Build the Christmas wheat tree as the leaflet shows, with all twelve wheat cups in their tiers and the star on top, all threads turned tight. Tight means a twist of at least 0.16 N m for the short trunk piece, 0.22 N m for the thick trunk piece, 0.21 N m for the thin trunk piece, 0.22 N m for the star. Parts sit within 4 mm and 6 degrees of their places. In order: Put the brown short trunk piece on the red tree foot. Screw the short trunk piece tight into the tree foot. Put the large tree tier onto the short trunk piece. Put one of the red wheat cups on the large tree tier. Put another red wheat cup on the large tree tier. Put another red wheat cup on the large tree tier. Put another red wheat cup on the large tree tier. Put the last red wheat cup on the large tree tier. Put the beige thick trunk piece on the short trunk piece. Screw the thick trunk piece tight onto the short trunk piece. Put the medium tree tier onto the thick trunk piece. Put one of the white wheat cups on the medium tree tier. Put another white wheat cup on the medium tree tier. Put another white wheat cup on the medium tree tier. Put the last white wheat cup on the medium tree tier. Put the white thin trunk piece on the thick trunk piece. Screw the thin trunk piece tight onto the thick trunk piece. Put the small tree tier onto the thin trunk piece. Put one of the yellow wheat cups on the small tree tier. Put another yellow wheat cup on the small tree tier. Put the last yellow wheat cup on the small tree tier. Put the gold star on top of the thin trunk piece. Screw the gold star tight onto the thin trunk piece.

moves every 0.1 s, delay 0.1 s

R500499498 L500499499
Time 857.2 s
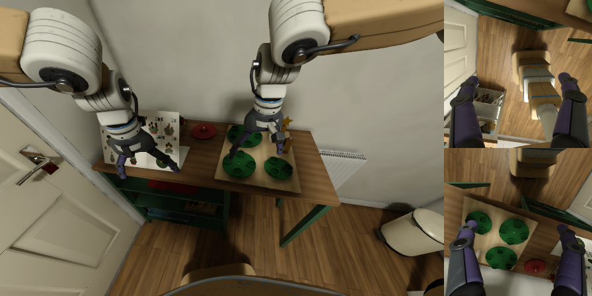C545 R525579324500600500401500485126t500426646i500574647e573495298 L449587311500600500599500515126t500575646i500426647e409501276 E493544

B500500498
B502499492
R501499499 B504499484
B505498476
L501499499 B507497468
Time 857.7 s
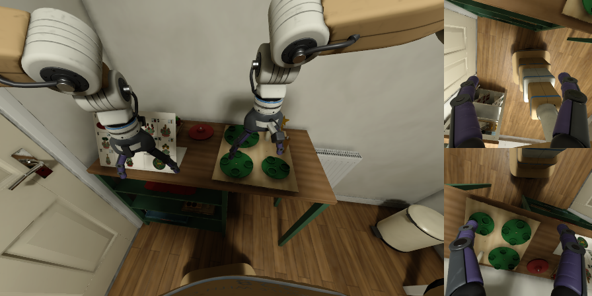C545 R525579324500600500401500485126t500426646i500574647e573496299 L449587312500600500599500515126t500575646i500426647e410501277 E493544

B509497460
B510496452
B511495446
B513495440
B515495433
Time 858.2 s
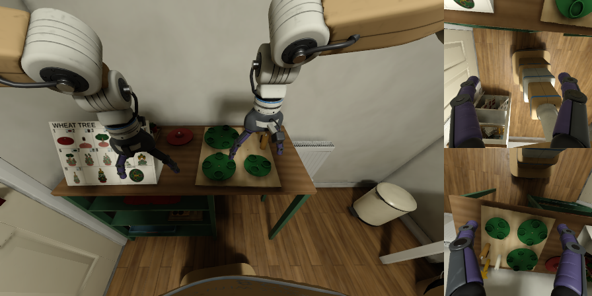C545 R525579324500600500401500485126t500426646i500574647e573496299 L449587311500600500599500515126t500575646i500426647e409501277 E493544

B516494427
B516493424
B517492420
B518492416
B518492415
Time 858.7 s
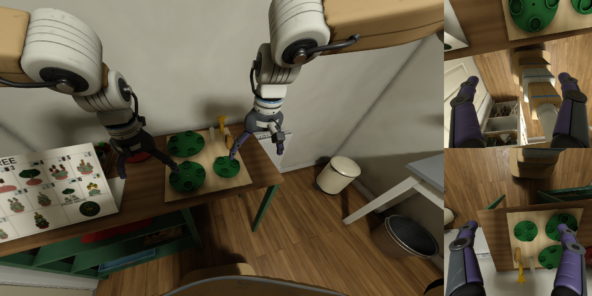C545 R525579324500600500401500485126t500426646i500574647e573495298 L449587311500600500599500515126t500575646i500426647e409501276 E493544

B519492412
B518492414
B518492412
B519492412
B519492414
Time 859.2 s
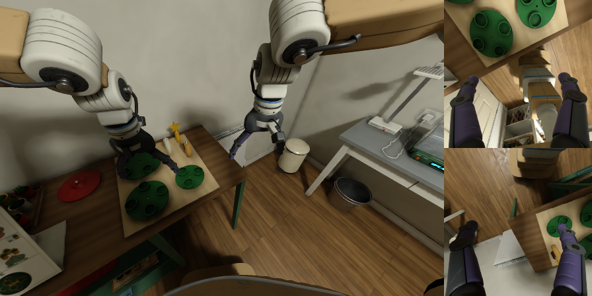C545 R525579324500600500401500485126t500426646i500574647e570495300 L449587311500600500599500515126t500575646i500426647e408501272 E493544

B517493419
B516493421
B516493425
B515494429
B514494434
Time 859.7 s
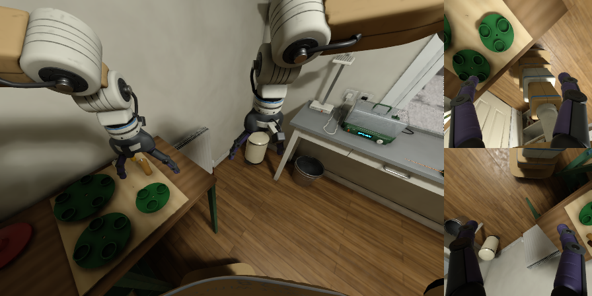C545 R525579324500600500401500485126t500426646i500574647e573495298 L449587311500600500599500515126t500575646i500426647e409501276 E493544

B513495441
B512495446
B510496454
B508497463
B506498470
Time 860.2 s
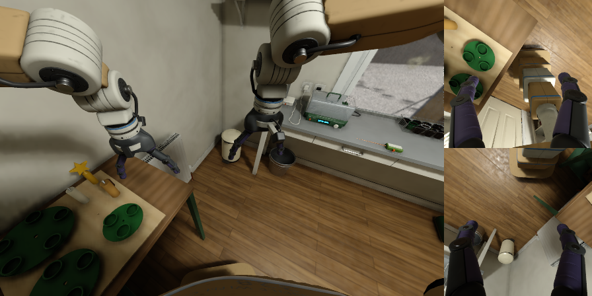C545 R525579324500600500401500485126t500426646i500574647e572495298 L449587311500600500599500515126t500575646i500426647e408501274 E493544

B505498477
B503499485
hold
hold
hold
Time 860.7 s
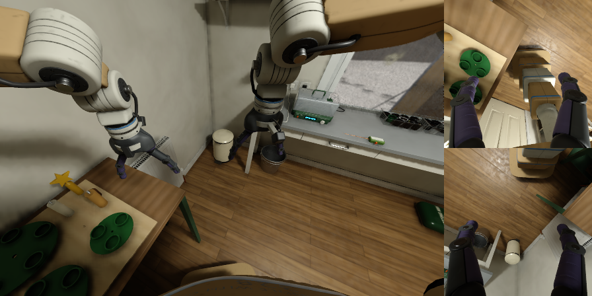C545 R525579324500600500401500485126t500426646i500574647e573495298 L449587311500600500599500515126t500575646i500426647e409501276 E493544

E508500
E530499
E563497
E598495
E624494
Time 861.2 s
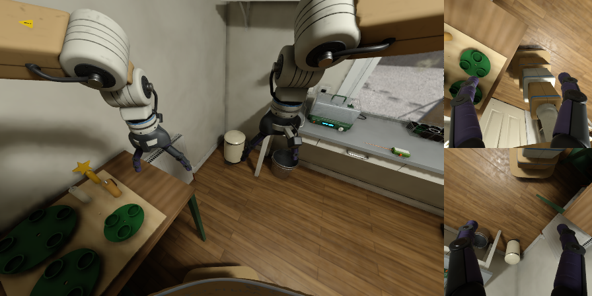C544 R544580318500600500400500505126t500426646i500574647e585496283 L466587320500600500600500495126t500575646i500426647e421501294 E504544

E636494
E632494
E614495
E582496
hold
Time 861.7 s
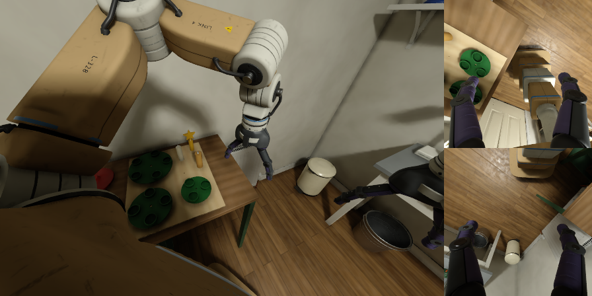C543 R589580275500600500423500563126t500426646i500574647e601496223 L528588323500600500577500437126t500575646i500426647e476502329 E541542

hold
hold
hold
hold
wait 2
R499499499500480500500 L494501511501497500500t500489500i500511500
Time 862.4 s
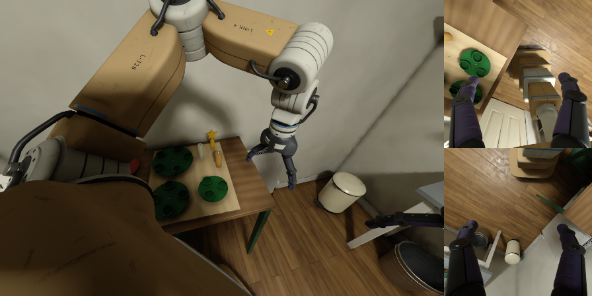C542 R592580269500600500428500569126t500426646i500574647e601496215 L535588321500600500573500431126t500575646i500426647e483502331 E545542

R499499499500460500500 L489504524502493499500t500488500i500512500
R499499499500450500500 L484507537503489499500t500489500i500511500
R499498499500450500500 L480509545504487499500t500492499i500510499
R499498499500451500500e492492500 L479510548504486498500t500493500i500511500
R498499498500453500500 L479512548505485498500t500494500i500511500
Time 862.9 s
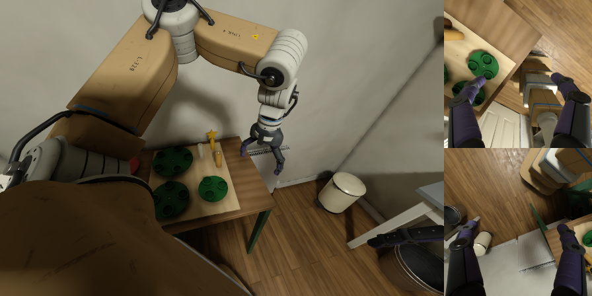C542 R592580269500600500401500513126t500426646i500574647e599494215 L529591335500600503581502442105t500561646i500440647e477505336 E545542

R496499496500466499500 L480514546505486498500t500494500i500512500
R494500493499480499500 L481517546505486499500t500494500i500512500
R491500490498486498500 L481519545505485499500t500493500i500512500
R489500488497484498500 L481522545506485499500t500492500i500512500
R488500487497483498500 L481524544506485498500t500492500i500510500
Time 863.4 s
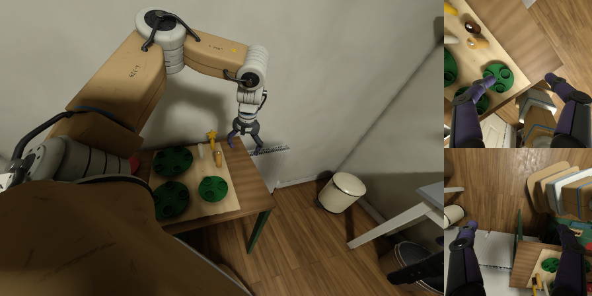C542 R590581266503600498410501456126t500426646i500574647e595491214 L517601362501599512595503468075t500550646i500459647e467514343 E545542

R488500487497483498500 L483526542505486498500t500492500i500505500
R488500487497483497500 L484528540505486498500t500492500i500504500
R488500487496483497500e488493503 L485530539505486498500t500491500e501529508
R488501486496483497500e488493503 L485531539506486498500t500497500i500508499e502534507
R488501486496483498500e490494502 L484532538506486498500t500487498i500522495e505534505
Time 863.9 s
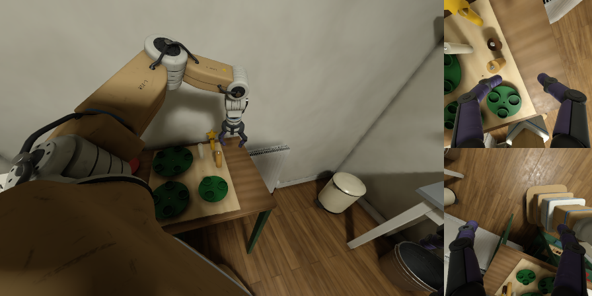C542 R584581260509599494428502430126t500426646i500574647e591487214 L508616385499598519600502493054t500537646i500467647e465527348 E545542

R488501487497483498500 L485532536505486498500t500497499i500504499
R489500487497484498500 L488532533505487498500t500497500i500494501
R491500489498487498500 L493528522504491499500
R493500492498490499500 L497523510t500501501e511525497
L500512502e505516498
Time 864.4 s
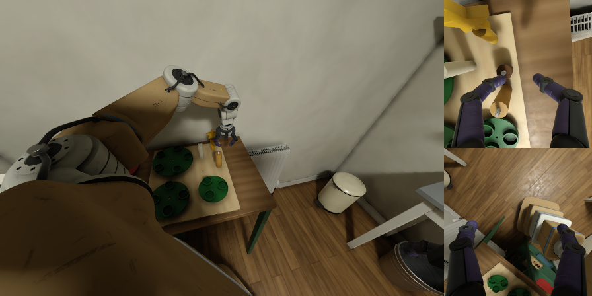C542 R579582254515599492450501414126t500426646i500574647e587484213 L501633401496597525599501514047t500533646i500469647e470541348 E545542

Li500499500e503508499
hold
R500498498
L498499497
L491499495500499500500
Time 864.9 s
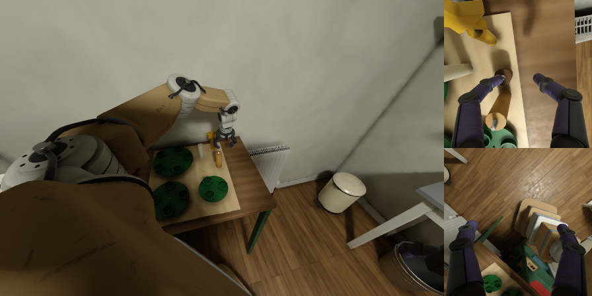C542 R578582254515598492452500412126t500426646i500574647e587484213 L501635401496597525599500514049t500533646i500468647e470543348 E545542

L484499493500498499500
L481500493500497499500
L483499494
L490499495
hold
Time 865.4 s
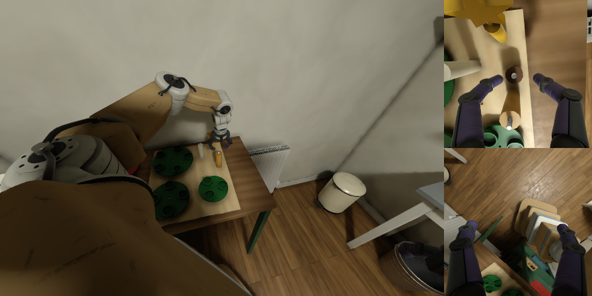C542 R578582254515598492452500412126t500426646i500574647e587484213 L494636399496597526599499517049t500533646i500468647e461541350 E545542

hold
hold
L499498498
hold
L499503498
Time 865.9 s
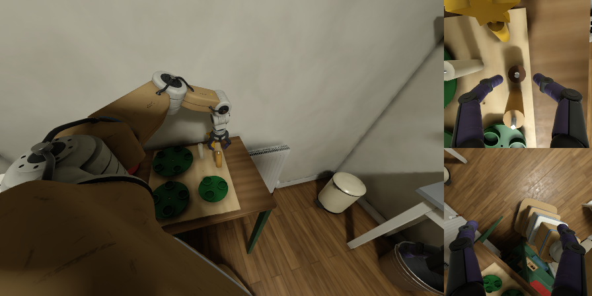C542 R578582254515598492452500412126t500426646i500574647e587484213 L494636399496597525599500517049t500533646i500468647e460541350 E545542

L498511499
L498519499
L498523498501499501500
L500521498
L500514498
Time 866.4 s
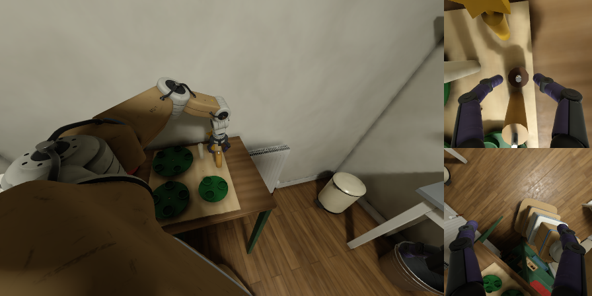C542 R578582254515598492452500412126t500426646i500574647e587484213 L493645399495597526598500517049t500533646i500468647e464548349 E545542

L500505498
hold
L500498498
hold
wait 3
L500497497
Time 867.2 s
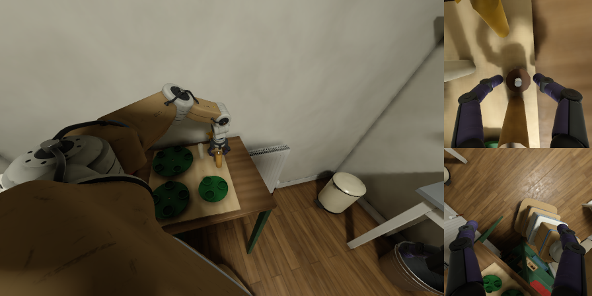C542 R578582254515598492452500412126t500426646i500574647e587484213 L493648399495596526598500517049t500533646i500468647e464549349 E545542

L500496497
hold
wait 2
Lt500488500i500512500
hold
Lt500497500i500502500
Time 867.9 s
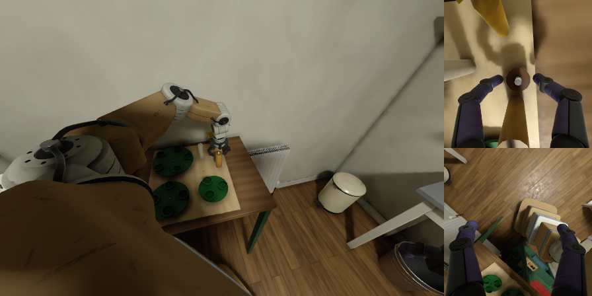C542 R578582254515598492452500412126t500426646i500574647e587484213 L493647399495596526598500517046t500531646i500469647e464549349 E545542

Lt500492497i500513496
L500498498t500481492i500530487
Lt500470486i500543477
L500491498t500471486
L500478498t500469485i500543476
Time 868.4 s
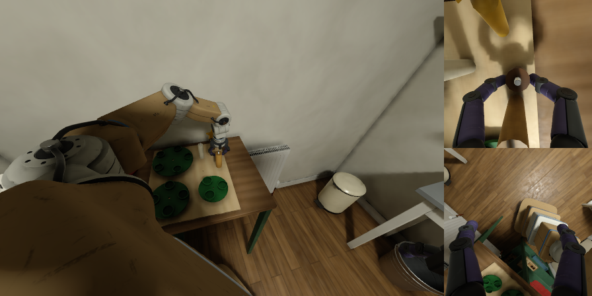C542 R578582254515598492452500412126t500426646i500574647e587484213 L493647399495596526598500517031t500524645i500476646e463548349 E545542

L499463498t500470486
L499451498
L499445498
L499443498499500500500
L500450498
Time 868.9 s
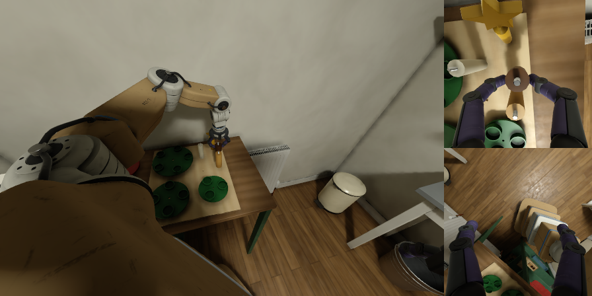C542 R578582253515598492452500412126t500426646i500574647e587484213 L493626399496596526599500517031t500523645i500476646e457534349 E545542

L500461498
L500474498
L500487498
hold
hold
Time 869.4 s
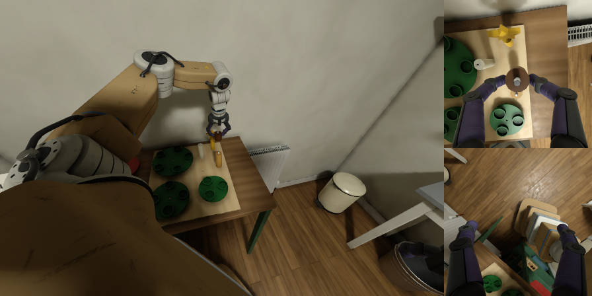C542 R578582254515598492452500412126t500426646i500574647e587484213 L494612399496597525599500517031t500523645i500476646e456529349 E545542

hold
hold
hold
B496502499
B489507499
B481512498
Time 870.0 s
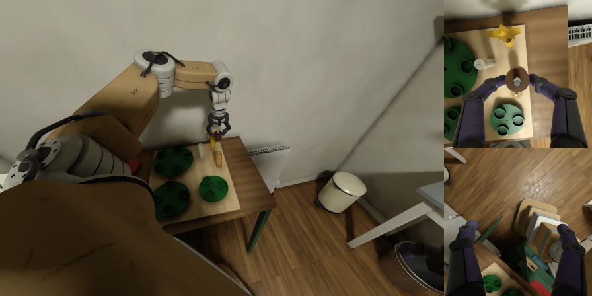C542 R578582253515599492452500412126t500426646i500574647e585484213 L493612398495597525599500517031t500523645i500476646e455529348 E545542

B473516498
B466520498
B459524498
B454527497
B449530497
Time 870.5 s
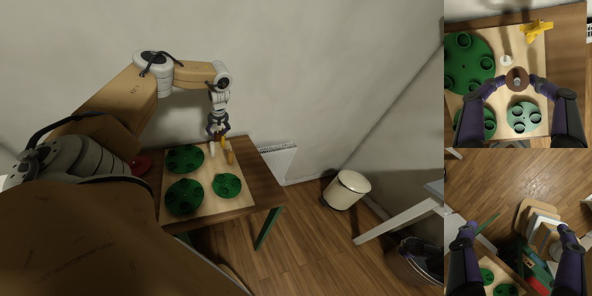C542 R578582253515598492452500412126t500426646i500574647e586484213 L493612398496597525598500517031t500523645i500476646e455528349 E545542

B446533497
B443535496
B442535496
B443534497
L500498497 B446532497
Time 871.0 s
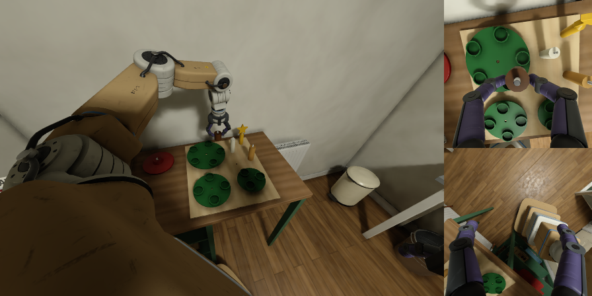C542 R578582253516598492452500412126t500426646i500574647e587484213 L493612399496597525598500517031t500523645i500476646e457529349 E545542

B449531497
B452529497
B458525497
B464521497
B471517498
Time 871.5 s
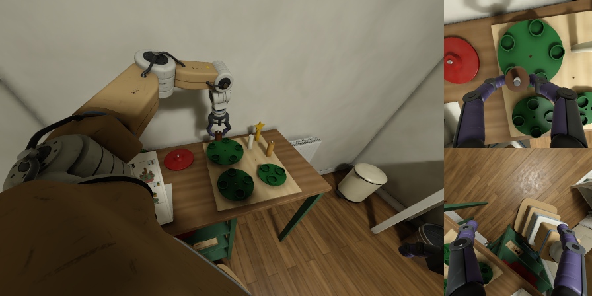C542 R579582254515598492452500412126t500426646i500574647e588484213 L494612399496597525599500517031t500523645i500476646e458529349 E545542

B479512499
B487508499
hold
hold
hold
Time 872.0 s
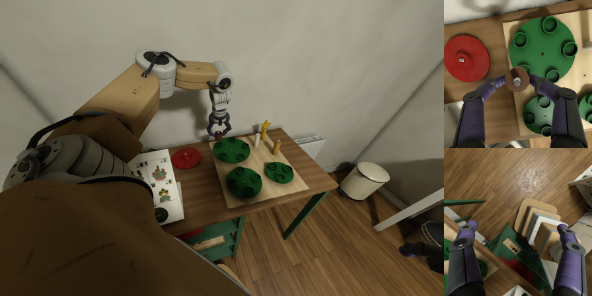C542 R579582254515598492452500412126t500426646i500574647e588484213 L494612399496597525599500517031t500523645i500476646e458529349 E545542

hold
hold
L487503498500498500500
L475509499500495500500
L462516499500492500500
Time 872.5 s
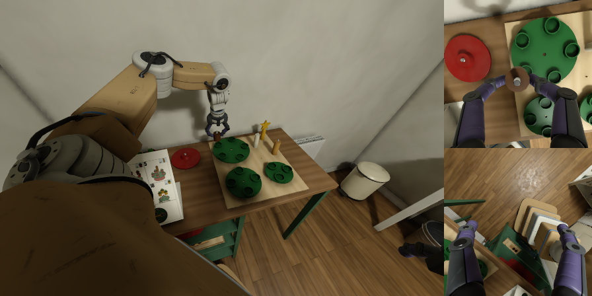C542 R578582254515598492452500412126t500426646i500574647e587484213 L489614399495597525598500520031t500523645i500476646e453530349 E545542

L455519499500490500500
L450521499500489500500
L451520499500489500500
L451520500501489500500
L451521500501489500500
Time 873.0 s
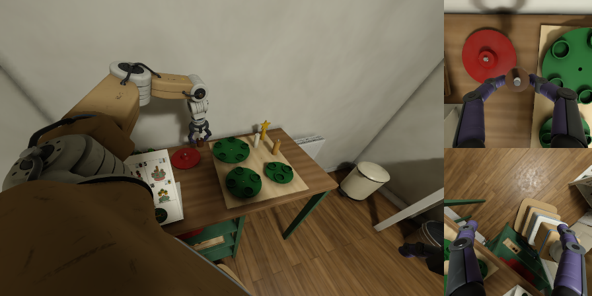C542 R579582253515598492452500412126t500426646i500574647e587484213 L464625399490597524592500538031t500523645i500476646e436536348 E545542

L451521500500490500500
L455519499500490500500
L466517499500493500500
L479515499501495500500
L491509499
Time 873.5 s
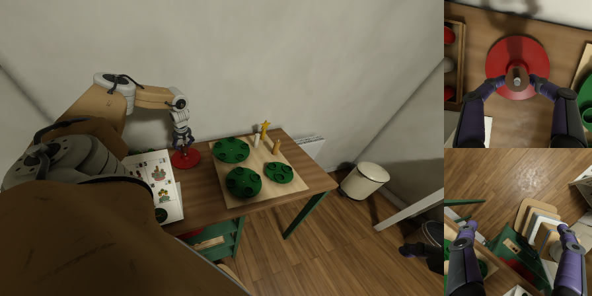C542 R579582254515598492452500412126t500426646i500574647e588484213 L445635399487597522586500551031t500523645i500476646e427540345 E545542

L497504498
L500501498
R500499498
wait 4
L499497498
hold
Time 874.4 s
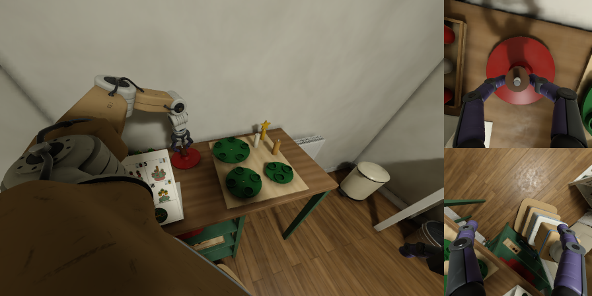C542 R579582254515598492452500412126t500426646i500574647e587484213 L444638399487597523585500552031t500523645i500476646e426542345 E545542

hold
hold
L505501498500500501500
L509503498500500502500
L507502498500500502500
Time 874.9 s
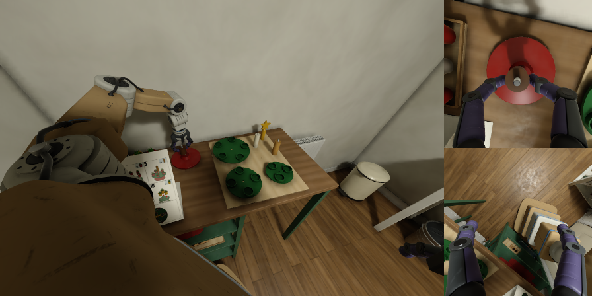C542 R579582254515598492452500412126t500426646i500574647e588484213 L445639399486596522585500552031t500523645i500476646e429542346 E545542

hold
hold
hold
hold
L500499499
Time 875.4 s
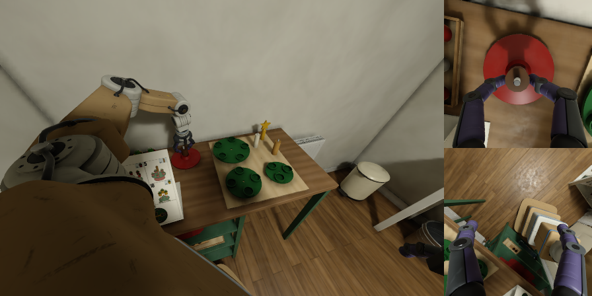C542 R579582253515598492452500412126t500426646i500574647e587484213 L446639399485596522585502552031t500523645i500476646e429542346 E545542

L500500500501501500500
L499500499501507500500
L499499498500514500500
L499498499500518500500
L499498499500519500500
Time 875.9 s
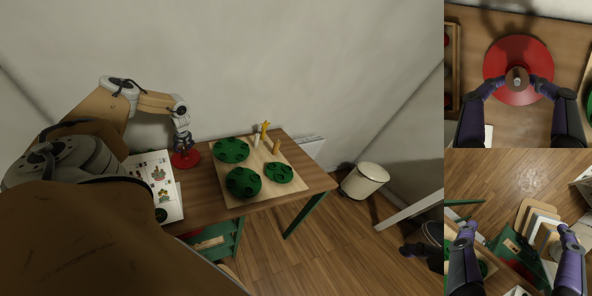C542 R579582254515598492452500412126t500426646i500574647e587484213 L446640399487596524590501544031t500523645i500476646e427543345 E545542

L499498498501518500500
L499498498501518500500
L499498499500518500500e490505495
L499498499500517500500
L499496499500511500500
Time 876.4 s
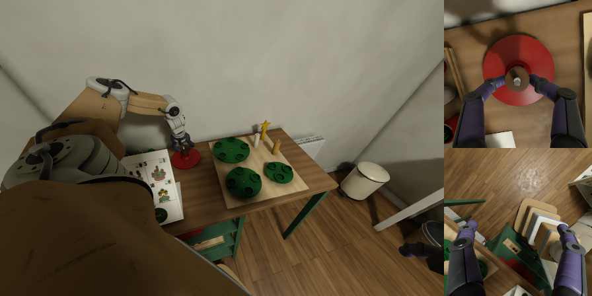C542 R579581254515598492452500412126t500426646i500574647e587484213 L446639399496596527600502509031t500523645i500476646e420543342 E545542

L500495499
L500495499500501500500
hold
hold
Lt500477491i500535483
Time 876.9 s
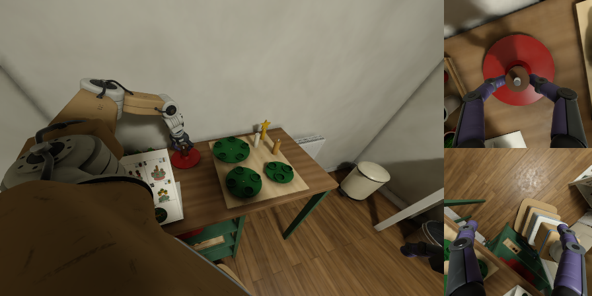C542 R579581253515598492452500412126t500426646i500574647e587484212 L446639398498596527600502502031t500524645i500476646e419543341 E545542

L500496499t500492498i500513497
L500497499t500501500i500499500
Lt500503500i500497500
L500499499t500504500i500496500
L500499499500499500500
L500499499498496499500i500498500
L500498499496492499500t500501500
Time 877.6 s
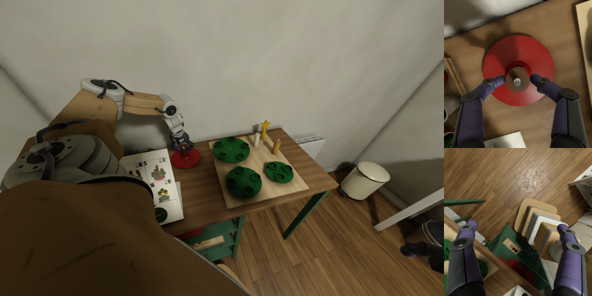C542 R579581254515598492452500412126t500426646i500574647e587484213 L446639399498596527600501503040t500528645i500472646e420543342 E545542

L500498499493487498500t500502500i500498500
L500498499492484497500
L500498500491484497500
L500498500491484498500
L500498500490483498500
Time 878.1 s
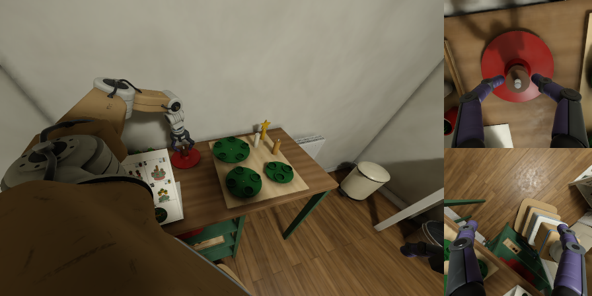C542 R579581254515598492452500412126t500426646i500574647e587484213 L445639399498599514596499527044t500530645i500470646e429544346 E545542

L500498499491484497500
L499498499493487498500
L499498499495487499500
L500498498498473499500
L500498497499456500500
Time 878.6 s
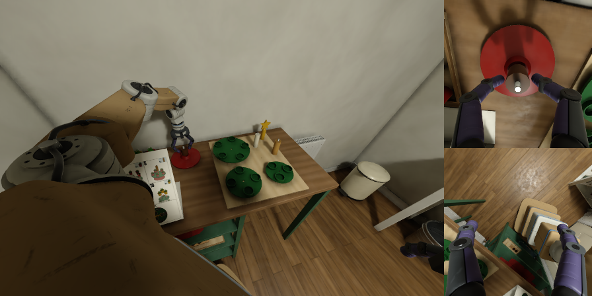C542 R579581253515598492452500412126t500426646i500574647e587484213 L445639400500600500585500553044t500530645i500470646e441548348 E545542

L500498497500447500500
L500498497500446500500
L500498497500445500500
L500498497500445500500e510504500
L500498496500444500500
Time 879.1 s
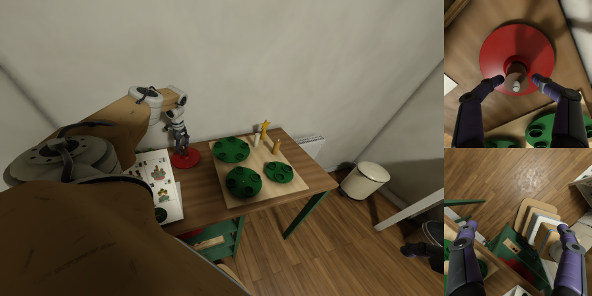C542 R579581253515598492452500412126t500426646i500574647e587484213 L445640400500600500508500600044t500530645i500470646e444551349 E545542

L500497496500445500500e504501500
L500498496500446500500e503502500
L500497497500445500500e503500500
L500498497500446500500e504501500
L501498497500446500500e504501500
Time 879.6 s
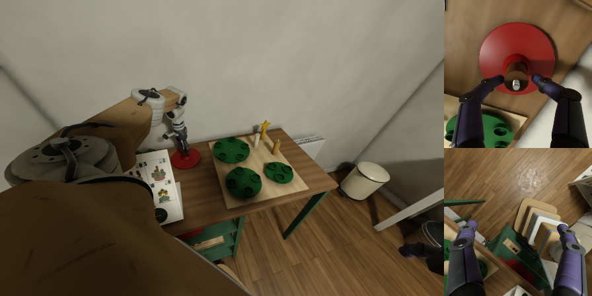C542 R579582253515598492452500412126t500426646i500574647e587484213 L445640400500600500427500568044t500530645i500470646e444551348 E545542

L500498496500445500500
L500498496500444500500e502501500
L500498496500444500500e502500499
L500497496500445500500e502500500
L500498496500445499500e503502500
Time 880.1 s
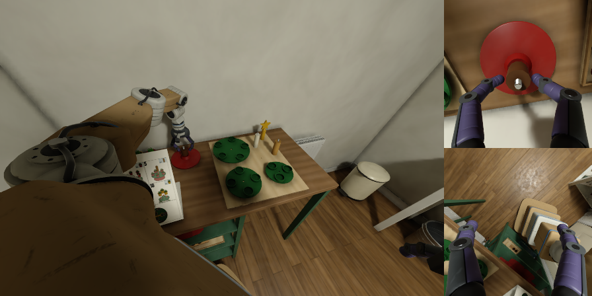C542 R579582253515598492452500412126t500426646i500574647e587484213 L445640400500600500402500478044t500530645i500470646e444551349 E545542

L500498496500446499500e503502500
L500498497500445500500e503500499
L500498497500444500500
L500497496500444500500e503502500
L500498496500445500500e501500500
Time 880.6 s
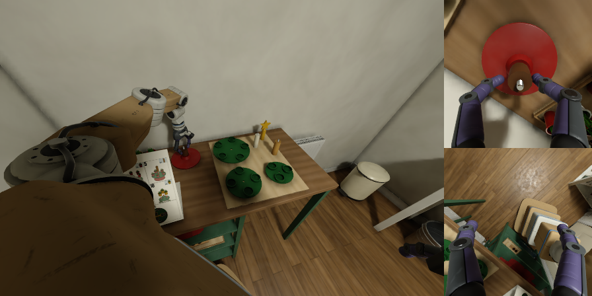C542 R579582253515598492452500412126t500426646i500574647e587484213 L445640400500600500474500403044t500530645i500470646e444552349 E545542

L500498497500446500500e503500500
L500498497500450500500
L500497496500467500500
L500498496
L500498496501498500500
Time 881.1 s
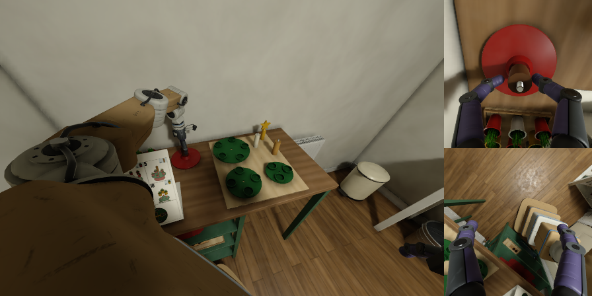C542 R579582253515598492452500412126t500426646i500574647e587484213 L445640400500600500548500412044t500530645i500470646e446552349 E545542

L500498496
hold
hold
hold
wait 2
L500497495
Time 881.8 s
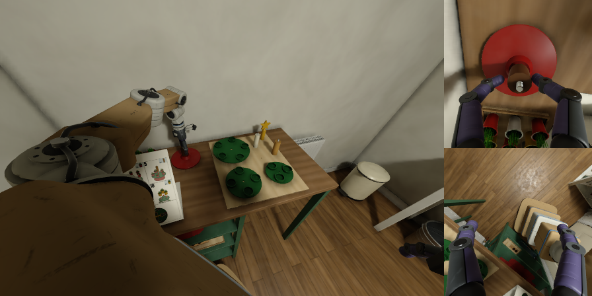C542 R579582253515598492452500412126t500426646i500574647e587484213 L445640400500600500550500413044t500530645i500470646e444552348 E545542

hold
hold
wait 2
Lt500490500i500510500
L500499496t500493499i500511498
Lt500497500i500503500
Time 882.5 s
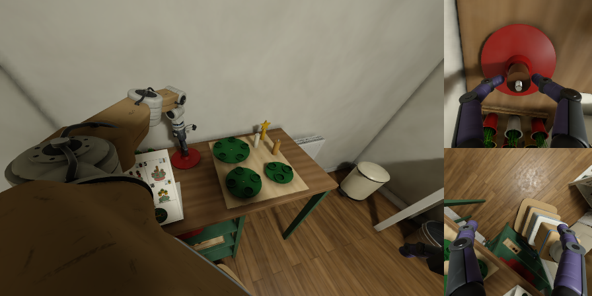C542 R579582253515598492452500412126t500426646i500574647e587484213 L445640399500600500549500413037t500527646i500473646e442551348 E545542

L499498496500504500500t500497499i500505499
L499498496500523500500t500484495i500522492
L500498497500544500500t500473489i500538482
L500498497500555500500t500468486i500543476
L501498497500557500500
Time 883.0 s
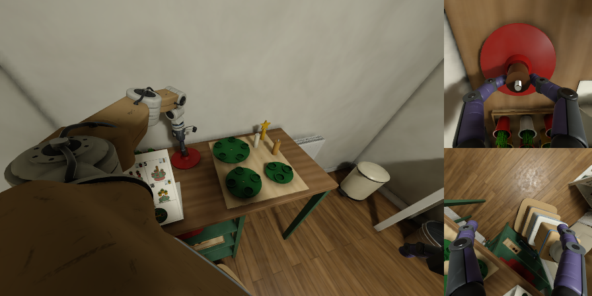C542 R579582253515598492452500412126t500426646i500574647e587484213 L445640399500600500511500401031t500524645i500477646e442550348 E545542

L500498497500557500500t500469486
L500498497501557500500i500543476
L500498497501557500500
L500498496500557500500
L500498496500558500500
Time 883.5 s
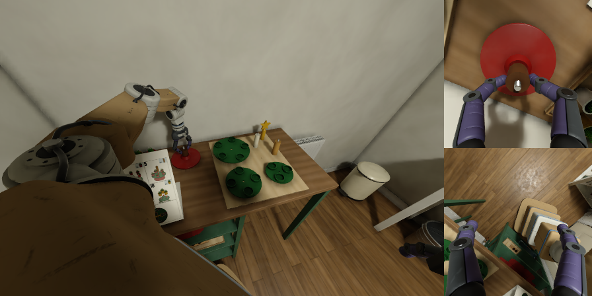C542 R579582253515598492452500412126t500426646i500574647e587484213 L445640399500600500421500439031t500524645i500476646e440547348 E545542

L500498496500557500500
L500498496500557500500e504501500
L500498496500556500500e505504500
L500498496500557500500e505504500
L500498496501557500500e502502501
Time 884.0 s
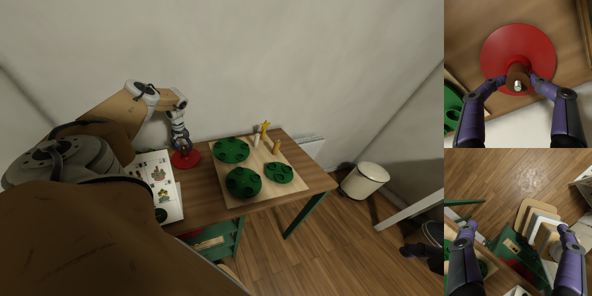C542 R579582253515598492452500412126t500426646i500574647e587484213 L445640399500600500404500527031t500524645i500477646e440546348 E545542

L500498496501557500500e502502501
L500498496500557500500e505502502
L500498496500557501500e505503501
L500498496500556500500e504502500
L499498496500557500500e504503501
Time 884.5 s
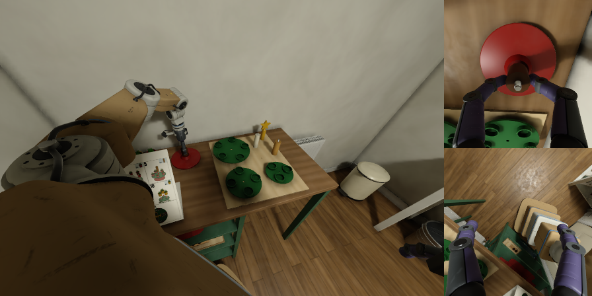C542 R579582253515598492452500412126t500426646i500574647e587484213 L445640399500600500483500599031t500524645i500477646e439546348 E545542

L499498497500556500500e505503499
L499498497500557500500
L500498497500558500500e504502499
L500498497501558500500e502502500
L499498497501558500500
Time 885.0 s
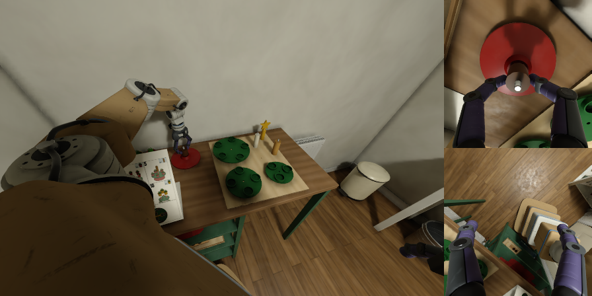C542 R579581253515598492452500412126t500426646i500574647e587484213 L445640399500600500575500566030t500524645i500477646e439546348 E545542

L499498497500557500500e505500500
L500498497500554500500
L500498497500535500500
hold
L500498497500503500500
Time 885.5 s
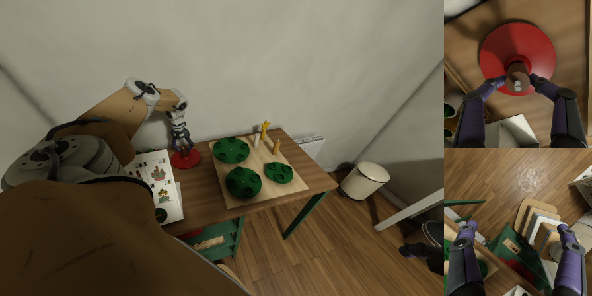C542 R579582253515598492452500412126t500426646i500574647e587484213 L445641399500600500600500493031t500524645i500477646e440545348 E545542

hold
hold
L500498497501501500500t500477490i500534484
L500498497501502500500t500492498i500513497
L500498497500500500500t500501500i500499500
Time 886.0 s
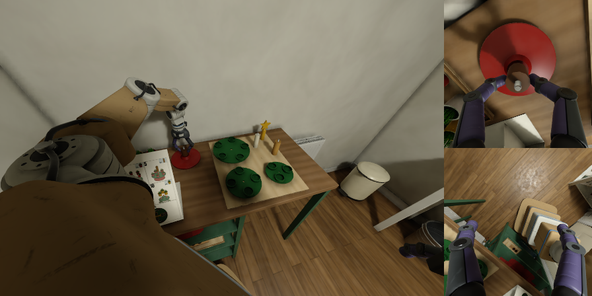C542 R579582253515598492452500412126t500426646i500574647e587484213 L445641399500600500599500489031t500524645i500476646e439545348 E545542

L500498497500495500500t500503500i500497500
L500498497500476500500t500504500i500496500
L499498498500456500500
L499498498500446500500
L500498498500444500500t500501500i500498500
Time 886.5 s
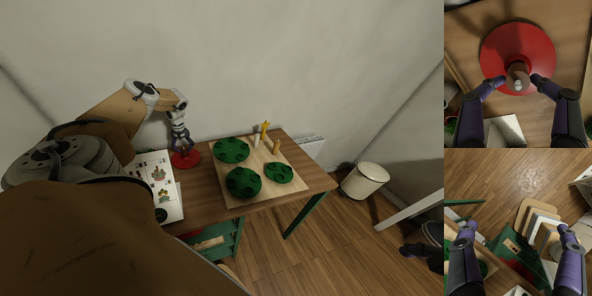C542 R579582253515598492452500412126t500426646i500574647e587484213 L445641399500600500595500531040t500528645i500472646e440547348 E545542

L500498497500445500500t500502500
L501498497500444500500
L500498497500444500500
L500498497500443500500i500499500
L500498497500445500500
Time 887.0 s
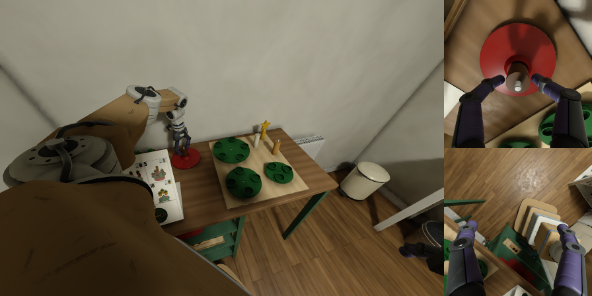C542 R579582253515598492452500412126t500426646i500574647e587484213 L445641399500600500525500597043t500530645i500471646e442551348 E545542

L500497497500445500500
L500498496500444500500e505503500
L500498496500443500500t500501501e502501500
L500498496500443500500e502500500
L500497496500443500500e503501500
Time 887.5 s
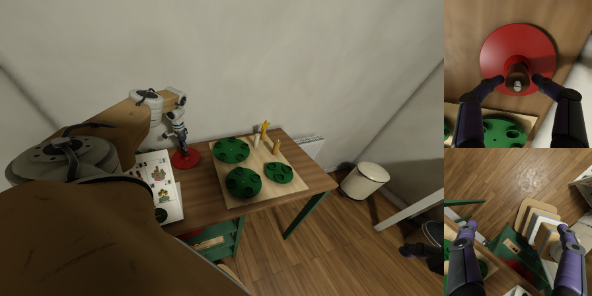C542 R579582253515598492452500412126t500426646i500574647e587484213 L445641399500600500431500573045t500531646i500470646e443552348 E545542

L500497496500445500500e503501500
L500498496500443500500e504502500
L500498497500443500500e504500499
L500498497500443500500
L500498497500444499500e504502500
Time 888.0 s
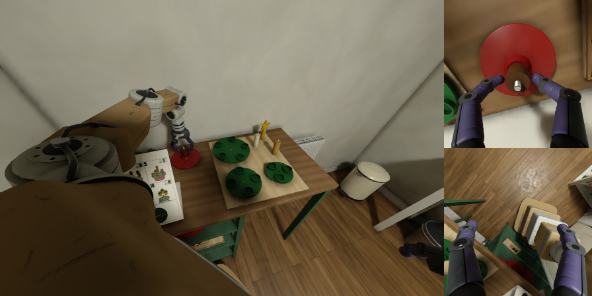C542 R579582253515598492452500412126t500426646i500574647e587484213 L445641399500600500402500482045t500531646i500470646e443552348 E545542

L500498496500443500500
L500497496500443500500e501500500
L501498496500444500500e499498499
L500498496500443500500
L500498497500444500500e504501500
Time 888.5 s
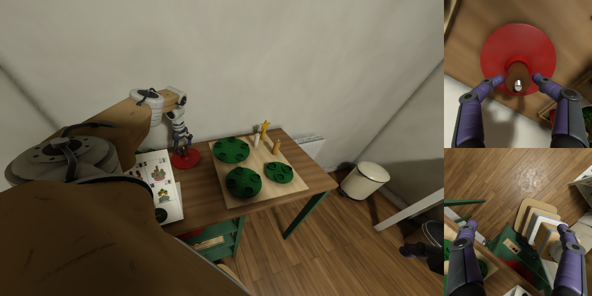C542 R579582253515598492452500412126t500426646i500574647e587484213 L445641399500600500463500407045t500531646i500470646e444552348 E545542

L500498497500443500500
L500497496501447500500
L500498496501465500500e499501500
L499498496500486500500e501499500
Le505500499
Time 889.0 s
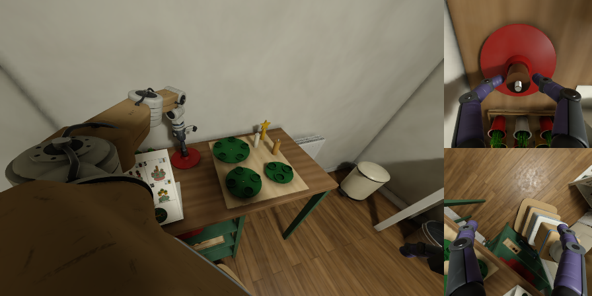C542 R579582253515598492452500412126t500426646i500574647e587484213 L445641399500600500540500408045t500531646i500470646e443552348 E545542

hold
hold
L500497497501496500500t500493500i500505501
L500497497501493500500t500496499i500504500
L499497497500494500500t500486496i500519495
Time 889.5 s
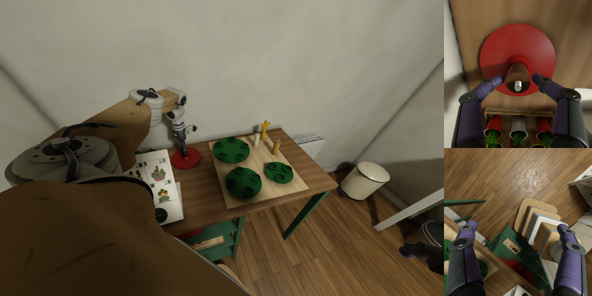C542 R579582253515598492452500412126t500426646i500574647e587484213 L445640399500600500545500411040t500528646i500471647e442552348 E545542

L500498497500502500500t500494500i500505500
L500498497500522500500t500498500i500502500
L500498496500543500500t500486496i500519494
L499498497500553500500t500475489i500536483
L500498497500557500500t500469485i500544476
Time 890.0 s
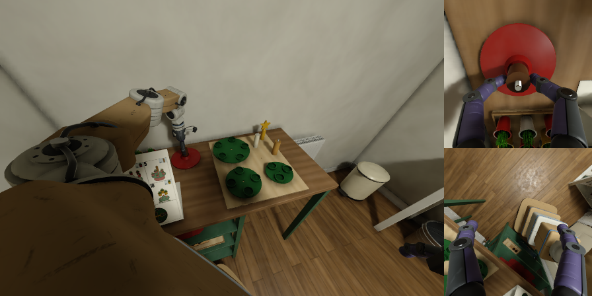C542 R579582254515598492452500412126t500426646i500574647e587484213 L445640399500600500520500402034t500525646i500475646e442551348 E545542

L500498497501557500500
L500497497501557500500t500469485i500543476
L500497497500557500500
L500497497500556500500
L500497497500556500500
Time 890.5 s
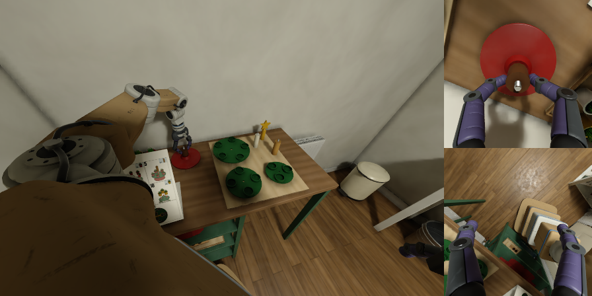C542 R579582253515598492452500412126t500426646i500574647e587484213 L445641399500600500421500439031t500524645i500477646e440548348 E545542

L500497497500555500500
L500497497500556500500e505500500
L500497497501556500500
L500497497501557501500e503503500
L500497497501556501500
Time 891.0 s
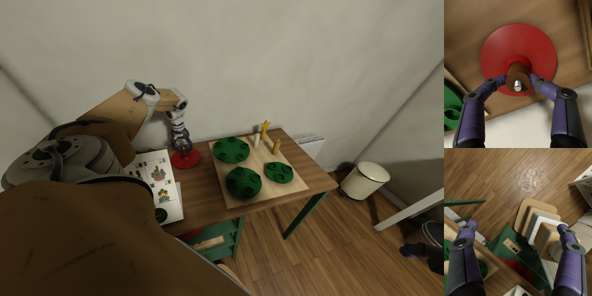C542 R579582253515598492452500412126t500426646i500574647e587484213 L445641399500600500406500534031t500524645i500477646e439546348 E545542

L500497497500556500500
L500497497500557500500e505503501
L500497497500557500500
L500497497501557500500e503505500
L500497497501557500500
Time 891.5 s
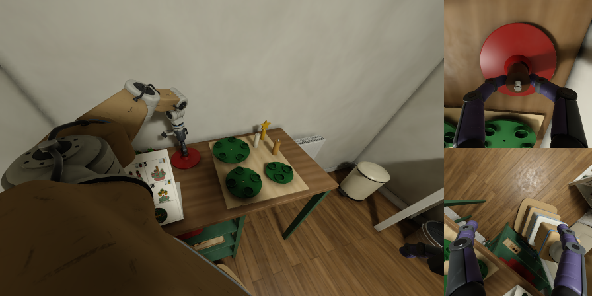C542 R579582253515598492452500412126t500426646i500574647e588484213 L445641399500600500478500598031t500524645i500477646e440547348 E545542

L500497497501556500500
L500497497500556501500e506501500
L500497497500557501500
L500497497501556500500e503503501
L500497497501556499500
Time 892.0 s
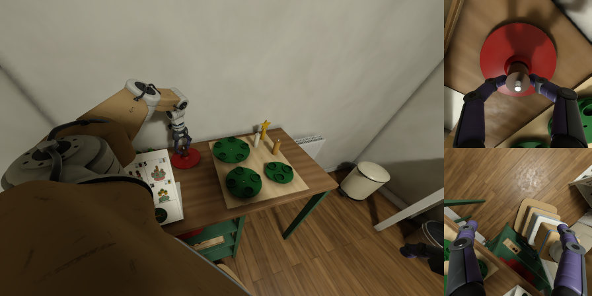C542 R579582253515598492452500412126t500426646i500574647e587484213 L445641399499600500571501571031t500524645i500477646e440546348 E545542

L499497497500557500500e504502500
L500497497500554500500
L500497497500533500500
L500497497500514500500
hold
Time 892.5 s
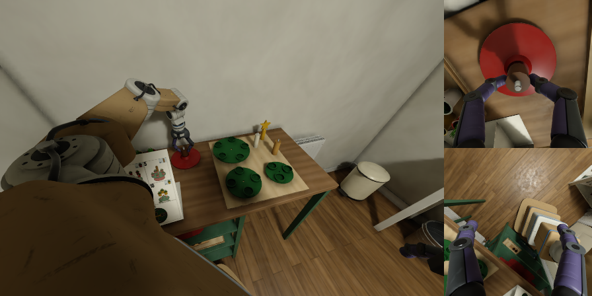C542 R579582253515598492452500412126t500426646i500574647e587484213 L445641399500600500600500498031t500524645i500477646e440546348 E545542

hold
L500497497501501499500t500476490i500535484
L500497497501502499500t500492498i500513497
L500497497500501500500t500501500i500499500
L500497497500495500500t500503500i500497500
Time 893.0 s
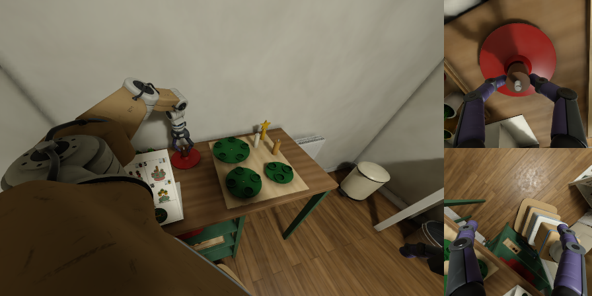C542 R579582253515598492452500412126t500426646i500574647e587484213 L445641399500600501600500496031t500524645i500476646e439545348 E545542

L500498497500476500500t500504500i500496500
L499498497500456500500
L500498498500446500500i500498500
L500498498500444500500t500501500i500498500
L500498498500443500500t500501500i500498500
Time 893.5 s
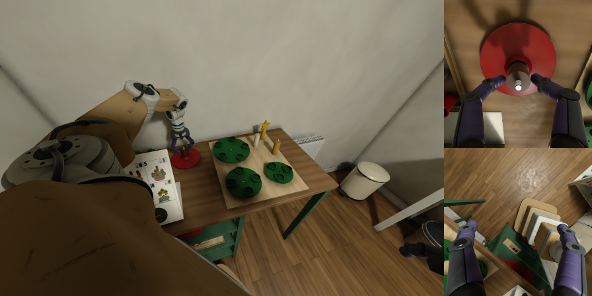C542 R579582253515598492452500412126t500426646i500574647e587484213 L445641399500600500583500555041t500529646i500472646e440548348 E545542

L500498497500444500500t500502500
L500498497500444500500
L500498497500444500500i500499500
L500498496500444500500
L500498496500443500500e506504500
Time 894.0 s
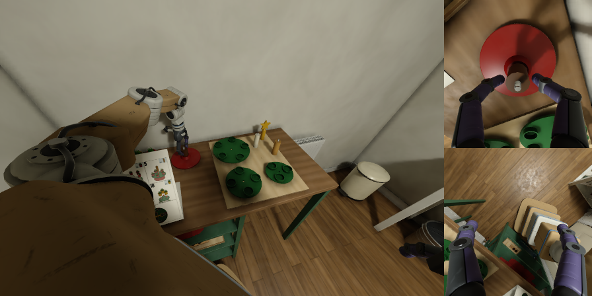C542 R579582253515598492452500412126t500426646i500574647e587484213 L445641399500600500499500600044t500531646i500470646e443552348 E545542

L500498497500444500500e505501500
L500498497500445500500
L500497496500444500500e504502500
L500498496500444500500e501500500
L500498496500444500500e501500500
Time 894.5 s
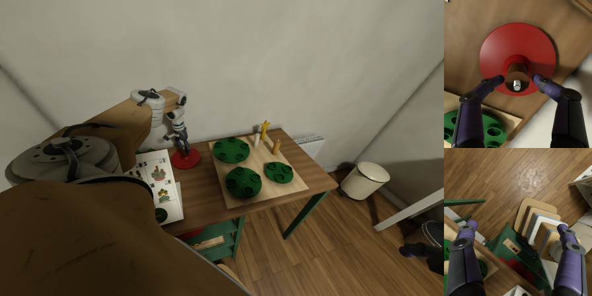C542 R579582253515598492452500412126t500426646i500574647e587484213 L445641399500600500415500552045t500531646i500470646e443552348 E545542

L500497496500444500500e503501500
L500497497500444500500e505501500
L500498497500443500500
L501498497501444500500e503502500
L500498496500444500500e501500500
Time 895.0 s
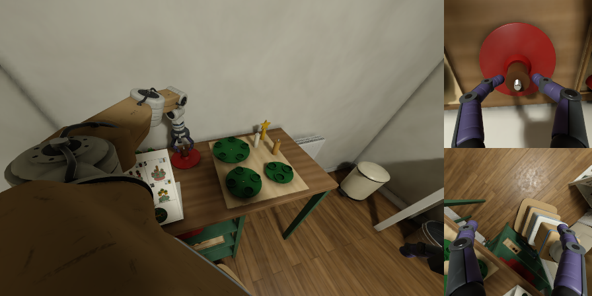C542 R579582253515598492452500412126t500426646i500574647e587484213 L445641399500600500410500456045t500531646i500470646e444552348 E545542

L499498496500443499500
L500498496500442499500e502501500
L500497496500444500500e502499499
L500497497500444500500e504500500
L500498497500445500500
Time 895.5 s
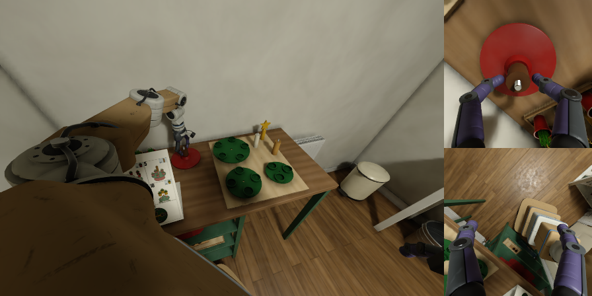C542 R579582254515598492452500412126t500426646i500574647e587484213 L445641399500600500490500401045t500531646i500470646e443552348 E545542

L500498497500447500500e504502500
L500498496500466500500
hold
hold
hold
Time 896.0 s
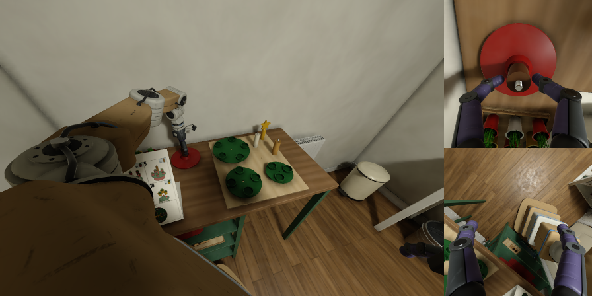C542 R579582253515598492452500412126t500426646i500574647e587484213 L445640399500600500548500412045t500531646i500470646e443552348 E545542

L501498496501497500500t500495500i500506500
L501499496501494500500t500498500i500504500
L499498496500495500500t500487497i500519495
L500498496500502500500t500496500i500505500
L501498497500522500500t500500501i500501500
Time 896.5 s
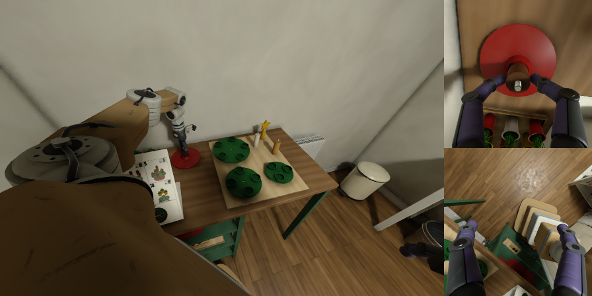C542 R579582253515598492452500412126t500426646i500574647e587484213 L445641399500600500553500415034t500526645i500476646e442552348 E545542

L500498497500543500500t500489497i500519494
L500498497500554500500t500476491i500536484
L500498496501556500500t500469485i500544475
L500497496501556500500t500470486i500542476
L500497496500557500500t500469485i500544475
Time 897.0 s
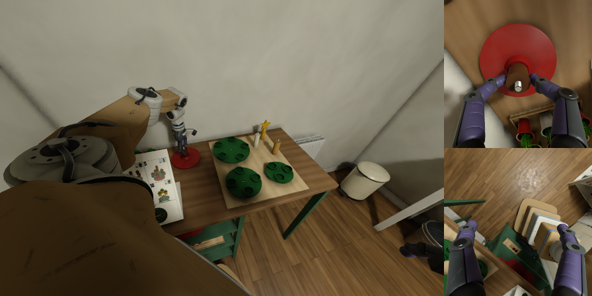C542 R579582253515598492452500412126t500426646i500574647e587484213 L445641399500600500476500403031t500524645i500477646e440549348 E545542

L500497497500557501500t500470486
L500497497500557501500
L500497496500557500500
L500497496500557500500
L500497496500556500500e503500499
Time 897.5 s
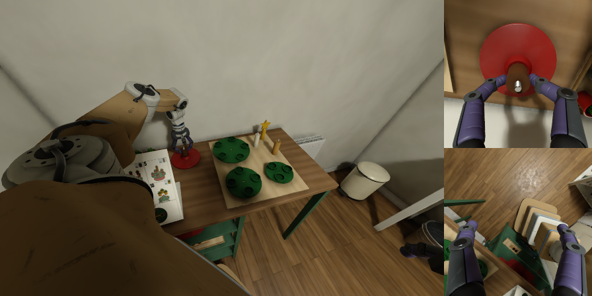C542 R579582253515598492452500412126t500426646i500574647e587484213 L445641399500600500408500460031t500524645i500477646e439547348 E545542

L500497497500556500500e506502500
L500497497500556500500
L500497496501557501500e503502502
L500497496501555501500e503504501
L500497497500556500500e506502501
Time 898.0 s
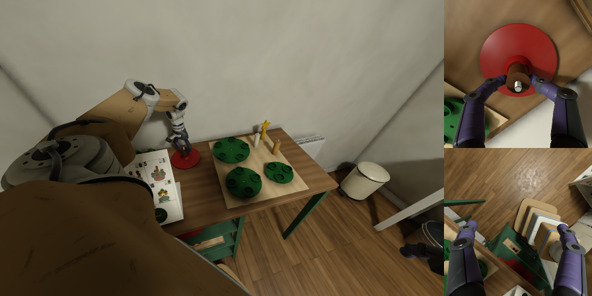C542 R579582253515598492452500412126t500426646i500574647e588484213 L445641399500600501423500564031t500524645i500477646e439547348 E545542

L500497497500556500500e506502501
L500497497501556500500
L500497496501556500500e502502501
L500497497500557501500e506504500
L500497497500556501500
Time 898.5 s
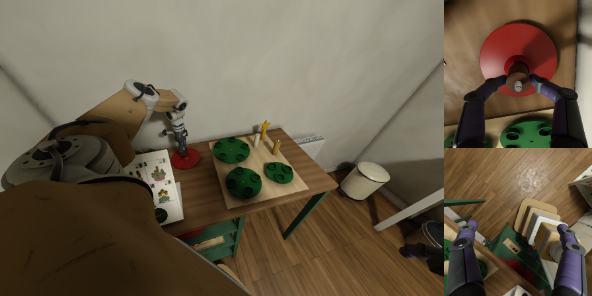C542 R579582253515598492452500412126t500426646i500574647e588485213 L445642399500600500512500599031t500524645i500477646e440547348 E545542

L500497497501556500500e502503500
L500497497501557500500
L500497496500556500500
L500497496500556500500e504502501
L500497496500552500500e503502500
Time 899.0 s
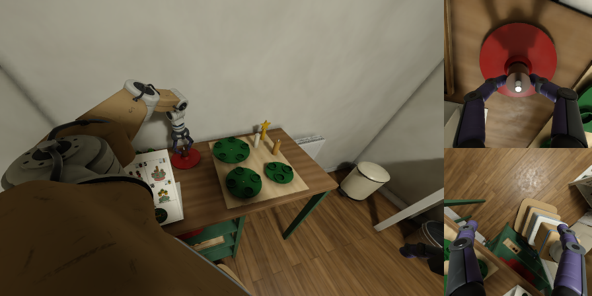C542 R579582253515598492452500412126t500426646i500574647e588484213 L445641399500600500591500542031t500524645i500477646e440546348 E545542

L500497496500533500500e504502500
L500497496500513500500
hold
hold
L500497496500501500500t500476491i500535484
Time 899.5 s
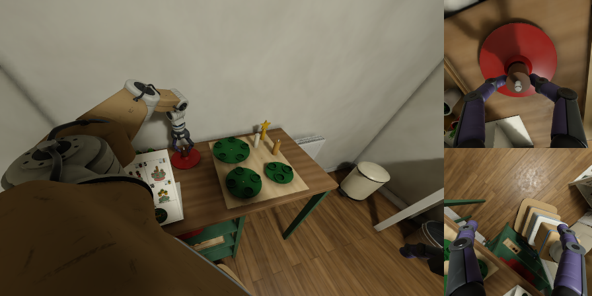C542 R579582253515598492452500412126t500426646i500574647e588484212 L445642399500600500600500503031t500524645i500477646e439546348 E545542

L500497496500502500500t500492498i500513497
L500497496500500499500t500501500i500499500
L500497496500494499500t500503500i500497500
L500498497500475500500t500504500i500496500
L500498498500456500500
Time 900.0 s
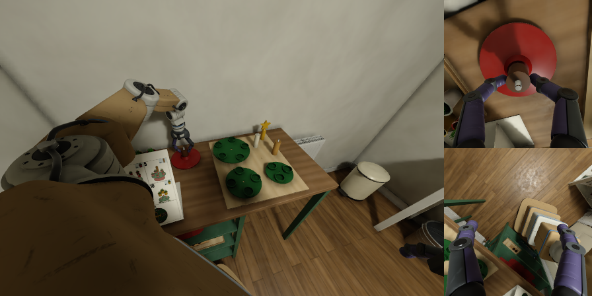C542 R579582253515598492452500412126t500426646i500574647e588484213 L445641399500600500600500508036t500527646i500474647e439547348 E545542

L500499498500446500500
L500499497500444500500i500497500
L500498497500444500500t500501500
L500497497500444500500
L500498497500443500500t500501500
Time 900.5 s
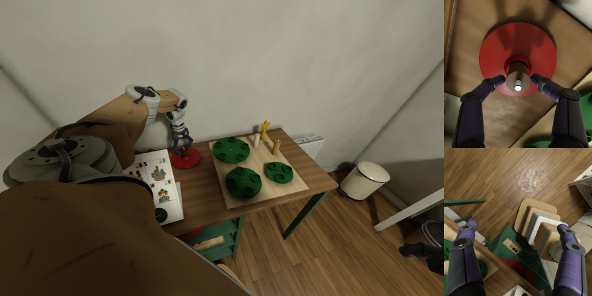C542 R579582253515598492452500412126t500426646i500574647e587484213 L445641399500600500551500586042t500530646i500471647e441550348 E545542

L500498497500443500500t500501500
L500498497500443500500
L500498496500444500500e506504500
L500498496500443500500e502501500
L500497496500444500500e502500500
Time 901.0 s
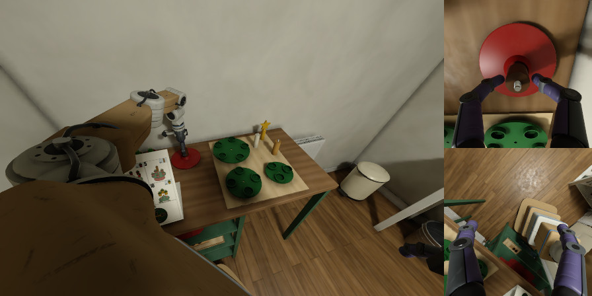C542 R579582253515598492452500412126t500426646i500574647e587484213 L445642399500600500454500589044t500531646i500470647e443552348 E545542

L500497496500443500500e503500500
L500498496500444500500e504501500
L500498497500444500500e505501500
L500498497500443499500
L500498497500443499500e503501499
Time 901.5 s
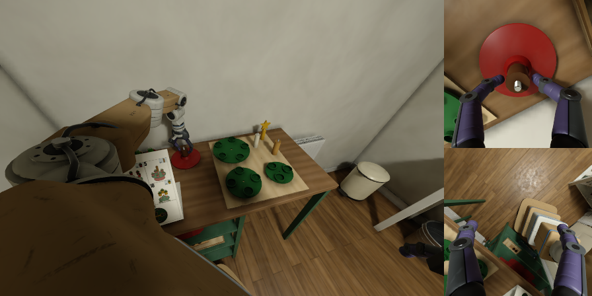C542 R579582253515598492452500412126t500426646i500574647e587484213 L445641399500600500402500520044t500531646i500470647e443552348 E545542

L500498495500444500500
L500497496500443500500e502501500
L500498496500443500500e503501500
L501498497500444500500e503499500
L501498496500443500500
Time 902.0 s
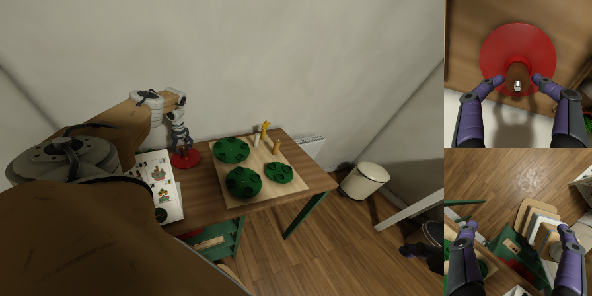C542 R579582253515598492452500412126t500426646i500574647e587484213 L445641399500600500439500421044t500531646i500470647e443552348 E545542

L500498497500443500500e503501500
L499498497500443500500
L499497497501444500500
L500497496501447500500
L500498496500466500500
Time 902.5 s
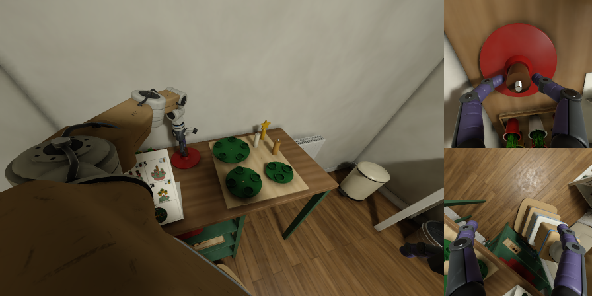C542 R579582253515598492452500412126t500426646i500574647e587484213 L445641399500600500535501406044t500531646i500470647e444553348 E545542

Le505499500
hold
L499498495500500500500
hold
hold
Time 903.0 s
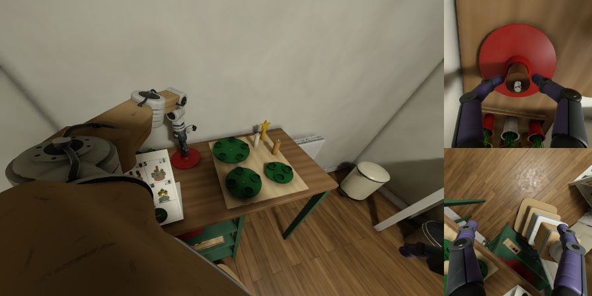C542 R579582253515598492452500412126t500426646i500574647e587484213 L445641399500600500553500415044t500531646i500470647e444553348 E545542

L500497497501493500500t500495500i500506500
L500496498501486500500t500497500i500505499e507503501
L500497497500488500500t500487497i500520494
L500498496500499500500t500501500i500505500
L500497497500522500500t500498500i500503500
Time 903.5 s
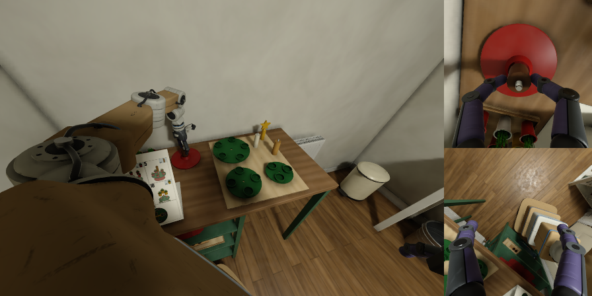C542 R579582253515598492452500412126t500426646i500574647e587484213 L445641399500600500564500423033t500526645i500476645e445553348 E545542

L500497496500543500500t500486496i500520494
L500498496500554500500t500472489i500536482
L500498496500556500500t500468486i500542476
L500498496500555500500t500470486
L500498496501556500500t500469486i500543476
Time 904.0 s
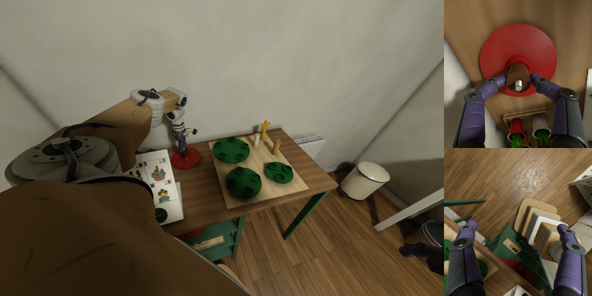C542 R579582253515598492452500412126t500426646i500574647e587484213 L445641399500600500489500401031t500525645i500477646e443551348 E545542

L499498496501556500500
L499497496500557500500
L499498497500557500500
L500498497500556500500
L500498497500557501500
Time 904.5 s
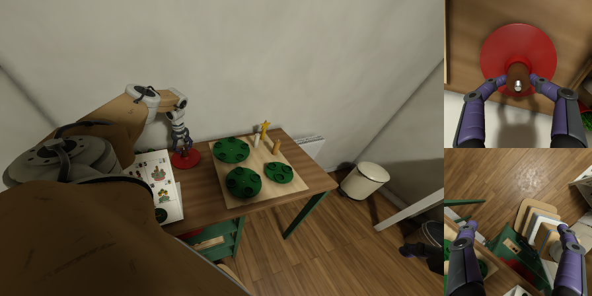C542 R579582253515598492452500412126t500426646i500574647e587484213 L445641399501600500411501455031t500524645i500477646e440548348 E545542

L499498497500557501500
L499498497501557500500e501500500
L499498497501557500500
L499498497500556501500e505502500
L500498497500557501500
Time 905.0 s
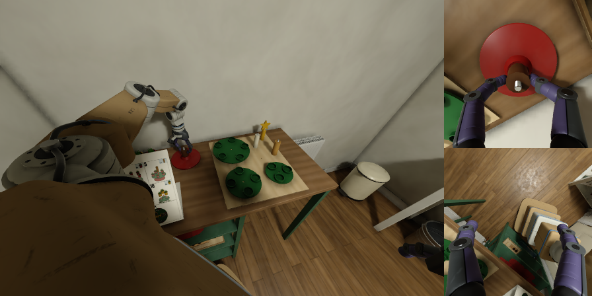C542 R579582253515598492452500412126t500426646i500574647e587485213 L445642399501600500410500543031t500524645i500477646e439547348 E545542

L500498497500557500500e504502499
L500498497501556500500e502503501
L500498497501556500500
L500498497500556501500e505503500
L500498497500556501500
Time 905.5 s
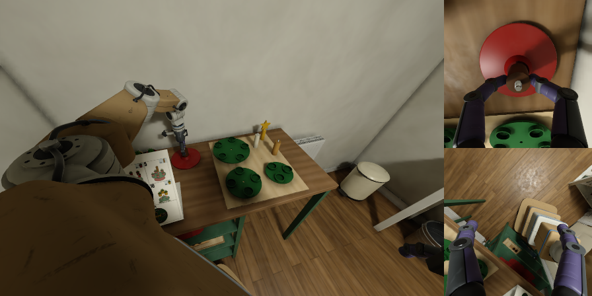C542 R579582253515598492452500412126t500426646i500574647e587485213 L445642399500600500498500600031t500524645i500477646e440547348 E545542

L500498497501557500500e503503501
L500498497500557500500
L500498497500557500500e505503500
L500498497500557500500
L500498497501553500500e500504500
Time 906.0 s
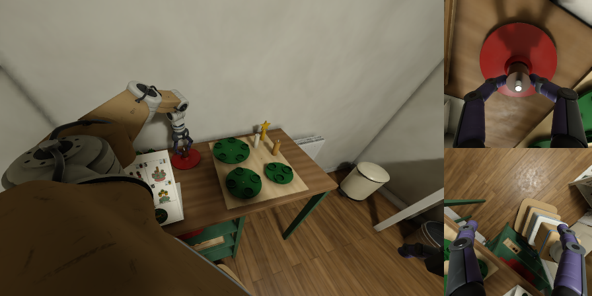C542 R579582253515598492452500412126t500426646i500574647e587485213 L445642399500600500584500554031t500524645i500477646e440547348 E545542

L500498497501533500500
L500498497500514500500
hold
hold
L500498497500501499500t500477491i500535484
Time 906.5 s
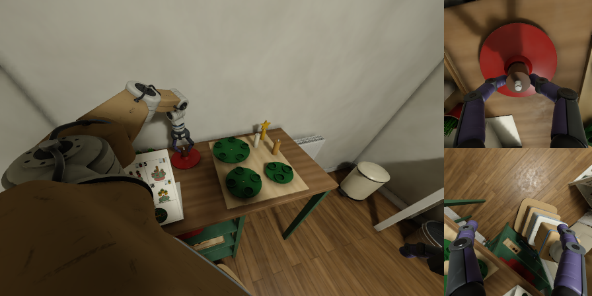C542 R579582253515598492452500412126t500426646i500574647e587484213 L445641399499600500599501517031t500524645i500477646e440547348 E545542

L500498497500502499500t500492498i500513497
L500498497500500500500t500501500i500499500
L500498497500494500500t500503500i500497500
L500498497500476500500t500504500i500496500
L500498497501457500500
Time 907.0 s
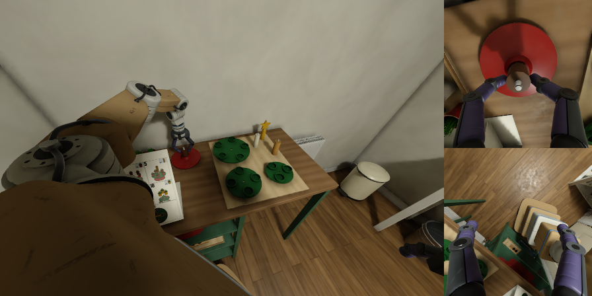C542 R579582253515598492452500412126t500426646i500574647e587484213 L445641399500600500598500522036t500527645i500474646e440548348 E545542

L500498497501446500500i500498500
L500498497500443500500i500497500
L500497498500443499500
L501498498500443499500t500501500
L500498497500443500500
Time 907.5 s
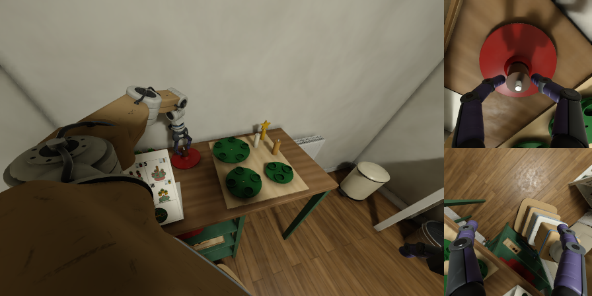C542 R579582253515598492452500412126t500426646i500574647e587484213 L445641399500600501538499592042t500530645i500471646e441551348 E545542

L500498496500444500500i500499500
L500498496500443500500e506504500
L500498496500444500500e507503502
L501497497500444500500e506500501
L500497496500445500500
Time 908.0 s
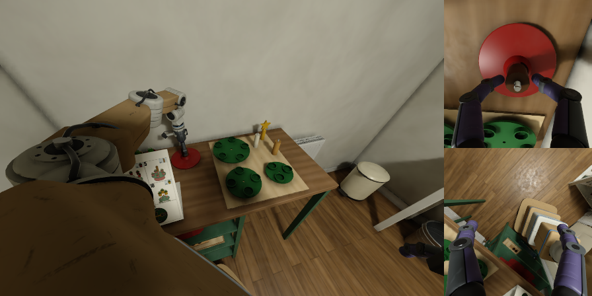C542 R579582253515598492452500412126t500426646i500574647e587484213 L445642399500600500442500581044t500530645i500470646e443552348 E545542

L500498496500443499500e503502500
L500498496500444499500e503501500
L500498497500444500500e503499500
L500498496500443500500
L500498496500444500500e503501500
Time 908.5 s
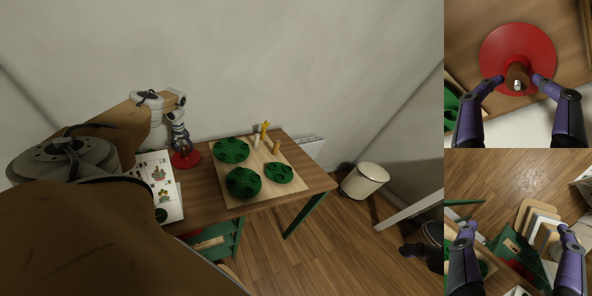C542 R579582253515598492452500412126t500426646i500574647e587484213 L445642399500600500400500495044t500530645i500470646e443552348 E545542

L499497496500444499500e504502501
L500497497500444499500e505501500
L500498496500443500500e504501500
L501498497500443500500e504501500
L501498496500443500500e503501500
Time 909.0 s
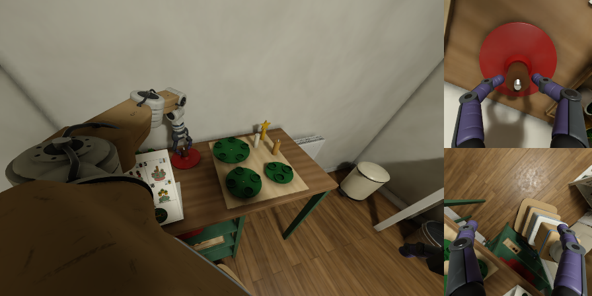C542 R579582253515598492452500412126t500426646i500574647e587484213 L445642399500600500451500413044t500530645i500470646e443553348 E545542

L500498496500444500500e502500500
L500497497500444500500e503500500
L500498497501444500500
L500498497501447500500
L499498496500467500500
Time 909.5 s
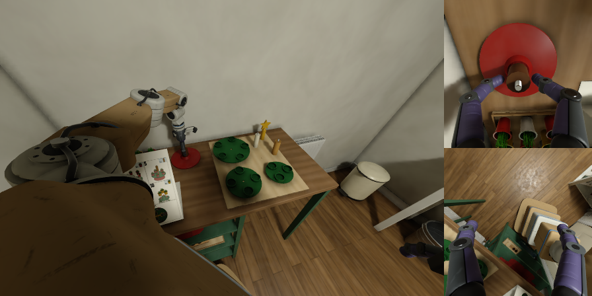C542 R579581253515598492452500412126t500426646i500574647e587484213 L445641399500600500547501412044t500530645i500470646e443552348 E545542

L500498496500487499500
hold
hold
L500498497500508500500t500495500i500505500
L500498496500514500500t500498500i500504499
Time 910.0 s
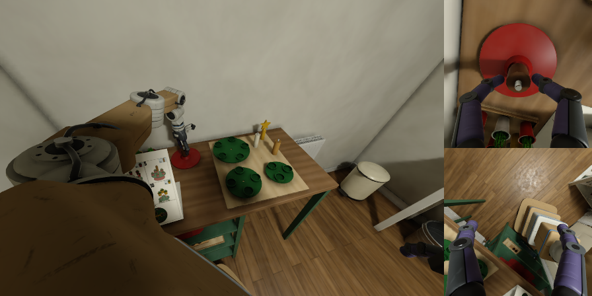C542 R579581253515598492452500412126t500426646i500574647e587484213 L445641399500600500564500423044t500530645i500470646e445553348 E545542

L500497496500511500500t500488497i500519495
L499497496501505501500t500496500i500504500
Lt500499500i500501500
L500498496500503500500t500487497i500518495
L500498497500521500500t500475490i500535484
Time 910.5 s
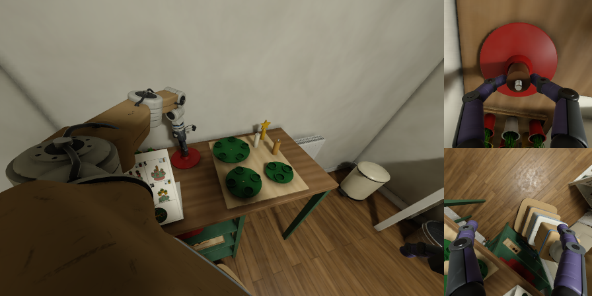C542 R579581253515598492452500412126t500426646i500574647e587484213 L445641399500600500552501415035t500527646i500475646e443553348 E545542

L501498497500541500500t500469486i500542477
L501498497500551500500
L500497496500552500500t500469486i500543477
L500497496500553500500
L500498496500553500500i500543476
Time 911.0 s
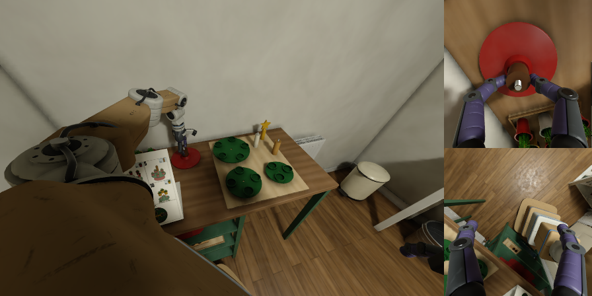C542 R579581253515598492452500412126t500426646i500574647e587484213 L445641399500600500489500401031t500524645i500477645e442551348 E545542

L500497496500554500500
L500497496500553500500e500492501
L500498496500553500500
L500498496500553500500
L500497496500553501500e505499501
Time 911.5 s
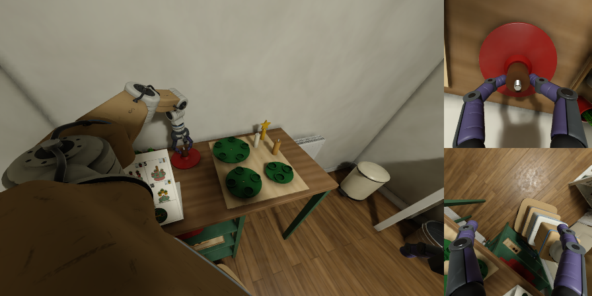C542 R579582253515598492452500412126t500426646i500574647e588484213 L445642399500600500408500460031t500524645i500476646e439547348 E545542

L500497496500553501500e505502499
L499498496500554500500e504503500
L499498496500553500500e504503500
L499497496500553501500e505503499
L499498496500553501500e505503499
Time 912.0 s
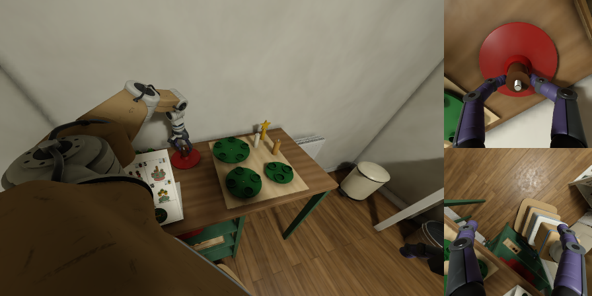C542 R579582253515598492452500412126t500426646i500574647e587484213 L445642399501600500409500542031t500524645i500477646e439547348 E545542

L499498496500552501500e504502499
L499497496500553500500e504501499
L498498496500554500500e504502499
L498498496501553501500e502502501
L498498496501553501500e502502500
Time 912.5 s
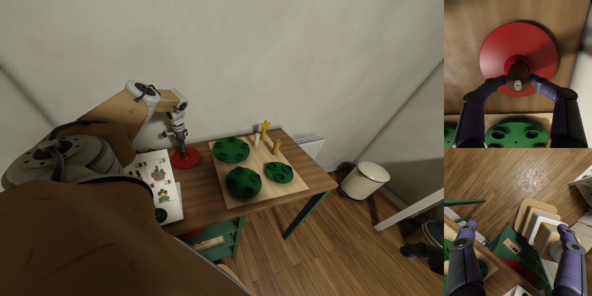C542 R579582253515598492452500412126t500426646i500574647e587484213 L446642399501600500492500600031t500524645i500477646e439547348 E545542

L498498497500550500500e505502500
L498498497500533500500
hold
hold
hold
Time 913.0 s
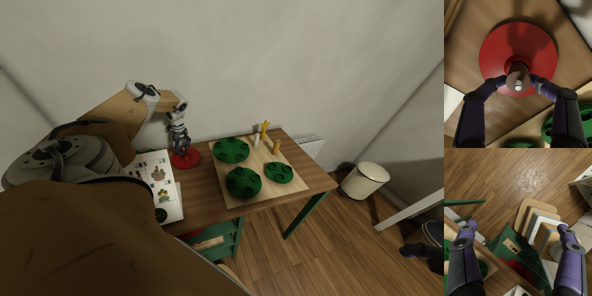C542 R579582253515598492452500412126t500426646i500574647e587484213 L445642399501600500547500588031t500524645i500477645e439547348 E545542

L499497497501512501500e503504501
L499497497501522501500
L498498497500517500500
L499498497500507500500
hold
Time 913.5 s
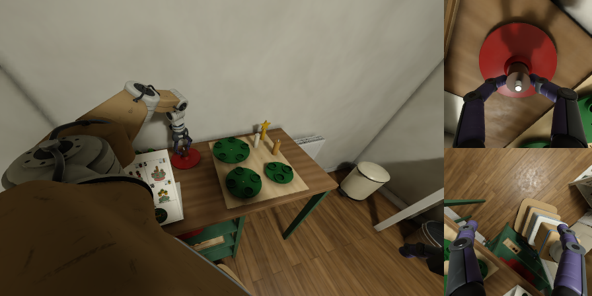C542 R579582253515598492452500412126t500426646i500574647e587484213 L445642399500600500563500577031t500524645i500477645e440547348 E545542

hold
L499497496500498500500t500477490i500534484
L499497496500496500500t500492498i500513497
Lt500501500i500499500
L500498497t500503500i500497500
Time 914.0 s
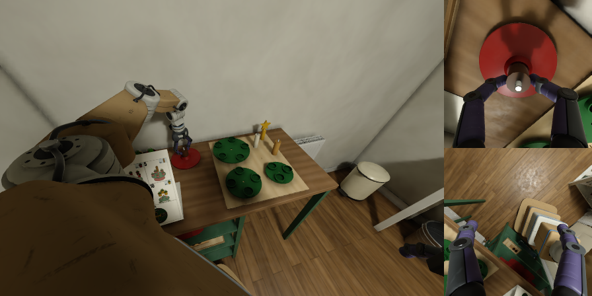C542 R579582253515598492452500412126t500426646i500574647e587484213 L445642399500600500561500579031t500525645i500477646e439547348 E545542

Lt500504500i500495500
Lt500516500i500481500
Lt500530500i500470501
Lt500536500i500463500
Lt500531501i500468501
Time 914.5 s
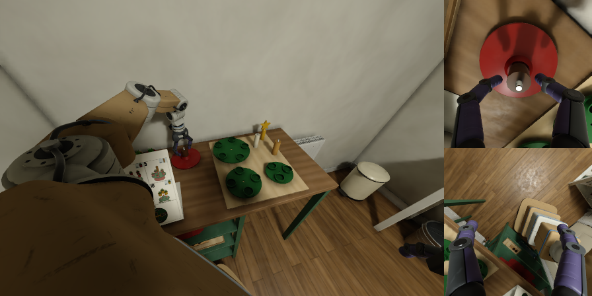C542 R579582253515598492452500412126t500426646i500574647e587484213 L445642399500600500561500579077t500548646i500455647e440548348 E545542

L499498498i500477499
hold
L500498498t500505499
Lt500503499
Lt500501499
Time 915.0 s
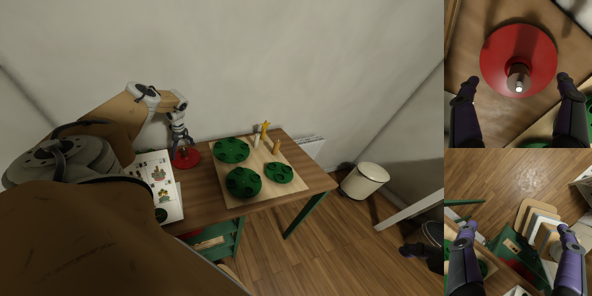C542 R579582253515598492452500412126t500426646i500574647e587484213 L445642399500600500561500579126t500574647i500427647e440548348 E545542

L500490497500501500500
L500477497500504500500
L505471498501507500500
L513474499503511500500
L521480500504515500500
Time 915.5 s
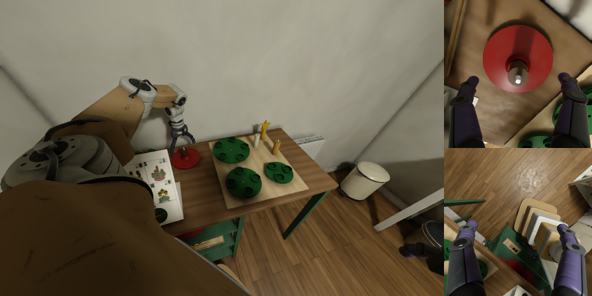C542 R579582253515598492452500412126t500426646i500574647e588484213 L447634399500600501566499575126t500574646i500426647e437541348 E545542

L526485500504518501500
L528488500505519501500
L528490500505518501500
L527491500505518500500
L527491501505518500500
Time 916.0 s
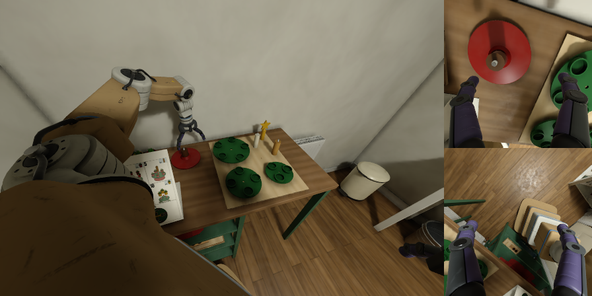C542 R579582253515598492452500412126t500426646i500574647e587484213 L460628401500600510587495550126t500574646i500426647e438537348 E545542

L527492501506519500500
L527495501506519500500
L526497500505518500500
L527498501505519500500
L527500501505519500500
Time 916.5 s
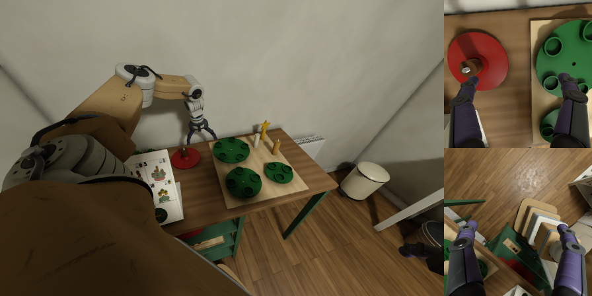C542 R579582254515598492452500412126t500426646i500574647e587484213 L474626403504598518598493518126t500574646i500426647e443536349 E545542

L526502501506519500500
L526504501506518500500
L526506501506519500500
L526508501505519500500
L525509501505518500500
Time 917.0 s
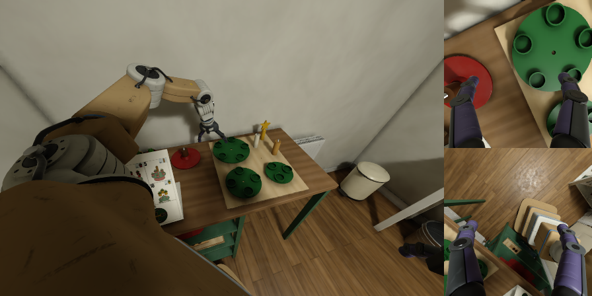C542 R579582254515598492452500412126t500426646i500574647e587484213 L488629405511596525598494483126t500574646i500426647e449537350 E545542

L525510501506518500500
L525511501506519500500
L525511501506519500500
L525511501505519500500
L522509501505516500500
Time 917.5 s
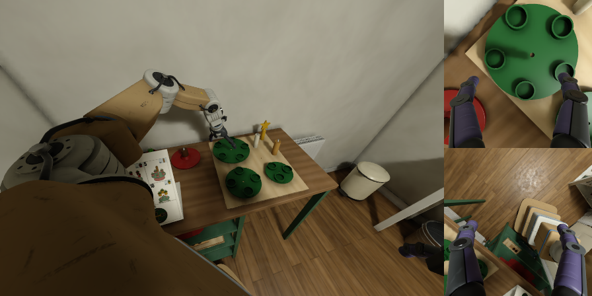C542 R579582253515598492452500412126t500426646i500574647e587484213 L500635407517594528589497454126t500574646i500426647e455541350 E545542

L517506500504512500500
L511503499503508499500
hold
L500499499501501500500
hold
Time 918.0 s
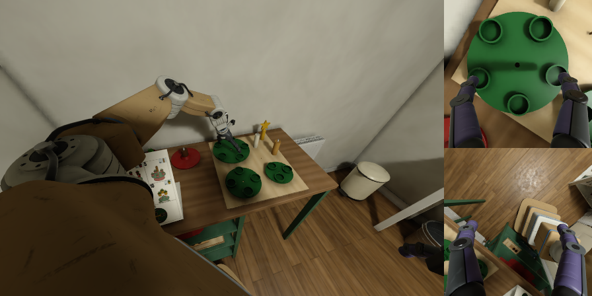C542 R578582253515598492452500412126t500426646i500574647e587484213 L507639408523593529578500438126t500574646i500426647e460544349 E545542

hold
L500504499
L500511499
L499516499
L499515499
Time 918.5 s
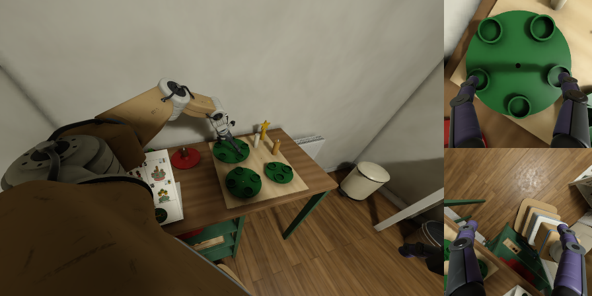C542 R579582254515598492452500412126t500426646i500574647e587484213 L508642408523593530578501438126t500574646i500426647e462548349 E545542

L499511498
L500506498
L500502498
hold
hold
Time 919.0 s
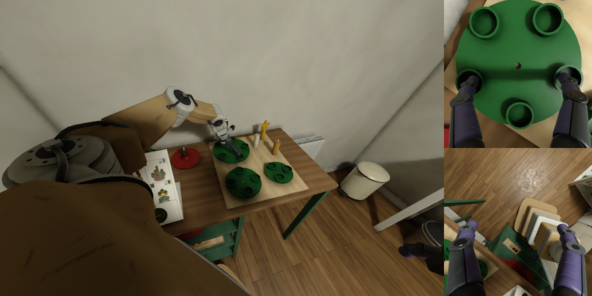C542 R579582253515598492452500412126t500426646i500574647e587484213 L508647409523593530578501438126t500574646i500426647e464551348 E545542

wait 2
Lt500495500i500506500
Lt500487500i500512500
Li500512500
Lt500491500i500511500
Lt500497502i500510503
Lt500482505i500532504
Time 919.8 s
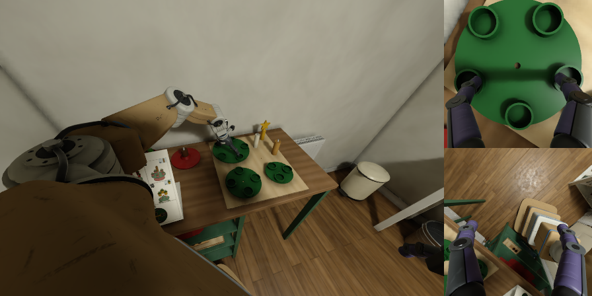C542 R578582253515598492452500412126t500426646i500574647e587484213 L507648408523593530578500438116t500566645i500434646e464551348 E545542

Lt500467504i500552500
Lt500462503i500556497
L500498498501500499500t500460500i500557494
L499497497506500495500
L498492496511500491500
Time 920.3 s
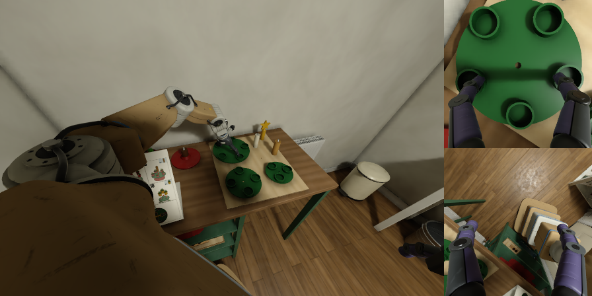C542 R579582254515598492452500412126t500426646i500574647e587484213 L507647409524592531578500438113t500566647i500436647e461551349 E545542

L498481496509500493500
L497471497504499497500
L491469496501493499500
L481472493500486499500
L474476492500483500500
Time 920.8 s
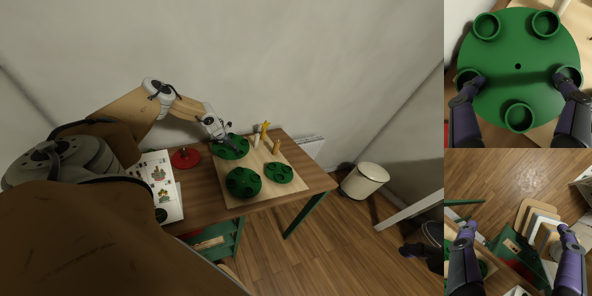C542 R579582253515598492452500412126t500426646i500574647e587484213 L504637407528586542582501443113t500566646i500436647e447543350 E545542

L471478492500481500500
L472480492500481500500
L472480491499481500500
L472481491499481500500
L472483492500481500500
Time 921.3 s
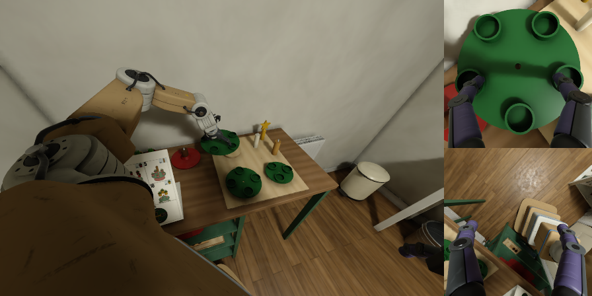C542 R579582253515598492452500412126t500426646i500574647e587484213 L490627404514586548596500473113t500566646i500436647e437538348 E545542

L471486492500481501500
L470489492500481501500
L469492491500480500500
L468495491500480500500
L469498491500481501500
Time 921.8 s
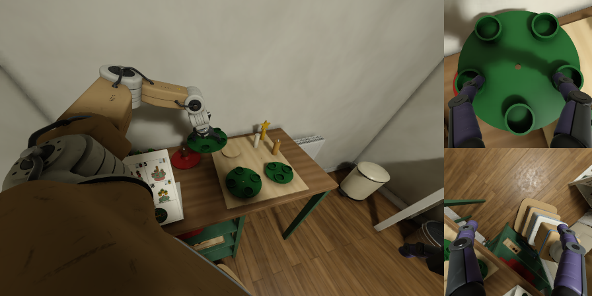C542 R579582253515598492452500412126t500426646i500574647e587484213 L474622400497586550600499507113t500566646i500436647e431536346 E545542

L468500492500481501500
L468503491500481501500
L468504491500481501500
L467505491500481501500
L470505492500482500500
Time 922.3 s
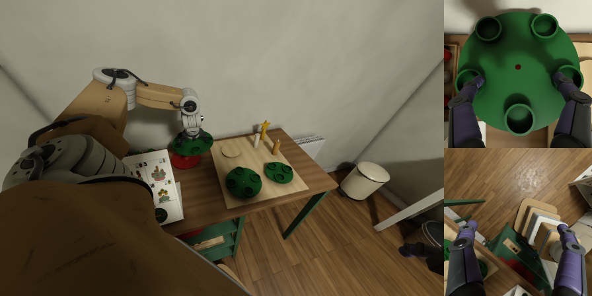C542 R579582254515598492452500412126t500426646i500574647e587484213 L457624396480587546592500540113t500566646i500436647e428538345 E545542

L477507493500487500500
L486508495500492500500
L494506497
L499503498
hold
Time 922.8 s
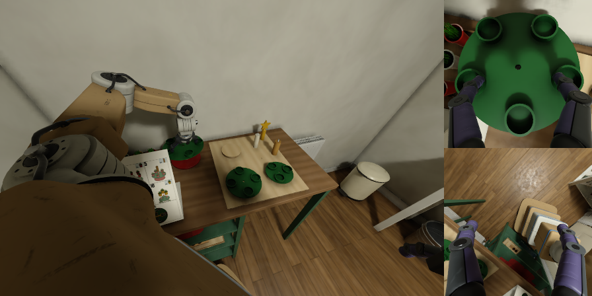C542 R579582254515598492452500412126t500426646i500574647e588484213 L449629394473587542584500555113t500566646i500436647e427540345 E545542

hold
hold
L500499498502500502500
L501501498504500503500
L501502498504499503500
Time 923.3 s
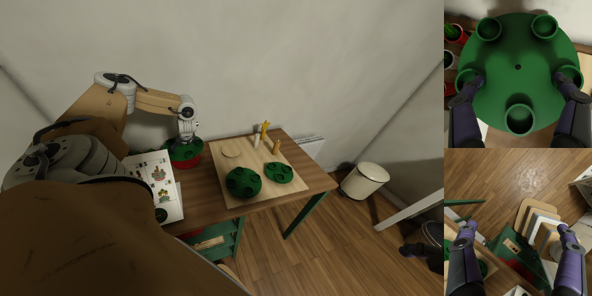C542 R579582254515598492452500412126t500426646i500574647e588484213 L449630394471585544584500555113t500566646i500436647e429540346 E545542

L501501498504499502500
hold
L500498498
hold
hold
L500499498
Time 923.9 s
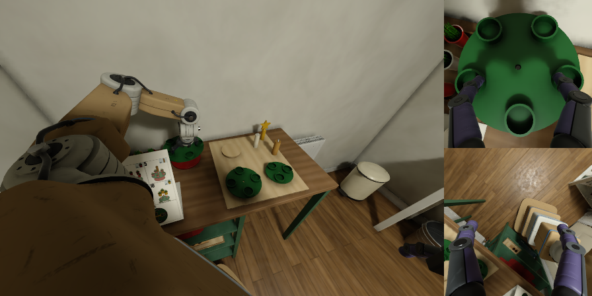C542 R579582253515598492452500412126t500426646i500574647e587484213 L449631394469583546583500555113t500566646i500436647e430541346 E545542

L499500498
L499501499
L500502499
hold
L500498498
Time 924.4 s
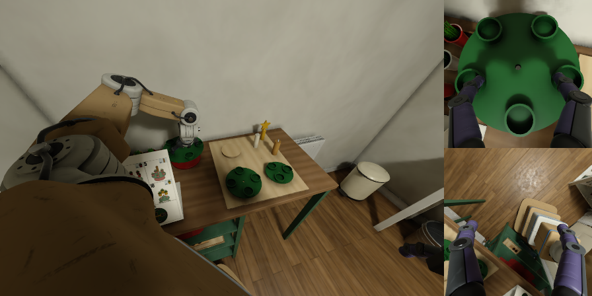C542 R579582254515598492452500412126t500426646i500574647e587484213 L449633394469583546583500555113t500566646i500436647e431542346 E545542

hold
hold
L500501498501500501500
L500505498
L500504498
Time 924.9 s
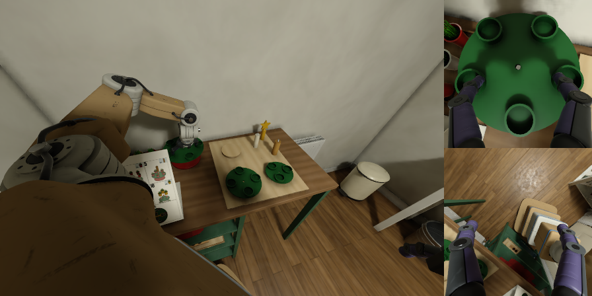C542 R579582254515598492452500412126t500426646i500574647e587484213 L449633394469583546583500555113t500566646i500436647e431542346 E545542

hold
hold
hold
L500499499t500481503i500530502
Lt500499500i500500501
Lt500502500i500498500
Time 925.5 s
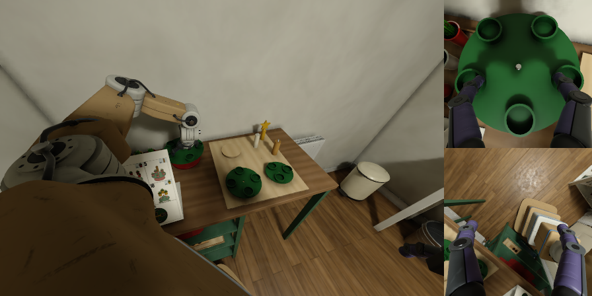C542 R579582253515598492452500412126t500426646i500574647e587484213 L449635394469583547583500555114t500566646i500436647e431543347 E545542

L500498498t500504500i500496500
Lt500507500i500493500
Lt500508500i500492500
Lt500504500i500495500
L500490498
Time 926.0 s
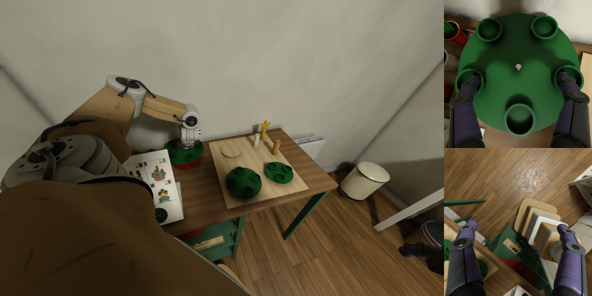C542 R579582254515598492452500412126t500426646i500574647e587484213 L449635394469583547583500555126t500576646i500426647e432543347 E545542

L500480498
L500475499
L500477499
L500484499
L500492498
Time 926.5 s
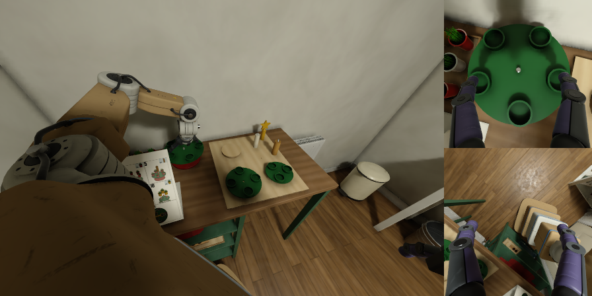C542 R579582254515598492452500412126t500426646i500574647e587484213 L449626394469583547583500555126t500575646i500426647e429539346 E545542

hold
hold
hold
B497503507
B492507523
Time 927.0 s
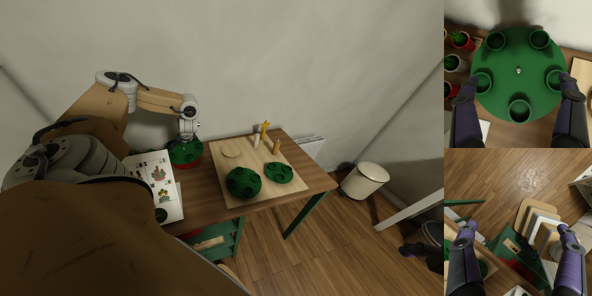C542 R579582254515598492452500412126t500426646i500574647e587484213 L448625394468583547583500555126t500575646i500426647e428539346 E545542

B487512540
B485515549
B485515548
B489511536
B495506517
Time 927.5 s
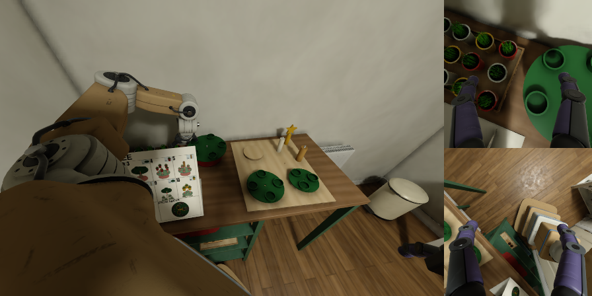C542 R579582254516598492452500412126t500426646i500574647e589484212 L449626394469583547583500555126t500575646i500426647e432539346 E545542

hold
hold
hold
hold
hold
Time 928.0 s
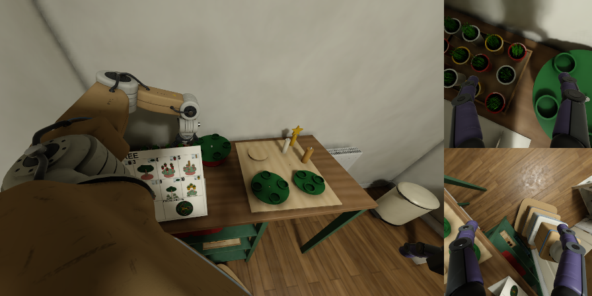C542 R579582254515598492452500412126t500426646i500574647e587484213 L448625394468583547583500555126t500575646i500426647e428539346 E545542

hold
hold
hold
hold
L499498499t500499500i500502500
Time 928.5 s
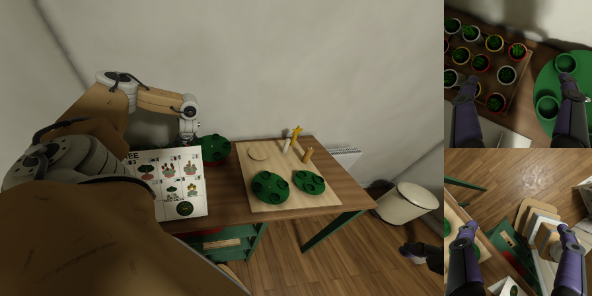C542 R579582254515598492452500412126t500426646i500574647e587484213 L449625394469583547583500555126t500575646i500426647e429539346 E545542

L497498502499500499500t500488500i500512500
L495497506498499498500t500488500
L492498511496498497500t500489499i500510499
L489499514495498497500t500493499i500510499
L487502517494498496500t500494500i500511500
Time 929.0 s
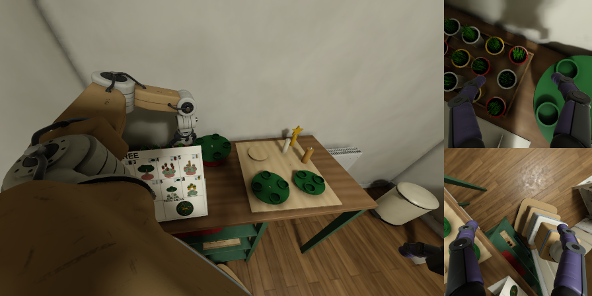C542 R579582254515598492452500412126t500426646i500574647e587484213 L446626397470585543582500557107t500562646i500439647e427539345 E545542

L485505518494497495500t500494500i500512500
L486507518494497495500t500494500i500512500
L487508517494497495500t500493500i500511500
L489509514495498496500t500493500i500511500
L491508511497498496500t500492500i500505500
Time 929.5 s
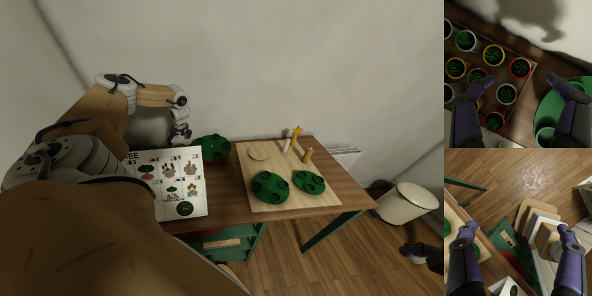C542 R579582254515598492452500412126t500426646i500574647e588484213 L439631407476592530579500561078t500551646i500457647e429541346 E545542

L494506507498499497500t500492500i500505500
L496503504498499498500t500492500
L498501501t500502500i500501500
Lt500494500i500515498
Lt500496500i500501500
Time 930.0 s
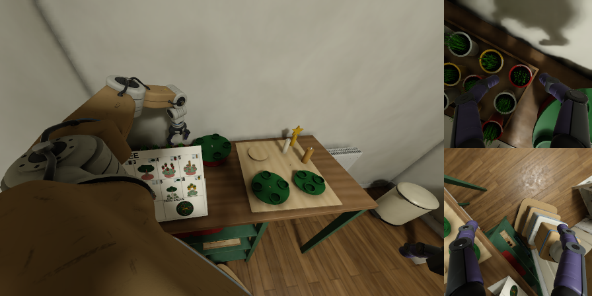C542 R579582253515598492452500412126t500426646i500574647e587484213 L437633410479594527578500563065t500544646i500463647e432543347 E545542

Lt500490499i500511498
L500500498t500498500i500494501
L502509498
L504520499i500493501
L503526499500501500500
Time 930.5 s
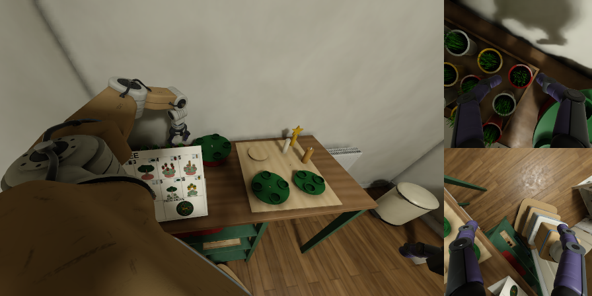C542 R579582254515598492452500412126t500426646i500574647e588484213 L437638410479594527578500563058t500538646i500463647e434545347 E545542

L501526499
L500519498
L500511498
L500504498501500500500
hold
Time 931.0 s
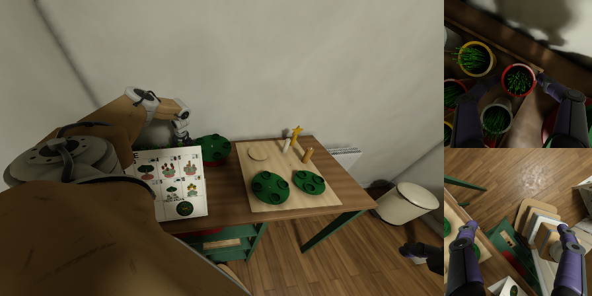C542 R579582253515598492452500412126t500426646i500574647e587484213 L437648410479594527578500562060t500538646i500462647e438551348 E545542

hold
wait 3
Lt500488500i500512500
hold
Lt500488500i500512500
Lt500497499i500504499
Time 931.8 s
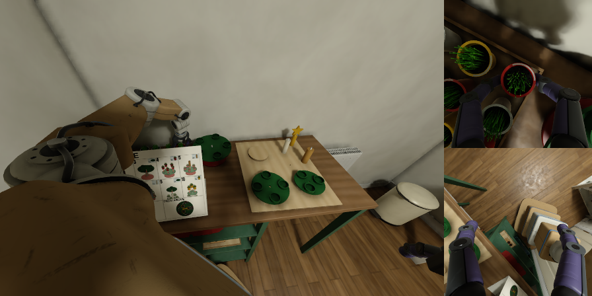C542 R579582253515598492452500412126t500426646i500574647e587484213 L438648410479594527578500562039t500527646i500472647e438551348 E545542

Lt500493498i500510497
Lt500488496i500518494
Lt500486496i500520494
hold
L500491498
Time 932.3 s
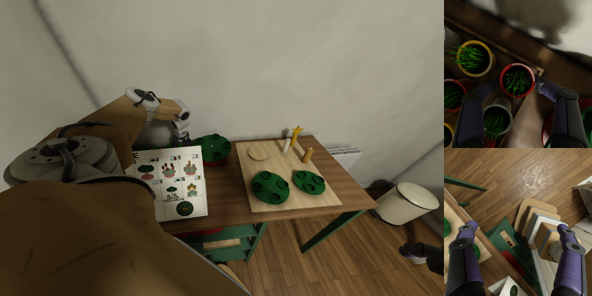C542 R579582253515598492452500412126t500426646i500574647e587484213 L438648410479594527578500562035t500526646i500474646e438551348 E545542

L500479498
L503466497
L509455497500501500500
L520454496500504500500
L532458495500508500500
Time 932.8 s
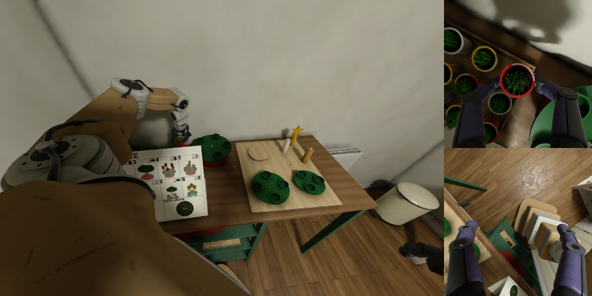C542 R579582253515598492452500412126t500426646i500574647e588484213 L442631410480594528580499560035t500526646i500474646e433542347 E545542

L541466494499510501500
L545472495499511501500
L549476495500512500500e526486504
L549481494500512500500
L551487493500512500500
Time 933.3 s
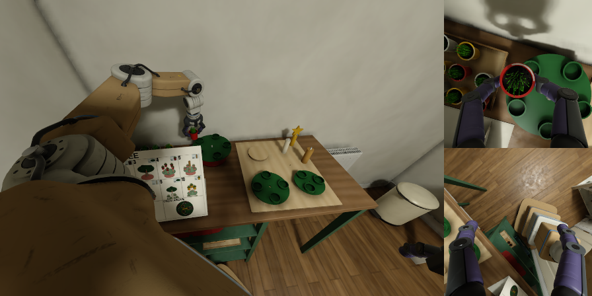C542 R579582254515598492452500412126t500426646i500574647e587484213 L465618409485594531590500543035t500526646i500474646e442535349 E545542

L551494493500511500500
L552500494500511500500
L553505494500512500500
L551508494500512500500
L550510494500511499500
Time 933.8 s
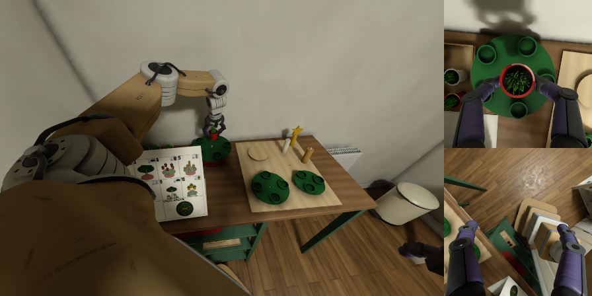C542 R579582254515598492452500412126t500426646i500574647e587484213 L492619407492594533597501523035t500526646i500474646e461536349 E545542

L540512494500509499500
L525513495500506500500
L511511497
hold
hold
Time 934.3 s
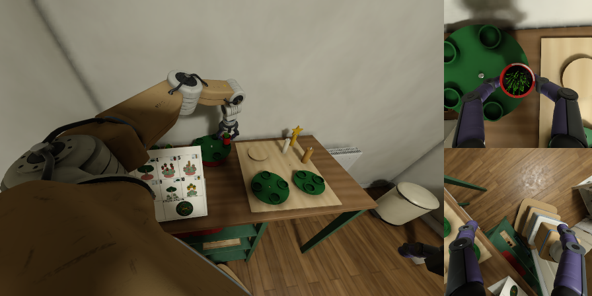C542 R578582253515598492452500412126t500426646i500574647e587484213 L504625407495594533599501514035t500526646i500474646e472540347 E545542

hold
hold
L501503498
L501508498
L500511498
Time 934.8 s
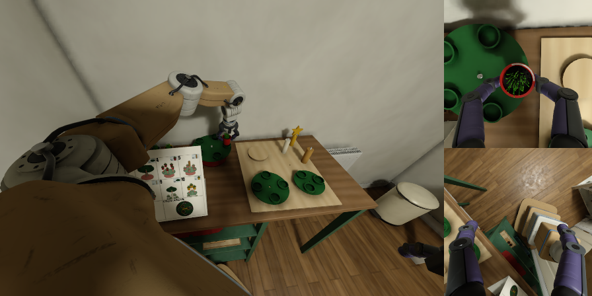C542 R578582254515598492452500412126t500426646i500574647e587484213 L505627407495594533599500514035t500526646i500474646e473542347 E545542

L500509498
hold
hold
L499498497
hold
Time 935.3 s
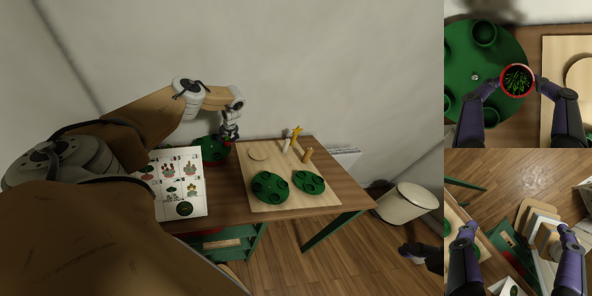C542 R578582253515598492452500412126t500426646i500574647e587484213 L505630407495594534599500514035t500526646i500474646e474543347 E545542

L499498498
hold
hold
L499499497t500490497i500515496
Lt500497499i500505499
Lt500501500i500499500
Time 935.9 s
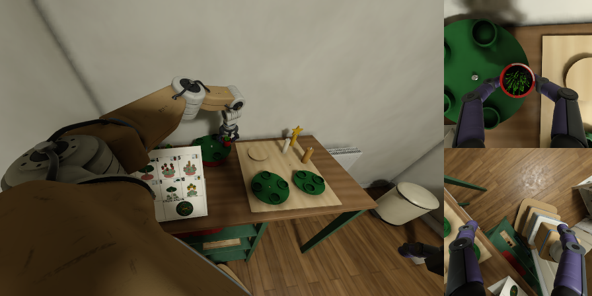C542 R578582254515598492452500412126t500426646i500574647e587484213 L505631407495594534599500514035t500526646i500474646e474544347 E545542

Lt500503500i500497500
Lt500505500i500495500
Lt500512500i500488500
Li500491500
L499488498t500507500
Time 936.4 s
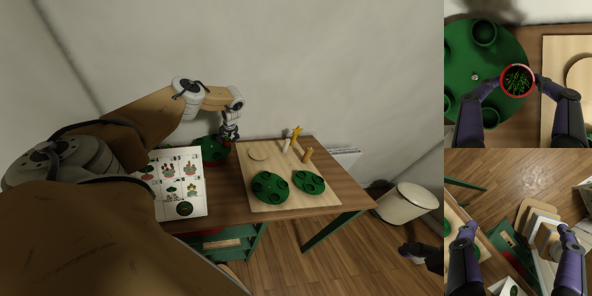C542 R578582254515598492452500412126t500426646i500574647e587484213 L505631407495594534599500514052t500534646i500466646e474544347 E545542

L499474498
L498460497
L495452495
L488460491501495501500
L480475488502488502500
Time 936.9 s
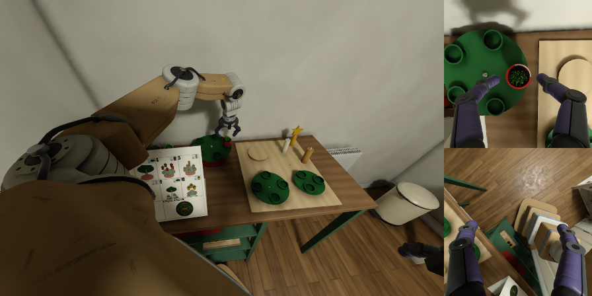C542 R578582253515598492452500412126t500426646i500574647e587484213 L504615406495594534599500515060t500539646i500462646e468533348 E545542

L474491485502483502500
L469500483502481502500e489496502
L467504482501480502500e489495501
L467505482501480502500e491494500
L467506481502480503500e492497500
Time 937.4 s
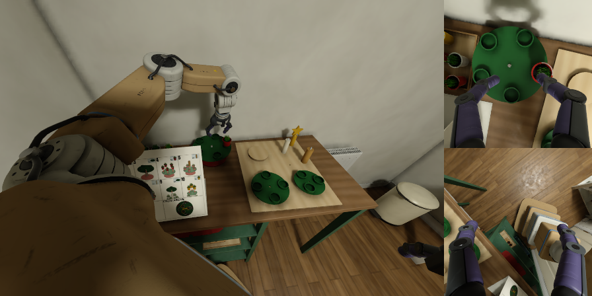C542 R578582254515598492452500412126t500426646i500574647e587484213 L489612399482592534590501544060t500539646i500462646e459529349 E545542

L467508481502480503500e493498500
L468509483502480503500e496503501
L468510483501480503500e495505501
L469511483502481502500e495504501
L469512483502481502500e496504501
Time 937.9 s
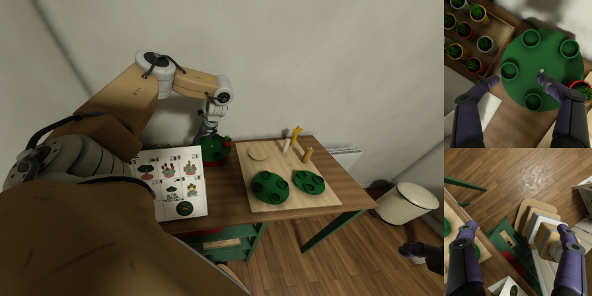C542 R579582254515598492452500412126t500426646i500574647e587484213 L473618390467590528569503572060t500539646i500462646e454529349 E545542

L469513483502480502500e495506501
L470515484501480502500
L469516484502480503500
L470516485502481503500
L471516485502481502500
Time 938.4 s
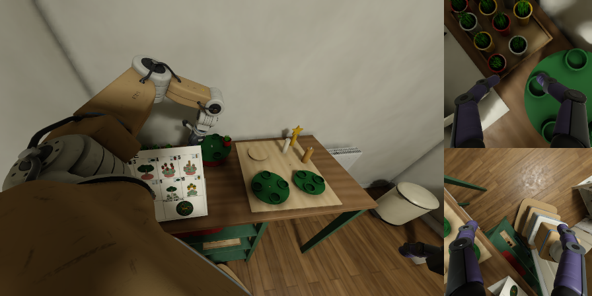C542 R579582254515598492452500412126t500426646i500574647e587484213 L456626382455588518539502592060t500539646i500462646e450534350 E545542

L471515485502481502500
L475513486502484502500
L481510489501488501500
L490505493501493501500
hold
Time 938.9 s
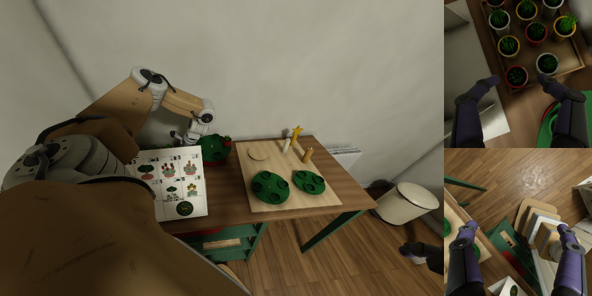C542 R579582254515598492452500412126t500426646i500574647e587484213 L444633375449586507513500599060t500539646i500462646e446539350 E545542

L499498498
hold
hold
L500506499
L500516500
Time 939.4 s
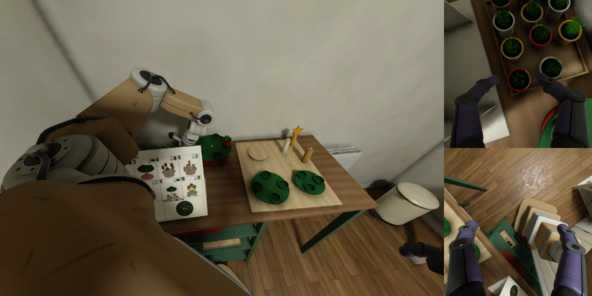C542 R579582254515598492452500412126t500426646i500574647e587484213 L444634375449586506512500599060t500539646i500462646e447540350 E545542

L500524499
L500527499
L500523498
L500515498500500499500
L500506498
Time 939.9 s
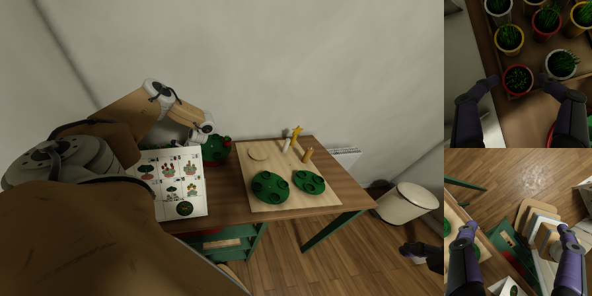C542 R579582254515598492452500412126t500426646i500574647e587484213 L444645375448585506512500599060t500539646i500462646e451547350 E545542

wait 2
L500498499
hold
Lt500492500i500508500
Lt500488500i500512500
Lt500488500i500512500
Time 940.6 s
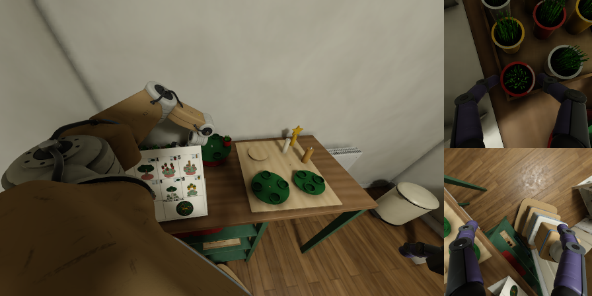C542 R579582254515598492452500412126t500426646i500574647e587484213 L444647375449586506512500599054t500535646i500465646e451548350 E545542

Lt500499500i500501500
Lt500495499i500507498
Lt500491497i500514496
Lt500485496i500521494
hold
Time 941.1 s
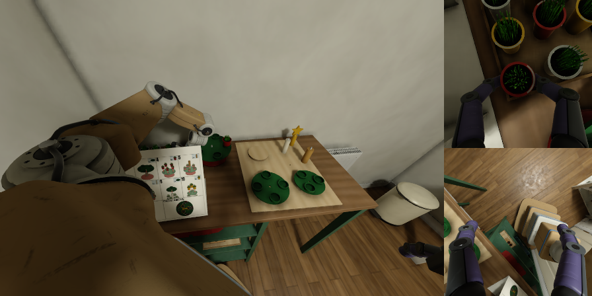C542 R579582254515598492452500412126t500426646i500574647e587484213 L444647375449586506512500599036t500526645i500474646e451548350 E545542

L500494498
L500482498
L501469500
L504459503500502500500
L507456506500505501500
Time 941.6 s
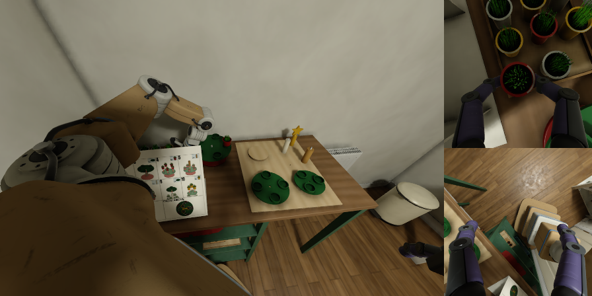C542 R579582254515598492452500412126t500426646i500574647e587484213 L444637376449586507513500599035t500526645i500474646e447542350 E545542

L513462511500511501500e504477500
L517472515500516501500e509480499
L520479519500519501500
L521481521500519501500
L523481522500520500500
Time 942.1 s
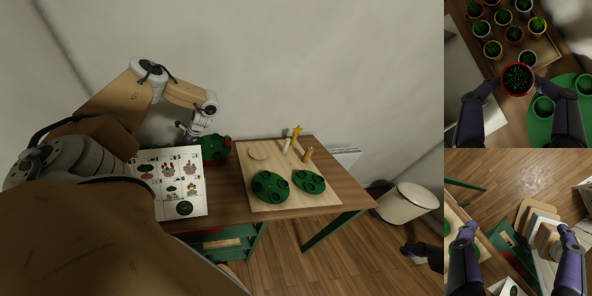C542 R579581254515598492452500412126t500426646i500574647e587484213 L453622386452586520539500592035t500526645i500474646e450532349 E545542

L522484521501519500500
L522486522501520500500
L522487522501520500500
L522490522500520500500
L523493523500520500500
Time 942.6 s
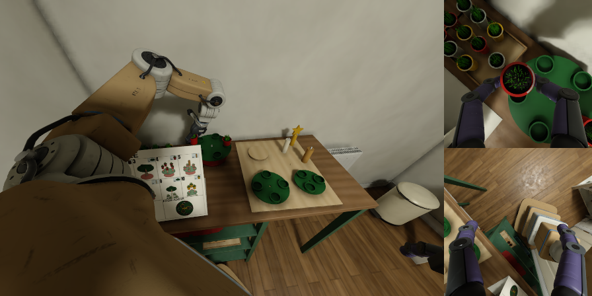C542 R579581254515598492452500412126t500426646i500574647e587484213 L465616399462586535568500573035t500526645i500474646e454528349 E545542

L523496523501519500500
L523499523501520499500e503510502
L523502523501520499500e501516503
L521504523501519499500e503515502
L523506524501520500500e508516501
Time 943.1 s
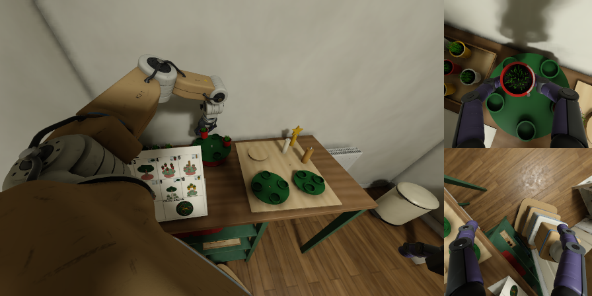C542 R579582254515598492452500412126t500426646i500574647e587484213 L476618412476586546589500546035t500526645i500474646e456533349 E545542

L524507523501520500500e509516500
Re500501503 L524507523501520499500e511517500
Re499502502 L520508521501518499500e512517499
L513511514501512499500e513517500
L507511506501506499500e510513499
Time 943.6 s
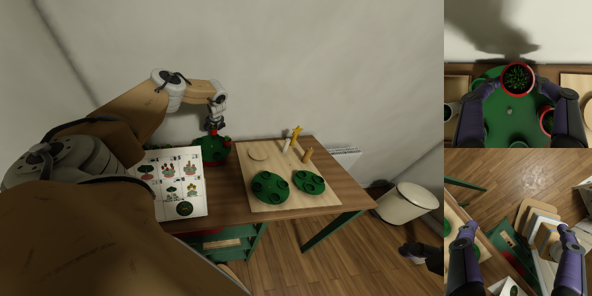C542 R579582253515598492452500412126t500426646i500574647e587484213 L487623424491586551599501516035t500526645i500474646e462541349 E545542

L503507500e507509500
L500501498500501500500e503504498
hold
hold
L500503497
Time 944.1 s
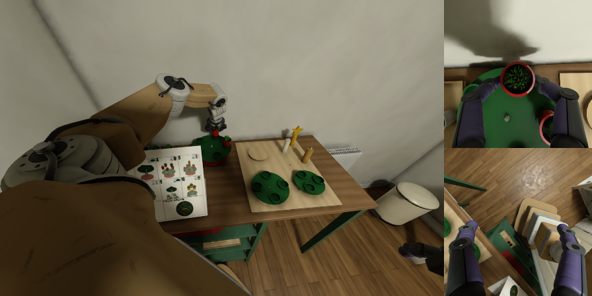C542 R579582253515598492452500412126t500426646i500574647e587484213 L488625425492586551599500514035t500526645i500474646e462543349 E545542

L499508497
L499510497
L499508497
L500504497
hold
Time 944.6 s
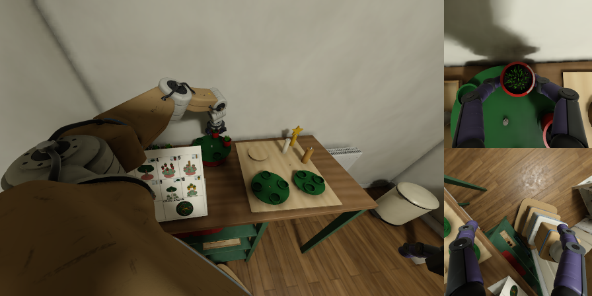C542 R579582253515598492452500412126t500426646i500574647e587484213 L488630425492586551599501514035t500526645i500474646e463545349 E545542

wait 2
L500499498t500494499i500509498
Lt500499500i500501500
Lt500502500i500498500
Lt500504500i500496500
Lt500511500i500490500
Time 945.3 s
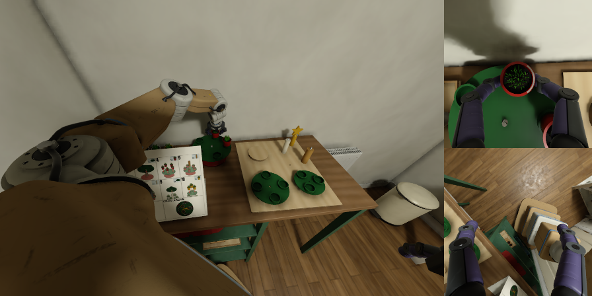C542 R579582253515598492452500412126t500426646i500574647e587484213 L488630425492586551599500514039t500528646i500472646e464546349 E545542

Lt500511500i500490500
Lt500508500
L499489497t500503500
L499477497
L499463498
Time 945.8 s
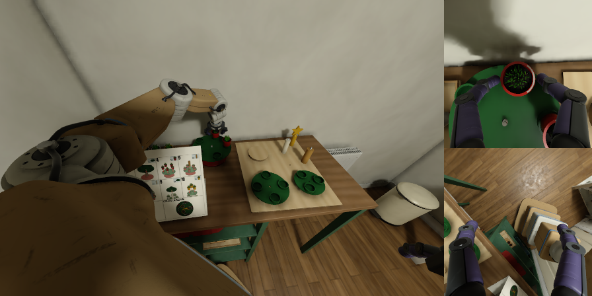C542 R579582253515598492452500412126t500426646i500574647e587484213 L488628425492586551599501514060t500539646i500462646e462543349 E545542

L499457498
L499461497
L499471497
L499482498500500500500
hold
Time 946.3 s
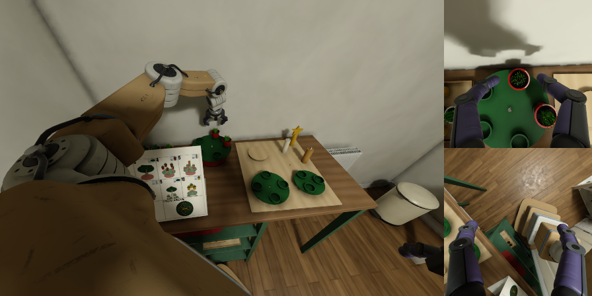C542 R579582254515598492452500412126t500426646i500574647e587484213 L488611425493586551599500514060t500539646i500462646e459534349 E545542

hold
hold
hold
B496504508
B488510524
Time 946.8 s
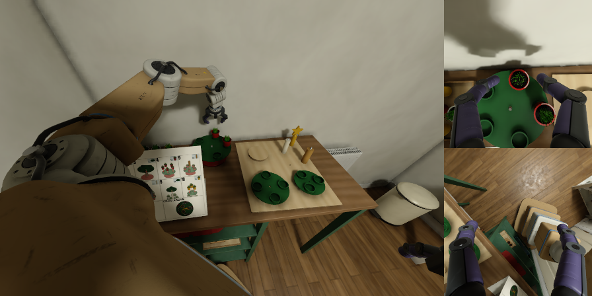C542 R578582253515599492452500412126t500426646i500574647e586484213 L487611425493586551599500514060t500539646i500462646e458534349 E545542

B480516538
B478518542
B483515534
B491507517
hold
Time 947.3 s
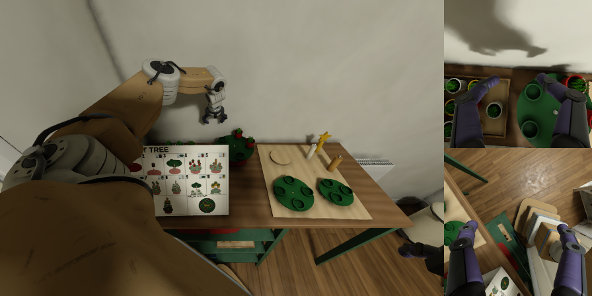C542 R580582253516598492452500412126t500426646i500574647e590484213 L489611425494586551599499514060t500539646i500462646e462534349 E545542

L508497497
hold
hold
hold
hold
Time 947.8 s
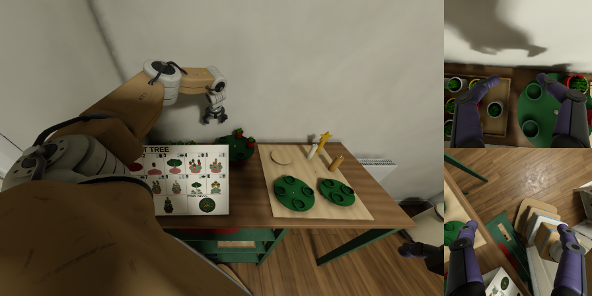C542 R578582253516598492452500412126t500426646i500574647e587484213 L487611425493586551599500514060t500539646i500462646e459534349 E545542

hold
hold
hold
L498499497500499500500
L491503492499496499500
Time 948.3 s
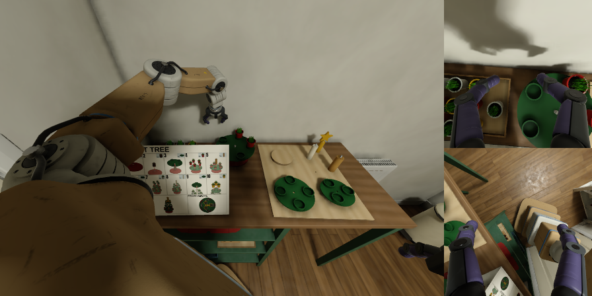C542 R578582253515598492452500412126t500426646i500574647e587484213 L488611425492586551599500514060t500539646i500462646e459534349 E545542

L482508487498491499500
L473514481496486498500
L469518477495483498500
L465520474495482498500
L464521474495481498500
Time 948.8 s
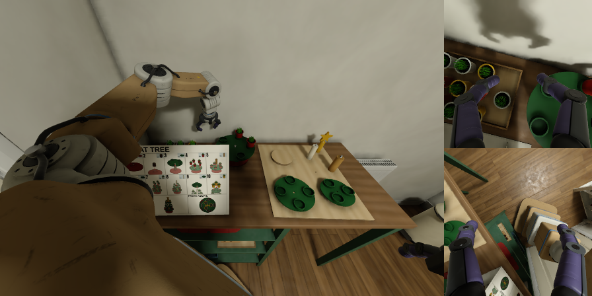C542 R579582253515598492452500412126t500426646i500574647e587484213 L475619415484589543593498537060t500539646i500462646e450537350 E545542

L464520475495481497500
L465520476495481497500
L465520475495481498500
L467519476495483498500
L472515480495486498500
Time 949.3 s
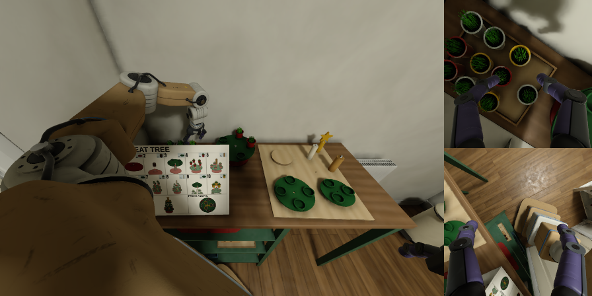C542 R579582254515598492452500412126t500426646i500574647e587484213 L459629404477592530577498564060t500539646i500462646e442541349 E545542

L480509486497490499500
L490504491498494500500
hold
L500498498
hold
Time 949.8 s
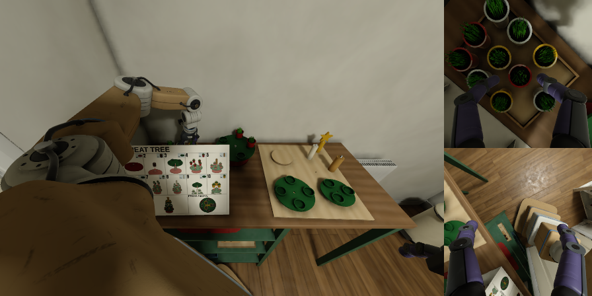C542 R579582254515598492452500412126t500426646i500574647e587484213 L452634399475594523568500573060t500539646i500462646e437543348 E545542

hold
hold
L501509500
L503520500
L502528500
L501527499
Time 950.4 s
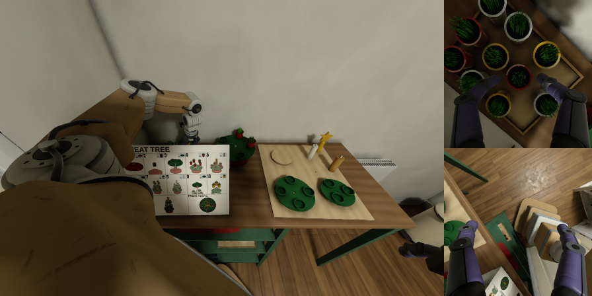C542 R579582254515598492452500412126t500426646i500574647e587484213 L452639400475594523568500573060t500539646i500462646e439545348 E545542

L500520498
L500511498
hold
L500499498
L500498498
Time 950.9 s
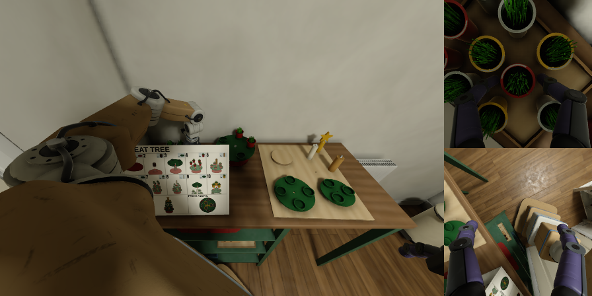C542 R579582254515598492452500412126t500426646i500574647e587484213 L452648400475594524569500573060t500539646i500462646e442551348 E545542

hold
Lt500494500i500506500
Lt500488500i500512500
Lt500488500
Lt500490500i500511500
Lt500497499i500505499
Lt500493498i500511497
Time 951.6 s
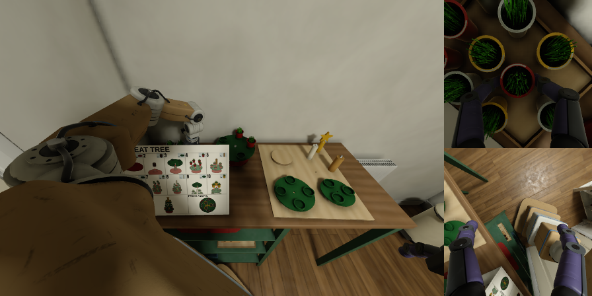C542 R579582254515598492452500412126t500426646i500574647e587484213 L452648400475594524569500573038t500527646i500472646e442551348 E545542

Lt500488496i500518494
Li500518495
L500496498t500487497i500519495
L500485498
L501471498
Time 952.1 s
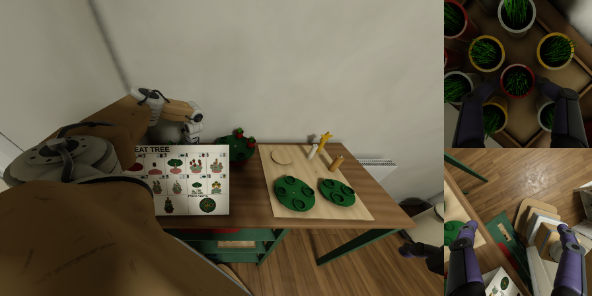C542 R579582253515598492452500412126t500426646i500574647e587484213 L452647400475594524569500573036t500526645i500474646e441550348 E545542

L506457497
L513450494500501500500
L527452492500503500500e509476503
L538461489500504500500e522475502
L547473487499505501500e536480503
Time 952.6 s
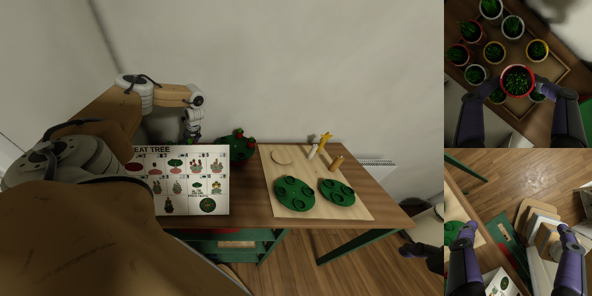C542 R579582254515598492452500412126t500426646i500574647e588485213 L460626398477594525571499571035t500526646i500474646e442538349 E545542

L551481486499506501500e541483501
L553487486500506500500e544490500
L554491485500506500500e547492497
L553495485500506500500e549494494
L554498485500506500500
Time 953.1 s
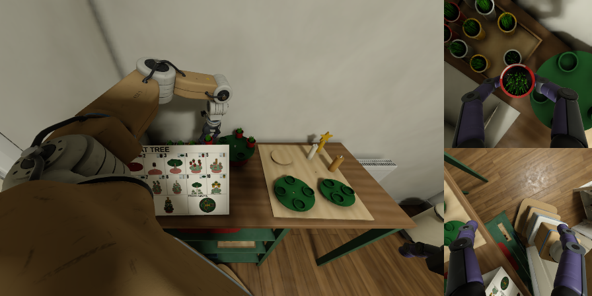C542 R579582254515598492452500412126t500426646i500574647e587485213 L487619393479594527578500563035t500526646i500474646e463532349 E545542

L554500485500506500500
L555503485500506500500
L554505486500506499500
L549506487500506499500
L536509489
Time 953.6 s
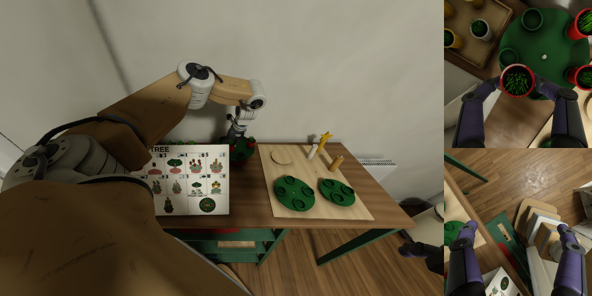C542 R578582254515598492452500412126t500426646i500574647e587484213 L512621387481594528583500555035t500526646i500474646e483534343 E545542

L519511493501502500500
L507508496
hold
hold
hold
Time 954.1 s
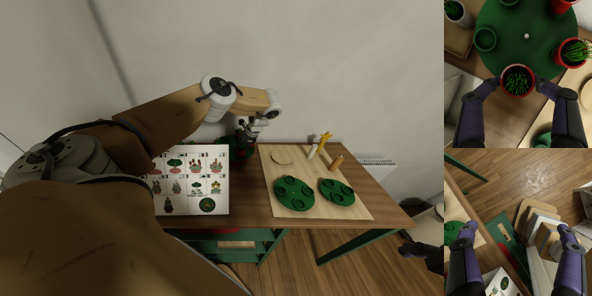C542 R578582254515598492452500412126t500426646i500574647e586484213 L523625385482594529585500552035t500526646i500474646e493539337 E545542

L499498498
hold
L499501498
L499506498
L498509498
L498510498
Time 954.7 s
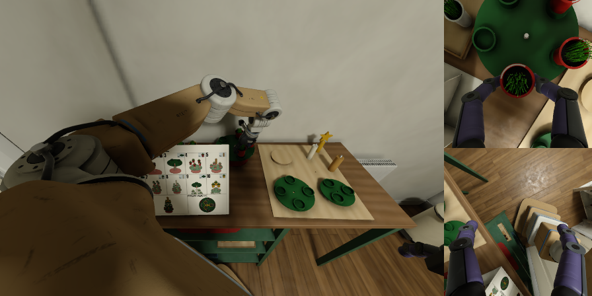C542 R578582254515598492452500412126t500426646i500574647e587484213 L523627385482594529585500552035t500526646i500474646e494541337 E545542

L499507499
hold
hold
hold
Lt500494498i500510497
L498499497t500501500i500501500
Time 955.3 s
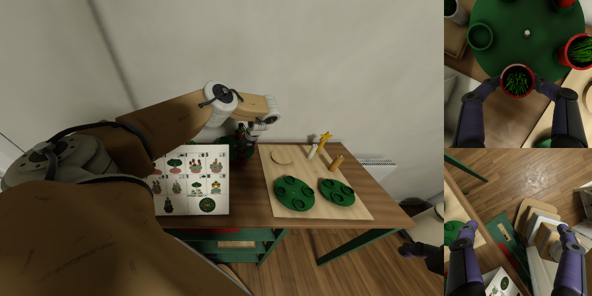C542 R578582254515598492452500412126t500426646i500574647e586484213 L523630386482594530585500552036t500526646i500474646e495543337 E545542

Lt500502500i500498500
Lt500504500i500496500
L499499498t500510500i500489500
Lt500511500i500489500
Lt500508500i500492500
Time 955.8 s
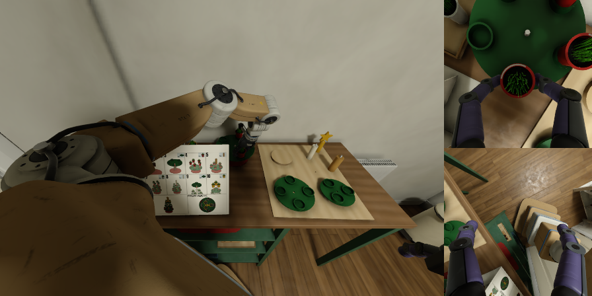C542 R578582254515598492452500412126t500426646i500574647e587484213 L523630385482594530585500552050t500533646i500467646e495543337 E545542

Lt500503500i500497500
hold
hold
L498498498
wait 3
L498483498
L496468498
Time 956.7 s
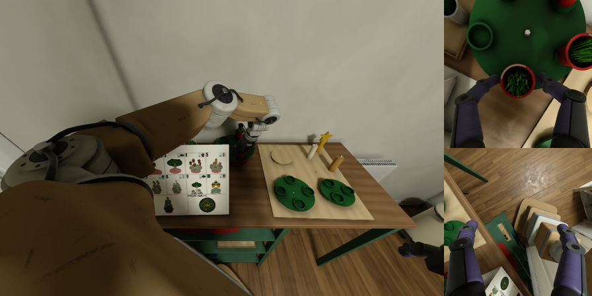C542 R578582254515598492452500412126t500426646i500574647e586484213 L523629385482594530585500552060t500539646i500462646e494542337 E545542

L489458499
L478459500500499500500e479469511
L462472503500497500500e467472515
L448486506499496500500
L441496507499496500500
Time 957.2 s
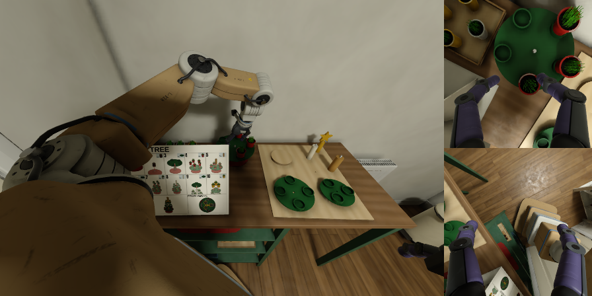C542 R578582254515598492452500412126t500426646i500574647e586484214 L509613387482594530584499555060t500539646i500462646e477527345 E545542

L441496507499495501500
L443497507500495501500
L443499507500496501500
L444503506500496500500
L443505506500496500500
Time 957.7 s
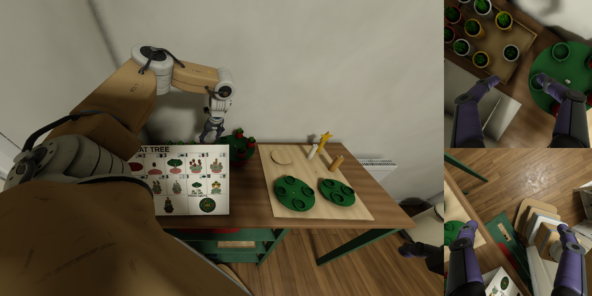C542 R579582254515598492452500412126t500426646i500574647e587484213 L479614391480594528580499561060t500539646i500462646e451526349 E545542

L443509507500495500500
L445511507500495501500
L445515507500496501500
L447517507500496500500
L447519507500496500500
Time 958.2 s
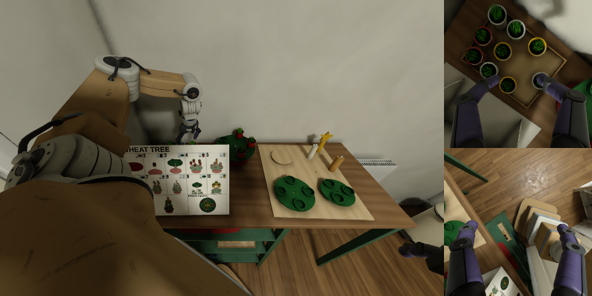C542 R579582254515598492452500412126t500426646i500574647e587484213 L451621395478594525575500567060t500539646i500462646e430532346 E545542

L446520506500496500500e471521492
L449520506501496500500
L449520506501496500500
L458515505501497500500
L471510503501498500500
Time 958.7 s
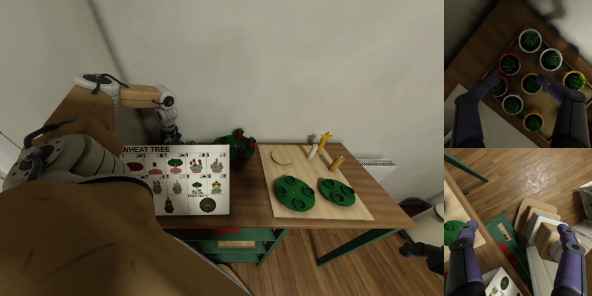C542 R579582254515598492452500412126t500426646i500574647e588484213 L424632398476594523570500572060t500539646i500462646e417540340 E545542

L485504501
hold
hold
L501498498
hold
hold
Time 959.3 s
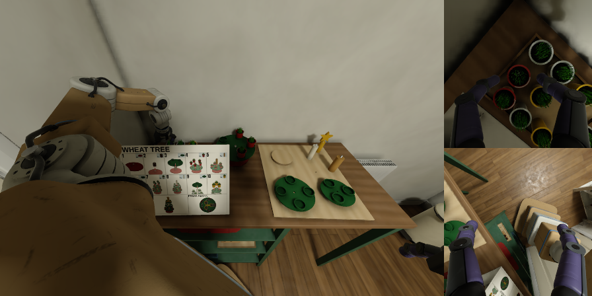C542 R579582254515598492452500412126t500426646i500574647e588484213 L421634398476594524569500572060t500539646i500462646e416541340 E545542

L501498499
L502499499
hold
hold
hold
L499507497
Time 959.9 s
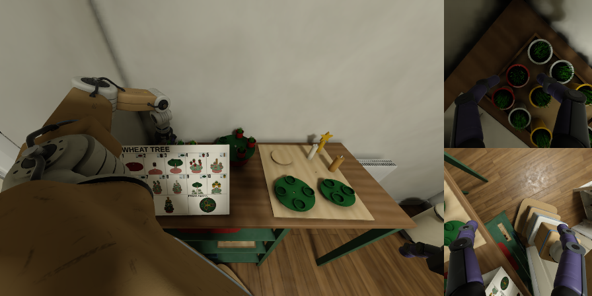C542 R579582254515598492452500412126t500426646i500574647e588484213 L421634399476594524569500572060t500539646i500462646e416541340 E545542

L499518497500499501500
Re499501503 L500525498e512513506
L501526498500500500500e511515504
L500521497e507514502
L500511498e505507501
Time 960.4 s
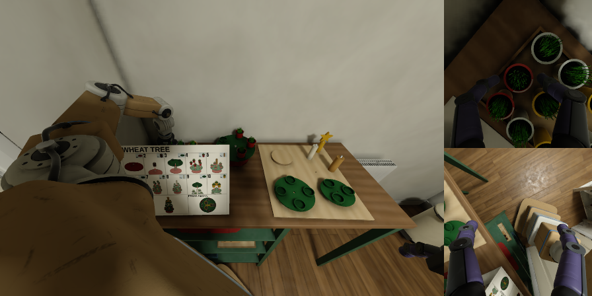C542 R579582254515598492452500412126t500426646i500574647e588485213 L421645398475594523569501573060t500539646i500462646e421547342 E545542

L500504498
hold
hold
hold
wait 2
L499497499
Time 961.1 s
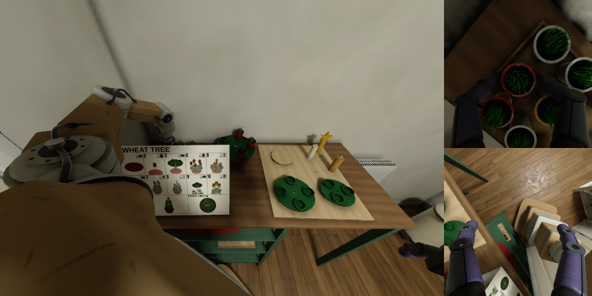C542 R579582254515598492452500412126t500426646i500574647e588485213 L421648398475594523569500573060t500539646i500462646e421548342 E545542

hold
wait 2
Lt500488500i500512500
hold
Lt500488500i500512500
Lt500498500i500503500
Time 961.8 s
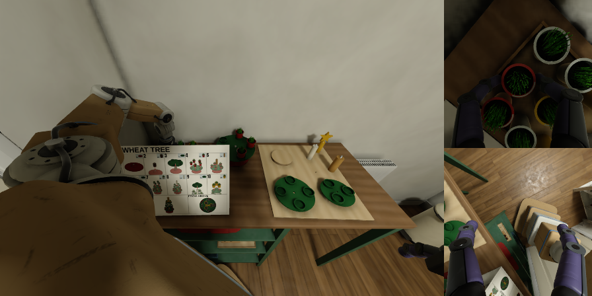C542 R579582254515598492452500412126t500426646i500574647e588485213 L421648398475594523569500573045t500530646i500469647e421548342 E545542

Lt500494499i500509498
Lt500489497i500516495
Lt500486496i500520494
Lt500488496
L500491498t500487496i500520494
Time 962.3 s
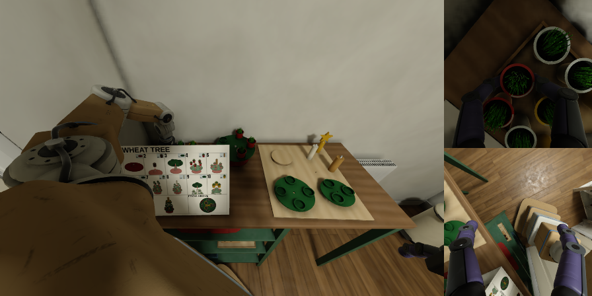C542 R579582254515598492452500412126t500426646i500574647e588485213 L421648398475594523569500573036t500526646i500474646e421548342 E545542

L500479498
L503466499
L508456500
L515454501500503500500
L522461503500508500500
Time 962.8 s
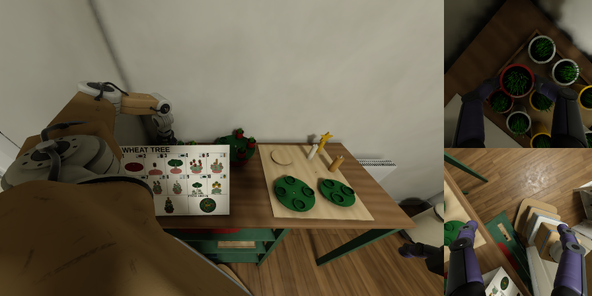C542 R579582254515598492452500412126t500426646i500574647e588485213 L423633399476594524569499572035t500525646i500474646e417542340 E545542

L529470505500513501500
L537478507500516501500
L542484507500518501500
L547487508500519500500
L547490508500518500500
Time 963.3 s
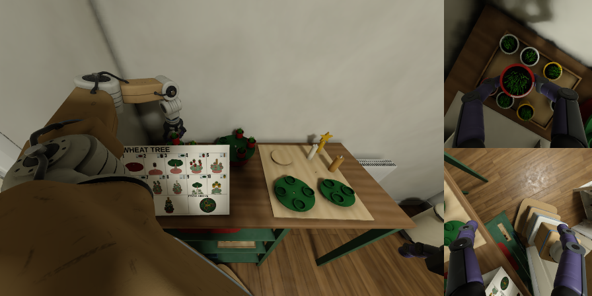C542 R579582254515598492452500412126t500426646i500574647e588485214 L438622403481594529584500555035t500525646i500474646e421539342 E545542

L548492509500518500500
L547494509500518500500e533495510
L547496508500518500500e532496508
L548497509500519499500e534497507
L548500509500519499500
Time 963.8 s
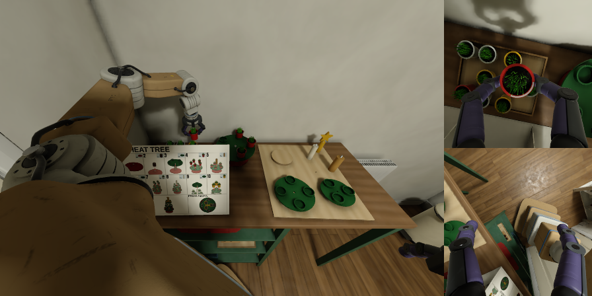C542 R579582253515598492452500412126t500426646i500574647e587484213 L465619409492594533598501522035t500525646i500474646e439536348 E545542

L548502509501519500500
L548503509501519500500
L548503509501519499500
L546504509500518499500
L538506507501515500500
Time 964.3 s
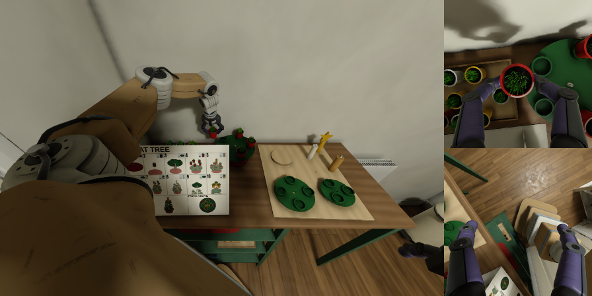C542 R579582253515598492452500412126t500426646i500574647e587484213 L490621416504594534599500488035t500525646i500474646e460539350 E545542

L523509503501509500500
L510509500501504500500
hold
hold
hold
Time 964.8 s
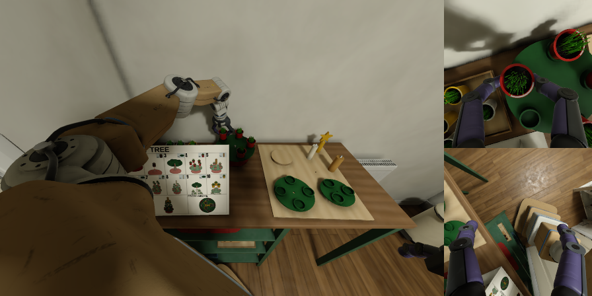C542 R578582253515598492452500412126t500426646i500574647e587484213 L499625418508594533597500476035t500525646i500474646e468543348 E545542

hold
hold
hold
L498498496
hold
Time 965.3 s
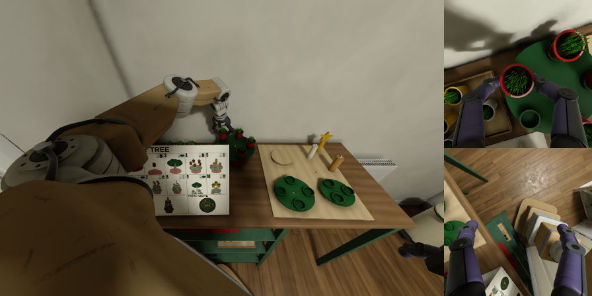C542 R578582253515598492452500412126t500426646i500574647e587484213 L499625418508594533597500476035t500525646i500474646e468543348 E545542

L499498496
hold
hold
L500502497
L500507497
L499509497
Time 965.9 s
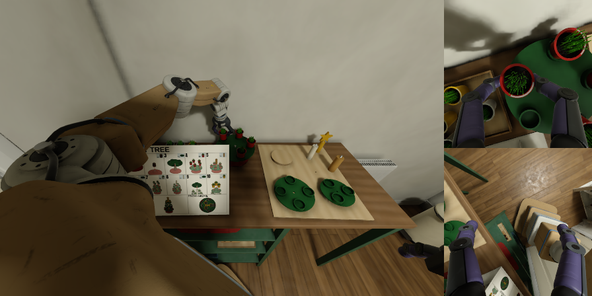C542 R579582253515598492452500412126t500426646i500574647e587484213 L499627418508594533597500476035t500525646i500474646e468544348 E545542

L499508496
L499504496
L500500497
hold
hold
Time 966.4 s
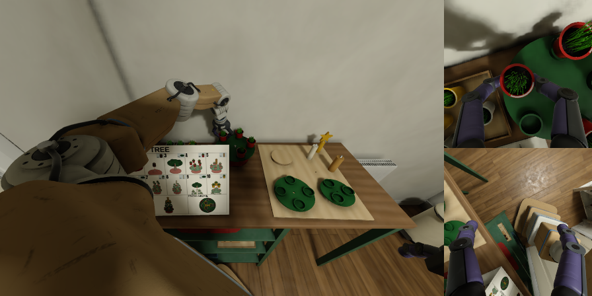C542 R578582253515598492452500412126t500426646i500574647e587484213 L499630418508594533597500476035t500525646i500474646e469546348 E545542

Lt500490498i500516496
L499499497t500497499i500505499
Lt500501500i500499500
Lt500503500i500497500
Lt500505500i500495500
Lt500512500i500489500
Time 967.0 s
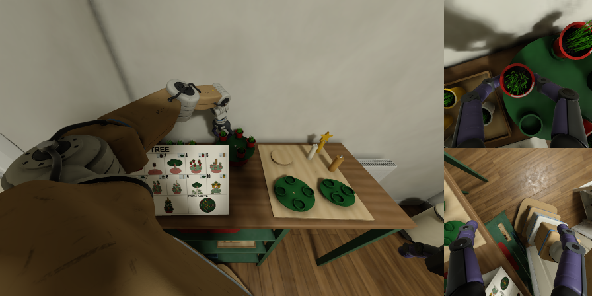C542 R578582253515598492452500412126t500426646i500574647e587484213 L499630418508594533597500476040t500528646i500471647e469546348 E545542

L499497497i500491500
L499486497t500507500
L499472496i500498500
L496461495500498500500
L491459493500495500500
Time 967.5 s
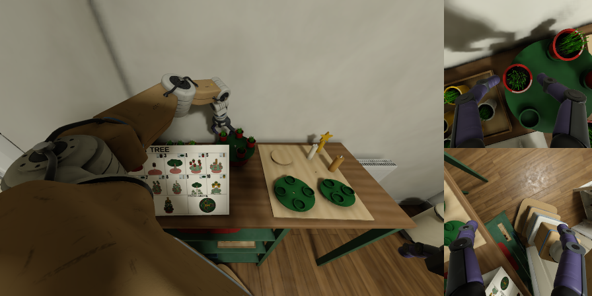C542 R578582253515598492452500412126t500426646i500574647e587484213 L499623418508594534597500477060t500539646i500462647e467542348 E545542

L484469490500490500500
L475484487499484500500
L470494485499480500500
L470497485500480500500
L470496485500480500500
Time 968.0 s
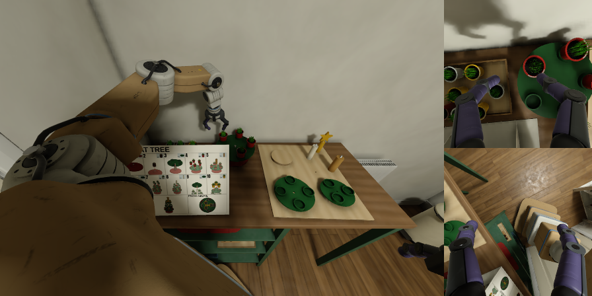C542 R579582254515598492452500412126t500426646i500574647e587484213 L488613413500594535600500501060t500539646i500462647e455534350 E545542

L470496485500480500500
L470497485499480501500
L470498485499480501500
L471499486499480500500e491497499
L471501486500480500500e490494498
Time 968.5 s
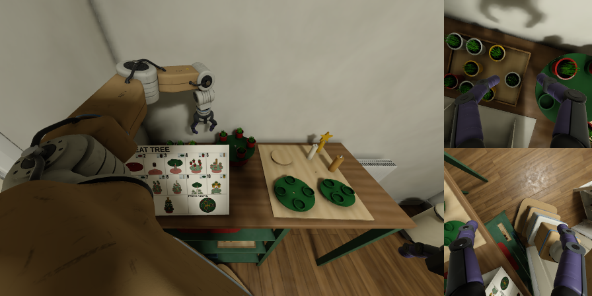C542 R579582253515598492452500412126t500426646i500574647e587484213 L471613405487594532592500539060t500539646i500462647e443533349 E545542

L471503485500480500500e491493498
L471504485500480500500e492498499
L471505486499480501500e492504499
L471507487499480501500e492507499
L472509487500480500500
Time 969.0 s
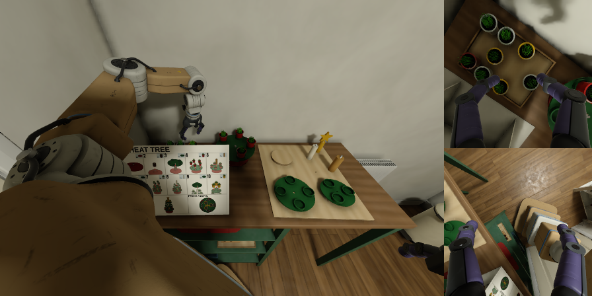C542 R579582254515598492452500412126t500426646i500574647e587485213 L456616398476594525572500569060t500539646i500462647e436533348 E545542

L473510487500480500500
L472511487500480500500
L473512488500480500500
L473513487500480500500
L473514487500480500500
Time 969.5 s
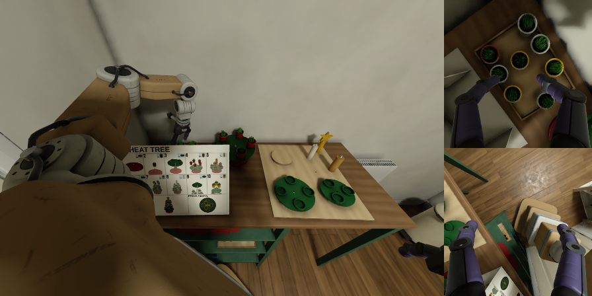C542 R579582254515598492452500412126t500426646i500574647e587484213 L444622393470594516546499589060t500539646i500462647e432536347 E545542

L474514488500481500500
L473514488500481500500
L474513488500480500500
L474513488500480500500
L478511489500484500500
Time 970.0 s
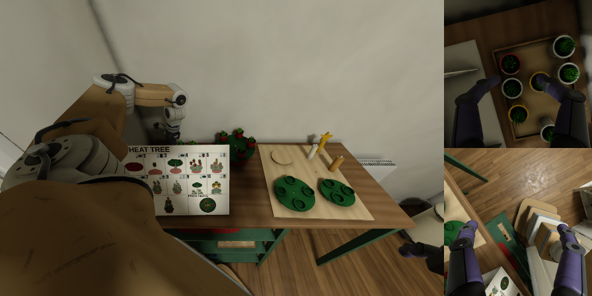C542 R579582254515598492452500412126t500426646i500574647e588485213 L429631386466594503509500600060t500539646i500462647e426541345 E545542

L483508491500488500500
L490503495500493500500
hold
L500498498
hold
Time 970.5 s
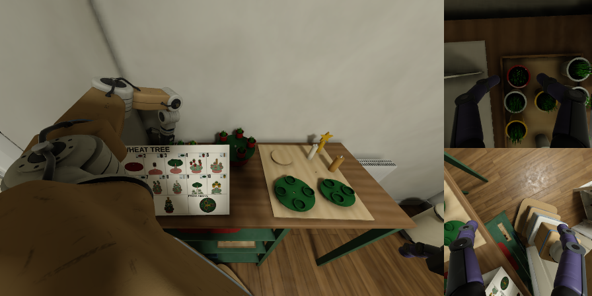C542 R579582254515598492452500412126t500426646i500574647e588485213 L424634384466594499497500600060t500539646i500462647e425543344 E545542

hold
L500507498
L501517499
L501525499
L501527499
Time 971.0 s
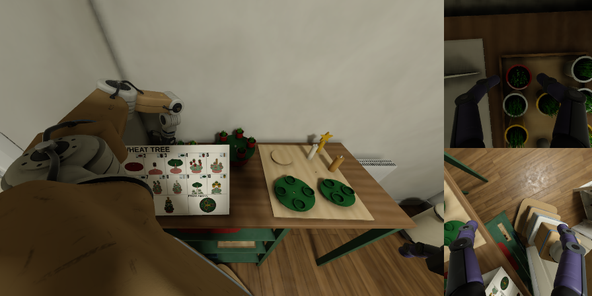C542 R579582254515598492452500412126t500426646i500574647e588485213 L424640384466594499497500600060t500539646i500462647e428545345 E545542

L500521498
L500513498
L501505498
L501501498
hold
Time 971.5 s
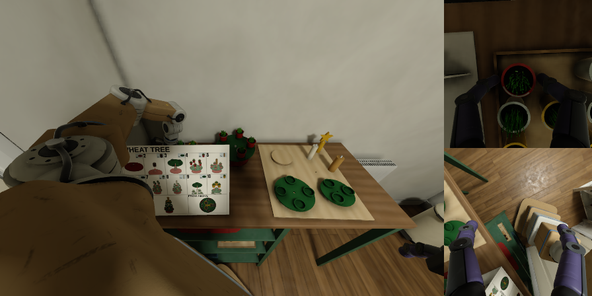C542 R579582254515598492452500412126t500426646i500574647e588484213 L424648384466594499497500600060t500539646i500462647e430549346 E545542

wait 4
L500498499
hold
hold
Lt500496500i500504500
Lt500488500i500512500
Lt500488500i500512500
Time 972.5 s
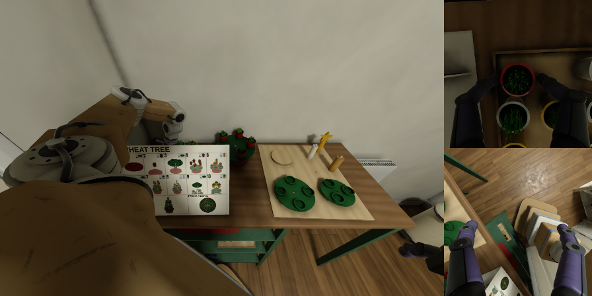C542 R579582254515598492452500412126t500426646i500574647e588485213 L424648384466594499498500600057t500537646i500464647e430549346 E545542

Lt500489500i500512500
Lt500497499i500506499
Lt500493498i500512497
Lt500488496i500519494
Lt500487496i500519494
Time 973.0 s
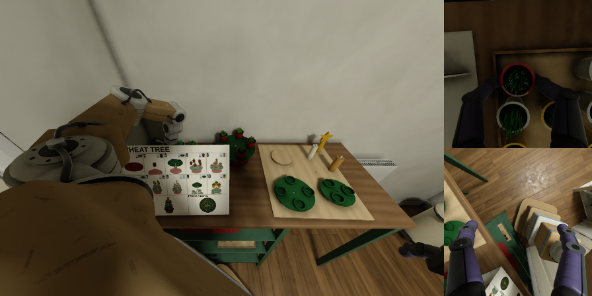C542 R579582254515598492452500412126t500426646i500574647e588485213 L424648384466594499497500600036t500527646i500474646e430549346 E545542

L500497498t500486496i500519494
L500487498
L501474499
L503460499i500520494
Re499501502 L504450498e494478499
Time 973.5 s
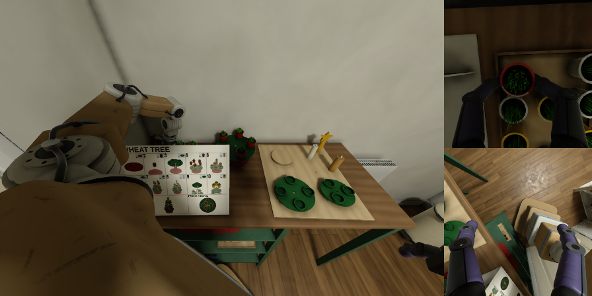C542 R579582253515598492452500412126t500426646i500574647e588484213 L425639384466594500498499600035t500526645i500474646e427545345 E545542

L513449499499502501500e502473502
L523453500499505501500e514467503
L535462501500510501500e522469505
L542472501500514501500e528478506
L549483502499516501500e536485507
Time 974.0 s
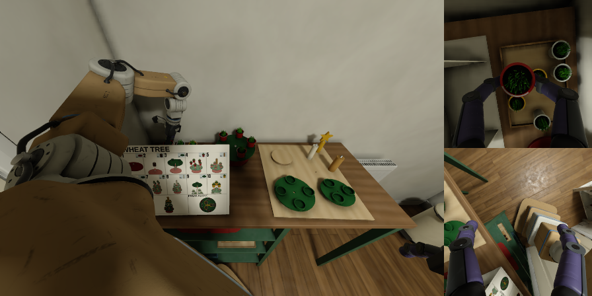C542 R579582254515598492452500412126t500426646i500574647e588485213 L438618386466594504511499599035t500526645i500474646e432531346 E545542

L553489503499517500500
L554495502500517500500
L554498502500517500500
L554501502500516500500
L555503503500516499500
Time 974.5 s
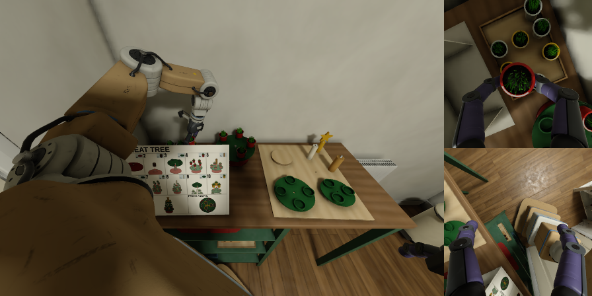C542 R579582254515598492452500412126t500426646i500574647e587484213 L466616389468594514540500592035t500526645i500474646e452528349 E545542

L554506503500516499500
L553507503500516499500
L552508503501516500500
L551509502501516500500
L539511501501513499500
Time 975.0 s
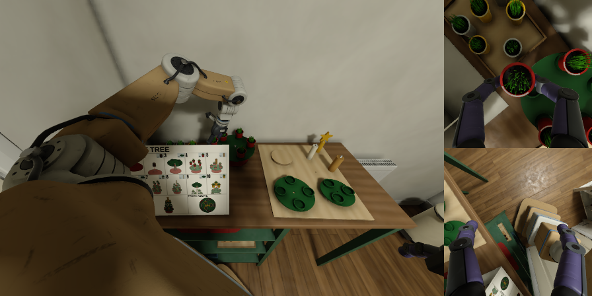C542 R578582254515598492452500412126t500426646i500574647e587484213 L491620392472594521562501578035t500526645i500474646e470531347 E545542

L521513500500507499500
L508509500
hold
hold
L499498498
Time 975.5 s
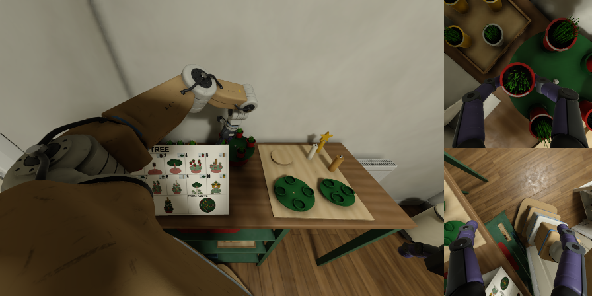C542 R578582254515598492452500412126t500426646i500574647e587484213 L500625393475594523569500573035t500526645i500474646e481536344 E545542

L499499498501501500500
L499503497
L499507497
L499509497
L499509498
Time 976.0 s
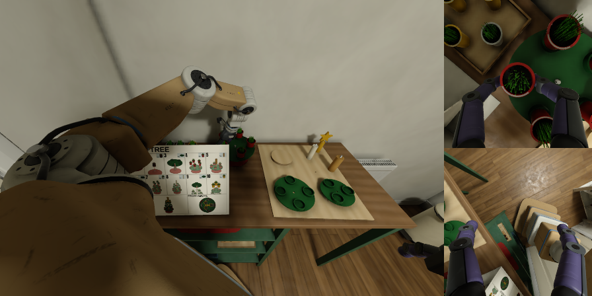C542 R578582254515598492452500412126t500426646i500574647e587484213 L500628393475594524569500572035t500526645i500474646e481537344 E545542

L500505498
hold
L499499498
L499498498
hold
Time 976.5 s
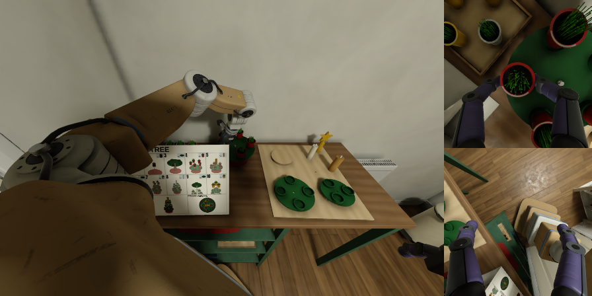C542 R578582254515598492452500412126t500426646i500574647e587484213 L500630393475594524569500572035t500526645i500474646e481539344 E545542

hold
L499499498t500492498i500512497
Lt500499500i500502500
L499499498t500502500i500498500
Lt500504500i500496500
Lt500508500i500492500
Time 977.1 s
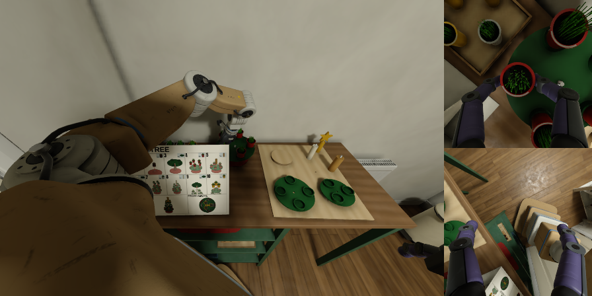C542 R578582254515598492452500412126t500426646i500574647e587484213 L499631393475594524569500572040t500528646i500472647e481540344 E545542

Lt500511500i500489500
Lt500508500i500491500
Li500495500
L499498497
hold
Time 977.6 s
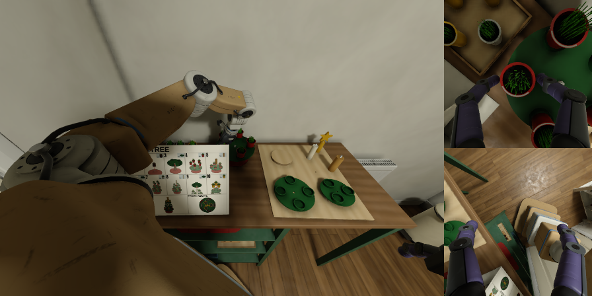C542 R578582254515598492452500412126t500426646i500574647e587484213 L499631393475594524569500572059t500538646i500462647e481540344 E545542

hold
hold
L499487497
L499474497
L499462498
L499458498
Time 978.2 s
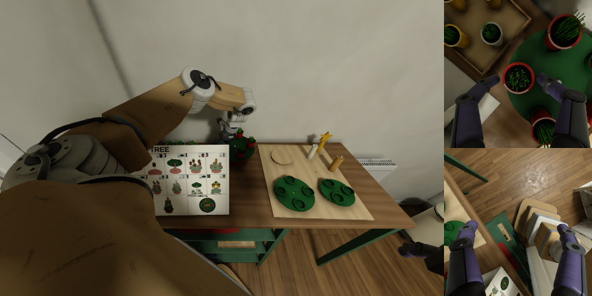C542 R578582254515598492452500412126t500426646i500574647e587484213 L499624393475594524570500572060t500538646i500462647e479534345 E545542

L499463497
L499472497
L499485498
L500494498
hold
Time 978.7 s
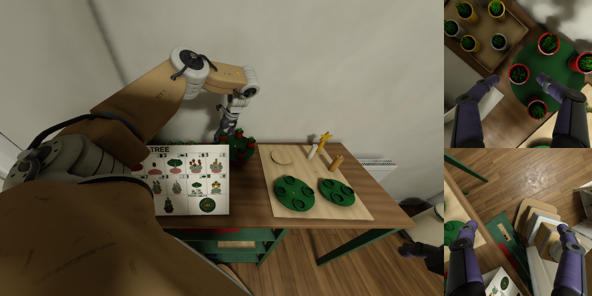C542 R578582254515598492452500412126t500426646i500574647e587484214 L499611393475594524569500572060t500538646i500462647e478527344 E545542

hold
hold
B505496496
B513489490
B522481484
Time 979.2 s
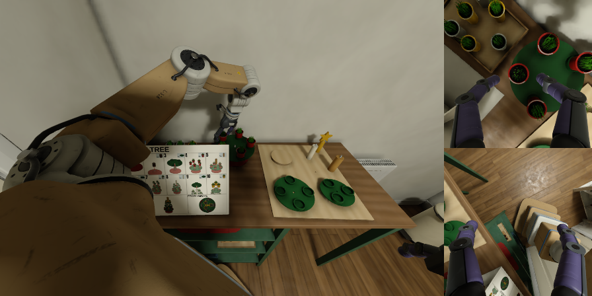C542 R579582254516598492452500412126t500426646i500574647e590484213 L500611393476594524569500572060t500538646i500462647e482527344 E545542

B529475479
B535470475
B536469474
B535469475
B530474478
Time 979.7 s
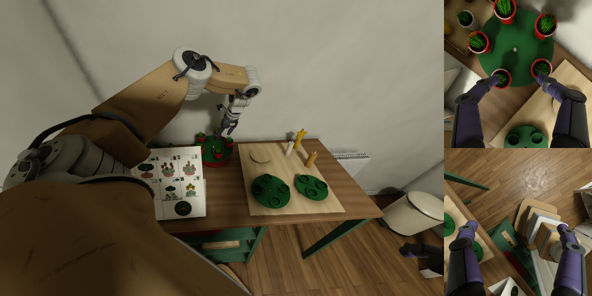C542 R579582254515599492452500412126t500426646i500574647e589484213 L500611393475594524569500572060t500538646i500462647e481527344 E545542

B523480483
B514488490
B507494495
B508495494
B515490489
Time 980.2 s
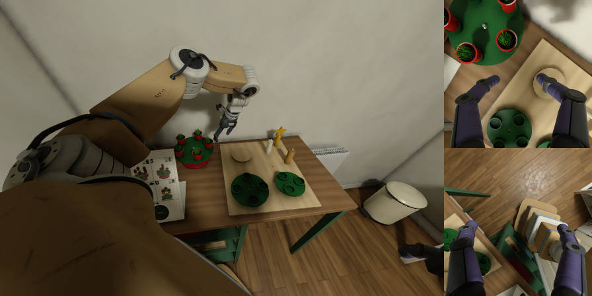C542 R578582253515599492452500412126t500426646i500574647e585484213 L499611393475594524569500572060t500538646i500462647e476527344 E545542

B524484484
B531479480
B535476476
B537474474
B536476475
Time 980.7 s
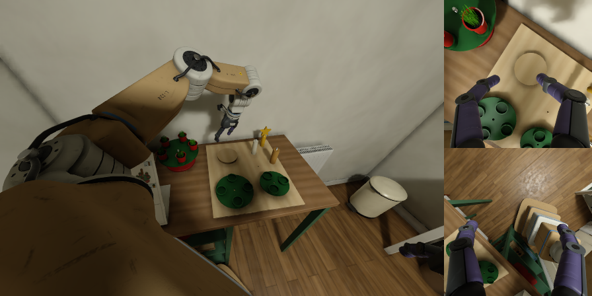C542 R579582254515599492452500412126t500426646i500574647e589485213 L500611393475594524569500572060t500538646i500462647e482527344 E545542

B531479479
L496498498 B526483483
B517488488
hold
hold
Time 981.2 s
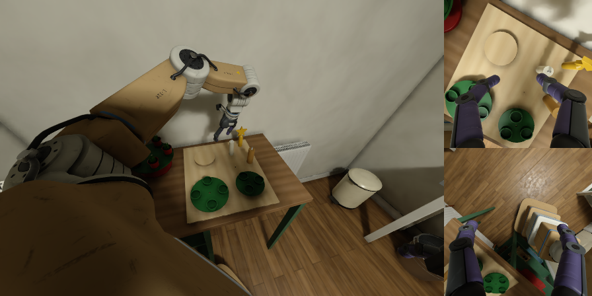C542 R578582253515599492452500412126t500426646i500574647e585484213 L499611393475594524569500572060t500538646i500462647e476527344 E545542

hold
hold
hold
hold
hold
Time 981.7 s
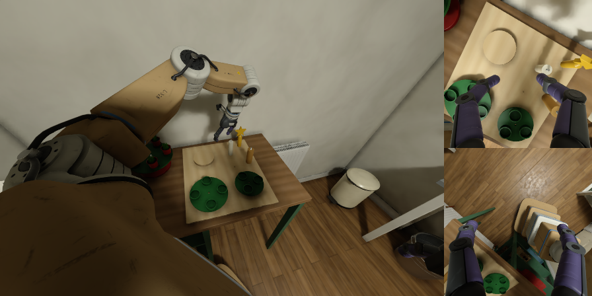C542 R578582254515598492452500412126t500426646i500574647e587484213 L500611393475594524569500572060t500538646i500462647e478527344 E545542

hold
hold
hold
hold
L507501497501504500500t500495501i500505500
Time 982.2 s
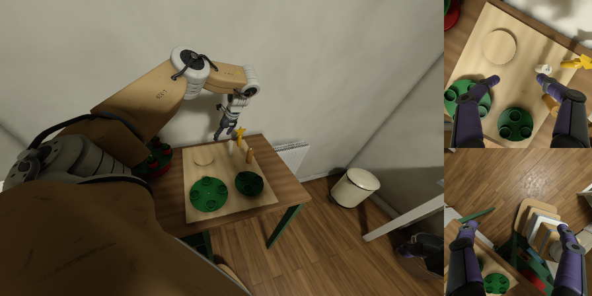C542 R578582254515598492452500412126t500426646i500574647e587484213 L499611393475594524569500572060t500538646i500462647e478527344 E545542

L514503497501509500500
L521505496501514501500t500495500i500505500
L526507496502518501500t500499500i500501500
L528508496502519501500t500495499i500507499
L528508496502519500500t500499500i500501500
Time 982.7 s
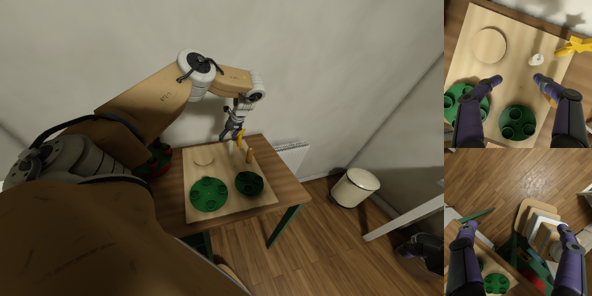C542 R578582254515598492452500412126t500426646i500574647e587484213 L509614393480593531583500555050t500533646i500467647e483529342 E545542

L528508496502519500500t500494499i500509499
L528508496503519500500t500501500i500500501
L528507497503519500500t500501500i500499500e511514496
L529507496502519500500t500502500i500497500e510515496
L528508497502519500500e511514495
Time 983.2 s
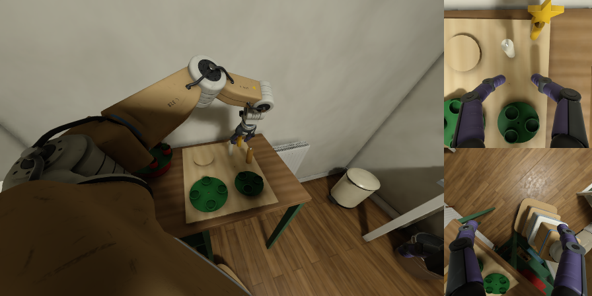C542 R578582254515598492452500412126t500426646i500574647e587484214 L523618393489592538596499528043t500531646i500471647e488532340 E545542

L527507497502518500500
L521506497502515500500
L515503497502511500500
L508501498501506500500
hold
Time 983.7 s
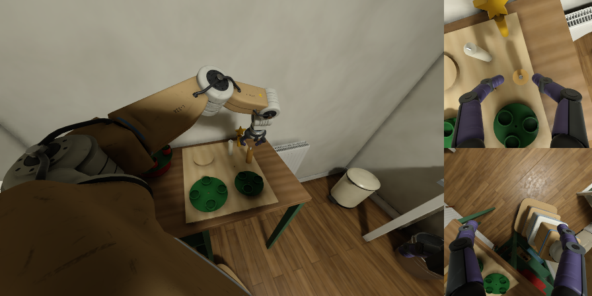C542 R578582254515598492452500412126t500426646i500574647e586484213 L536622392500591543600500499045t500531646i500469646e492536338 E545542

hold
hold
hold
L498507498
L497517499
L497523499
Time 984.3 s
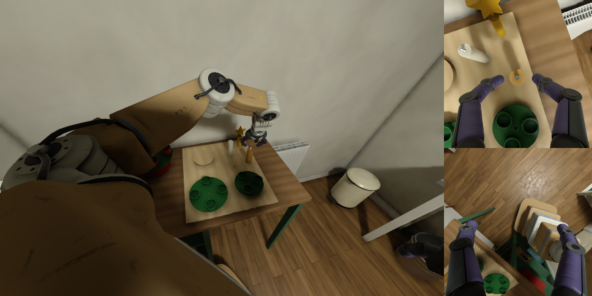C542 R578582254515598492452500412126t500426646i500574647e587484213 L536626392500591542600500498045t500531646i500469646e493539338 E545542

L499522499e506524496
L499517498e504523497
L499510498
L498503498
hold
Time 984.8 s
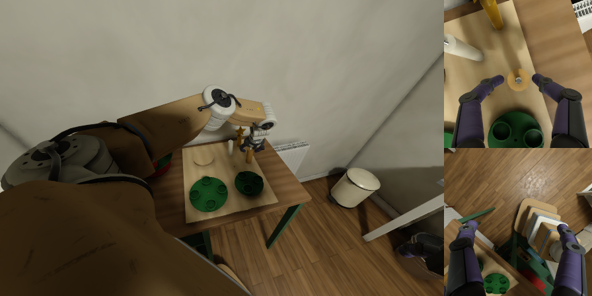C542 R578582254515598492452500412126t500426646i500574647e586484213 L536634393500591542600500498045t500531646i500469646e494546337 E545542

L499498498
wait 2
Lt500495500i500506500
Lt500489500i500512500
Lt500489500i500512500
Lt500497500i500506499
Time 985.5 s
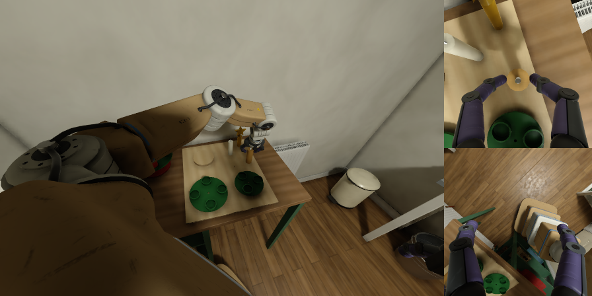C542 R578582254515598492452500412126t500426646i500574647e587484213 L536635393501591542600500498032t500525646i500476647e494546337 E545542

Lt500488495i500520492
Lt500477489i500535482
L499496498t500470485i500541476
L499486498
L499475498t500470486i500542476
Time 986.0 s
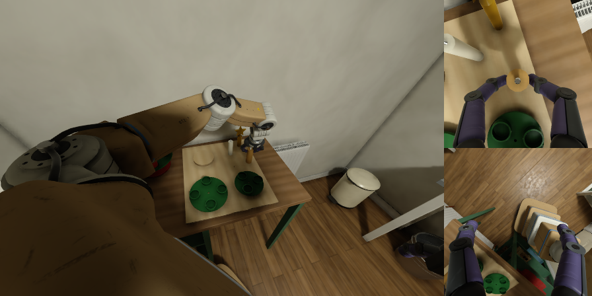C542 R578582254515598492452500412126t500426646i500574647e586484213 L536633392501591542600500498027t500522645i500478646e493545338 E545542

L499471498e496486502
L498475498e498491502
L498484498
L499492498
hold
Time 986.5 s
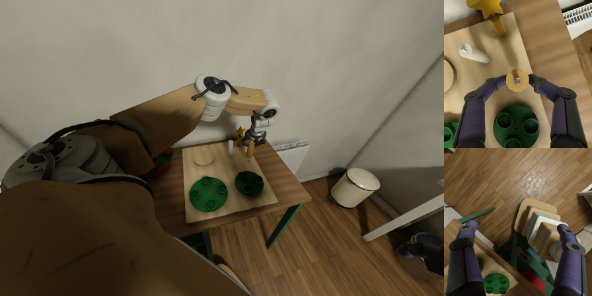C542 R578582254515598492452500412126t500426646i500574647e587484213 L536624392501591542600500498027t500522645i500478646e491540339 E545542

hold
B499500501
B493504505
B481512513
B468520523
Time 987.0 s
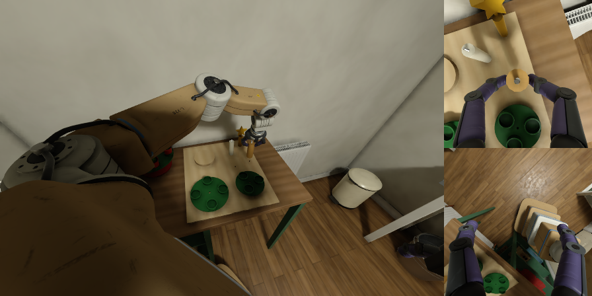C542 R578582253515599492452500412126t500426646i500574647e586484213 L535624392500591542600501498027t500522645i500478646e491540339 E545542

B458525530
B454527532
B455526532
B460524528
B471517520
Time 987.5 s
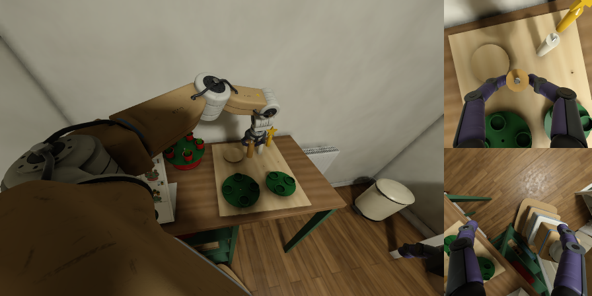C542 R578582253516598492452500412126t500426646i500574647e590484213 L536623392501591542600500498027t500522645i500478646e495539340 E545542

B485509511
hold
hold
hold
hold
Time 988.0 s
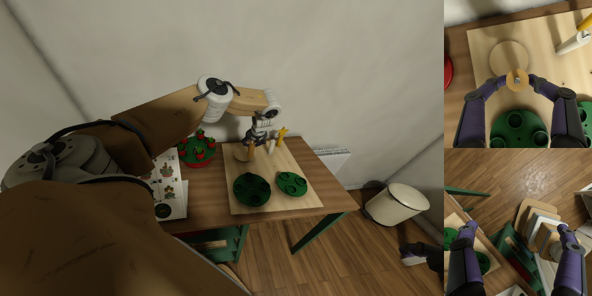C542 R579582254515599492452500412126t500426646i500574647e586485213 L536624393500591542600501498027t500522645i500478646e491540339 E545542

hold
hold
hold
hold
hold
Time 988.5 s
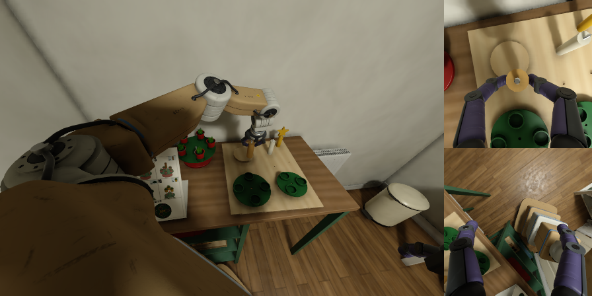C542 R578582254515598492452500412126t500426646i500574647e587484213 L536624393501591542600500498027t500522645i500478646e491540339 E545542

hold
L495486498
L490475499500499500500
L476469501500496500500
L464468502500493500500
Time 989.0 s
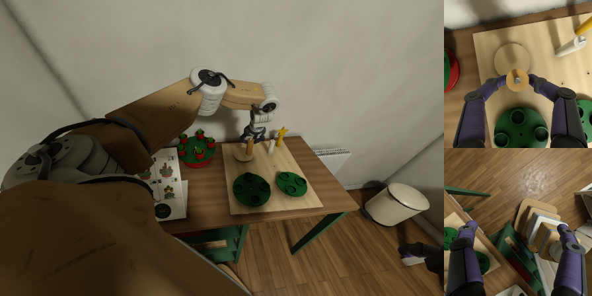C542 R578582254515598492452500412126t500426646i500574647e586484213 L531616393500590543600500500027t500522645i500478646e485534342 E545542

L457467503500492500500
L454466504500492500500e466478510
L454468504499492501500e468476505
L453469504499491501500e468475502
L452473504500491501500e468479501
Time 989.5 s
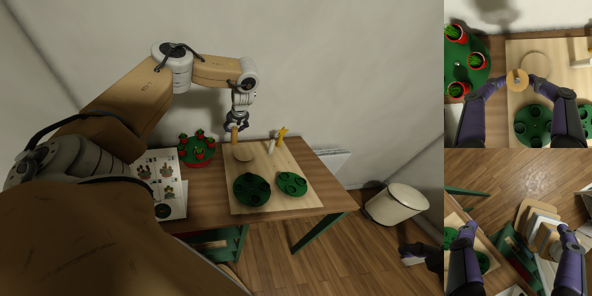C542 R578582254515598492452500412126t500426646i500574647e587484213 L509600395494590542599500514027t500522645i500478646e466522346 E545542

L449476505500491501500e465485501
L448482505500491500500e464488499
L448487505499491500500e465492498
L446491505499491501500e464496497
L446497504500492501500
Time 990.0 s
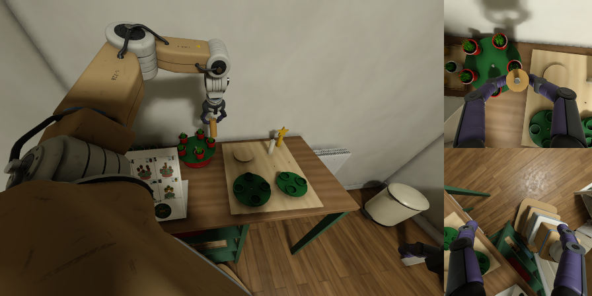C542 R579582254515598492452500412126t500426646i500574647e587484213 L485593398489591541596499528027t500522645i500478646e450516346 E545542

L449509504500491501500
L455520504500492500500
L466532503500495500500
L479538501
L490534499501499501500
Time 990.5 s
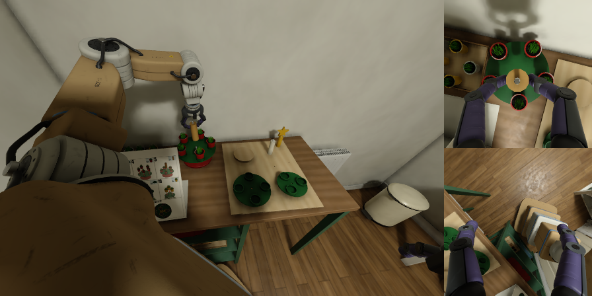C542 R579582254515598492452500412126t500426646i500574647e588484213 L462605400484591539592500539027t500522645i500478646e432524345 E545542

L497525498
L500514498
L500506498
hold
hold
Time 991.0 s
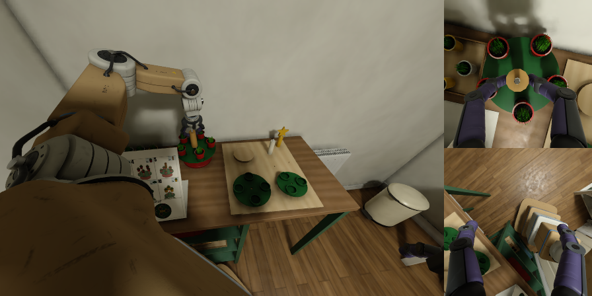C542 R579582253515598492452500412126t500426646i500574647e587484213 L461613400483590539592500540027t500522645i500478646e432528346 E545542

hold
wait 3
L501498499
hold
hold
hold
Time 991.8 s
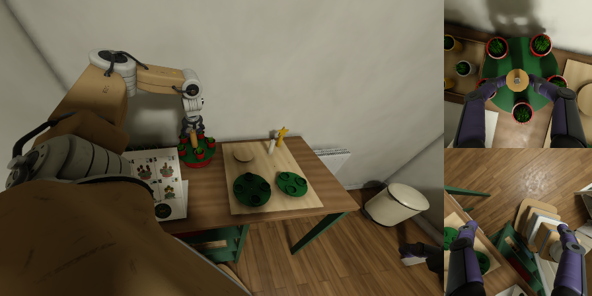C542 R579582254515598492452500412126t500426646i500574647e587484213 L461613400483590539592500540027t500522645i500478646e433528346 E545542

L502501500499500500500
L505504502498500501500
L504504501
L502500499
hold
hold
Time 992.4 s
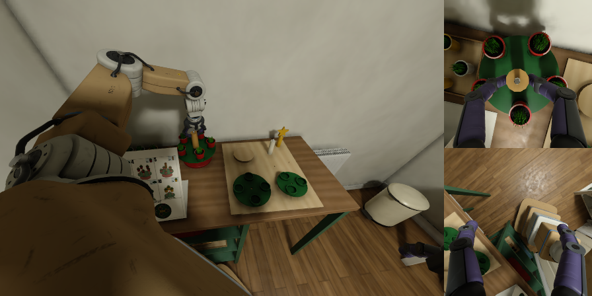C542 R579582253515598492452500412126t500426646i500574647e587484213 L462615401482591537592502540027t500522645i500478646e436528347 E545542

hold
hold
L500499499i500543475
L499500499
L499501498
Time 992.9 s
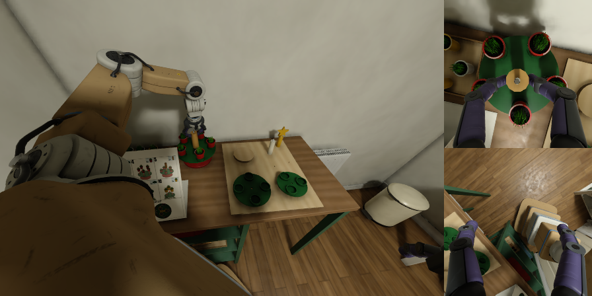C542 R579582254515598492452500412126t500426646i500574647e587484213 L462615401482591537592502540027t500522645i500478646e436528347 E545542

L499501498501501501500
L500500498501507501500e492508499
L499498497500514500500
L499498498500518500500e478510495
L499498498500519500500
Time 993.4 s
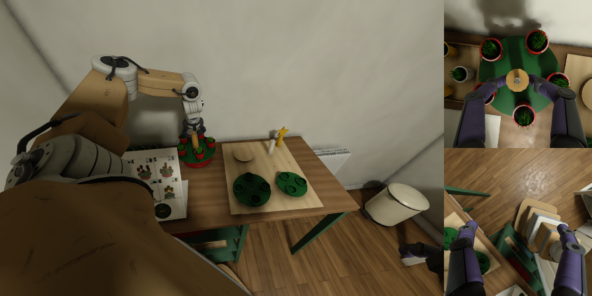C542 R579582254515598492452500412126t500426646i500574647e587484213 L462616401487591540596502528027t500522645i500478646e432531346 E545542

L499498498500519500500
L499498498500518500500
L499498498500518500500
L499498498500517500500
L499497498500511500500
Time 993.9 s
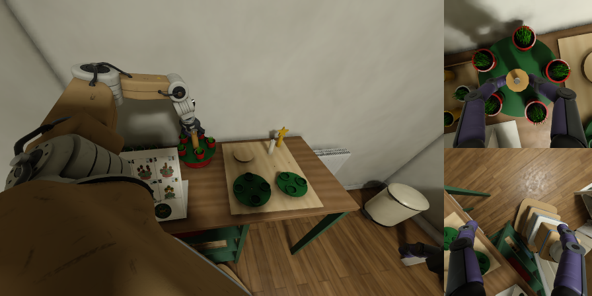C542 R579582254515598492452500412126t500426646i500574647e588484213 L462616401501591542600502492027t500522645i500478646e420534342 E545542

L499495498
hold
hold
L500495498
hold
Lt500477491i500534483
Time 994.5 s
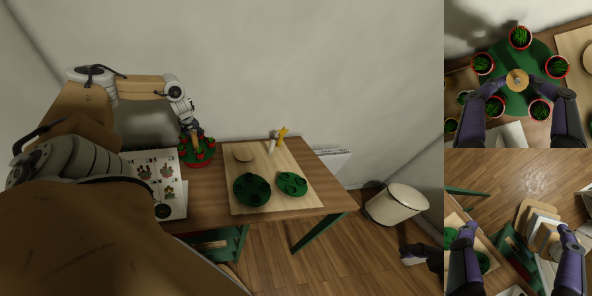C542 R579582253515598492452500412126t500426646i500574647e588484213 L462616401503591542599502488027t500522645i500478646e419535341 E545542

L500496498t500492497i500513496
L500497498t500501500i500499500
Lt500503500i500497500
L500498498t500503500i500496500
L500500498
hold
L500499499497497500500t500501500i500498500
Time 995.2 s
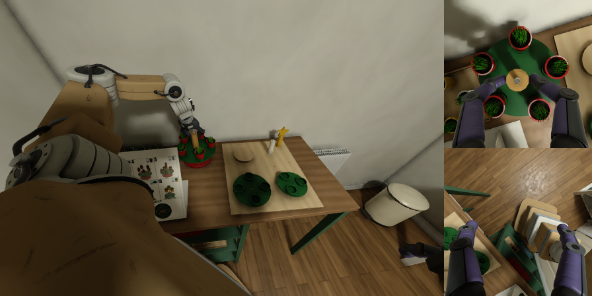C542 R579582254515598492452500412126t500426646i500574647e588485213 L462616401503591542599502488035t500526645i500474646e419535341 E545542

L500498499494493499500t500502500
L500497499491490498500t500502501i500498500
L500497500490488498500t500502501
L499496500489486499500
L500496500488486499500
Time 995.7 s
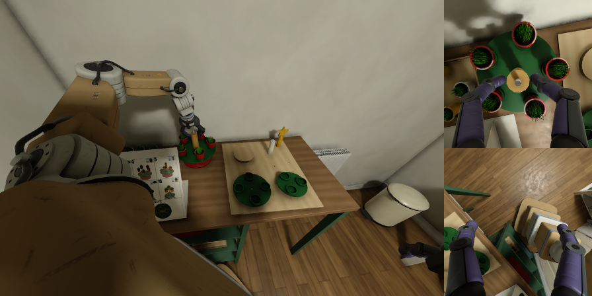C542 R579582254515598492452500412126t500426646i500574647e588484213 L462616402500596530600499504040t500529646i500472646e428532345 E545542

L500496500488486498500
L500497500488486498500
L499497500488486498500
L499497499489487499500
L499497499491489499500
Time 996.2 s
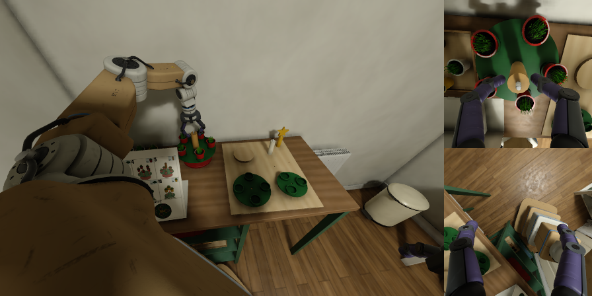C542 R579582254515598492452500412126t500426646i500574647e587484213 L462616402499600510596498527041t500529646i500472646e440532348 E545542

L500497499494489499500
L500497498497474499500
L500498497499457500500e515506499
L499498497500448501500e507502500
L499498497500445501500
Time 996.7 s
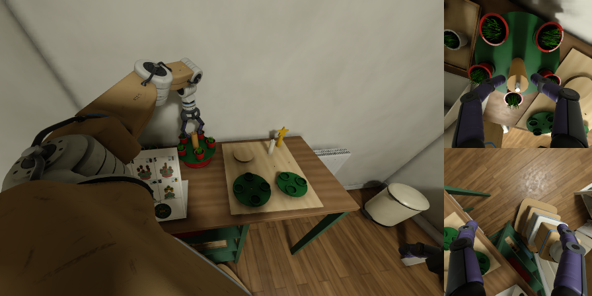C542 R579582253515598492452500412126t500426646i500574647e587484213 L462615402500600500571500570041t500529646i500472646e453534350 E545542

L500498496500444500500e504502500
L500499496501446500500e499501500
L500498496501446500500e499501500
L499499496500444500500e504503500
L500498497500445500500e505500500
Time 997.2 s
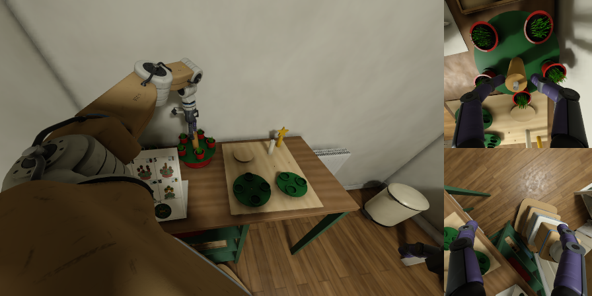C542 R579582254515598492452500412126t500426646i500574647e587485213 L462615402500600500481500598041t500529646i500472646e452535350 E545542

L500498497500445500500
L500498496500446500500e504502501
L499499496500446500500e502501501
L499498496500445500500e502500501
L499498497500445500500e504500500
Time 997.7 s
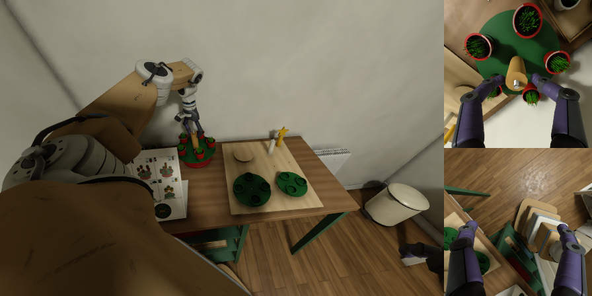C542 R579582253515598492452500412126t500426646i500574647e587484213 L462615402500600500412500548041t500529646i500472646e453534350 E545542

L500498496500445500500
L500498496500445500500e504502500
L500498496501445500500e501502500
L500498497501445500500e503502500
L499498497500444499500e504502500
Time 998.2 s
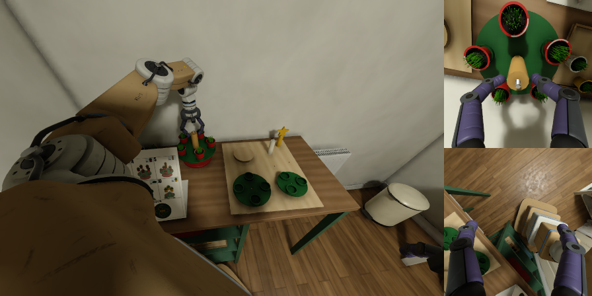C542 R579582253515598492452500412126t500426646i500574647e587484213 L462615402499600500416500445041t500529646i500472646e453535350 E545542

L500498497500445499500e503501500
L500498496500445500500
L500499496500445500500e503502500
L500499496500445500500e502501501
L499498497501449500500e502503500
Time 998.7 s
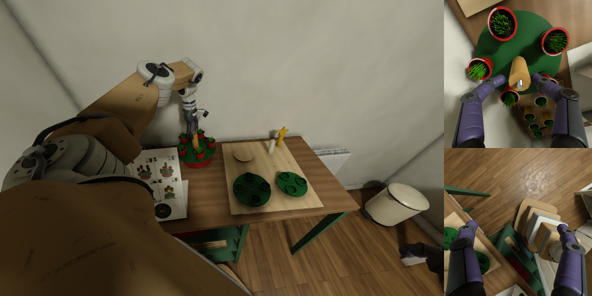C542 R579582253515598492452500412126t500426646i500574647e587484213 L462615402500600500499500400041t500529646i500472646e453535350 E545542

L499498497501466500500
hold
hold
hold
L500498496500500500500
Lt500494500i500505500
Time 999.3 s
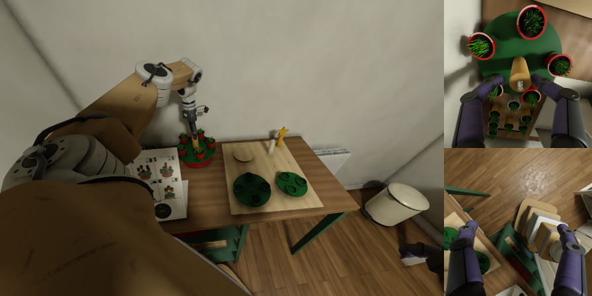C542 R579582253515598492452500412126t500426646i500574647e587484213 L462615402500600500538500407041t500529646i500472646e453535350 E545542

L501498495t500497499i500504499
L501497494t500487496i500518495
L501497495t500478491i500532486
L500498496500504500500t500471486i500540478e501498500
L500498496500523500500t500472487e499495500
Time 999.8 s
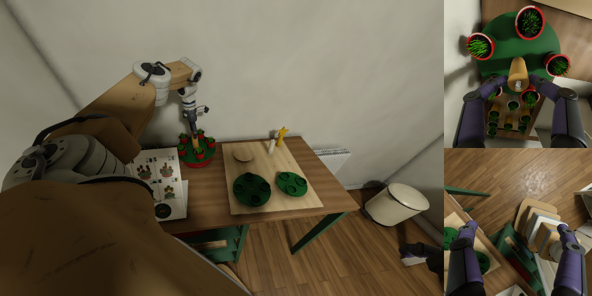C542 R579582253515598492452500412126t500426646i500574647e587484213 L462615402500600500538500407028t500523645i500479645e452535350 E545542

L500498496500544500500t500470486i500540478e499493499
L500498496500555500500e501495499
L500498496500557500500
L500498497500557500500t500471487
L500498497500556500500
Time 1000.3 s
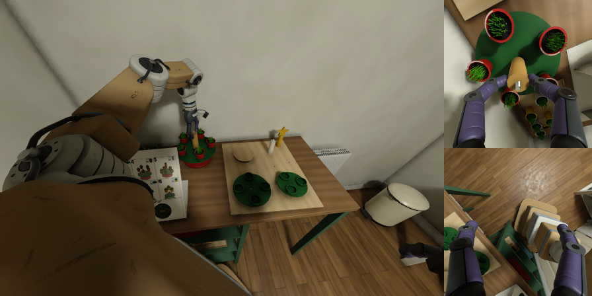C542 R579582253515598492452500412126t500426646i500574647e587484213 L462615402500600500458500409027t500522644i500479645e450531349 E545542

L500498497500557500500e504503501
L499498497500558500500
L499498497500558500500e503503501
L500498497500558500500
L500498497500558500500e506502500
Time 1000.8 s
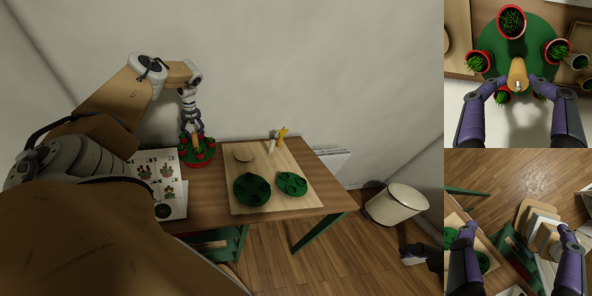C542 R579582253515598492452500412126t500426646i500574647e587484213 L462615401500600500401500488027t500522645i500479645e449531349 E545542

L500498497500558500500e505503501
L500498497501557500500e503504500
L500498497501557500500
L500498497500556500500e505503501
L500498497500557500500
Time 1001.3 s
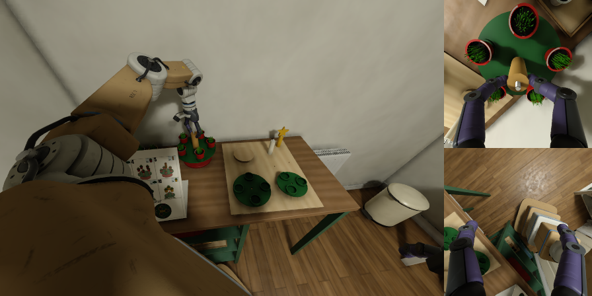C542 R579582253515598492452500412126t500426646i500574647e587484213 L462615401500600500438500579027t500522645i500479645e449531349 E545542

L500498497500558500500e506501500
L500498497501557500500e504504500
L500498497501556500500
L500498496500558500500e503502501
L500498497500558501500e506502501
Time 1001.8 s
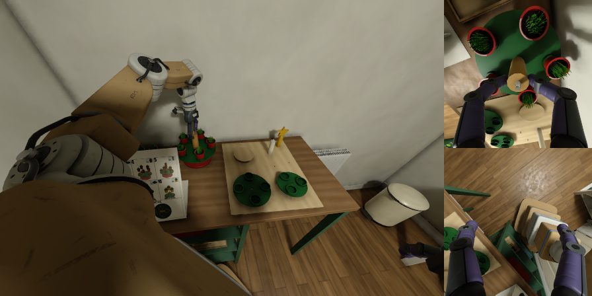C542 R579582253515598492452500412126t500426646i500574647e588485213 L462615401500600500535500594027t500522645i500479645e449531349 E545542

L500498497500557500500e505503501
L500498496500558500500e503503501
L500498496500558500500e503503501
L500498496500557500500e502501501
L500498496500554500500e503499500
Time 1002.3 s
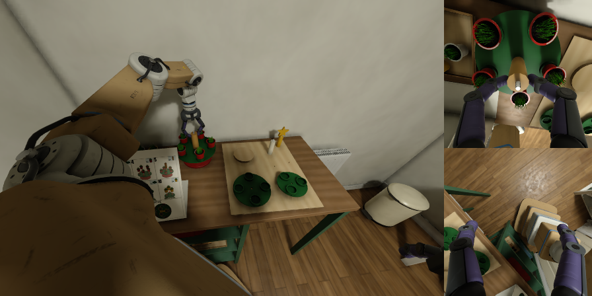C542 R579582253515598492452500412126t500426646i500574647e587484213 L462615401500600500598500518027t500522645i500479645e450531349 E545542

L500498496500534500500e503499500
Le505502500
hold
hold
L500498497500501500500t500478491i500533485
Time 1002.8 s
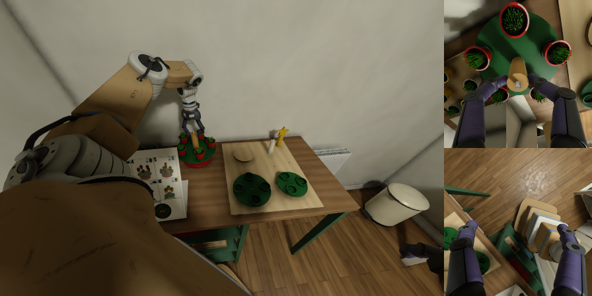C542 R579582253515598492452500412126t500426646i500574647e587484213 L462615401500600500597500478027t500522645i500478645e450530349 E545542

L500498496500502500500t500492498i500512497
Lt500501500i500499500
L500498497500494499500t500503500i500497500
L500499497500475499500t500503500
L499499497500456500500
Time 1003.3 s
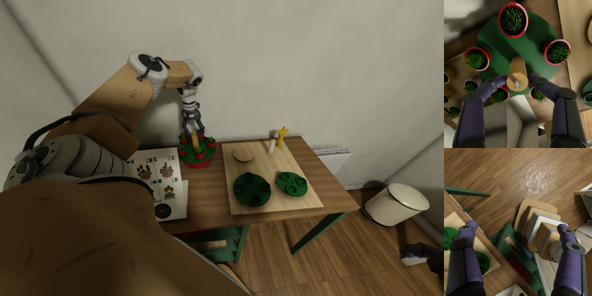C542 R579582253515598492452500412126t500426646i500574647e587484213 L462615401500600500598500478032t500524645i500475646e450530349 E545542

L499498497500446500500t500501500
L500498497500443500500
L499498497500444500500t500501500i500499500
L500498497500443501500e509505501
L500498496500443501500t500501500
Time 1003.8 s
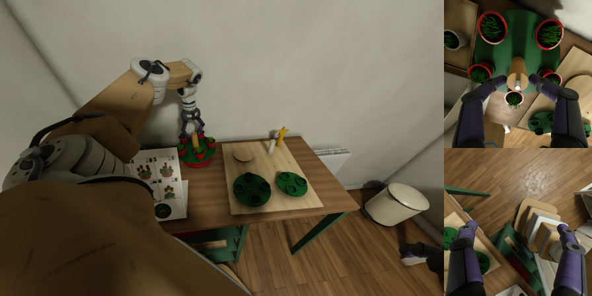C542 R579582253515598492452500412126t500426646i500574647e587484213 L462615402500600500571500570035t500526645i500474645e451534350 E545542

L500498497500444500500t500502501i500498501e504501501
L499499497500443500500
L499498497500444500500t500502501i500498501e504500500
L500498496500444500500
L500498496500445500500e502501501
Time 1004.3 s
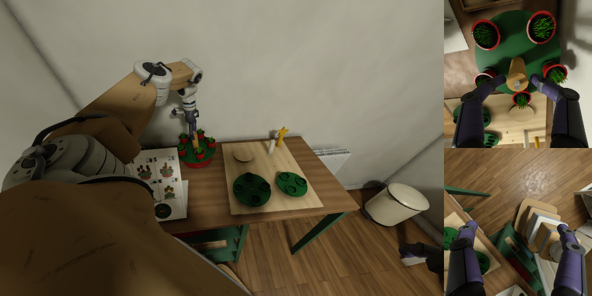C542 R579582253515598492452500412126t500426646i500574647e587484213 L462615402500600500478500597039t500528646i500472646e452534350 E545542

L500499496500444500500e502501500
L500498496500444500500e503501500
L500498497500443500500e505501500
L499498497500444500500
L500498497500444500500e504501500
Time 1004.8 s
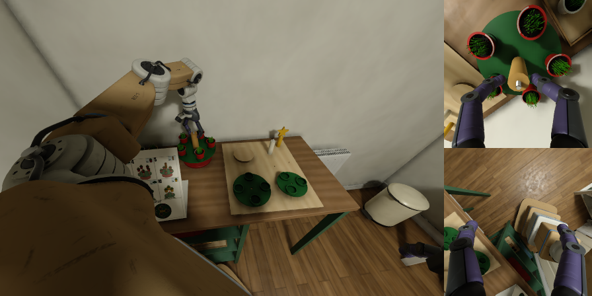C542 R579582253515598492452500412126t500426646i500574647e587484213 L462615402500600500406500533040t500528646i500472647e452534350 E545542

L500498496500445500500
L500498496500445500500e503501500
L499499496500444500500e502501501
L499498497501443500500e501501499
L500498497500443500500e504503501
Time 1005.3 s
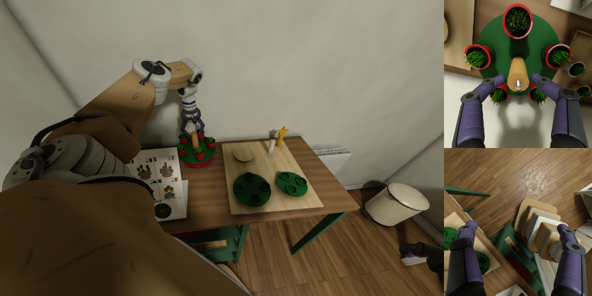C542 R579582254515598492452500412126t500426646i500574647e587484213 L462615402500600500421500439040t500529646i500472647e451534350 E545542

L500499497500444500500
L500498497500444500500e505501500
L500498496500443500500
L500498496500447500500e502499500
L500499496501465500500e500503500
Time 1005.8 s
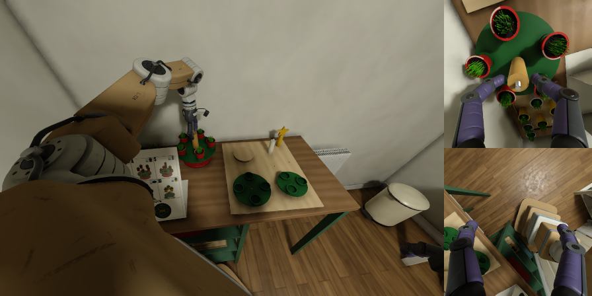C542 R579582253515598492452500412126t500426646i500574647e587484213 L462615402500600500509500400040t500529646i500472647e452534350 E545542

L499498497501486500500e501501499
L499498497
hold
hold
hold
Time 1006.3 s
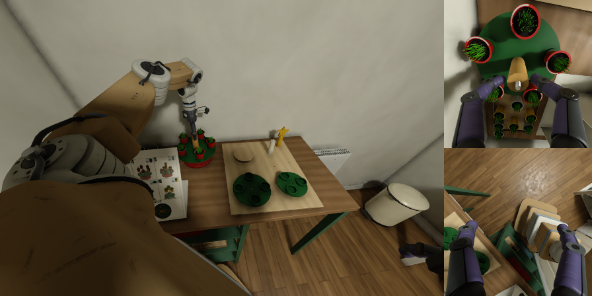C542 R579582253515598492452500412126t500426646i500574647e587484213 L462615402500600500530500405040t500529646i500472647e451534350 E545542

hold
L499498496
L499498495
hold
hold
hold
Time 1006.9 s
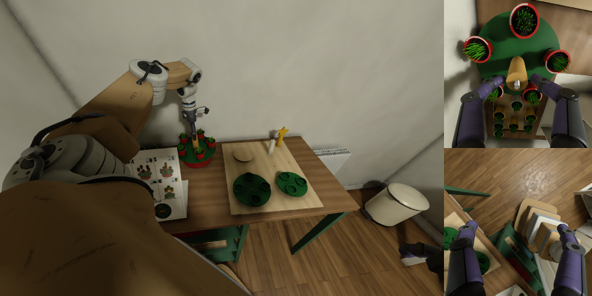C542 R579582253515598492452500412126t500426646i500574647e587484213 L462615401500600500530500405040t500529646i500472647e450534349 E545542

L501499498t500495500i500506500
Li500510500
L500499498t500495500i500505500
L499499497500504500500t500495500i500499500
L500498497500522500500t500494498i500509497
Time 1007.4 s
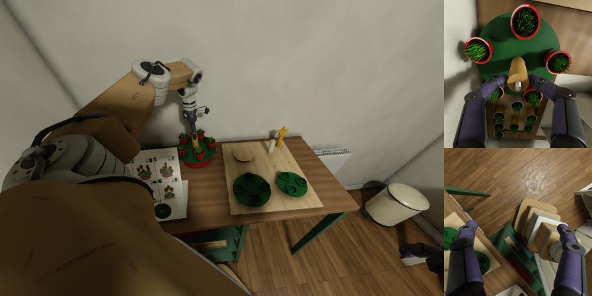C542 R579582253515598492452500412126t500426646i500574647e587484213 L462615402500600500528500404031t500524646i500476647e451534350 E545542

L500498497500543500500t500482493i500527489
L499498497500554500500t500472487i500542478
L499498497500557500500t500469484i500544474
L499498497500557500500i500543475
L499498497500556500500t500470485i500541476
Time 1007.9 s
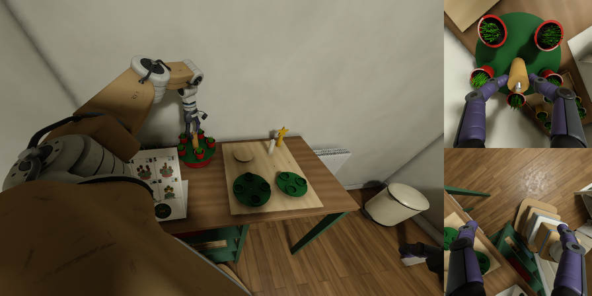C542 R579582253515598492452500412126t500426646i500574647e587484213 L462616402500600500442500418026t500522646i500479646e450532349 E545542

L499498498500556500500t500471486i500541477e503499501
L499498498501557500500e502503500
L499498498501556500500
L499498498500556500500e505501500
L500498499500556500500e507503501
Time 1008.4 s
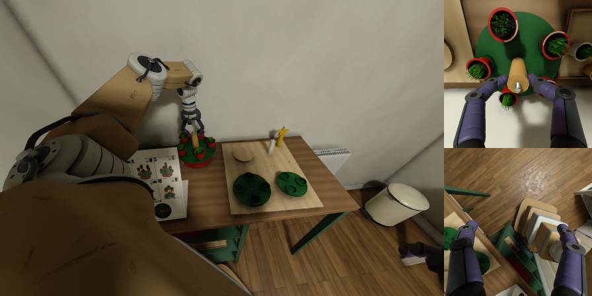C542 R579582254515598492452500412126t500426646i500574647e587484213 L462616401500600500400500505027t500522645i500479646e449531349 E545542

L500498499500556500500
L501498498501556500500e504504500
L501498498501557500500
L501498498501558500500
L501498498500557500500e506500500
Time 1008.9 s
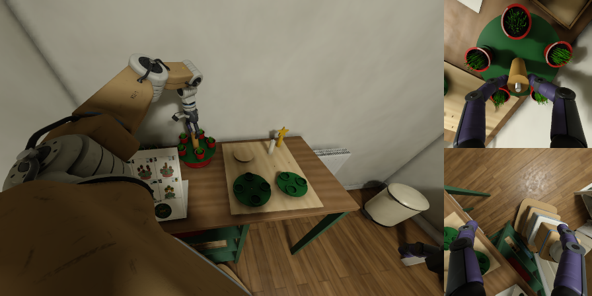C542 R579582254515598492452500412126t500426646i500574647e588484213 L462616401500600500451500587027t500522645i500479646e450531349 E545542

L502498498500557500500e506506502
L502498498500557500500i500540478
L502498497500556500500e504502501
L502498497500557499500
L502498497500557499500e503503501
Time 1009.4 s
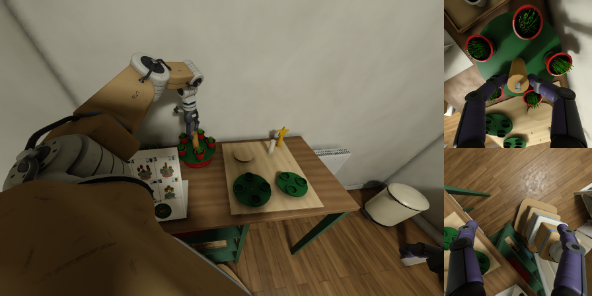C542 R579582253515598492452500412126t500426646i500574647e588484213 L462616402500600500547501588027t500522645i500479646e450531349 E545542

L502498496501558500500e502504500
L502498496501557500500e502503500
L501498496500558500500e502501501
L501498496500557499500e502500500
L501498495500552499500
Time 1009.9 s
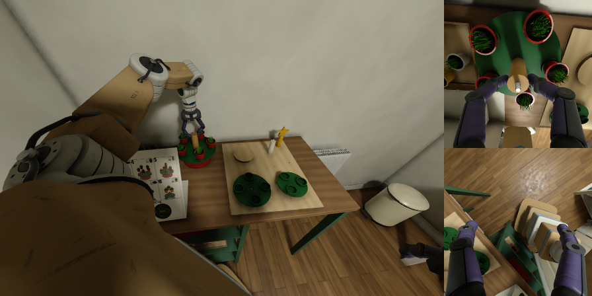C542 R579582253515598492452500412126t500426646i500574647e588484213 L462616402500600500600500506027t500522645i500479646e450531349 E545542

L500498495500533500500
L500498495500514500500
hold
hold
L500498495499501500500t500478491i500532486
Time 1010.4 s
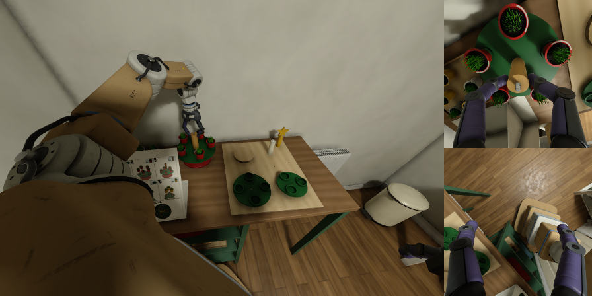C542 R579582253515598492452500412126t500426646i500574647e587484213 L462616402500600501597500475027t500522645i500479646e449530349 E545542

L500498495499502500500t500492498i500512497
L500498496500500500500t500501500i500499500
L500498496500494500500t500503500i500497500e504507502
L500498496500475500500t500505500i500496500e506510502
L499499496500456500500t500506500i500495500
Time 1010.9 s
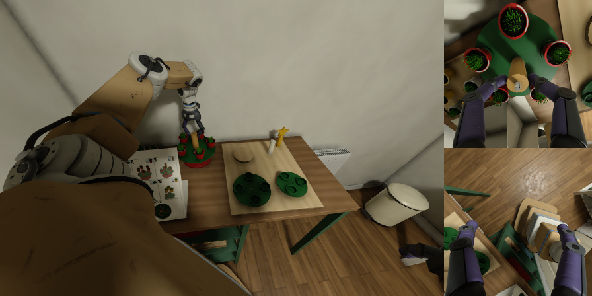C542 R579582253515598492452500412126t500426646i500574647e587484213 L462615402500600500599500487034t500525646i500475647e450531349 E545542

L500499497500446500500t500504500
L500499497500443500500
L500498497500443500500i500499500
L499498496500443500500e505504500
L500498496500444500500e504501500
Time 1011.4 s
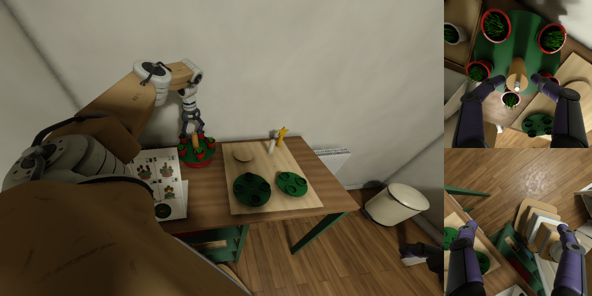C542 R579582253515598492452500412126t500426646i500574647e587484213 L462616402500600500565500576041t500529646i500471647e452535350 E545542

L500498496500444500500e503500501
L500498497500444500500e505501500
L500498497500444500500
L500498497500445500500e505502500
L500498496500443500500
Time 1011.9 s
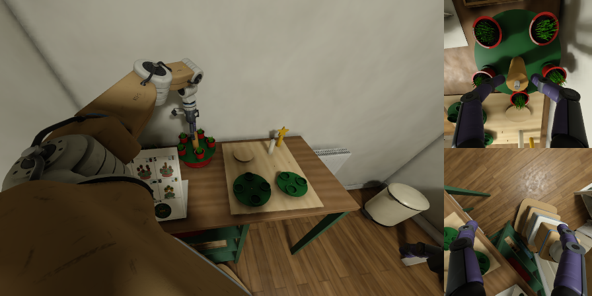C542 R579582253515598492452500412126t500426646i500574647e587484213 L462615402500600500471500596041t500529646i500471647e452534350 E545542

L499498496500443500500e503501500
L499498496500443500500e503501500
L500498496500444500500e502500501
L500499496500444500500e503502501
L500498497500444500500e504502501
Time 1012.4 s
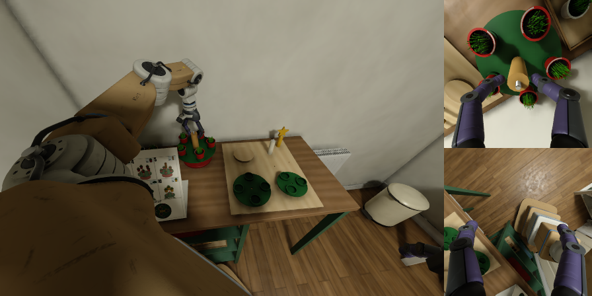C542 R579582253515598492452500412126t500426646i500574647e587484213 L462616402500600500403500526041t500529646i500471647e452534350 E545542

L500498497500444500500
L500498496500443500500e503501501
L500498496500444500500e502499501
L499498497500444500500e503500500
L500499497500444500500
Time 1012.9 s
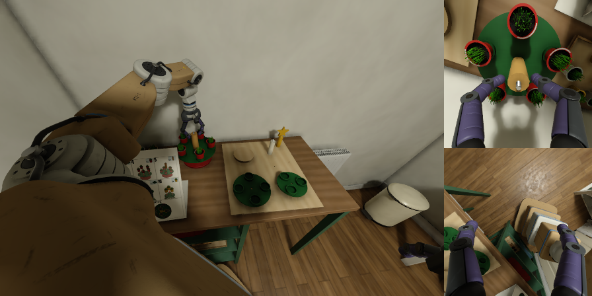C542 R579582253515598492452500412126t500426646i500574647e587484213 L462615402500600500427500432041t500529646i500471647e452534350 E545542

L500498497501445500500e502503500
L500498496501443500500e500502500
L499499496500444500500e502500500
L499499496500446500500e503501500
L500497497500465500500e504500500
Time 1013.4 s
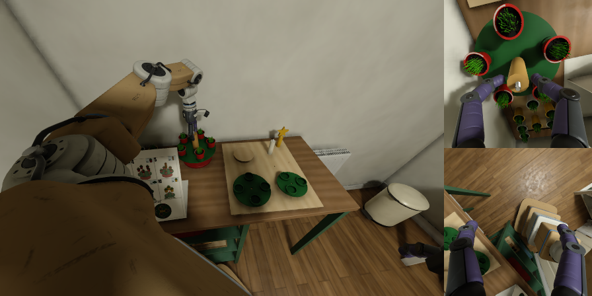C542 R579582253515598492452500412126t500426646i500574647e587484213 L462616402500600500516500401041t500529646i500471647e452535350 E545542

hold
hold
hold
L499499497501492500500t500495500i500506500
L499499497501486500500t500498500i500505499
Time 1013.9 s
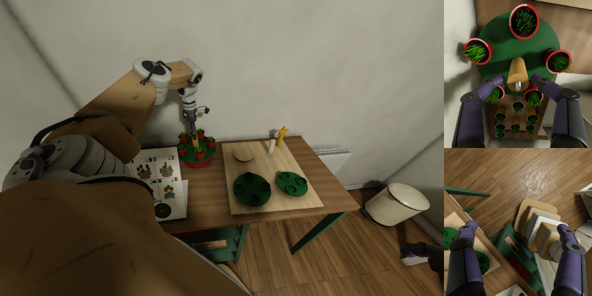C542 R579581253515598492452500412126t500426646i500574647e587484213 L462615402500600500532500405040t500528646i500472647e451534350 E545542

L499498497500489500500t500487497i500519494
L500498497500499500500t500495500i500505500
L501498496500522500500t500499500i500501500
L500498496500543500500t500487496i500518494
L499498497500554500500t500476489i500536482
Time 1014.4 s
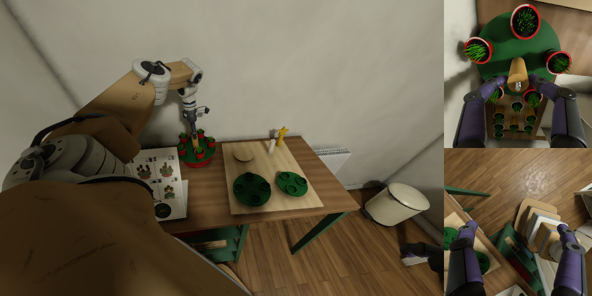C542 R579581253515598492452500412126t500426646i500574647e587484213 L462615402500600500512500401030t500524646i500477646e451533349 E545542

L499498497500556500500t500470485i500543475
L500498497500557500500t500471486
L499498496500556500500t500470486i500543475
L500498497500556500500
L500498497500556500500e504501501
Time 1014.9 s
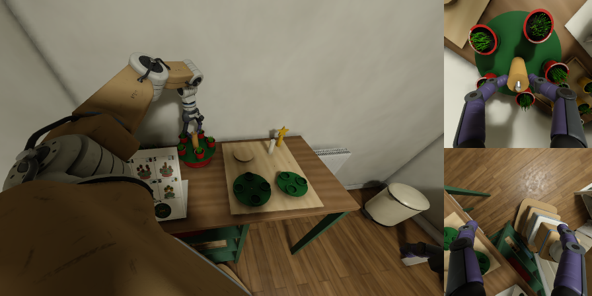C542 R579581253515598492452500412126t500426646i500574647e587484213 L462615402500600500422500437027t500522645i500479646e450530349 E545542

L500498497500556500500e504504502
L499498497500555500500e504504501
L500498497500556500500
L500498497500557500500e504502501
L500497497500557500500
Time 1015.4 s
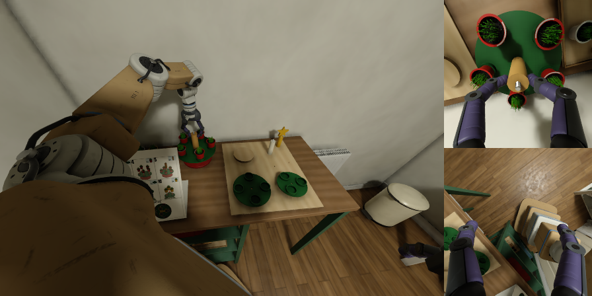C542 R579582253515598492452500412126t500426646i500574647e587484213 L462616402500600500402500522027t500522645i500479646e450531349 E545542

L500498497501557500500e502503500
L500498497501557500500
L500498497500556500500e505504501
L500498497500556500500
L500498497500556500500e506502500
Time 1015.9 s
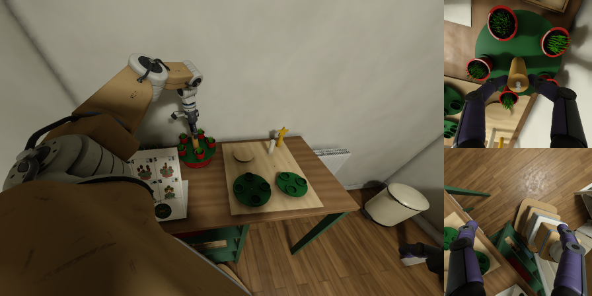C542 R579582253515598492452500412126t500426646i500574647e587484213 L462616402500600500476500597027t500522645i500479646e450531349 E545542

L500498497501557500500e503503500
L500498497501557500500
L500498497500556500500e504501501
L500498497500556500500e507503500
L500498497500557500500e505504501
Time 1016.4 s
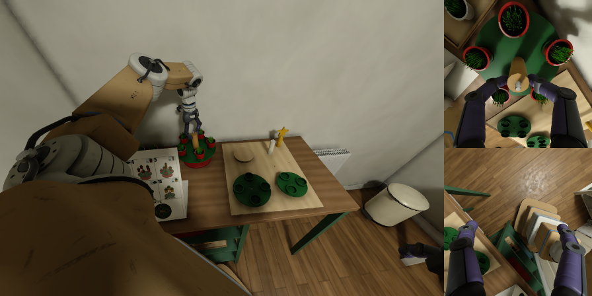C542 R579582253515598492452500412126t500426646i500574647e587484213 L462616402500600500570500572027t500522645i500479646e450531349 E545542

L500498497501556500500e503504500
L500498497501557500500
L500498497500553500500
L500498497500535500500
L500497497500514500500
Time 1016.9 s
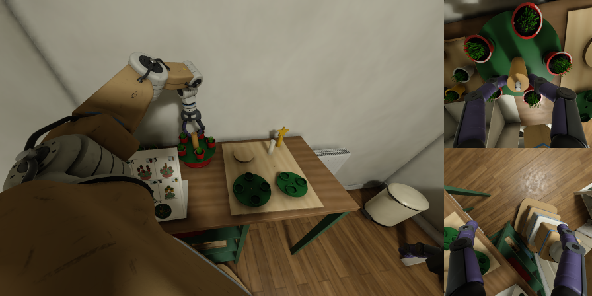C542 R579582253515598492452500412126t500426646i500574647e587484213 L462616402500600500600500491027t500522645i500479646e450531349 E545542

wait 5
L500497497
hold
hold
L500497497500501500500t500485494i500524490
L500497497500502500500t500501500i500501500
Lt500502500i500498500
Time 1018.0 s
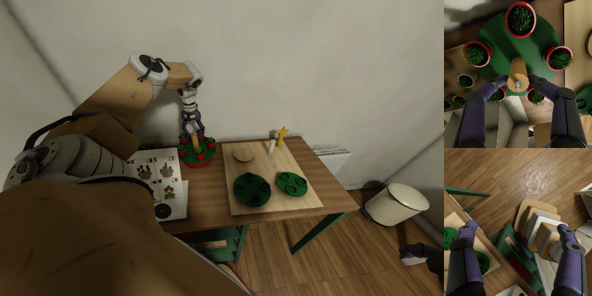C542 R579582253515598492452500412126t500426646i500574647e587484213 L462616402500600500599500489027t500523645i500479646e450530349 E545542

L500497497501495500500t500504500i500496500
L500498497501476500500
L500498497500456500500
L499498497500446499500
L500498497500443500500i500498500
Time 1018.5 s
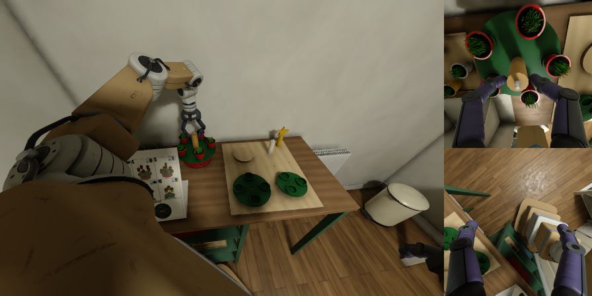C542 R579582253515598492452500412126t500426646i500574647e587484213 L462616402500600500595500530036t500527645i500474646e450532349 E545542

L499498497500445500500
L500499497500444500500t500501501
L499499496500443500500e506506500
L500498496500445500500t500501501i500499501e505502499
L500498497500444500500t500501500e504499500
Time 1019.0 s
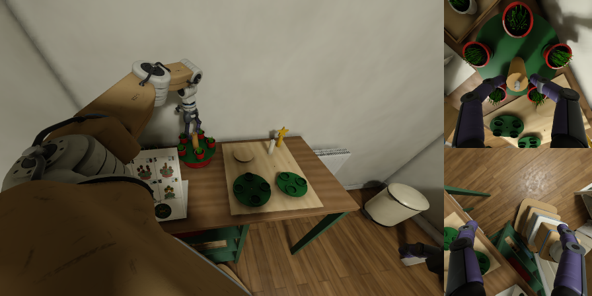C542 R579582253515598492452500412126t500426646i500574647e587484213 L462616402500600500526500596039t500528646i500473646e451535350 E545542

L500498497500443500500
L500498496500443500500e505502500
L499498496500445500500e503502500
L499498496500445499500e502502500
L500498496500443499500e503503500
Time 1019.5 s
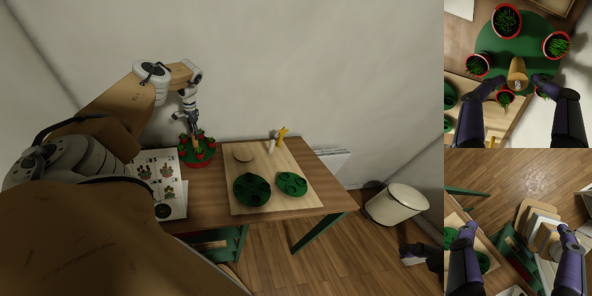C542 R579582253515598492452500412126t500426646i500574647e587484213 L462616402500600500433500574041t500529646i500472647e451535350 E545542

L500499497500444500500e505502501
L500499497500444500500e505502499
L500497497500444500500e505501501
L499498496500444500500e504502500
L500498496500444500500e503500500
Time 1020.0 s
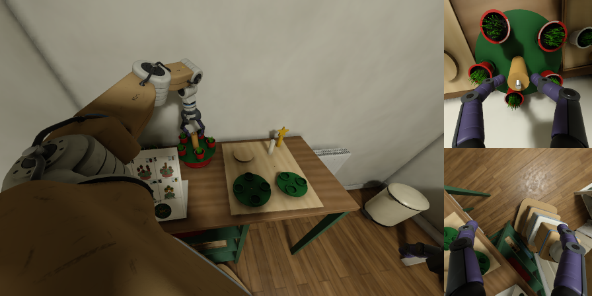C542 R579582253515598492452500412126t500426646i500574647e587484213 L462616402500600500402500483041t500529646i500472647e452535350 E545542

L499499496500444500500e503501500
L500498497500444499500e503502501
L500498497500443499500e504502499
L500498497500443500500e505502501
L500498497500444500500e504501500
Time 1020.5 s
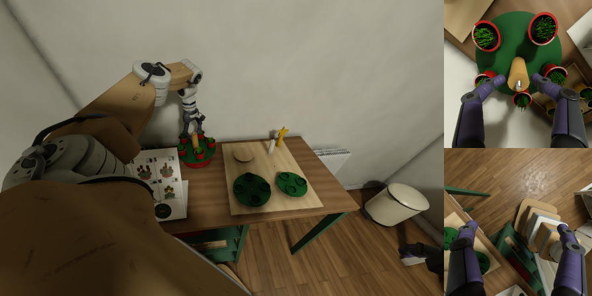C542 R579582253515598492452500412126t500426646i500574647e587484213 L462616402500600500463500407041t500529646i500472647e452535350 E545542

L500498497500444500500
L499498496500447500500e503502500
L500499496500466500500
hold
hold
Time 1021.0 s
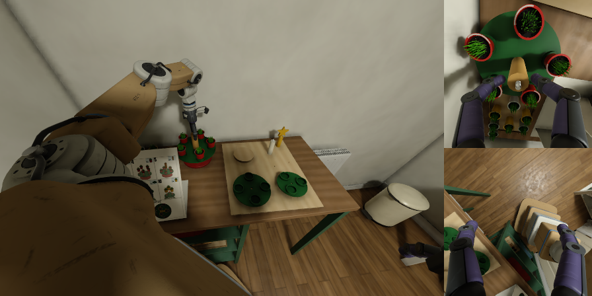C542 R579582253515598492452500412126t500426646i500574647e587484213 L462616402500600500540500409041t500529646i500472647e452535350 E545542

hold
hold
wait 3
L499499496501507500500t500490500i500506500
L499499496501514500500
L499498497500512500500t500495500
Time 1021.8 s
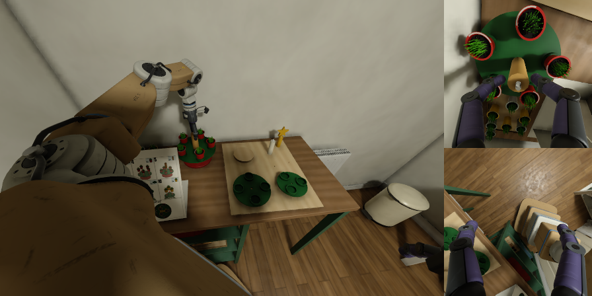C542 R579582253515598492452500412126t500426646i500574647e587484213 L462616402500600500534500406034t500525646i500474647e450535350 E545542

L499498497500508500500t500501500
L500498497500523500500t500488496i500518494
L499499497500542500500t500475490i500532485
L500498497500553500500t500467484i500543476
L500498497501556500500t500469484i500540477
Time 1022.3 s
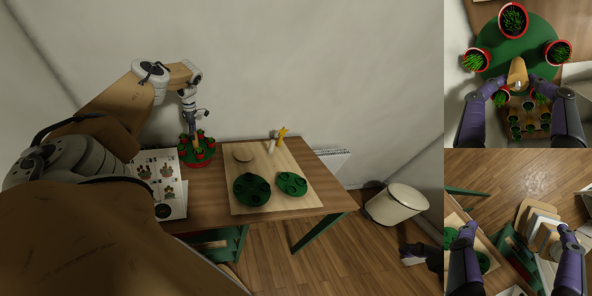C542 R579582253515598492452500412126t500426646i500574647e587484213 L462616402500600500487500401028t500522646i500478646e450533349 E545542

L500498497501556500500t500470485i500540478
L500497497500556500500t500471487i500540479
L500497497500557500500t500472487e505500500
L500497497500556500500
L500498497500556500500e505502501
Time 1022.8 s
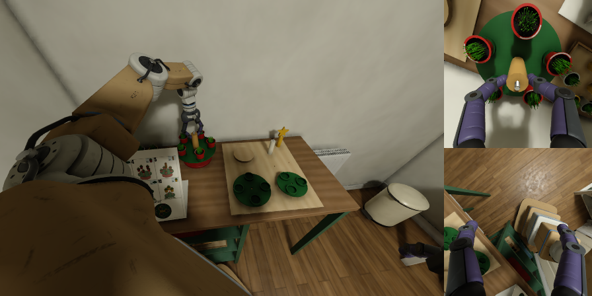C542 R579582253515598492452500412126t500426646i500574647e587484213 L462616401500600500410500457027t500521646i500478646e449531349 E545542

L500497497501557501500e506504500
L500497496501556500500
L500498496500556500500e505502500
L500498496500556500500e507505500
L500497496500556501500e507504501
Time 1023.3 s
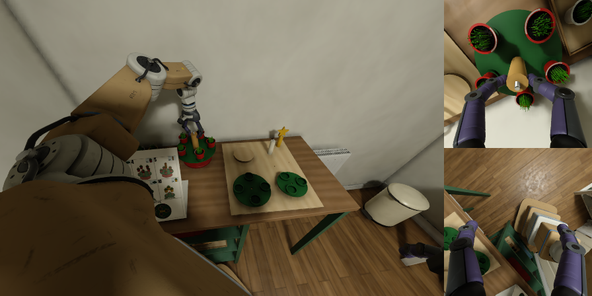C542 R579582253515598492452500412126t500426646i500574647e588484213 L462616401500600500416500554027t500521646i500478646e449532349 E545542

L500497496500556501500e505500501
L500498496500557500500e504501501
L499498496500557500500t500472487i500539480e503502501
L499497496501556500500e504504499
L499498496501557500500e503502499
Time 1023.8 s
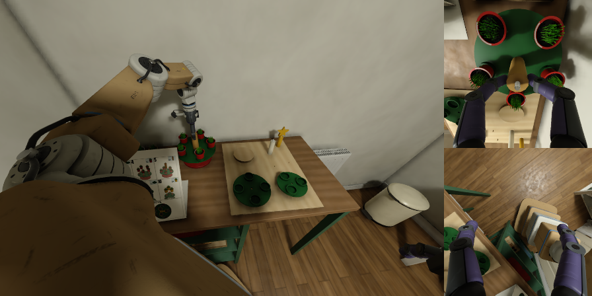C542 R579582253515598492452500412126t500426646i500574647e587484213 L462616401500600500500500600027t500521646i500478646e449532349 E545542

L499498496500557500500e505501500
L499497496500557501500e506502501
L499498497501557501500e505503500
L499498497501556500500
L499497497500556500500e504501501
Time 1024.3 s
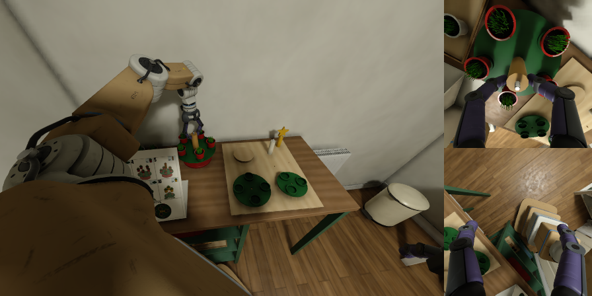C542 R579582253515598492452500412126t500426646i500574647e587484213 L462616401500600500585500553027t500521646i500478646e449531349 E545542

L499498497500556500500
L499498497500553500500
L499497497500535500500
L499497497500513500500
hold
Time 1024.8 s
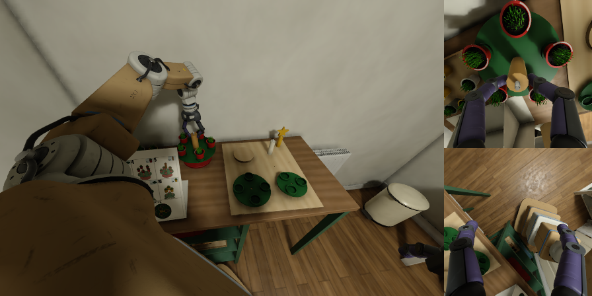C542 R579582253515598492452500412126t500426646i500574647e587484213 L462617401500600500597500476027t500521646i500478646e449530349 E545542

hold
L499498497500501500500t500479491i500531486
L499498497500502500500t500492498i500511497
L499497497500501500500t500501500i500499500
L499498497500495500500t500503500i500497500
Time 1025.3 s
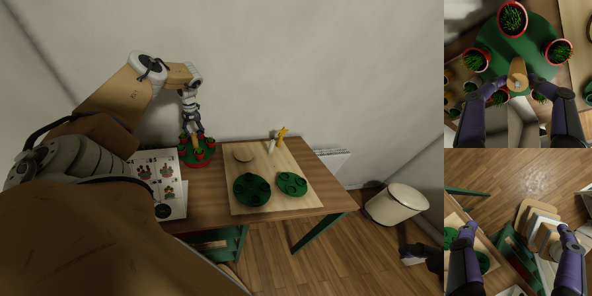C542 R579582253515598492452500412126t500426646i500574647e587484213 L462617401500600500597500474028t500522646i500478647e449530349 E545542

L500498498500476500500t500504500i500495500
L500498498501456500500t500505500i500495500
L500498498501445500500t500505500
L500498497500445500500t500503500i500498500
L500498497500444500500t500501500
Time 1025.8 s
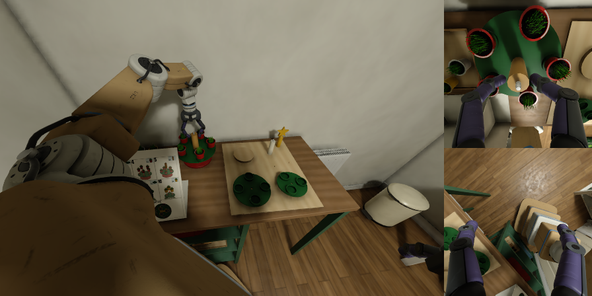C542 R579582253515598492452500412126t500426646i500574647e587484213 L462616402500600500593500536041t500529646i500472647e450533349 E545542

L500498497500445500500t500499500
L500499496500444500500
L500498496500444500500e504502500
L500498496500444500500e502499500
L500498497500445500500e504501501
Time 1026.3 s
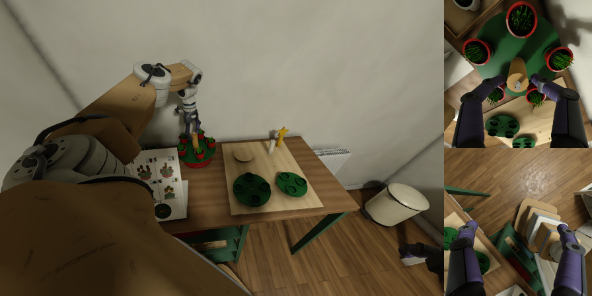C542 R579582253515598492452500412126t500426646i500574647e587484213 L462616402500600500521500598041t500529646i500472647e451535350 E545542

L500498497500443500500
L500498497500443500500e504501500
L500498496500443500500
L499498496500444500500e503500500
L499499496500444500500e504502500
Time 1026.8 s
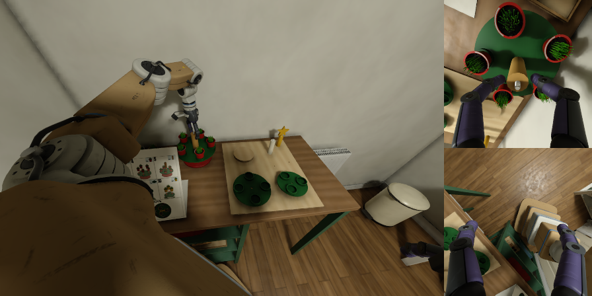C542 R579581253515598492452500412126t500426646i500574647e587484213 L462616402500600500428500570041t500529646i500472647e451534350 E545542

L500498497500443500500e504502501
L500499496500443500500
L500498496500443500500e503501501
L499498497500444500500e503499500
L499498497500444500500
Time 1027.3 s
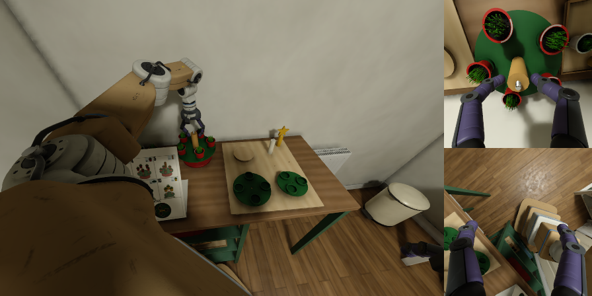C542 R579582253515598492452500412126t500426646i500574647e587484213 L462616402500600500403500477041t500529646i500472647e451535350 E545542

L500498497500443500500e504503501
Re500498504 L500498497501444500500
L500498496501445500500e501501499
L500498496500444499500e502501500
L499499497500443500500e504502501
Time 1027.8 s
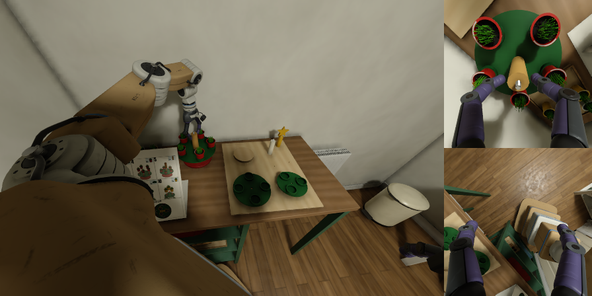C542 R579582254515598492452500412126t500426646i500574647e587484213 L462616402500600500458500409041t500529646i500472647e451535350 E545542

L500498497500446500500
L500498496500466500500
L500498497501487500500
hold
L499498497500500500500
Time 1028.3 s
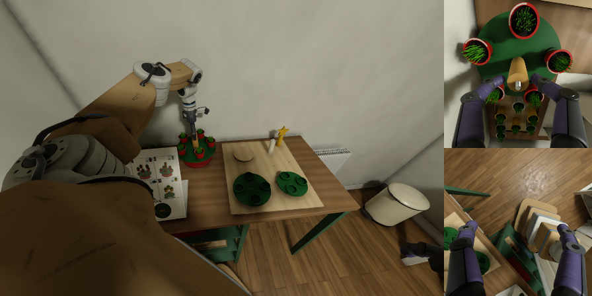C542 R579581253515598492452500412126t500426646i500574647e587484213 L462616402500600500527500404041t500529646i500472647e451535350 E545542

hold
L500498496
hold
hold
L500498497500503500500t500494500i500506500e502498501
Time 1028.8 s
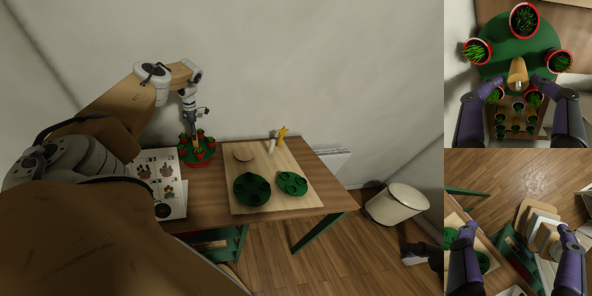C542 R579581253515598492452500412126t500426646i500574647e587484213 L462616402500600500527500404041t500529646i500472647e452535350 E545542

L500498497500505500500t500497499i500505499e502496500
Lt500486496i500520494e502499501
Lt500495500i500505500
Lt500496499i500505499
L500498497501504500500t500485495i500522492
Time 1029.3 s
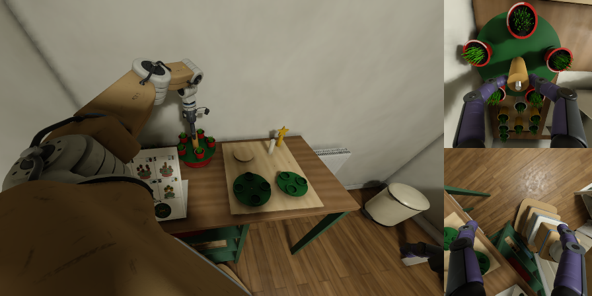C542 R579581253515598492452500412126t500426646i500574647e587484213 L462615402500600500523500403029t500523645i500477646e451534350 E545542

L500499497501522500500t500474488i500538480
L500499497500541500500t500470485i500542475
L500498497500551500500t500470485i500543475
L500498497500554500500i500542476
L500498497500554500500
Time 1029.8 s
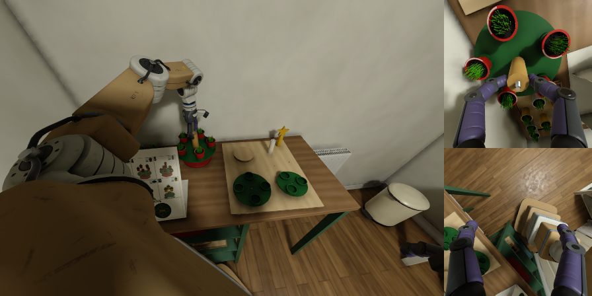C542 R579581253515598492452500412126t500426646i500574647e587484213 L462615402500600500466500406027t500522645i500479645e449531349 E545542

L500498497500554500500e504500501
L500498497500553500500
L500498497500554500500e505503501
L500498497500555500500
L500498497500555500500e505503501
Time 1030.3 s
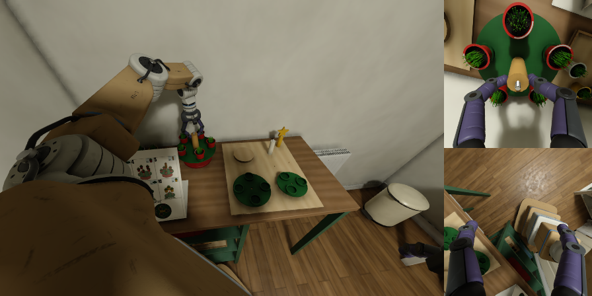C542 R579582253515598492452500412126t500426646i500574647e587484213 L462616402500600500404500474027t500522645i500479645e450532349 E545542

L500498497501555500500
L500498497501553500500e504503499
L500498497500553501500
L500498497500555501500e506502501
L500498497500554500500e504503501
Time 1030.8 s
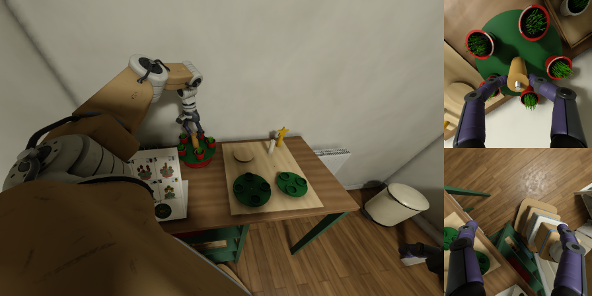C542 R579582253515598492452500412126t500426646i500574647e587484213 L462616402500600500424500565027t500522645i500479645e450532349 E545542

L500498497500553500500
L500498497501554500500e502502500
L500498497501555500500
L500498497500554500500e504502501
L500498497500555500500e506505501
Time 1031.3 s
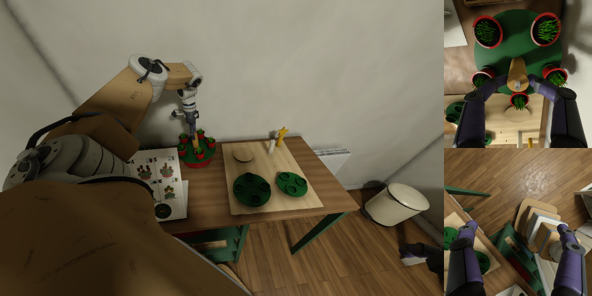C542 R579582253515598492452500412126t500426646i500574647e587484213 L462617401500600500509500600027t500522645i500479645e450531349 E545542

L500498497500554500500
L500498497501554500500e502502500
L500498497501554500500
L500498497500551500500e504503501
L500498497500534500500
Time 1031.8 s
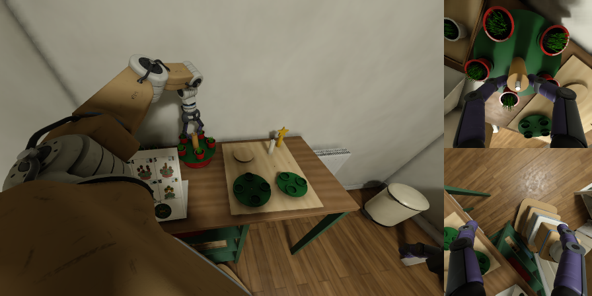C542 R579582253515598492452500412126t500426646i500574647e587485213 L462617401500600500587500550027t500522645i500479645e450532349 E545542

hold
hold
hold
L500498497500516500500e503502502
L500498497500529500500
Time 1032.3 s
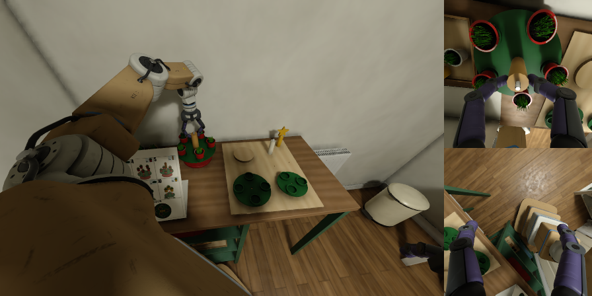C542 R579582253515598492452500412126t500426646i500574647e587484213 L462616401500600500595500530027t500522645i500479645e450531349 E545542

L500498497500523500500
hold
hold
L500498497501501500500
hold
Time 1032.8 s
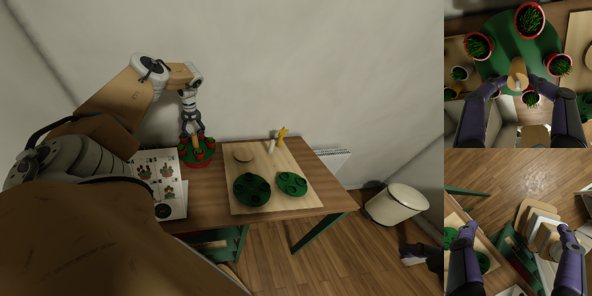C542 R579582253515598492452500412126t500426646i500574647e587484213 L462617402500600500600500505027t500522645i500479645e450531349 E545542

hold
L500498498500511500500
L500498498500519500500
L500498497500516499500
hold
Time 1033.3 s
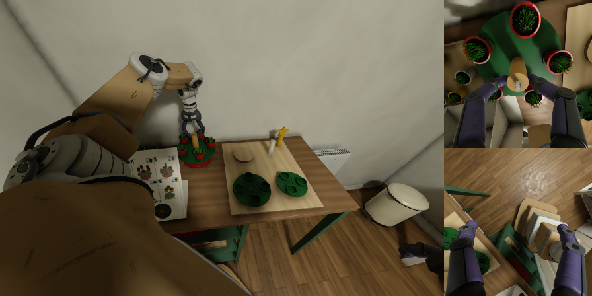C542 R579582253515598492452500412126t500426646i500574647e587484213 L462617402500600500600500490027t500522645i500478645e449530349 E545542

hold
hold
L500498498500510500500
L500498498500518500500
L500498498501515500500
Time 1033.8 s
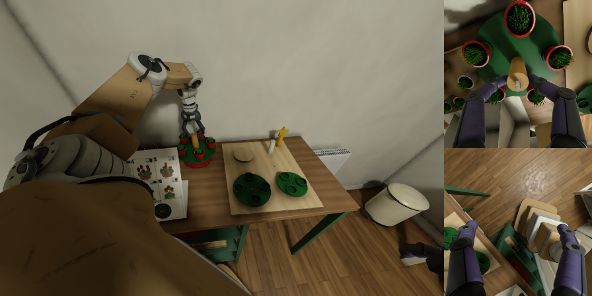C542 R579582253515598492452500412126t500426646i500574647e587484213 L462617401500600500598500480027t500522645i500479645e449530349 E545542

hold
hold
hold
L501498500500499500500t500478491i500534484
L501498500500497500500t500492498i500513497
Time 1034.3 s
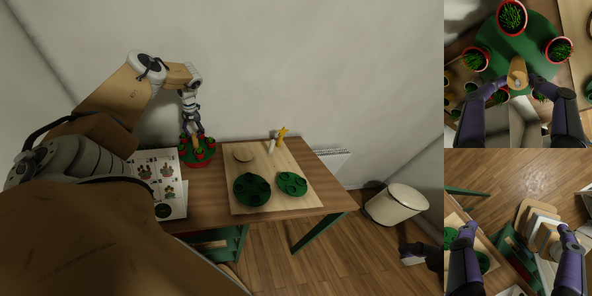C542 R579582254515598492452500412126t500426646i500574647e587484214 L462617401500600500596500472026t500521645i500479645e449530349 E545542

Lt500501500i500499500
L501498500501499500500t500503500i500497500
Lt500505500i500496500
L500498498t500518500i500483500
Lt500529501i500468500
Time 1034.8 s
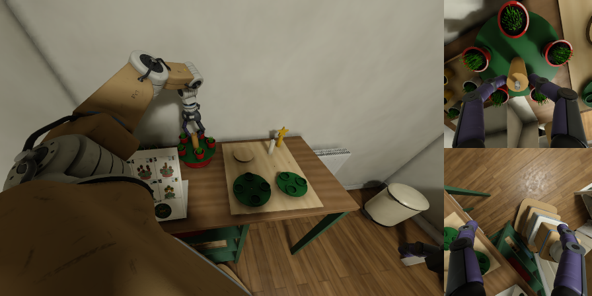C542 R579582254515598492452500412126t500426646i500574647e587484213 L462617402500600500597500476035t500526645i500474646e449530349 E545542

Lt500529501i500470500
L499489497500502500500
L499477497500504500500i500492500e504493499
L506467493i500498500e500486497
L514466485501500500500
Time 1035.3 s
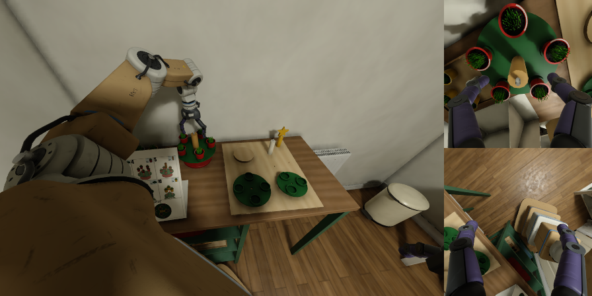C542 R579582253515598492452500412126t500426646i500574647e587484213 L462611401500600500596500472098t500557646i500443647e448526348 E545542

L525477476502497500500
L535492468502495500500
L540502465503494500500
L542505464503493499500
L541507464503493499500
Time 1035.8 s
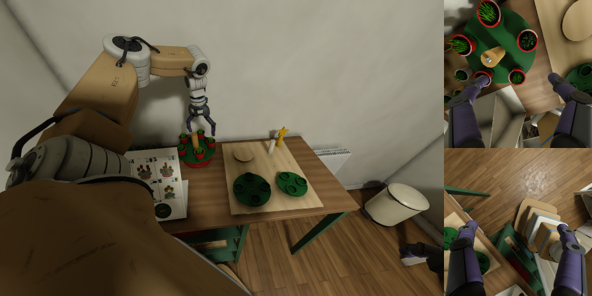C542 R579582254515598492452500412126t500426646i500574647e587484213 L478604389499600505598502479098t500558646i500443647e444522347 E545542

L541510464502494499500
L540513465502494499500
L539515466502494499500
L538518466503494499500
L537521467503493499500
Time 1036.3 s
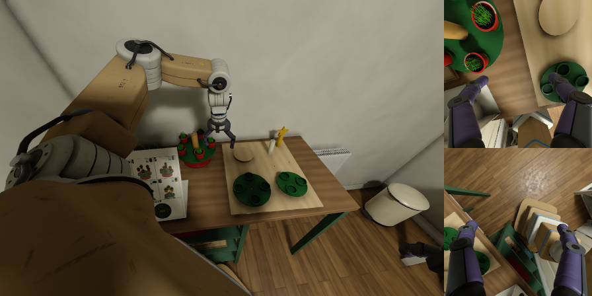C542 R579582254515598492452500412126t500426646i500574647e587484213 L500612372499599511600502490098t500558646i500443647e455524348 E545542

L537524468503493499500e538511498
L536527469503494499500e541514496
L535527470503494499500e542516493
L535528470503494499500
L535529470503494499500
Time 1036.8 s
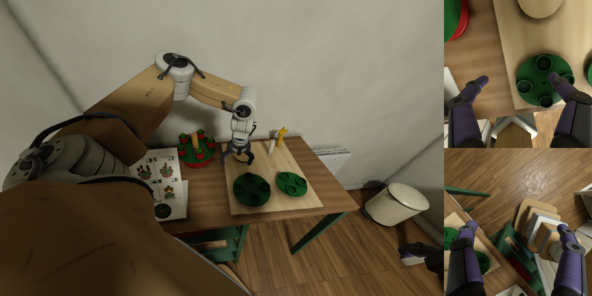C542 R578582254515598492452500412126t500426646i500574647e587484214 L519626358498599516600501502098t500558646i500443647e476532346 E545542

L534528470503494499500
L527523475503495499500
L520517481503496499500
L512509489
hold
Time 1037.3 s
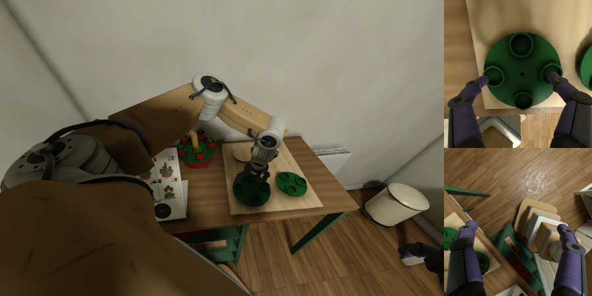C542 R578582254515598492452500412126t500426646i500574647e586484214 L533639346497598521599501511098t500558646i500443647e491541339 E545542

hold
L499498499
hold
hold
hold
L499499501
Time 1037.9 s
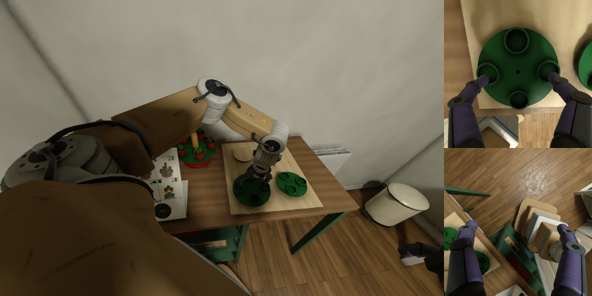C542 R578582254515598492452500412126t500426646i500574647e586484214 L534639346497598521599500511098t500558646i500443647e492541339 E545542

hold
hold
hold
L499505499
L499511498
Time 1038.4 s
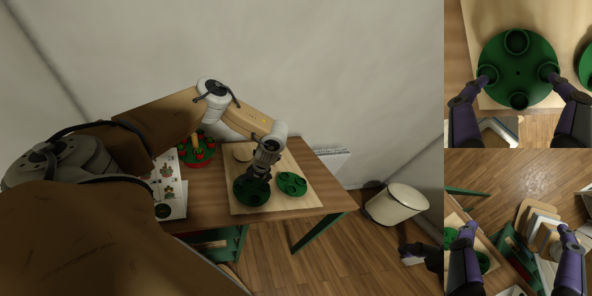C542 R578582254515598492452500412126t500426646i500574647e586484214 L534640347497598521599500511098t500558646i500443647e492542339 E545542

L499516498
L499516499
L499513499
L499507499
hold
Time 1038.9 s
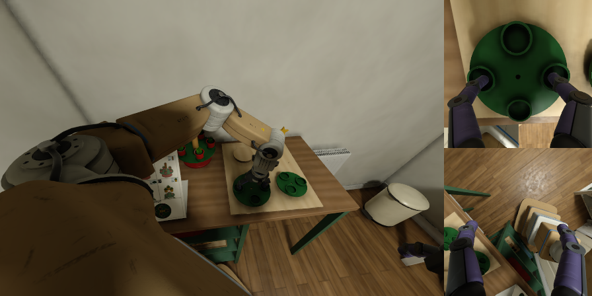C542 R578582254515598492452500412126t500426646i500574647e586484214 L534647346497598521599500511098t500558646i500443647e493547338 E545542

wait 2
Lt500486500i500512500
hold
Li500512500
Lt500504500i500512500
Lt500496500i500518499
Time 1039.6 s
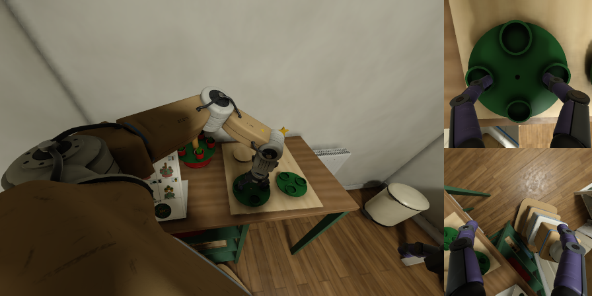C542 R578582254515598492452500412126t500426646i500574647e586484214 L534647346497598521599500511079t500547646i500452646e493547338 E545542

Lt500481498i500536494
Lt500465494i500546487
Li500544487
L499492499t500461491i500549483
L498480500
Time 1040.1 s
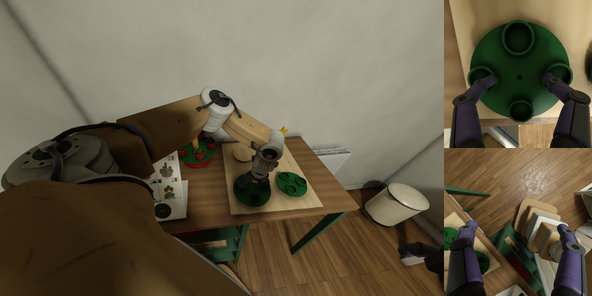C542 R578582254515598492452500412126t500426646i500574647e586484214 L534647346497598521599500511074t500548646i500457646e492547338 E545542

L492469505
L482462513t500464492i500550483
L473460520
L469461524
L467462525
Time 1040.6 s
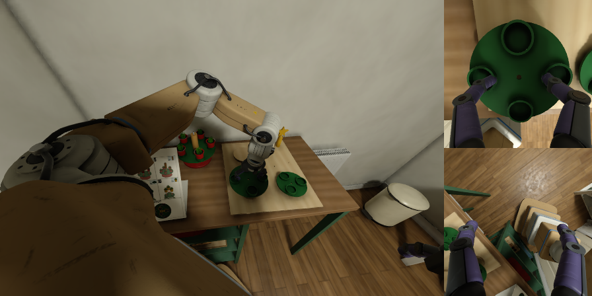C542 R578582254515598492452500412126t500426646i500574647e586484214 L526631352498598521599500511074t500547646i500457646e480535345 E545542

L466462525e462475510
L468464524e464475506
L467464525e466473502
L466465525e466476500
L464467527e465482499
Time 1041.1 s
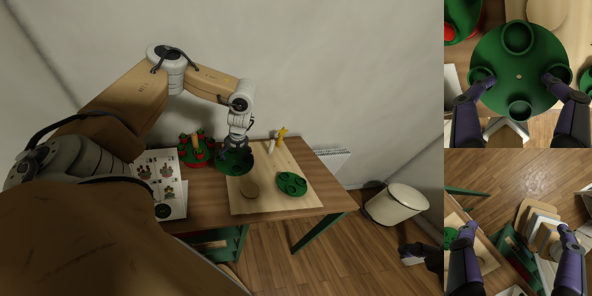C542 R578582254515598492452500412126t500426646i500574647e587484213 L508613366498598521599499511074t500547646i500457646e459521347 E545542

L463473528e467490499
L462477530e468494498
L460483531
L459488531501501500500
L459492531
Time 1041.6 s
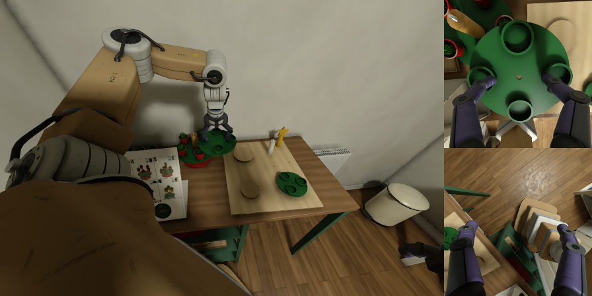C542 R579582254515598492452500412126t500426646i500574647e587484213 L489602381498598520599500511074t500547646i500457646e442519346 E545542

L457495533
L457497533
L458498532
L465500526
L477504517
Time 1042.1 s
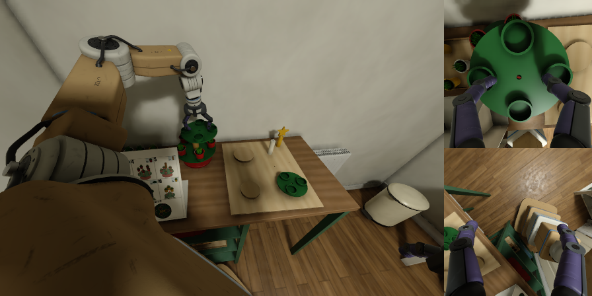C542 R579582254515598492452500412126t500426646i500574647e587484213 L466601398499598520599499510074t500547646i500457646e432522344 E545542

L489506508501500501500
L497504502
L500501498
hold
hold
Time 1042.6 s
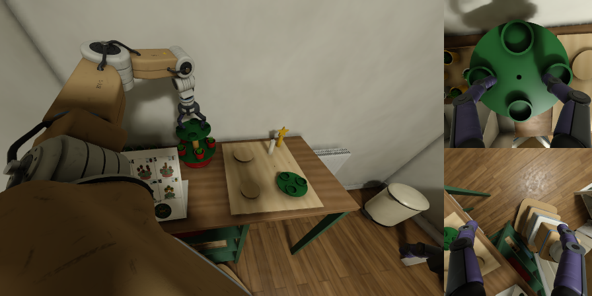C542 R579582253515598492452500412126t500426646i500574647e587484213 L462604401498598521599500510074t500547646i500457646e432524345 E545542

L500498498
hold
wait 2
L500497497
hold
hold
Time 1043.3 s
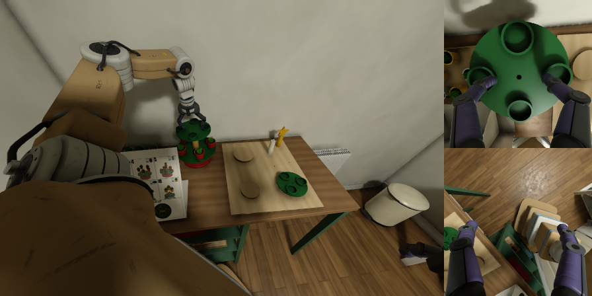C542 R579582253515598492452500412126t500426646i500574647e587484213 L462604401498598521599500510074t500547646i500457646e432524345 E545542

L500498498
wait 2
L500501498499500501500
L499505498498499501500
L499506498
L500504498
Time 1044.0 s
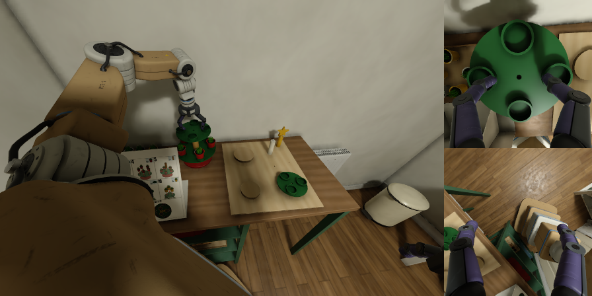C542 R579582253515598492452500412126t500426646i500574647e587484213 L462606401497598519599501511074t500547646i500457646e434525345 E545542

hold
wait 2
L500498498
hold
L500500498
L500504498
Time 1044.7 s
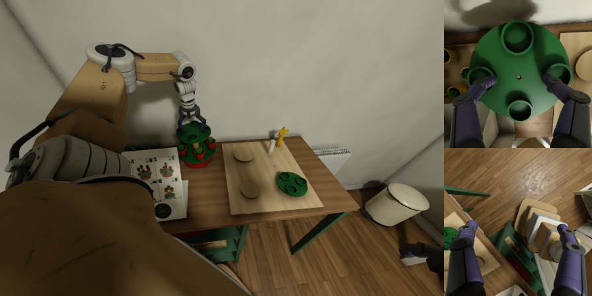C542 R579582253515598492452500412126t500426646i500574647e587484213 L462607401497598519599501511074t500547646i500457646e434525345 E545542

L500505498
hold
hold
hold
L500499498t500481498i500527495
Lt500501500i500500501
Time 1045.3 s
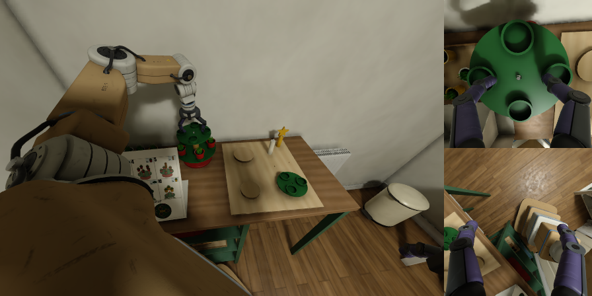C542 R579582253515598492452500412126t500426646i500574647e587484213 L462609401497598519599501511074t500547646i500457646e434526346 E545542

Lt500502500i500498500
Lt500504500i500497500
Lt500509500i500490500
Lt500512500i500487500
Lt500507500i500489500
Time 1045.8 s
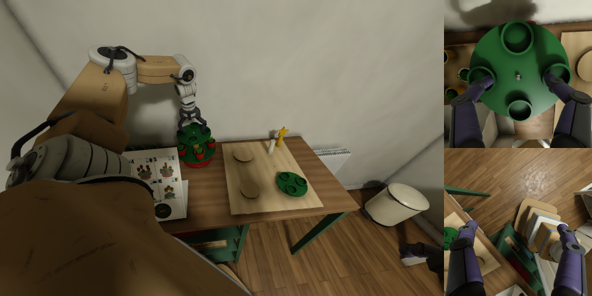C542 R579582254515598492452500412126t500426646i500574647e587484213 L462609401497598519599501511088t500554646i500449647e434526346 E545542

L500490498t500501500i500496499
L500479497
L500474497i500501500
L500477498
L500485498
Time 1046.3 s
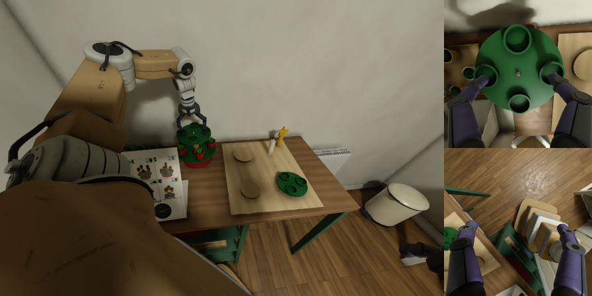C542 R579582253515598492452500412126t500426646i500574647e587484213 L462602401497598519599501511098t500558646i500443646e433523345 E545542

hold
hold
hold
hold
L500498498
B496503500
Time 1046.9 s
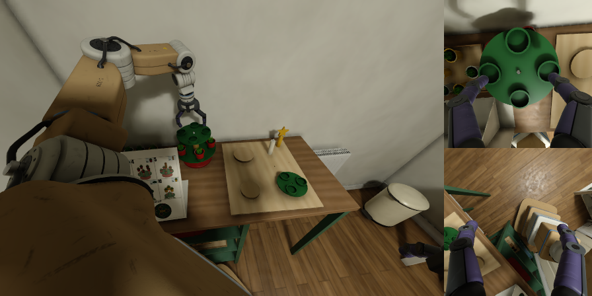C542 R579582254515598492452500412126t500426646i500574647e587484213 L462600401497598519599501511098t500558646i500443647e434522345 E545542

B487510500
B476518499
B468524499
B463529499
B460531499
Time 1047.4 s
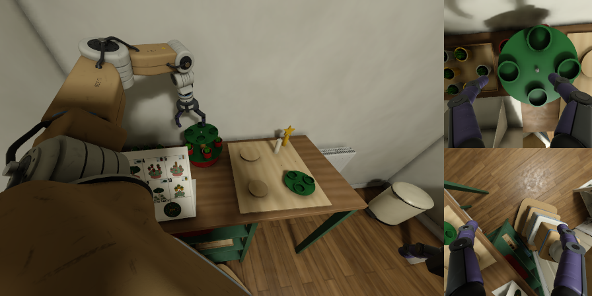C542 R578582253516598492452500412126t500426646i500574647e587484213 L461600401497598519599501511098t500558646i500443647e432522345 E545542

B462529499
B467525499
B475519500
B485512500
hold
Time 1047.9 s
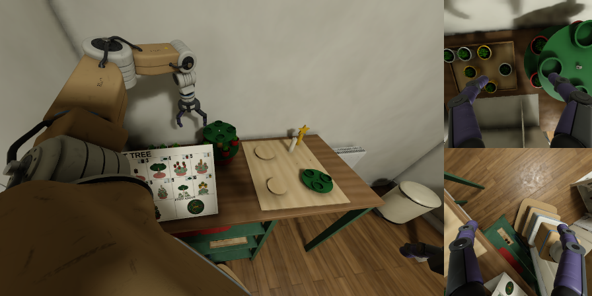C542 R580582254516598492452500412126t500426646i500574647e589484213 L463600401497598519599501511098t500558646i500443647e436522345 E545542

hold
hold
hold
hold
hold
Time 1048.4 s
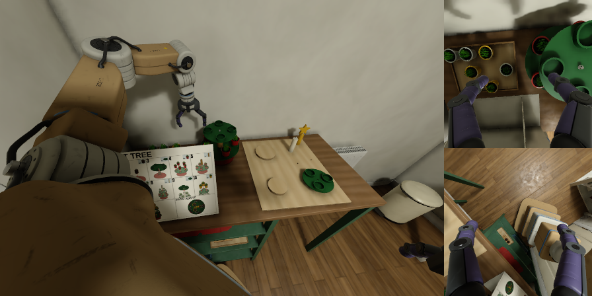C542 R579582254515598492452500412126t500426646i500574647e587484213 L462600401497598519599501511098t500558646i500443647e434522345 E545542

hold
hold
hold
hold
L491502493502499500500t500495500i500506500
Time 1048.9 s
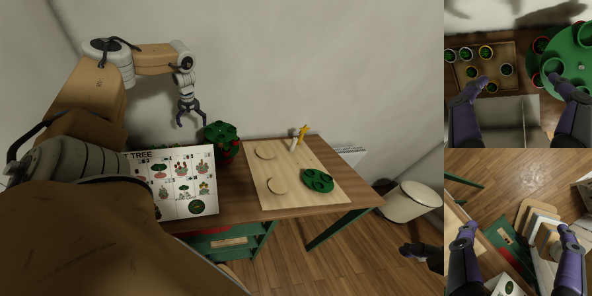C542 R579582254515598492452500412126t500426646i500574647e587484213 L462600401497598519599501511098t500558646i500443647e434522345 E545542

L482507488505499500500t500489500i500512500
L476518485508498500500t500489500
L478529485509498500500t500492500i500512500
L483539487508498501500t500495500i500510500e473530492
L488544490506498501500t500496500i500505500e483529495
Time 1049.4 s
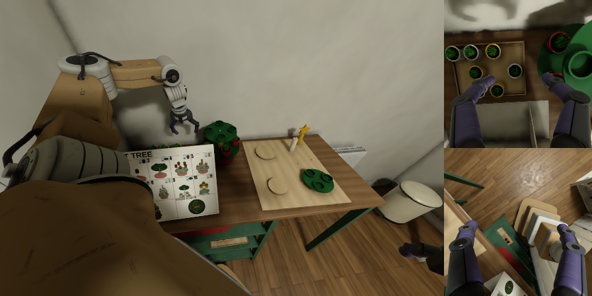C542 R579582254515598492452500412126t500426646i500574647e588484213 L453612396495595531599500514072t500546646i500458647e418532340 E545542

L492546494504499500500t500495500i500504500e493523499
L497543497t500502500i500505499e501516502
Re498501501 L499535498t500490499i500521496e506512503
L500524498t500496500i500506500e505508503
L500511498t500484498i500515497
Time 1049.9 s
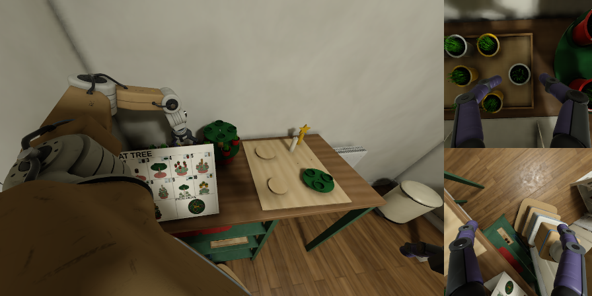C542 R579582254515598492452500412126t500426646i500574647e587484213 L450632395495594534599500515048t500538645i500473645e417540340 E545542

L500502498t500501501i500489502
hold
Li500488502
hold
L500500499
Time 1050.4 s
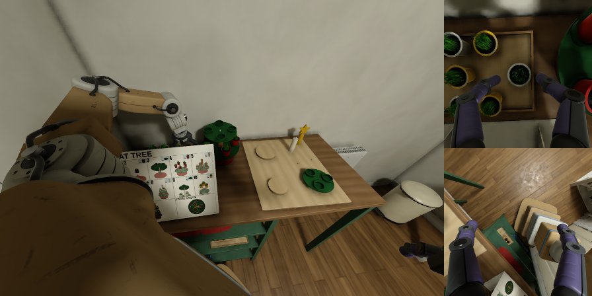C542 R579582254515598492452500412126t500426646i500574647e587484213 L450633395495594534599500515059t500538646i500463647e417540341 E545542

L501509499
L502520500
L502526500
L501527499e511514504
L500520498
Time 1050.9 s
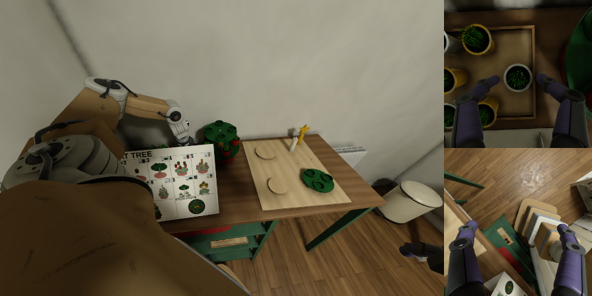C542 R579582254515598492452500412126t500426646i500574647e587484213 L451642395495594534599500515059t500538646i500462647e421542342 E545542

L499511498
L500503499
hold
L500498498
hold
Lt500494500i500506500
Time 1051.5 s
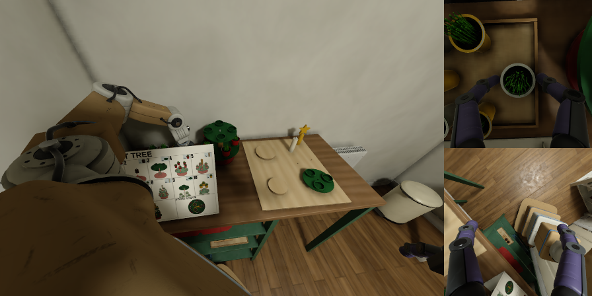C542 R579582254515598492452500412126t500426646i500574647e587484213 L451647395495594534599500515059t500538646i500462647e422546343 E545542

Lt500488500i500512500
Lt500488500i500512500
Lt500498499i500502499
Lt500494498i500508498
Lt500490497i500515496
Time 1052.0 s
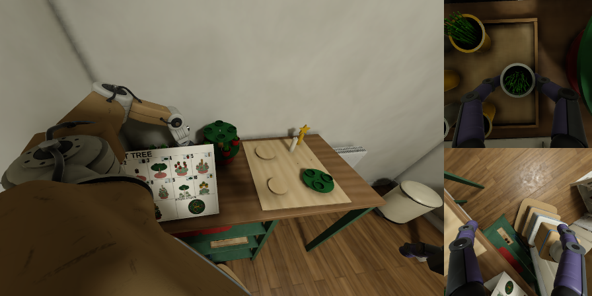C542 R579582254515598492452500412126t500426646i500574647e587484213 L451647395495594534599500515041t500529646i500471646e422546343 E545542

L500496498t500485496i500521494
L500485498
L500471499
L500456499
L500447499
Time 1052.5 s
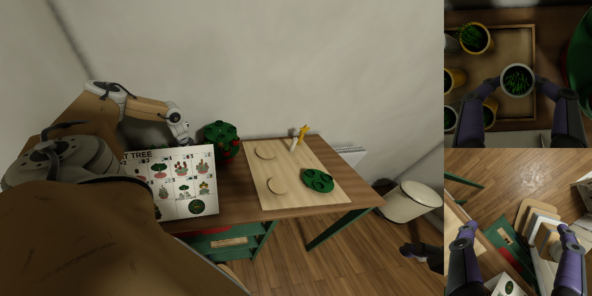C542 R579582254515598492452500412126t500426646i500574647e587484213 L451637395496594534599499515036t500526645i500474646e418543341 E545542

L502443500
L505443502
L512444506500503501500
L519449510499507501500
L527454514499511501500e526478511
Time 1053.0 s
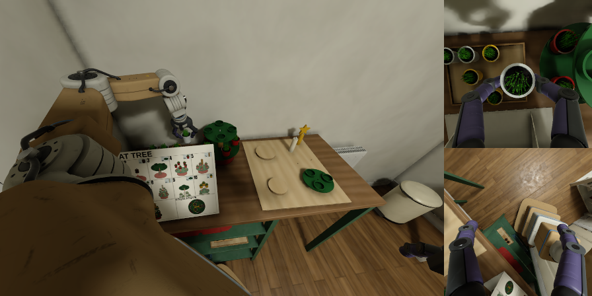C542 R579582254515598492452500412126t500426646i500574647e587484213 L456610398497594534600499510036t500526645i500474646e418536341 E545542

L533458517500514501500e531473511
L537464521501515501500
L540472522500515501500
L544482525500515500500e552482510
L545492526501515500500
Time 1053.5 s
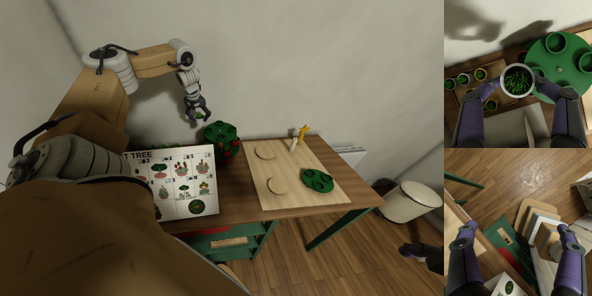C542 R579582254515598492452500412126t500426646i500574647e587484213 L475595410505594533599500484036t500526645i500474646e437525346 E545542

L546500527501515500500
L543507524501514500500
L532511517501511500500
L518513509502506500500
L505509502
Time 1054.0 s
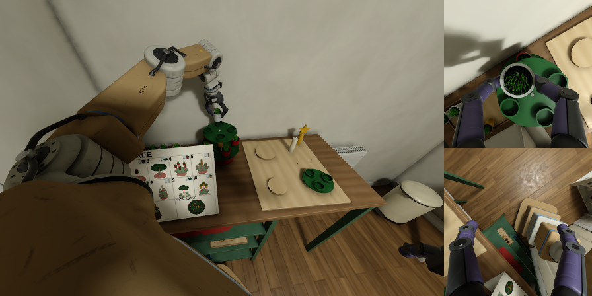C542 R578582253515598492452500412126t500426646i500574647e586484213 L493599421512594531593501464036t500526645i500474646e465528348 E545542

hold
hold
hold
hold
hold
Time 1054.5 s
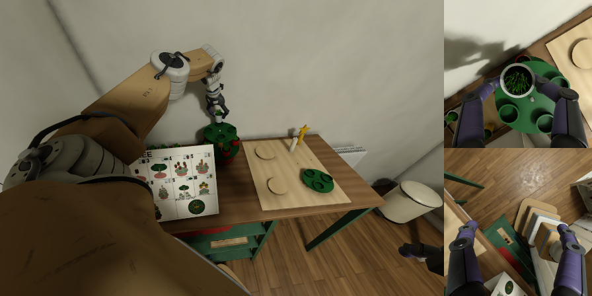C542 R579582253515598492452500412126t500426646i500574647e587484213 L493600422512594532593501464036t500526645i500474646e465529348 E545542

L499499496
hold
hold
hold
hold
L500503495
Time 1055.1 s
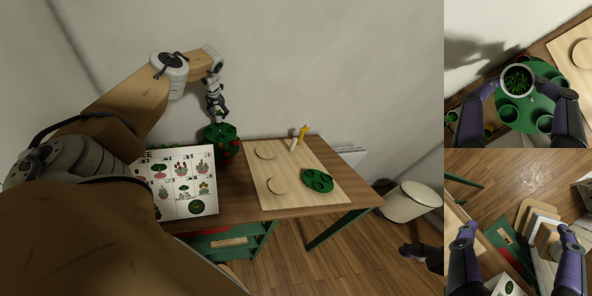C542 R579582253515598492452500412126t500426646i500574647e587484213 L493600422512594532593501464036t500526645i500474646e465529348 E545542

L500508495
L499510495
L499508496500500499500
L500504496
L499501497
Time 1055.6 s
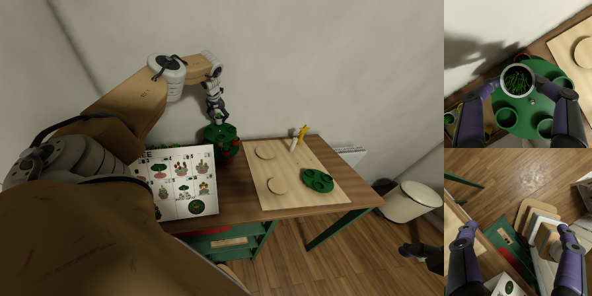C542 R579582253515598492452500412126t500426646i500574647e587484213 L493605421512594532593500464036t500526645i500474646e463531348 E545542

hold
L499498497
Lt500490497i500514496
L500499497t500497499i500505499
Lt500501500i500499500
Lt500503500i500497500
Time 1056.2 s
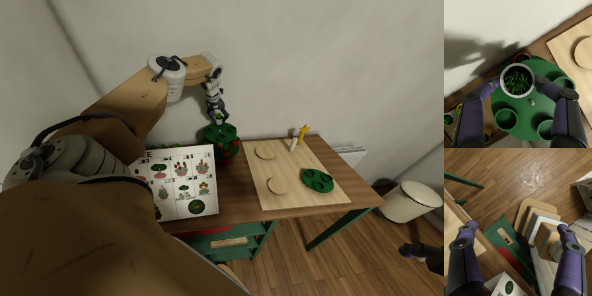C542 R579582253515598492452500412126t500426646i500574647e587484213 L493605421513594532593500464038t500527645i500473646e463531349 E545542

Lt500505500i500495500
Lt500512500i500489500
Lt500510500i500491500
Lt500506500
L499487497
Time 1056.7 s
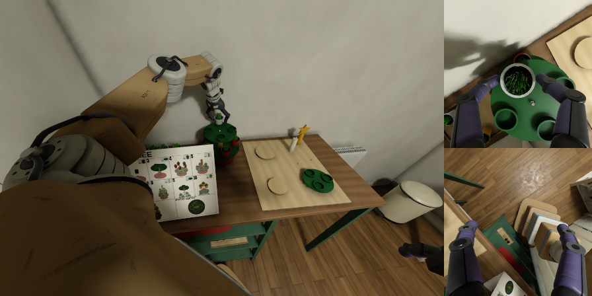C542 R579582253515598492452500412126t500426646i500574647e587484213 L493605421513594532593500464059t500539646i500463646e463531349 E545542

L499471497
L496458495
L492453494
L480465493500494501500
L469481491500486501500
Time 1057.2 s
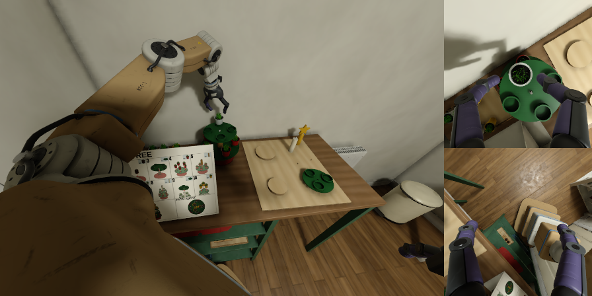C542 R578582253515598492452500412126t500426646i500574647e587484213 L490587421512594533594500466060t500538646i500462646e462522347 E545542

L459499490499481500500
L454507490499480500500
L453511489500480500500
L453513489500479500500
L454514489500479500500
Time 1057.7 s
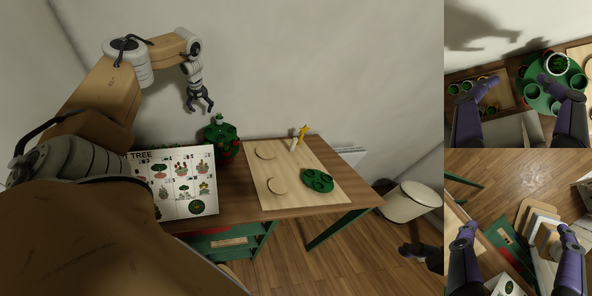C542 R579582253515598492452500412126t500426646i500574647e587484213 L467591416500594535600500501060t500538646i500462646e440523346 E545542

L455517490500480501500
L458520491500481500500
L459522491500480500500
L459525491500480500500
L460527492500480500500
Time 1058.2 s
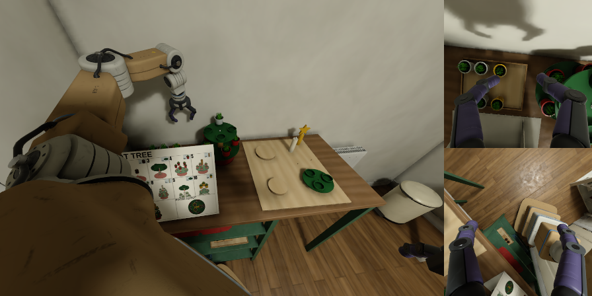C542 R579582254515598492452500412126t500426646i500574647e587484213 L445602412488594532593500536060t500538646i500462646e427530344 E545542

L461530492500480500500
L463530492500480501500
L462531492500479500500
L462531492500480500500
L463532492500480500500
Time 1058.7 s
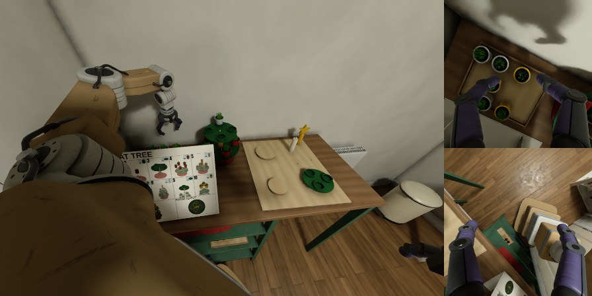C542 R579582254515598492452500412126t500426646i500574647e587484213 L427617409478594526577500564060t500538646i500462646e423536343 E545542

L465532493500481500500
L476528495500486500500
L487524496
L496514497501499500500
hold
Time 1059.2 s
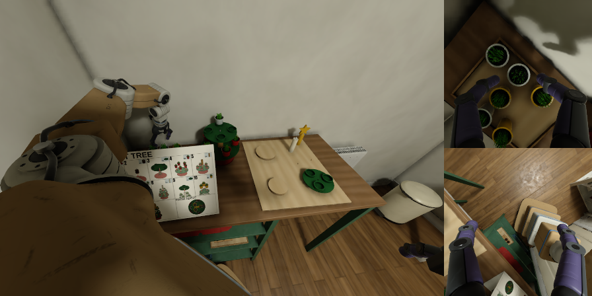C542 R579582253515598492452500412126t500426646i500574647e587484213 L414634407472594520559500580060t500538646i500462646e425544344 E545542

hold
hold
L500498498500500500500
hold
L501502498
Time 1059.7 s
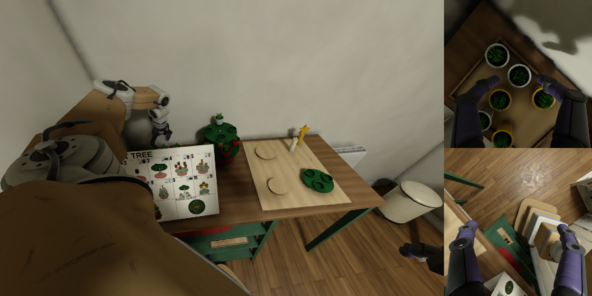C542 R579582254515598492452500412126t500426646i500574647e587484213 L414634407472594520559500580060t500538646i500462646e425544344 E545542

L501511499
L501521499
L501527499
L501525499
L501517498
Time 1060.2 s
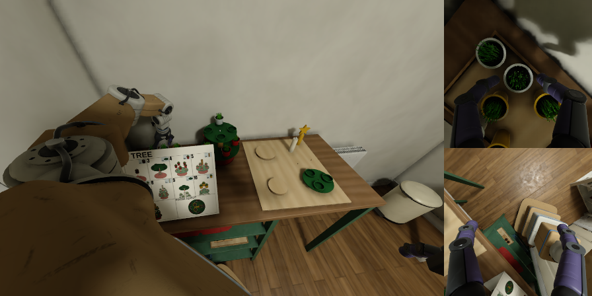C542 R579582254515598492452500412126t500426646i500574647e587484213 L414644407472594520559500580060t500538646i500462646e429549345 E545542

L500508497
L500502497
L500499498
hold
hold
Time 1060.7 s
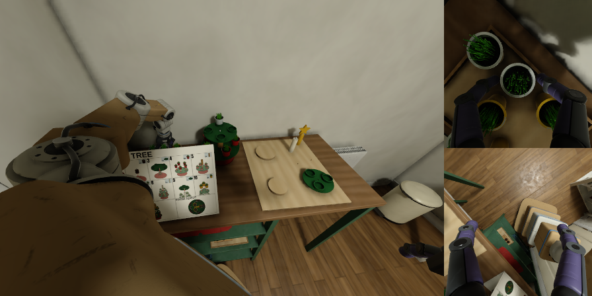C542 R579582253515598492452500412126t500426646i500574647e587484213 L414648407472594520559500580060t500538646i500462646e431553346 E545542

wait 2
L500497498
hold
L501497498
L501497498
hold
Lt500497501i500503501
Lt500488501i500512501
Lt500488500
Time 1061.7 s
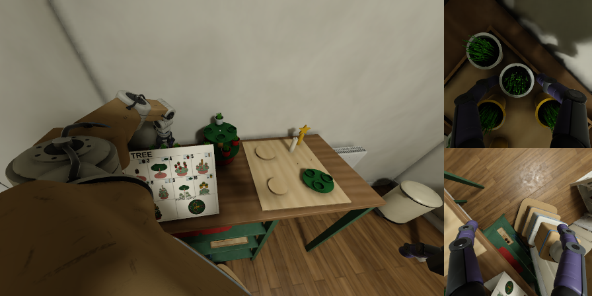C542 R579582253515598492452500412126t500426646i500574647e587484213 L414647407472594520559500580057t500537646i500463646e432553346 E545542

Lt500489500i500512500
Lt500496499i500506499
Lt500492498i500512497
Lt500487496i500519494
Lt500486496i500520493
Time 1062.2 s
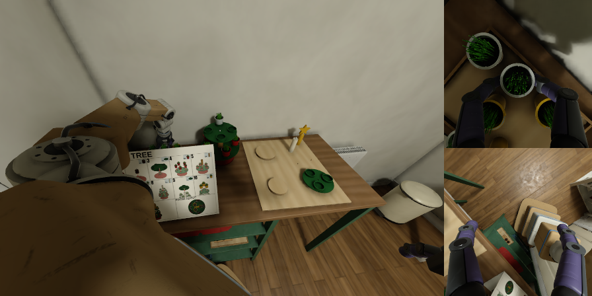C542 R579582253515598492452500412126t500426646i500574647e587484213 L414647407472594520559500580037t500527646i500473647e432553346 E545542

L500497498t500486496i500521493
L500487498
L501473497
L507459497500502500500
L515451497500506500500
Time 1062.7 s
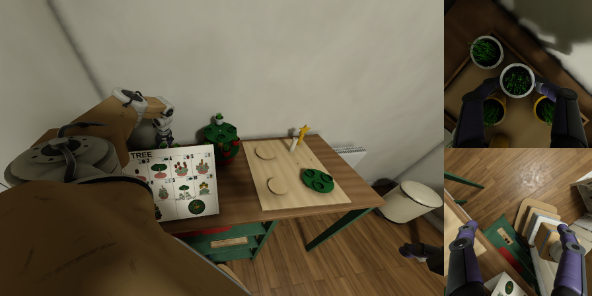C542 R579582253515598492452500412126t500426646i500574647e587484213 L414643407473594520559500580036t500526646i500474647e429549345 E545542

L525450497500510500500
L533453497500512500500
L537455497500513501500e505480501
L537456497500514501500e509479503
L538455497499514501500
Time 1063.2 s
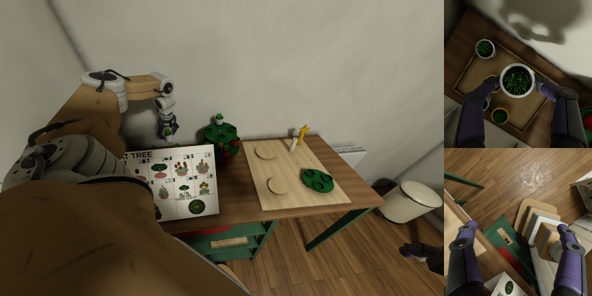C542 R579582254515598492452500412126t500426646i500574647e587484213 L430617407477594526574500567036t500526646i500474647e424535343 E545542

L538455497499514500500
L538457497499514500500
L538458497500514500500
L540460497500514500500
L543462497500515500500
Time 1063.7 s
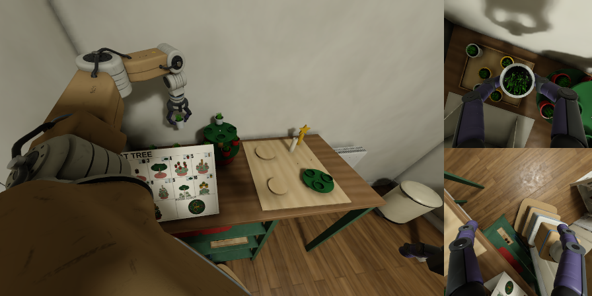C542 R579582254515598492452500412126t500426646i500574647e587484213 L447598407484594530588500548036t500526646i500474647e429527344 E545542

L546469497500515500500e531474500
L549476497500515500500e535478500
L553482497500516500500e539482500
L555489497500516500500e541488500
L554496497500515500500
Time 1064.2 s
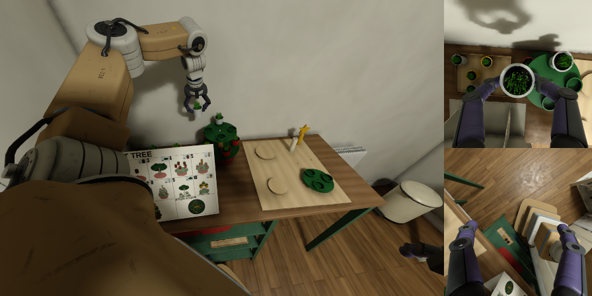C542 R579582254515598492452500412126t500426646i500574647e587484213 L472583408492594534597500523036t500526646i500474647e444514344 E545542

L555501497500514500500
L556505497500515499500
L554508497500515499500
L546519497500512499500
L533530497500508499500
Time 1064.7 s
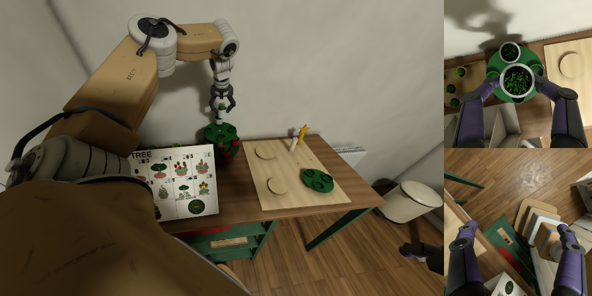C542 R579582254515598492452500412126t500426646i500574647e587484213 L501585408501594534600501496036t500526646i500474647e465514344 E545542

L518532497501504499500
L507528498
L500517498
L499505498500500500500
hold
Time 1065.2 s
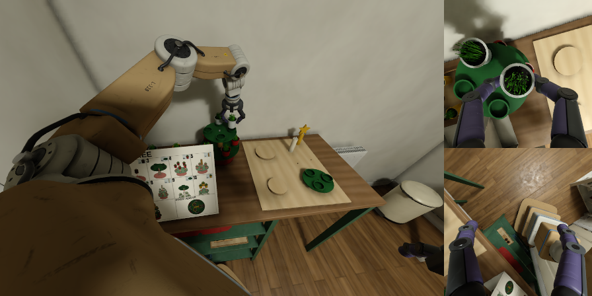C542 R578582253515598492452500412126t500426646i500574647e587484213 L510600408504594534599500489036t500526646i500474647e471522345 E545542

L500498497
hold
L499502498
L499507498
L499510498
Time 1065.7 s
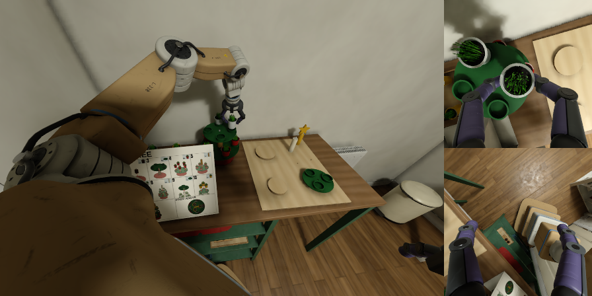C542 R578582254515598492452500412126t500426646i500574647e587484213 L511600408504594534599500489036t500526646i500474647e471523345 E545542

L499510498
L500505498
L500501497
hold
hold
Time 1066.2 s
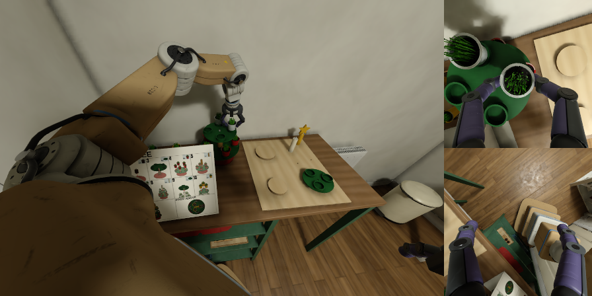C542 R578582253515598492452500412126t500426646i500574647e587484213 L511604408504594534599500489036t500526646i500474647e471525346 E545542

L499499498t500488497i500518495
Lt500495499i500507499
Lt500501500i500499500
Lt500503500i500497500
Lt500505500i500496500
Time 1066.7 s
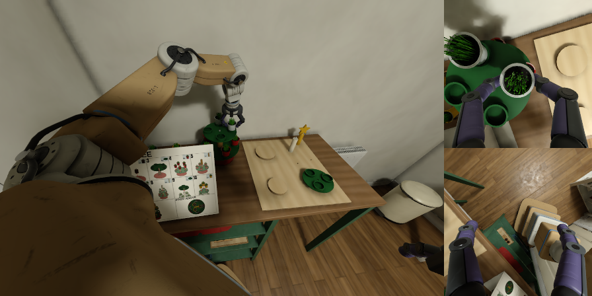C542 R578582254515598492452500412126t500426646i500574647e587484213 L511605408504594534599500489039t500528646i500472647e471525346 E545542

Lt500512500i500489500
hold
Lt500507500i500493500
hold
L499499497
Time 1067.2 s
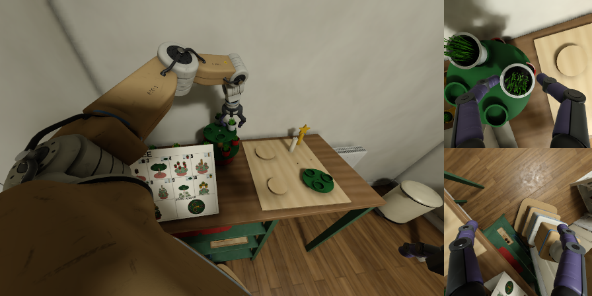C542 R578582254515598492452500412126t500426646i500574647e587484213 L510605408504594534599500489060t500539646i500462647e471525346 E545542

hold
hold
hold
L499487498
L500474498
L500462498
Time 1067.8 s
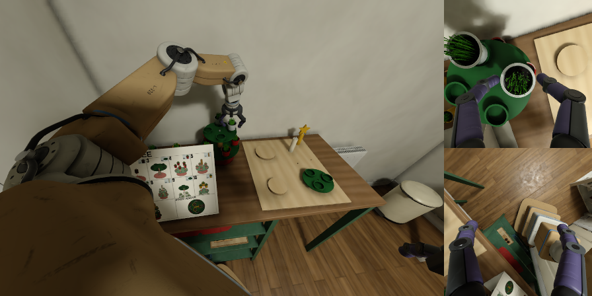C542 R578582253515598492452500412126t500426646i500574647e587484213 L510602408504594534599500489060t500539646i500462647e471523345 E545542

L500457497
L499462497
L499473497
L499485498
hold
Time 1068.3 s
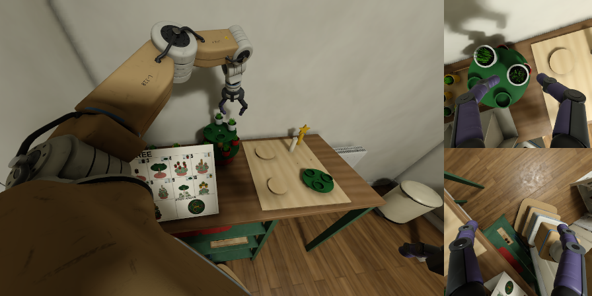C542 R578582254515598492452500412126t500426646i500574647e586484213 L510585408504594534599500489060t500539646i500462647e473516343 E545542

hold
hold
B500500501
B500500510
B501499527
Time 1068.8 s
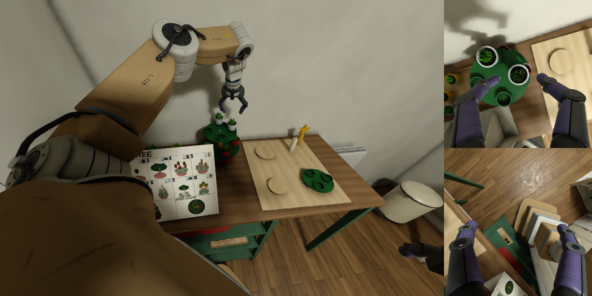C542 R578582254515598492452500412126t500426646i500574647e586484213 L510585408503594534599500489060t500539646i500462647e473516342 E545542

B502497545
B503497557
B503497563
B503497560
B502497550
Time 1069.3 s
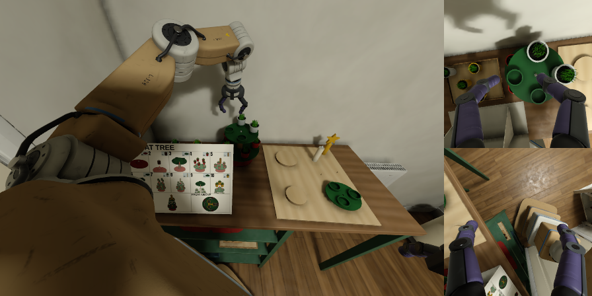C542 R578582254515598492452500412126t500426646i500574647e586484213 L510585408504594534599500489060t500539646i500462647e473516342 E545542

B502498535
B501499517
hold
hold
hold
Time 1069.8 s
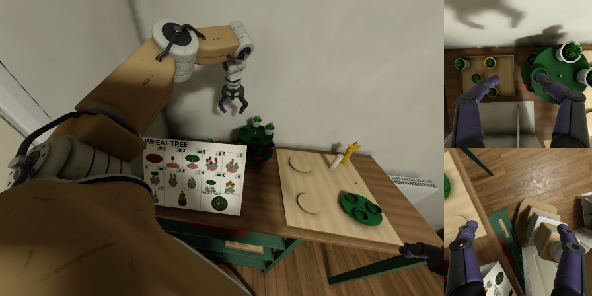C542 R578582253515598492452500412126t500426646i500574647e587484213 L511585408504594534599500489060t500539646i500462647e473516342 E545542

L497500498
L488506500501500500500
L478515503502500500500
L466523507503500499500
L458529509504500499500
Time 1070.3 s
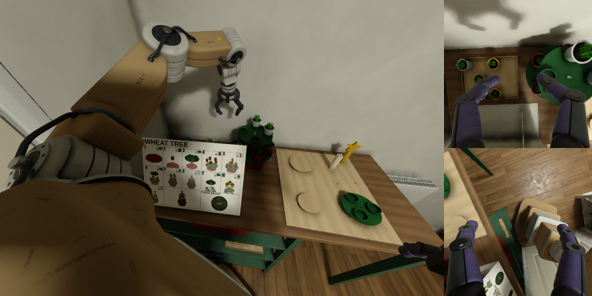C542 R578582254515598492452500412126t500426646i500574647e586484213 L502591410504593536599500489060t500539646i500462647e463518346 E545542

L455530509504500499500e456523511
L456531509504500499500e459526508
L455531509504500499500e461527505
L455532509504500499500e462527501
L454532510504500499500e464527498
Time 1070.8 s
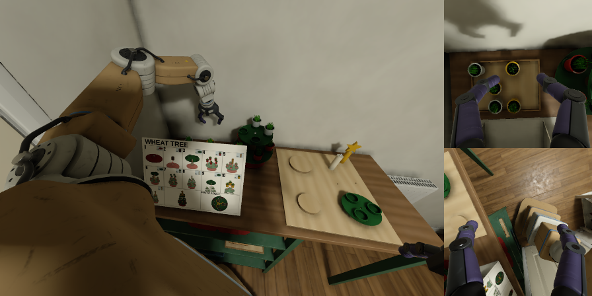C542 R579582253515598492452500412126t500426646i500574647e587484213 L482606415505591542599500489060t500539646i500462647e444527348 E545542

L454531510504500500500
L454530510504500500500
L456531510504500499500
L455532510505500499500
L458529510505500499500
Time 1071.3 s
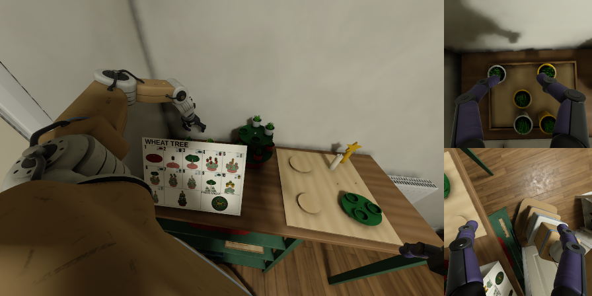C542 R579582253515598492452500412126t500426646i500574647e587484213 L456625422505588548599500489060t500539646i500462647e426540345 E545542

L465523507
L475516505503500499500
L487508502
hold
hold
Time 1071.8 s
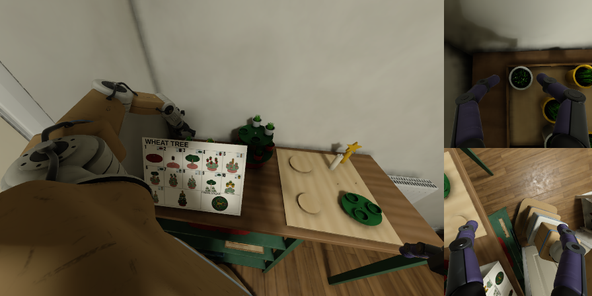C542 R579582253515598492452500412126t500426646i500574647e587484213 L445634425506586551599500489060t500539646i500462647e423544343 E545542

hold
L503509498
L505520499
L504526499500501500500
L502526499
L500520498
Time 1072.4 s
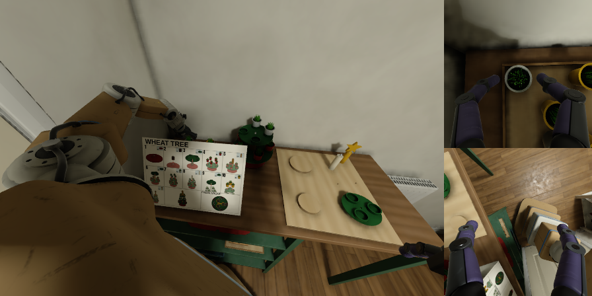C542 R579582254515598492452500412126t500426646i500574647e587484213 L446641425506586551599500489060t500539646i500462647e427548345 E545542

L500511498
L500504497
hold
hold
hold
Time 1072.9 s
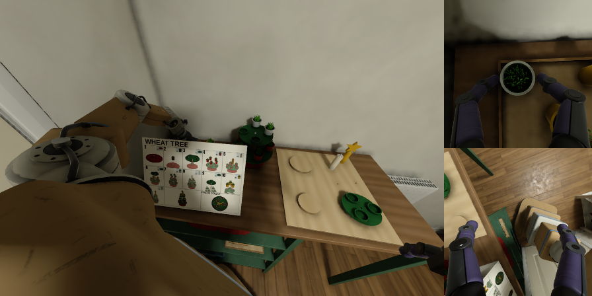C542 R579582253515598492452500412126t500426646i500574647e587484213 L446648425506586551599500488060t500539646i500462647e430552345 E545542

hold
hold
L499497499
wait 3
Lt500488500i500512500
hold
Lt500488500i500512500
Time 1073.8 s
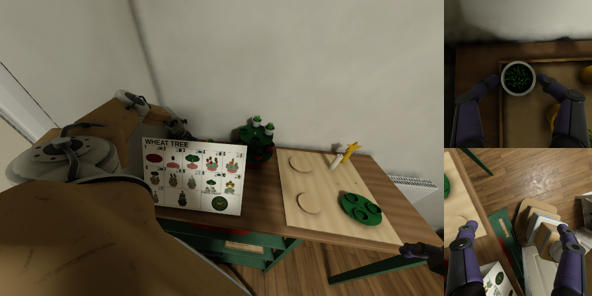C542 R579582253515598492452500412126t500426646i500574647e587484213 L446647425506586551599500488057t500537646i500463647e430552345 E545542

Lt500497499i500505499
Lt500493498i500511497
Lt500488496i500518494
Lt500486496i500520494
Lt500486496
L501490498
L502477498
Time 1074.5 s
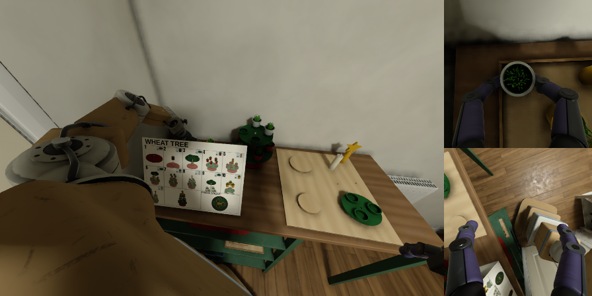C542 R579582253515598492452500412126t500426646i500574647e587484213 L446647425506586551599500488036t500526646i500474646e430552345 E545542

L509465495
L522458491
L533456489
L539455488
L539457487
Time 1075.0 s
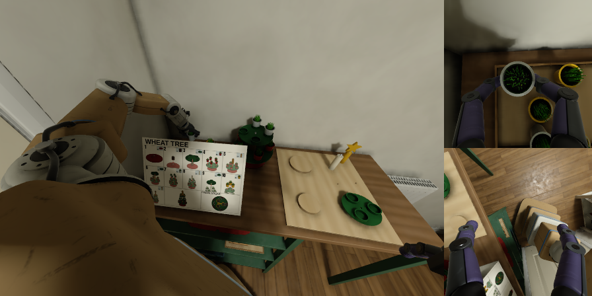C542 R579582253515598492452500412126t500426646i500574647e587484213 L456629422506585552599500488036t500526646i500474646e426542344 E545542

L540457487e517479505
L540458487e521480506
L541458487e526481507
L543462485
L547466484
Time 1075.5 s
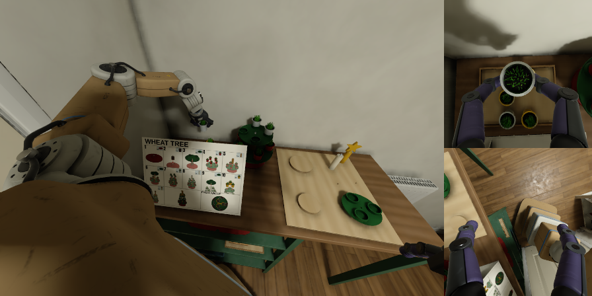C542 R579582254515598492452500412126t500426646i500574647e587484213 L476609417506585552599500488036t500526646i500474646e434532347 E545542

L550472483
L552479484
L555484483
L553491482
L555494481
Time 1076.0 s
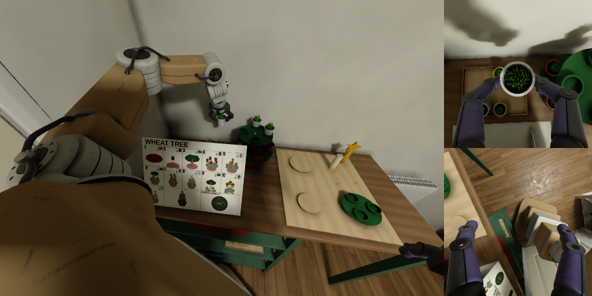C542 R579582254515598492452500412126t500426646i500574647e587484213 L503598410506586551599500488036t500526646i500474646e456526348 E545542

L553496482
L545499485
L530505489
L513508494
L503504497
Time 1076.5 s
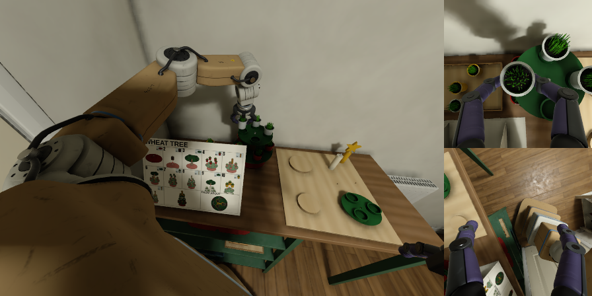C542 R578582254515598492452500412126t500426646i500574647e586484213 L524598404506586551599500489036t500526646i500474646e473527346 E545542

hold
hold
hold
L500503498
L500508498
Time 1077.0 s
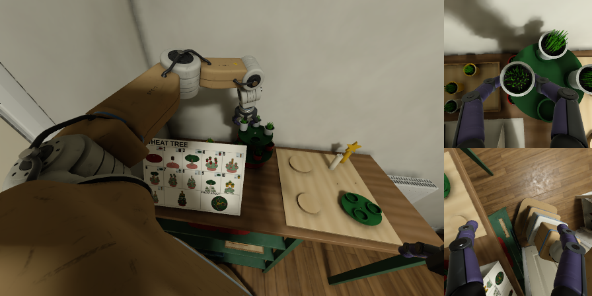C542 R578582254515598492452500412126t500426646i500574647e586484213 L525600404506586551599500488036t500526646i500474646e474527346 E545542

L499510498
L499508497
L499504497
L500500498
hold
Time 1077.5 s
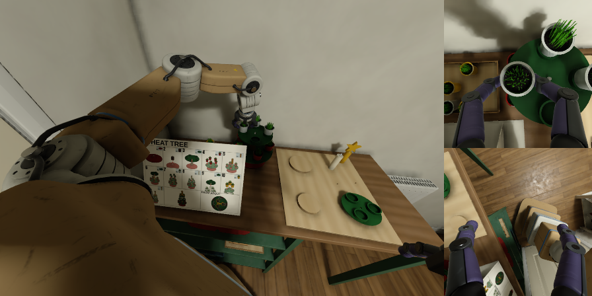C542 R578582254515598492452500412126t500426646i500574647e586484213 L525604404506586551599500488036t500526646i500474646e474530346 E545542

hold
Lt500490497i500515496
L500499498t500497499i500505499
Lt500501500i500499500
Lt500503500i500497500
Lt500505500i500495500
R500499498 Lt500512500i500489500
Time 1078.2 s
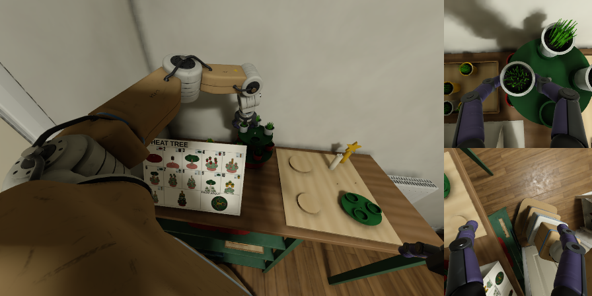C542 R578582254515598492452500412126t500426646i500574647e586484213 L525605404506586551599500488040t500528646i500472647e474530346 E545542

L499497498t500510500i500491500
L499486498
L499472498t500502500
L496459497
L490453496
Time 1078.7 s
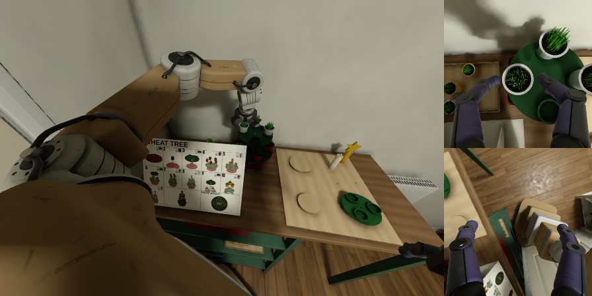C542 R578582253515598492452500412126t500426646i500574647e586484213 L525598404506586551599500488060t500539646i500462647e473525345 E545542

L478463494499494500500e490474496
L465480491497486500500e487477496
L453495490496481499500e480483499
L448505489496480499500e474492502
L446513489496480499500e473497503
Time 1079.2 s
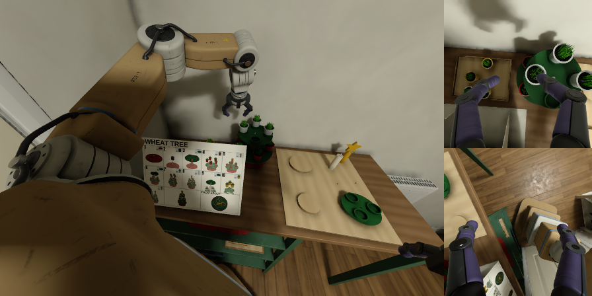C542 R578582254515598492452500412126t500426646i500574647e586484213 L509586401498587549600498508060t500539646i500462647e461515345 E545542

L450518489496480499500e479501503
L454525489496480499500e481507504
L457532490496480499500
L461538491496480499500
L464542492496480499500
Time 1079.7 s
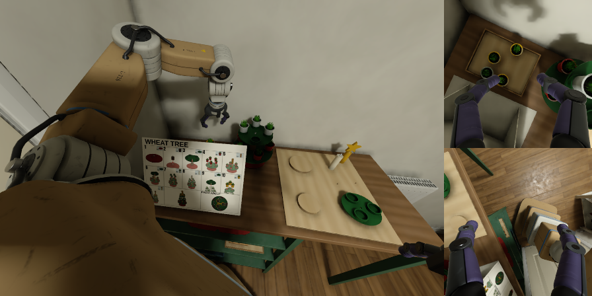C542 R579582254515598492452500412126t500426646i500574647e587484213 L485599395485590540591497542060t500539646i500462647e450520347 E545542

L466544492496480499500
L466543493497481499500
L465544493497481499500
L466543493497481499500
L472536493497484499500
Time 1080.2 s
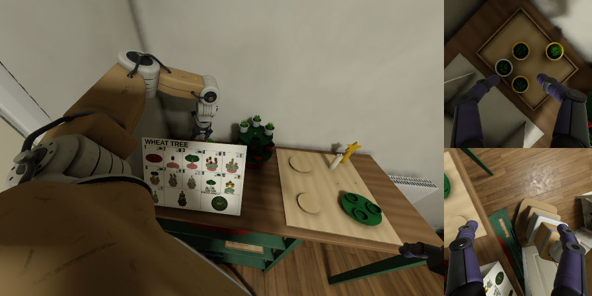C542 R579582254515598492452500412126t500426646i500574647e587484213 L467623392475593527571499571060t500539646i500462647e445533349 E545542

L480526495498489499500
L488514496499494499500
hold
hold
L500498498500500500500
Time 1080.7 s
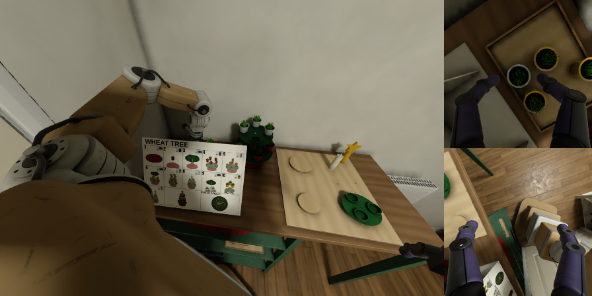C542 R579582253515598492452500412126t500426646i500574647e587484213 L459633390472594521560500580060t500539646i500462647e443537349 E545542

L500499499
L501507499
Re499501502 L501518499e506516501
L501526498e508523501
L500528498e507525500
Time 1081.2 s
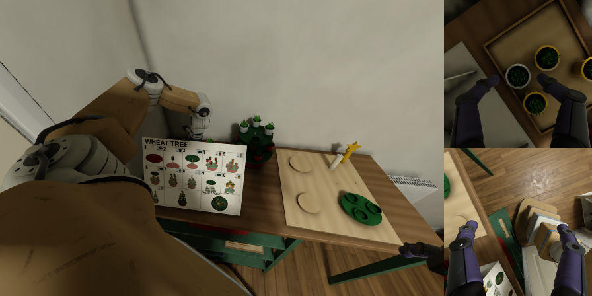C542 R579582254515598492452500412126t500426646i500574647e587484213 L459639390472594520560500580060t500539646i500462647e445542350 E545542

L500522499
L500513498
L500505498
hold
hold
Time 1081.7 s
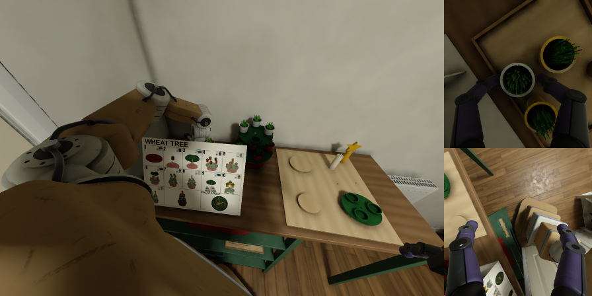C542 R579582253515598492452500412126t500426646i500574647e587484213 L460647390472594520560500580060t500539646i500462647e447547349 E545542

Lt500496500i500504500
Lt500488500i500512500
hold
Lt500489500i500512500
Lt500497500i500505499
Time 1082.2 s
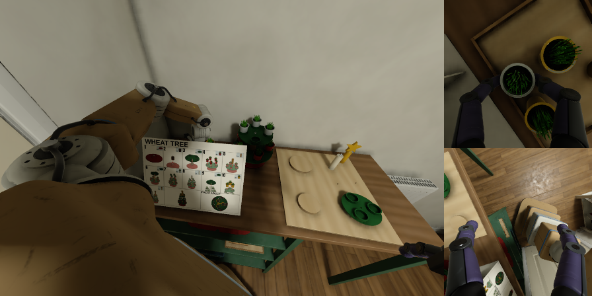C542 R579582254515598492452500412126t500426646i500574647e587484213 L459647390472594520560500580039t500528646i500472647e446547349 E545542

Lt500493498i500511497
Lt500488496i500518494
Lt500487496i500519494
L500497498t500487496i500520494
L500488498
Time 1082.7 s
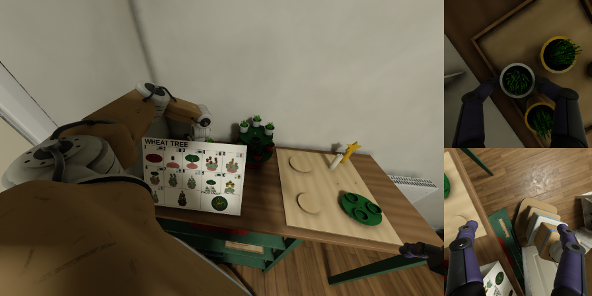C542 R579582254515598492452500412126t500426646i500574647e587484213 L460647390472594520560500580035t500526645i500474646e446547349 E545542

L500475498
L503461499
L508452498
L515450497500504500500
L521453496500509500500e506473499
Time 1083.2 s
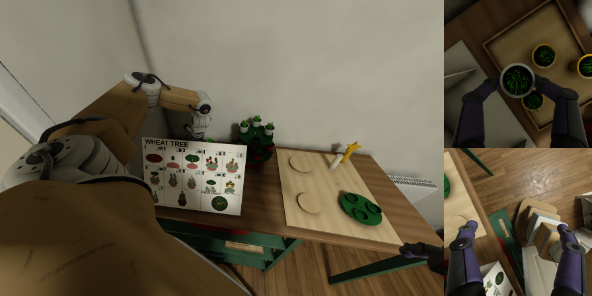C542 R579582253515598492452500412126t500426646i500574647e587484213 L463629390473594521562499579035t500526645i500474646e443538349 E545542

L528458496500513501500e514474499
L535462496500516501500e521472498
L540466495500518501500e524474497
L542468495500519500500
L543470494499519500500e528479495
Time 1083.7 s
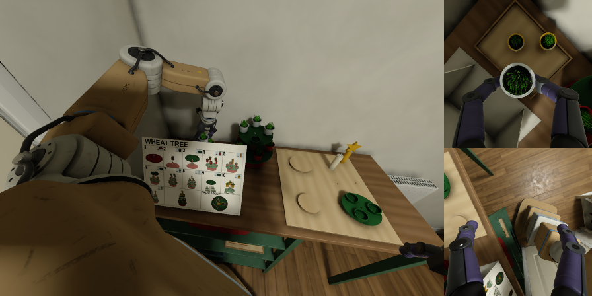C542 R579582254515598492452500412126t500426646i500574647e587484213 L481610389480594529582500558035t500526645i500474646e451524348 E545542

L544472495499518500500e530479493
L546475495500518500500
L547480495500518500500
L549483495500519500500
L550487494500519500500
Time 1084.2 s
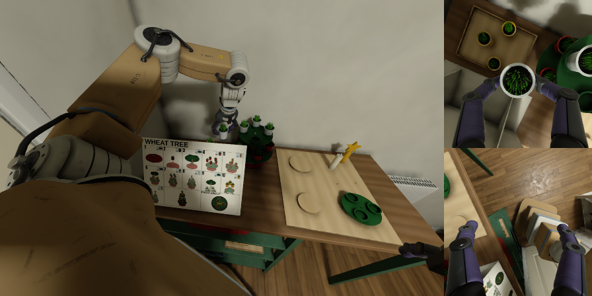C542 R579582254515598492452500412126t500426646i500574647e587484213 L505599388490594532596501528035t500526645i500474646e466517345 E545542

L550491494501519499500
L552494494501519499500
L551496495500518500500
L550496495500518500500
L537501496501513499500
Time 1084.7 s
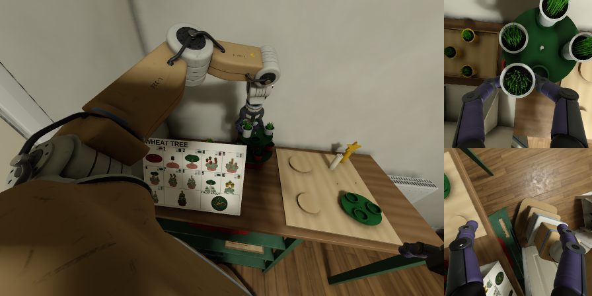C542 R578582254515598492452500412126t500426646i500574647e586484213 L532597387501594533600501495035t500526645i500474646e485518338 E545542

L522507496501508499500
L507507498
L501502499
L499499499
hold
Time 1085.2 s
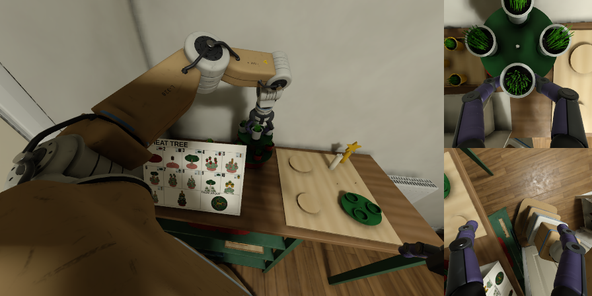C542 R578582254515598492452500412126t500426646i500574647e586484213 L538599387504594534599500488035t500526645i500474646e489520337 E545542

hold
hold
hold
L498499498
hold
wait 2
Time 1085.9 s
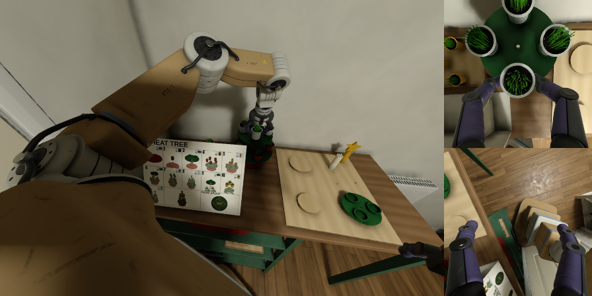C542 R578582254515598492452500412126t500426646i500574647e586484213 L538600387504594534599500489035t500526645i500474646e489520337 E545542

L499504498
L499509498
L499511498
L499509498
L499505498
hold
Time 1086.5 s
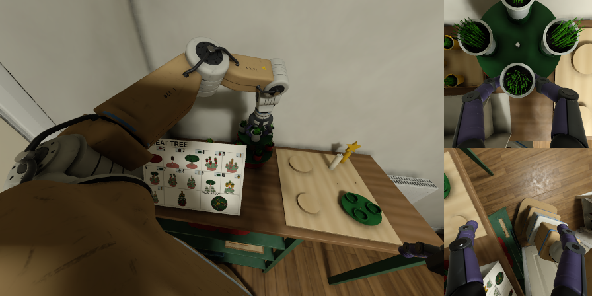C542 R578582254515598492452500412126t500426646i500574647e586484213 L538604387504594534599500489035t500526645i500474646e489523338 E545542

hold
L499499498t500490498i500515496
L499500498t500497499i500505499
Lt500501500i500499500
Lt500503500i500497500
Lt500505500i500495500
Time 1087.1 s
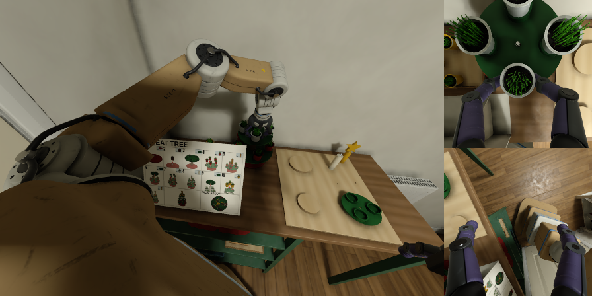C542 R578582254515598492452500412126t500426646i500574647e586484213 L538605387504594534599500488037t500527646i500473646e489523338 E545542

Lt500512500i500488500
Lt500510500i500490500
L499489498i500493500
L499477498t500502500
L500464498
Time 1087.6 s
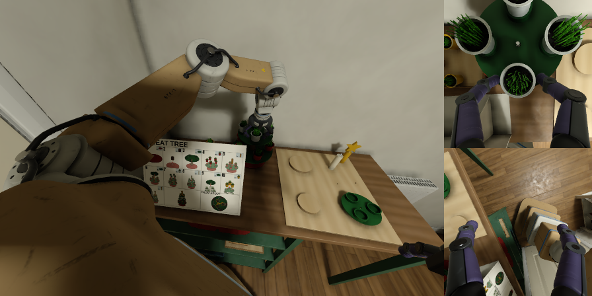C542 R578582254515598492452500412126t500426646i500574647e586484213 L538603387504594534599500488060t500539646i500462646e489521337 E545542

L499458498
L499461498
L499471498
L499483498
L499493498
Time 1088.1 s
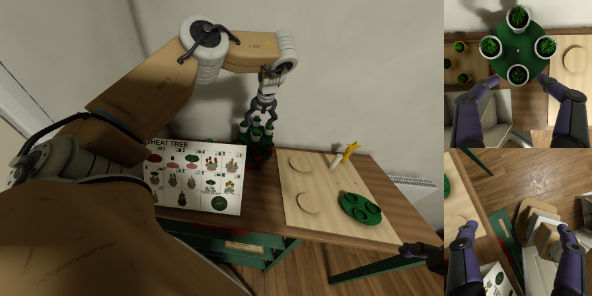C542 R578582254515598492452500412126t500426646i500574647e586484213 L538586387504594534599500488060t500539646i500462646e489513334 E545542

hold
hold
hold
B504495496
B513485486
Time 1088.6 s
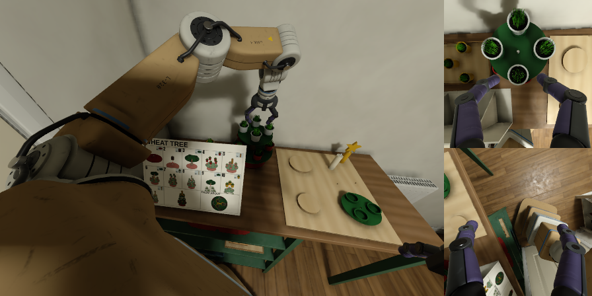C542 R579582254516598492452500412126t500426646i500574647e587484213 L538585387504594534599500488060t500539646i500462646e491513333 E545542

B522475475
B527468467
B529465464
B527468468
B520477477
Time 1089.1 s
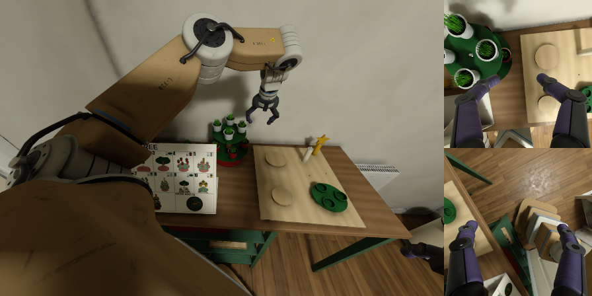C542 R578582254515599492452500412126t500426646i500574647e585484213 L538585386503594534599501488060t500539646i500462646e488513333 E545542

B510488488
B507493492
B513488486
B523480477
B529474470
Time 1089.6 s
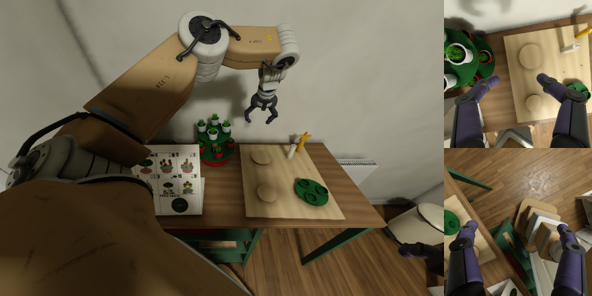C542 R579581254516598492452500412126t500426646i500574647e590484213 L539585387505594534599499489060t500539646i500462646e494513334 E545542

B531472467
B530472468
B525478474
B516486484
B508493492
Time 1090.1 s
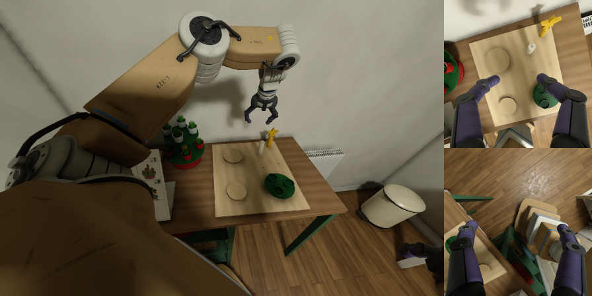C542 R577582253515599492452500412126t500426646i500574647e584484213 L537585386503594534599501489060t500539646i500462646e487513334 E545542

B509494491
B517489484
B525483476
B530479471
B532478469
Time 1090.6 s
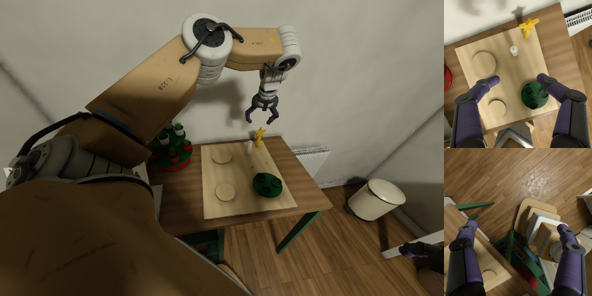C542 R580582254515598491452500412126t500426646i500574647e586484214 L539585387504594534599500488060t500539646i500462646e489514333 E545542

B530479471
B525482475
B516489484
hold
hold
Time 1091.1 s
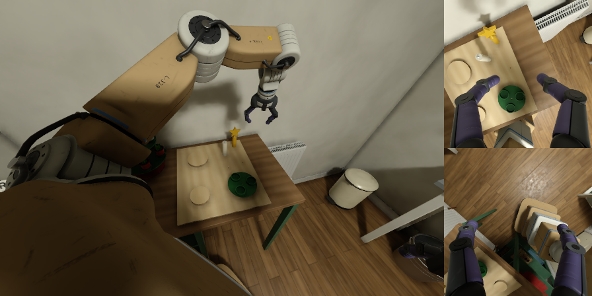C542 R578582253515599492452500412126t500426646i500574647e585484213 L537585386504594534599500489060t500539646i500462646e488513334 E545542

hold
hold
hold
hold
hold
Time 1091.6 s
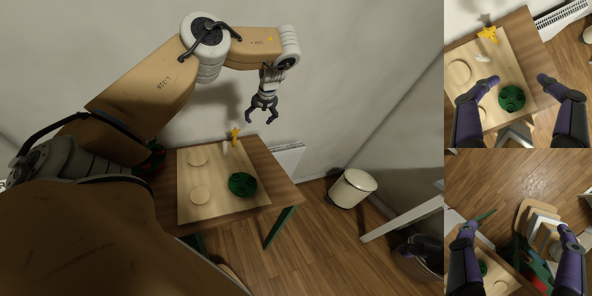C542 R578582254515598492452500412126t500426646i500574647e586484213 L538585387504594534599500488060t500539646i500462646e490513333 E545542

hold
L490507502500499500500t500498500i500502500
L482516508499499500500t500496500i500503500
L473526513498498500500t500495500i500507499
L468531516498497500500i500504500
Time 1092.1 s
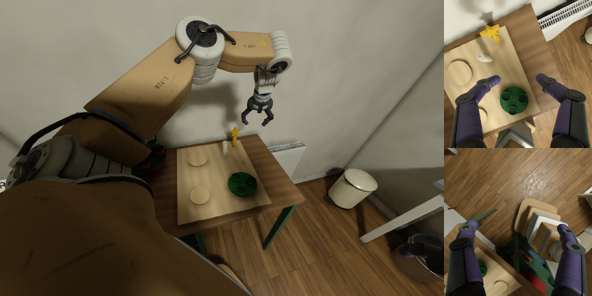C542 R578582254515598492452500412126t500426646i500574647e586484213 L534590389503594533599500490056t500536646i500464646e487515336 E545542

L464534518498497500500t500496500i500505500
L465534518498497500500t500496501i500504501
L465534517498497500500t500496500i500504500e481527515
L466533517498497500500t500499500i500501500e484526512
L465534518498497500500t500494499i500508499e486528510
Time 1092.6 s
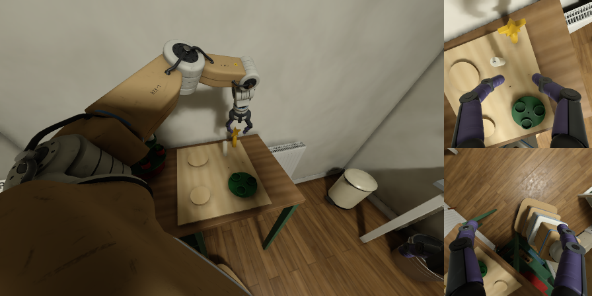C542 R578582254515598492452500412126t500426646i500574647e586484213 L514610399501596529600500496043t500530646i500471646e473527346 E545542

L468531517498497500500t500499500i500501500e490526507
L473525513498497500500t500495499i500508498e494522505
L481517508t500500501i500499500
L490508503
Li500497501
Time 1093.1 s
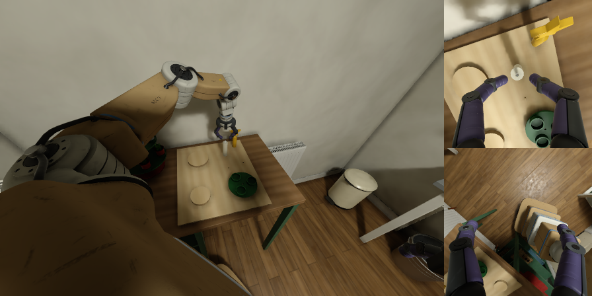C542 R579582253515598492452500412126t500426646i500574647e587484213 L502622406500597526600500499035t500527646i500475645e469535348 E545542

Lt500501500i500498501
hold
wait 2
L501498497
L502497497
hold
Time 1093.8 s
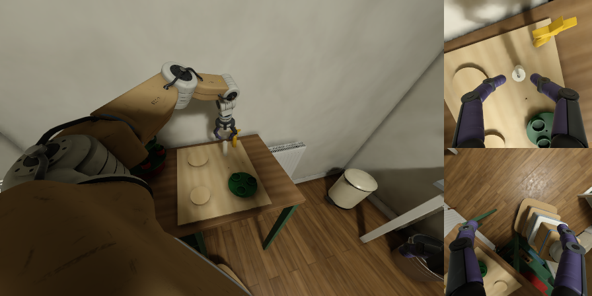C542 R579582253515598492452500412126t500426646i500574647e587484213 L502622406500597526600500499039t500528646i500472647e469536348 E545542

hold
hold
L498508497
L498518497
L499524498
L500523498
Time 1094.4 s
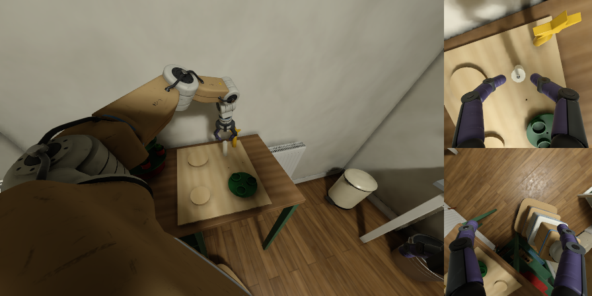C542 R578582254515598492452500412126t500426646i500574647e587484213 L502626406500597526600500499039t500528646i500472647e469538348 E545542

L500517498
L499510498
hold
hold
hold
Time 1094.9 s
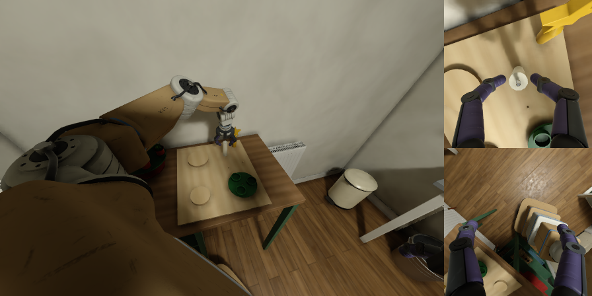C542 R578582253515598492452500412126t500426646i500574647e586484213 L502635406500597526600500499039t500528646i500472647e471544347 E545542

Lt500488500i500512500
hold
Lt500496500i500503500
Lt500491496i500514494
Lt500480490i500530485
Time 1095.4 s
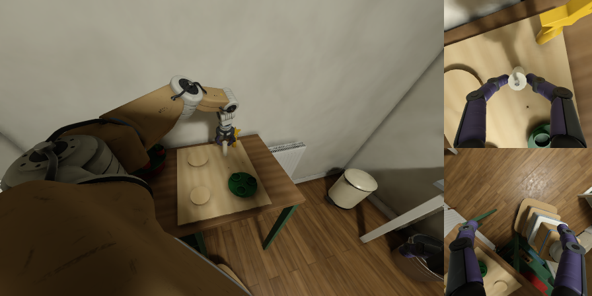C542 R578582253515598492452500412126t500426646i500574647e587484213 L502634406500597526600500499025t500521646i500479647e471544347 E545542

Lt500471485i500541476
Lt500471485i500541476
Lt500471485i500542475
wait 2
R500497498e504502503 L500496497
R500492498e511502505 L500490497e504496499
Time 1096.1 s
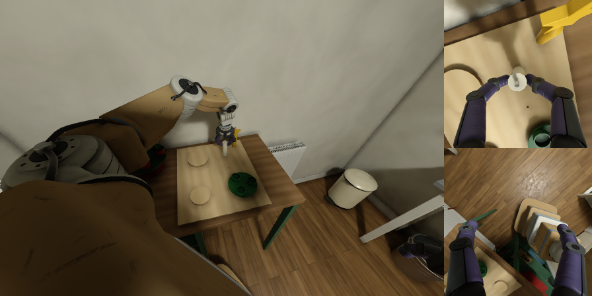C542 R579582253515598492452500412126t500426646i500574647e587484213 L502635406500597526600500499021t500518645i500481646e471544347 E545542

R500484498e516499507 L500482497e504488499
R500476498e516494507 L499475498e503481499
R499471498e513490506 L499470498e503476499
R499473498e510489506 L499471497e503477499
R500475498e508489506 L499473497e504479499
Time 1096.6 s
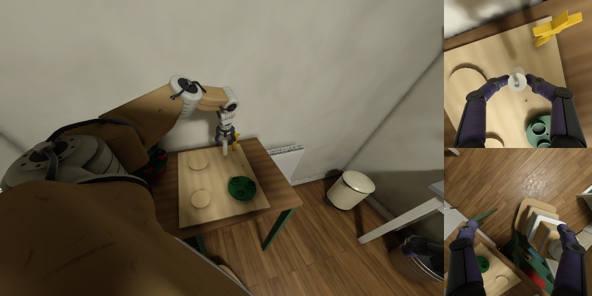C542 R579580254515599492452500412126t500426646i500574647e594491215 L502633406500597526600500499021t500518645i500481646e471543348 E545542

R500478498e507490506 L499477497e504482498
R500478498e507490506 L499477498e504483498
R500478498e508491507 L499477498e505482498
R500482498e509494509 L499480497e506484498
R500488498e508499509 L500487497e506489498
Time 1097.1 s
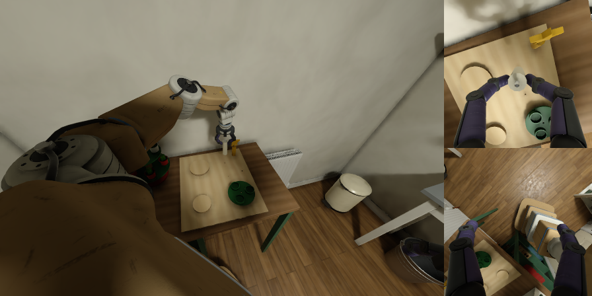C542 R579581254515599492452500412126t500426646i500574647e599497218 L502633406500597526600500499021t500518645i500481646e471544347 E545542

Re505502506
hold
hold
hold
hold
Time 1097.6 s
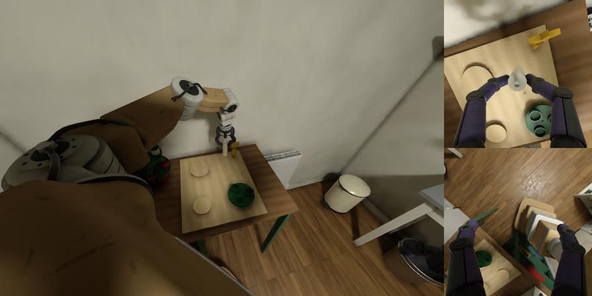C542 R579582254515598492452500412126t500426646i500574647e600499219 L502635406500597526600500499021t500518645i500481646e472544347 E545542

B497502505
B488507519
B477513536
B470517546
B472516543
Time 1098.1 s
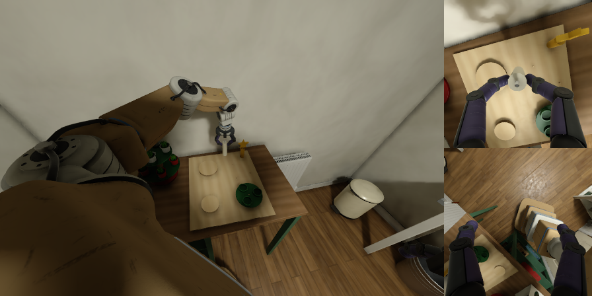C542 R578582253515599492452500412126t500426646i500574647e599499217 L501635406499597526600501500021t500518645i500481646e472544348 E545542

B481512530
hold
hold
hold
hold
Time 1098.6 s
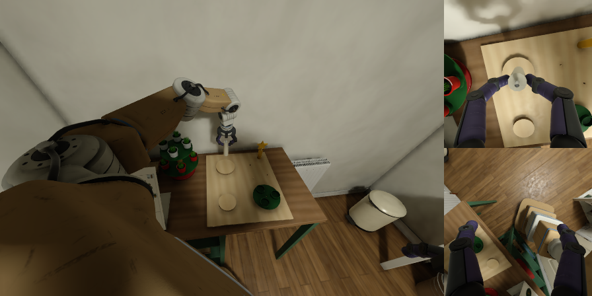C542 R580583254515599492452500412126t500426646i500574647e600499218 L503635406500597526600501499021t500518645i500481646e472545347 E545542

hold
L493497497
R498499498
hold
hold
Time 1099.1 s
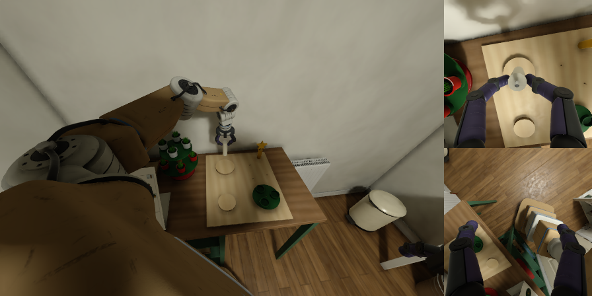C542 R579582254516598492452500412126t500426646i500574647e600499219 L503635406500597526600500499021t500518645i500481646e472544347 E545542

hold
L490487499500496500500
L481475502500492500500
L474463504500488500500
L469456505500485500500
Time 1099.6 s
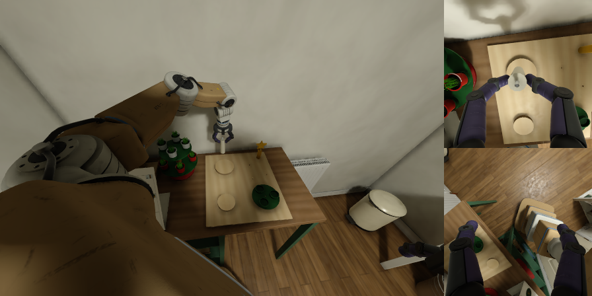C542 R579582254515598492452500412126t500426646i500574647e600499219 L496626407498597526600500509021t500518645i500481646e466539348 E545542

L467453505500484500500
L466453506500483500500
L465454505500483501500
L463456503500483501500
L459460499500482500500
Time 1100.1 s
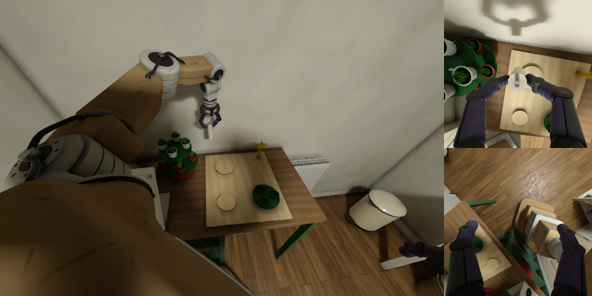C542 R579582254515598492452500412126t500426646i500574647e600499219 L480606411491596525594499535021t500518645i500481646e459529349 E545542

L455464494500482500500
L452472489500482501500
L449479484499482501500
L449487479499482501500
L448495476500482501500
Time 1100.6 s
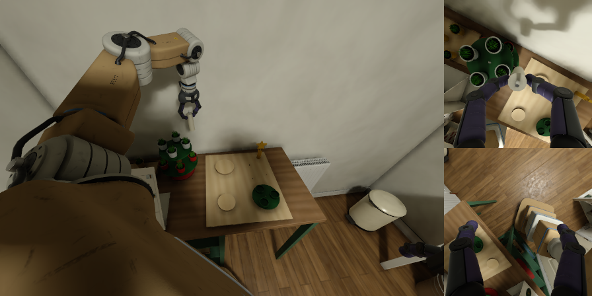C542 R579582254515598492452500412126t500426646i500574647e600499219 L454591406484597520576499565021t500518645i500481646e440518345 E545542

L453507477500482501500
L459518480500484500500
L469530485499489500500
L479538488
L489536492
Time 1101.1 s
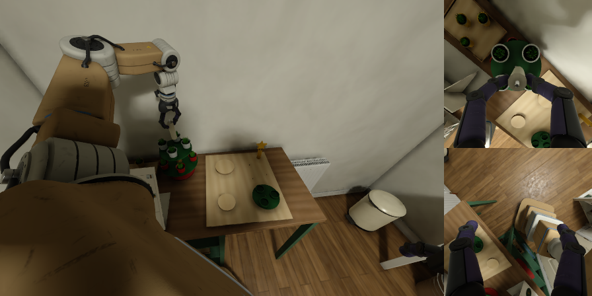C542 R579582254515598492452500412126t500426646i500574647e601499219 L435603397479597515559500581021t500518645i500481646e424524342 E545542

L496527495
L499514497
L500505498
hold
L500499498e501504501
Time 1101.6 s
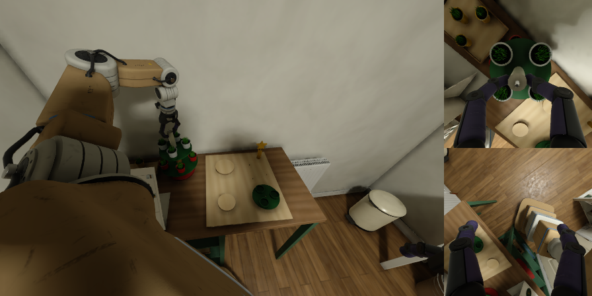C542 R579582254515598492452500412126t500426646i500574647e601499219 L434611396479597515559500581021t500518645i500481646e423527342 E545542

hold
hold
hold
L502501499500500501500
L504504501
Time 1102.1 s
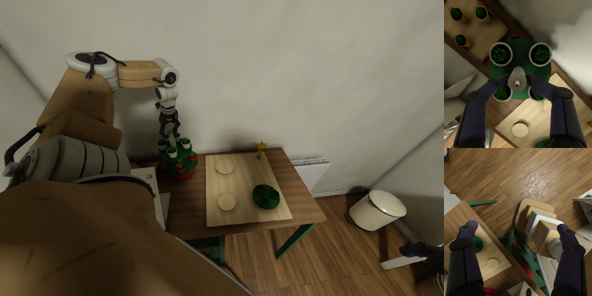C542 R579582254515598492452500412126t500426646i500574647e601499219 L434612396479597515559500581021t500518645i500481646e423528342 E545542

L504503501499500501500
hold
hold
hold
hold
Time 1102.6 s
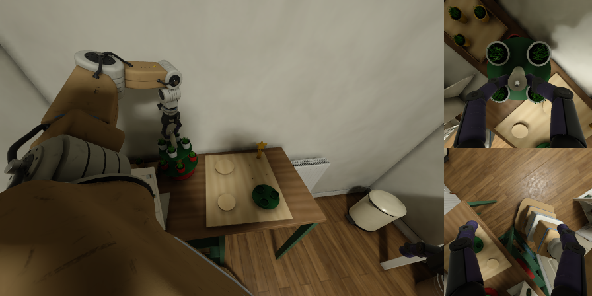C542 R579582254515598492452500412126t500426646i500574647e601499219 L435613397478597514559502581021t500518645i500481646e426528343 E545542

hold
L500499498
L500501498501500500500
L500502498
L500501498500501500500e501506501
L500500497500508500500
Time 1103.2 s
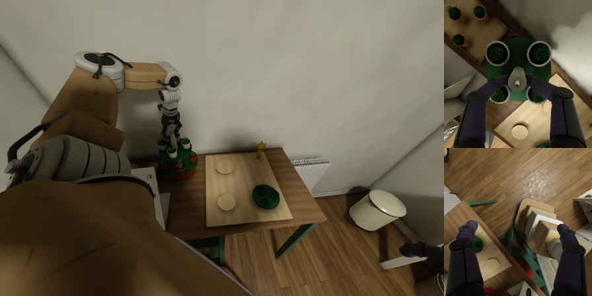C542 R579582254515598492452500412126t500426646i500574647e601499219 L435614397478596515559501580021t500518645i500481646e425530343 E545542

L500498497500514500500
L500498497500518500500
L499498497500518500500
L499498497501519500500
L500498497501518500500e487510495
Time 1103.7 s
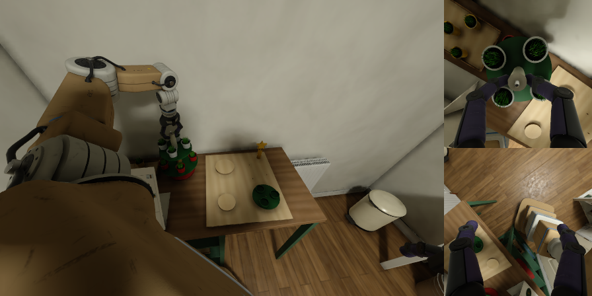C542 R579582254515598492452500412126t500426646i500574647e601499219 L435614397482596519576502565021t500518645i500481646e420531341 E545542

L500498498500518500500
L499498498500517500500
L500496498500511500500
L500495498
L500495498
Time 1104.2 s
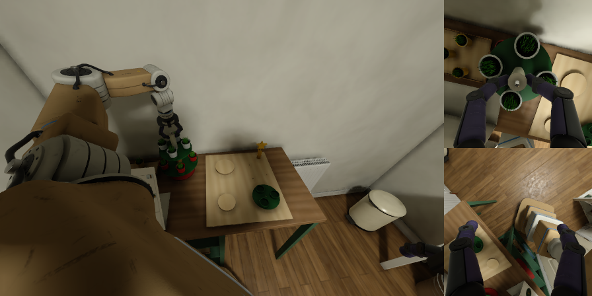C542 R579582254515598492452500412126t500426646i500574647e601499219 L435615397488596524592502540021t500518645i500481646e414535338 E545542

hold
hold
Lt500478490i500534483
L500496497t500492497i500512496
L500497498t500501500i500499500
L500498498t500503500i500497500
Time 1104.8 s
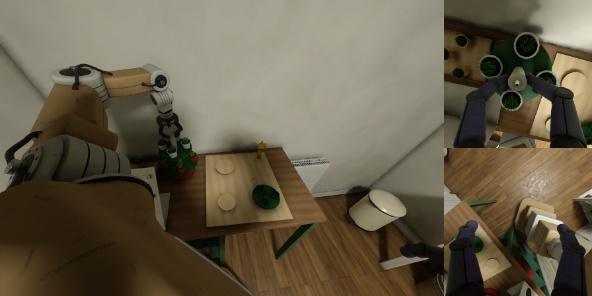C542 R579582253515598492452500412126t500426646i500574647e601499218 L435614397488596524592502540023t500520645i500480646e414535338 E545542

Lt500504500i500496500
L500499498500499499500
L500499498498496498500
L499498498496492497500t500501500i500499500
L499497499495488496500t500502500i500499500
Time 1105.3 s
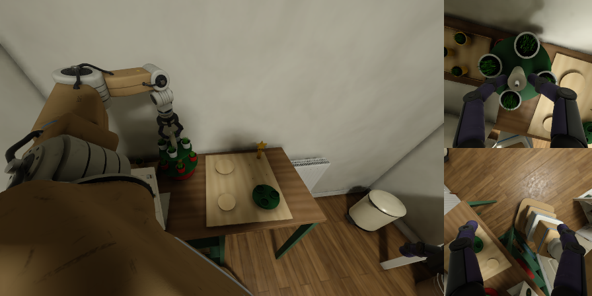C542 R579582254515598492452500412126t500426646i500574647e601499219 L435615397489597522590501543031t500524645i500476646e415535339 E545542

L499496499494485495500i500499500
L499496499493484494500i500499500
L499496499493484494500
L499496499493483495500
L499496498493484495500
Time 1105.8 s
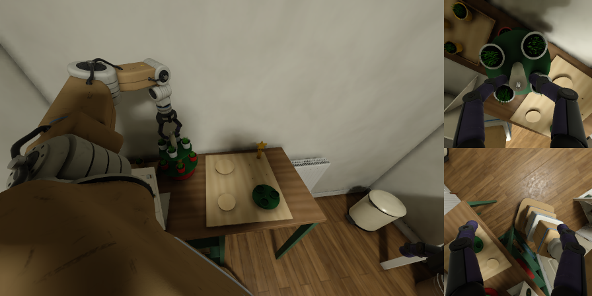C542 R579582254515598492452500412126t500426646i500574647e601499219 L434614397495600507573499568034t500525645i500475646e423532343 E545542

L500497498494487496500
L500497498496488497500
L500497498499474498500
L500498497500457499500
L499498497500446500500
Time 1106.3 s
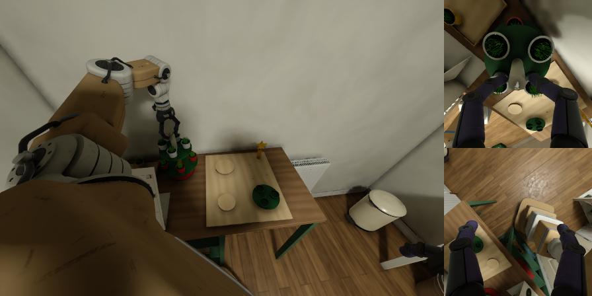C542 R579582254515598492452500412126t500426646i500574647e601499219 L435613397500600500538500593034t500525645i500475646e429533345 E545542

L499498497500445500500
L500498497500446500500
L500499497500446500500
L500498497500445500500
L500498497500446500500
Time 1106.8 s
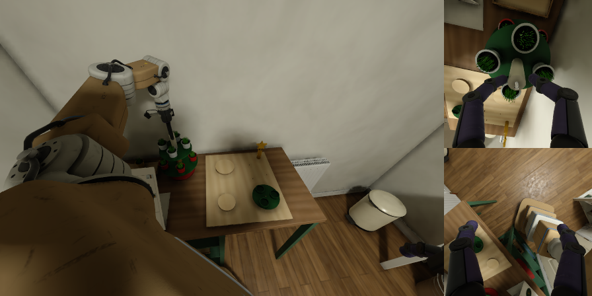C542 R579582254515598492452500412126t500426646i500574647e601499219 L434613398500600500444500583034t500525645i500475646e429534345 E545542

L500498497500444500500
L500498497500444500500
L501498497500444500500
L501498496500446499500
L500499496500445499500
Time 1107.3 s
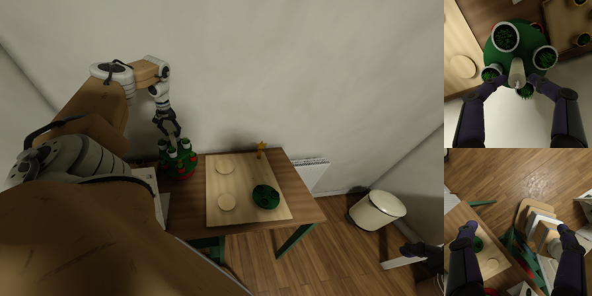C542 R579582254515598492452500412126t500426646i500574647e601499219 L435613398500600500400500509034t500525645i500475646e430534346 E545542

L500498497500445500500
L500498497500444500500
L501498497500445500500
L500498497500446500500
L500498497500446500500
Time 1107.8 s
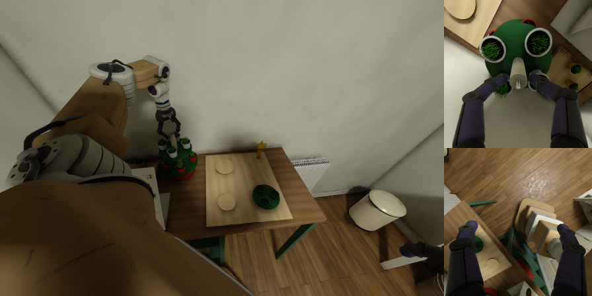C542 R579582254515598492452500412126t500426646i500574647e601499219 L434613398500600500445500416034t500525645i500475646e430534346 E545542

L500498497501445500500
L500498497501445500500
L500498497500445499500
L500498497500445499500
L500498497500445500500
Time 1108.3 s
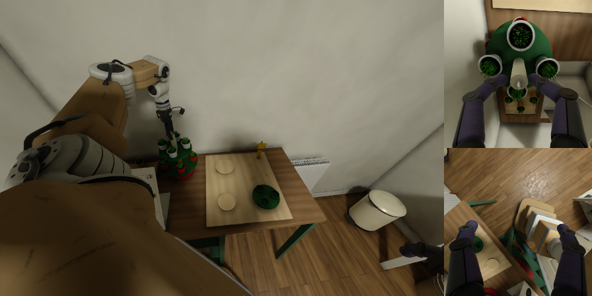C542 R579582254515598492452500412126t500426646i500574647e601499219 L434613398500600500538500408034t500525645i500475646e430534346 E545542

L500498497500448500500
L500498497500466500500
hold
L500498497501498500500
hold
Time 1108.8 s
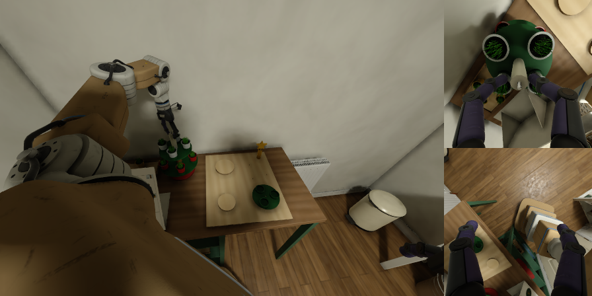C542 R579582254515598492452500412126t500426646i500574647e601499219 L434613398500600500578500437034t500525645i500475646e430534346 E545542

hold
L501499496500500500500t500495500i500505500
Lt500498500i500504499
L501499496t500489497i500518494
L500498496500504500500t500496500i500504500
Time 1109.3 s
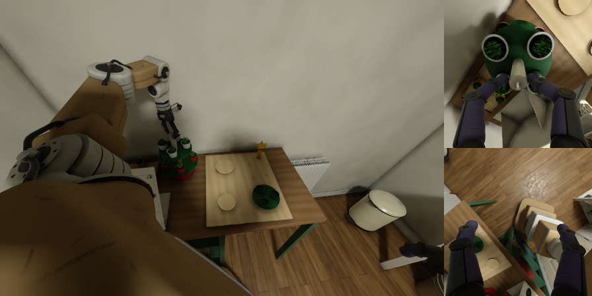C542 R579582254515598492452500412126t500426646i500574647e601499219 L435613397500600500578500437025t500522645i500480645e429534345 E545542

L500498496500523500500t500499500i500501500
L500498497500544500500t500488496i500517494
L500498497500556500500t500477489i500534482e505495501
L501498498500558500500t500471485i500542475
L501498497500559500500i500540476
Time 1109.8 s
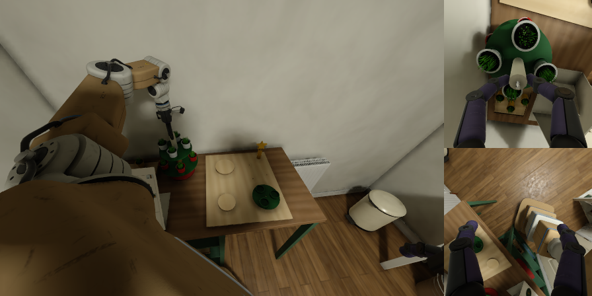C542 R579582254515598492452500412126t500426646i500574647e601499219 L435614397500600500517500401021t500519645i500482645e429533345 E545542

L502497497500558500500t500472486i500541476
L501497497500559500500t500472486
L501497496500558500500
L501497496500559500500
L501497496500558500500
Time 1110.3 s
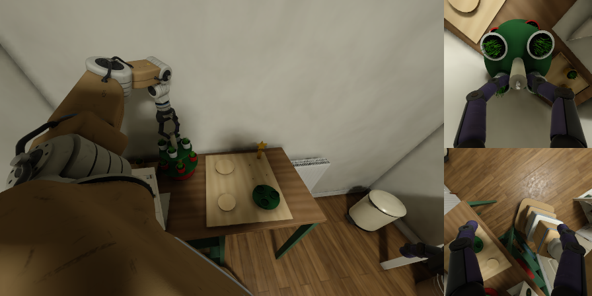C542 R579582253515598492452500412126t500426646i500574647e601499218 L435614397500600500431500428021t500519645i500482645e429532345 E545542

L501497496500559500500
L501497496500558500500
L500497496500559500500e503501501
L500497495500558500500e502503501
L500498496500558500500e504503502
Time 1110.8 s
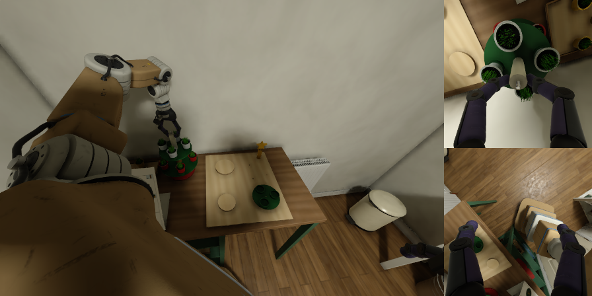C542 R579582253515598492452500412126t500426646i500574647e601499218 L435613397500600500406500533021t500519645i500482645e428530344 E545542

L500498496500559501500e505501502
L499497496501558501500e503500501
L499497496501558500500e504499501
L499498497500558500500e505501502
L499497497500558501500
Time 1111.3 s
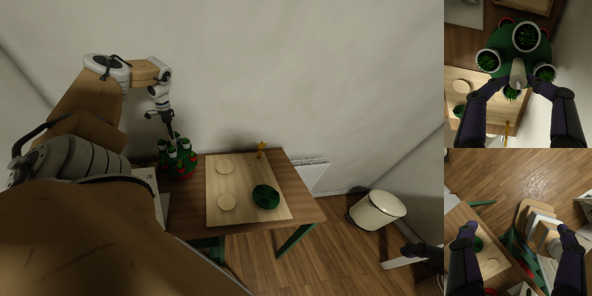C542 R579582253515598492452500412126t500426646i500574647e601499218 L435614397501600500471500596021t500519645i500482645e428530344 E545542

L499497497501558501500e505502502
L499498497501559500500
L499498497500559500500
L499497498500554500500e505502502
L500497498501534500500
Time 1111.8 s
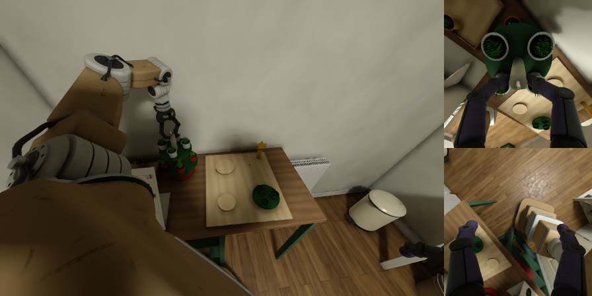C542 R579582254515598492452500412126t500426646i500574647e601499219 L435614397500600500574500567021t500519645i500482645e429530345 E545542

L500497498501514500500
L500497498
Lt500475488i500538478
Lt500479491i500531484
L500497498500501500500t500493497i500512496
L500497498500502500500t500501500i500499500
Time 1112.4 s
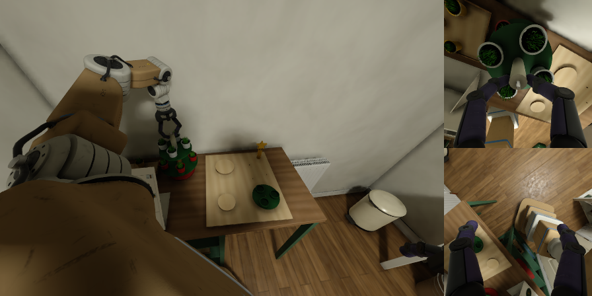C542 R579582254515598492452500412126t500426646i500574647e600499219 L435614397500600500582500557021t500519645i500482645e428531345 E545542

L500498498500500500500t500503500i500497500
L500498498501494500500t500503500i500497500
L500498498501476500500
L500498497500458500500i500499500
L500498497500448500500t500499500
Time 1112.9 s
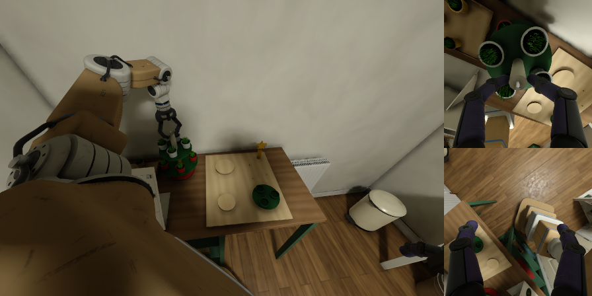C542 R579582254515598492452500412126t500426646i500574647e601499219 L435613397500600501569500573029t500523645i500478646e428531345 E545542

L500498497500445500500t500499500i500498500
L500498497500445499500t500501500
L500498497500445499500t500502501
L500498497500445500500t500503501i500498501
L500499496500445500500
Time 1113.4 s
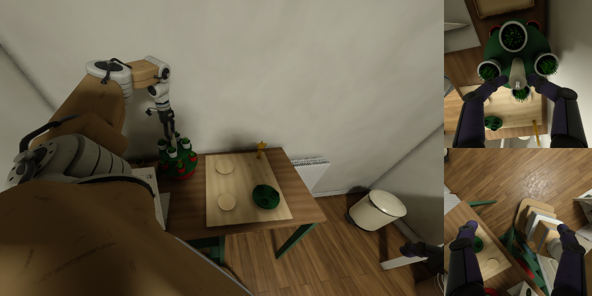C542 R579582254515598492452500412126t500426646i500574647e601499219 L435613397500600500478500598032t500524645i500476646e429534345 E545542

L500499497500445500500
L500498497500445500500
L501498497500445500500
L500498497500445500500
L500498497500445499500
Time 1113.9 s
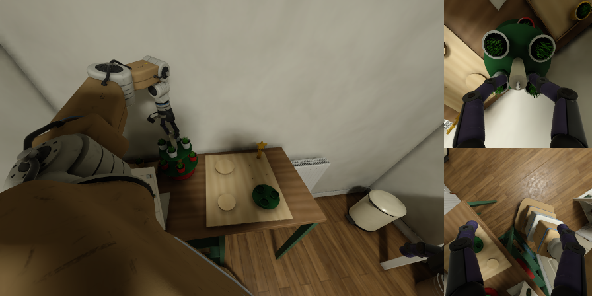C542 R579582254515598492452500412126t500426646i500574647e601499219 L435614397500600500407499536034t500526646i500475647e429534345 E545542

L500498497500445499500
L500498496500444500500
L500498496500444500500
L500498497500446500500
L500498497500445499500
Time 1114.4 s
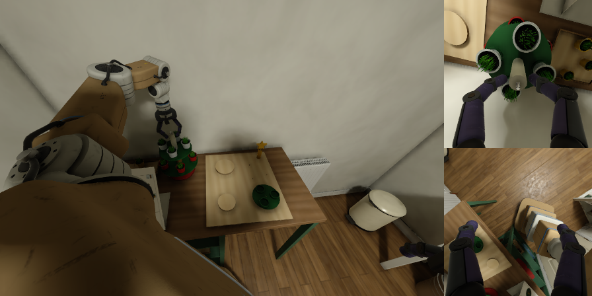C542 R579582254515598492452500412126t500426646i500574647e601499219 L435613397500600500418500443034t500526646i500475647e429534345 E545542

L501498497500445500500
L500498497500445500500
L500498497500445500500
L500498497500444500500
L500498497501446500500
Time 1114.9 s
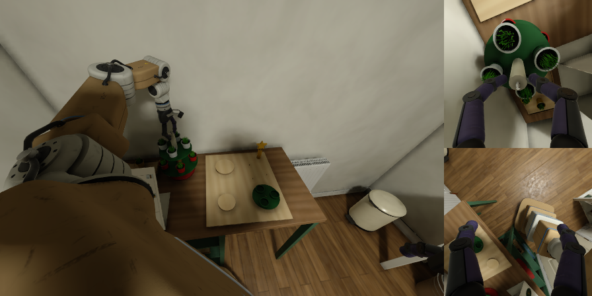C542 R579582254515598492452500412126t500426646i500574647e601499219 L435613397500600500502500400034t500526646i500475647e429534346 E545542

L500498497501449500500
L500498497500466500500
hold
hold
L500499497501500500500
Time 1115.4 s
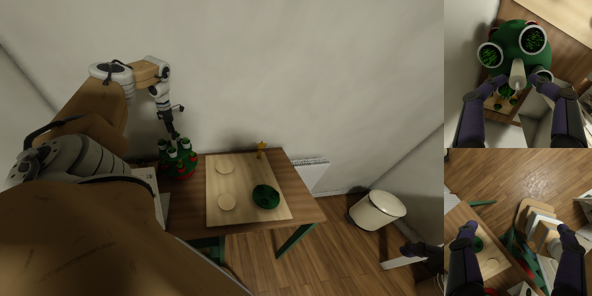C542 R579582254515598492452500412126t500426646i500574647e601499219 L435613397500600500557500418034t500526646i500475647e429534346 E545542

hold
hold
L500497498500508500500t500495500i500505500
L500497498500514500500t500490500
L500497497500512500500t500493500i500505500
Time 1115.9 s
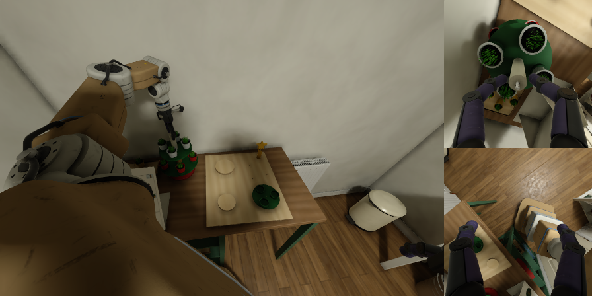C542 R579582254515598492452500412126t500426646i500574647e601499219 L435613397500600500552500414030t500523646i500476647e429534345 E545542

L499498497500509500500t500501500i500506500
L499498497500524500500t500498499i500502499
L500499497500544500500t500486495i500518493e503494500
L501499497500556500500t500473488i500532483
L500498497500558500500t500467483i500542474
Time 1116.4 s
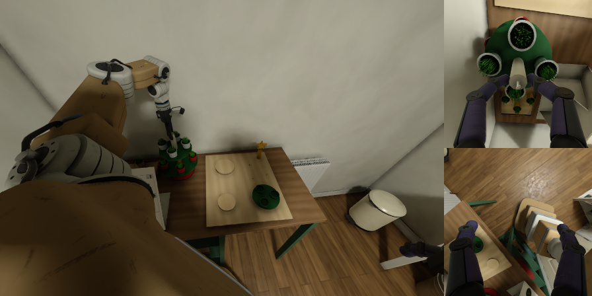C542 R579582254515598492452500412126t500426646i500574647e601499219 L435613397500600500505500400023t500520646i500481646e429532345 E545542

L500498498500558500500t500469483i500542474
L500497498500558500500t500470484
L501497497501557500500i500542475
L501497497501557500500
L500497497500559500500
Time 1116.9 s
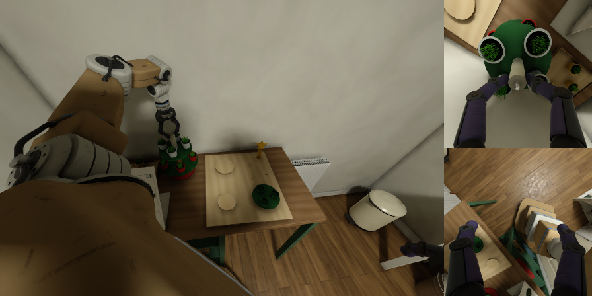C542 R579581254515598492452500412126t500426646i500574647e601499219 L435613397500600500417500444021t500518645i500481646e428530344 E545542

L500497497500559500500
L501497497500559500500e504502502
L500497497500559500500
L500497497500558500500
L501497497501558500500e503500501
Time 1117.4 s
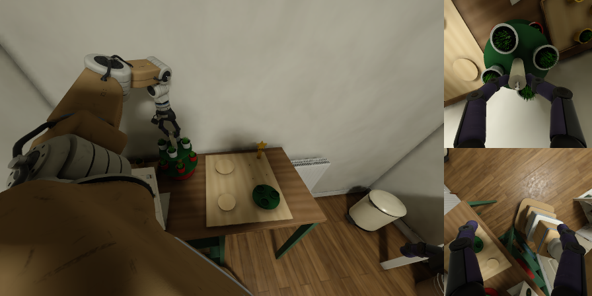C542 R579582253515598492452500412126t500426646i500574647e601499218 L435614397500600500410501543021t500518645i500481646e429530345 E545542

L500497496501559501500
L500497497501557501500e505502502
L500497497500559500500
L500497497500559500500
L500497497500559500500e503500501
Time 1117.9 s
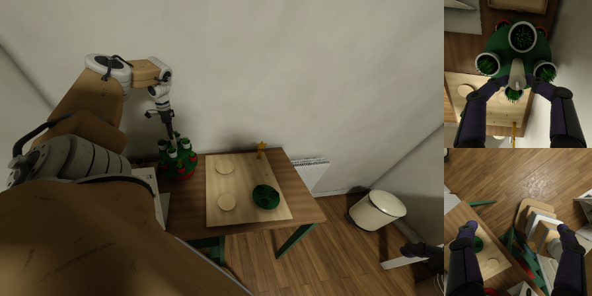C542 R579582253515598492452500412126t500426646i500574647e601499218 L435614397500600500492500600021t500518645i500481646e429530345 E545542

L500497497501559500500
L499497497501559500500e502503501
L499497497500559500500
L500497497500558500500e504502502
L500497497501554500500t500471485i500541476
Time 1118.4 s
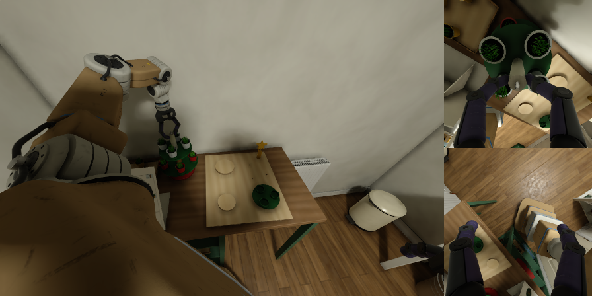C542 R579582253515598492452500412126t500426646i500574647e601499218 L435614397500600500582500557021t500518645i500481646e429530345 E545542

L499497497501535500500
L499497497500514500500
hold
hold
L500497497500501500500t500478490i500532484
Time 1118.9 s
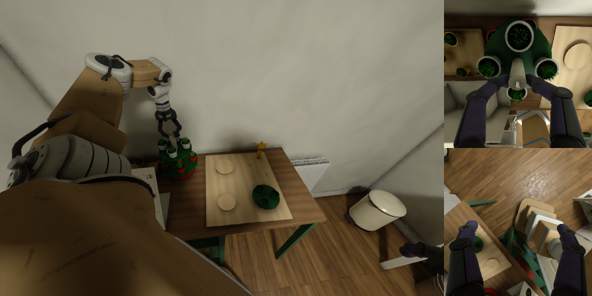C542 R579582254515598492452500412126t500426646i500574647e601499219 L435614397500600500598500519021t500518645i500481646e428530345 E545542

L499497497501502500500t500492497i500512496
L499497497501501500500t500501500i500499500
L500497497500495500500t500503500i500497500
L500498498500475500500t500504500i500495500
L500498498500456500500t500505500i500494500
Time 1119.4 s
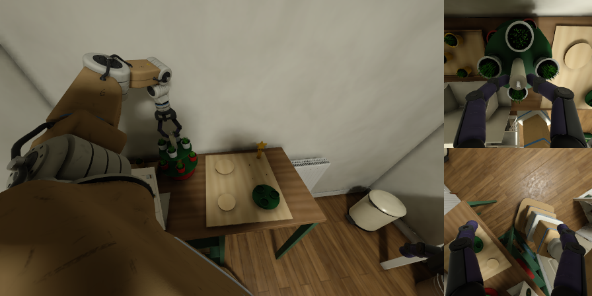C542 R579582254515598492452500412126t500426646i500574647e601499219 L435614397500600500597500523027t500522646i500479646e428530345 E545542

L500499497500446500500i500496500
L501498497500445500500
L500498497500442500500
L500498497500443500500
L500498497500443500500
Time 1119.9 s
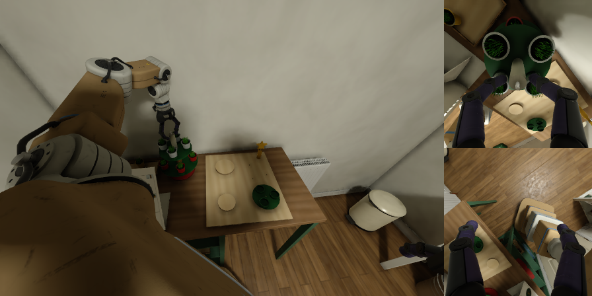C542 R579582254515598492452500412126t500426646i500574647e601499219 L435614397500600500536500593036t500526646i500474646e429533345 E545542

L500498497500444500500
L500498497500443500500
L500498496500444500500
L500498497500445500500
L500498497500443499500
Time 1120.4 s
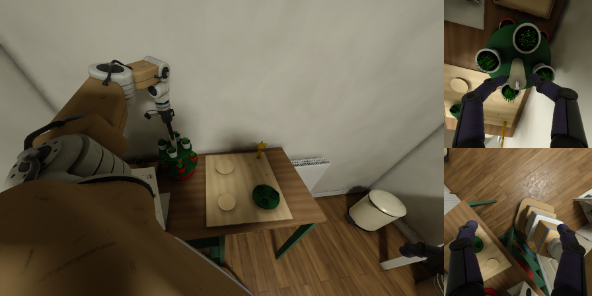C542 R579582254515598492452500412126t500426646i500574647e601499219 L435614397500600500441500581036t500526646i500474646e429535345 E545542

L500499497500443499500
L500499497500443500500
L500498497500444500500
L501497497500442500500
L500498496500444500500
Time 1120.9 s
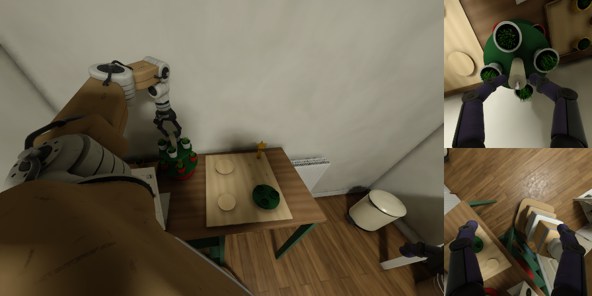C542 R579582254515598492452500412126t500426646i500574647e601499219 L434614397500600500400500493036t500526646i500474646e429535345 E545542

L500498497500444500500
L500498497500444500500
L500498497500443499500
L500498497500445499500
L500498497500443500500
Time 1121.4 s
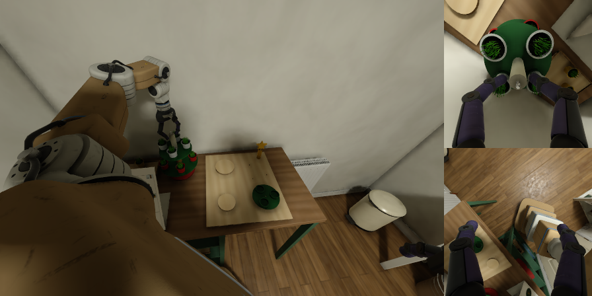C542 R579582254515598492452500412126t500426646i500574647e601499219 L435614397500600500444500417036t500526646i500474646e429535346 E545542

L500498497500444500500
L501498497500443500500
L500498497500444500500
L500498497500448500500
L500498497501465500500
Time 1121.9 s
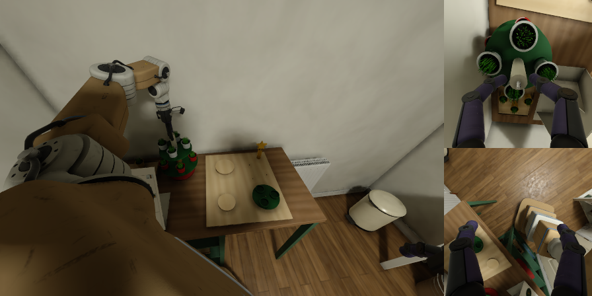C542 R579582254515598492452500412126t500426646i500574647e601499219 L434614397500600500549500413036t500526646i500474646e430535346 E545542

hold
hold
L501498497500500500500
hold
hold
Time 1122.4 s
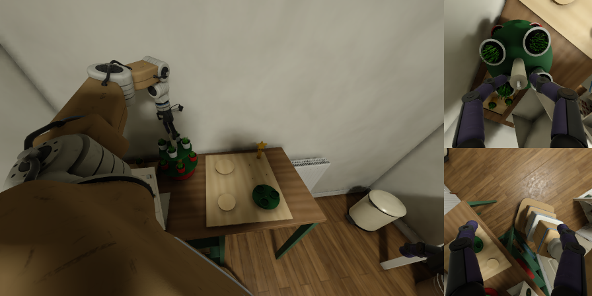C542 R579582254515598492452500412126t500426646i500574647e601499219 L435614397500600500566500425036t500526646i500474646e429535345 E545542

hold
hold
L499499496
hold
L499498496
hold
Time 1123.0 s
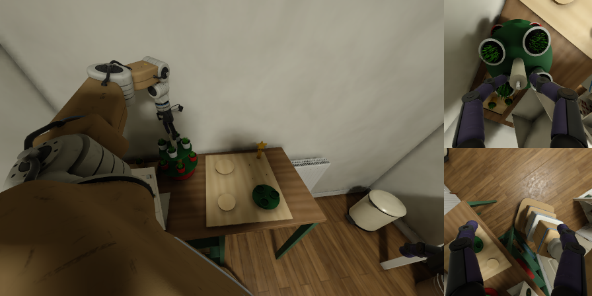C542 R579582254515598492452500412126t500426646i500574647e601499219 L434614397500600500566500425036t500526646i500474646e428535345 E545542

hold
hold
L502499497500492500500t500489500i500511500
L502499498500486500500t500492498i500510497
L501498498500489500500t500496500i500503500
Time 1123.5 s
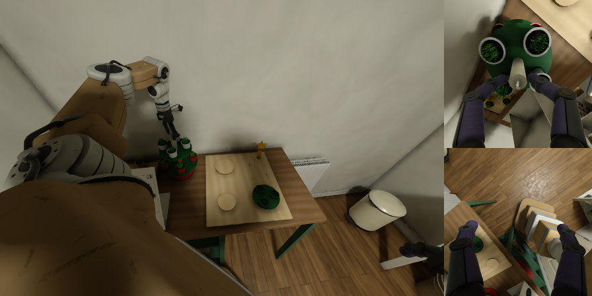C542 R579582254515598492452500412126t500426646i500574647e601499219 L435614397500600500573500431025t500520646i500479646e429535345 E545542

L501498498500499500500t500495498i500507498
L500498497500522500500t500482493i500524491
L500498497500544500500t500471486i500539479
L500498497501555500500t500469484i500542475e501494499
L500498497501557500500
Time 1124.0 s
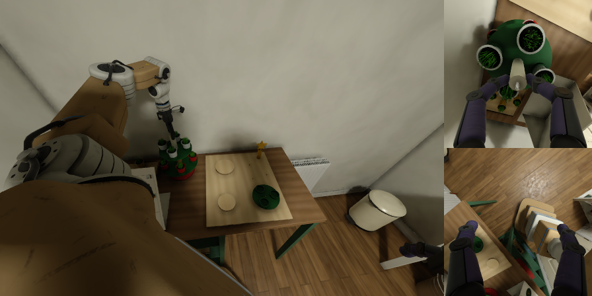C542 R579582254515598492452500412126t500426646i500574647e601499219 L435614397500600500543500410021t500519645i500481646e429534346 E545542

L500497497500558500500
L500497497500558500500
L501498498500559500500
L501497497500558500500
L500497497500559500500
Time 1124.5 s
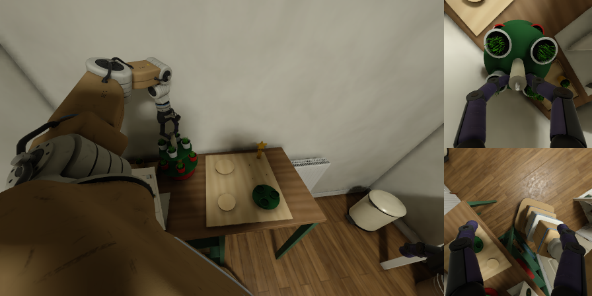C542 R579582254515598492452500412126t500426646i500574647e601499219 L435614397500600500436500423021t500518645i500481646e429532345 E545542

L500498497500559500500
L501497497500559500500
L501497497501558500500
L501498497501559500500e503501501
L500498497500559500500
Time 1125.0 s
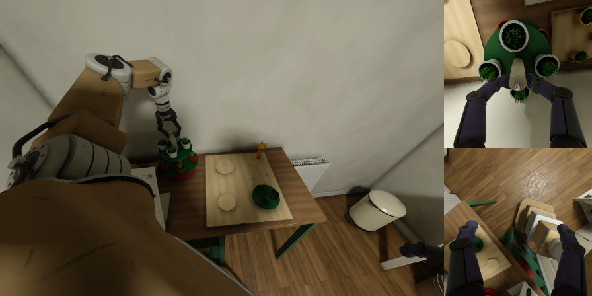C542 R579582254515598492452500412126t500426646i500574647e601499219 L435614397500600500402500518021t500519645i500481646e428530345 E545542

L501497497500558500500
L501497498500558500500e504503502
L501498497501558500500
L501498497500559500500
L501497497500559500500e505501502
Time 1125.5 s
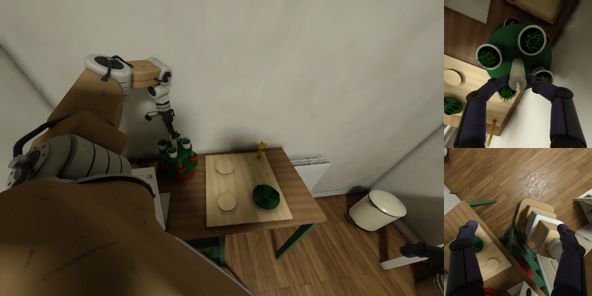C542 R579582254515598492452500412126t500426646i500574647e601499219 L435614397500600500465500594021t500519645i500481646e429530345 E545542

L501497497500558500500
L500498497501559500500
L500497497501559500500e503502501
L500497497500558500500
L501498497500554500500
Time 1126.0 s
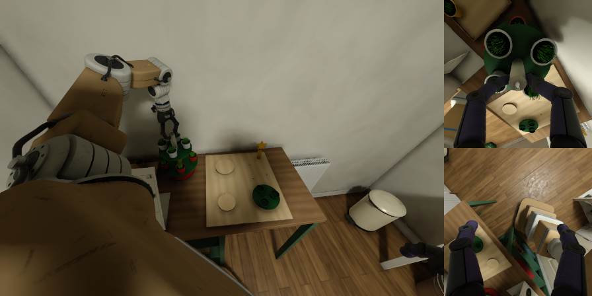C542 R579582253515598492452500412126t500426646i500574647e601499218 L435614397500600500563500577021t500518645i500481646e429530345 E545542

L501497497500535500500e503503502
hold
hold
hold
hold
hold
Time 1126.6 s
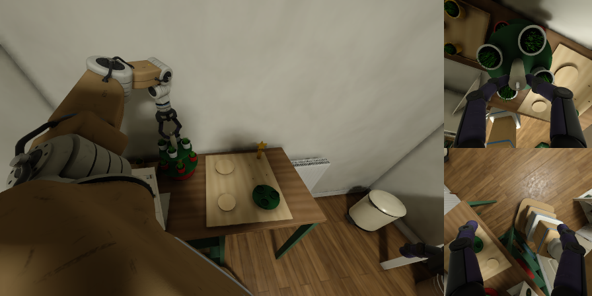C542 R579582253515598492452500412126t500426646i500574647e601499219 L435614397500600500584500555021t500518645i500481646e429531345 E545542

L500497497500502500500t500484493i500523490
Lt500499500i500501500
Lt500502500i500498500
L500498497501495500500t500504500i500497500
L500498497501476500500t500504500i500497500
L500498497500457500500t500503500
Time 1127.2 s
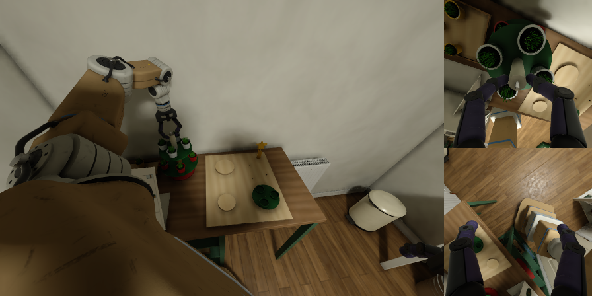C542 R579582254515598492452500412126t500426646i500574647e601499219 L435614397500600500581500558027t500522646i500478646e428532345 E545542

L499499497500448500500
L500499497500445500500t500502500i500499500
L500498497500445500500i500499500
L500498497500446500500t500502500i500499500
L500498497500446500500i500499500
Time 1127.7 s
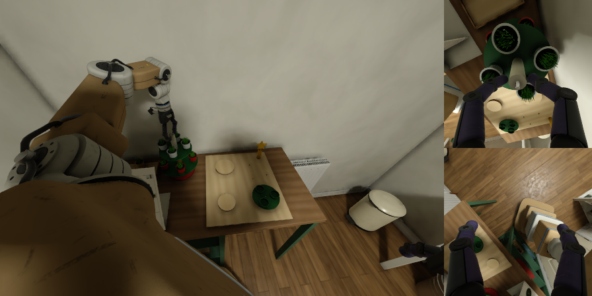C542 R579582254515598492452500412126t500426646i500574647e601499219 L435614397500600500501500600033t500525646i500476646e429534345 E545542

L499498497500445500500
L500498497500446500500
L500498497500445500500
L501498497500446500500
L500498497500444500500
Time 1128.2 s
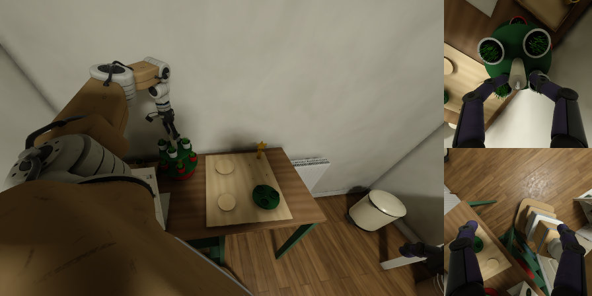C542 R579582254515598492452500412126t500426646i500574647e601499219 L435614397500600500418500557034t500526646i500475646e430535346 E545542

L500499496500445500500
L500499496500445500500
L500498497500445500500
L500498497500446500500
L501498497501446500500
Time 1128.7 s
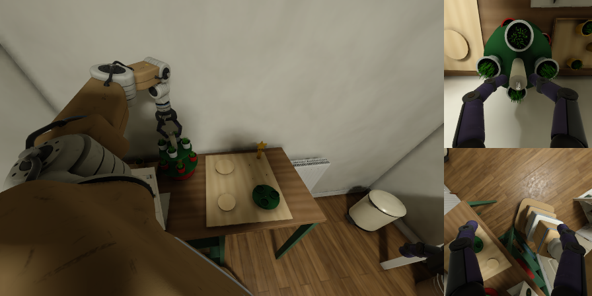C542 R579582254515598492452500412126t500426646i500574647e601499219 L435614397500600500407500463034t500526646i500475646e430535346 E545542

L500498497501445500500
L500498497500445499500
L500498497500444499500
L500498497500445500500
L500498497500445500500
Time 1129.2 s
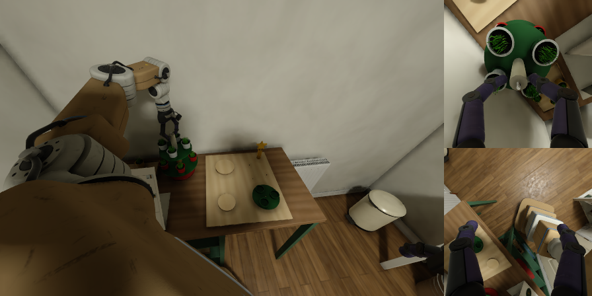C542 R579582254515598492452500412126t500426646i500574647e601499219 L435614397500600500469500405034t500526646i500475646e430535346 E545542

L500498497500445500500
L500498496500448500500
L500498497501467500500
L500498497501487500500
hold
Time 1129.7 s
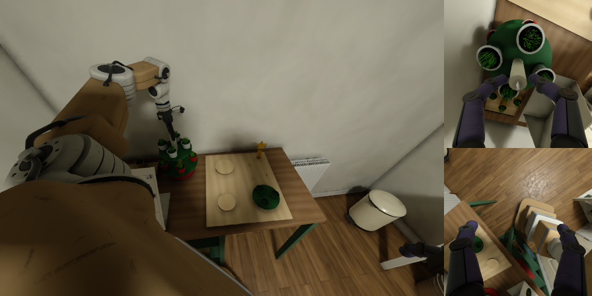C542 R579582254515598492452500412126t500426646i500574647e601499219 L435614397500600500554500416034t500526646i500475646e429535345 E545542

hold
L501498497500496500500t500495500i500505500
L500498497500492500500t500498500i500504500
L500498497500493500500t500488496i500518494
L500498497500501500500t500496500i500504500
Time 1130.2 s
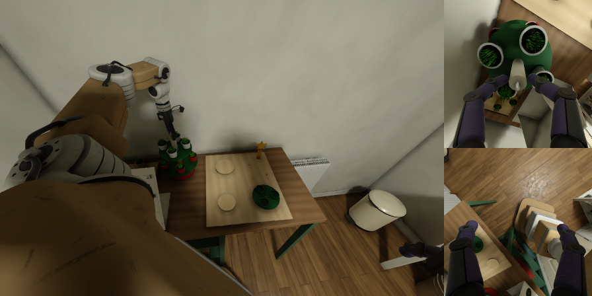C542 R579582254515598492452500412126t500426646i500574647e601499219 L435614397500600500560500420028t500523646i500478646e429535345 E545542

L500498497500522500500t500501500i500500501
L500498497500544500500t500490497i500517494
L500498497500556500500t500478490i500534482e502493500
L501498497500557500500t500470485i500542473
L501498496500559500500i500540475
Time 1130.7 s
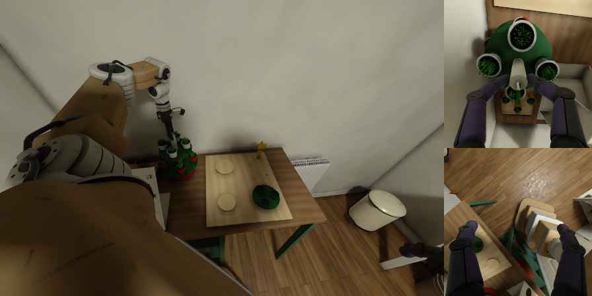C542 R579582254515598492452500412126t500426646i500574647e601499219 L435614397500600500505500400022t500520645i500482646e429532345 E545542

L501498497500559500500i500541475
L500497497500558500500
L500497497500559500500
L500497497500558500500
L500498497501559500500
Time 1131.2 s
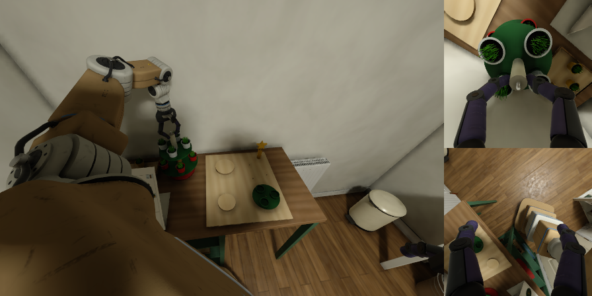C542 R579582254515598492452500412126t500426646i500574647e601499218 L435614397500600500416500445021t500519644i500482645e429531345 E545542

L500498497501559500500
L500497497500559500500e504502502
L500497497500559500500
L500498497500558500500
L500497497500557500500e505502502
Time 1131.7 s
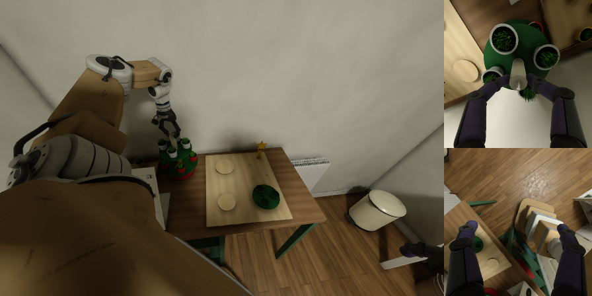C542 R579582254515598492452500412126t500426646i500574647e601499219 L435614397500600500411500546021t500519644i500482645e428530345 E545542

L500497497500558500500
L500498497501559500500
L501497497501558500500e503501501
L500497497500558500500
L500498497500558500500
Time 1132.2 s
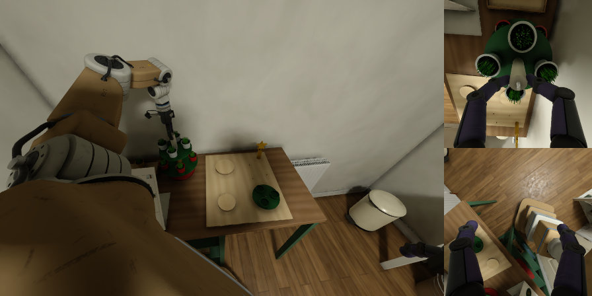C542 R579582254515598492452500412126t500426646i500574647e601499219 L435614397500600500484500599021t500519644i500482645e428531345 E545542

L501497498501558500500e505502502
L500497497501558500500
L500498497500558500500
L500497497500554500500e506502502
L501497497500535500500
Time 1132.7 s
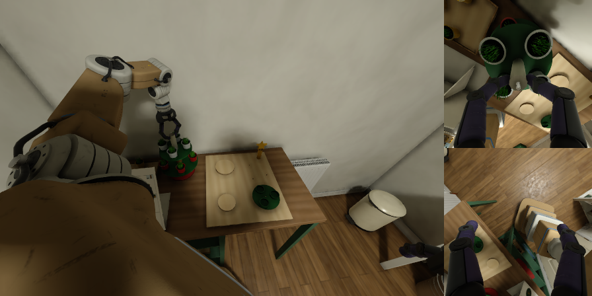C542 R579582254515598492452500412126t500426646i500574647e601499219 L435615397500600499582500557021t500519644i500482645e429531345 E545542

hold
hold
hold
L500497497501502500500t500485494i500523490
Lt500500499i500501500
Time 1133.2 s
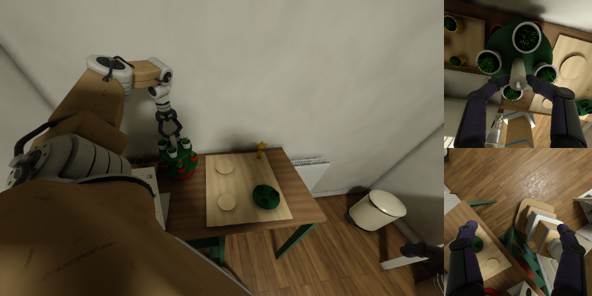C542 R579582253515598492452500412126t500426646i500574647e601499218 L435614397500600500593500537021t500519644i500482645e429531345 E545542

Lt500502500i500498500
L501498497500495499500t500504500i500497500
L501498498500476499500t500502500
L500498498500456500500
L499498497500445500500t500499500
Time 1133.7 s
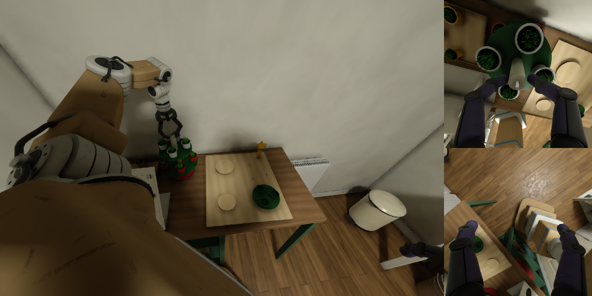C542 R579582254515598492452500412126t500426646i500574647e601499219 L435614397500600500578500563029t500523645i500478646e429532345 E545542

L499499497500443500500t500499500
L500499497500444500500
L500498497499444500500
L500498497499443500500
L501498497500442500500t500501500i500499500
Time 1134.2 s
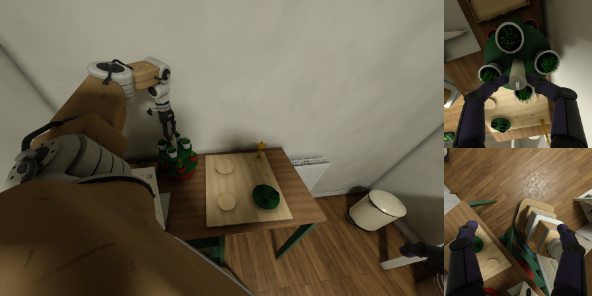C542 R579582254515598492452500412126t500426646i500574647e601499219 L435614397500600500488500599028t500522645i500478646e430534346 E545542

L500498497500444500500
L499498497500444500500t500502501i500498500
L500498496500444500500t500502501i500498500
L501498496500444500500t500502501
L500498497500444500500t500502501i500498501
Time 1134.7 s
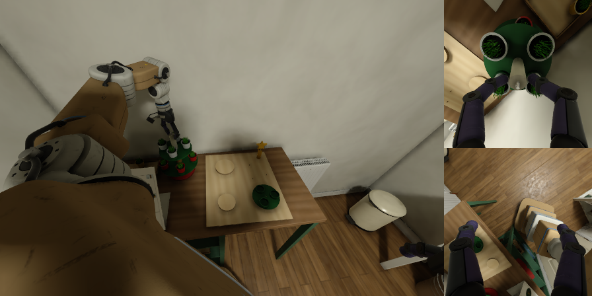C542 R579582254515598492452500412126t500426646i500574647e601499219 L435614397500600500410500544032t500525645i500476646e429535345 E545542

L500498497500443500500
L500498497500443500500
L500498497500444500500
L500498497500443500500
L500499497500443500500
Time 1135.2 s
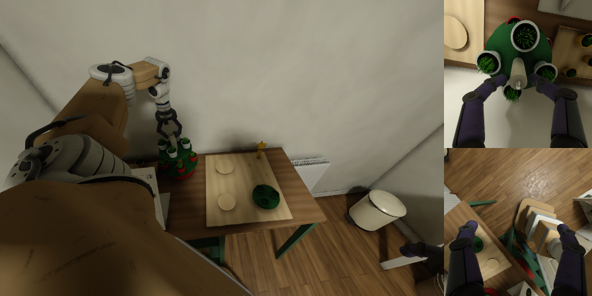C542 R579582254515598492452500412126t500426646i500574647e601499219 L435614397500600500410500456035t500526646i500474647e429535346 E545542

L500498497500443499500
L500498497500444499500
L500498496500443500500
L501498496500444500500
L500498497500443500500
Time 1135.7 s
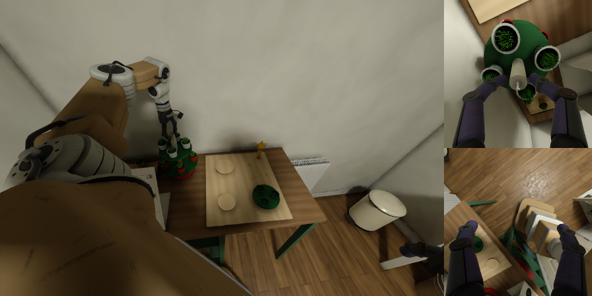C542 R579582254515598492452500412126t500426646i500574647e601499219 L435614397500600500500500400035t500526646i500474647e429535346 E545542

L500498497500444500500
L500498497500444500500
L500498497500447500500
L500498497500466500500
hold
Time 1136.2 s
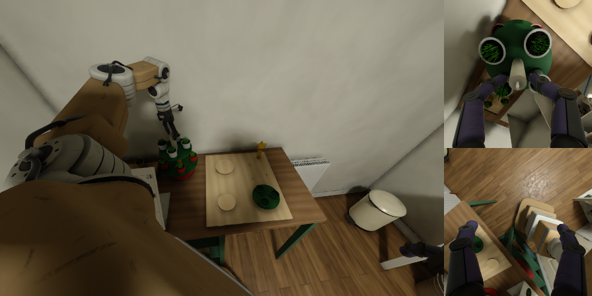C542 R579582254515598492452500412126t500426646i500574647e601499219 L435614397500600500576499435035t500526646i500474647e429535346 E545542

hold
hold
L500499498501508500500t500490500i500511500
L500499498501514500500t500492498i500512497
L499498497500511500500t500496500i500505500
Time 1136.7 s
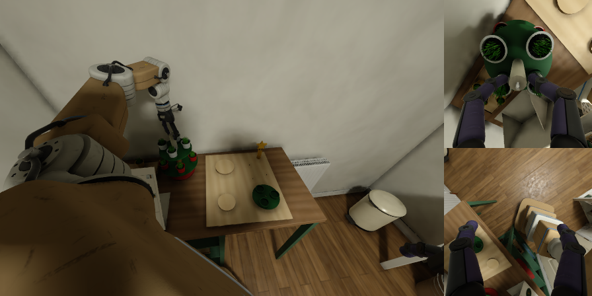C542 R579582254515598492452500412126t500426646i500574647e601499219 L435614397500600500572500431025t500521646i500480647e429535345 E545542

L500498497500509500500t500494498i500508497
L500498497500524500500t500482493i500524490
L500498497501544500500t500471486i500539478e502494499
L500498497501555500500t500468483i500543473
L500497497500558500500i500542474
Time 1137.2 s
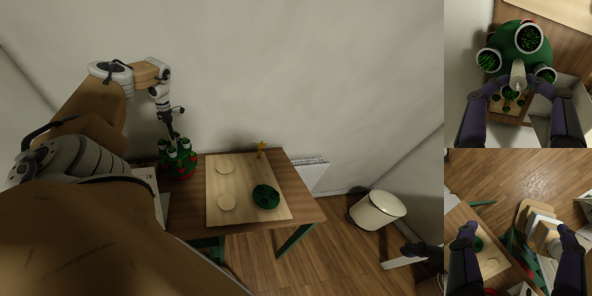C542 R579581254515598492452500412126t500426646i500574647e600499219 L435614397500600500524500403021t500519645i500482646e428532345 E545542

L500497497500558500500t500470484i500541475
L500497497500559500500
L500497497501558500500t500471485
L500497498501558500500
L500497498500557500500
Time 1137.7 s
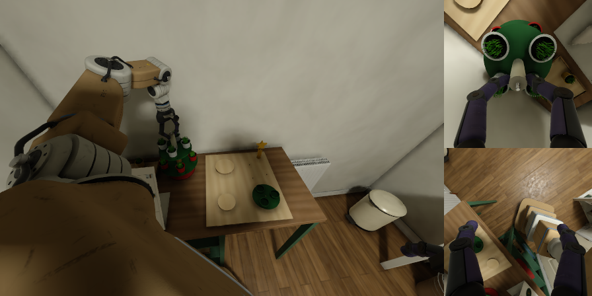C542 R579581254515598492452500412126t500426646i500574647e600499219 L435614397501600500429501430021t500519645i500482646e428531345 E545542

L500497498500558501500
L500497498501558501500
L500497498501559500500e504503502
L500497498500557500500
L500497498500557500500
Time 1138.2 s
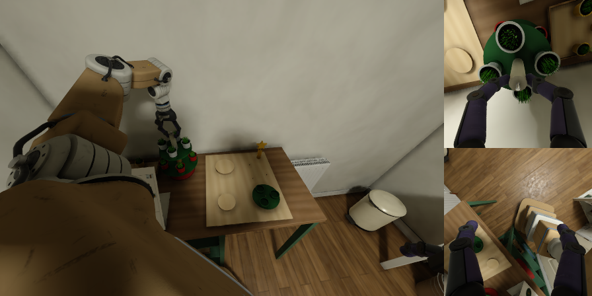C542 R579582254515598492452500412126t500426646i500574647e601499219 L435615397500600500403500526021t500519645i500481646e429531345 E545542

L501497498501558500500
L501497498501559500500e503501501
L500497498501559500500
L501497498500558500500e504503502
L501497498500557500500
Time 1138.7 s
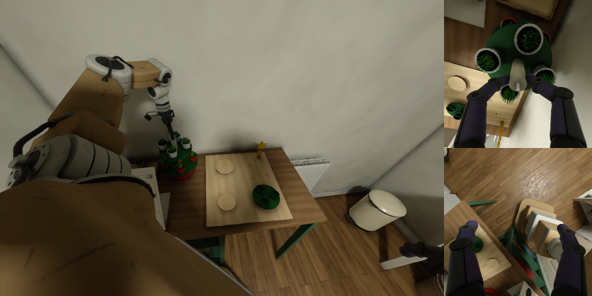C542 R579582254515598492452500412126t500426646i500574647e601499219 L435615397500600500474500596021t500519645i500482646e429531345 E545542

L501497497501558500500
L501497497501559500500e503501501
L500497497501559500500
L501497497500559501500
L501497497500554500500e504502502
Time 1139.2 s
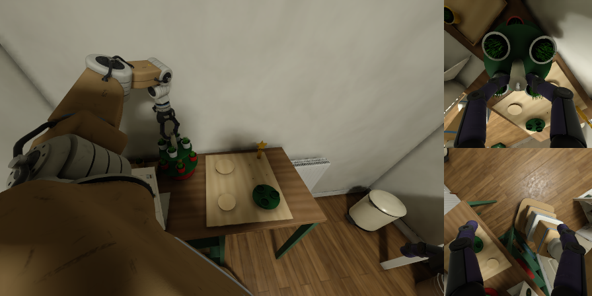C542 R579582254515598492452500412126t500426646i500574647e601499218 L435615397500600500562500578021t500519645i500482646e429531345 E545542

L500497497500535500500
L500497497
Lt500473487i500538479
Lt500479491i500530485
Lt500485494i500522491
Lt500486495i500520492
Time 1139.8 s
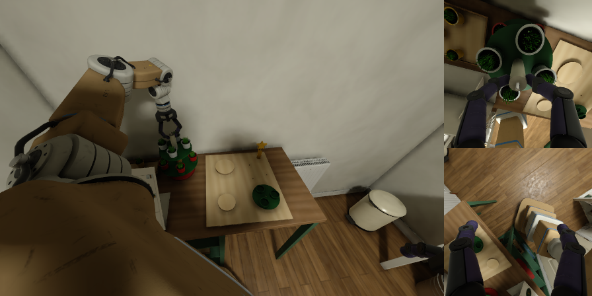C542 R579582253515598492452500412126t500426646i500574647e601499218 L435615397500600500588501547022t500520646i500481646e429531345 E545542

hold
L501496497
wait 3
L500497497501502500500t500489496i500516494
L500497497501503500500t500496499i500506499
L500497497500501500500t500501500i500499500
L500497497500495500500t500503500i500497500
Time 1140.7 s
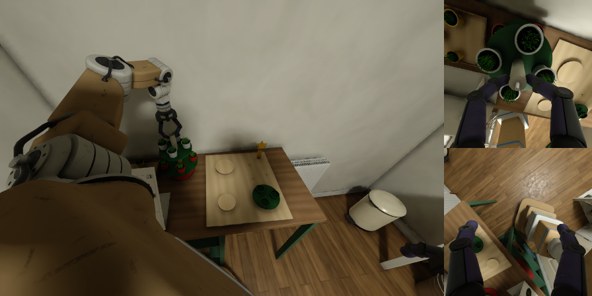C542 R579582253515598492452500412126t500426646i500574647e601499219 L435614397500600500589500545024t500520646i500479647e429531345 E545542

L500498497500479500500t500505500i500496500
L500498497500462500500t500506500i500495499
L499498497500452500500t500504500
L500498497500451500500i500498500
L500498497500452500500
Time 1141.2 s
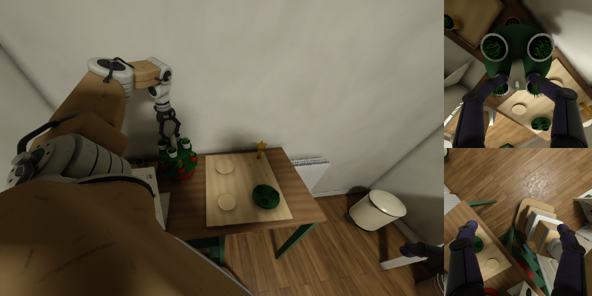C542 R579582254515598492452500412126t500426646i500574647e601499219 L435614397500600500545500589036t500526646i500474646e429533345 E545542

L500498497500452500500
L500499497500451500500
L500498497500451500500
L500498497500452500500
L500498497500451500500
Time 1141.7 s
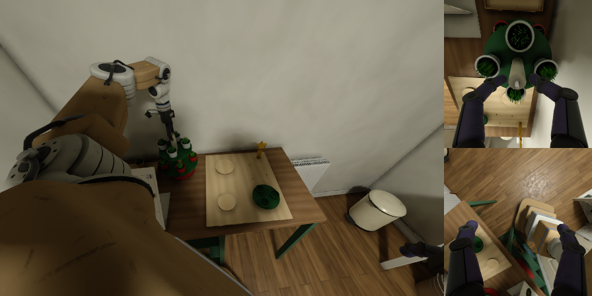C542 R579582254515598492452500412126t500426646i500574647e601499219 L435614398500600500462500592036t500526646i500474647e430535346 E545542

L500499496500450500500
L500498496500455500500
L500498497500470500500
L500498497500488500500
hold
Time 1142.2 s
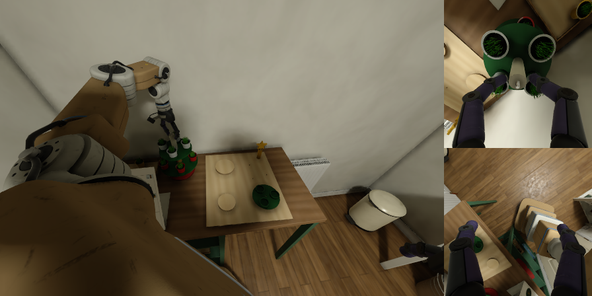C542 R579582254515598492452500412126t500426646i500574647e601499219 L435614398500600500415500553036t500526646i500474647e430535346 E545542

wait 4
L500499497
hold
hold
hold
L501498496501498500500t500489500i500511500
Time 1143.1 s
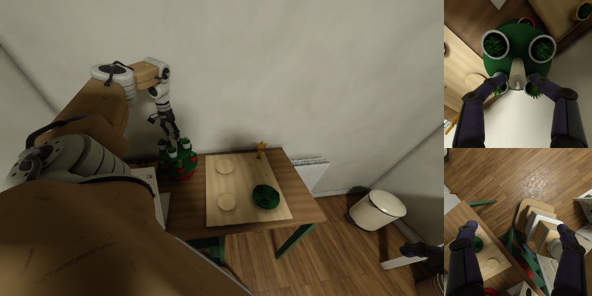C542 R579582254515598492452500412126t500426646i500574647e601499219 L435614397500600500415500553036t500526646i500474647e430535346 E545542

L501498496501497500500t500492498i500512497
L500498496t500496500i500505500
L500498496500499500500t500496499i500506498
Lt500483494i500522491
L500498497500503500500t500472487i500538479
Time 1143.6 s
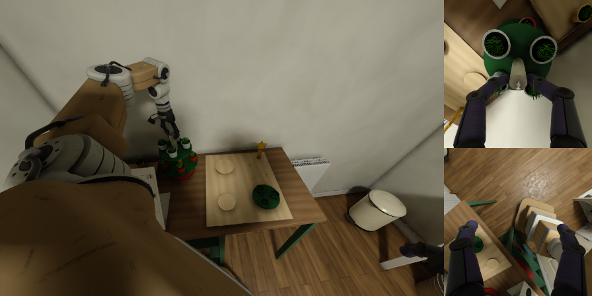C542 R579582254515598492452500412126t500426646i500574647e601499219 L435614397500600500414500550023t500520646i500481647e428535345 E545542

L500498497500521500500t500468483i500543473
L500498497500540500500i500542474
L501497496500550500500t500470485i500542475e503495501
L500497496500553500500t500471485e502492500
L500497496500553500500i500541475e502493500
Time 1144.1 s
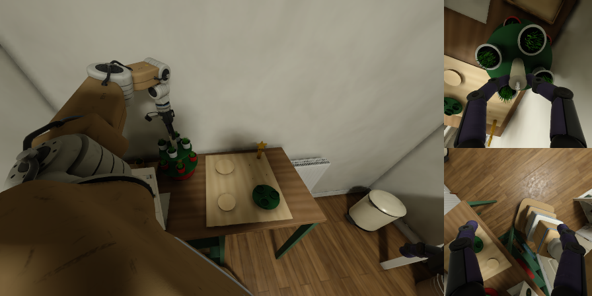C542 R579582253515598492452500412126t500426646i500574647e601499218 L435615397500600500453500588021t500519645i500482646e428535345 E545542

L500497497500554500500e503496501
L500497497501553500500
L500497497501549500500
L500497496500531500500
L500497497500513500500
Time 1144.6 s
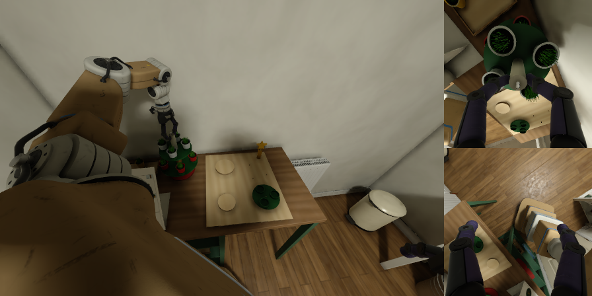C542 R579582253515598492452500412126t500426646i500574647e601499218 L435615397500600500543500590021t500519645i500482646e428531344 E545542

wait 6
L500496497
hold
hold
L501496496501516500500
L501496496501528500500
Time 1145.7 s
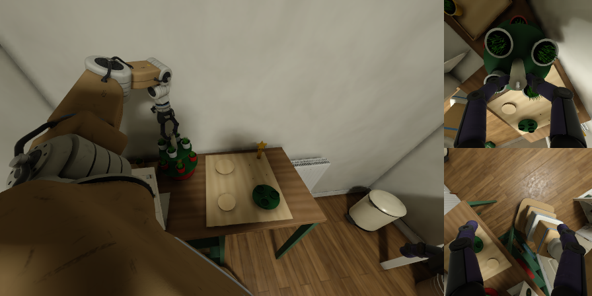C542 R579582253515598492452500412126t500426646i500574647e601499218 L435615397500600500546500589021t500519645i500481646e428531344 E545542

L500496497500522500500
L500496497500509500500
hold
hold
L499497497500516501500
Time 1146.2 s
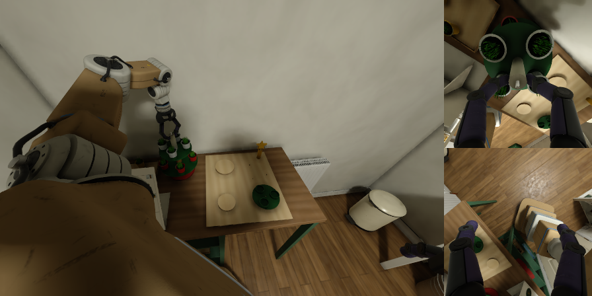C542 R579582253515598492452500412126t500426646i500574647e601499219 L435615397500600500566500575021t500519645i500482646e428531344 E545542

L499497497500529501500
L499497498500524500500
Lt500472486i500540476
L498497500501502500500
Lt500474487i500538478
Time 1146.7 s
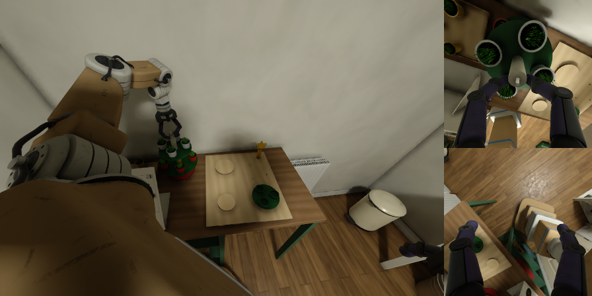C542 R579582254515598492452500412126t500426646i500574647e600499219 L435615397501600500585500553018t500517645i500483646e428530345 E545542

Li500537478
Lt500480491i500529485
L498497499500497501500t500493498i500511497
L498497499500495501500t500501500i500499500
Lt500503500i500497500
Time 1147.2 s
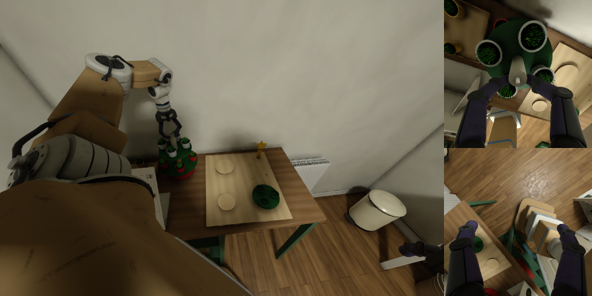C542 R579582254515598492452500412126t500426646i500574647e600499219 L435614397500600499583500555021t500519646i500481647e428530345 E545542

L498498499501498500500t500504499i500496499
Lt500515500i500486499
Lt500517500i500484499
Lt500511500i500489500
L501498496t500502500i500496500
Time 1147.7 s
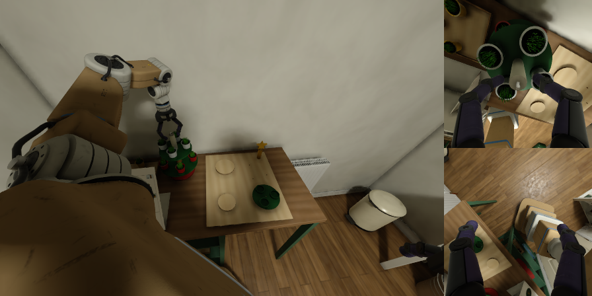C542 R579582254515598492452500412126t500426646i500574647e601499219 L435614397500600500582500557054t500536646i500466646e428530345 E545542

L501491497500502500500i500501501
L500478497500504500500
L510474493501506500500
L527482486504507500500
L541492481506509501500
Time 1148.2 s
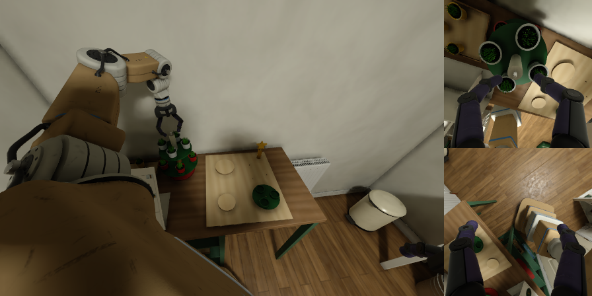C542 R579582254515598492452500412126t500426646i500574647e601499219 L440607395500600503586499550051t500534646i500467647e425527343 E545542

L549500478506510501500
L552504478506510500500
L554506478507510499500
L553507477507510499500
L552508477506511500500
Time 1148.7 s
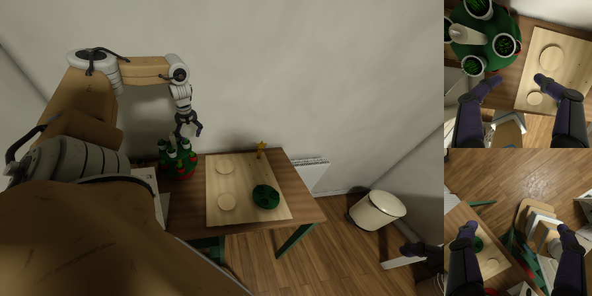C542 R579582254515598492452500412126t500426646i500574647e600499219 L466609386500599515594495534051t500534646i500467647e426527343 E545542

L553510477506511500500
L552513478506510499500
L552515478507511499500
L550518478507511500500
L549520478507511500500
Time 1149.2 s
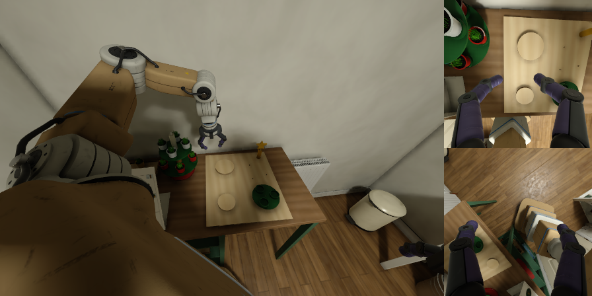C542 R579582254515598492452500412126t500426646i500574647e600499219 L493617377503596527599493514051t500534646i500467647e444526348 E545542

L548522479507511499500e544517504
L546524480507511499500e545520501
L545528481508511500500
L544529481508511500500
L543531482507511499500
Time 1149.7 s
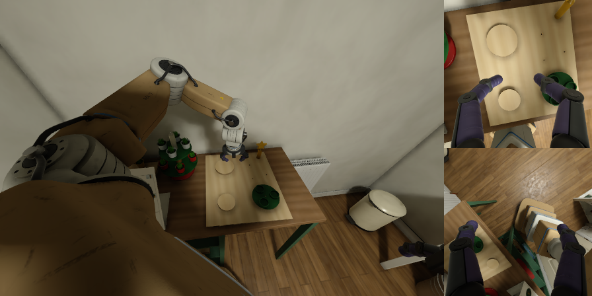C542 R579582254515598492452500412126t500426646i500574647e600499219 L518631368508592538600494494051t500534646i500467647e468535348 E545542

L542532482507511499500
L541532483508510500500
L542533483508511500500
L543533483508511500500
L542532483508511499500
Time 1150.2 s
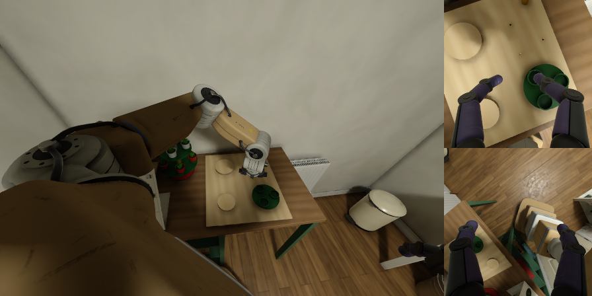C542 R579582254515598492452500412126t500426646i500574647e600499219 L540649360515587547597497475051t500534646i500467647e490550339 E545542

L541531483508511499500e531537468
L536528486507510500500
L527521490506507500500
L517512494504505499500
Le503510492
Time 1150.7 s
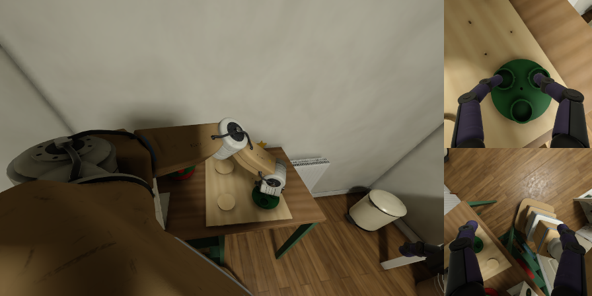C542 R578582254515598492452500412126t500426646i500574647e599499219 L557662354522582552592500461051t500534646i500467647e503564325 E545542

L500499501
hold
hold
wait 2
L498499501
L498499502
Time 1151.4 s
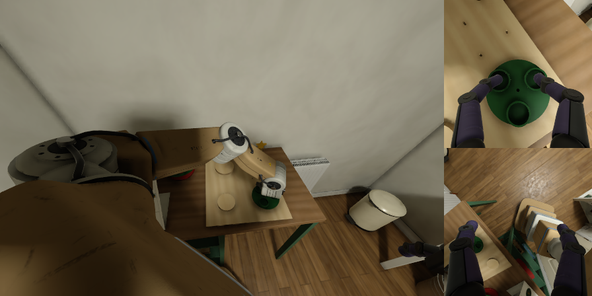C542 R579582254515598492452500412126t500426646i500574647e599499220 L557662355523582553592500460051t500534646i500467647e502565325 E545542

hold
L498498500
hold
hold
L499505498
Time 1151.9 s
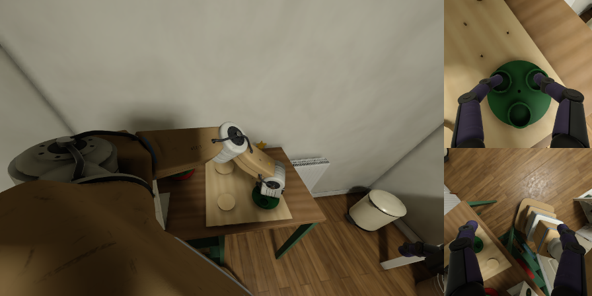C542 R579582254515598492452500412126t500426646i500574647e599499219 L557662355523582553592500460051t500534646i500467647e502565325 E545542

L499513498
L499517497e500519489
L498516498e498520490
L498512499e498515492
L498507499
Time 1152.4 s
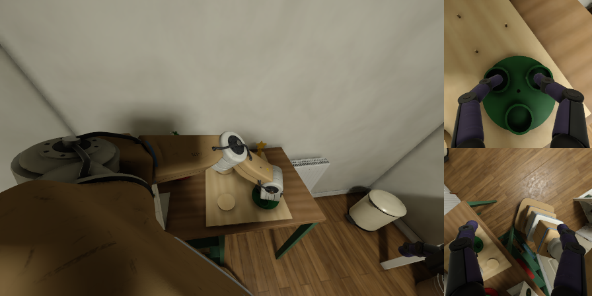C542 R579582254515598492452500412126t500426646i500574647e599499220 L557670355522582553592500460051t500534646i500467647e501573321 E545542

L499502499
hold
hold
L499500499500500500500t500495501i500506500
Lt500489501i500512500
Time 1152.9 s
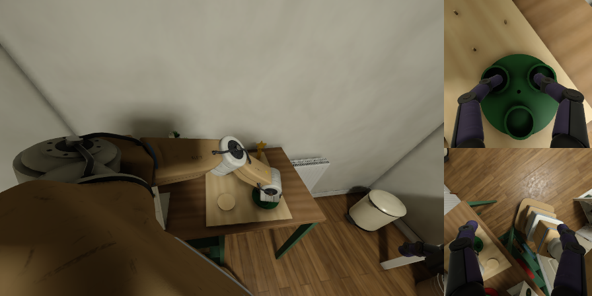C542 R579582254515598492452500412126t500426646i500574647e600499220 L557671355523582553592500460051t500534646i500467647e502573321 E545542

Lt500489500
Lt500487500i500512500
Lt500493500i500506500
Lt500489496i500518494
L497501499t500478489i500534483
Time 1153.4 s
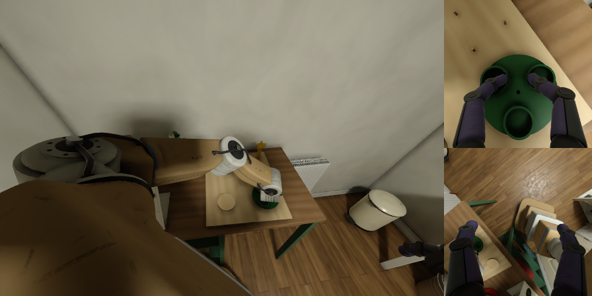C542 R579582254515598492452500412126t500426646i500574647e600499220 L557671355523582553592500460032t500524647i500475647e502573321 E545542

Lt500469483i500545473
L497500498499500501500t500470485i500543475
L498496499496500502500t500469485i500543475
L498492499494500503500
L499485500495500502500t500472487i500541478
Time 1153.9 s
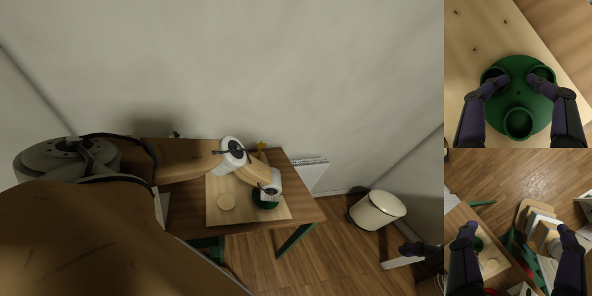C542 R579582254515598492452500412126t500426646i500574647e599499220 L557671355521584550592500460028t500522645i500478646e502572322 E545542

L499479499t500474489i500537482
L499478499t500480492i500530487
L499480499t500476491i500534484
L499487500t500473488i500539480
L499494499t500470486i500542477
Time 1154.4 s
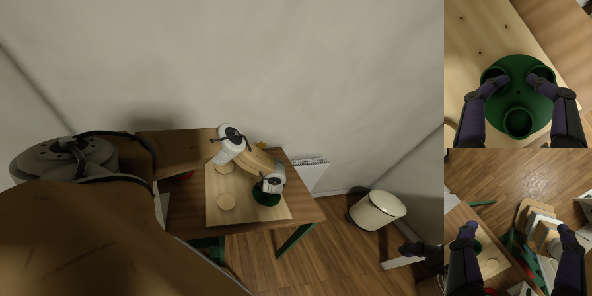C542 R578582254515598492452500412126t500426646i500574647e599499219 L557663355521586547592500460028t500523645i500478646e501566326 E545542

Lt500469485i500544475
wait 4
L499499498
hold
hold
hold
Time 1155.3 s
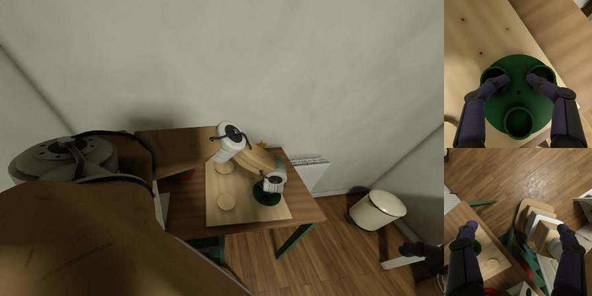C542 R578582254515598492452500412126t500426646i500574647e599499219 L557662355520586547592500460028t500522645i500478646e501565326 E545542

B498502501
B492507503
B483514506
B473521510
B465528513
B460533515
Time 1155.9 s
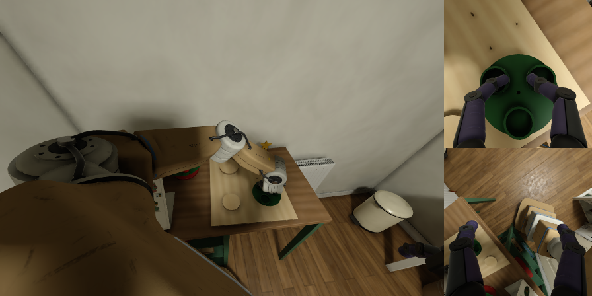C542 R577582253515599492452500412126t500426646i500574647e594499220 L556662355520586547592500460028t500522645i500478646e495565326 E545542

B456536517
B453538518
B451539518
B454537517
B458534516
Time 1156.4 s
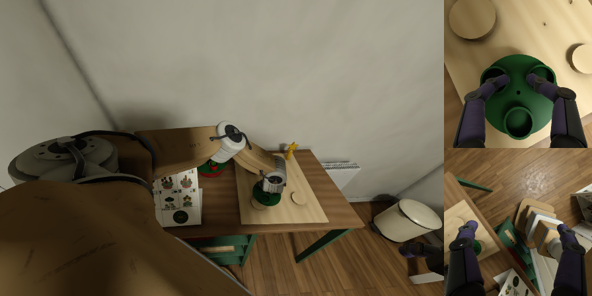C542 R578582254515598492452500412126t500426646i500574647e597499219 L557662355521586547592500460028t500522645i500478646e497565326 E545542

B463530514
B470524511
L501498498 B479517508
B490509504
hold
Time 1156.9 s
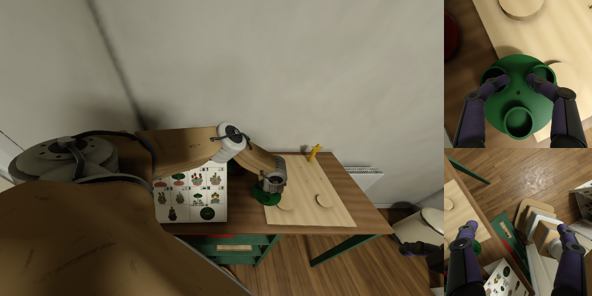C542 R580582254516598492452500412126t500426646i500574647e601499219 L558662355521586547592500460028t500522645i500478646e503565326 E545542

hold
hold
hold
hold
hold
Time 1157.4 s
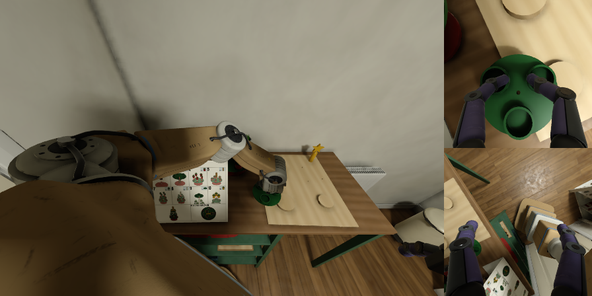C542 R578582254515598492452500412126t500426646i500574647e599499219 L557662355520586547592500460028t500522645i500478646e500565326 E545542

hold
hold
hold
hold
L498484500
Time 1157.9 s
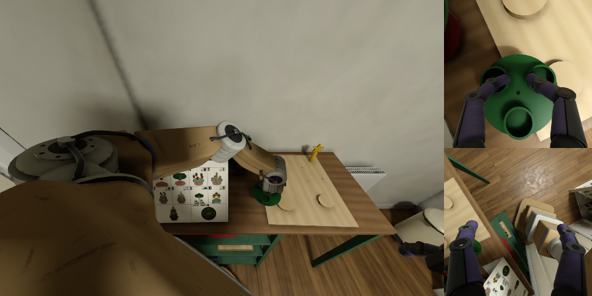C542 R579582254515598492452500412126t500426646i500574647e599499219 L557662355520586547592500460028t500522645i500478646e501565326 E545542

L496469502
L493455508
L489449514500501500500
L485445520500502500500
L482446524500502501500
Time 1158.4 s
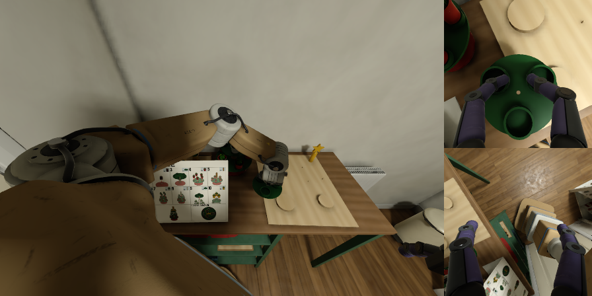C542 R578582254515598492452500412126t500426646i500574647e599499219 L554644359522585547591500459028t500522645i500478646e493550337 E545542

L481448525500502501500
L481449525499502501500
L482447525499502500500
L482448525500502500500
L481450526500502500500
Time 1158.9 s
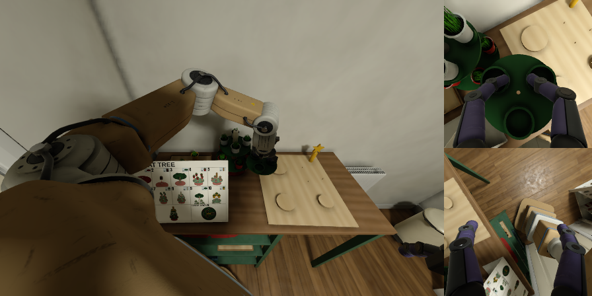C542 R579582254515598492452500412126t500426646i500574647e600499219 L546620371523586546590500456028t500522645i500478646e481536344 E545542

L479452529500502501500
L475460533500502501500
L472469538500503500500
L469481543500503500500
L467492545
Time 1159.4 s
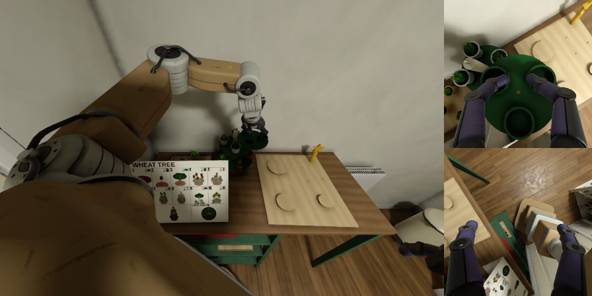C542 R579582254515598492452500412126t500426646i500574647e600499219 L532598389525586545587500451028t500522645i500478646e462525348 E545542

L467499546501502500500
L470503543501502500500
L476506532
L485508519
L493507507
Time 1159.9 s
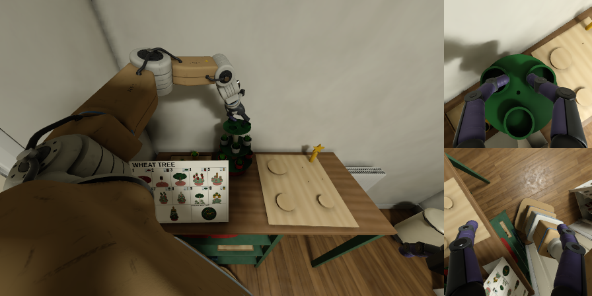C542 R579582254515598492452500412126t500426646i500574647e600499219 L517600410526586544586500449028t500522645i500478646e455529349 E545542

L498503500
L500500497
hold
L500498498500501500500
L500498498
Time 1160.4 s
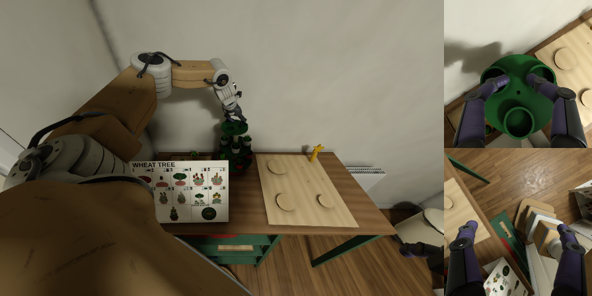C542 R579582254515598492452500412126t500426646i500574647e600499219 L516602411526586544586500449028t500522645i500478646e454530349 E545542

hold
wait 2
L500497497
L501497496
hold
hold
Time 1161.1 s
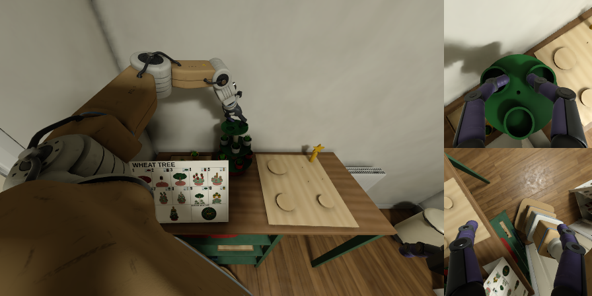C542 R579582254515598492452500412126t500426646i500574647e600499219 L517602411527586544586500448028t500522645i500478646e454529349 E545542

hold
L504501499501499499500
L508503499503499498500
L506502499
hold
hold
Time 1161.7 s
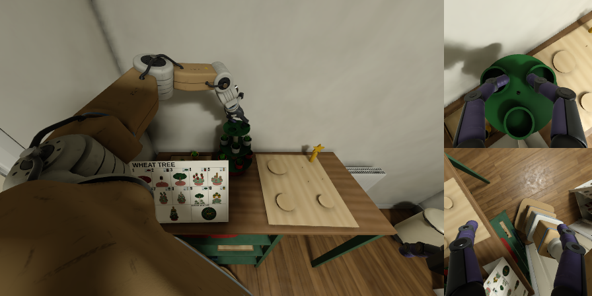C542 R579582254515598492452500412126t500426646i500574647e600499219 L519604412528584546586500449028t500522645i500478646e455531349 E545542

hold
hold
L500499497
L500500497
L499502498
L499502498
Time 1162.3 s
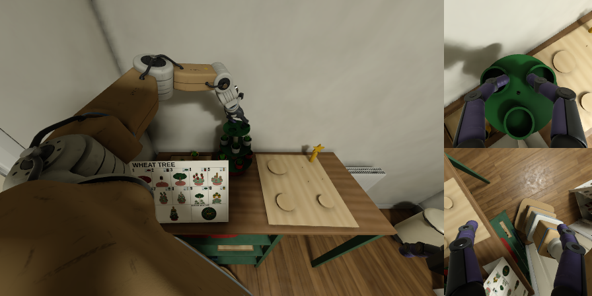C542 R579582254515598492452500412126t500426646i500574647e600499219 L519604411528584547586500449028t500522645i500478646e455531349 E545542

hold
hold
hold
L500502497
L500506497
L500505498
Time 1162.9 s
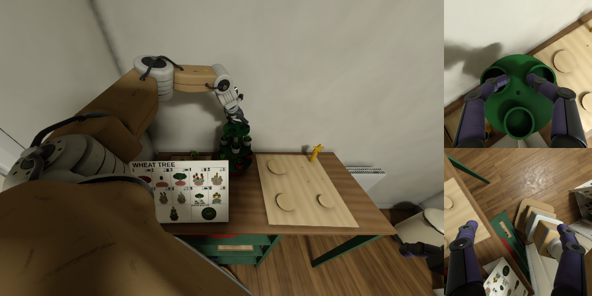C542 R579582254515598492452500412126t500426646i500574647e600499219 L519606411528584546586500449028t500522645i500478646e455532349 E545542

hold
hold
hold
Lt500484494i500524490
L500499498t500499500i500501500
Lt500502500i500498500
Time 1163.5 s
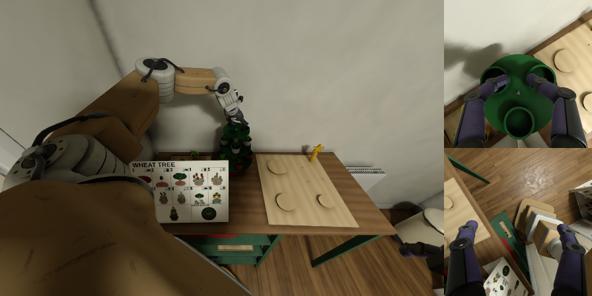C542 R579582254515598492452500412126t500426646i500574647e600499219 L519608412528584547586500449029t500523646i500477646e455533349 E545542

Lt500504500i500496500
Lt500510500i500491500
Lt500511500i500490500
L499497498t500504500i500496500
L499487498t500507500i500492500
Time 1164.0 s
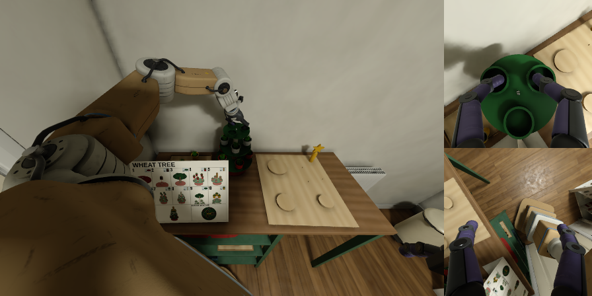C542 R579582254515598492452500412126t500426646i500574647e600499219 L519608412528584546586500449050t500534646i500467646e456533349 E545542

L498474498
L485472499500498500500t500505500i500495500
L466479501500495500500e476488498
L451489503500492500500
L446496504499491500500
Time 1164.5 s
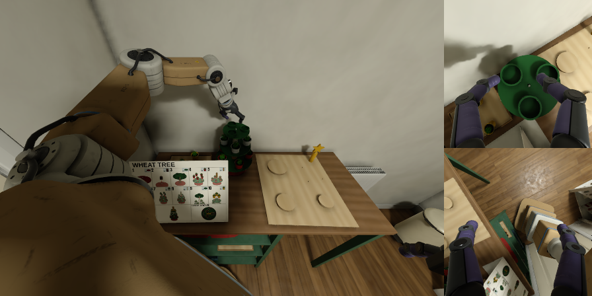C542 R579582254515598492452500412126t500426646i500574647e600499219 L507598413525584548589500454059t500539646i500463646e445527348 E545542

L446506504499490500500
L449514504499490501500
L455525503499490501500
L460534503500490501500
L465543502500490500500
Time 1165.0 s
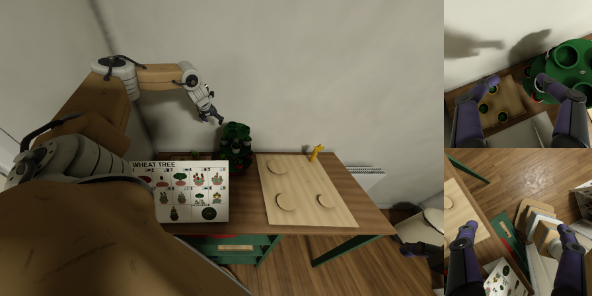C542 R579582254515598492452500412126t500426646i500574647e600499219 L482608415516585551596500471060t500539646i500463646e430533346 E545542

L470546501500490500500
L472548501500490500500
L473547501500491500500
L473548501500491500500
L474547501500491500500
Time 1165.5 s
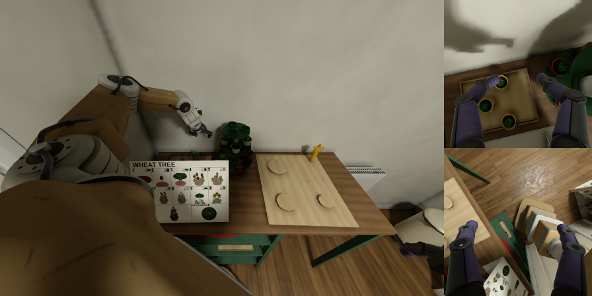C542 R579582254515598492452500412126t500426646i500574647e600499219 L467633416507585552599500488060t500539646i500462646e429543346 E545542

L474548501500491500500
L475547501500491500500
L479539500500493500500
L484528499500495500500
L491514499500497500500
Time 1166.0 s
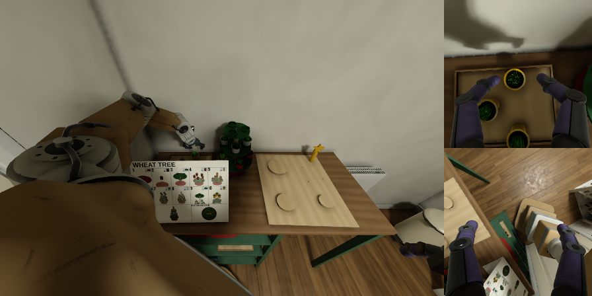C542 R579582254515598492452500412126t500426646i500574647e600499219 L455656417499586551600500501060t500539646i500462646e435555346 E545542

hold
L500498498
hold
L500499498
L501507498
L501517498
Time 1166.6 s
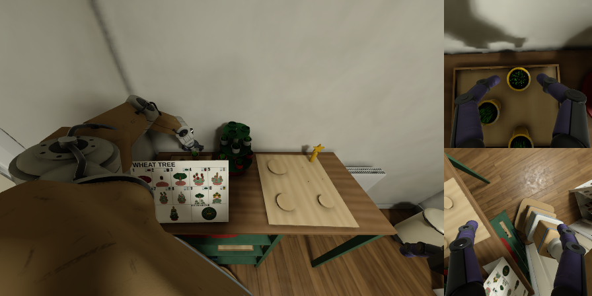C542 R579582254515598492452500412126t500426646i500574647e600499219 L454658417498586551600500503060t500539646i500462646e436558346 E545542

L500525499
L500527499
L500521498501500500500
L500514497
L500505497
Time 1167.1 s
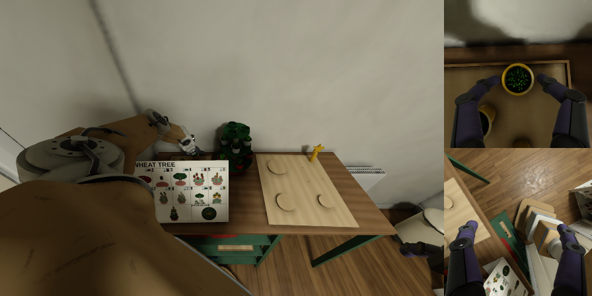C542 R579582254515598492452500412126t500426646i500574647e600499219 L454670417499586551600500503060t500539646i500462646e444569344 E545542

hold
L500498498
hold
hold
hold
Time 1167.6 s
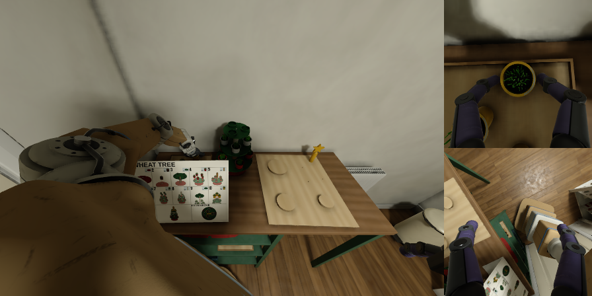C542 R579582254515598492452500412126t500426646i500574647e600499219 L454671417499586552600500503060t500539646i500462646e445570343 E545542

hold
hold
L500496499
hold
L500497498
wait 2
Lt500491500i500509500
Lt500488500i500512500
Lt500488500i500512500
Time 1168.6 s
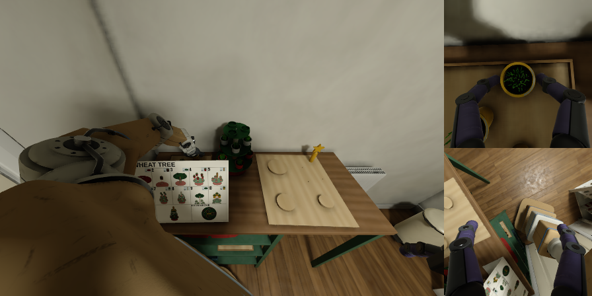C542 R579582254515598492452500412126t500426646i500574647e600499219 L454671418498586552600500503047t500532646i500468647e445570343 E545542

Lt500499500i500503500
Lt500495499i500508498
Lt500490497i500515495
Lt500485496i500520494
hold
L500493498
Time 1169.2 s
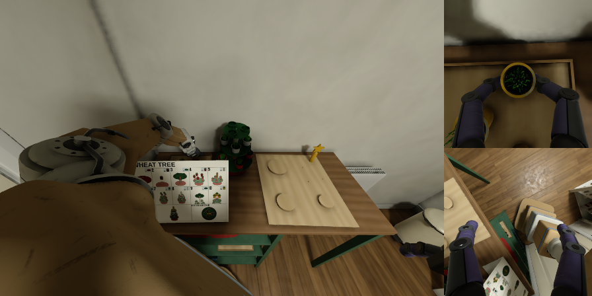C542 R579582254515598492452500412126t500426646i500574647e600499219 L454671418498586552600500503035t500526645i500474646e445570343 E545542

L500481498
L500466498
L502452497
L507446496
L513443496
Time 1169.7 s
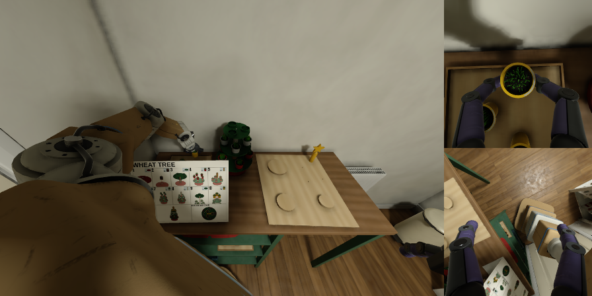C542 R579582254515598492452500412126t500426646i500574647e600499219 L454660417498585552600500503035t500526646i500474646e437559346 E545542

L518445495
L523447495
L526448494
L529450494
L530450493
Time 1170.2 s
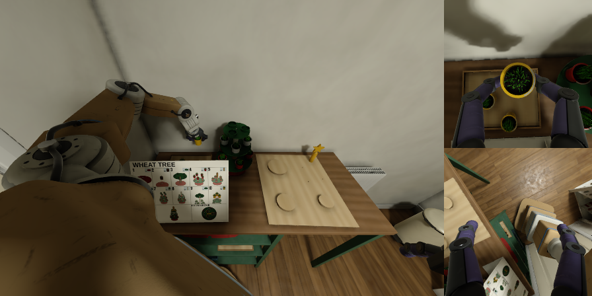C542 R579582254515598492452500412126t500426646i500574647e601499219 L464633416499585552600500502035t500526646i500474646e430544346 E545542

L531450493
L530451493
L532452493
L533454492
L537458491
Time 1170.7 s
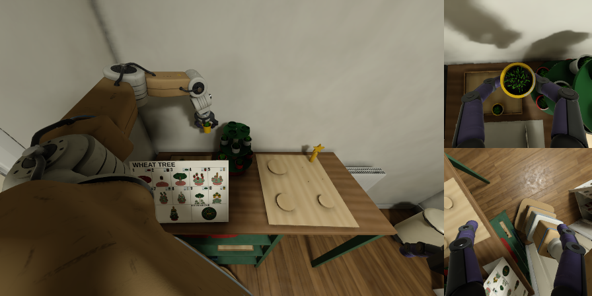C542 R579582254515598492452500412126t500426646i500574647e600499219 L481607413499586552600500502035t500526646i500474646e440533348 E545542

L542464490e543479501
L548473489e550479498
L551483489e554485495
L553492489e556494492
L553498488e556501489
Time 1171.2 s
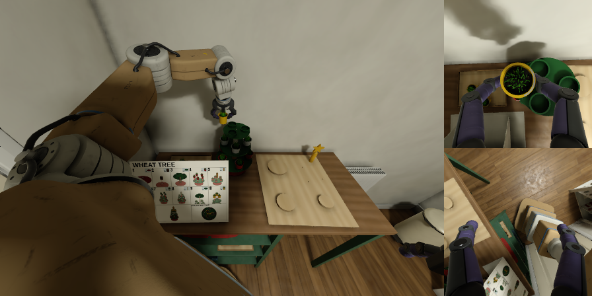C542 R579582254515598492452500412126t500426646i500574647e600499219 L504594410498586551600500503035t500526646i500474646e463524347 E545542

L554501488e559505484
L546504489
L531509492501501500500
L515510495
L504505497
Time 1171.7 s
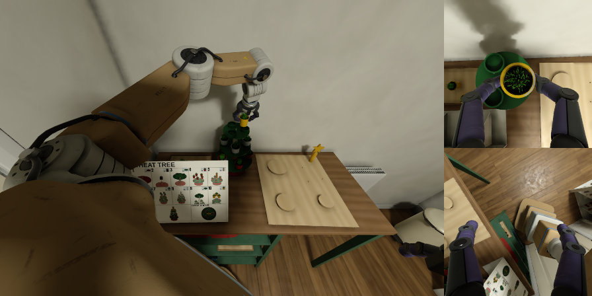C542 R578582254515598492452500412126t500426646i500574647e599499219 L526597406498586551600501502035t500526646i500474646e483528342 E545542

hold
hold
hold
hold
hold
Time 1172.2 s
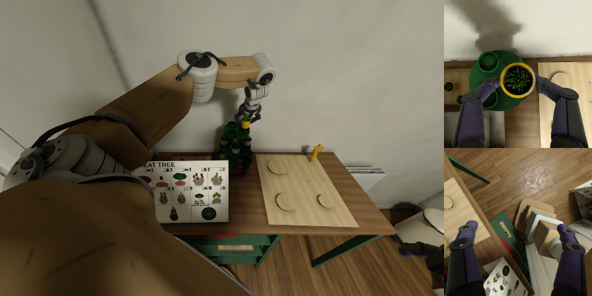C542 R579582254515598492452500412126t500426646i500574647e600499219 L527598406499586552600500502035t500526646i500474646e484528342 E545542

L498499497
hold
L499499497
hold
hold
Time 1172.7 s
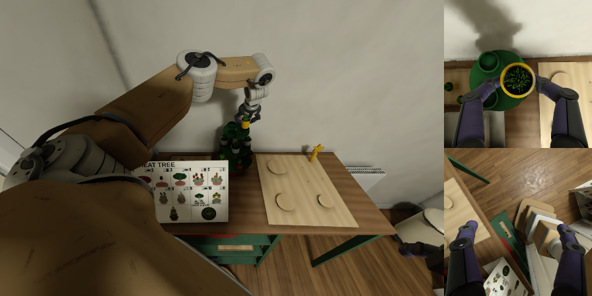C542 R579582254515598492452500412126t500426646i500574647e600499219 L527598406499586552600500502035t500526646i500474646e484528342 E545542

L499503498
L499508499
L499510499
L500508498
L500505497
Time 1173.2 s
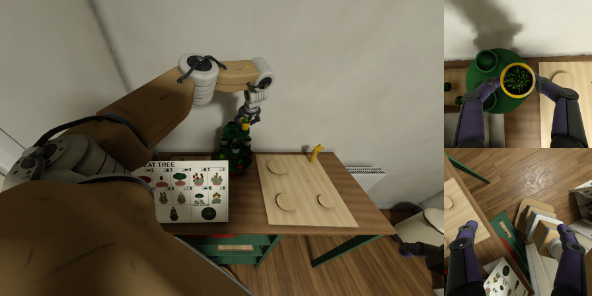C542 R579582254515598492452500412126t500426646i500574647e600499219 L527602407499586552600500502035t500526646i500474646e484530342 E545542

L499501497
hold
hold
Lt500490497i500514496
L499499498t500497499i500505499
Lt500501500i500499500
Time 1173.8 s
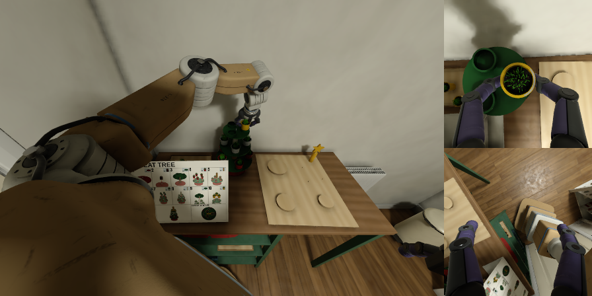C542 R579582254515598492452500412126t500426646i500574647e600499219 L527603407499586552600500502036t500526646i500474646e484531342 E545542

Lt500503500i500497500
Lt500505500i500495500
Lt500512500i500489500
L499497497t500510500
L499487497t500506500
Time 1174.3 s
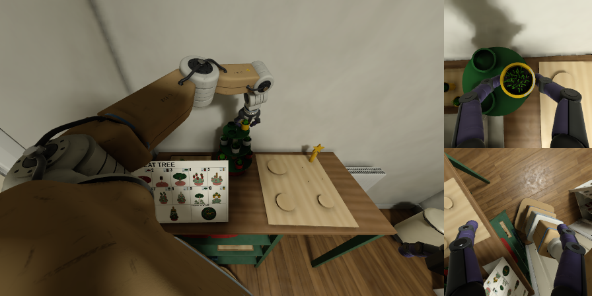C542 R579582254515598492452500412126t500426646i500574647e600499219 L527603407499586552600500502052t500535646i500467646e484531342 E545542

L499473497i500497500
L495459497
L489452497
L474462496500496500500
L458481495500491500500e472481506
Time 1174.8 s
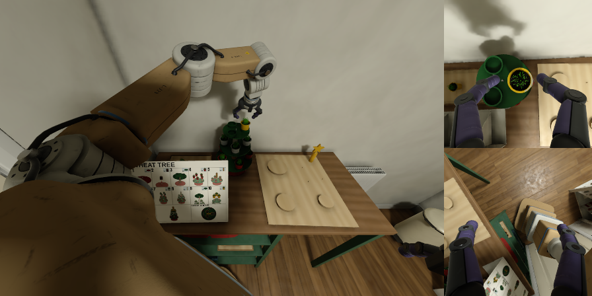C542 R578582254515598492452500412126t500426646i500574647e599499219 L525587407499585552600500502060t500539646i500462646e479521342 E545542

L447497496500489500500e464485508
L444505496499489500500e463489507
L443511495499489500500e462496507
L445515495499489501500e464505507
L449520495499489501500e468513507
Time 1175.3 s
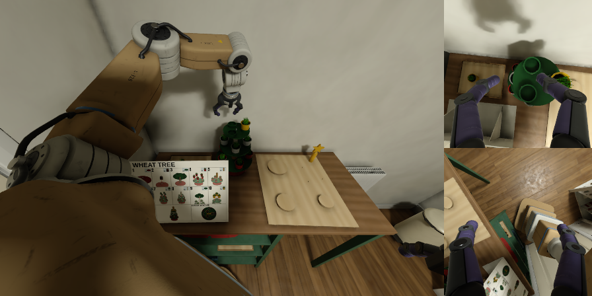C542 R579582254515598492452500412126t500426646i500574647e600499219 L500587405491585551598499519060t500538646i500462646e461516345 E545542

L452524496500489501500e472516506
L454530496500489500500e475517505
L459534496500489500500
L462540496500489500500
L466543496500490500500
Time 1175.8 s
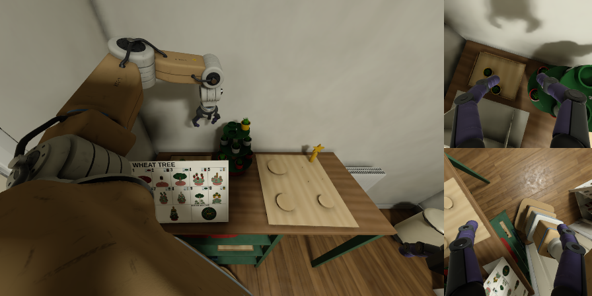C542 R579582254515598492452500412126t500426646i500574647e600499219 L474604403480586548592500540060t500538646i500462646e444525348 E545542

L467545496500490500500
L469544497500490500500
L469544497500490500500
L470544497500490500500e494531501
L469546497500490500500e492534500
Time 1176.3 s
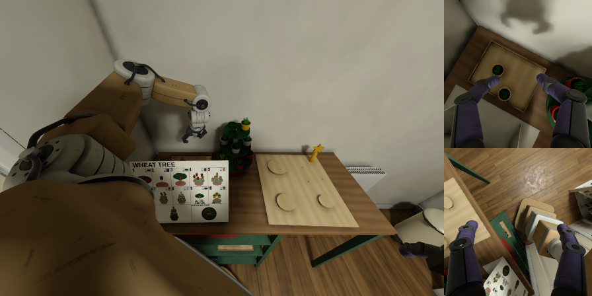C542 R579582254515598492452500412126t500426646i500574647e600499219 L459625402472586543584500554060t500538646i500462646e440535349 E545542

L469544497500490500500e495532498
L469545496501490500500e501528498
L470543496501491499500e504525498
L476535497500493499500
L481526498500494499500
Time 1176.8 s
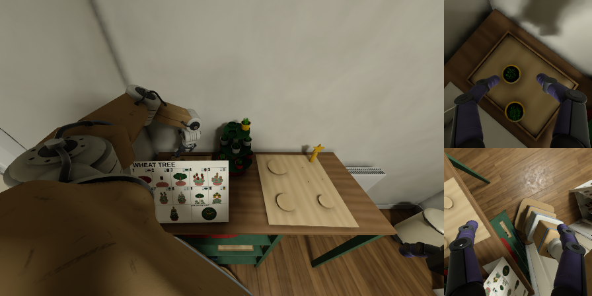C542 R579582254515598492452500412126t500426646i500574647e600499219 L441652400464586537572500570060t500538646i500462646e440553348 E545542

L490513498
L496504498501499500500
hold
hold
hold
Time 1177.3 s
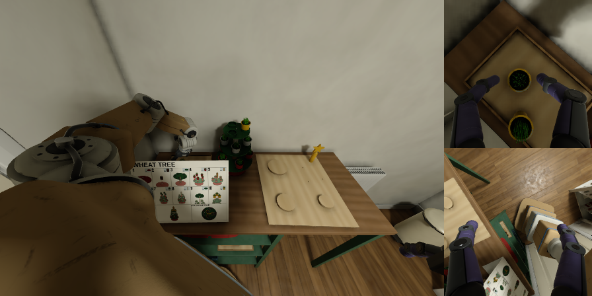C542 R579582254515598492452500412126t500426646i500574647e600499219 L437657400463586536569500573060t500538646i500462646e440556347 E545542

L500498498
hold
L501498498
hold
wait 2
L500508499
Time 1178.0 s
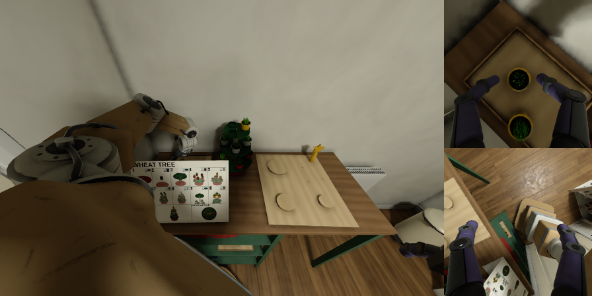C542 R579582254515598492452500412126t500426646i500574647e600499219 L438658400463586536569500573060t500538646i500462646e440556347 E545542

L501519499
L501526499
L501526498
L500520498
L500511498
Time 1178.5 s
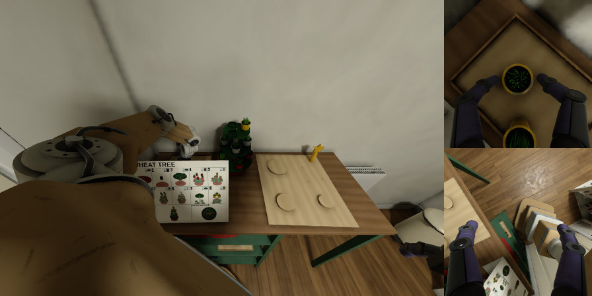C542 R579582254515598492452500412126t500426646i500574647e600499219 L438669400462586535569500573060t500538646i500462646e446564346 E545542

L499503498
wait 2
L500498498
Lt500494500i500506500
Lt500488500i500512500
Lt500488500
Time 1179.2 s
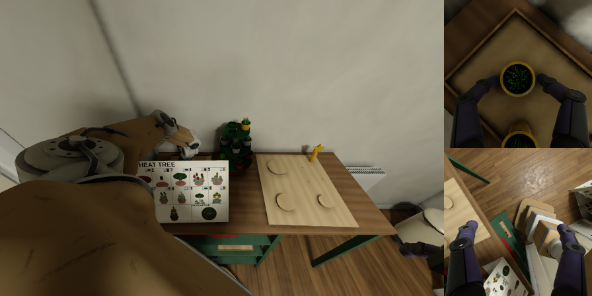C542 R579582254515598492452500412126t500426646i500574647e600499219 L438671400463586536569500573058t500538646i500463646e448567345 E545542

Lt500493500
Lt500497499i500506499
Lt500493498i500512497
Lt500488496i500519494
Lt500487497
L500495498t500487497i500518495
L501484498
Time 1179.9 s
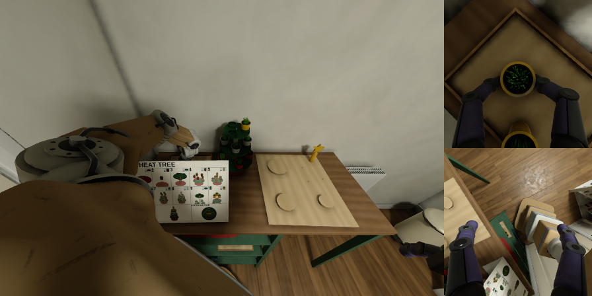C542 R579582254515598492452500412126t500426646i500574647e600499219 L438671400463586536569500573035t500526645i500474646e448567345 E545542

L503470499500501500500
L510461500500508500500
L517458501500515500500
L523456502500519500500e478473502
L525456503500520500500
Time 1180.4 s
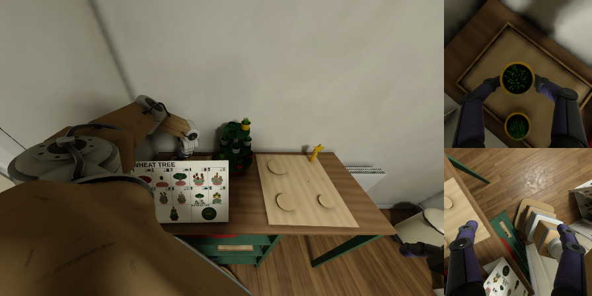C542 R579582254515598492452500412126t500426646i500574647e600499219 L443655401468586541578500562035t500526646i500474646e437552347 E545542

L526457504500521500500
L525458504500521500500
L525457504500520501500
L525457504500520501500
L526458503500520500500
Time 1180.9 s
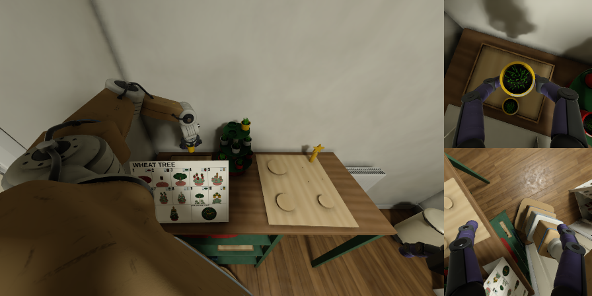C542 R579582254515598492452500412126t500426646i500574647e601499219 L455636404483586549594500533035t500526646i500474646e430544346 E545542

L526458503500520500500
L527458504500520500500
L528461504500521500500
L530463505500521500500
L533465505500520500500
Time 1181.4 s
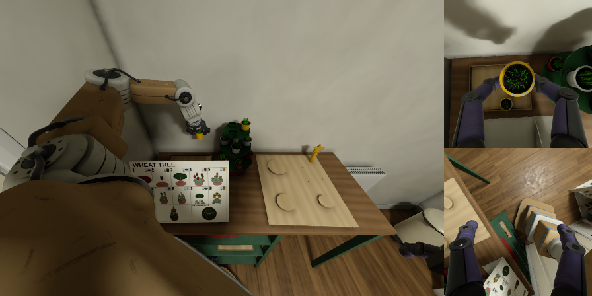C542 R579582254515598492452500412126t500426646i500574647e601499219 L471614408503586552600500493035t500526646i500474646e426536344 E545542

L535468506500520500500
L537471506500520500500e518486504
L539473506500520499500
L540475506500520499500
L541477506500520500500
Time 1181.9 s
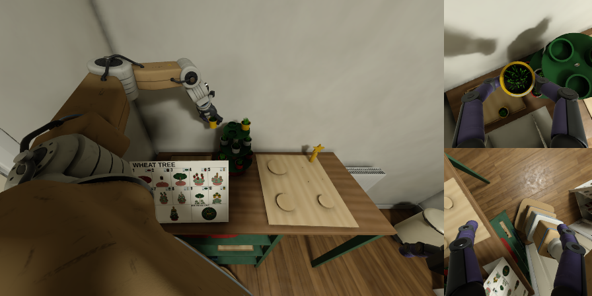C542 R579582254515598492452500412126t500426646i500574647e600499219 L490600412521586547591500459035t500526646i500474646e434530347 E545542

L541479507500520500500
L539485506501519500500e537490503
L533493505501516499500
L521505503501510499500
L508515500
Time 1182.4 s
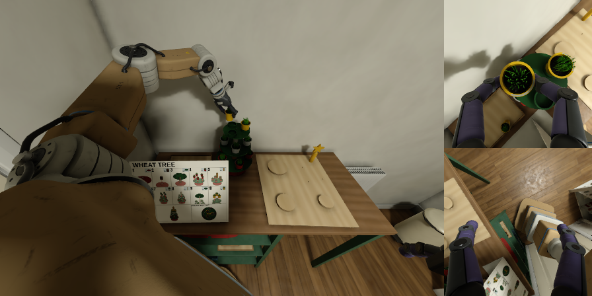C542 R579582254515598492452500412126t500426646i500574647e600499219 L510593416535586538573500432035t500526646i500474646e449526348 E545542

L500512498
L499504497500500500500
hold
hold
L500503497
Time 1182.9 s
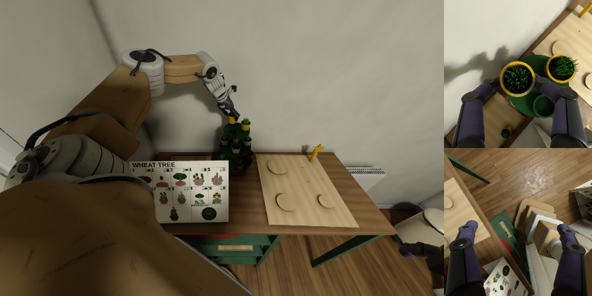C542 R579582254515598492452500412126t500426646i500574647e600499219 L511598416536586537572500431035t500526646i500474646e450528349 E545542

L500508497
L500511497
L500510498
hold
hold
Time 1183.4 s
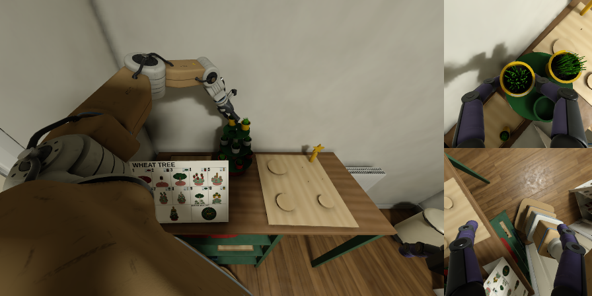C542 R579582254515598492452500412126t500426646i500574647e600499219 L511603416536586537572500431035t500526646i500474646e450531349 E545542

L500498497
hold
Lt500491497i500514496
L499499498t500497499i500505499
Lt500501500i500499500
Lt500503500i500497500
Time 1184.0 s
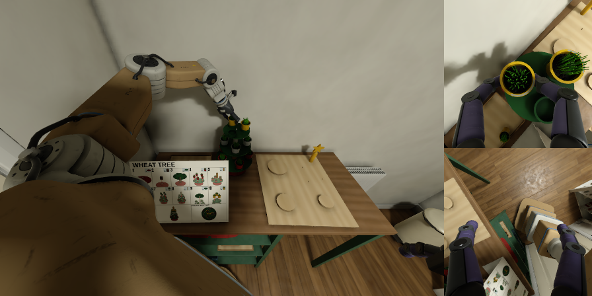C542 R579582254515598492452500412126t500426646i500574647e600499219 L511603416536586537572500431036t500526646i500474646e450531349 E545542

Lt500505500i500495500
Lt500512500i500488500
Lt500510500i500490500
Li500493500
L500490498i500498500
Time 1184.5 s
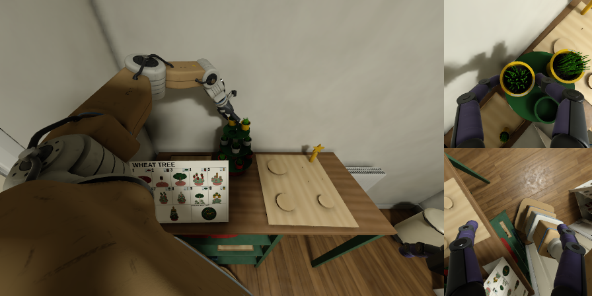C542 R579582254515598492452500412126t500426646i500574647e600499219 L511603416536586537572500431058t500538646i500463646e450531349 E545542

L500477498
L497467495500499500500
L492464492499498501500
L481479487497494501500
L470503482495490502500
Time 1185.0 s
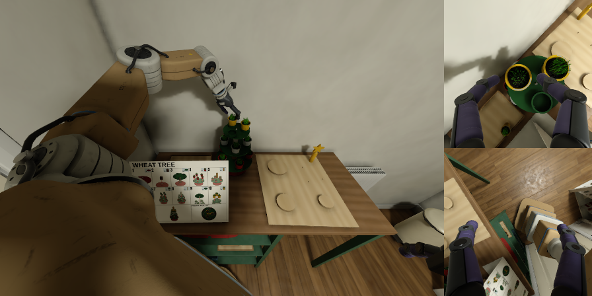C542 R579582254515598492452500412126t500426646i500574647e600499219 L509591415535586537574500432060t500539646i500462646e446524348 E545542

L462521478494488503500
L460527477493488503500
L461529477493487503500
L463530477493487503500
L464533478493486503500
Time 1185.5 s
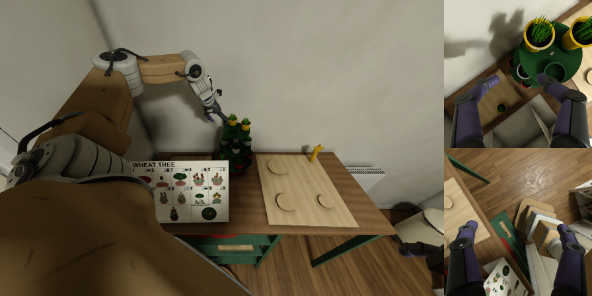C542 R579582254515598492452500412126t500426646i500574647e601499219 L490603404523591534587496450060t500539646i500462646e432530346 E545542

L465536479493486503500
L468538481493487503500
L471539482493488503500
L472540483494487503500
L472541483494487503500
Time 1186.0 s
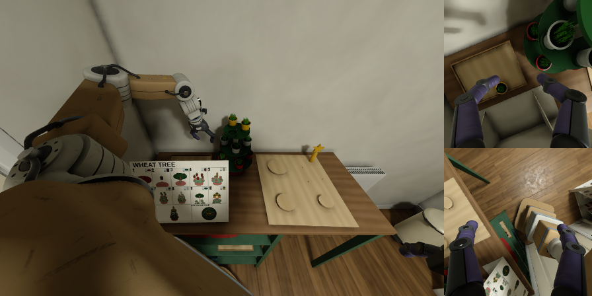C542 R579582254515598492452500412126t500426646i500574647e601499219 L475621395513595527595496471060t500539646i500462646e426536344 E545542

L472541484494487502500
L472541484494487502500
L473542484494487503500
L475542485494488503500
L482536488495491502500
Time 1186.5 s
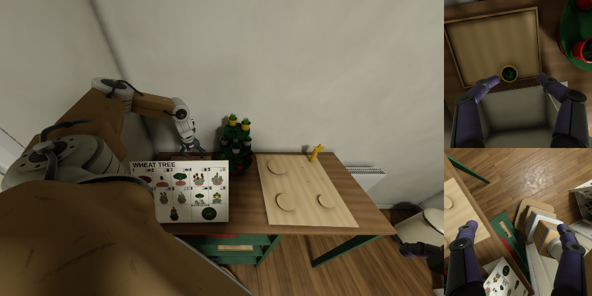C542 R579582254515598492452500412126t500426646i500574647e601499219 L460644387502598518600499494060t500539646i500462646e425544344 E545542

L489529492
L496516496
hold
L500499498
hold
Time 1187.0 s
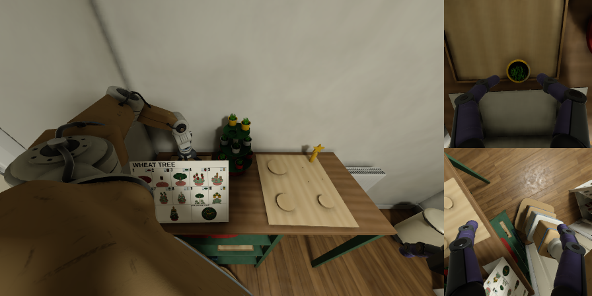C542 R579582254515598492452500412126t500426646i500574647e601499219 L455657384499599513600500502060t500539646i500462646e428550345 E545542

hold
hold
L500509499
L500521499
L500527499
L500526499
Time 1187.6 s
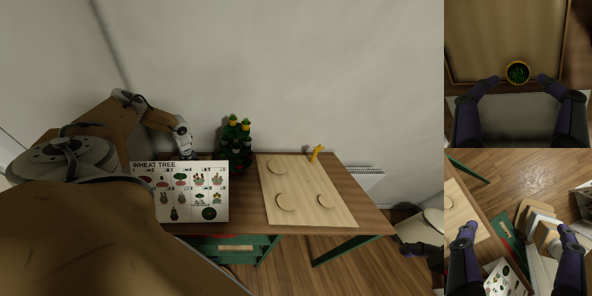C542 R579582254515598492452500412126t500426646i500574647e601499219 L455663384499599513600500502060t500539646i500462646e432554345 E545542

L500520498
L500511498
L500504498
L500500498
hold
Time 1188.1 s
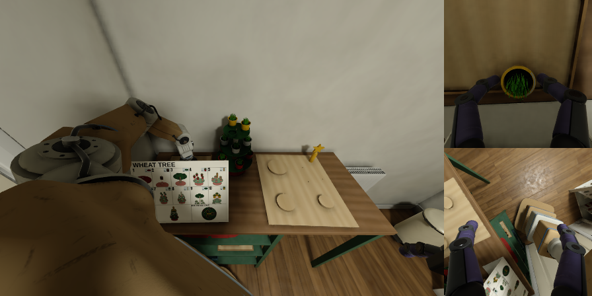C542 R579582254515598492452500412126t500426646i500574647e600499219 L455671384499599513600500502060t500539646i500462646e435558345 E545542

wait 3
L500498499
hold
L500498499
hold
hold
Lt500494500i500506500
Lt500488500i500512500
Lt500488500i500512500
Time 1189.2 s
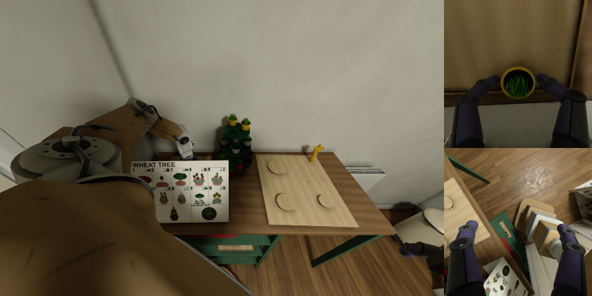C542 R579582254515598492452500412126t500426646i500574647e600499219 L455671384499599514600500502059t500538646i500463646e435558345 E545542

Li500507500
Li500506499
Lt500492498i500512497
Lt500488496i500520494
Lt500487496
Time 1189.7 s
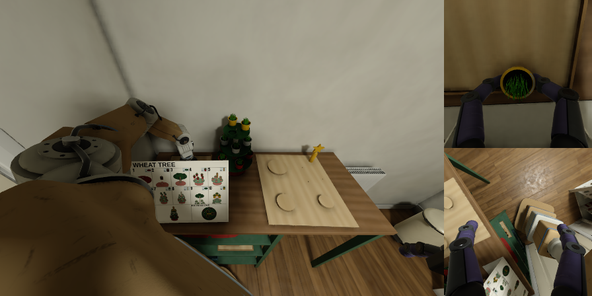C542 R579582254515598492452500412126t500426646i500574647e600499219 L455671384499599514600500502037t500527646i500473646e435558345 E545542

L500495498t500487496i500520494
L500485498
L501472499
L503459499
L506450499
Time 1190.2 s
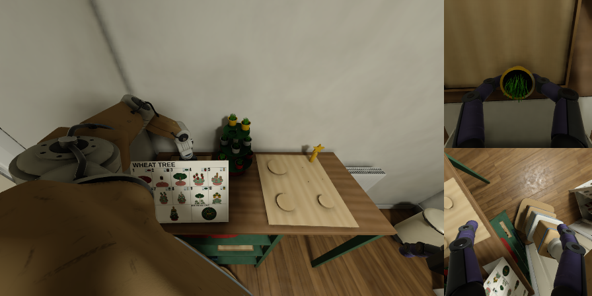C542 R579582254515598492452500412126t500426646i500574647e600499219 L455664384500599514600500502035t500526645i500474646e430552345 E545542

L510446500500503500500
L515446502500507500500
L519447503500509500500
L522449503499509501500
L523450503499508501500
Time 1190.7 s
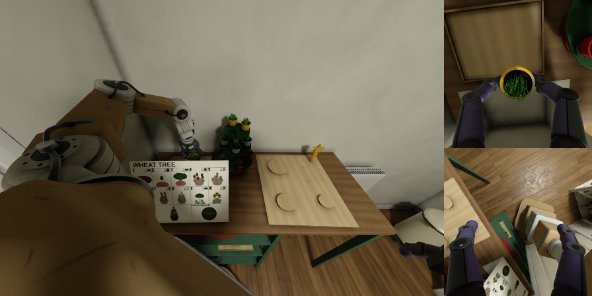C542 R579582254515598492452500412126t500426646i500574647e601499219 L462638386502599515600499493035t500526645i500474646e426542345 E545542

L524449504499508501500e516477505
L524450503500509500500
L524449503500509500500
L524449503500509501500e525471503
L526451504499509501500e531467502
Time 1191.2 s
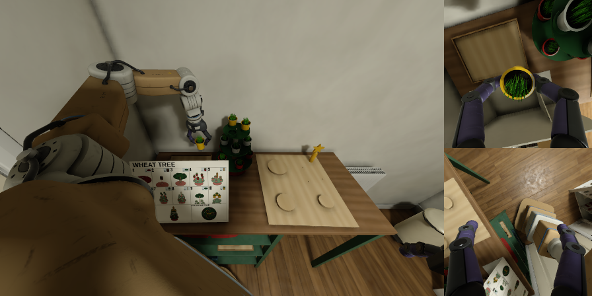C542 R579582254515598492452500412126t500426646i500574647e600499219 L473615389504599514598499479035t500526645i500474646e430533346 E545542

L532455505500509501500e537469501
L537465505500509501500e544474500
L545475508500510500500e554481499
L550485509500510500500e561490497
L550494509500509500500
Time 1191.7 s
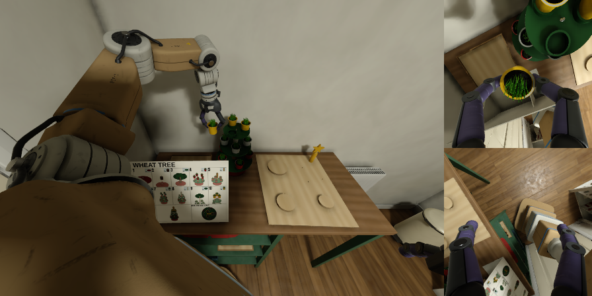C542 R579582254515598492452500412126t500426646i500574647e600499219 L493595394506599513592500461035t500526645i500474646e455518346 E545542

L548499509501508500500
L534505505501505500500
L519509502501503500500
L505506500
L500502498
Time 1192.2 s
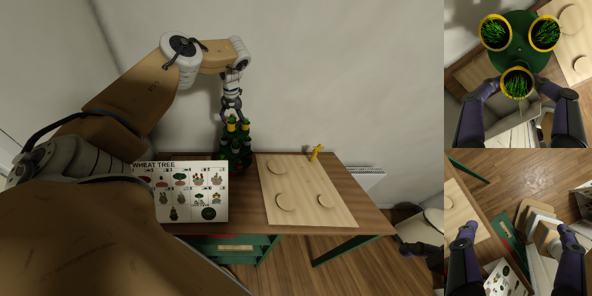C542 R578582254515598492452500412126t500426646i500574647e599499219 L510597398506599512588500452035t500526645i500474646e475522344 E545542

hold
hold
hold
hold
L499499496
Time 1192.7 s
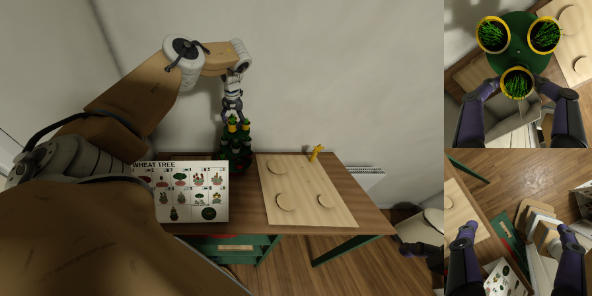C542 R579582254515598492452500412126t500426646i500574647e600499219 L511598398506599512588500452035t500526645i500474646e475522344 E545542

L498499495
hold
hold
hold
L500504498
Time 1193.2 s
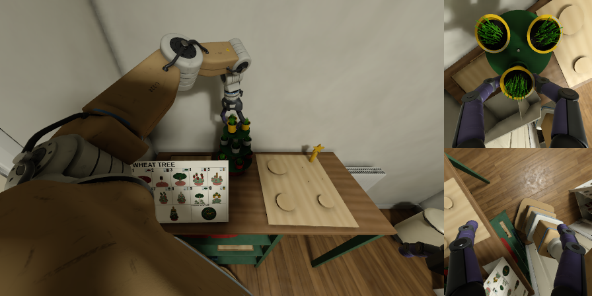C542 R579582254515598492452500412126t500426646i500574647e600499219 L511598398506599512588500452035t500526645i500474646e474521344 E545542

L501509498
L500511498
L499509497
L499505497
hold
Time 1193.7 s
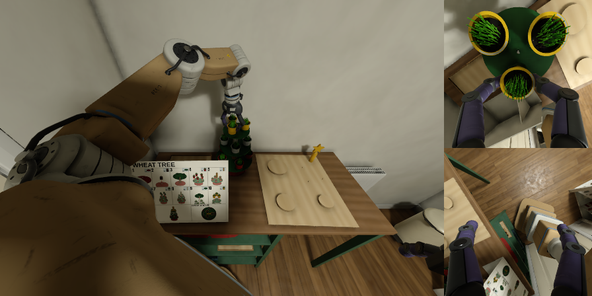C542 R579582254515598492452500412126t500426646i500574647e600499219 L511603398506599512588500452035t500526645i500474646e475524345 E545542

hold
hold
L499499497t500494499i500510498
L499500497t500499500i500501500
Lt500502500i500498500
Lt500504500i500496500
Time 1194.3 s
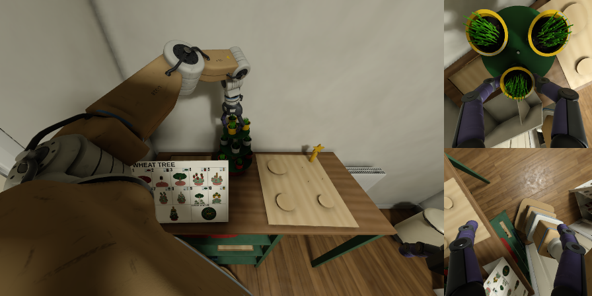C542 R579582254515598492452500412126t500426646i500574647e600499219 L511603398506599512588500452037t500527646i500473647e475525345 E545542

Lt500511500i500490500
Lt500512500i500489500
L499497497t500508500i500492500
L499489497
L499477496
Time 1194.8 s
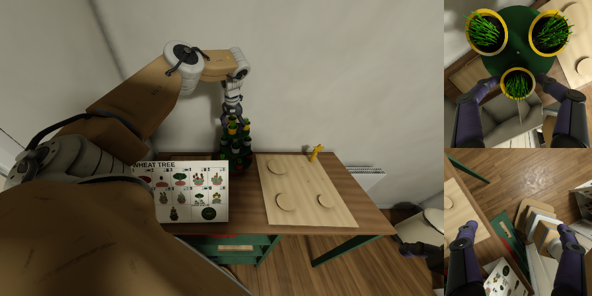C542 R579582254515598492452500412126t500426646i500574647e600499219 L511603398506599512588500452060t500539646i500462647e475524344 E545542

L499466496
L499458496
L499461497e515484488
L499471496500500500500
L499483496
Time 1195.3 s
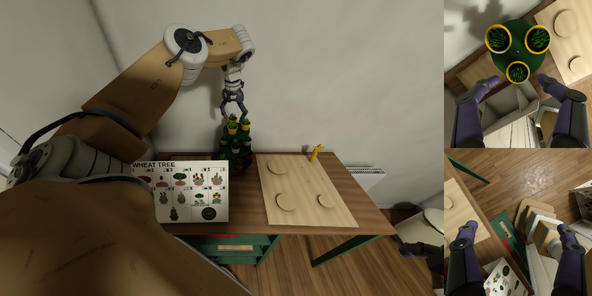C542 R579582254515598492452500412126t500426646i500574647e600499219 L511586398507599513588500452060t500539646i500462646e478515340 E545542

hold
hold
hold
hold
hold
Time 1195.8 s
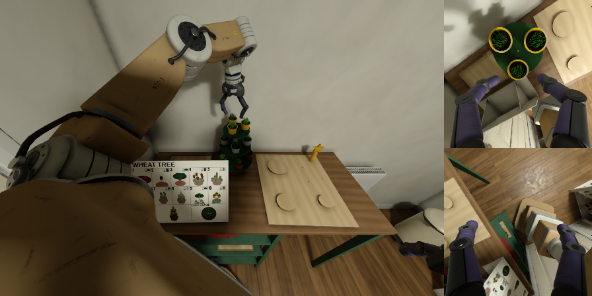C542 R579582254515598492452500412126t500426646i500574647e600499219 L511583398507599512588500452060t500539646i500462646e480514340 E545542

L498499496
hold
L498500496
hold
hold
hold
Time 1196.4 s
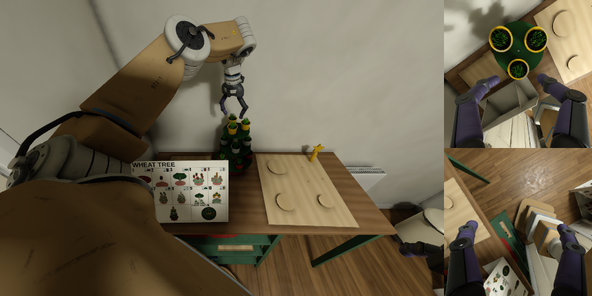C542 R579582254515598492452500412126t500426646i500574647e600499219 L511583398507599512588500452060t500539646i500462646e479514340 E545542

B501499500
B505496498
B512490494
B520483490
B526477488
B531473486
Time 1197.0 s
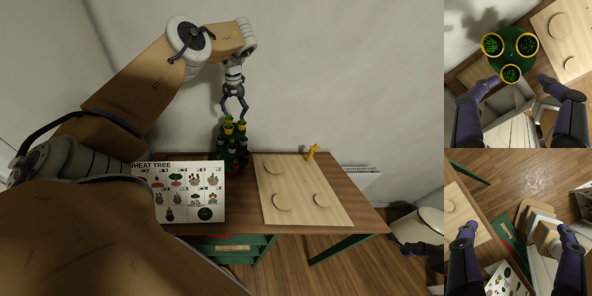C542 R580582254515598492452500412126t500426646i500574647e604499218 L512583398507599512588500452060t500539646i500462646e484515340 E545542

B536469483
B538467482
B539466481
B538466482
B536468483
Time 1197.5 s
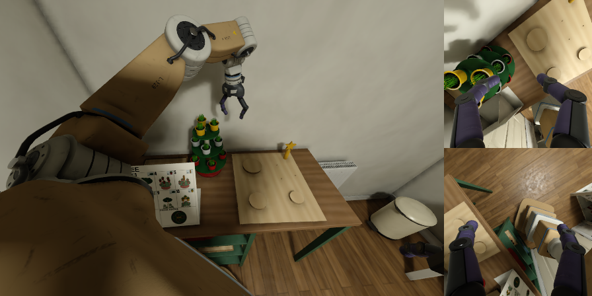C542 R579582254515598492452500412126t500426646i500574647e602499218 L511583398507599512588500452060t500539646i500462646e482514340 E545542

B533471484
B527477487
B521482490
B514488494
B507494497
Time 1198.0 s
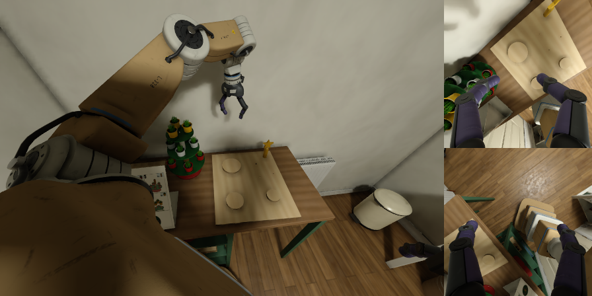C542 R578582253515598492452500412126t500426646i500574647e599499219 L510583398506599512588500452060t500539646i500462646e478514340 E545542

B505497498
B509494496
B515490494
B521485491
B527481488
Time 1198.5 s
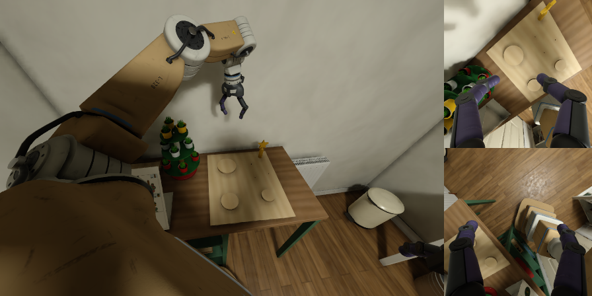C542 R579582254516598492452500412126t500426646i500574647e604499219 L512583398507599512588500452060t500539646i500462646e484515340 E545542

L502498497 B532478486
B536476485
B539474484
B540473484
B538474484
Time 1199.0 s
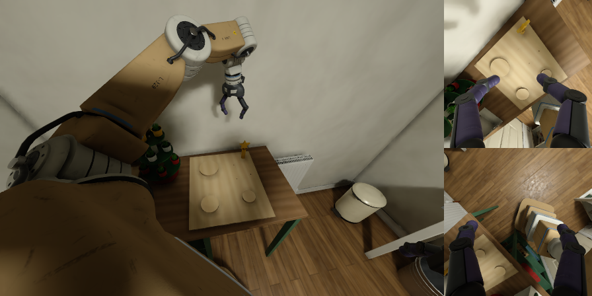C542 R579582254515598492452500412126t500426646i500574647e602499219 L511583398507599512588500452060t500539646i500462646e482514340 E545542

B537475484
B535477485
B530480488
B525483490
B518488492
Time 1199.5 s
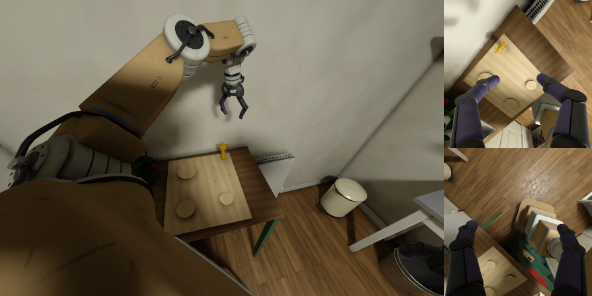C542 R578582253515598492452500412126t500426646i500574647e600499219 L510583398506599512588500452060t500539646i500462646e479514340 E545542

B511492495
hold
hold
hold
hold
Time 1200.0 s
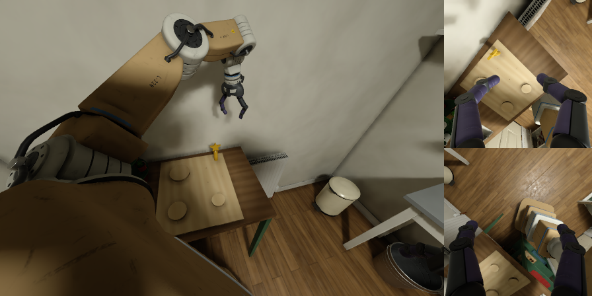C542 R578582253515598492452500412126t500426646i500574647e600499219 L510583398507599512588500452060t500539646i500462646e478514340 E545542

hold
hold
hold
hold
hold
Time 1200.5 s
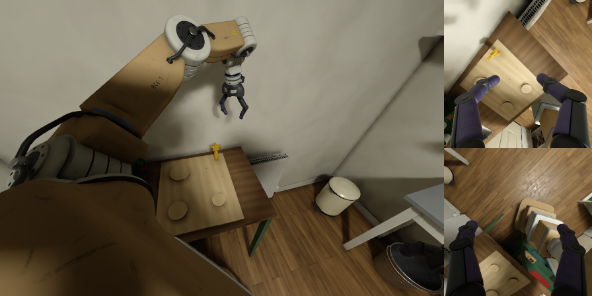C542 R579582254515598492452500412126t500426646i500574647e599499219 L511583398507599512588500452060t500539646i500462646e478514340 E545542

hold
L496510498503497500500t500498500i500502500
L492521499506493499500i500504500
L488530501510489498500t500493500i500510499
L487534503513487498500t500498500i500503500
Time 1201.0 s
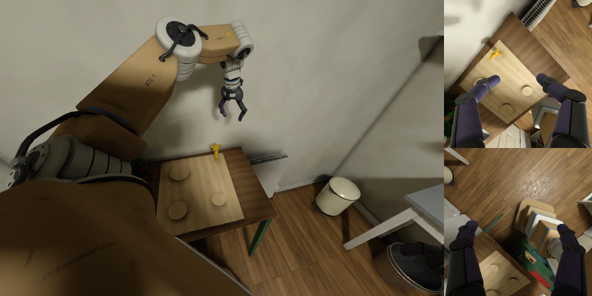C542 R579582254515598492452500412126t500426646i500574647e599499219 L508589399506598518591502458057t500537646i500464647e467516344 E545542

L487537503513486498500t500492499i500510498
L488538503513486497500t500501500i500498500
L488539503513486497500
L488540503514486497500t500503501i500495501e491530507
L487539504513486498500e497531505
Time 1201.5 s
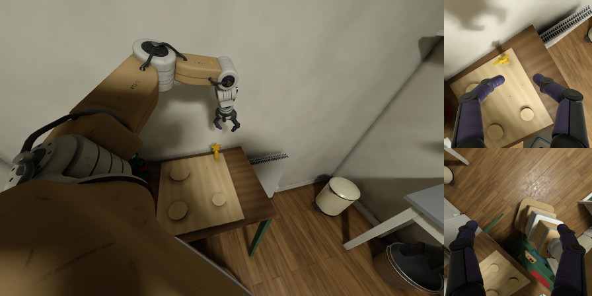C542 R579582254515598492452500412126t500426646i500574647e600499219 L502610402502591541598506483049t500534646i500468646e457528349 E545542

L486540504513486498500
L487539504513486498500
L487541504514486498500
L487540504514486498500
L488538503513487498500
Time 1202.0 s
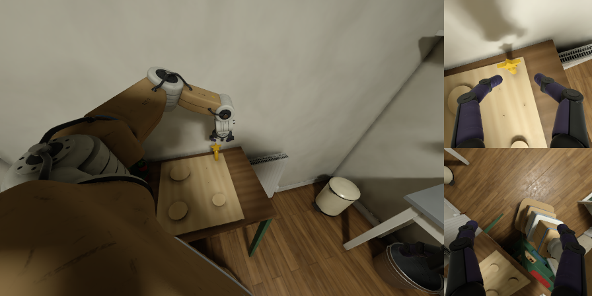C542 R579582254515598492452500412126t500426646i500574647e600499219 L495631405491579560599504510051t500535646i500467646e461544349 E545542

L490531503511489499500
L493521502508492499500
L496511500
hold
hold
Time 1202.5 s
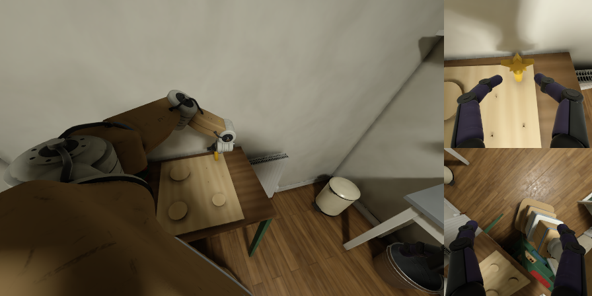C542 R579582254515598492452500412126t500426646i500574647e600499219 L491644407483571568597500525051t500535646i500467646e466553348 E545542

hold
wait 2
L500497500
L500496501
hold
hold
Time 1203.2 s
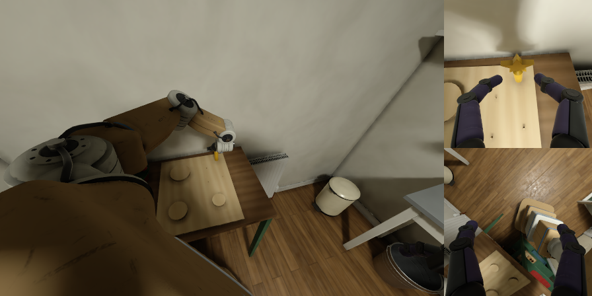C542 R579582254515598492452500412126t500426646i500574647e600499219 L491643408483571569597500524051t500535646i500467646e466553348 E545542

L500498498
hold
L499502501
L497509508
L496515514
L495518517e507523493
L496516515501500500500
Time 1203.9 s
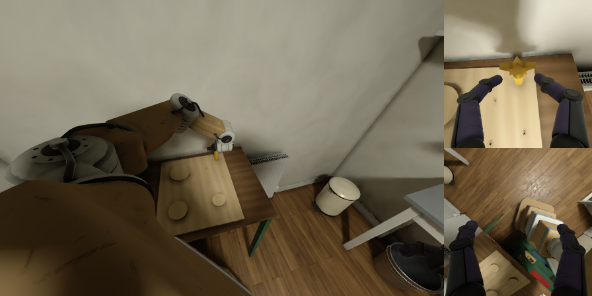C542 R579582254515598492452500412126t500426646i500574647e600499219 L490647412483571568597500525052t500535646i500467646e467556347 E545542

L496511510
L499504505
L499500501
hold
hold
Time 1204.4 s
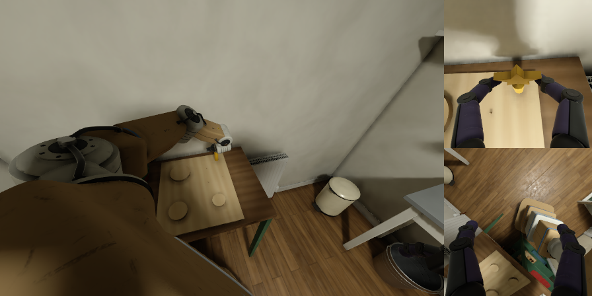C542 R579582254515598492452500412126t500426646i500574647e600499219 L489653417482570569597500525052t500535646i500467646e470563344 E545542

hold
hold
hold
L499498497
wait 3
Lt500489500i500510500
Lt500488500i500512500
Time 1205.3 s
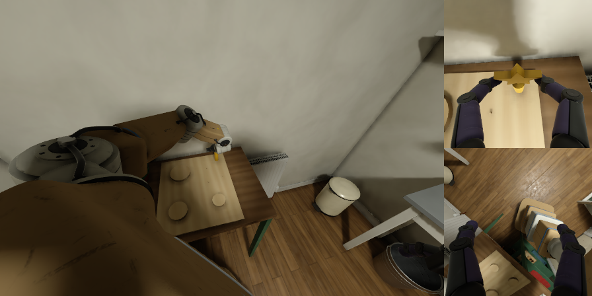C542 R579582254515598492452500412126t500426646i500574647e600499219 L489653417483570569597500525049t500533646i500468646e469563344 E545542

Lt500488500i500512500
Lt500498500i500504500
Lt500492497i500512496
Lt500480492i500529488
Lt500469485i500542477
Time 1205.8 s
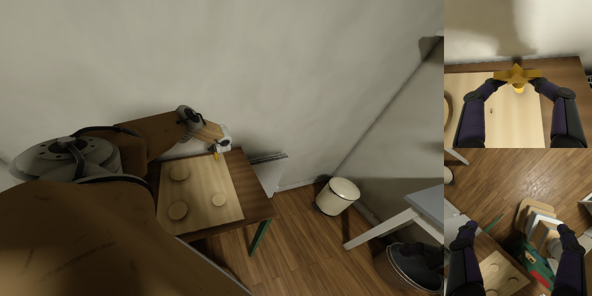C542 R579582254515598492452500412126t500426646i500574647e600499219 L489653417482570569597500525028t500522646i500477646e469563344 E545542

Lt500470485i500542476
L500492498t500470485i500543475
L500480498t500475489i500538481
L500466498t500481493i500530487
L499454498t500479492i500532485
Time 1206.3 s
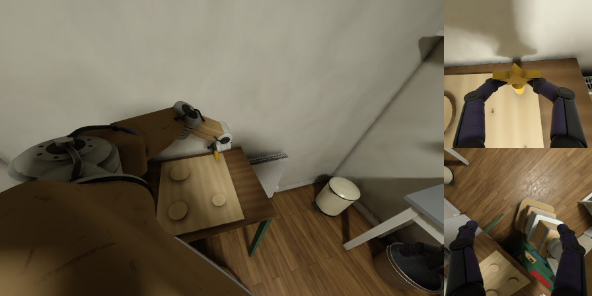C542 R579582254515598492452500412126t500426646i500574647e600499219 L489647417483570569597500524027t500521645i500478646e466558347 E545542

L499447498t500476490i500536482
L499445498t500473487i500540478
L500445499t500470485i500543475
L500445499
L500443498
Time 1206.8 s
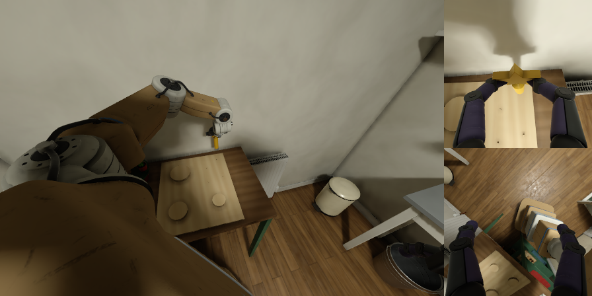C542 R579582254515598492452500412126t500426646i500574647e600499219 L489620417483570569597500524026t500520645i500478646e458541350 E545542

L499444498
L499443498
L499444498
L500445498e504468494
L500444498e507462491
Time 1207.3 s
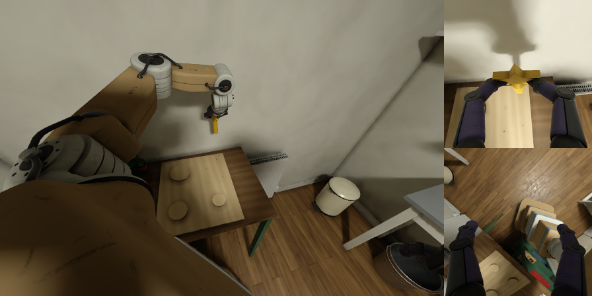C542 R579582254515598492452500412126t500426646i500574647e600499219 L489592417483571569597500524026t500520645i500478646e454526348 E545542

L500449498e507466490
L500461498t500473487i500541477e506477492
L499475498t500475489i500538480e506486495
L499487498t500481493i500530487
Lt500487496i500522492
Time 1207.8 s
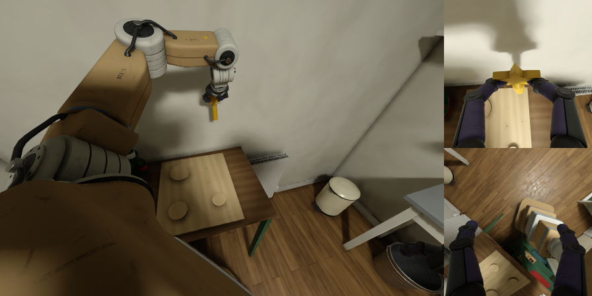C542 R579582254515598492452500412126t500426646i500574647e600499219 L489575417483571569597500525027t500521645i500478646e455514345 E545542

hold
hold
R500497497 L500496498
R500491498e500493501 L500490498e502500503
R500482498e500484502 L500481498e501495504
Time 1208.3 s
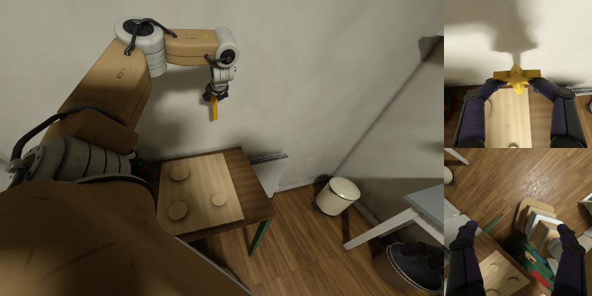C542 R579581254515598492452500412126t500426646i500574647e600499219 L489574417483570569597500524028t500522646i500478646e455515345 E545542

R499476498e500478502 L499475498e502485503
R499475498e499477501 L499474497e503479501
R500478498e500479501 L500477497e504480500
R500484498e500485502 L500483497e504485501
hold
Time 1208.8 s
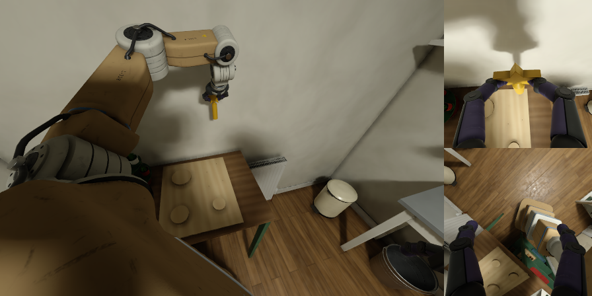C542 R579582254515598492452500412126t500426646i500574647e600499219 L489575417483570569597500525028t500522646i500478646e455517346 E545542

L500498498
R500499498
hold
hold
B498501500
B492505502
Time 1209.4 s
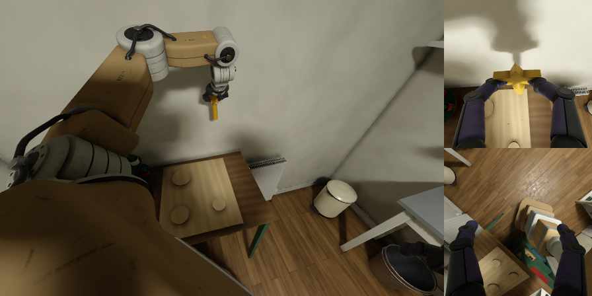C542 R579582254515598492452500412126t500426646i500574647e600499219 L489575417483571569597500525028t500522646i500478646e455517346 E545542

B482512505
B471518507
B463524509
B456528511
L498499499 B453530512
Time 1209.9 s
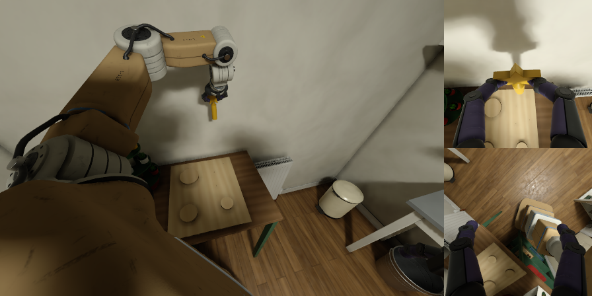C542 R578582253515598492452500412126t500426646i500574647e596499218 L488575416482570569597500525028t500522646i500478646e449517345 E545542

B453529512
B457526511
B463523509
B472518507
B483511504
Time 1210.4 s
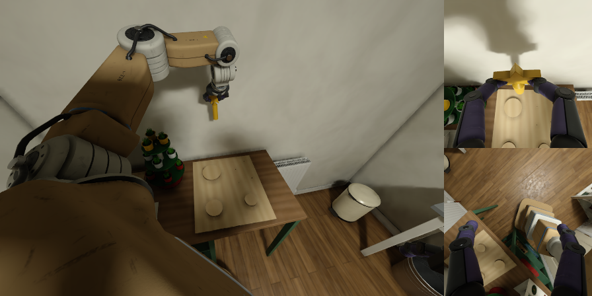C542 R580582254515598492452500412126t500426646i500574647e600499219 L490575417483570569597500525028t500522646i500478646e455517346 E545542

B492506502
B491507502
B484512504
B475518506
B466524509
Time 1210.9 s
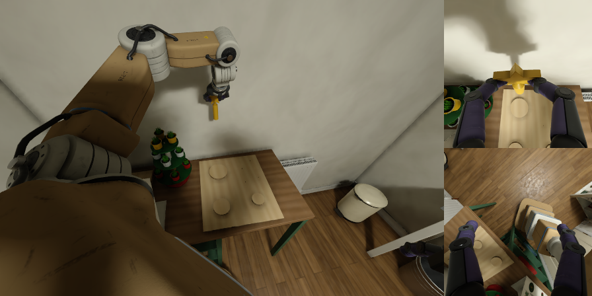C542 R578582254515599492452500412126t500426646i500574647e595499218 L488575417482570569597501525028t500522646i500478646e449517345 E545542

B459529510
B456531511
B456531511
B458530511
B464526509
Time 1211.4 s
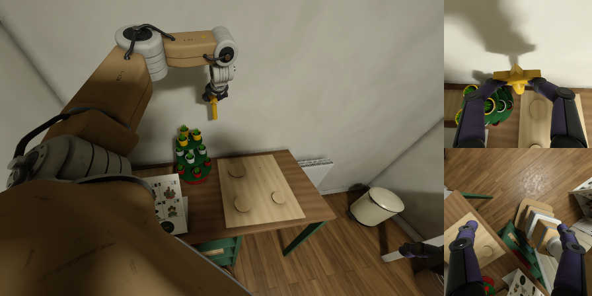C542 R579582254516598492452500412126t500426646i500574647e599499219 L489575417483571569597500525028t500522646i500478646e453517345 E545542

B471522508
B480515506
hold
hold
hold
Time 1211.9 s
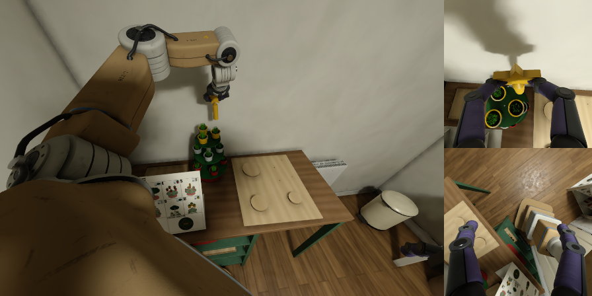C542 R580582254516598492452500412126t500426646i500574647e603499219 L490575417483571569597500525028t500522646i500478646e458517346 E545542

hold
hold
hold
hold
hold
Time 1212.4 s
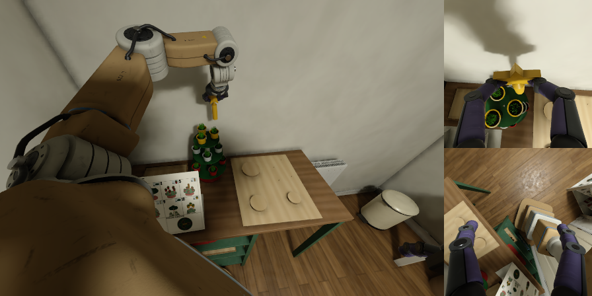C542 R579582254516598492452500412126t500426646i500574647e600499219 L488575417483571569597500525028t500522646i500478646e455517346 E545542

hold
hold
hold
L491498490500501500500e491496499
L483497481500503500500e478491497
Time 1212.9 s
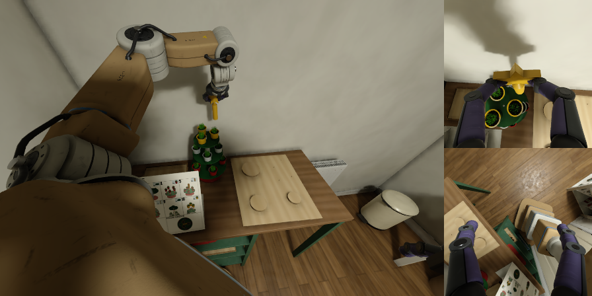C542 R579582254515598492452500412126t500426646i500574647e600499219 L489575417483570569597500525028t500522646i500478646e453517346 E545542

L475497471500505500500e466487494
L471500465500506500500t500482493i500526489e463486491
L475508468499505500500t500479492i500530487e469494493
L481516476499503500500t500476490i500534484e478505498
L490520488t500474488i500538480e492509502
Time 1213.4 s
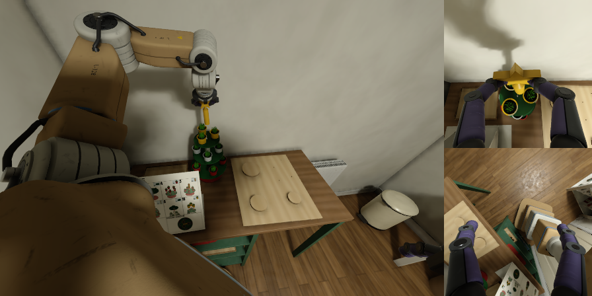C542 R579582254515598492452500412126t500426646i500574647e601499219 L477577403489570570599500516027t500521646i500478646e436513343 E545542

L497519495t500475489i500537481
L500511498t500481492i500529487
Lt500487495i500522492
L499498497
hold
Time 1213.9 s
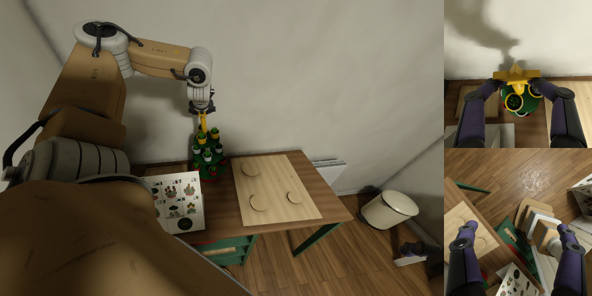C542 R579582254515598492452500412126t500426646i500574647e600499219 L476584401489570570599500516027t500521646i500478646e436515343 E545542

hold
hold
L505502499502500502500
L509507500504500504500
L508512500
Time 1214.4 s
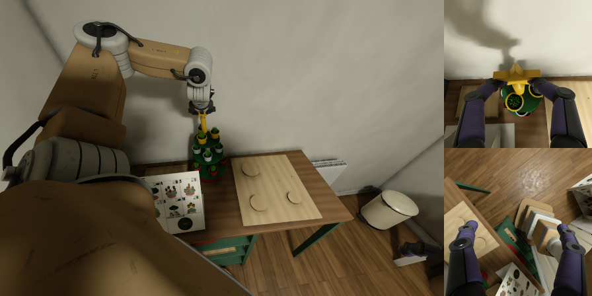C542 R579582254515598492452500412126t500426646i500574647e600499219 L477585402488569571599501516027t500521646i500478646e440515344 E545542

L504516499
L499517498
L498515497
L499508497
hold
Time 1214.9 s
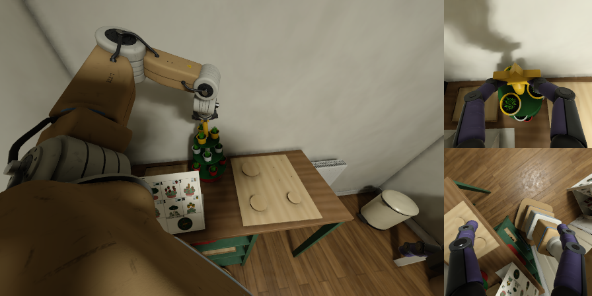C542 R579582254515598492452500412126t500426646i500574647e600499219 L478594402486568572599503516027t500521646i500478646e443519346 E545542

L501498498
hold
hold
L500501498501500500500
L500504499
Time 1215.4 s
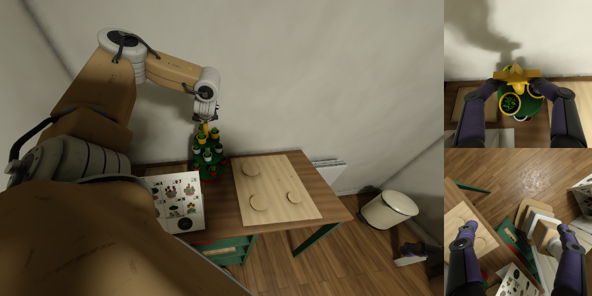C542 R579582254515598492452500412126t500426646i500574647e600499219 L478594402486568572599503516027t500521646i500478646e443519346 E545542

L500505499
L500504498500502500500
L499502497500508500500
L499500497500514500500
L498500498500517500500t500483494i500526489e456517494
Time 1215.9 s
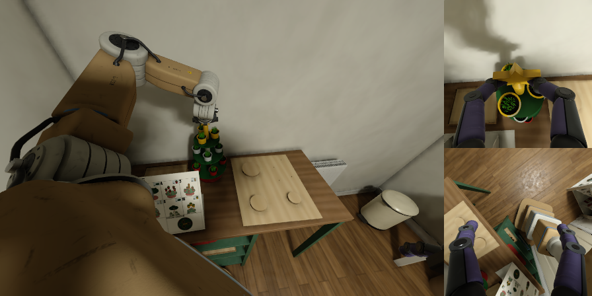C542 R579582254515598492452500412126t500426646i500574647e600499219 L478596402491567574600503509027t500521646i500478646e437522346 E545542

L498500498500519500500t500480492i500531486
L498499498500519500500t500477490i500535483e451528487
L498499498500519500500t500474488i500538480
L498499498500519500500t500471486i500542476
L498499498500518500500t500470485i500543475
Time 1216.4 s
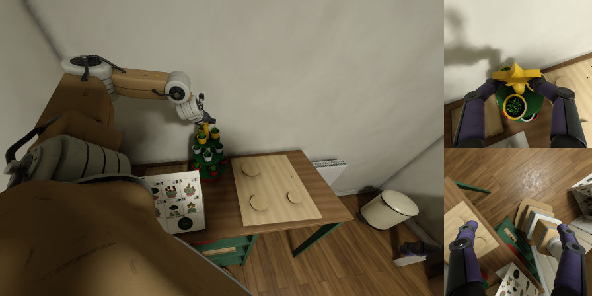C542 R579582254515598492452500412126t500426646i500574647e600499219 L478596402515567572597503477026t500521645i500478646e415534339 E545542

L498497498501512500500
L499496499
L501495499
hold
hold
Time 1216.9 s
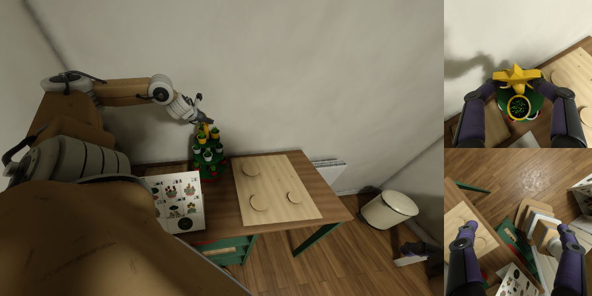C542 R579582254515598492452500412126t500426646i500574647e601499219 L478596402524567570593504464026t500521645i500478646e409538335 E545542

hold
L500496497t500484494i500524490
L500497497t500499500i500501500
L500498498t500502500i500498500
Lt500504500i500496500
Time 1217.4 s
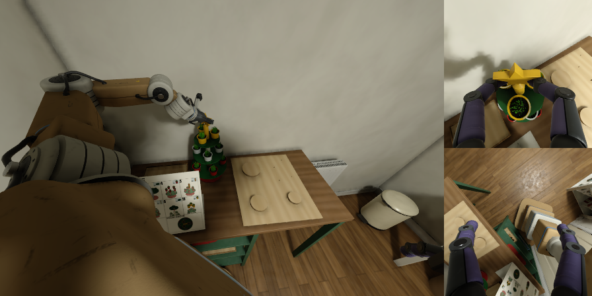C542 R579582254515598492452500412126t500426646i500574647e601499219 L478596402524567570593504464030t500522646i500476646e409538335 E545542

L500499498t500511500i500490500
L500500498t500520500i500481500
Lt500517500i500486500
L499498497t500509500i500492500
L499497496t500501500
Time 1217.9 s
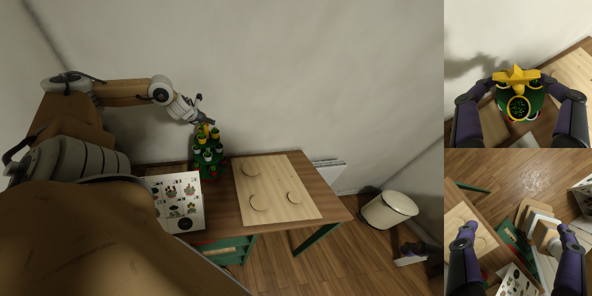C542 R579582254515598492452500412126t500426646i500574647e600499219 L478596402524567570593504464065t500542646i500460646e409538335 E545542

L499495495
L496489488
L494481481499500500500
L493476479496497500500
L495475483492493500500
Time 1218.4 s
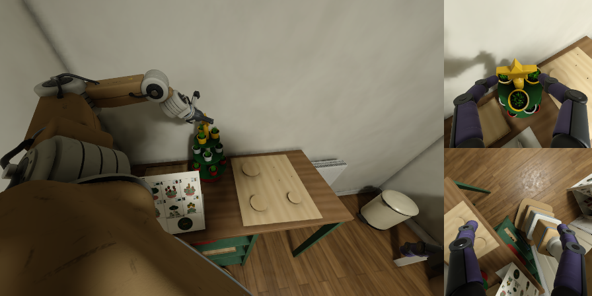C542 R579582254515598492452500412126t500426646i500574647e601499219 L476590397524568569594502465064t500541646i500460646e407538333 E545542

L498476490488490501500
L500478496486489501500
L501479498485488501500
L500480497485487501500e528462507
L499483496485487501500e527460503
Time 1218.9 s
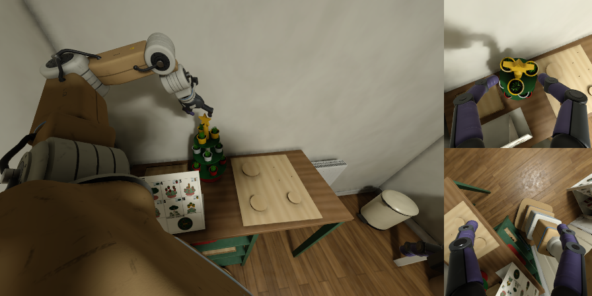C542 R579582254515598492452500412126t500426646i500574647e600499219 L475580394512583554599496484064t500541646i500460646e418524338 E545542

L499486495486487501500e526465501
L500493494485487501500e527473502
L501497493485488501500e527479502
L501500493485488500500e526484502
L501501492485488500500e527486502
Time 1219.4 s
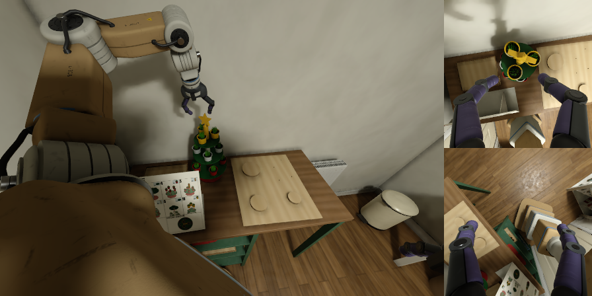C542 R579582254515598492452500412126t500426646i500574647e600499219 L475578391502595532600495507064t500541646i500460646e430511339 E545542

L501501492486488501500e528488502
L501501492487489501500e528490502
L500500493489491500500e524494502
L500500495492490499500e519497502
L500499496496475497500e512498501
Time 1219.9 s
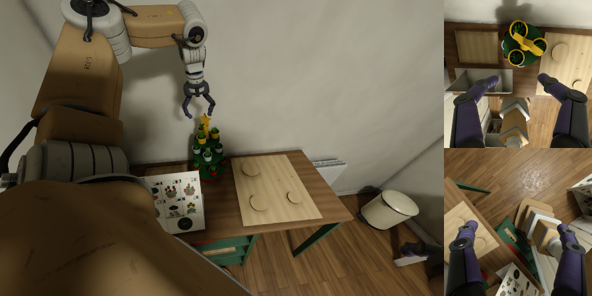C542 R579582254515598492452500412126t500426646i500574647e600499219 L475579388499599512596498527064t500541646i500460646e440506340 E545542

L500498497499458496500e507499501
L499498497501449495500
L499499498501448495500
L500499498501447494500
L500498498501447494500
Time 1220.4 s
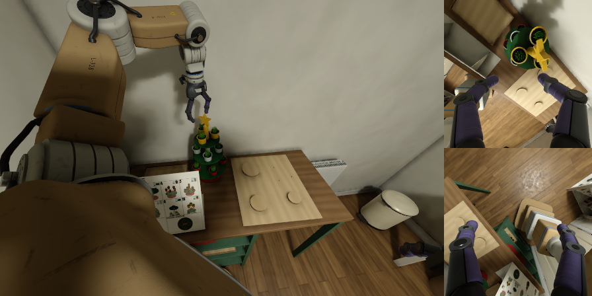C542 R579582254515598492452500412126t500426646i500574647e600499219 L475579388498599510543491590064t500541646i500460646e441507341 E545542

L500498497501445494500
L500498497501446495500
L500498498501446494500
L500498498501448494500
L500499498500447494500
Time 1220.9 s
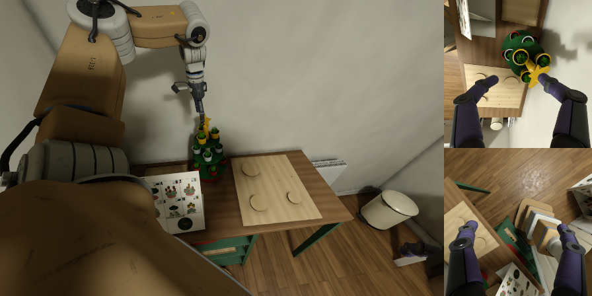C542 R579582254515598492452500412126t500426646i500574647e600499219 L475579388499599511451490586064t500541646i500460646e441507340 E545542

L500499497500446494500
L500498497501447495500
L499498497501446495500
L500498498501446494500
L500498498501447494500
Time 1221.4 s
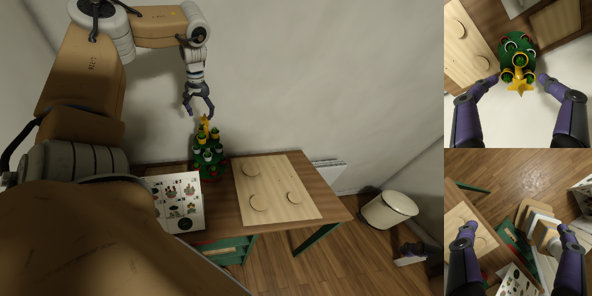C542 R579582254515598492452500412126t500426646i500574647e600499219 L475579388498599511402496518064t500541646i500460646e441507340 E545542

L500499498501447494500
L500499498501446494500
L499498497500447494500
L499498497500447494500
L500498498501447494500
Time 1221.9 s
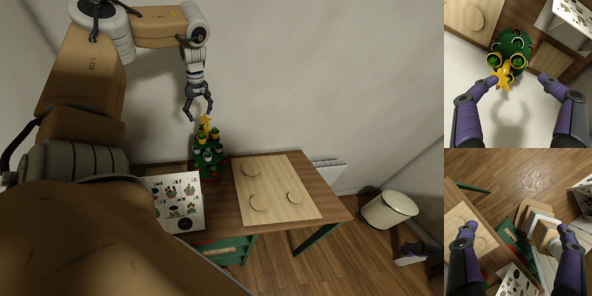C542 R579582254515598492452500412126t500426646i500574647e600499219 L475579388498599510428506430064t500541646i500460646e441507340 E545542

L500499498501446494500
L500498497501446494500
L500498497501451495500
L500498498501468497500
L500499498500486499500
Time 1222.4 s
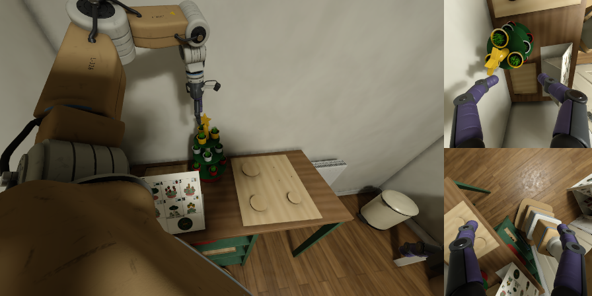C542 R579582254515598492452500412126t500426646i500574647e600499219 L475579388498599511514511402064t500541646i500460646e441507341 E545542

hold
hold
L499506497
L499514497
L500523497e498510504
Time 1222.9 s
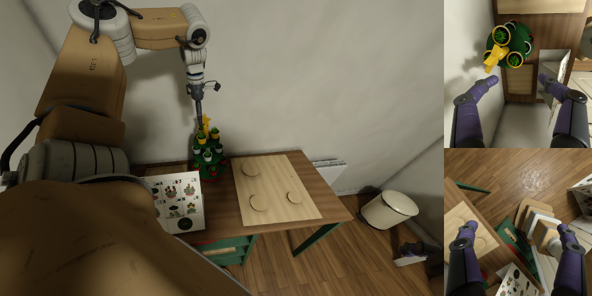C542 R579582254515598492452500412126t500426646i500574647e600499219 L475583388498599510517510402064t500541646i500460646e441508341 E545542

L500526497
L500522497
L499515499
L495507507
L491501515
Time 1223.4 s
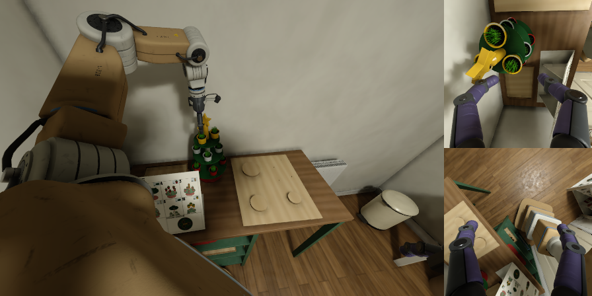C542 R579582254515598492452500412126t500426646i500574647e600499219 L474593389498599510517510402064t500541646i500460646e440513343 E545542

L495498521
L503498521
L513499519
L519499513i500497500
L523498503
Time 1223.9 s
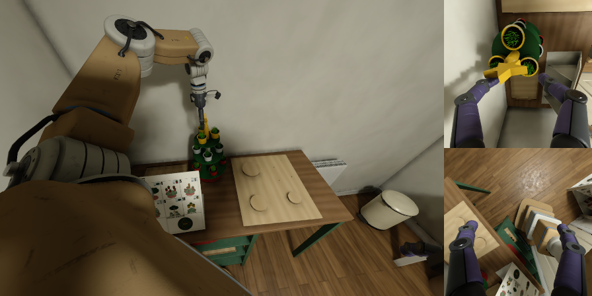C542 R579582254515598492452500412126t500426646i500574647e600499219 L477593400498600510517510402063t500541646i500462646e452515345 E545542

L524498494
L521498484
L515498477
L505498474i500501501
L496498473i500503501
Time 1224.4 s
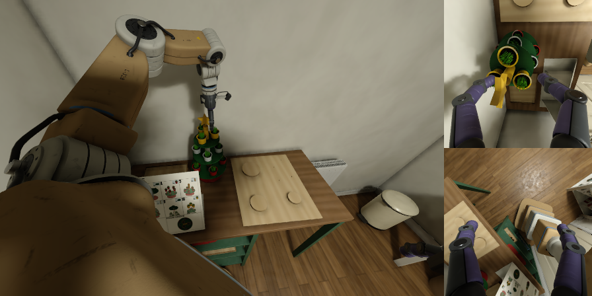C542 R579582254515598492452500412126t500426646i500574647e600499219 L486593394498599511517511402068t500541646i500456646e454514345 E545542

L487498477
L480499482i500506500
L475499491i500507499
L474499501
L478499511i500503500
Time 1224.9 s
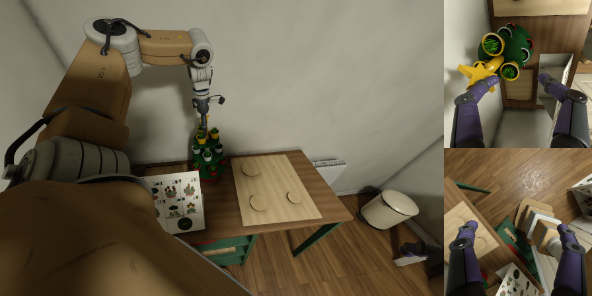C542 R579582254515598492452500412126t500426646i500574647e600499219 L476593387498599511516511402061t500541646i500463646e439515344 E545542

L485499518500500500500
L494499522i500498500
L504499523i500496500
L513499519i500495500
L520498512i500494500
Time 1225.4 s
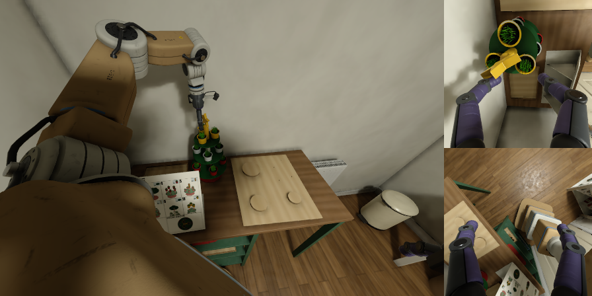C542 R579582254515598492452500412126t500426646i500574647e600499219 L475593398498600510516510402060t500541646i500464646e448516345 E545542

L524498503i500494500
L524498494
L521498484
L514498478
L505498474
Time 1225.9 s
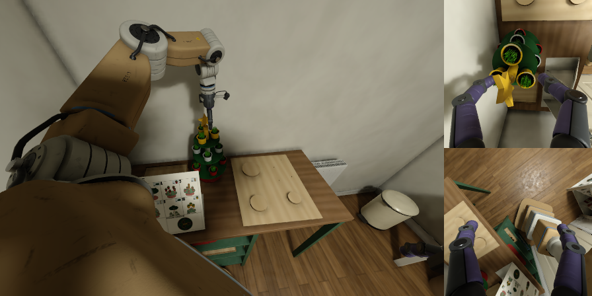C542 R579582254515598492452500412126t500426646i500574647e600499219 L485593396498599511516511402068t500541646i500456646e454516345 E545542

L496499473i500503501e480495498
L487499476i500505501e477497498
L480499481i500506500
L476498492i500507500
L474499501i500505500
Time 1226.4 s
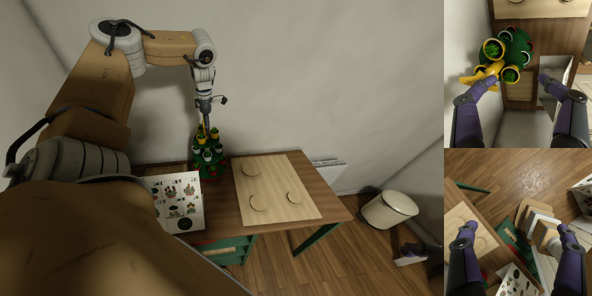C542 R579582254515598492452500412126t500426646i500574647e600499219 L479593387499599511516511402064t500541646i500460647e440515344 E545542

L478499511i500503500
L484499518
L494499522i500498500
L504499522
L514498519i500495500
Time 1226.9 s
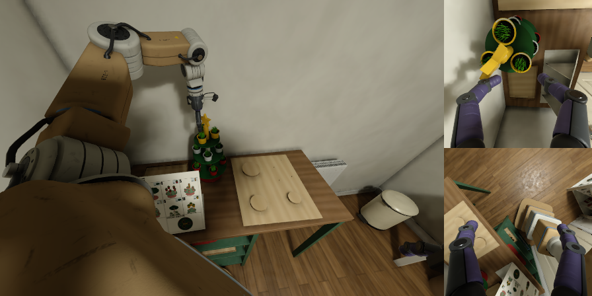C542 R579582254515598492452500412126t500426646i500574647e600499219 L473593395499599510516510402059t500541646i500465647e441516345 E545542

L520498513i500495500
L523498503i500494500
L524498494
L520498485i500497500
L515498478
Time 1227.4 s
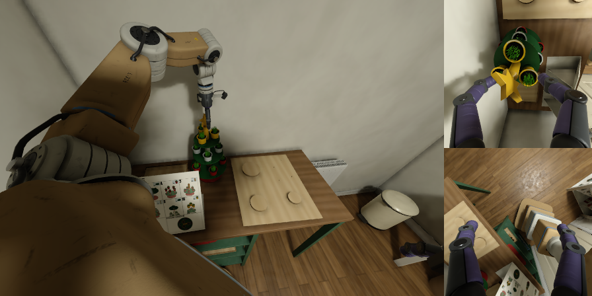C542 R579582254515598492452500412126t500426646i500574647e600499219 L484593398498599510516510402067t500541646i500457647e455517346 E545542

L506498473i500501500
L497498472i500503500e479495498
L487499476i500505500
L480499483i500506500
L476499492i500507500
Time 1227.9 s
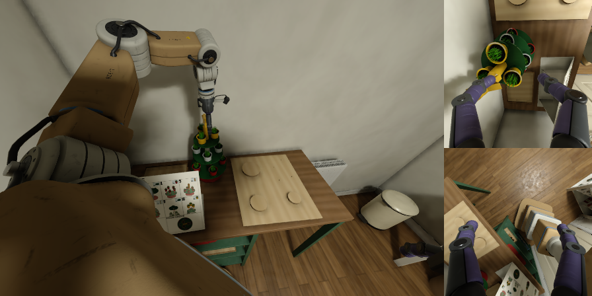C542 R579582254515598492452500412126t500426646i500574647e600499219 L482593387499599511516511402067t500541646i500458647e443515345 E545542

L474499501i500505500
L478499510
L484499518
L494499522i500498500
L504499522i500497500
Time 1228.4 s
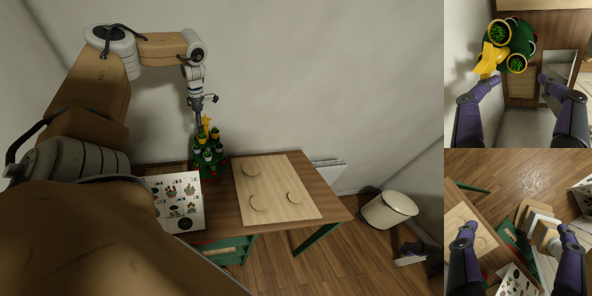C542 R579582254515598492452500412126t500426646i500574647e600499219 L473593394499599510516510402060t500541646i500465646e442517345 E545542

L513499518i500496500
L518498513i500495500
L514498506i500495500
Li500495500
hold
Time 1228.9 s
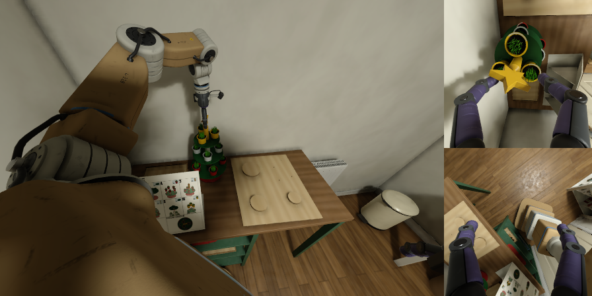C542 R579582254515598492452500412126t500426646i500574647e600499219 L478594400498599510516510402064t500541646i500460646e453518346 E545542

hold
hold
Li500501500
Li500502500
hold
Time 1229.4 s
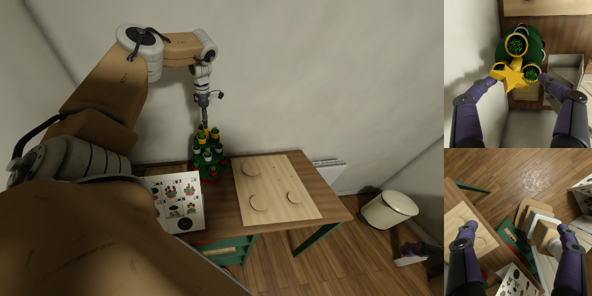C542 R579582254515598492452500412126t500426646i500574647e600499219 L478594400498599510516511402065t500541646i500459646e453517346 E545542

hold
L500498499t500495500i500505500
L500497501
L499497503t500495500i500505500
L499497504500504500500t500495500i500505500
L499498502500522502500t500495500i500505500
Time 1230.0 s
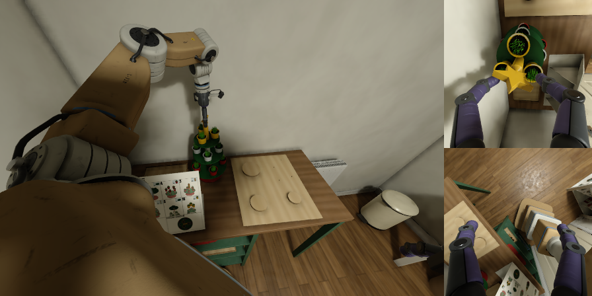C542 R579582254515598492452500412126t500426646i500574647e600499219 L478593402498599510516510402057t500536646i500463646e455518346 E545542

L499498499500542505500t500495500i500505500
L500498497500553506500t500495500i500499500
L500498497500557506500t500499500i500501500
L500498497499557506500t500488497i500519496
L500498497499555506500t500477492i500537487e505503500
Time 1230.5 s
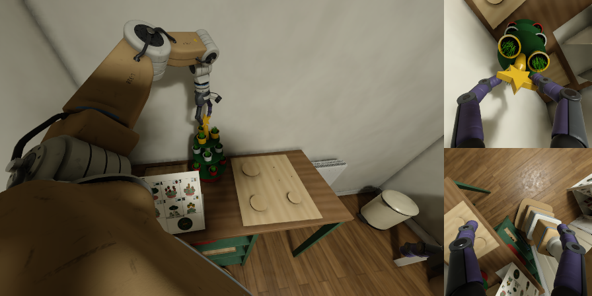C542 R579582254515598492452500412126t500426646i500574647e600499219 L478593403498599511440508421048t500531646i500466647e456515345 E545542

L500498497499555506500t500468487i500546479
L499499497499555506500t500473488i500536481e504505501
L499498497500557506500t500477490i500528486
L498498497500557506500e504503501
L499498497499556506500t500478490i500528486
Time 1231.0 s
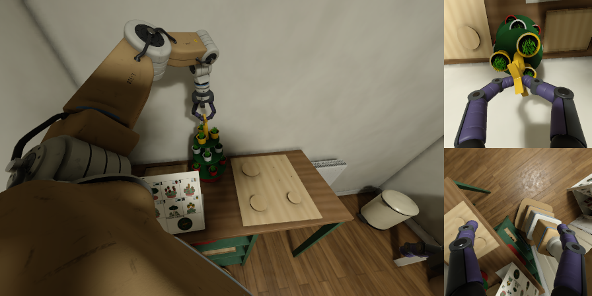C542 R579582254515598492452500412126t500426646i500574647e600499219 L478593403498599511400498508007t500513642i500489641e456516345 E545542

L500499497499556506500t500477488i500531483e507504501
L500499497500556506500t500476488
L499499498500556506500e504503501
L500499498499556506500t500475486
L500500497499556506500
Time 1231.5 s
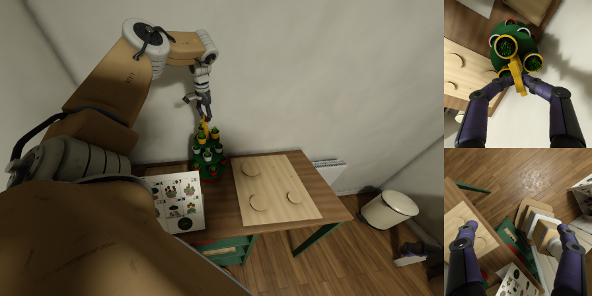C542 R579582254515598492452500412126t500426646i500574647e600499219 L478593403499599510444491582006t500513643i500490642e456516346 E545542

L500500497500556506500e503503501
L500500497500557506500
L500500497500556506500e505504502
L501499497500556506500
L500500497500556506500e505504502
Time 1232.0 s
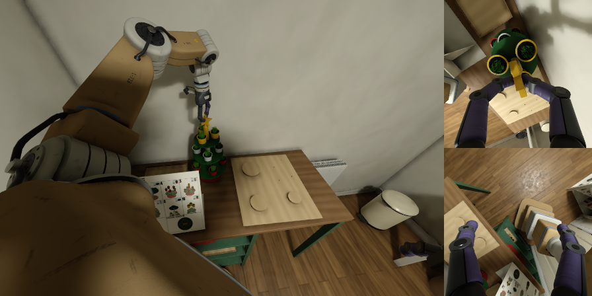C542 R579582254515598492452500412126t500426646i500574647e600499219 L478593403498599510550492586006t500512643i500489642e457516345 E545542

L501500497500552505500
L500500497500535504500
L500500496500515502500
hold
hold
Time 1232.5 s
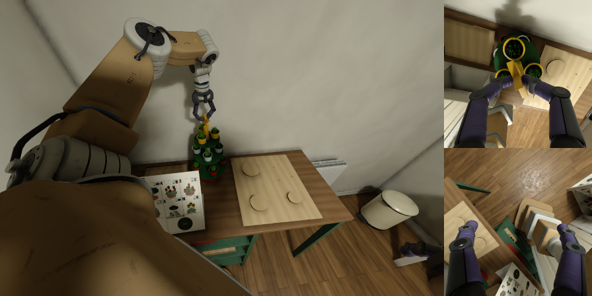C542 R579582254515598492452500412126t500426646i500574647e600499219 L478593403498599510590497544007t500512643i500489643e457515345 E545542

L500500497500523502500
L500500497500543504500
L501500496500535504500
hold
L500500497
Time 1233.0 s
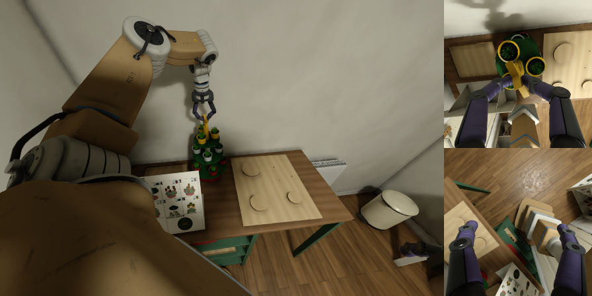C542 R579582254515598492452500412126t500426646i500574647e600499219 L478593403498599511600501507007t500512643i500488643e456515345 E545542

L500500497500501500500
hold
hold
L500500496500510501500
L500500496500517502500e503507502
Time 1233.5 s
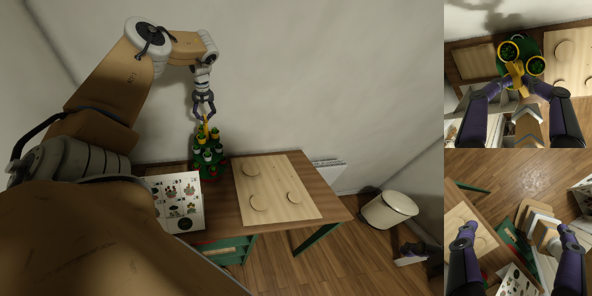C542 R579582254515598492452500412126t500426646i500574647e600499219 L478593403498599510600501505007t500512643i500488643e457515345 E545542

L500500497500514501500
hold
hold
hold
L500500496500497500500t500481490i500526487
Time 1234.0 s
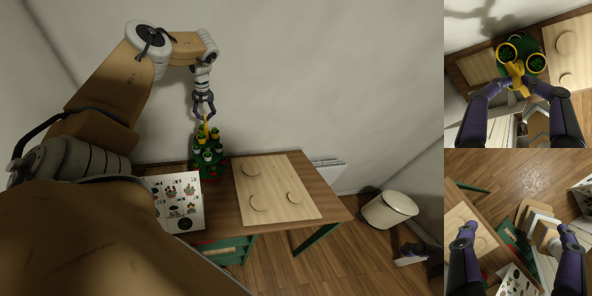C542 R579582254515598492452500412126t500426646i500574647e600499219 L478593403498599510599503489008t500512643i500488643e457516346 E545542

L500500496500494499500t500493497i500510496
Lt500501500i500499500
L500500496501499500500t500503500i500497500
Lt500505500i500495500
Lt500518502i500483502
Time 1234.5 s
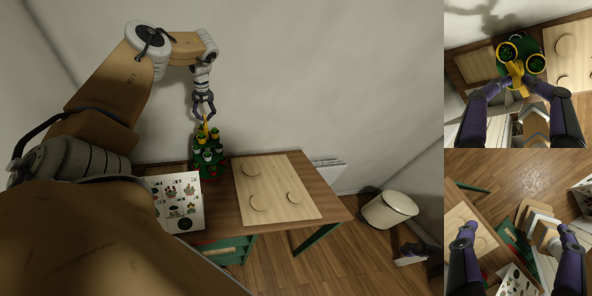C542 R579582254515598492452500412126t500426646i500574647e600499219 L478593403498599510600502494013t500515644i500485644e456516346 E545542

Lt500511502i500490503
L500493493503499499500t500517502i500482503
L502486488507499498500t500517501i500482501
L505482477511500497500
L509482465514500497500
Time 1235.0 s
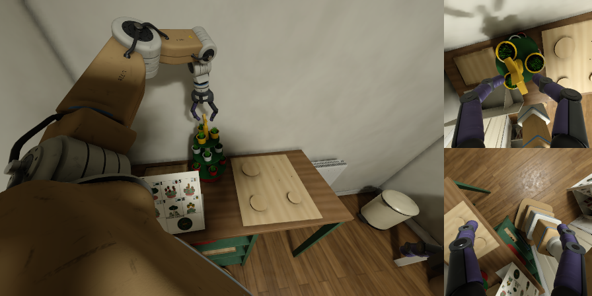C542 R579582254515598492452500412126t500426646i500574647e600499218 L478590400500599517600501495057t500538646i500464647e444513344 E545542

L515487455514500497500
L520493450513500497500
L524499451510501498500
L527503451508501498500e515488498
L527505453506500498500e528480496
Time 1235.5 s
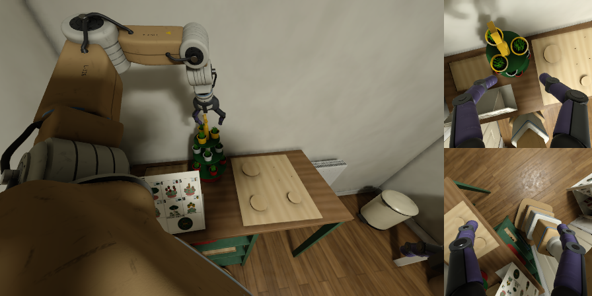C542 R579582254515598492452500412126t500426646i500574647e600499219 L489586380504592540600498495069t500543646i500458646e437511342 E545542

L526505452506500498500e536479495
L521503461505500499500e537482494
L516502470504500499500e533483492
L508501482e521488493
L503500492
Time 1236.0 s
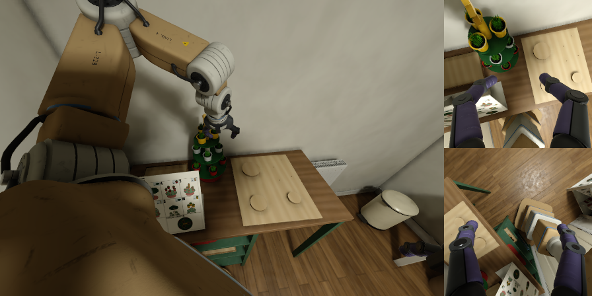C542 R579582254515598492452500412126t500426646i500574647e600499220 L500588362507586550600496494069t500543646i500458646e452501339 E545542

hold
hold
hold
hold
hold
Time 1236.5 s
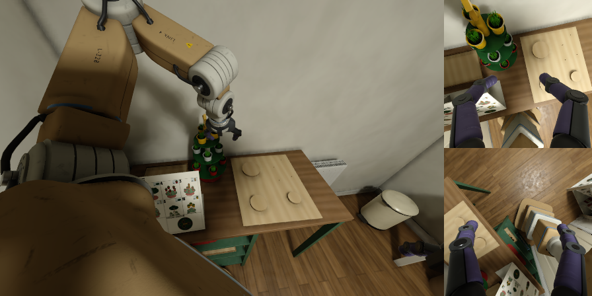C542 R579582254515598492452500412126t500426646i500574647e600499219 L500588361507587549600496495069t500543646i500458646e452501338 E545542

hold
hold
hold
hold
hold
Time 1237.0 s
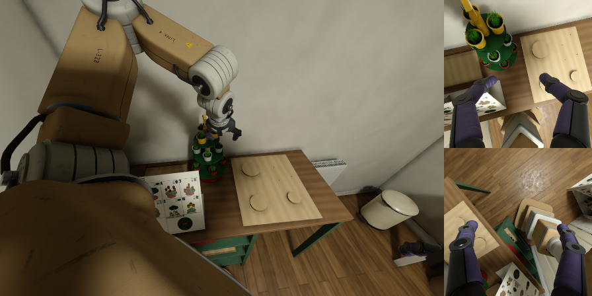C542 R579582254515598492452500412126t500426646i500574647e600499219 L500588361507587549600496495069t500543646i500458646e452501338 E545542

hold
hold
hold
hold
hold
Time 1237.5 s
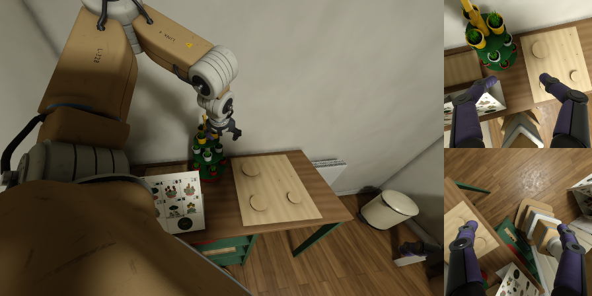C542 R579582254515598492452500412126t500426646i500574647e600499219 L500588361507587549600496495069t500543646i500458646e452501338 E545542

done
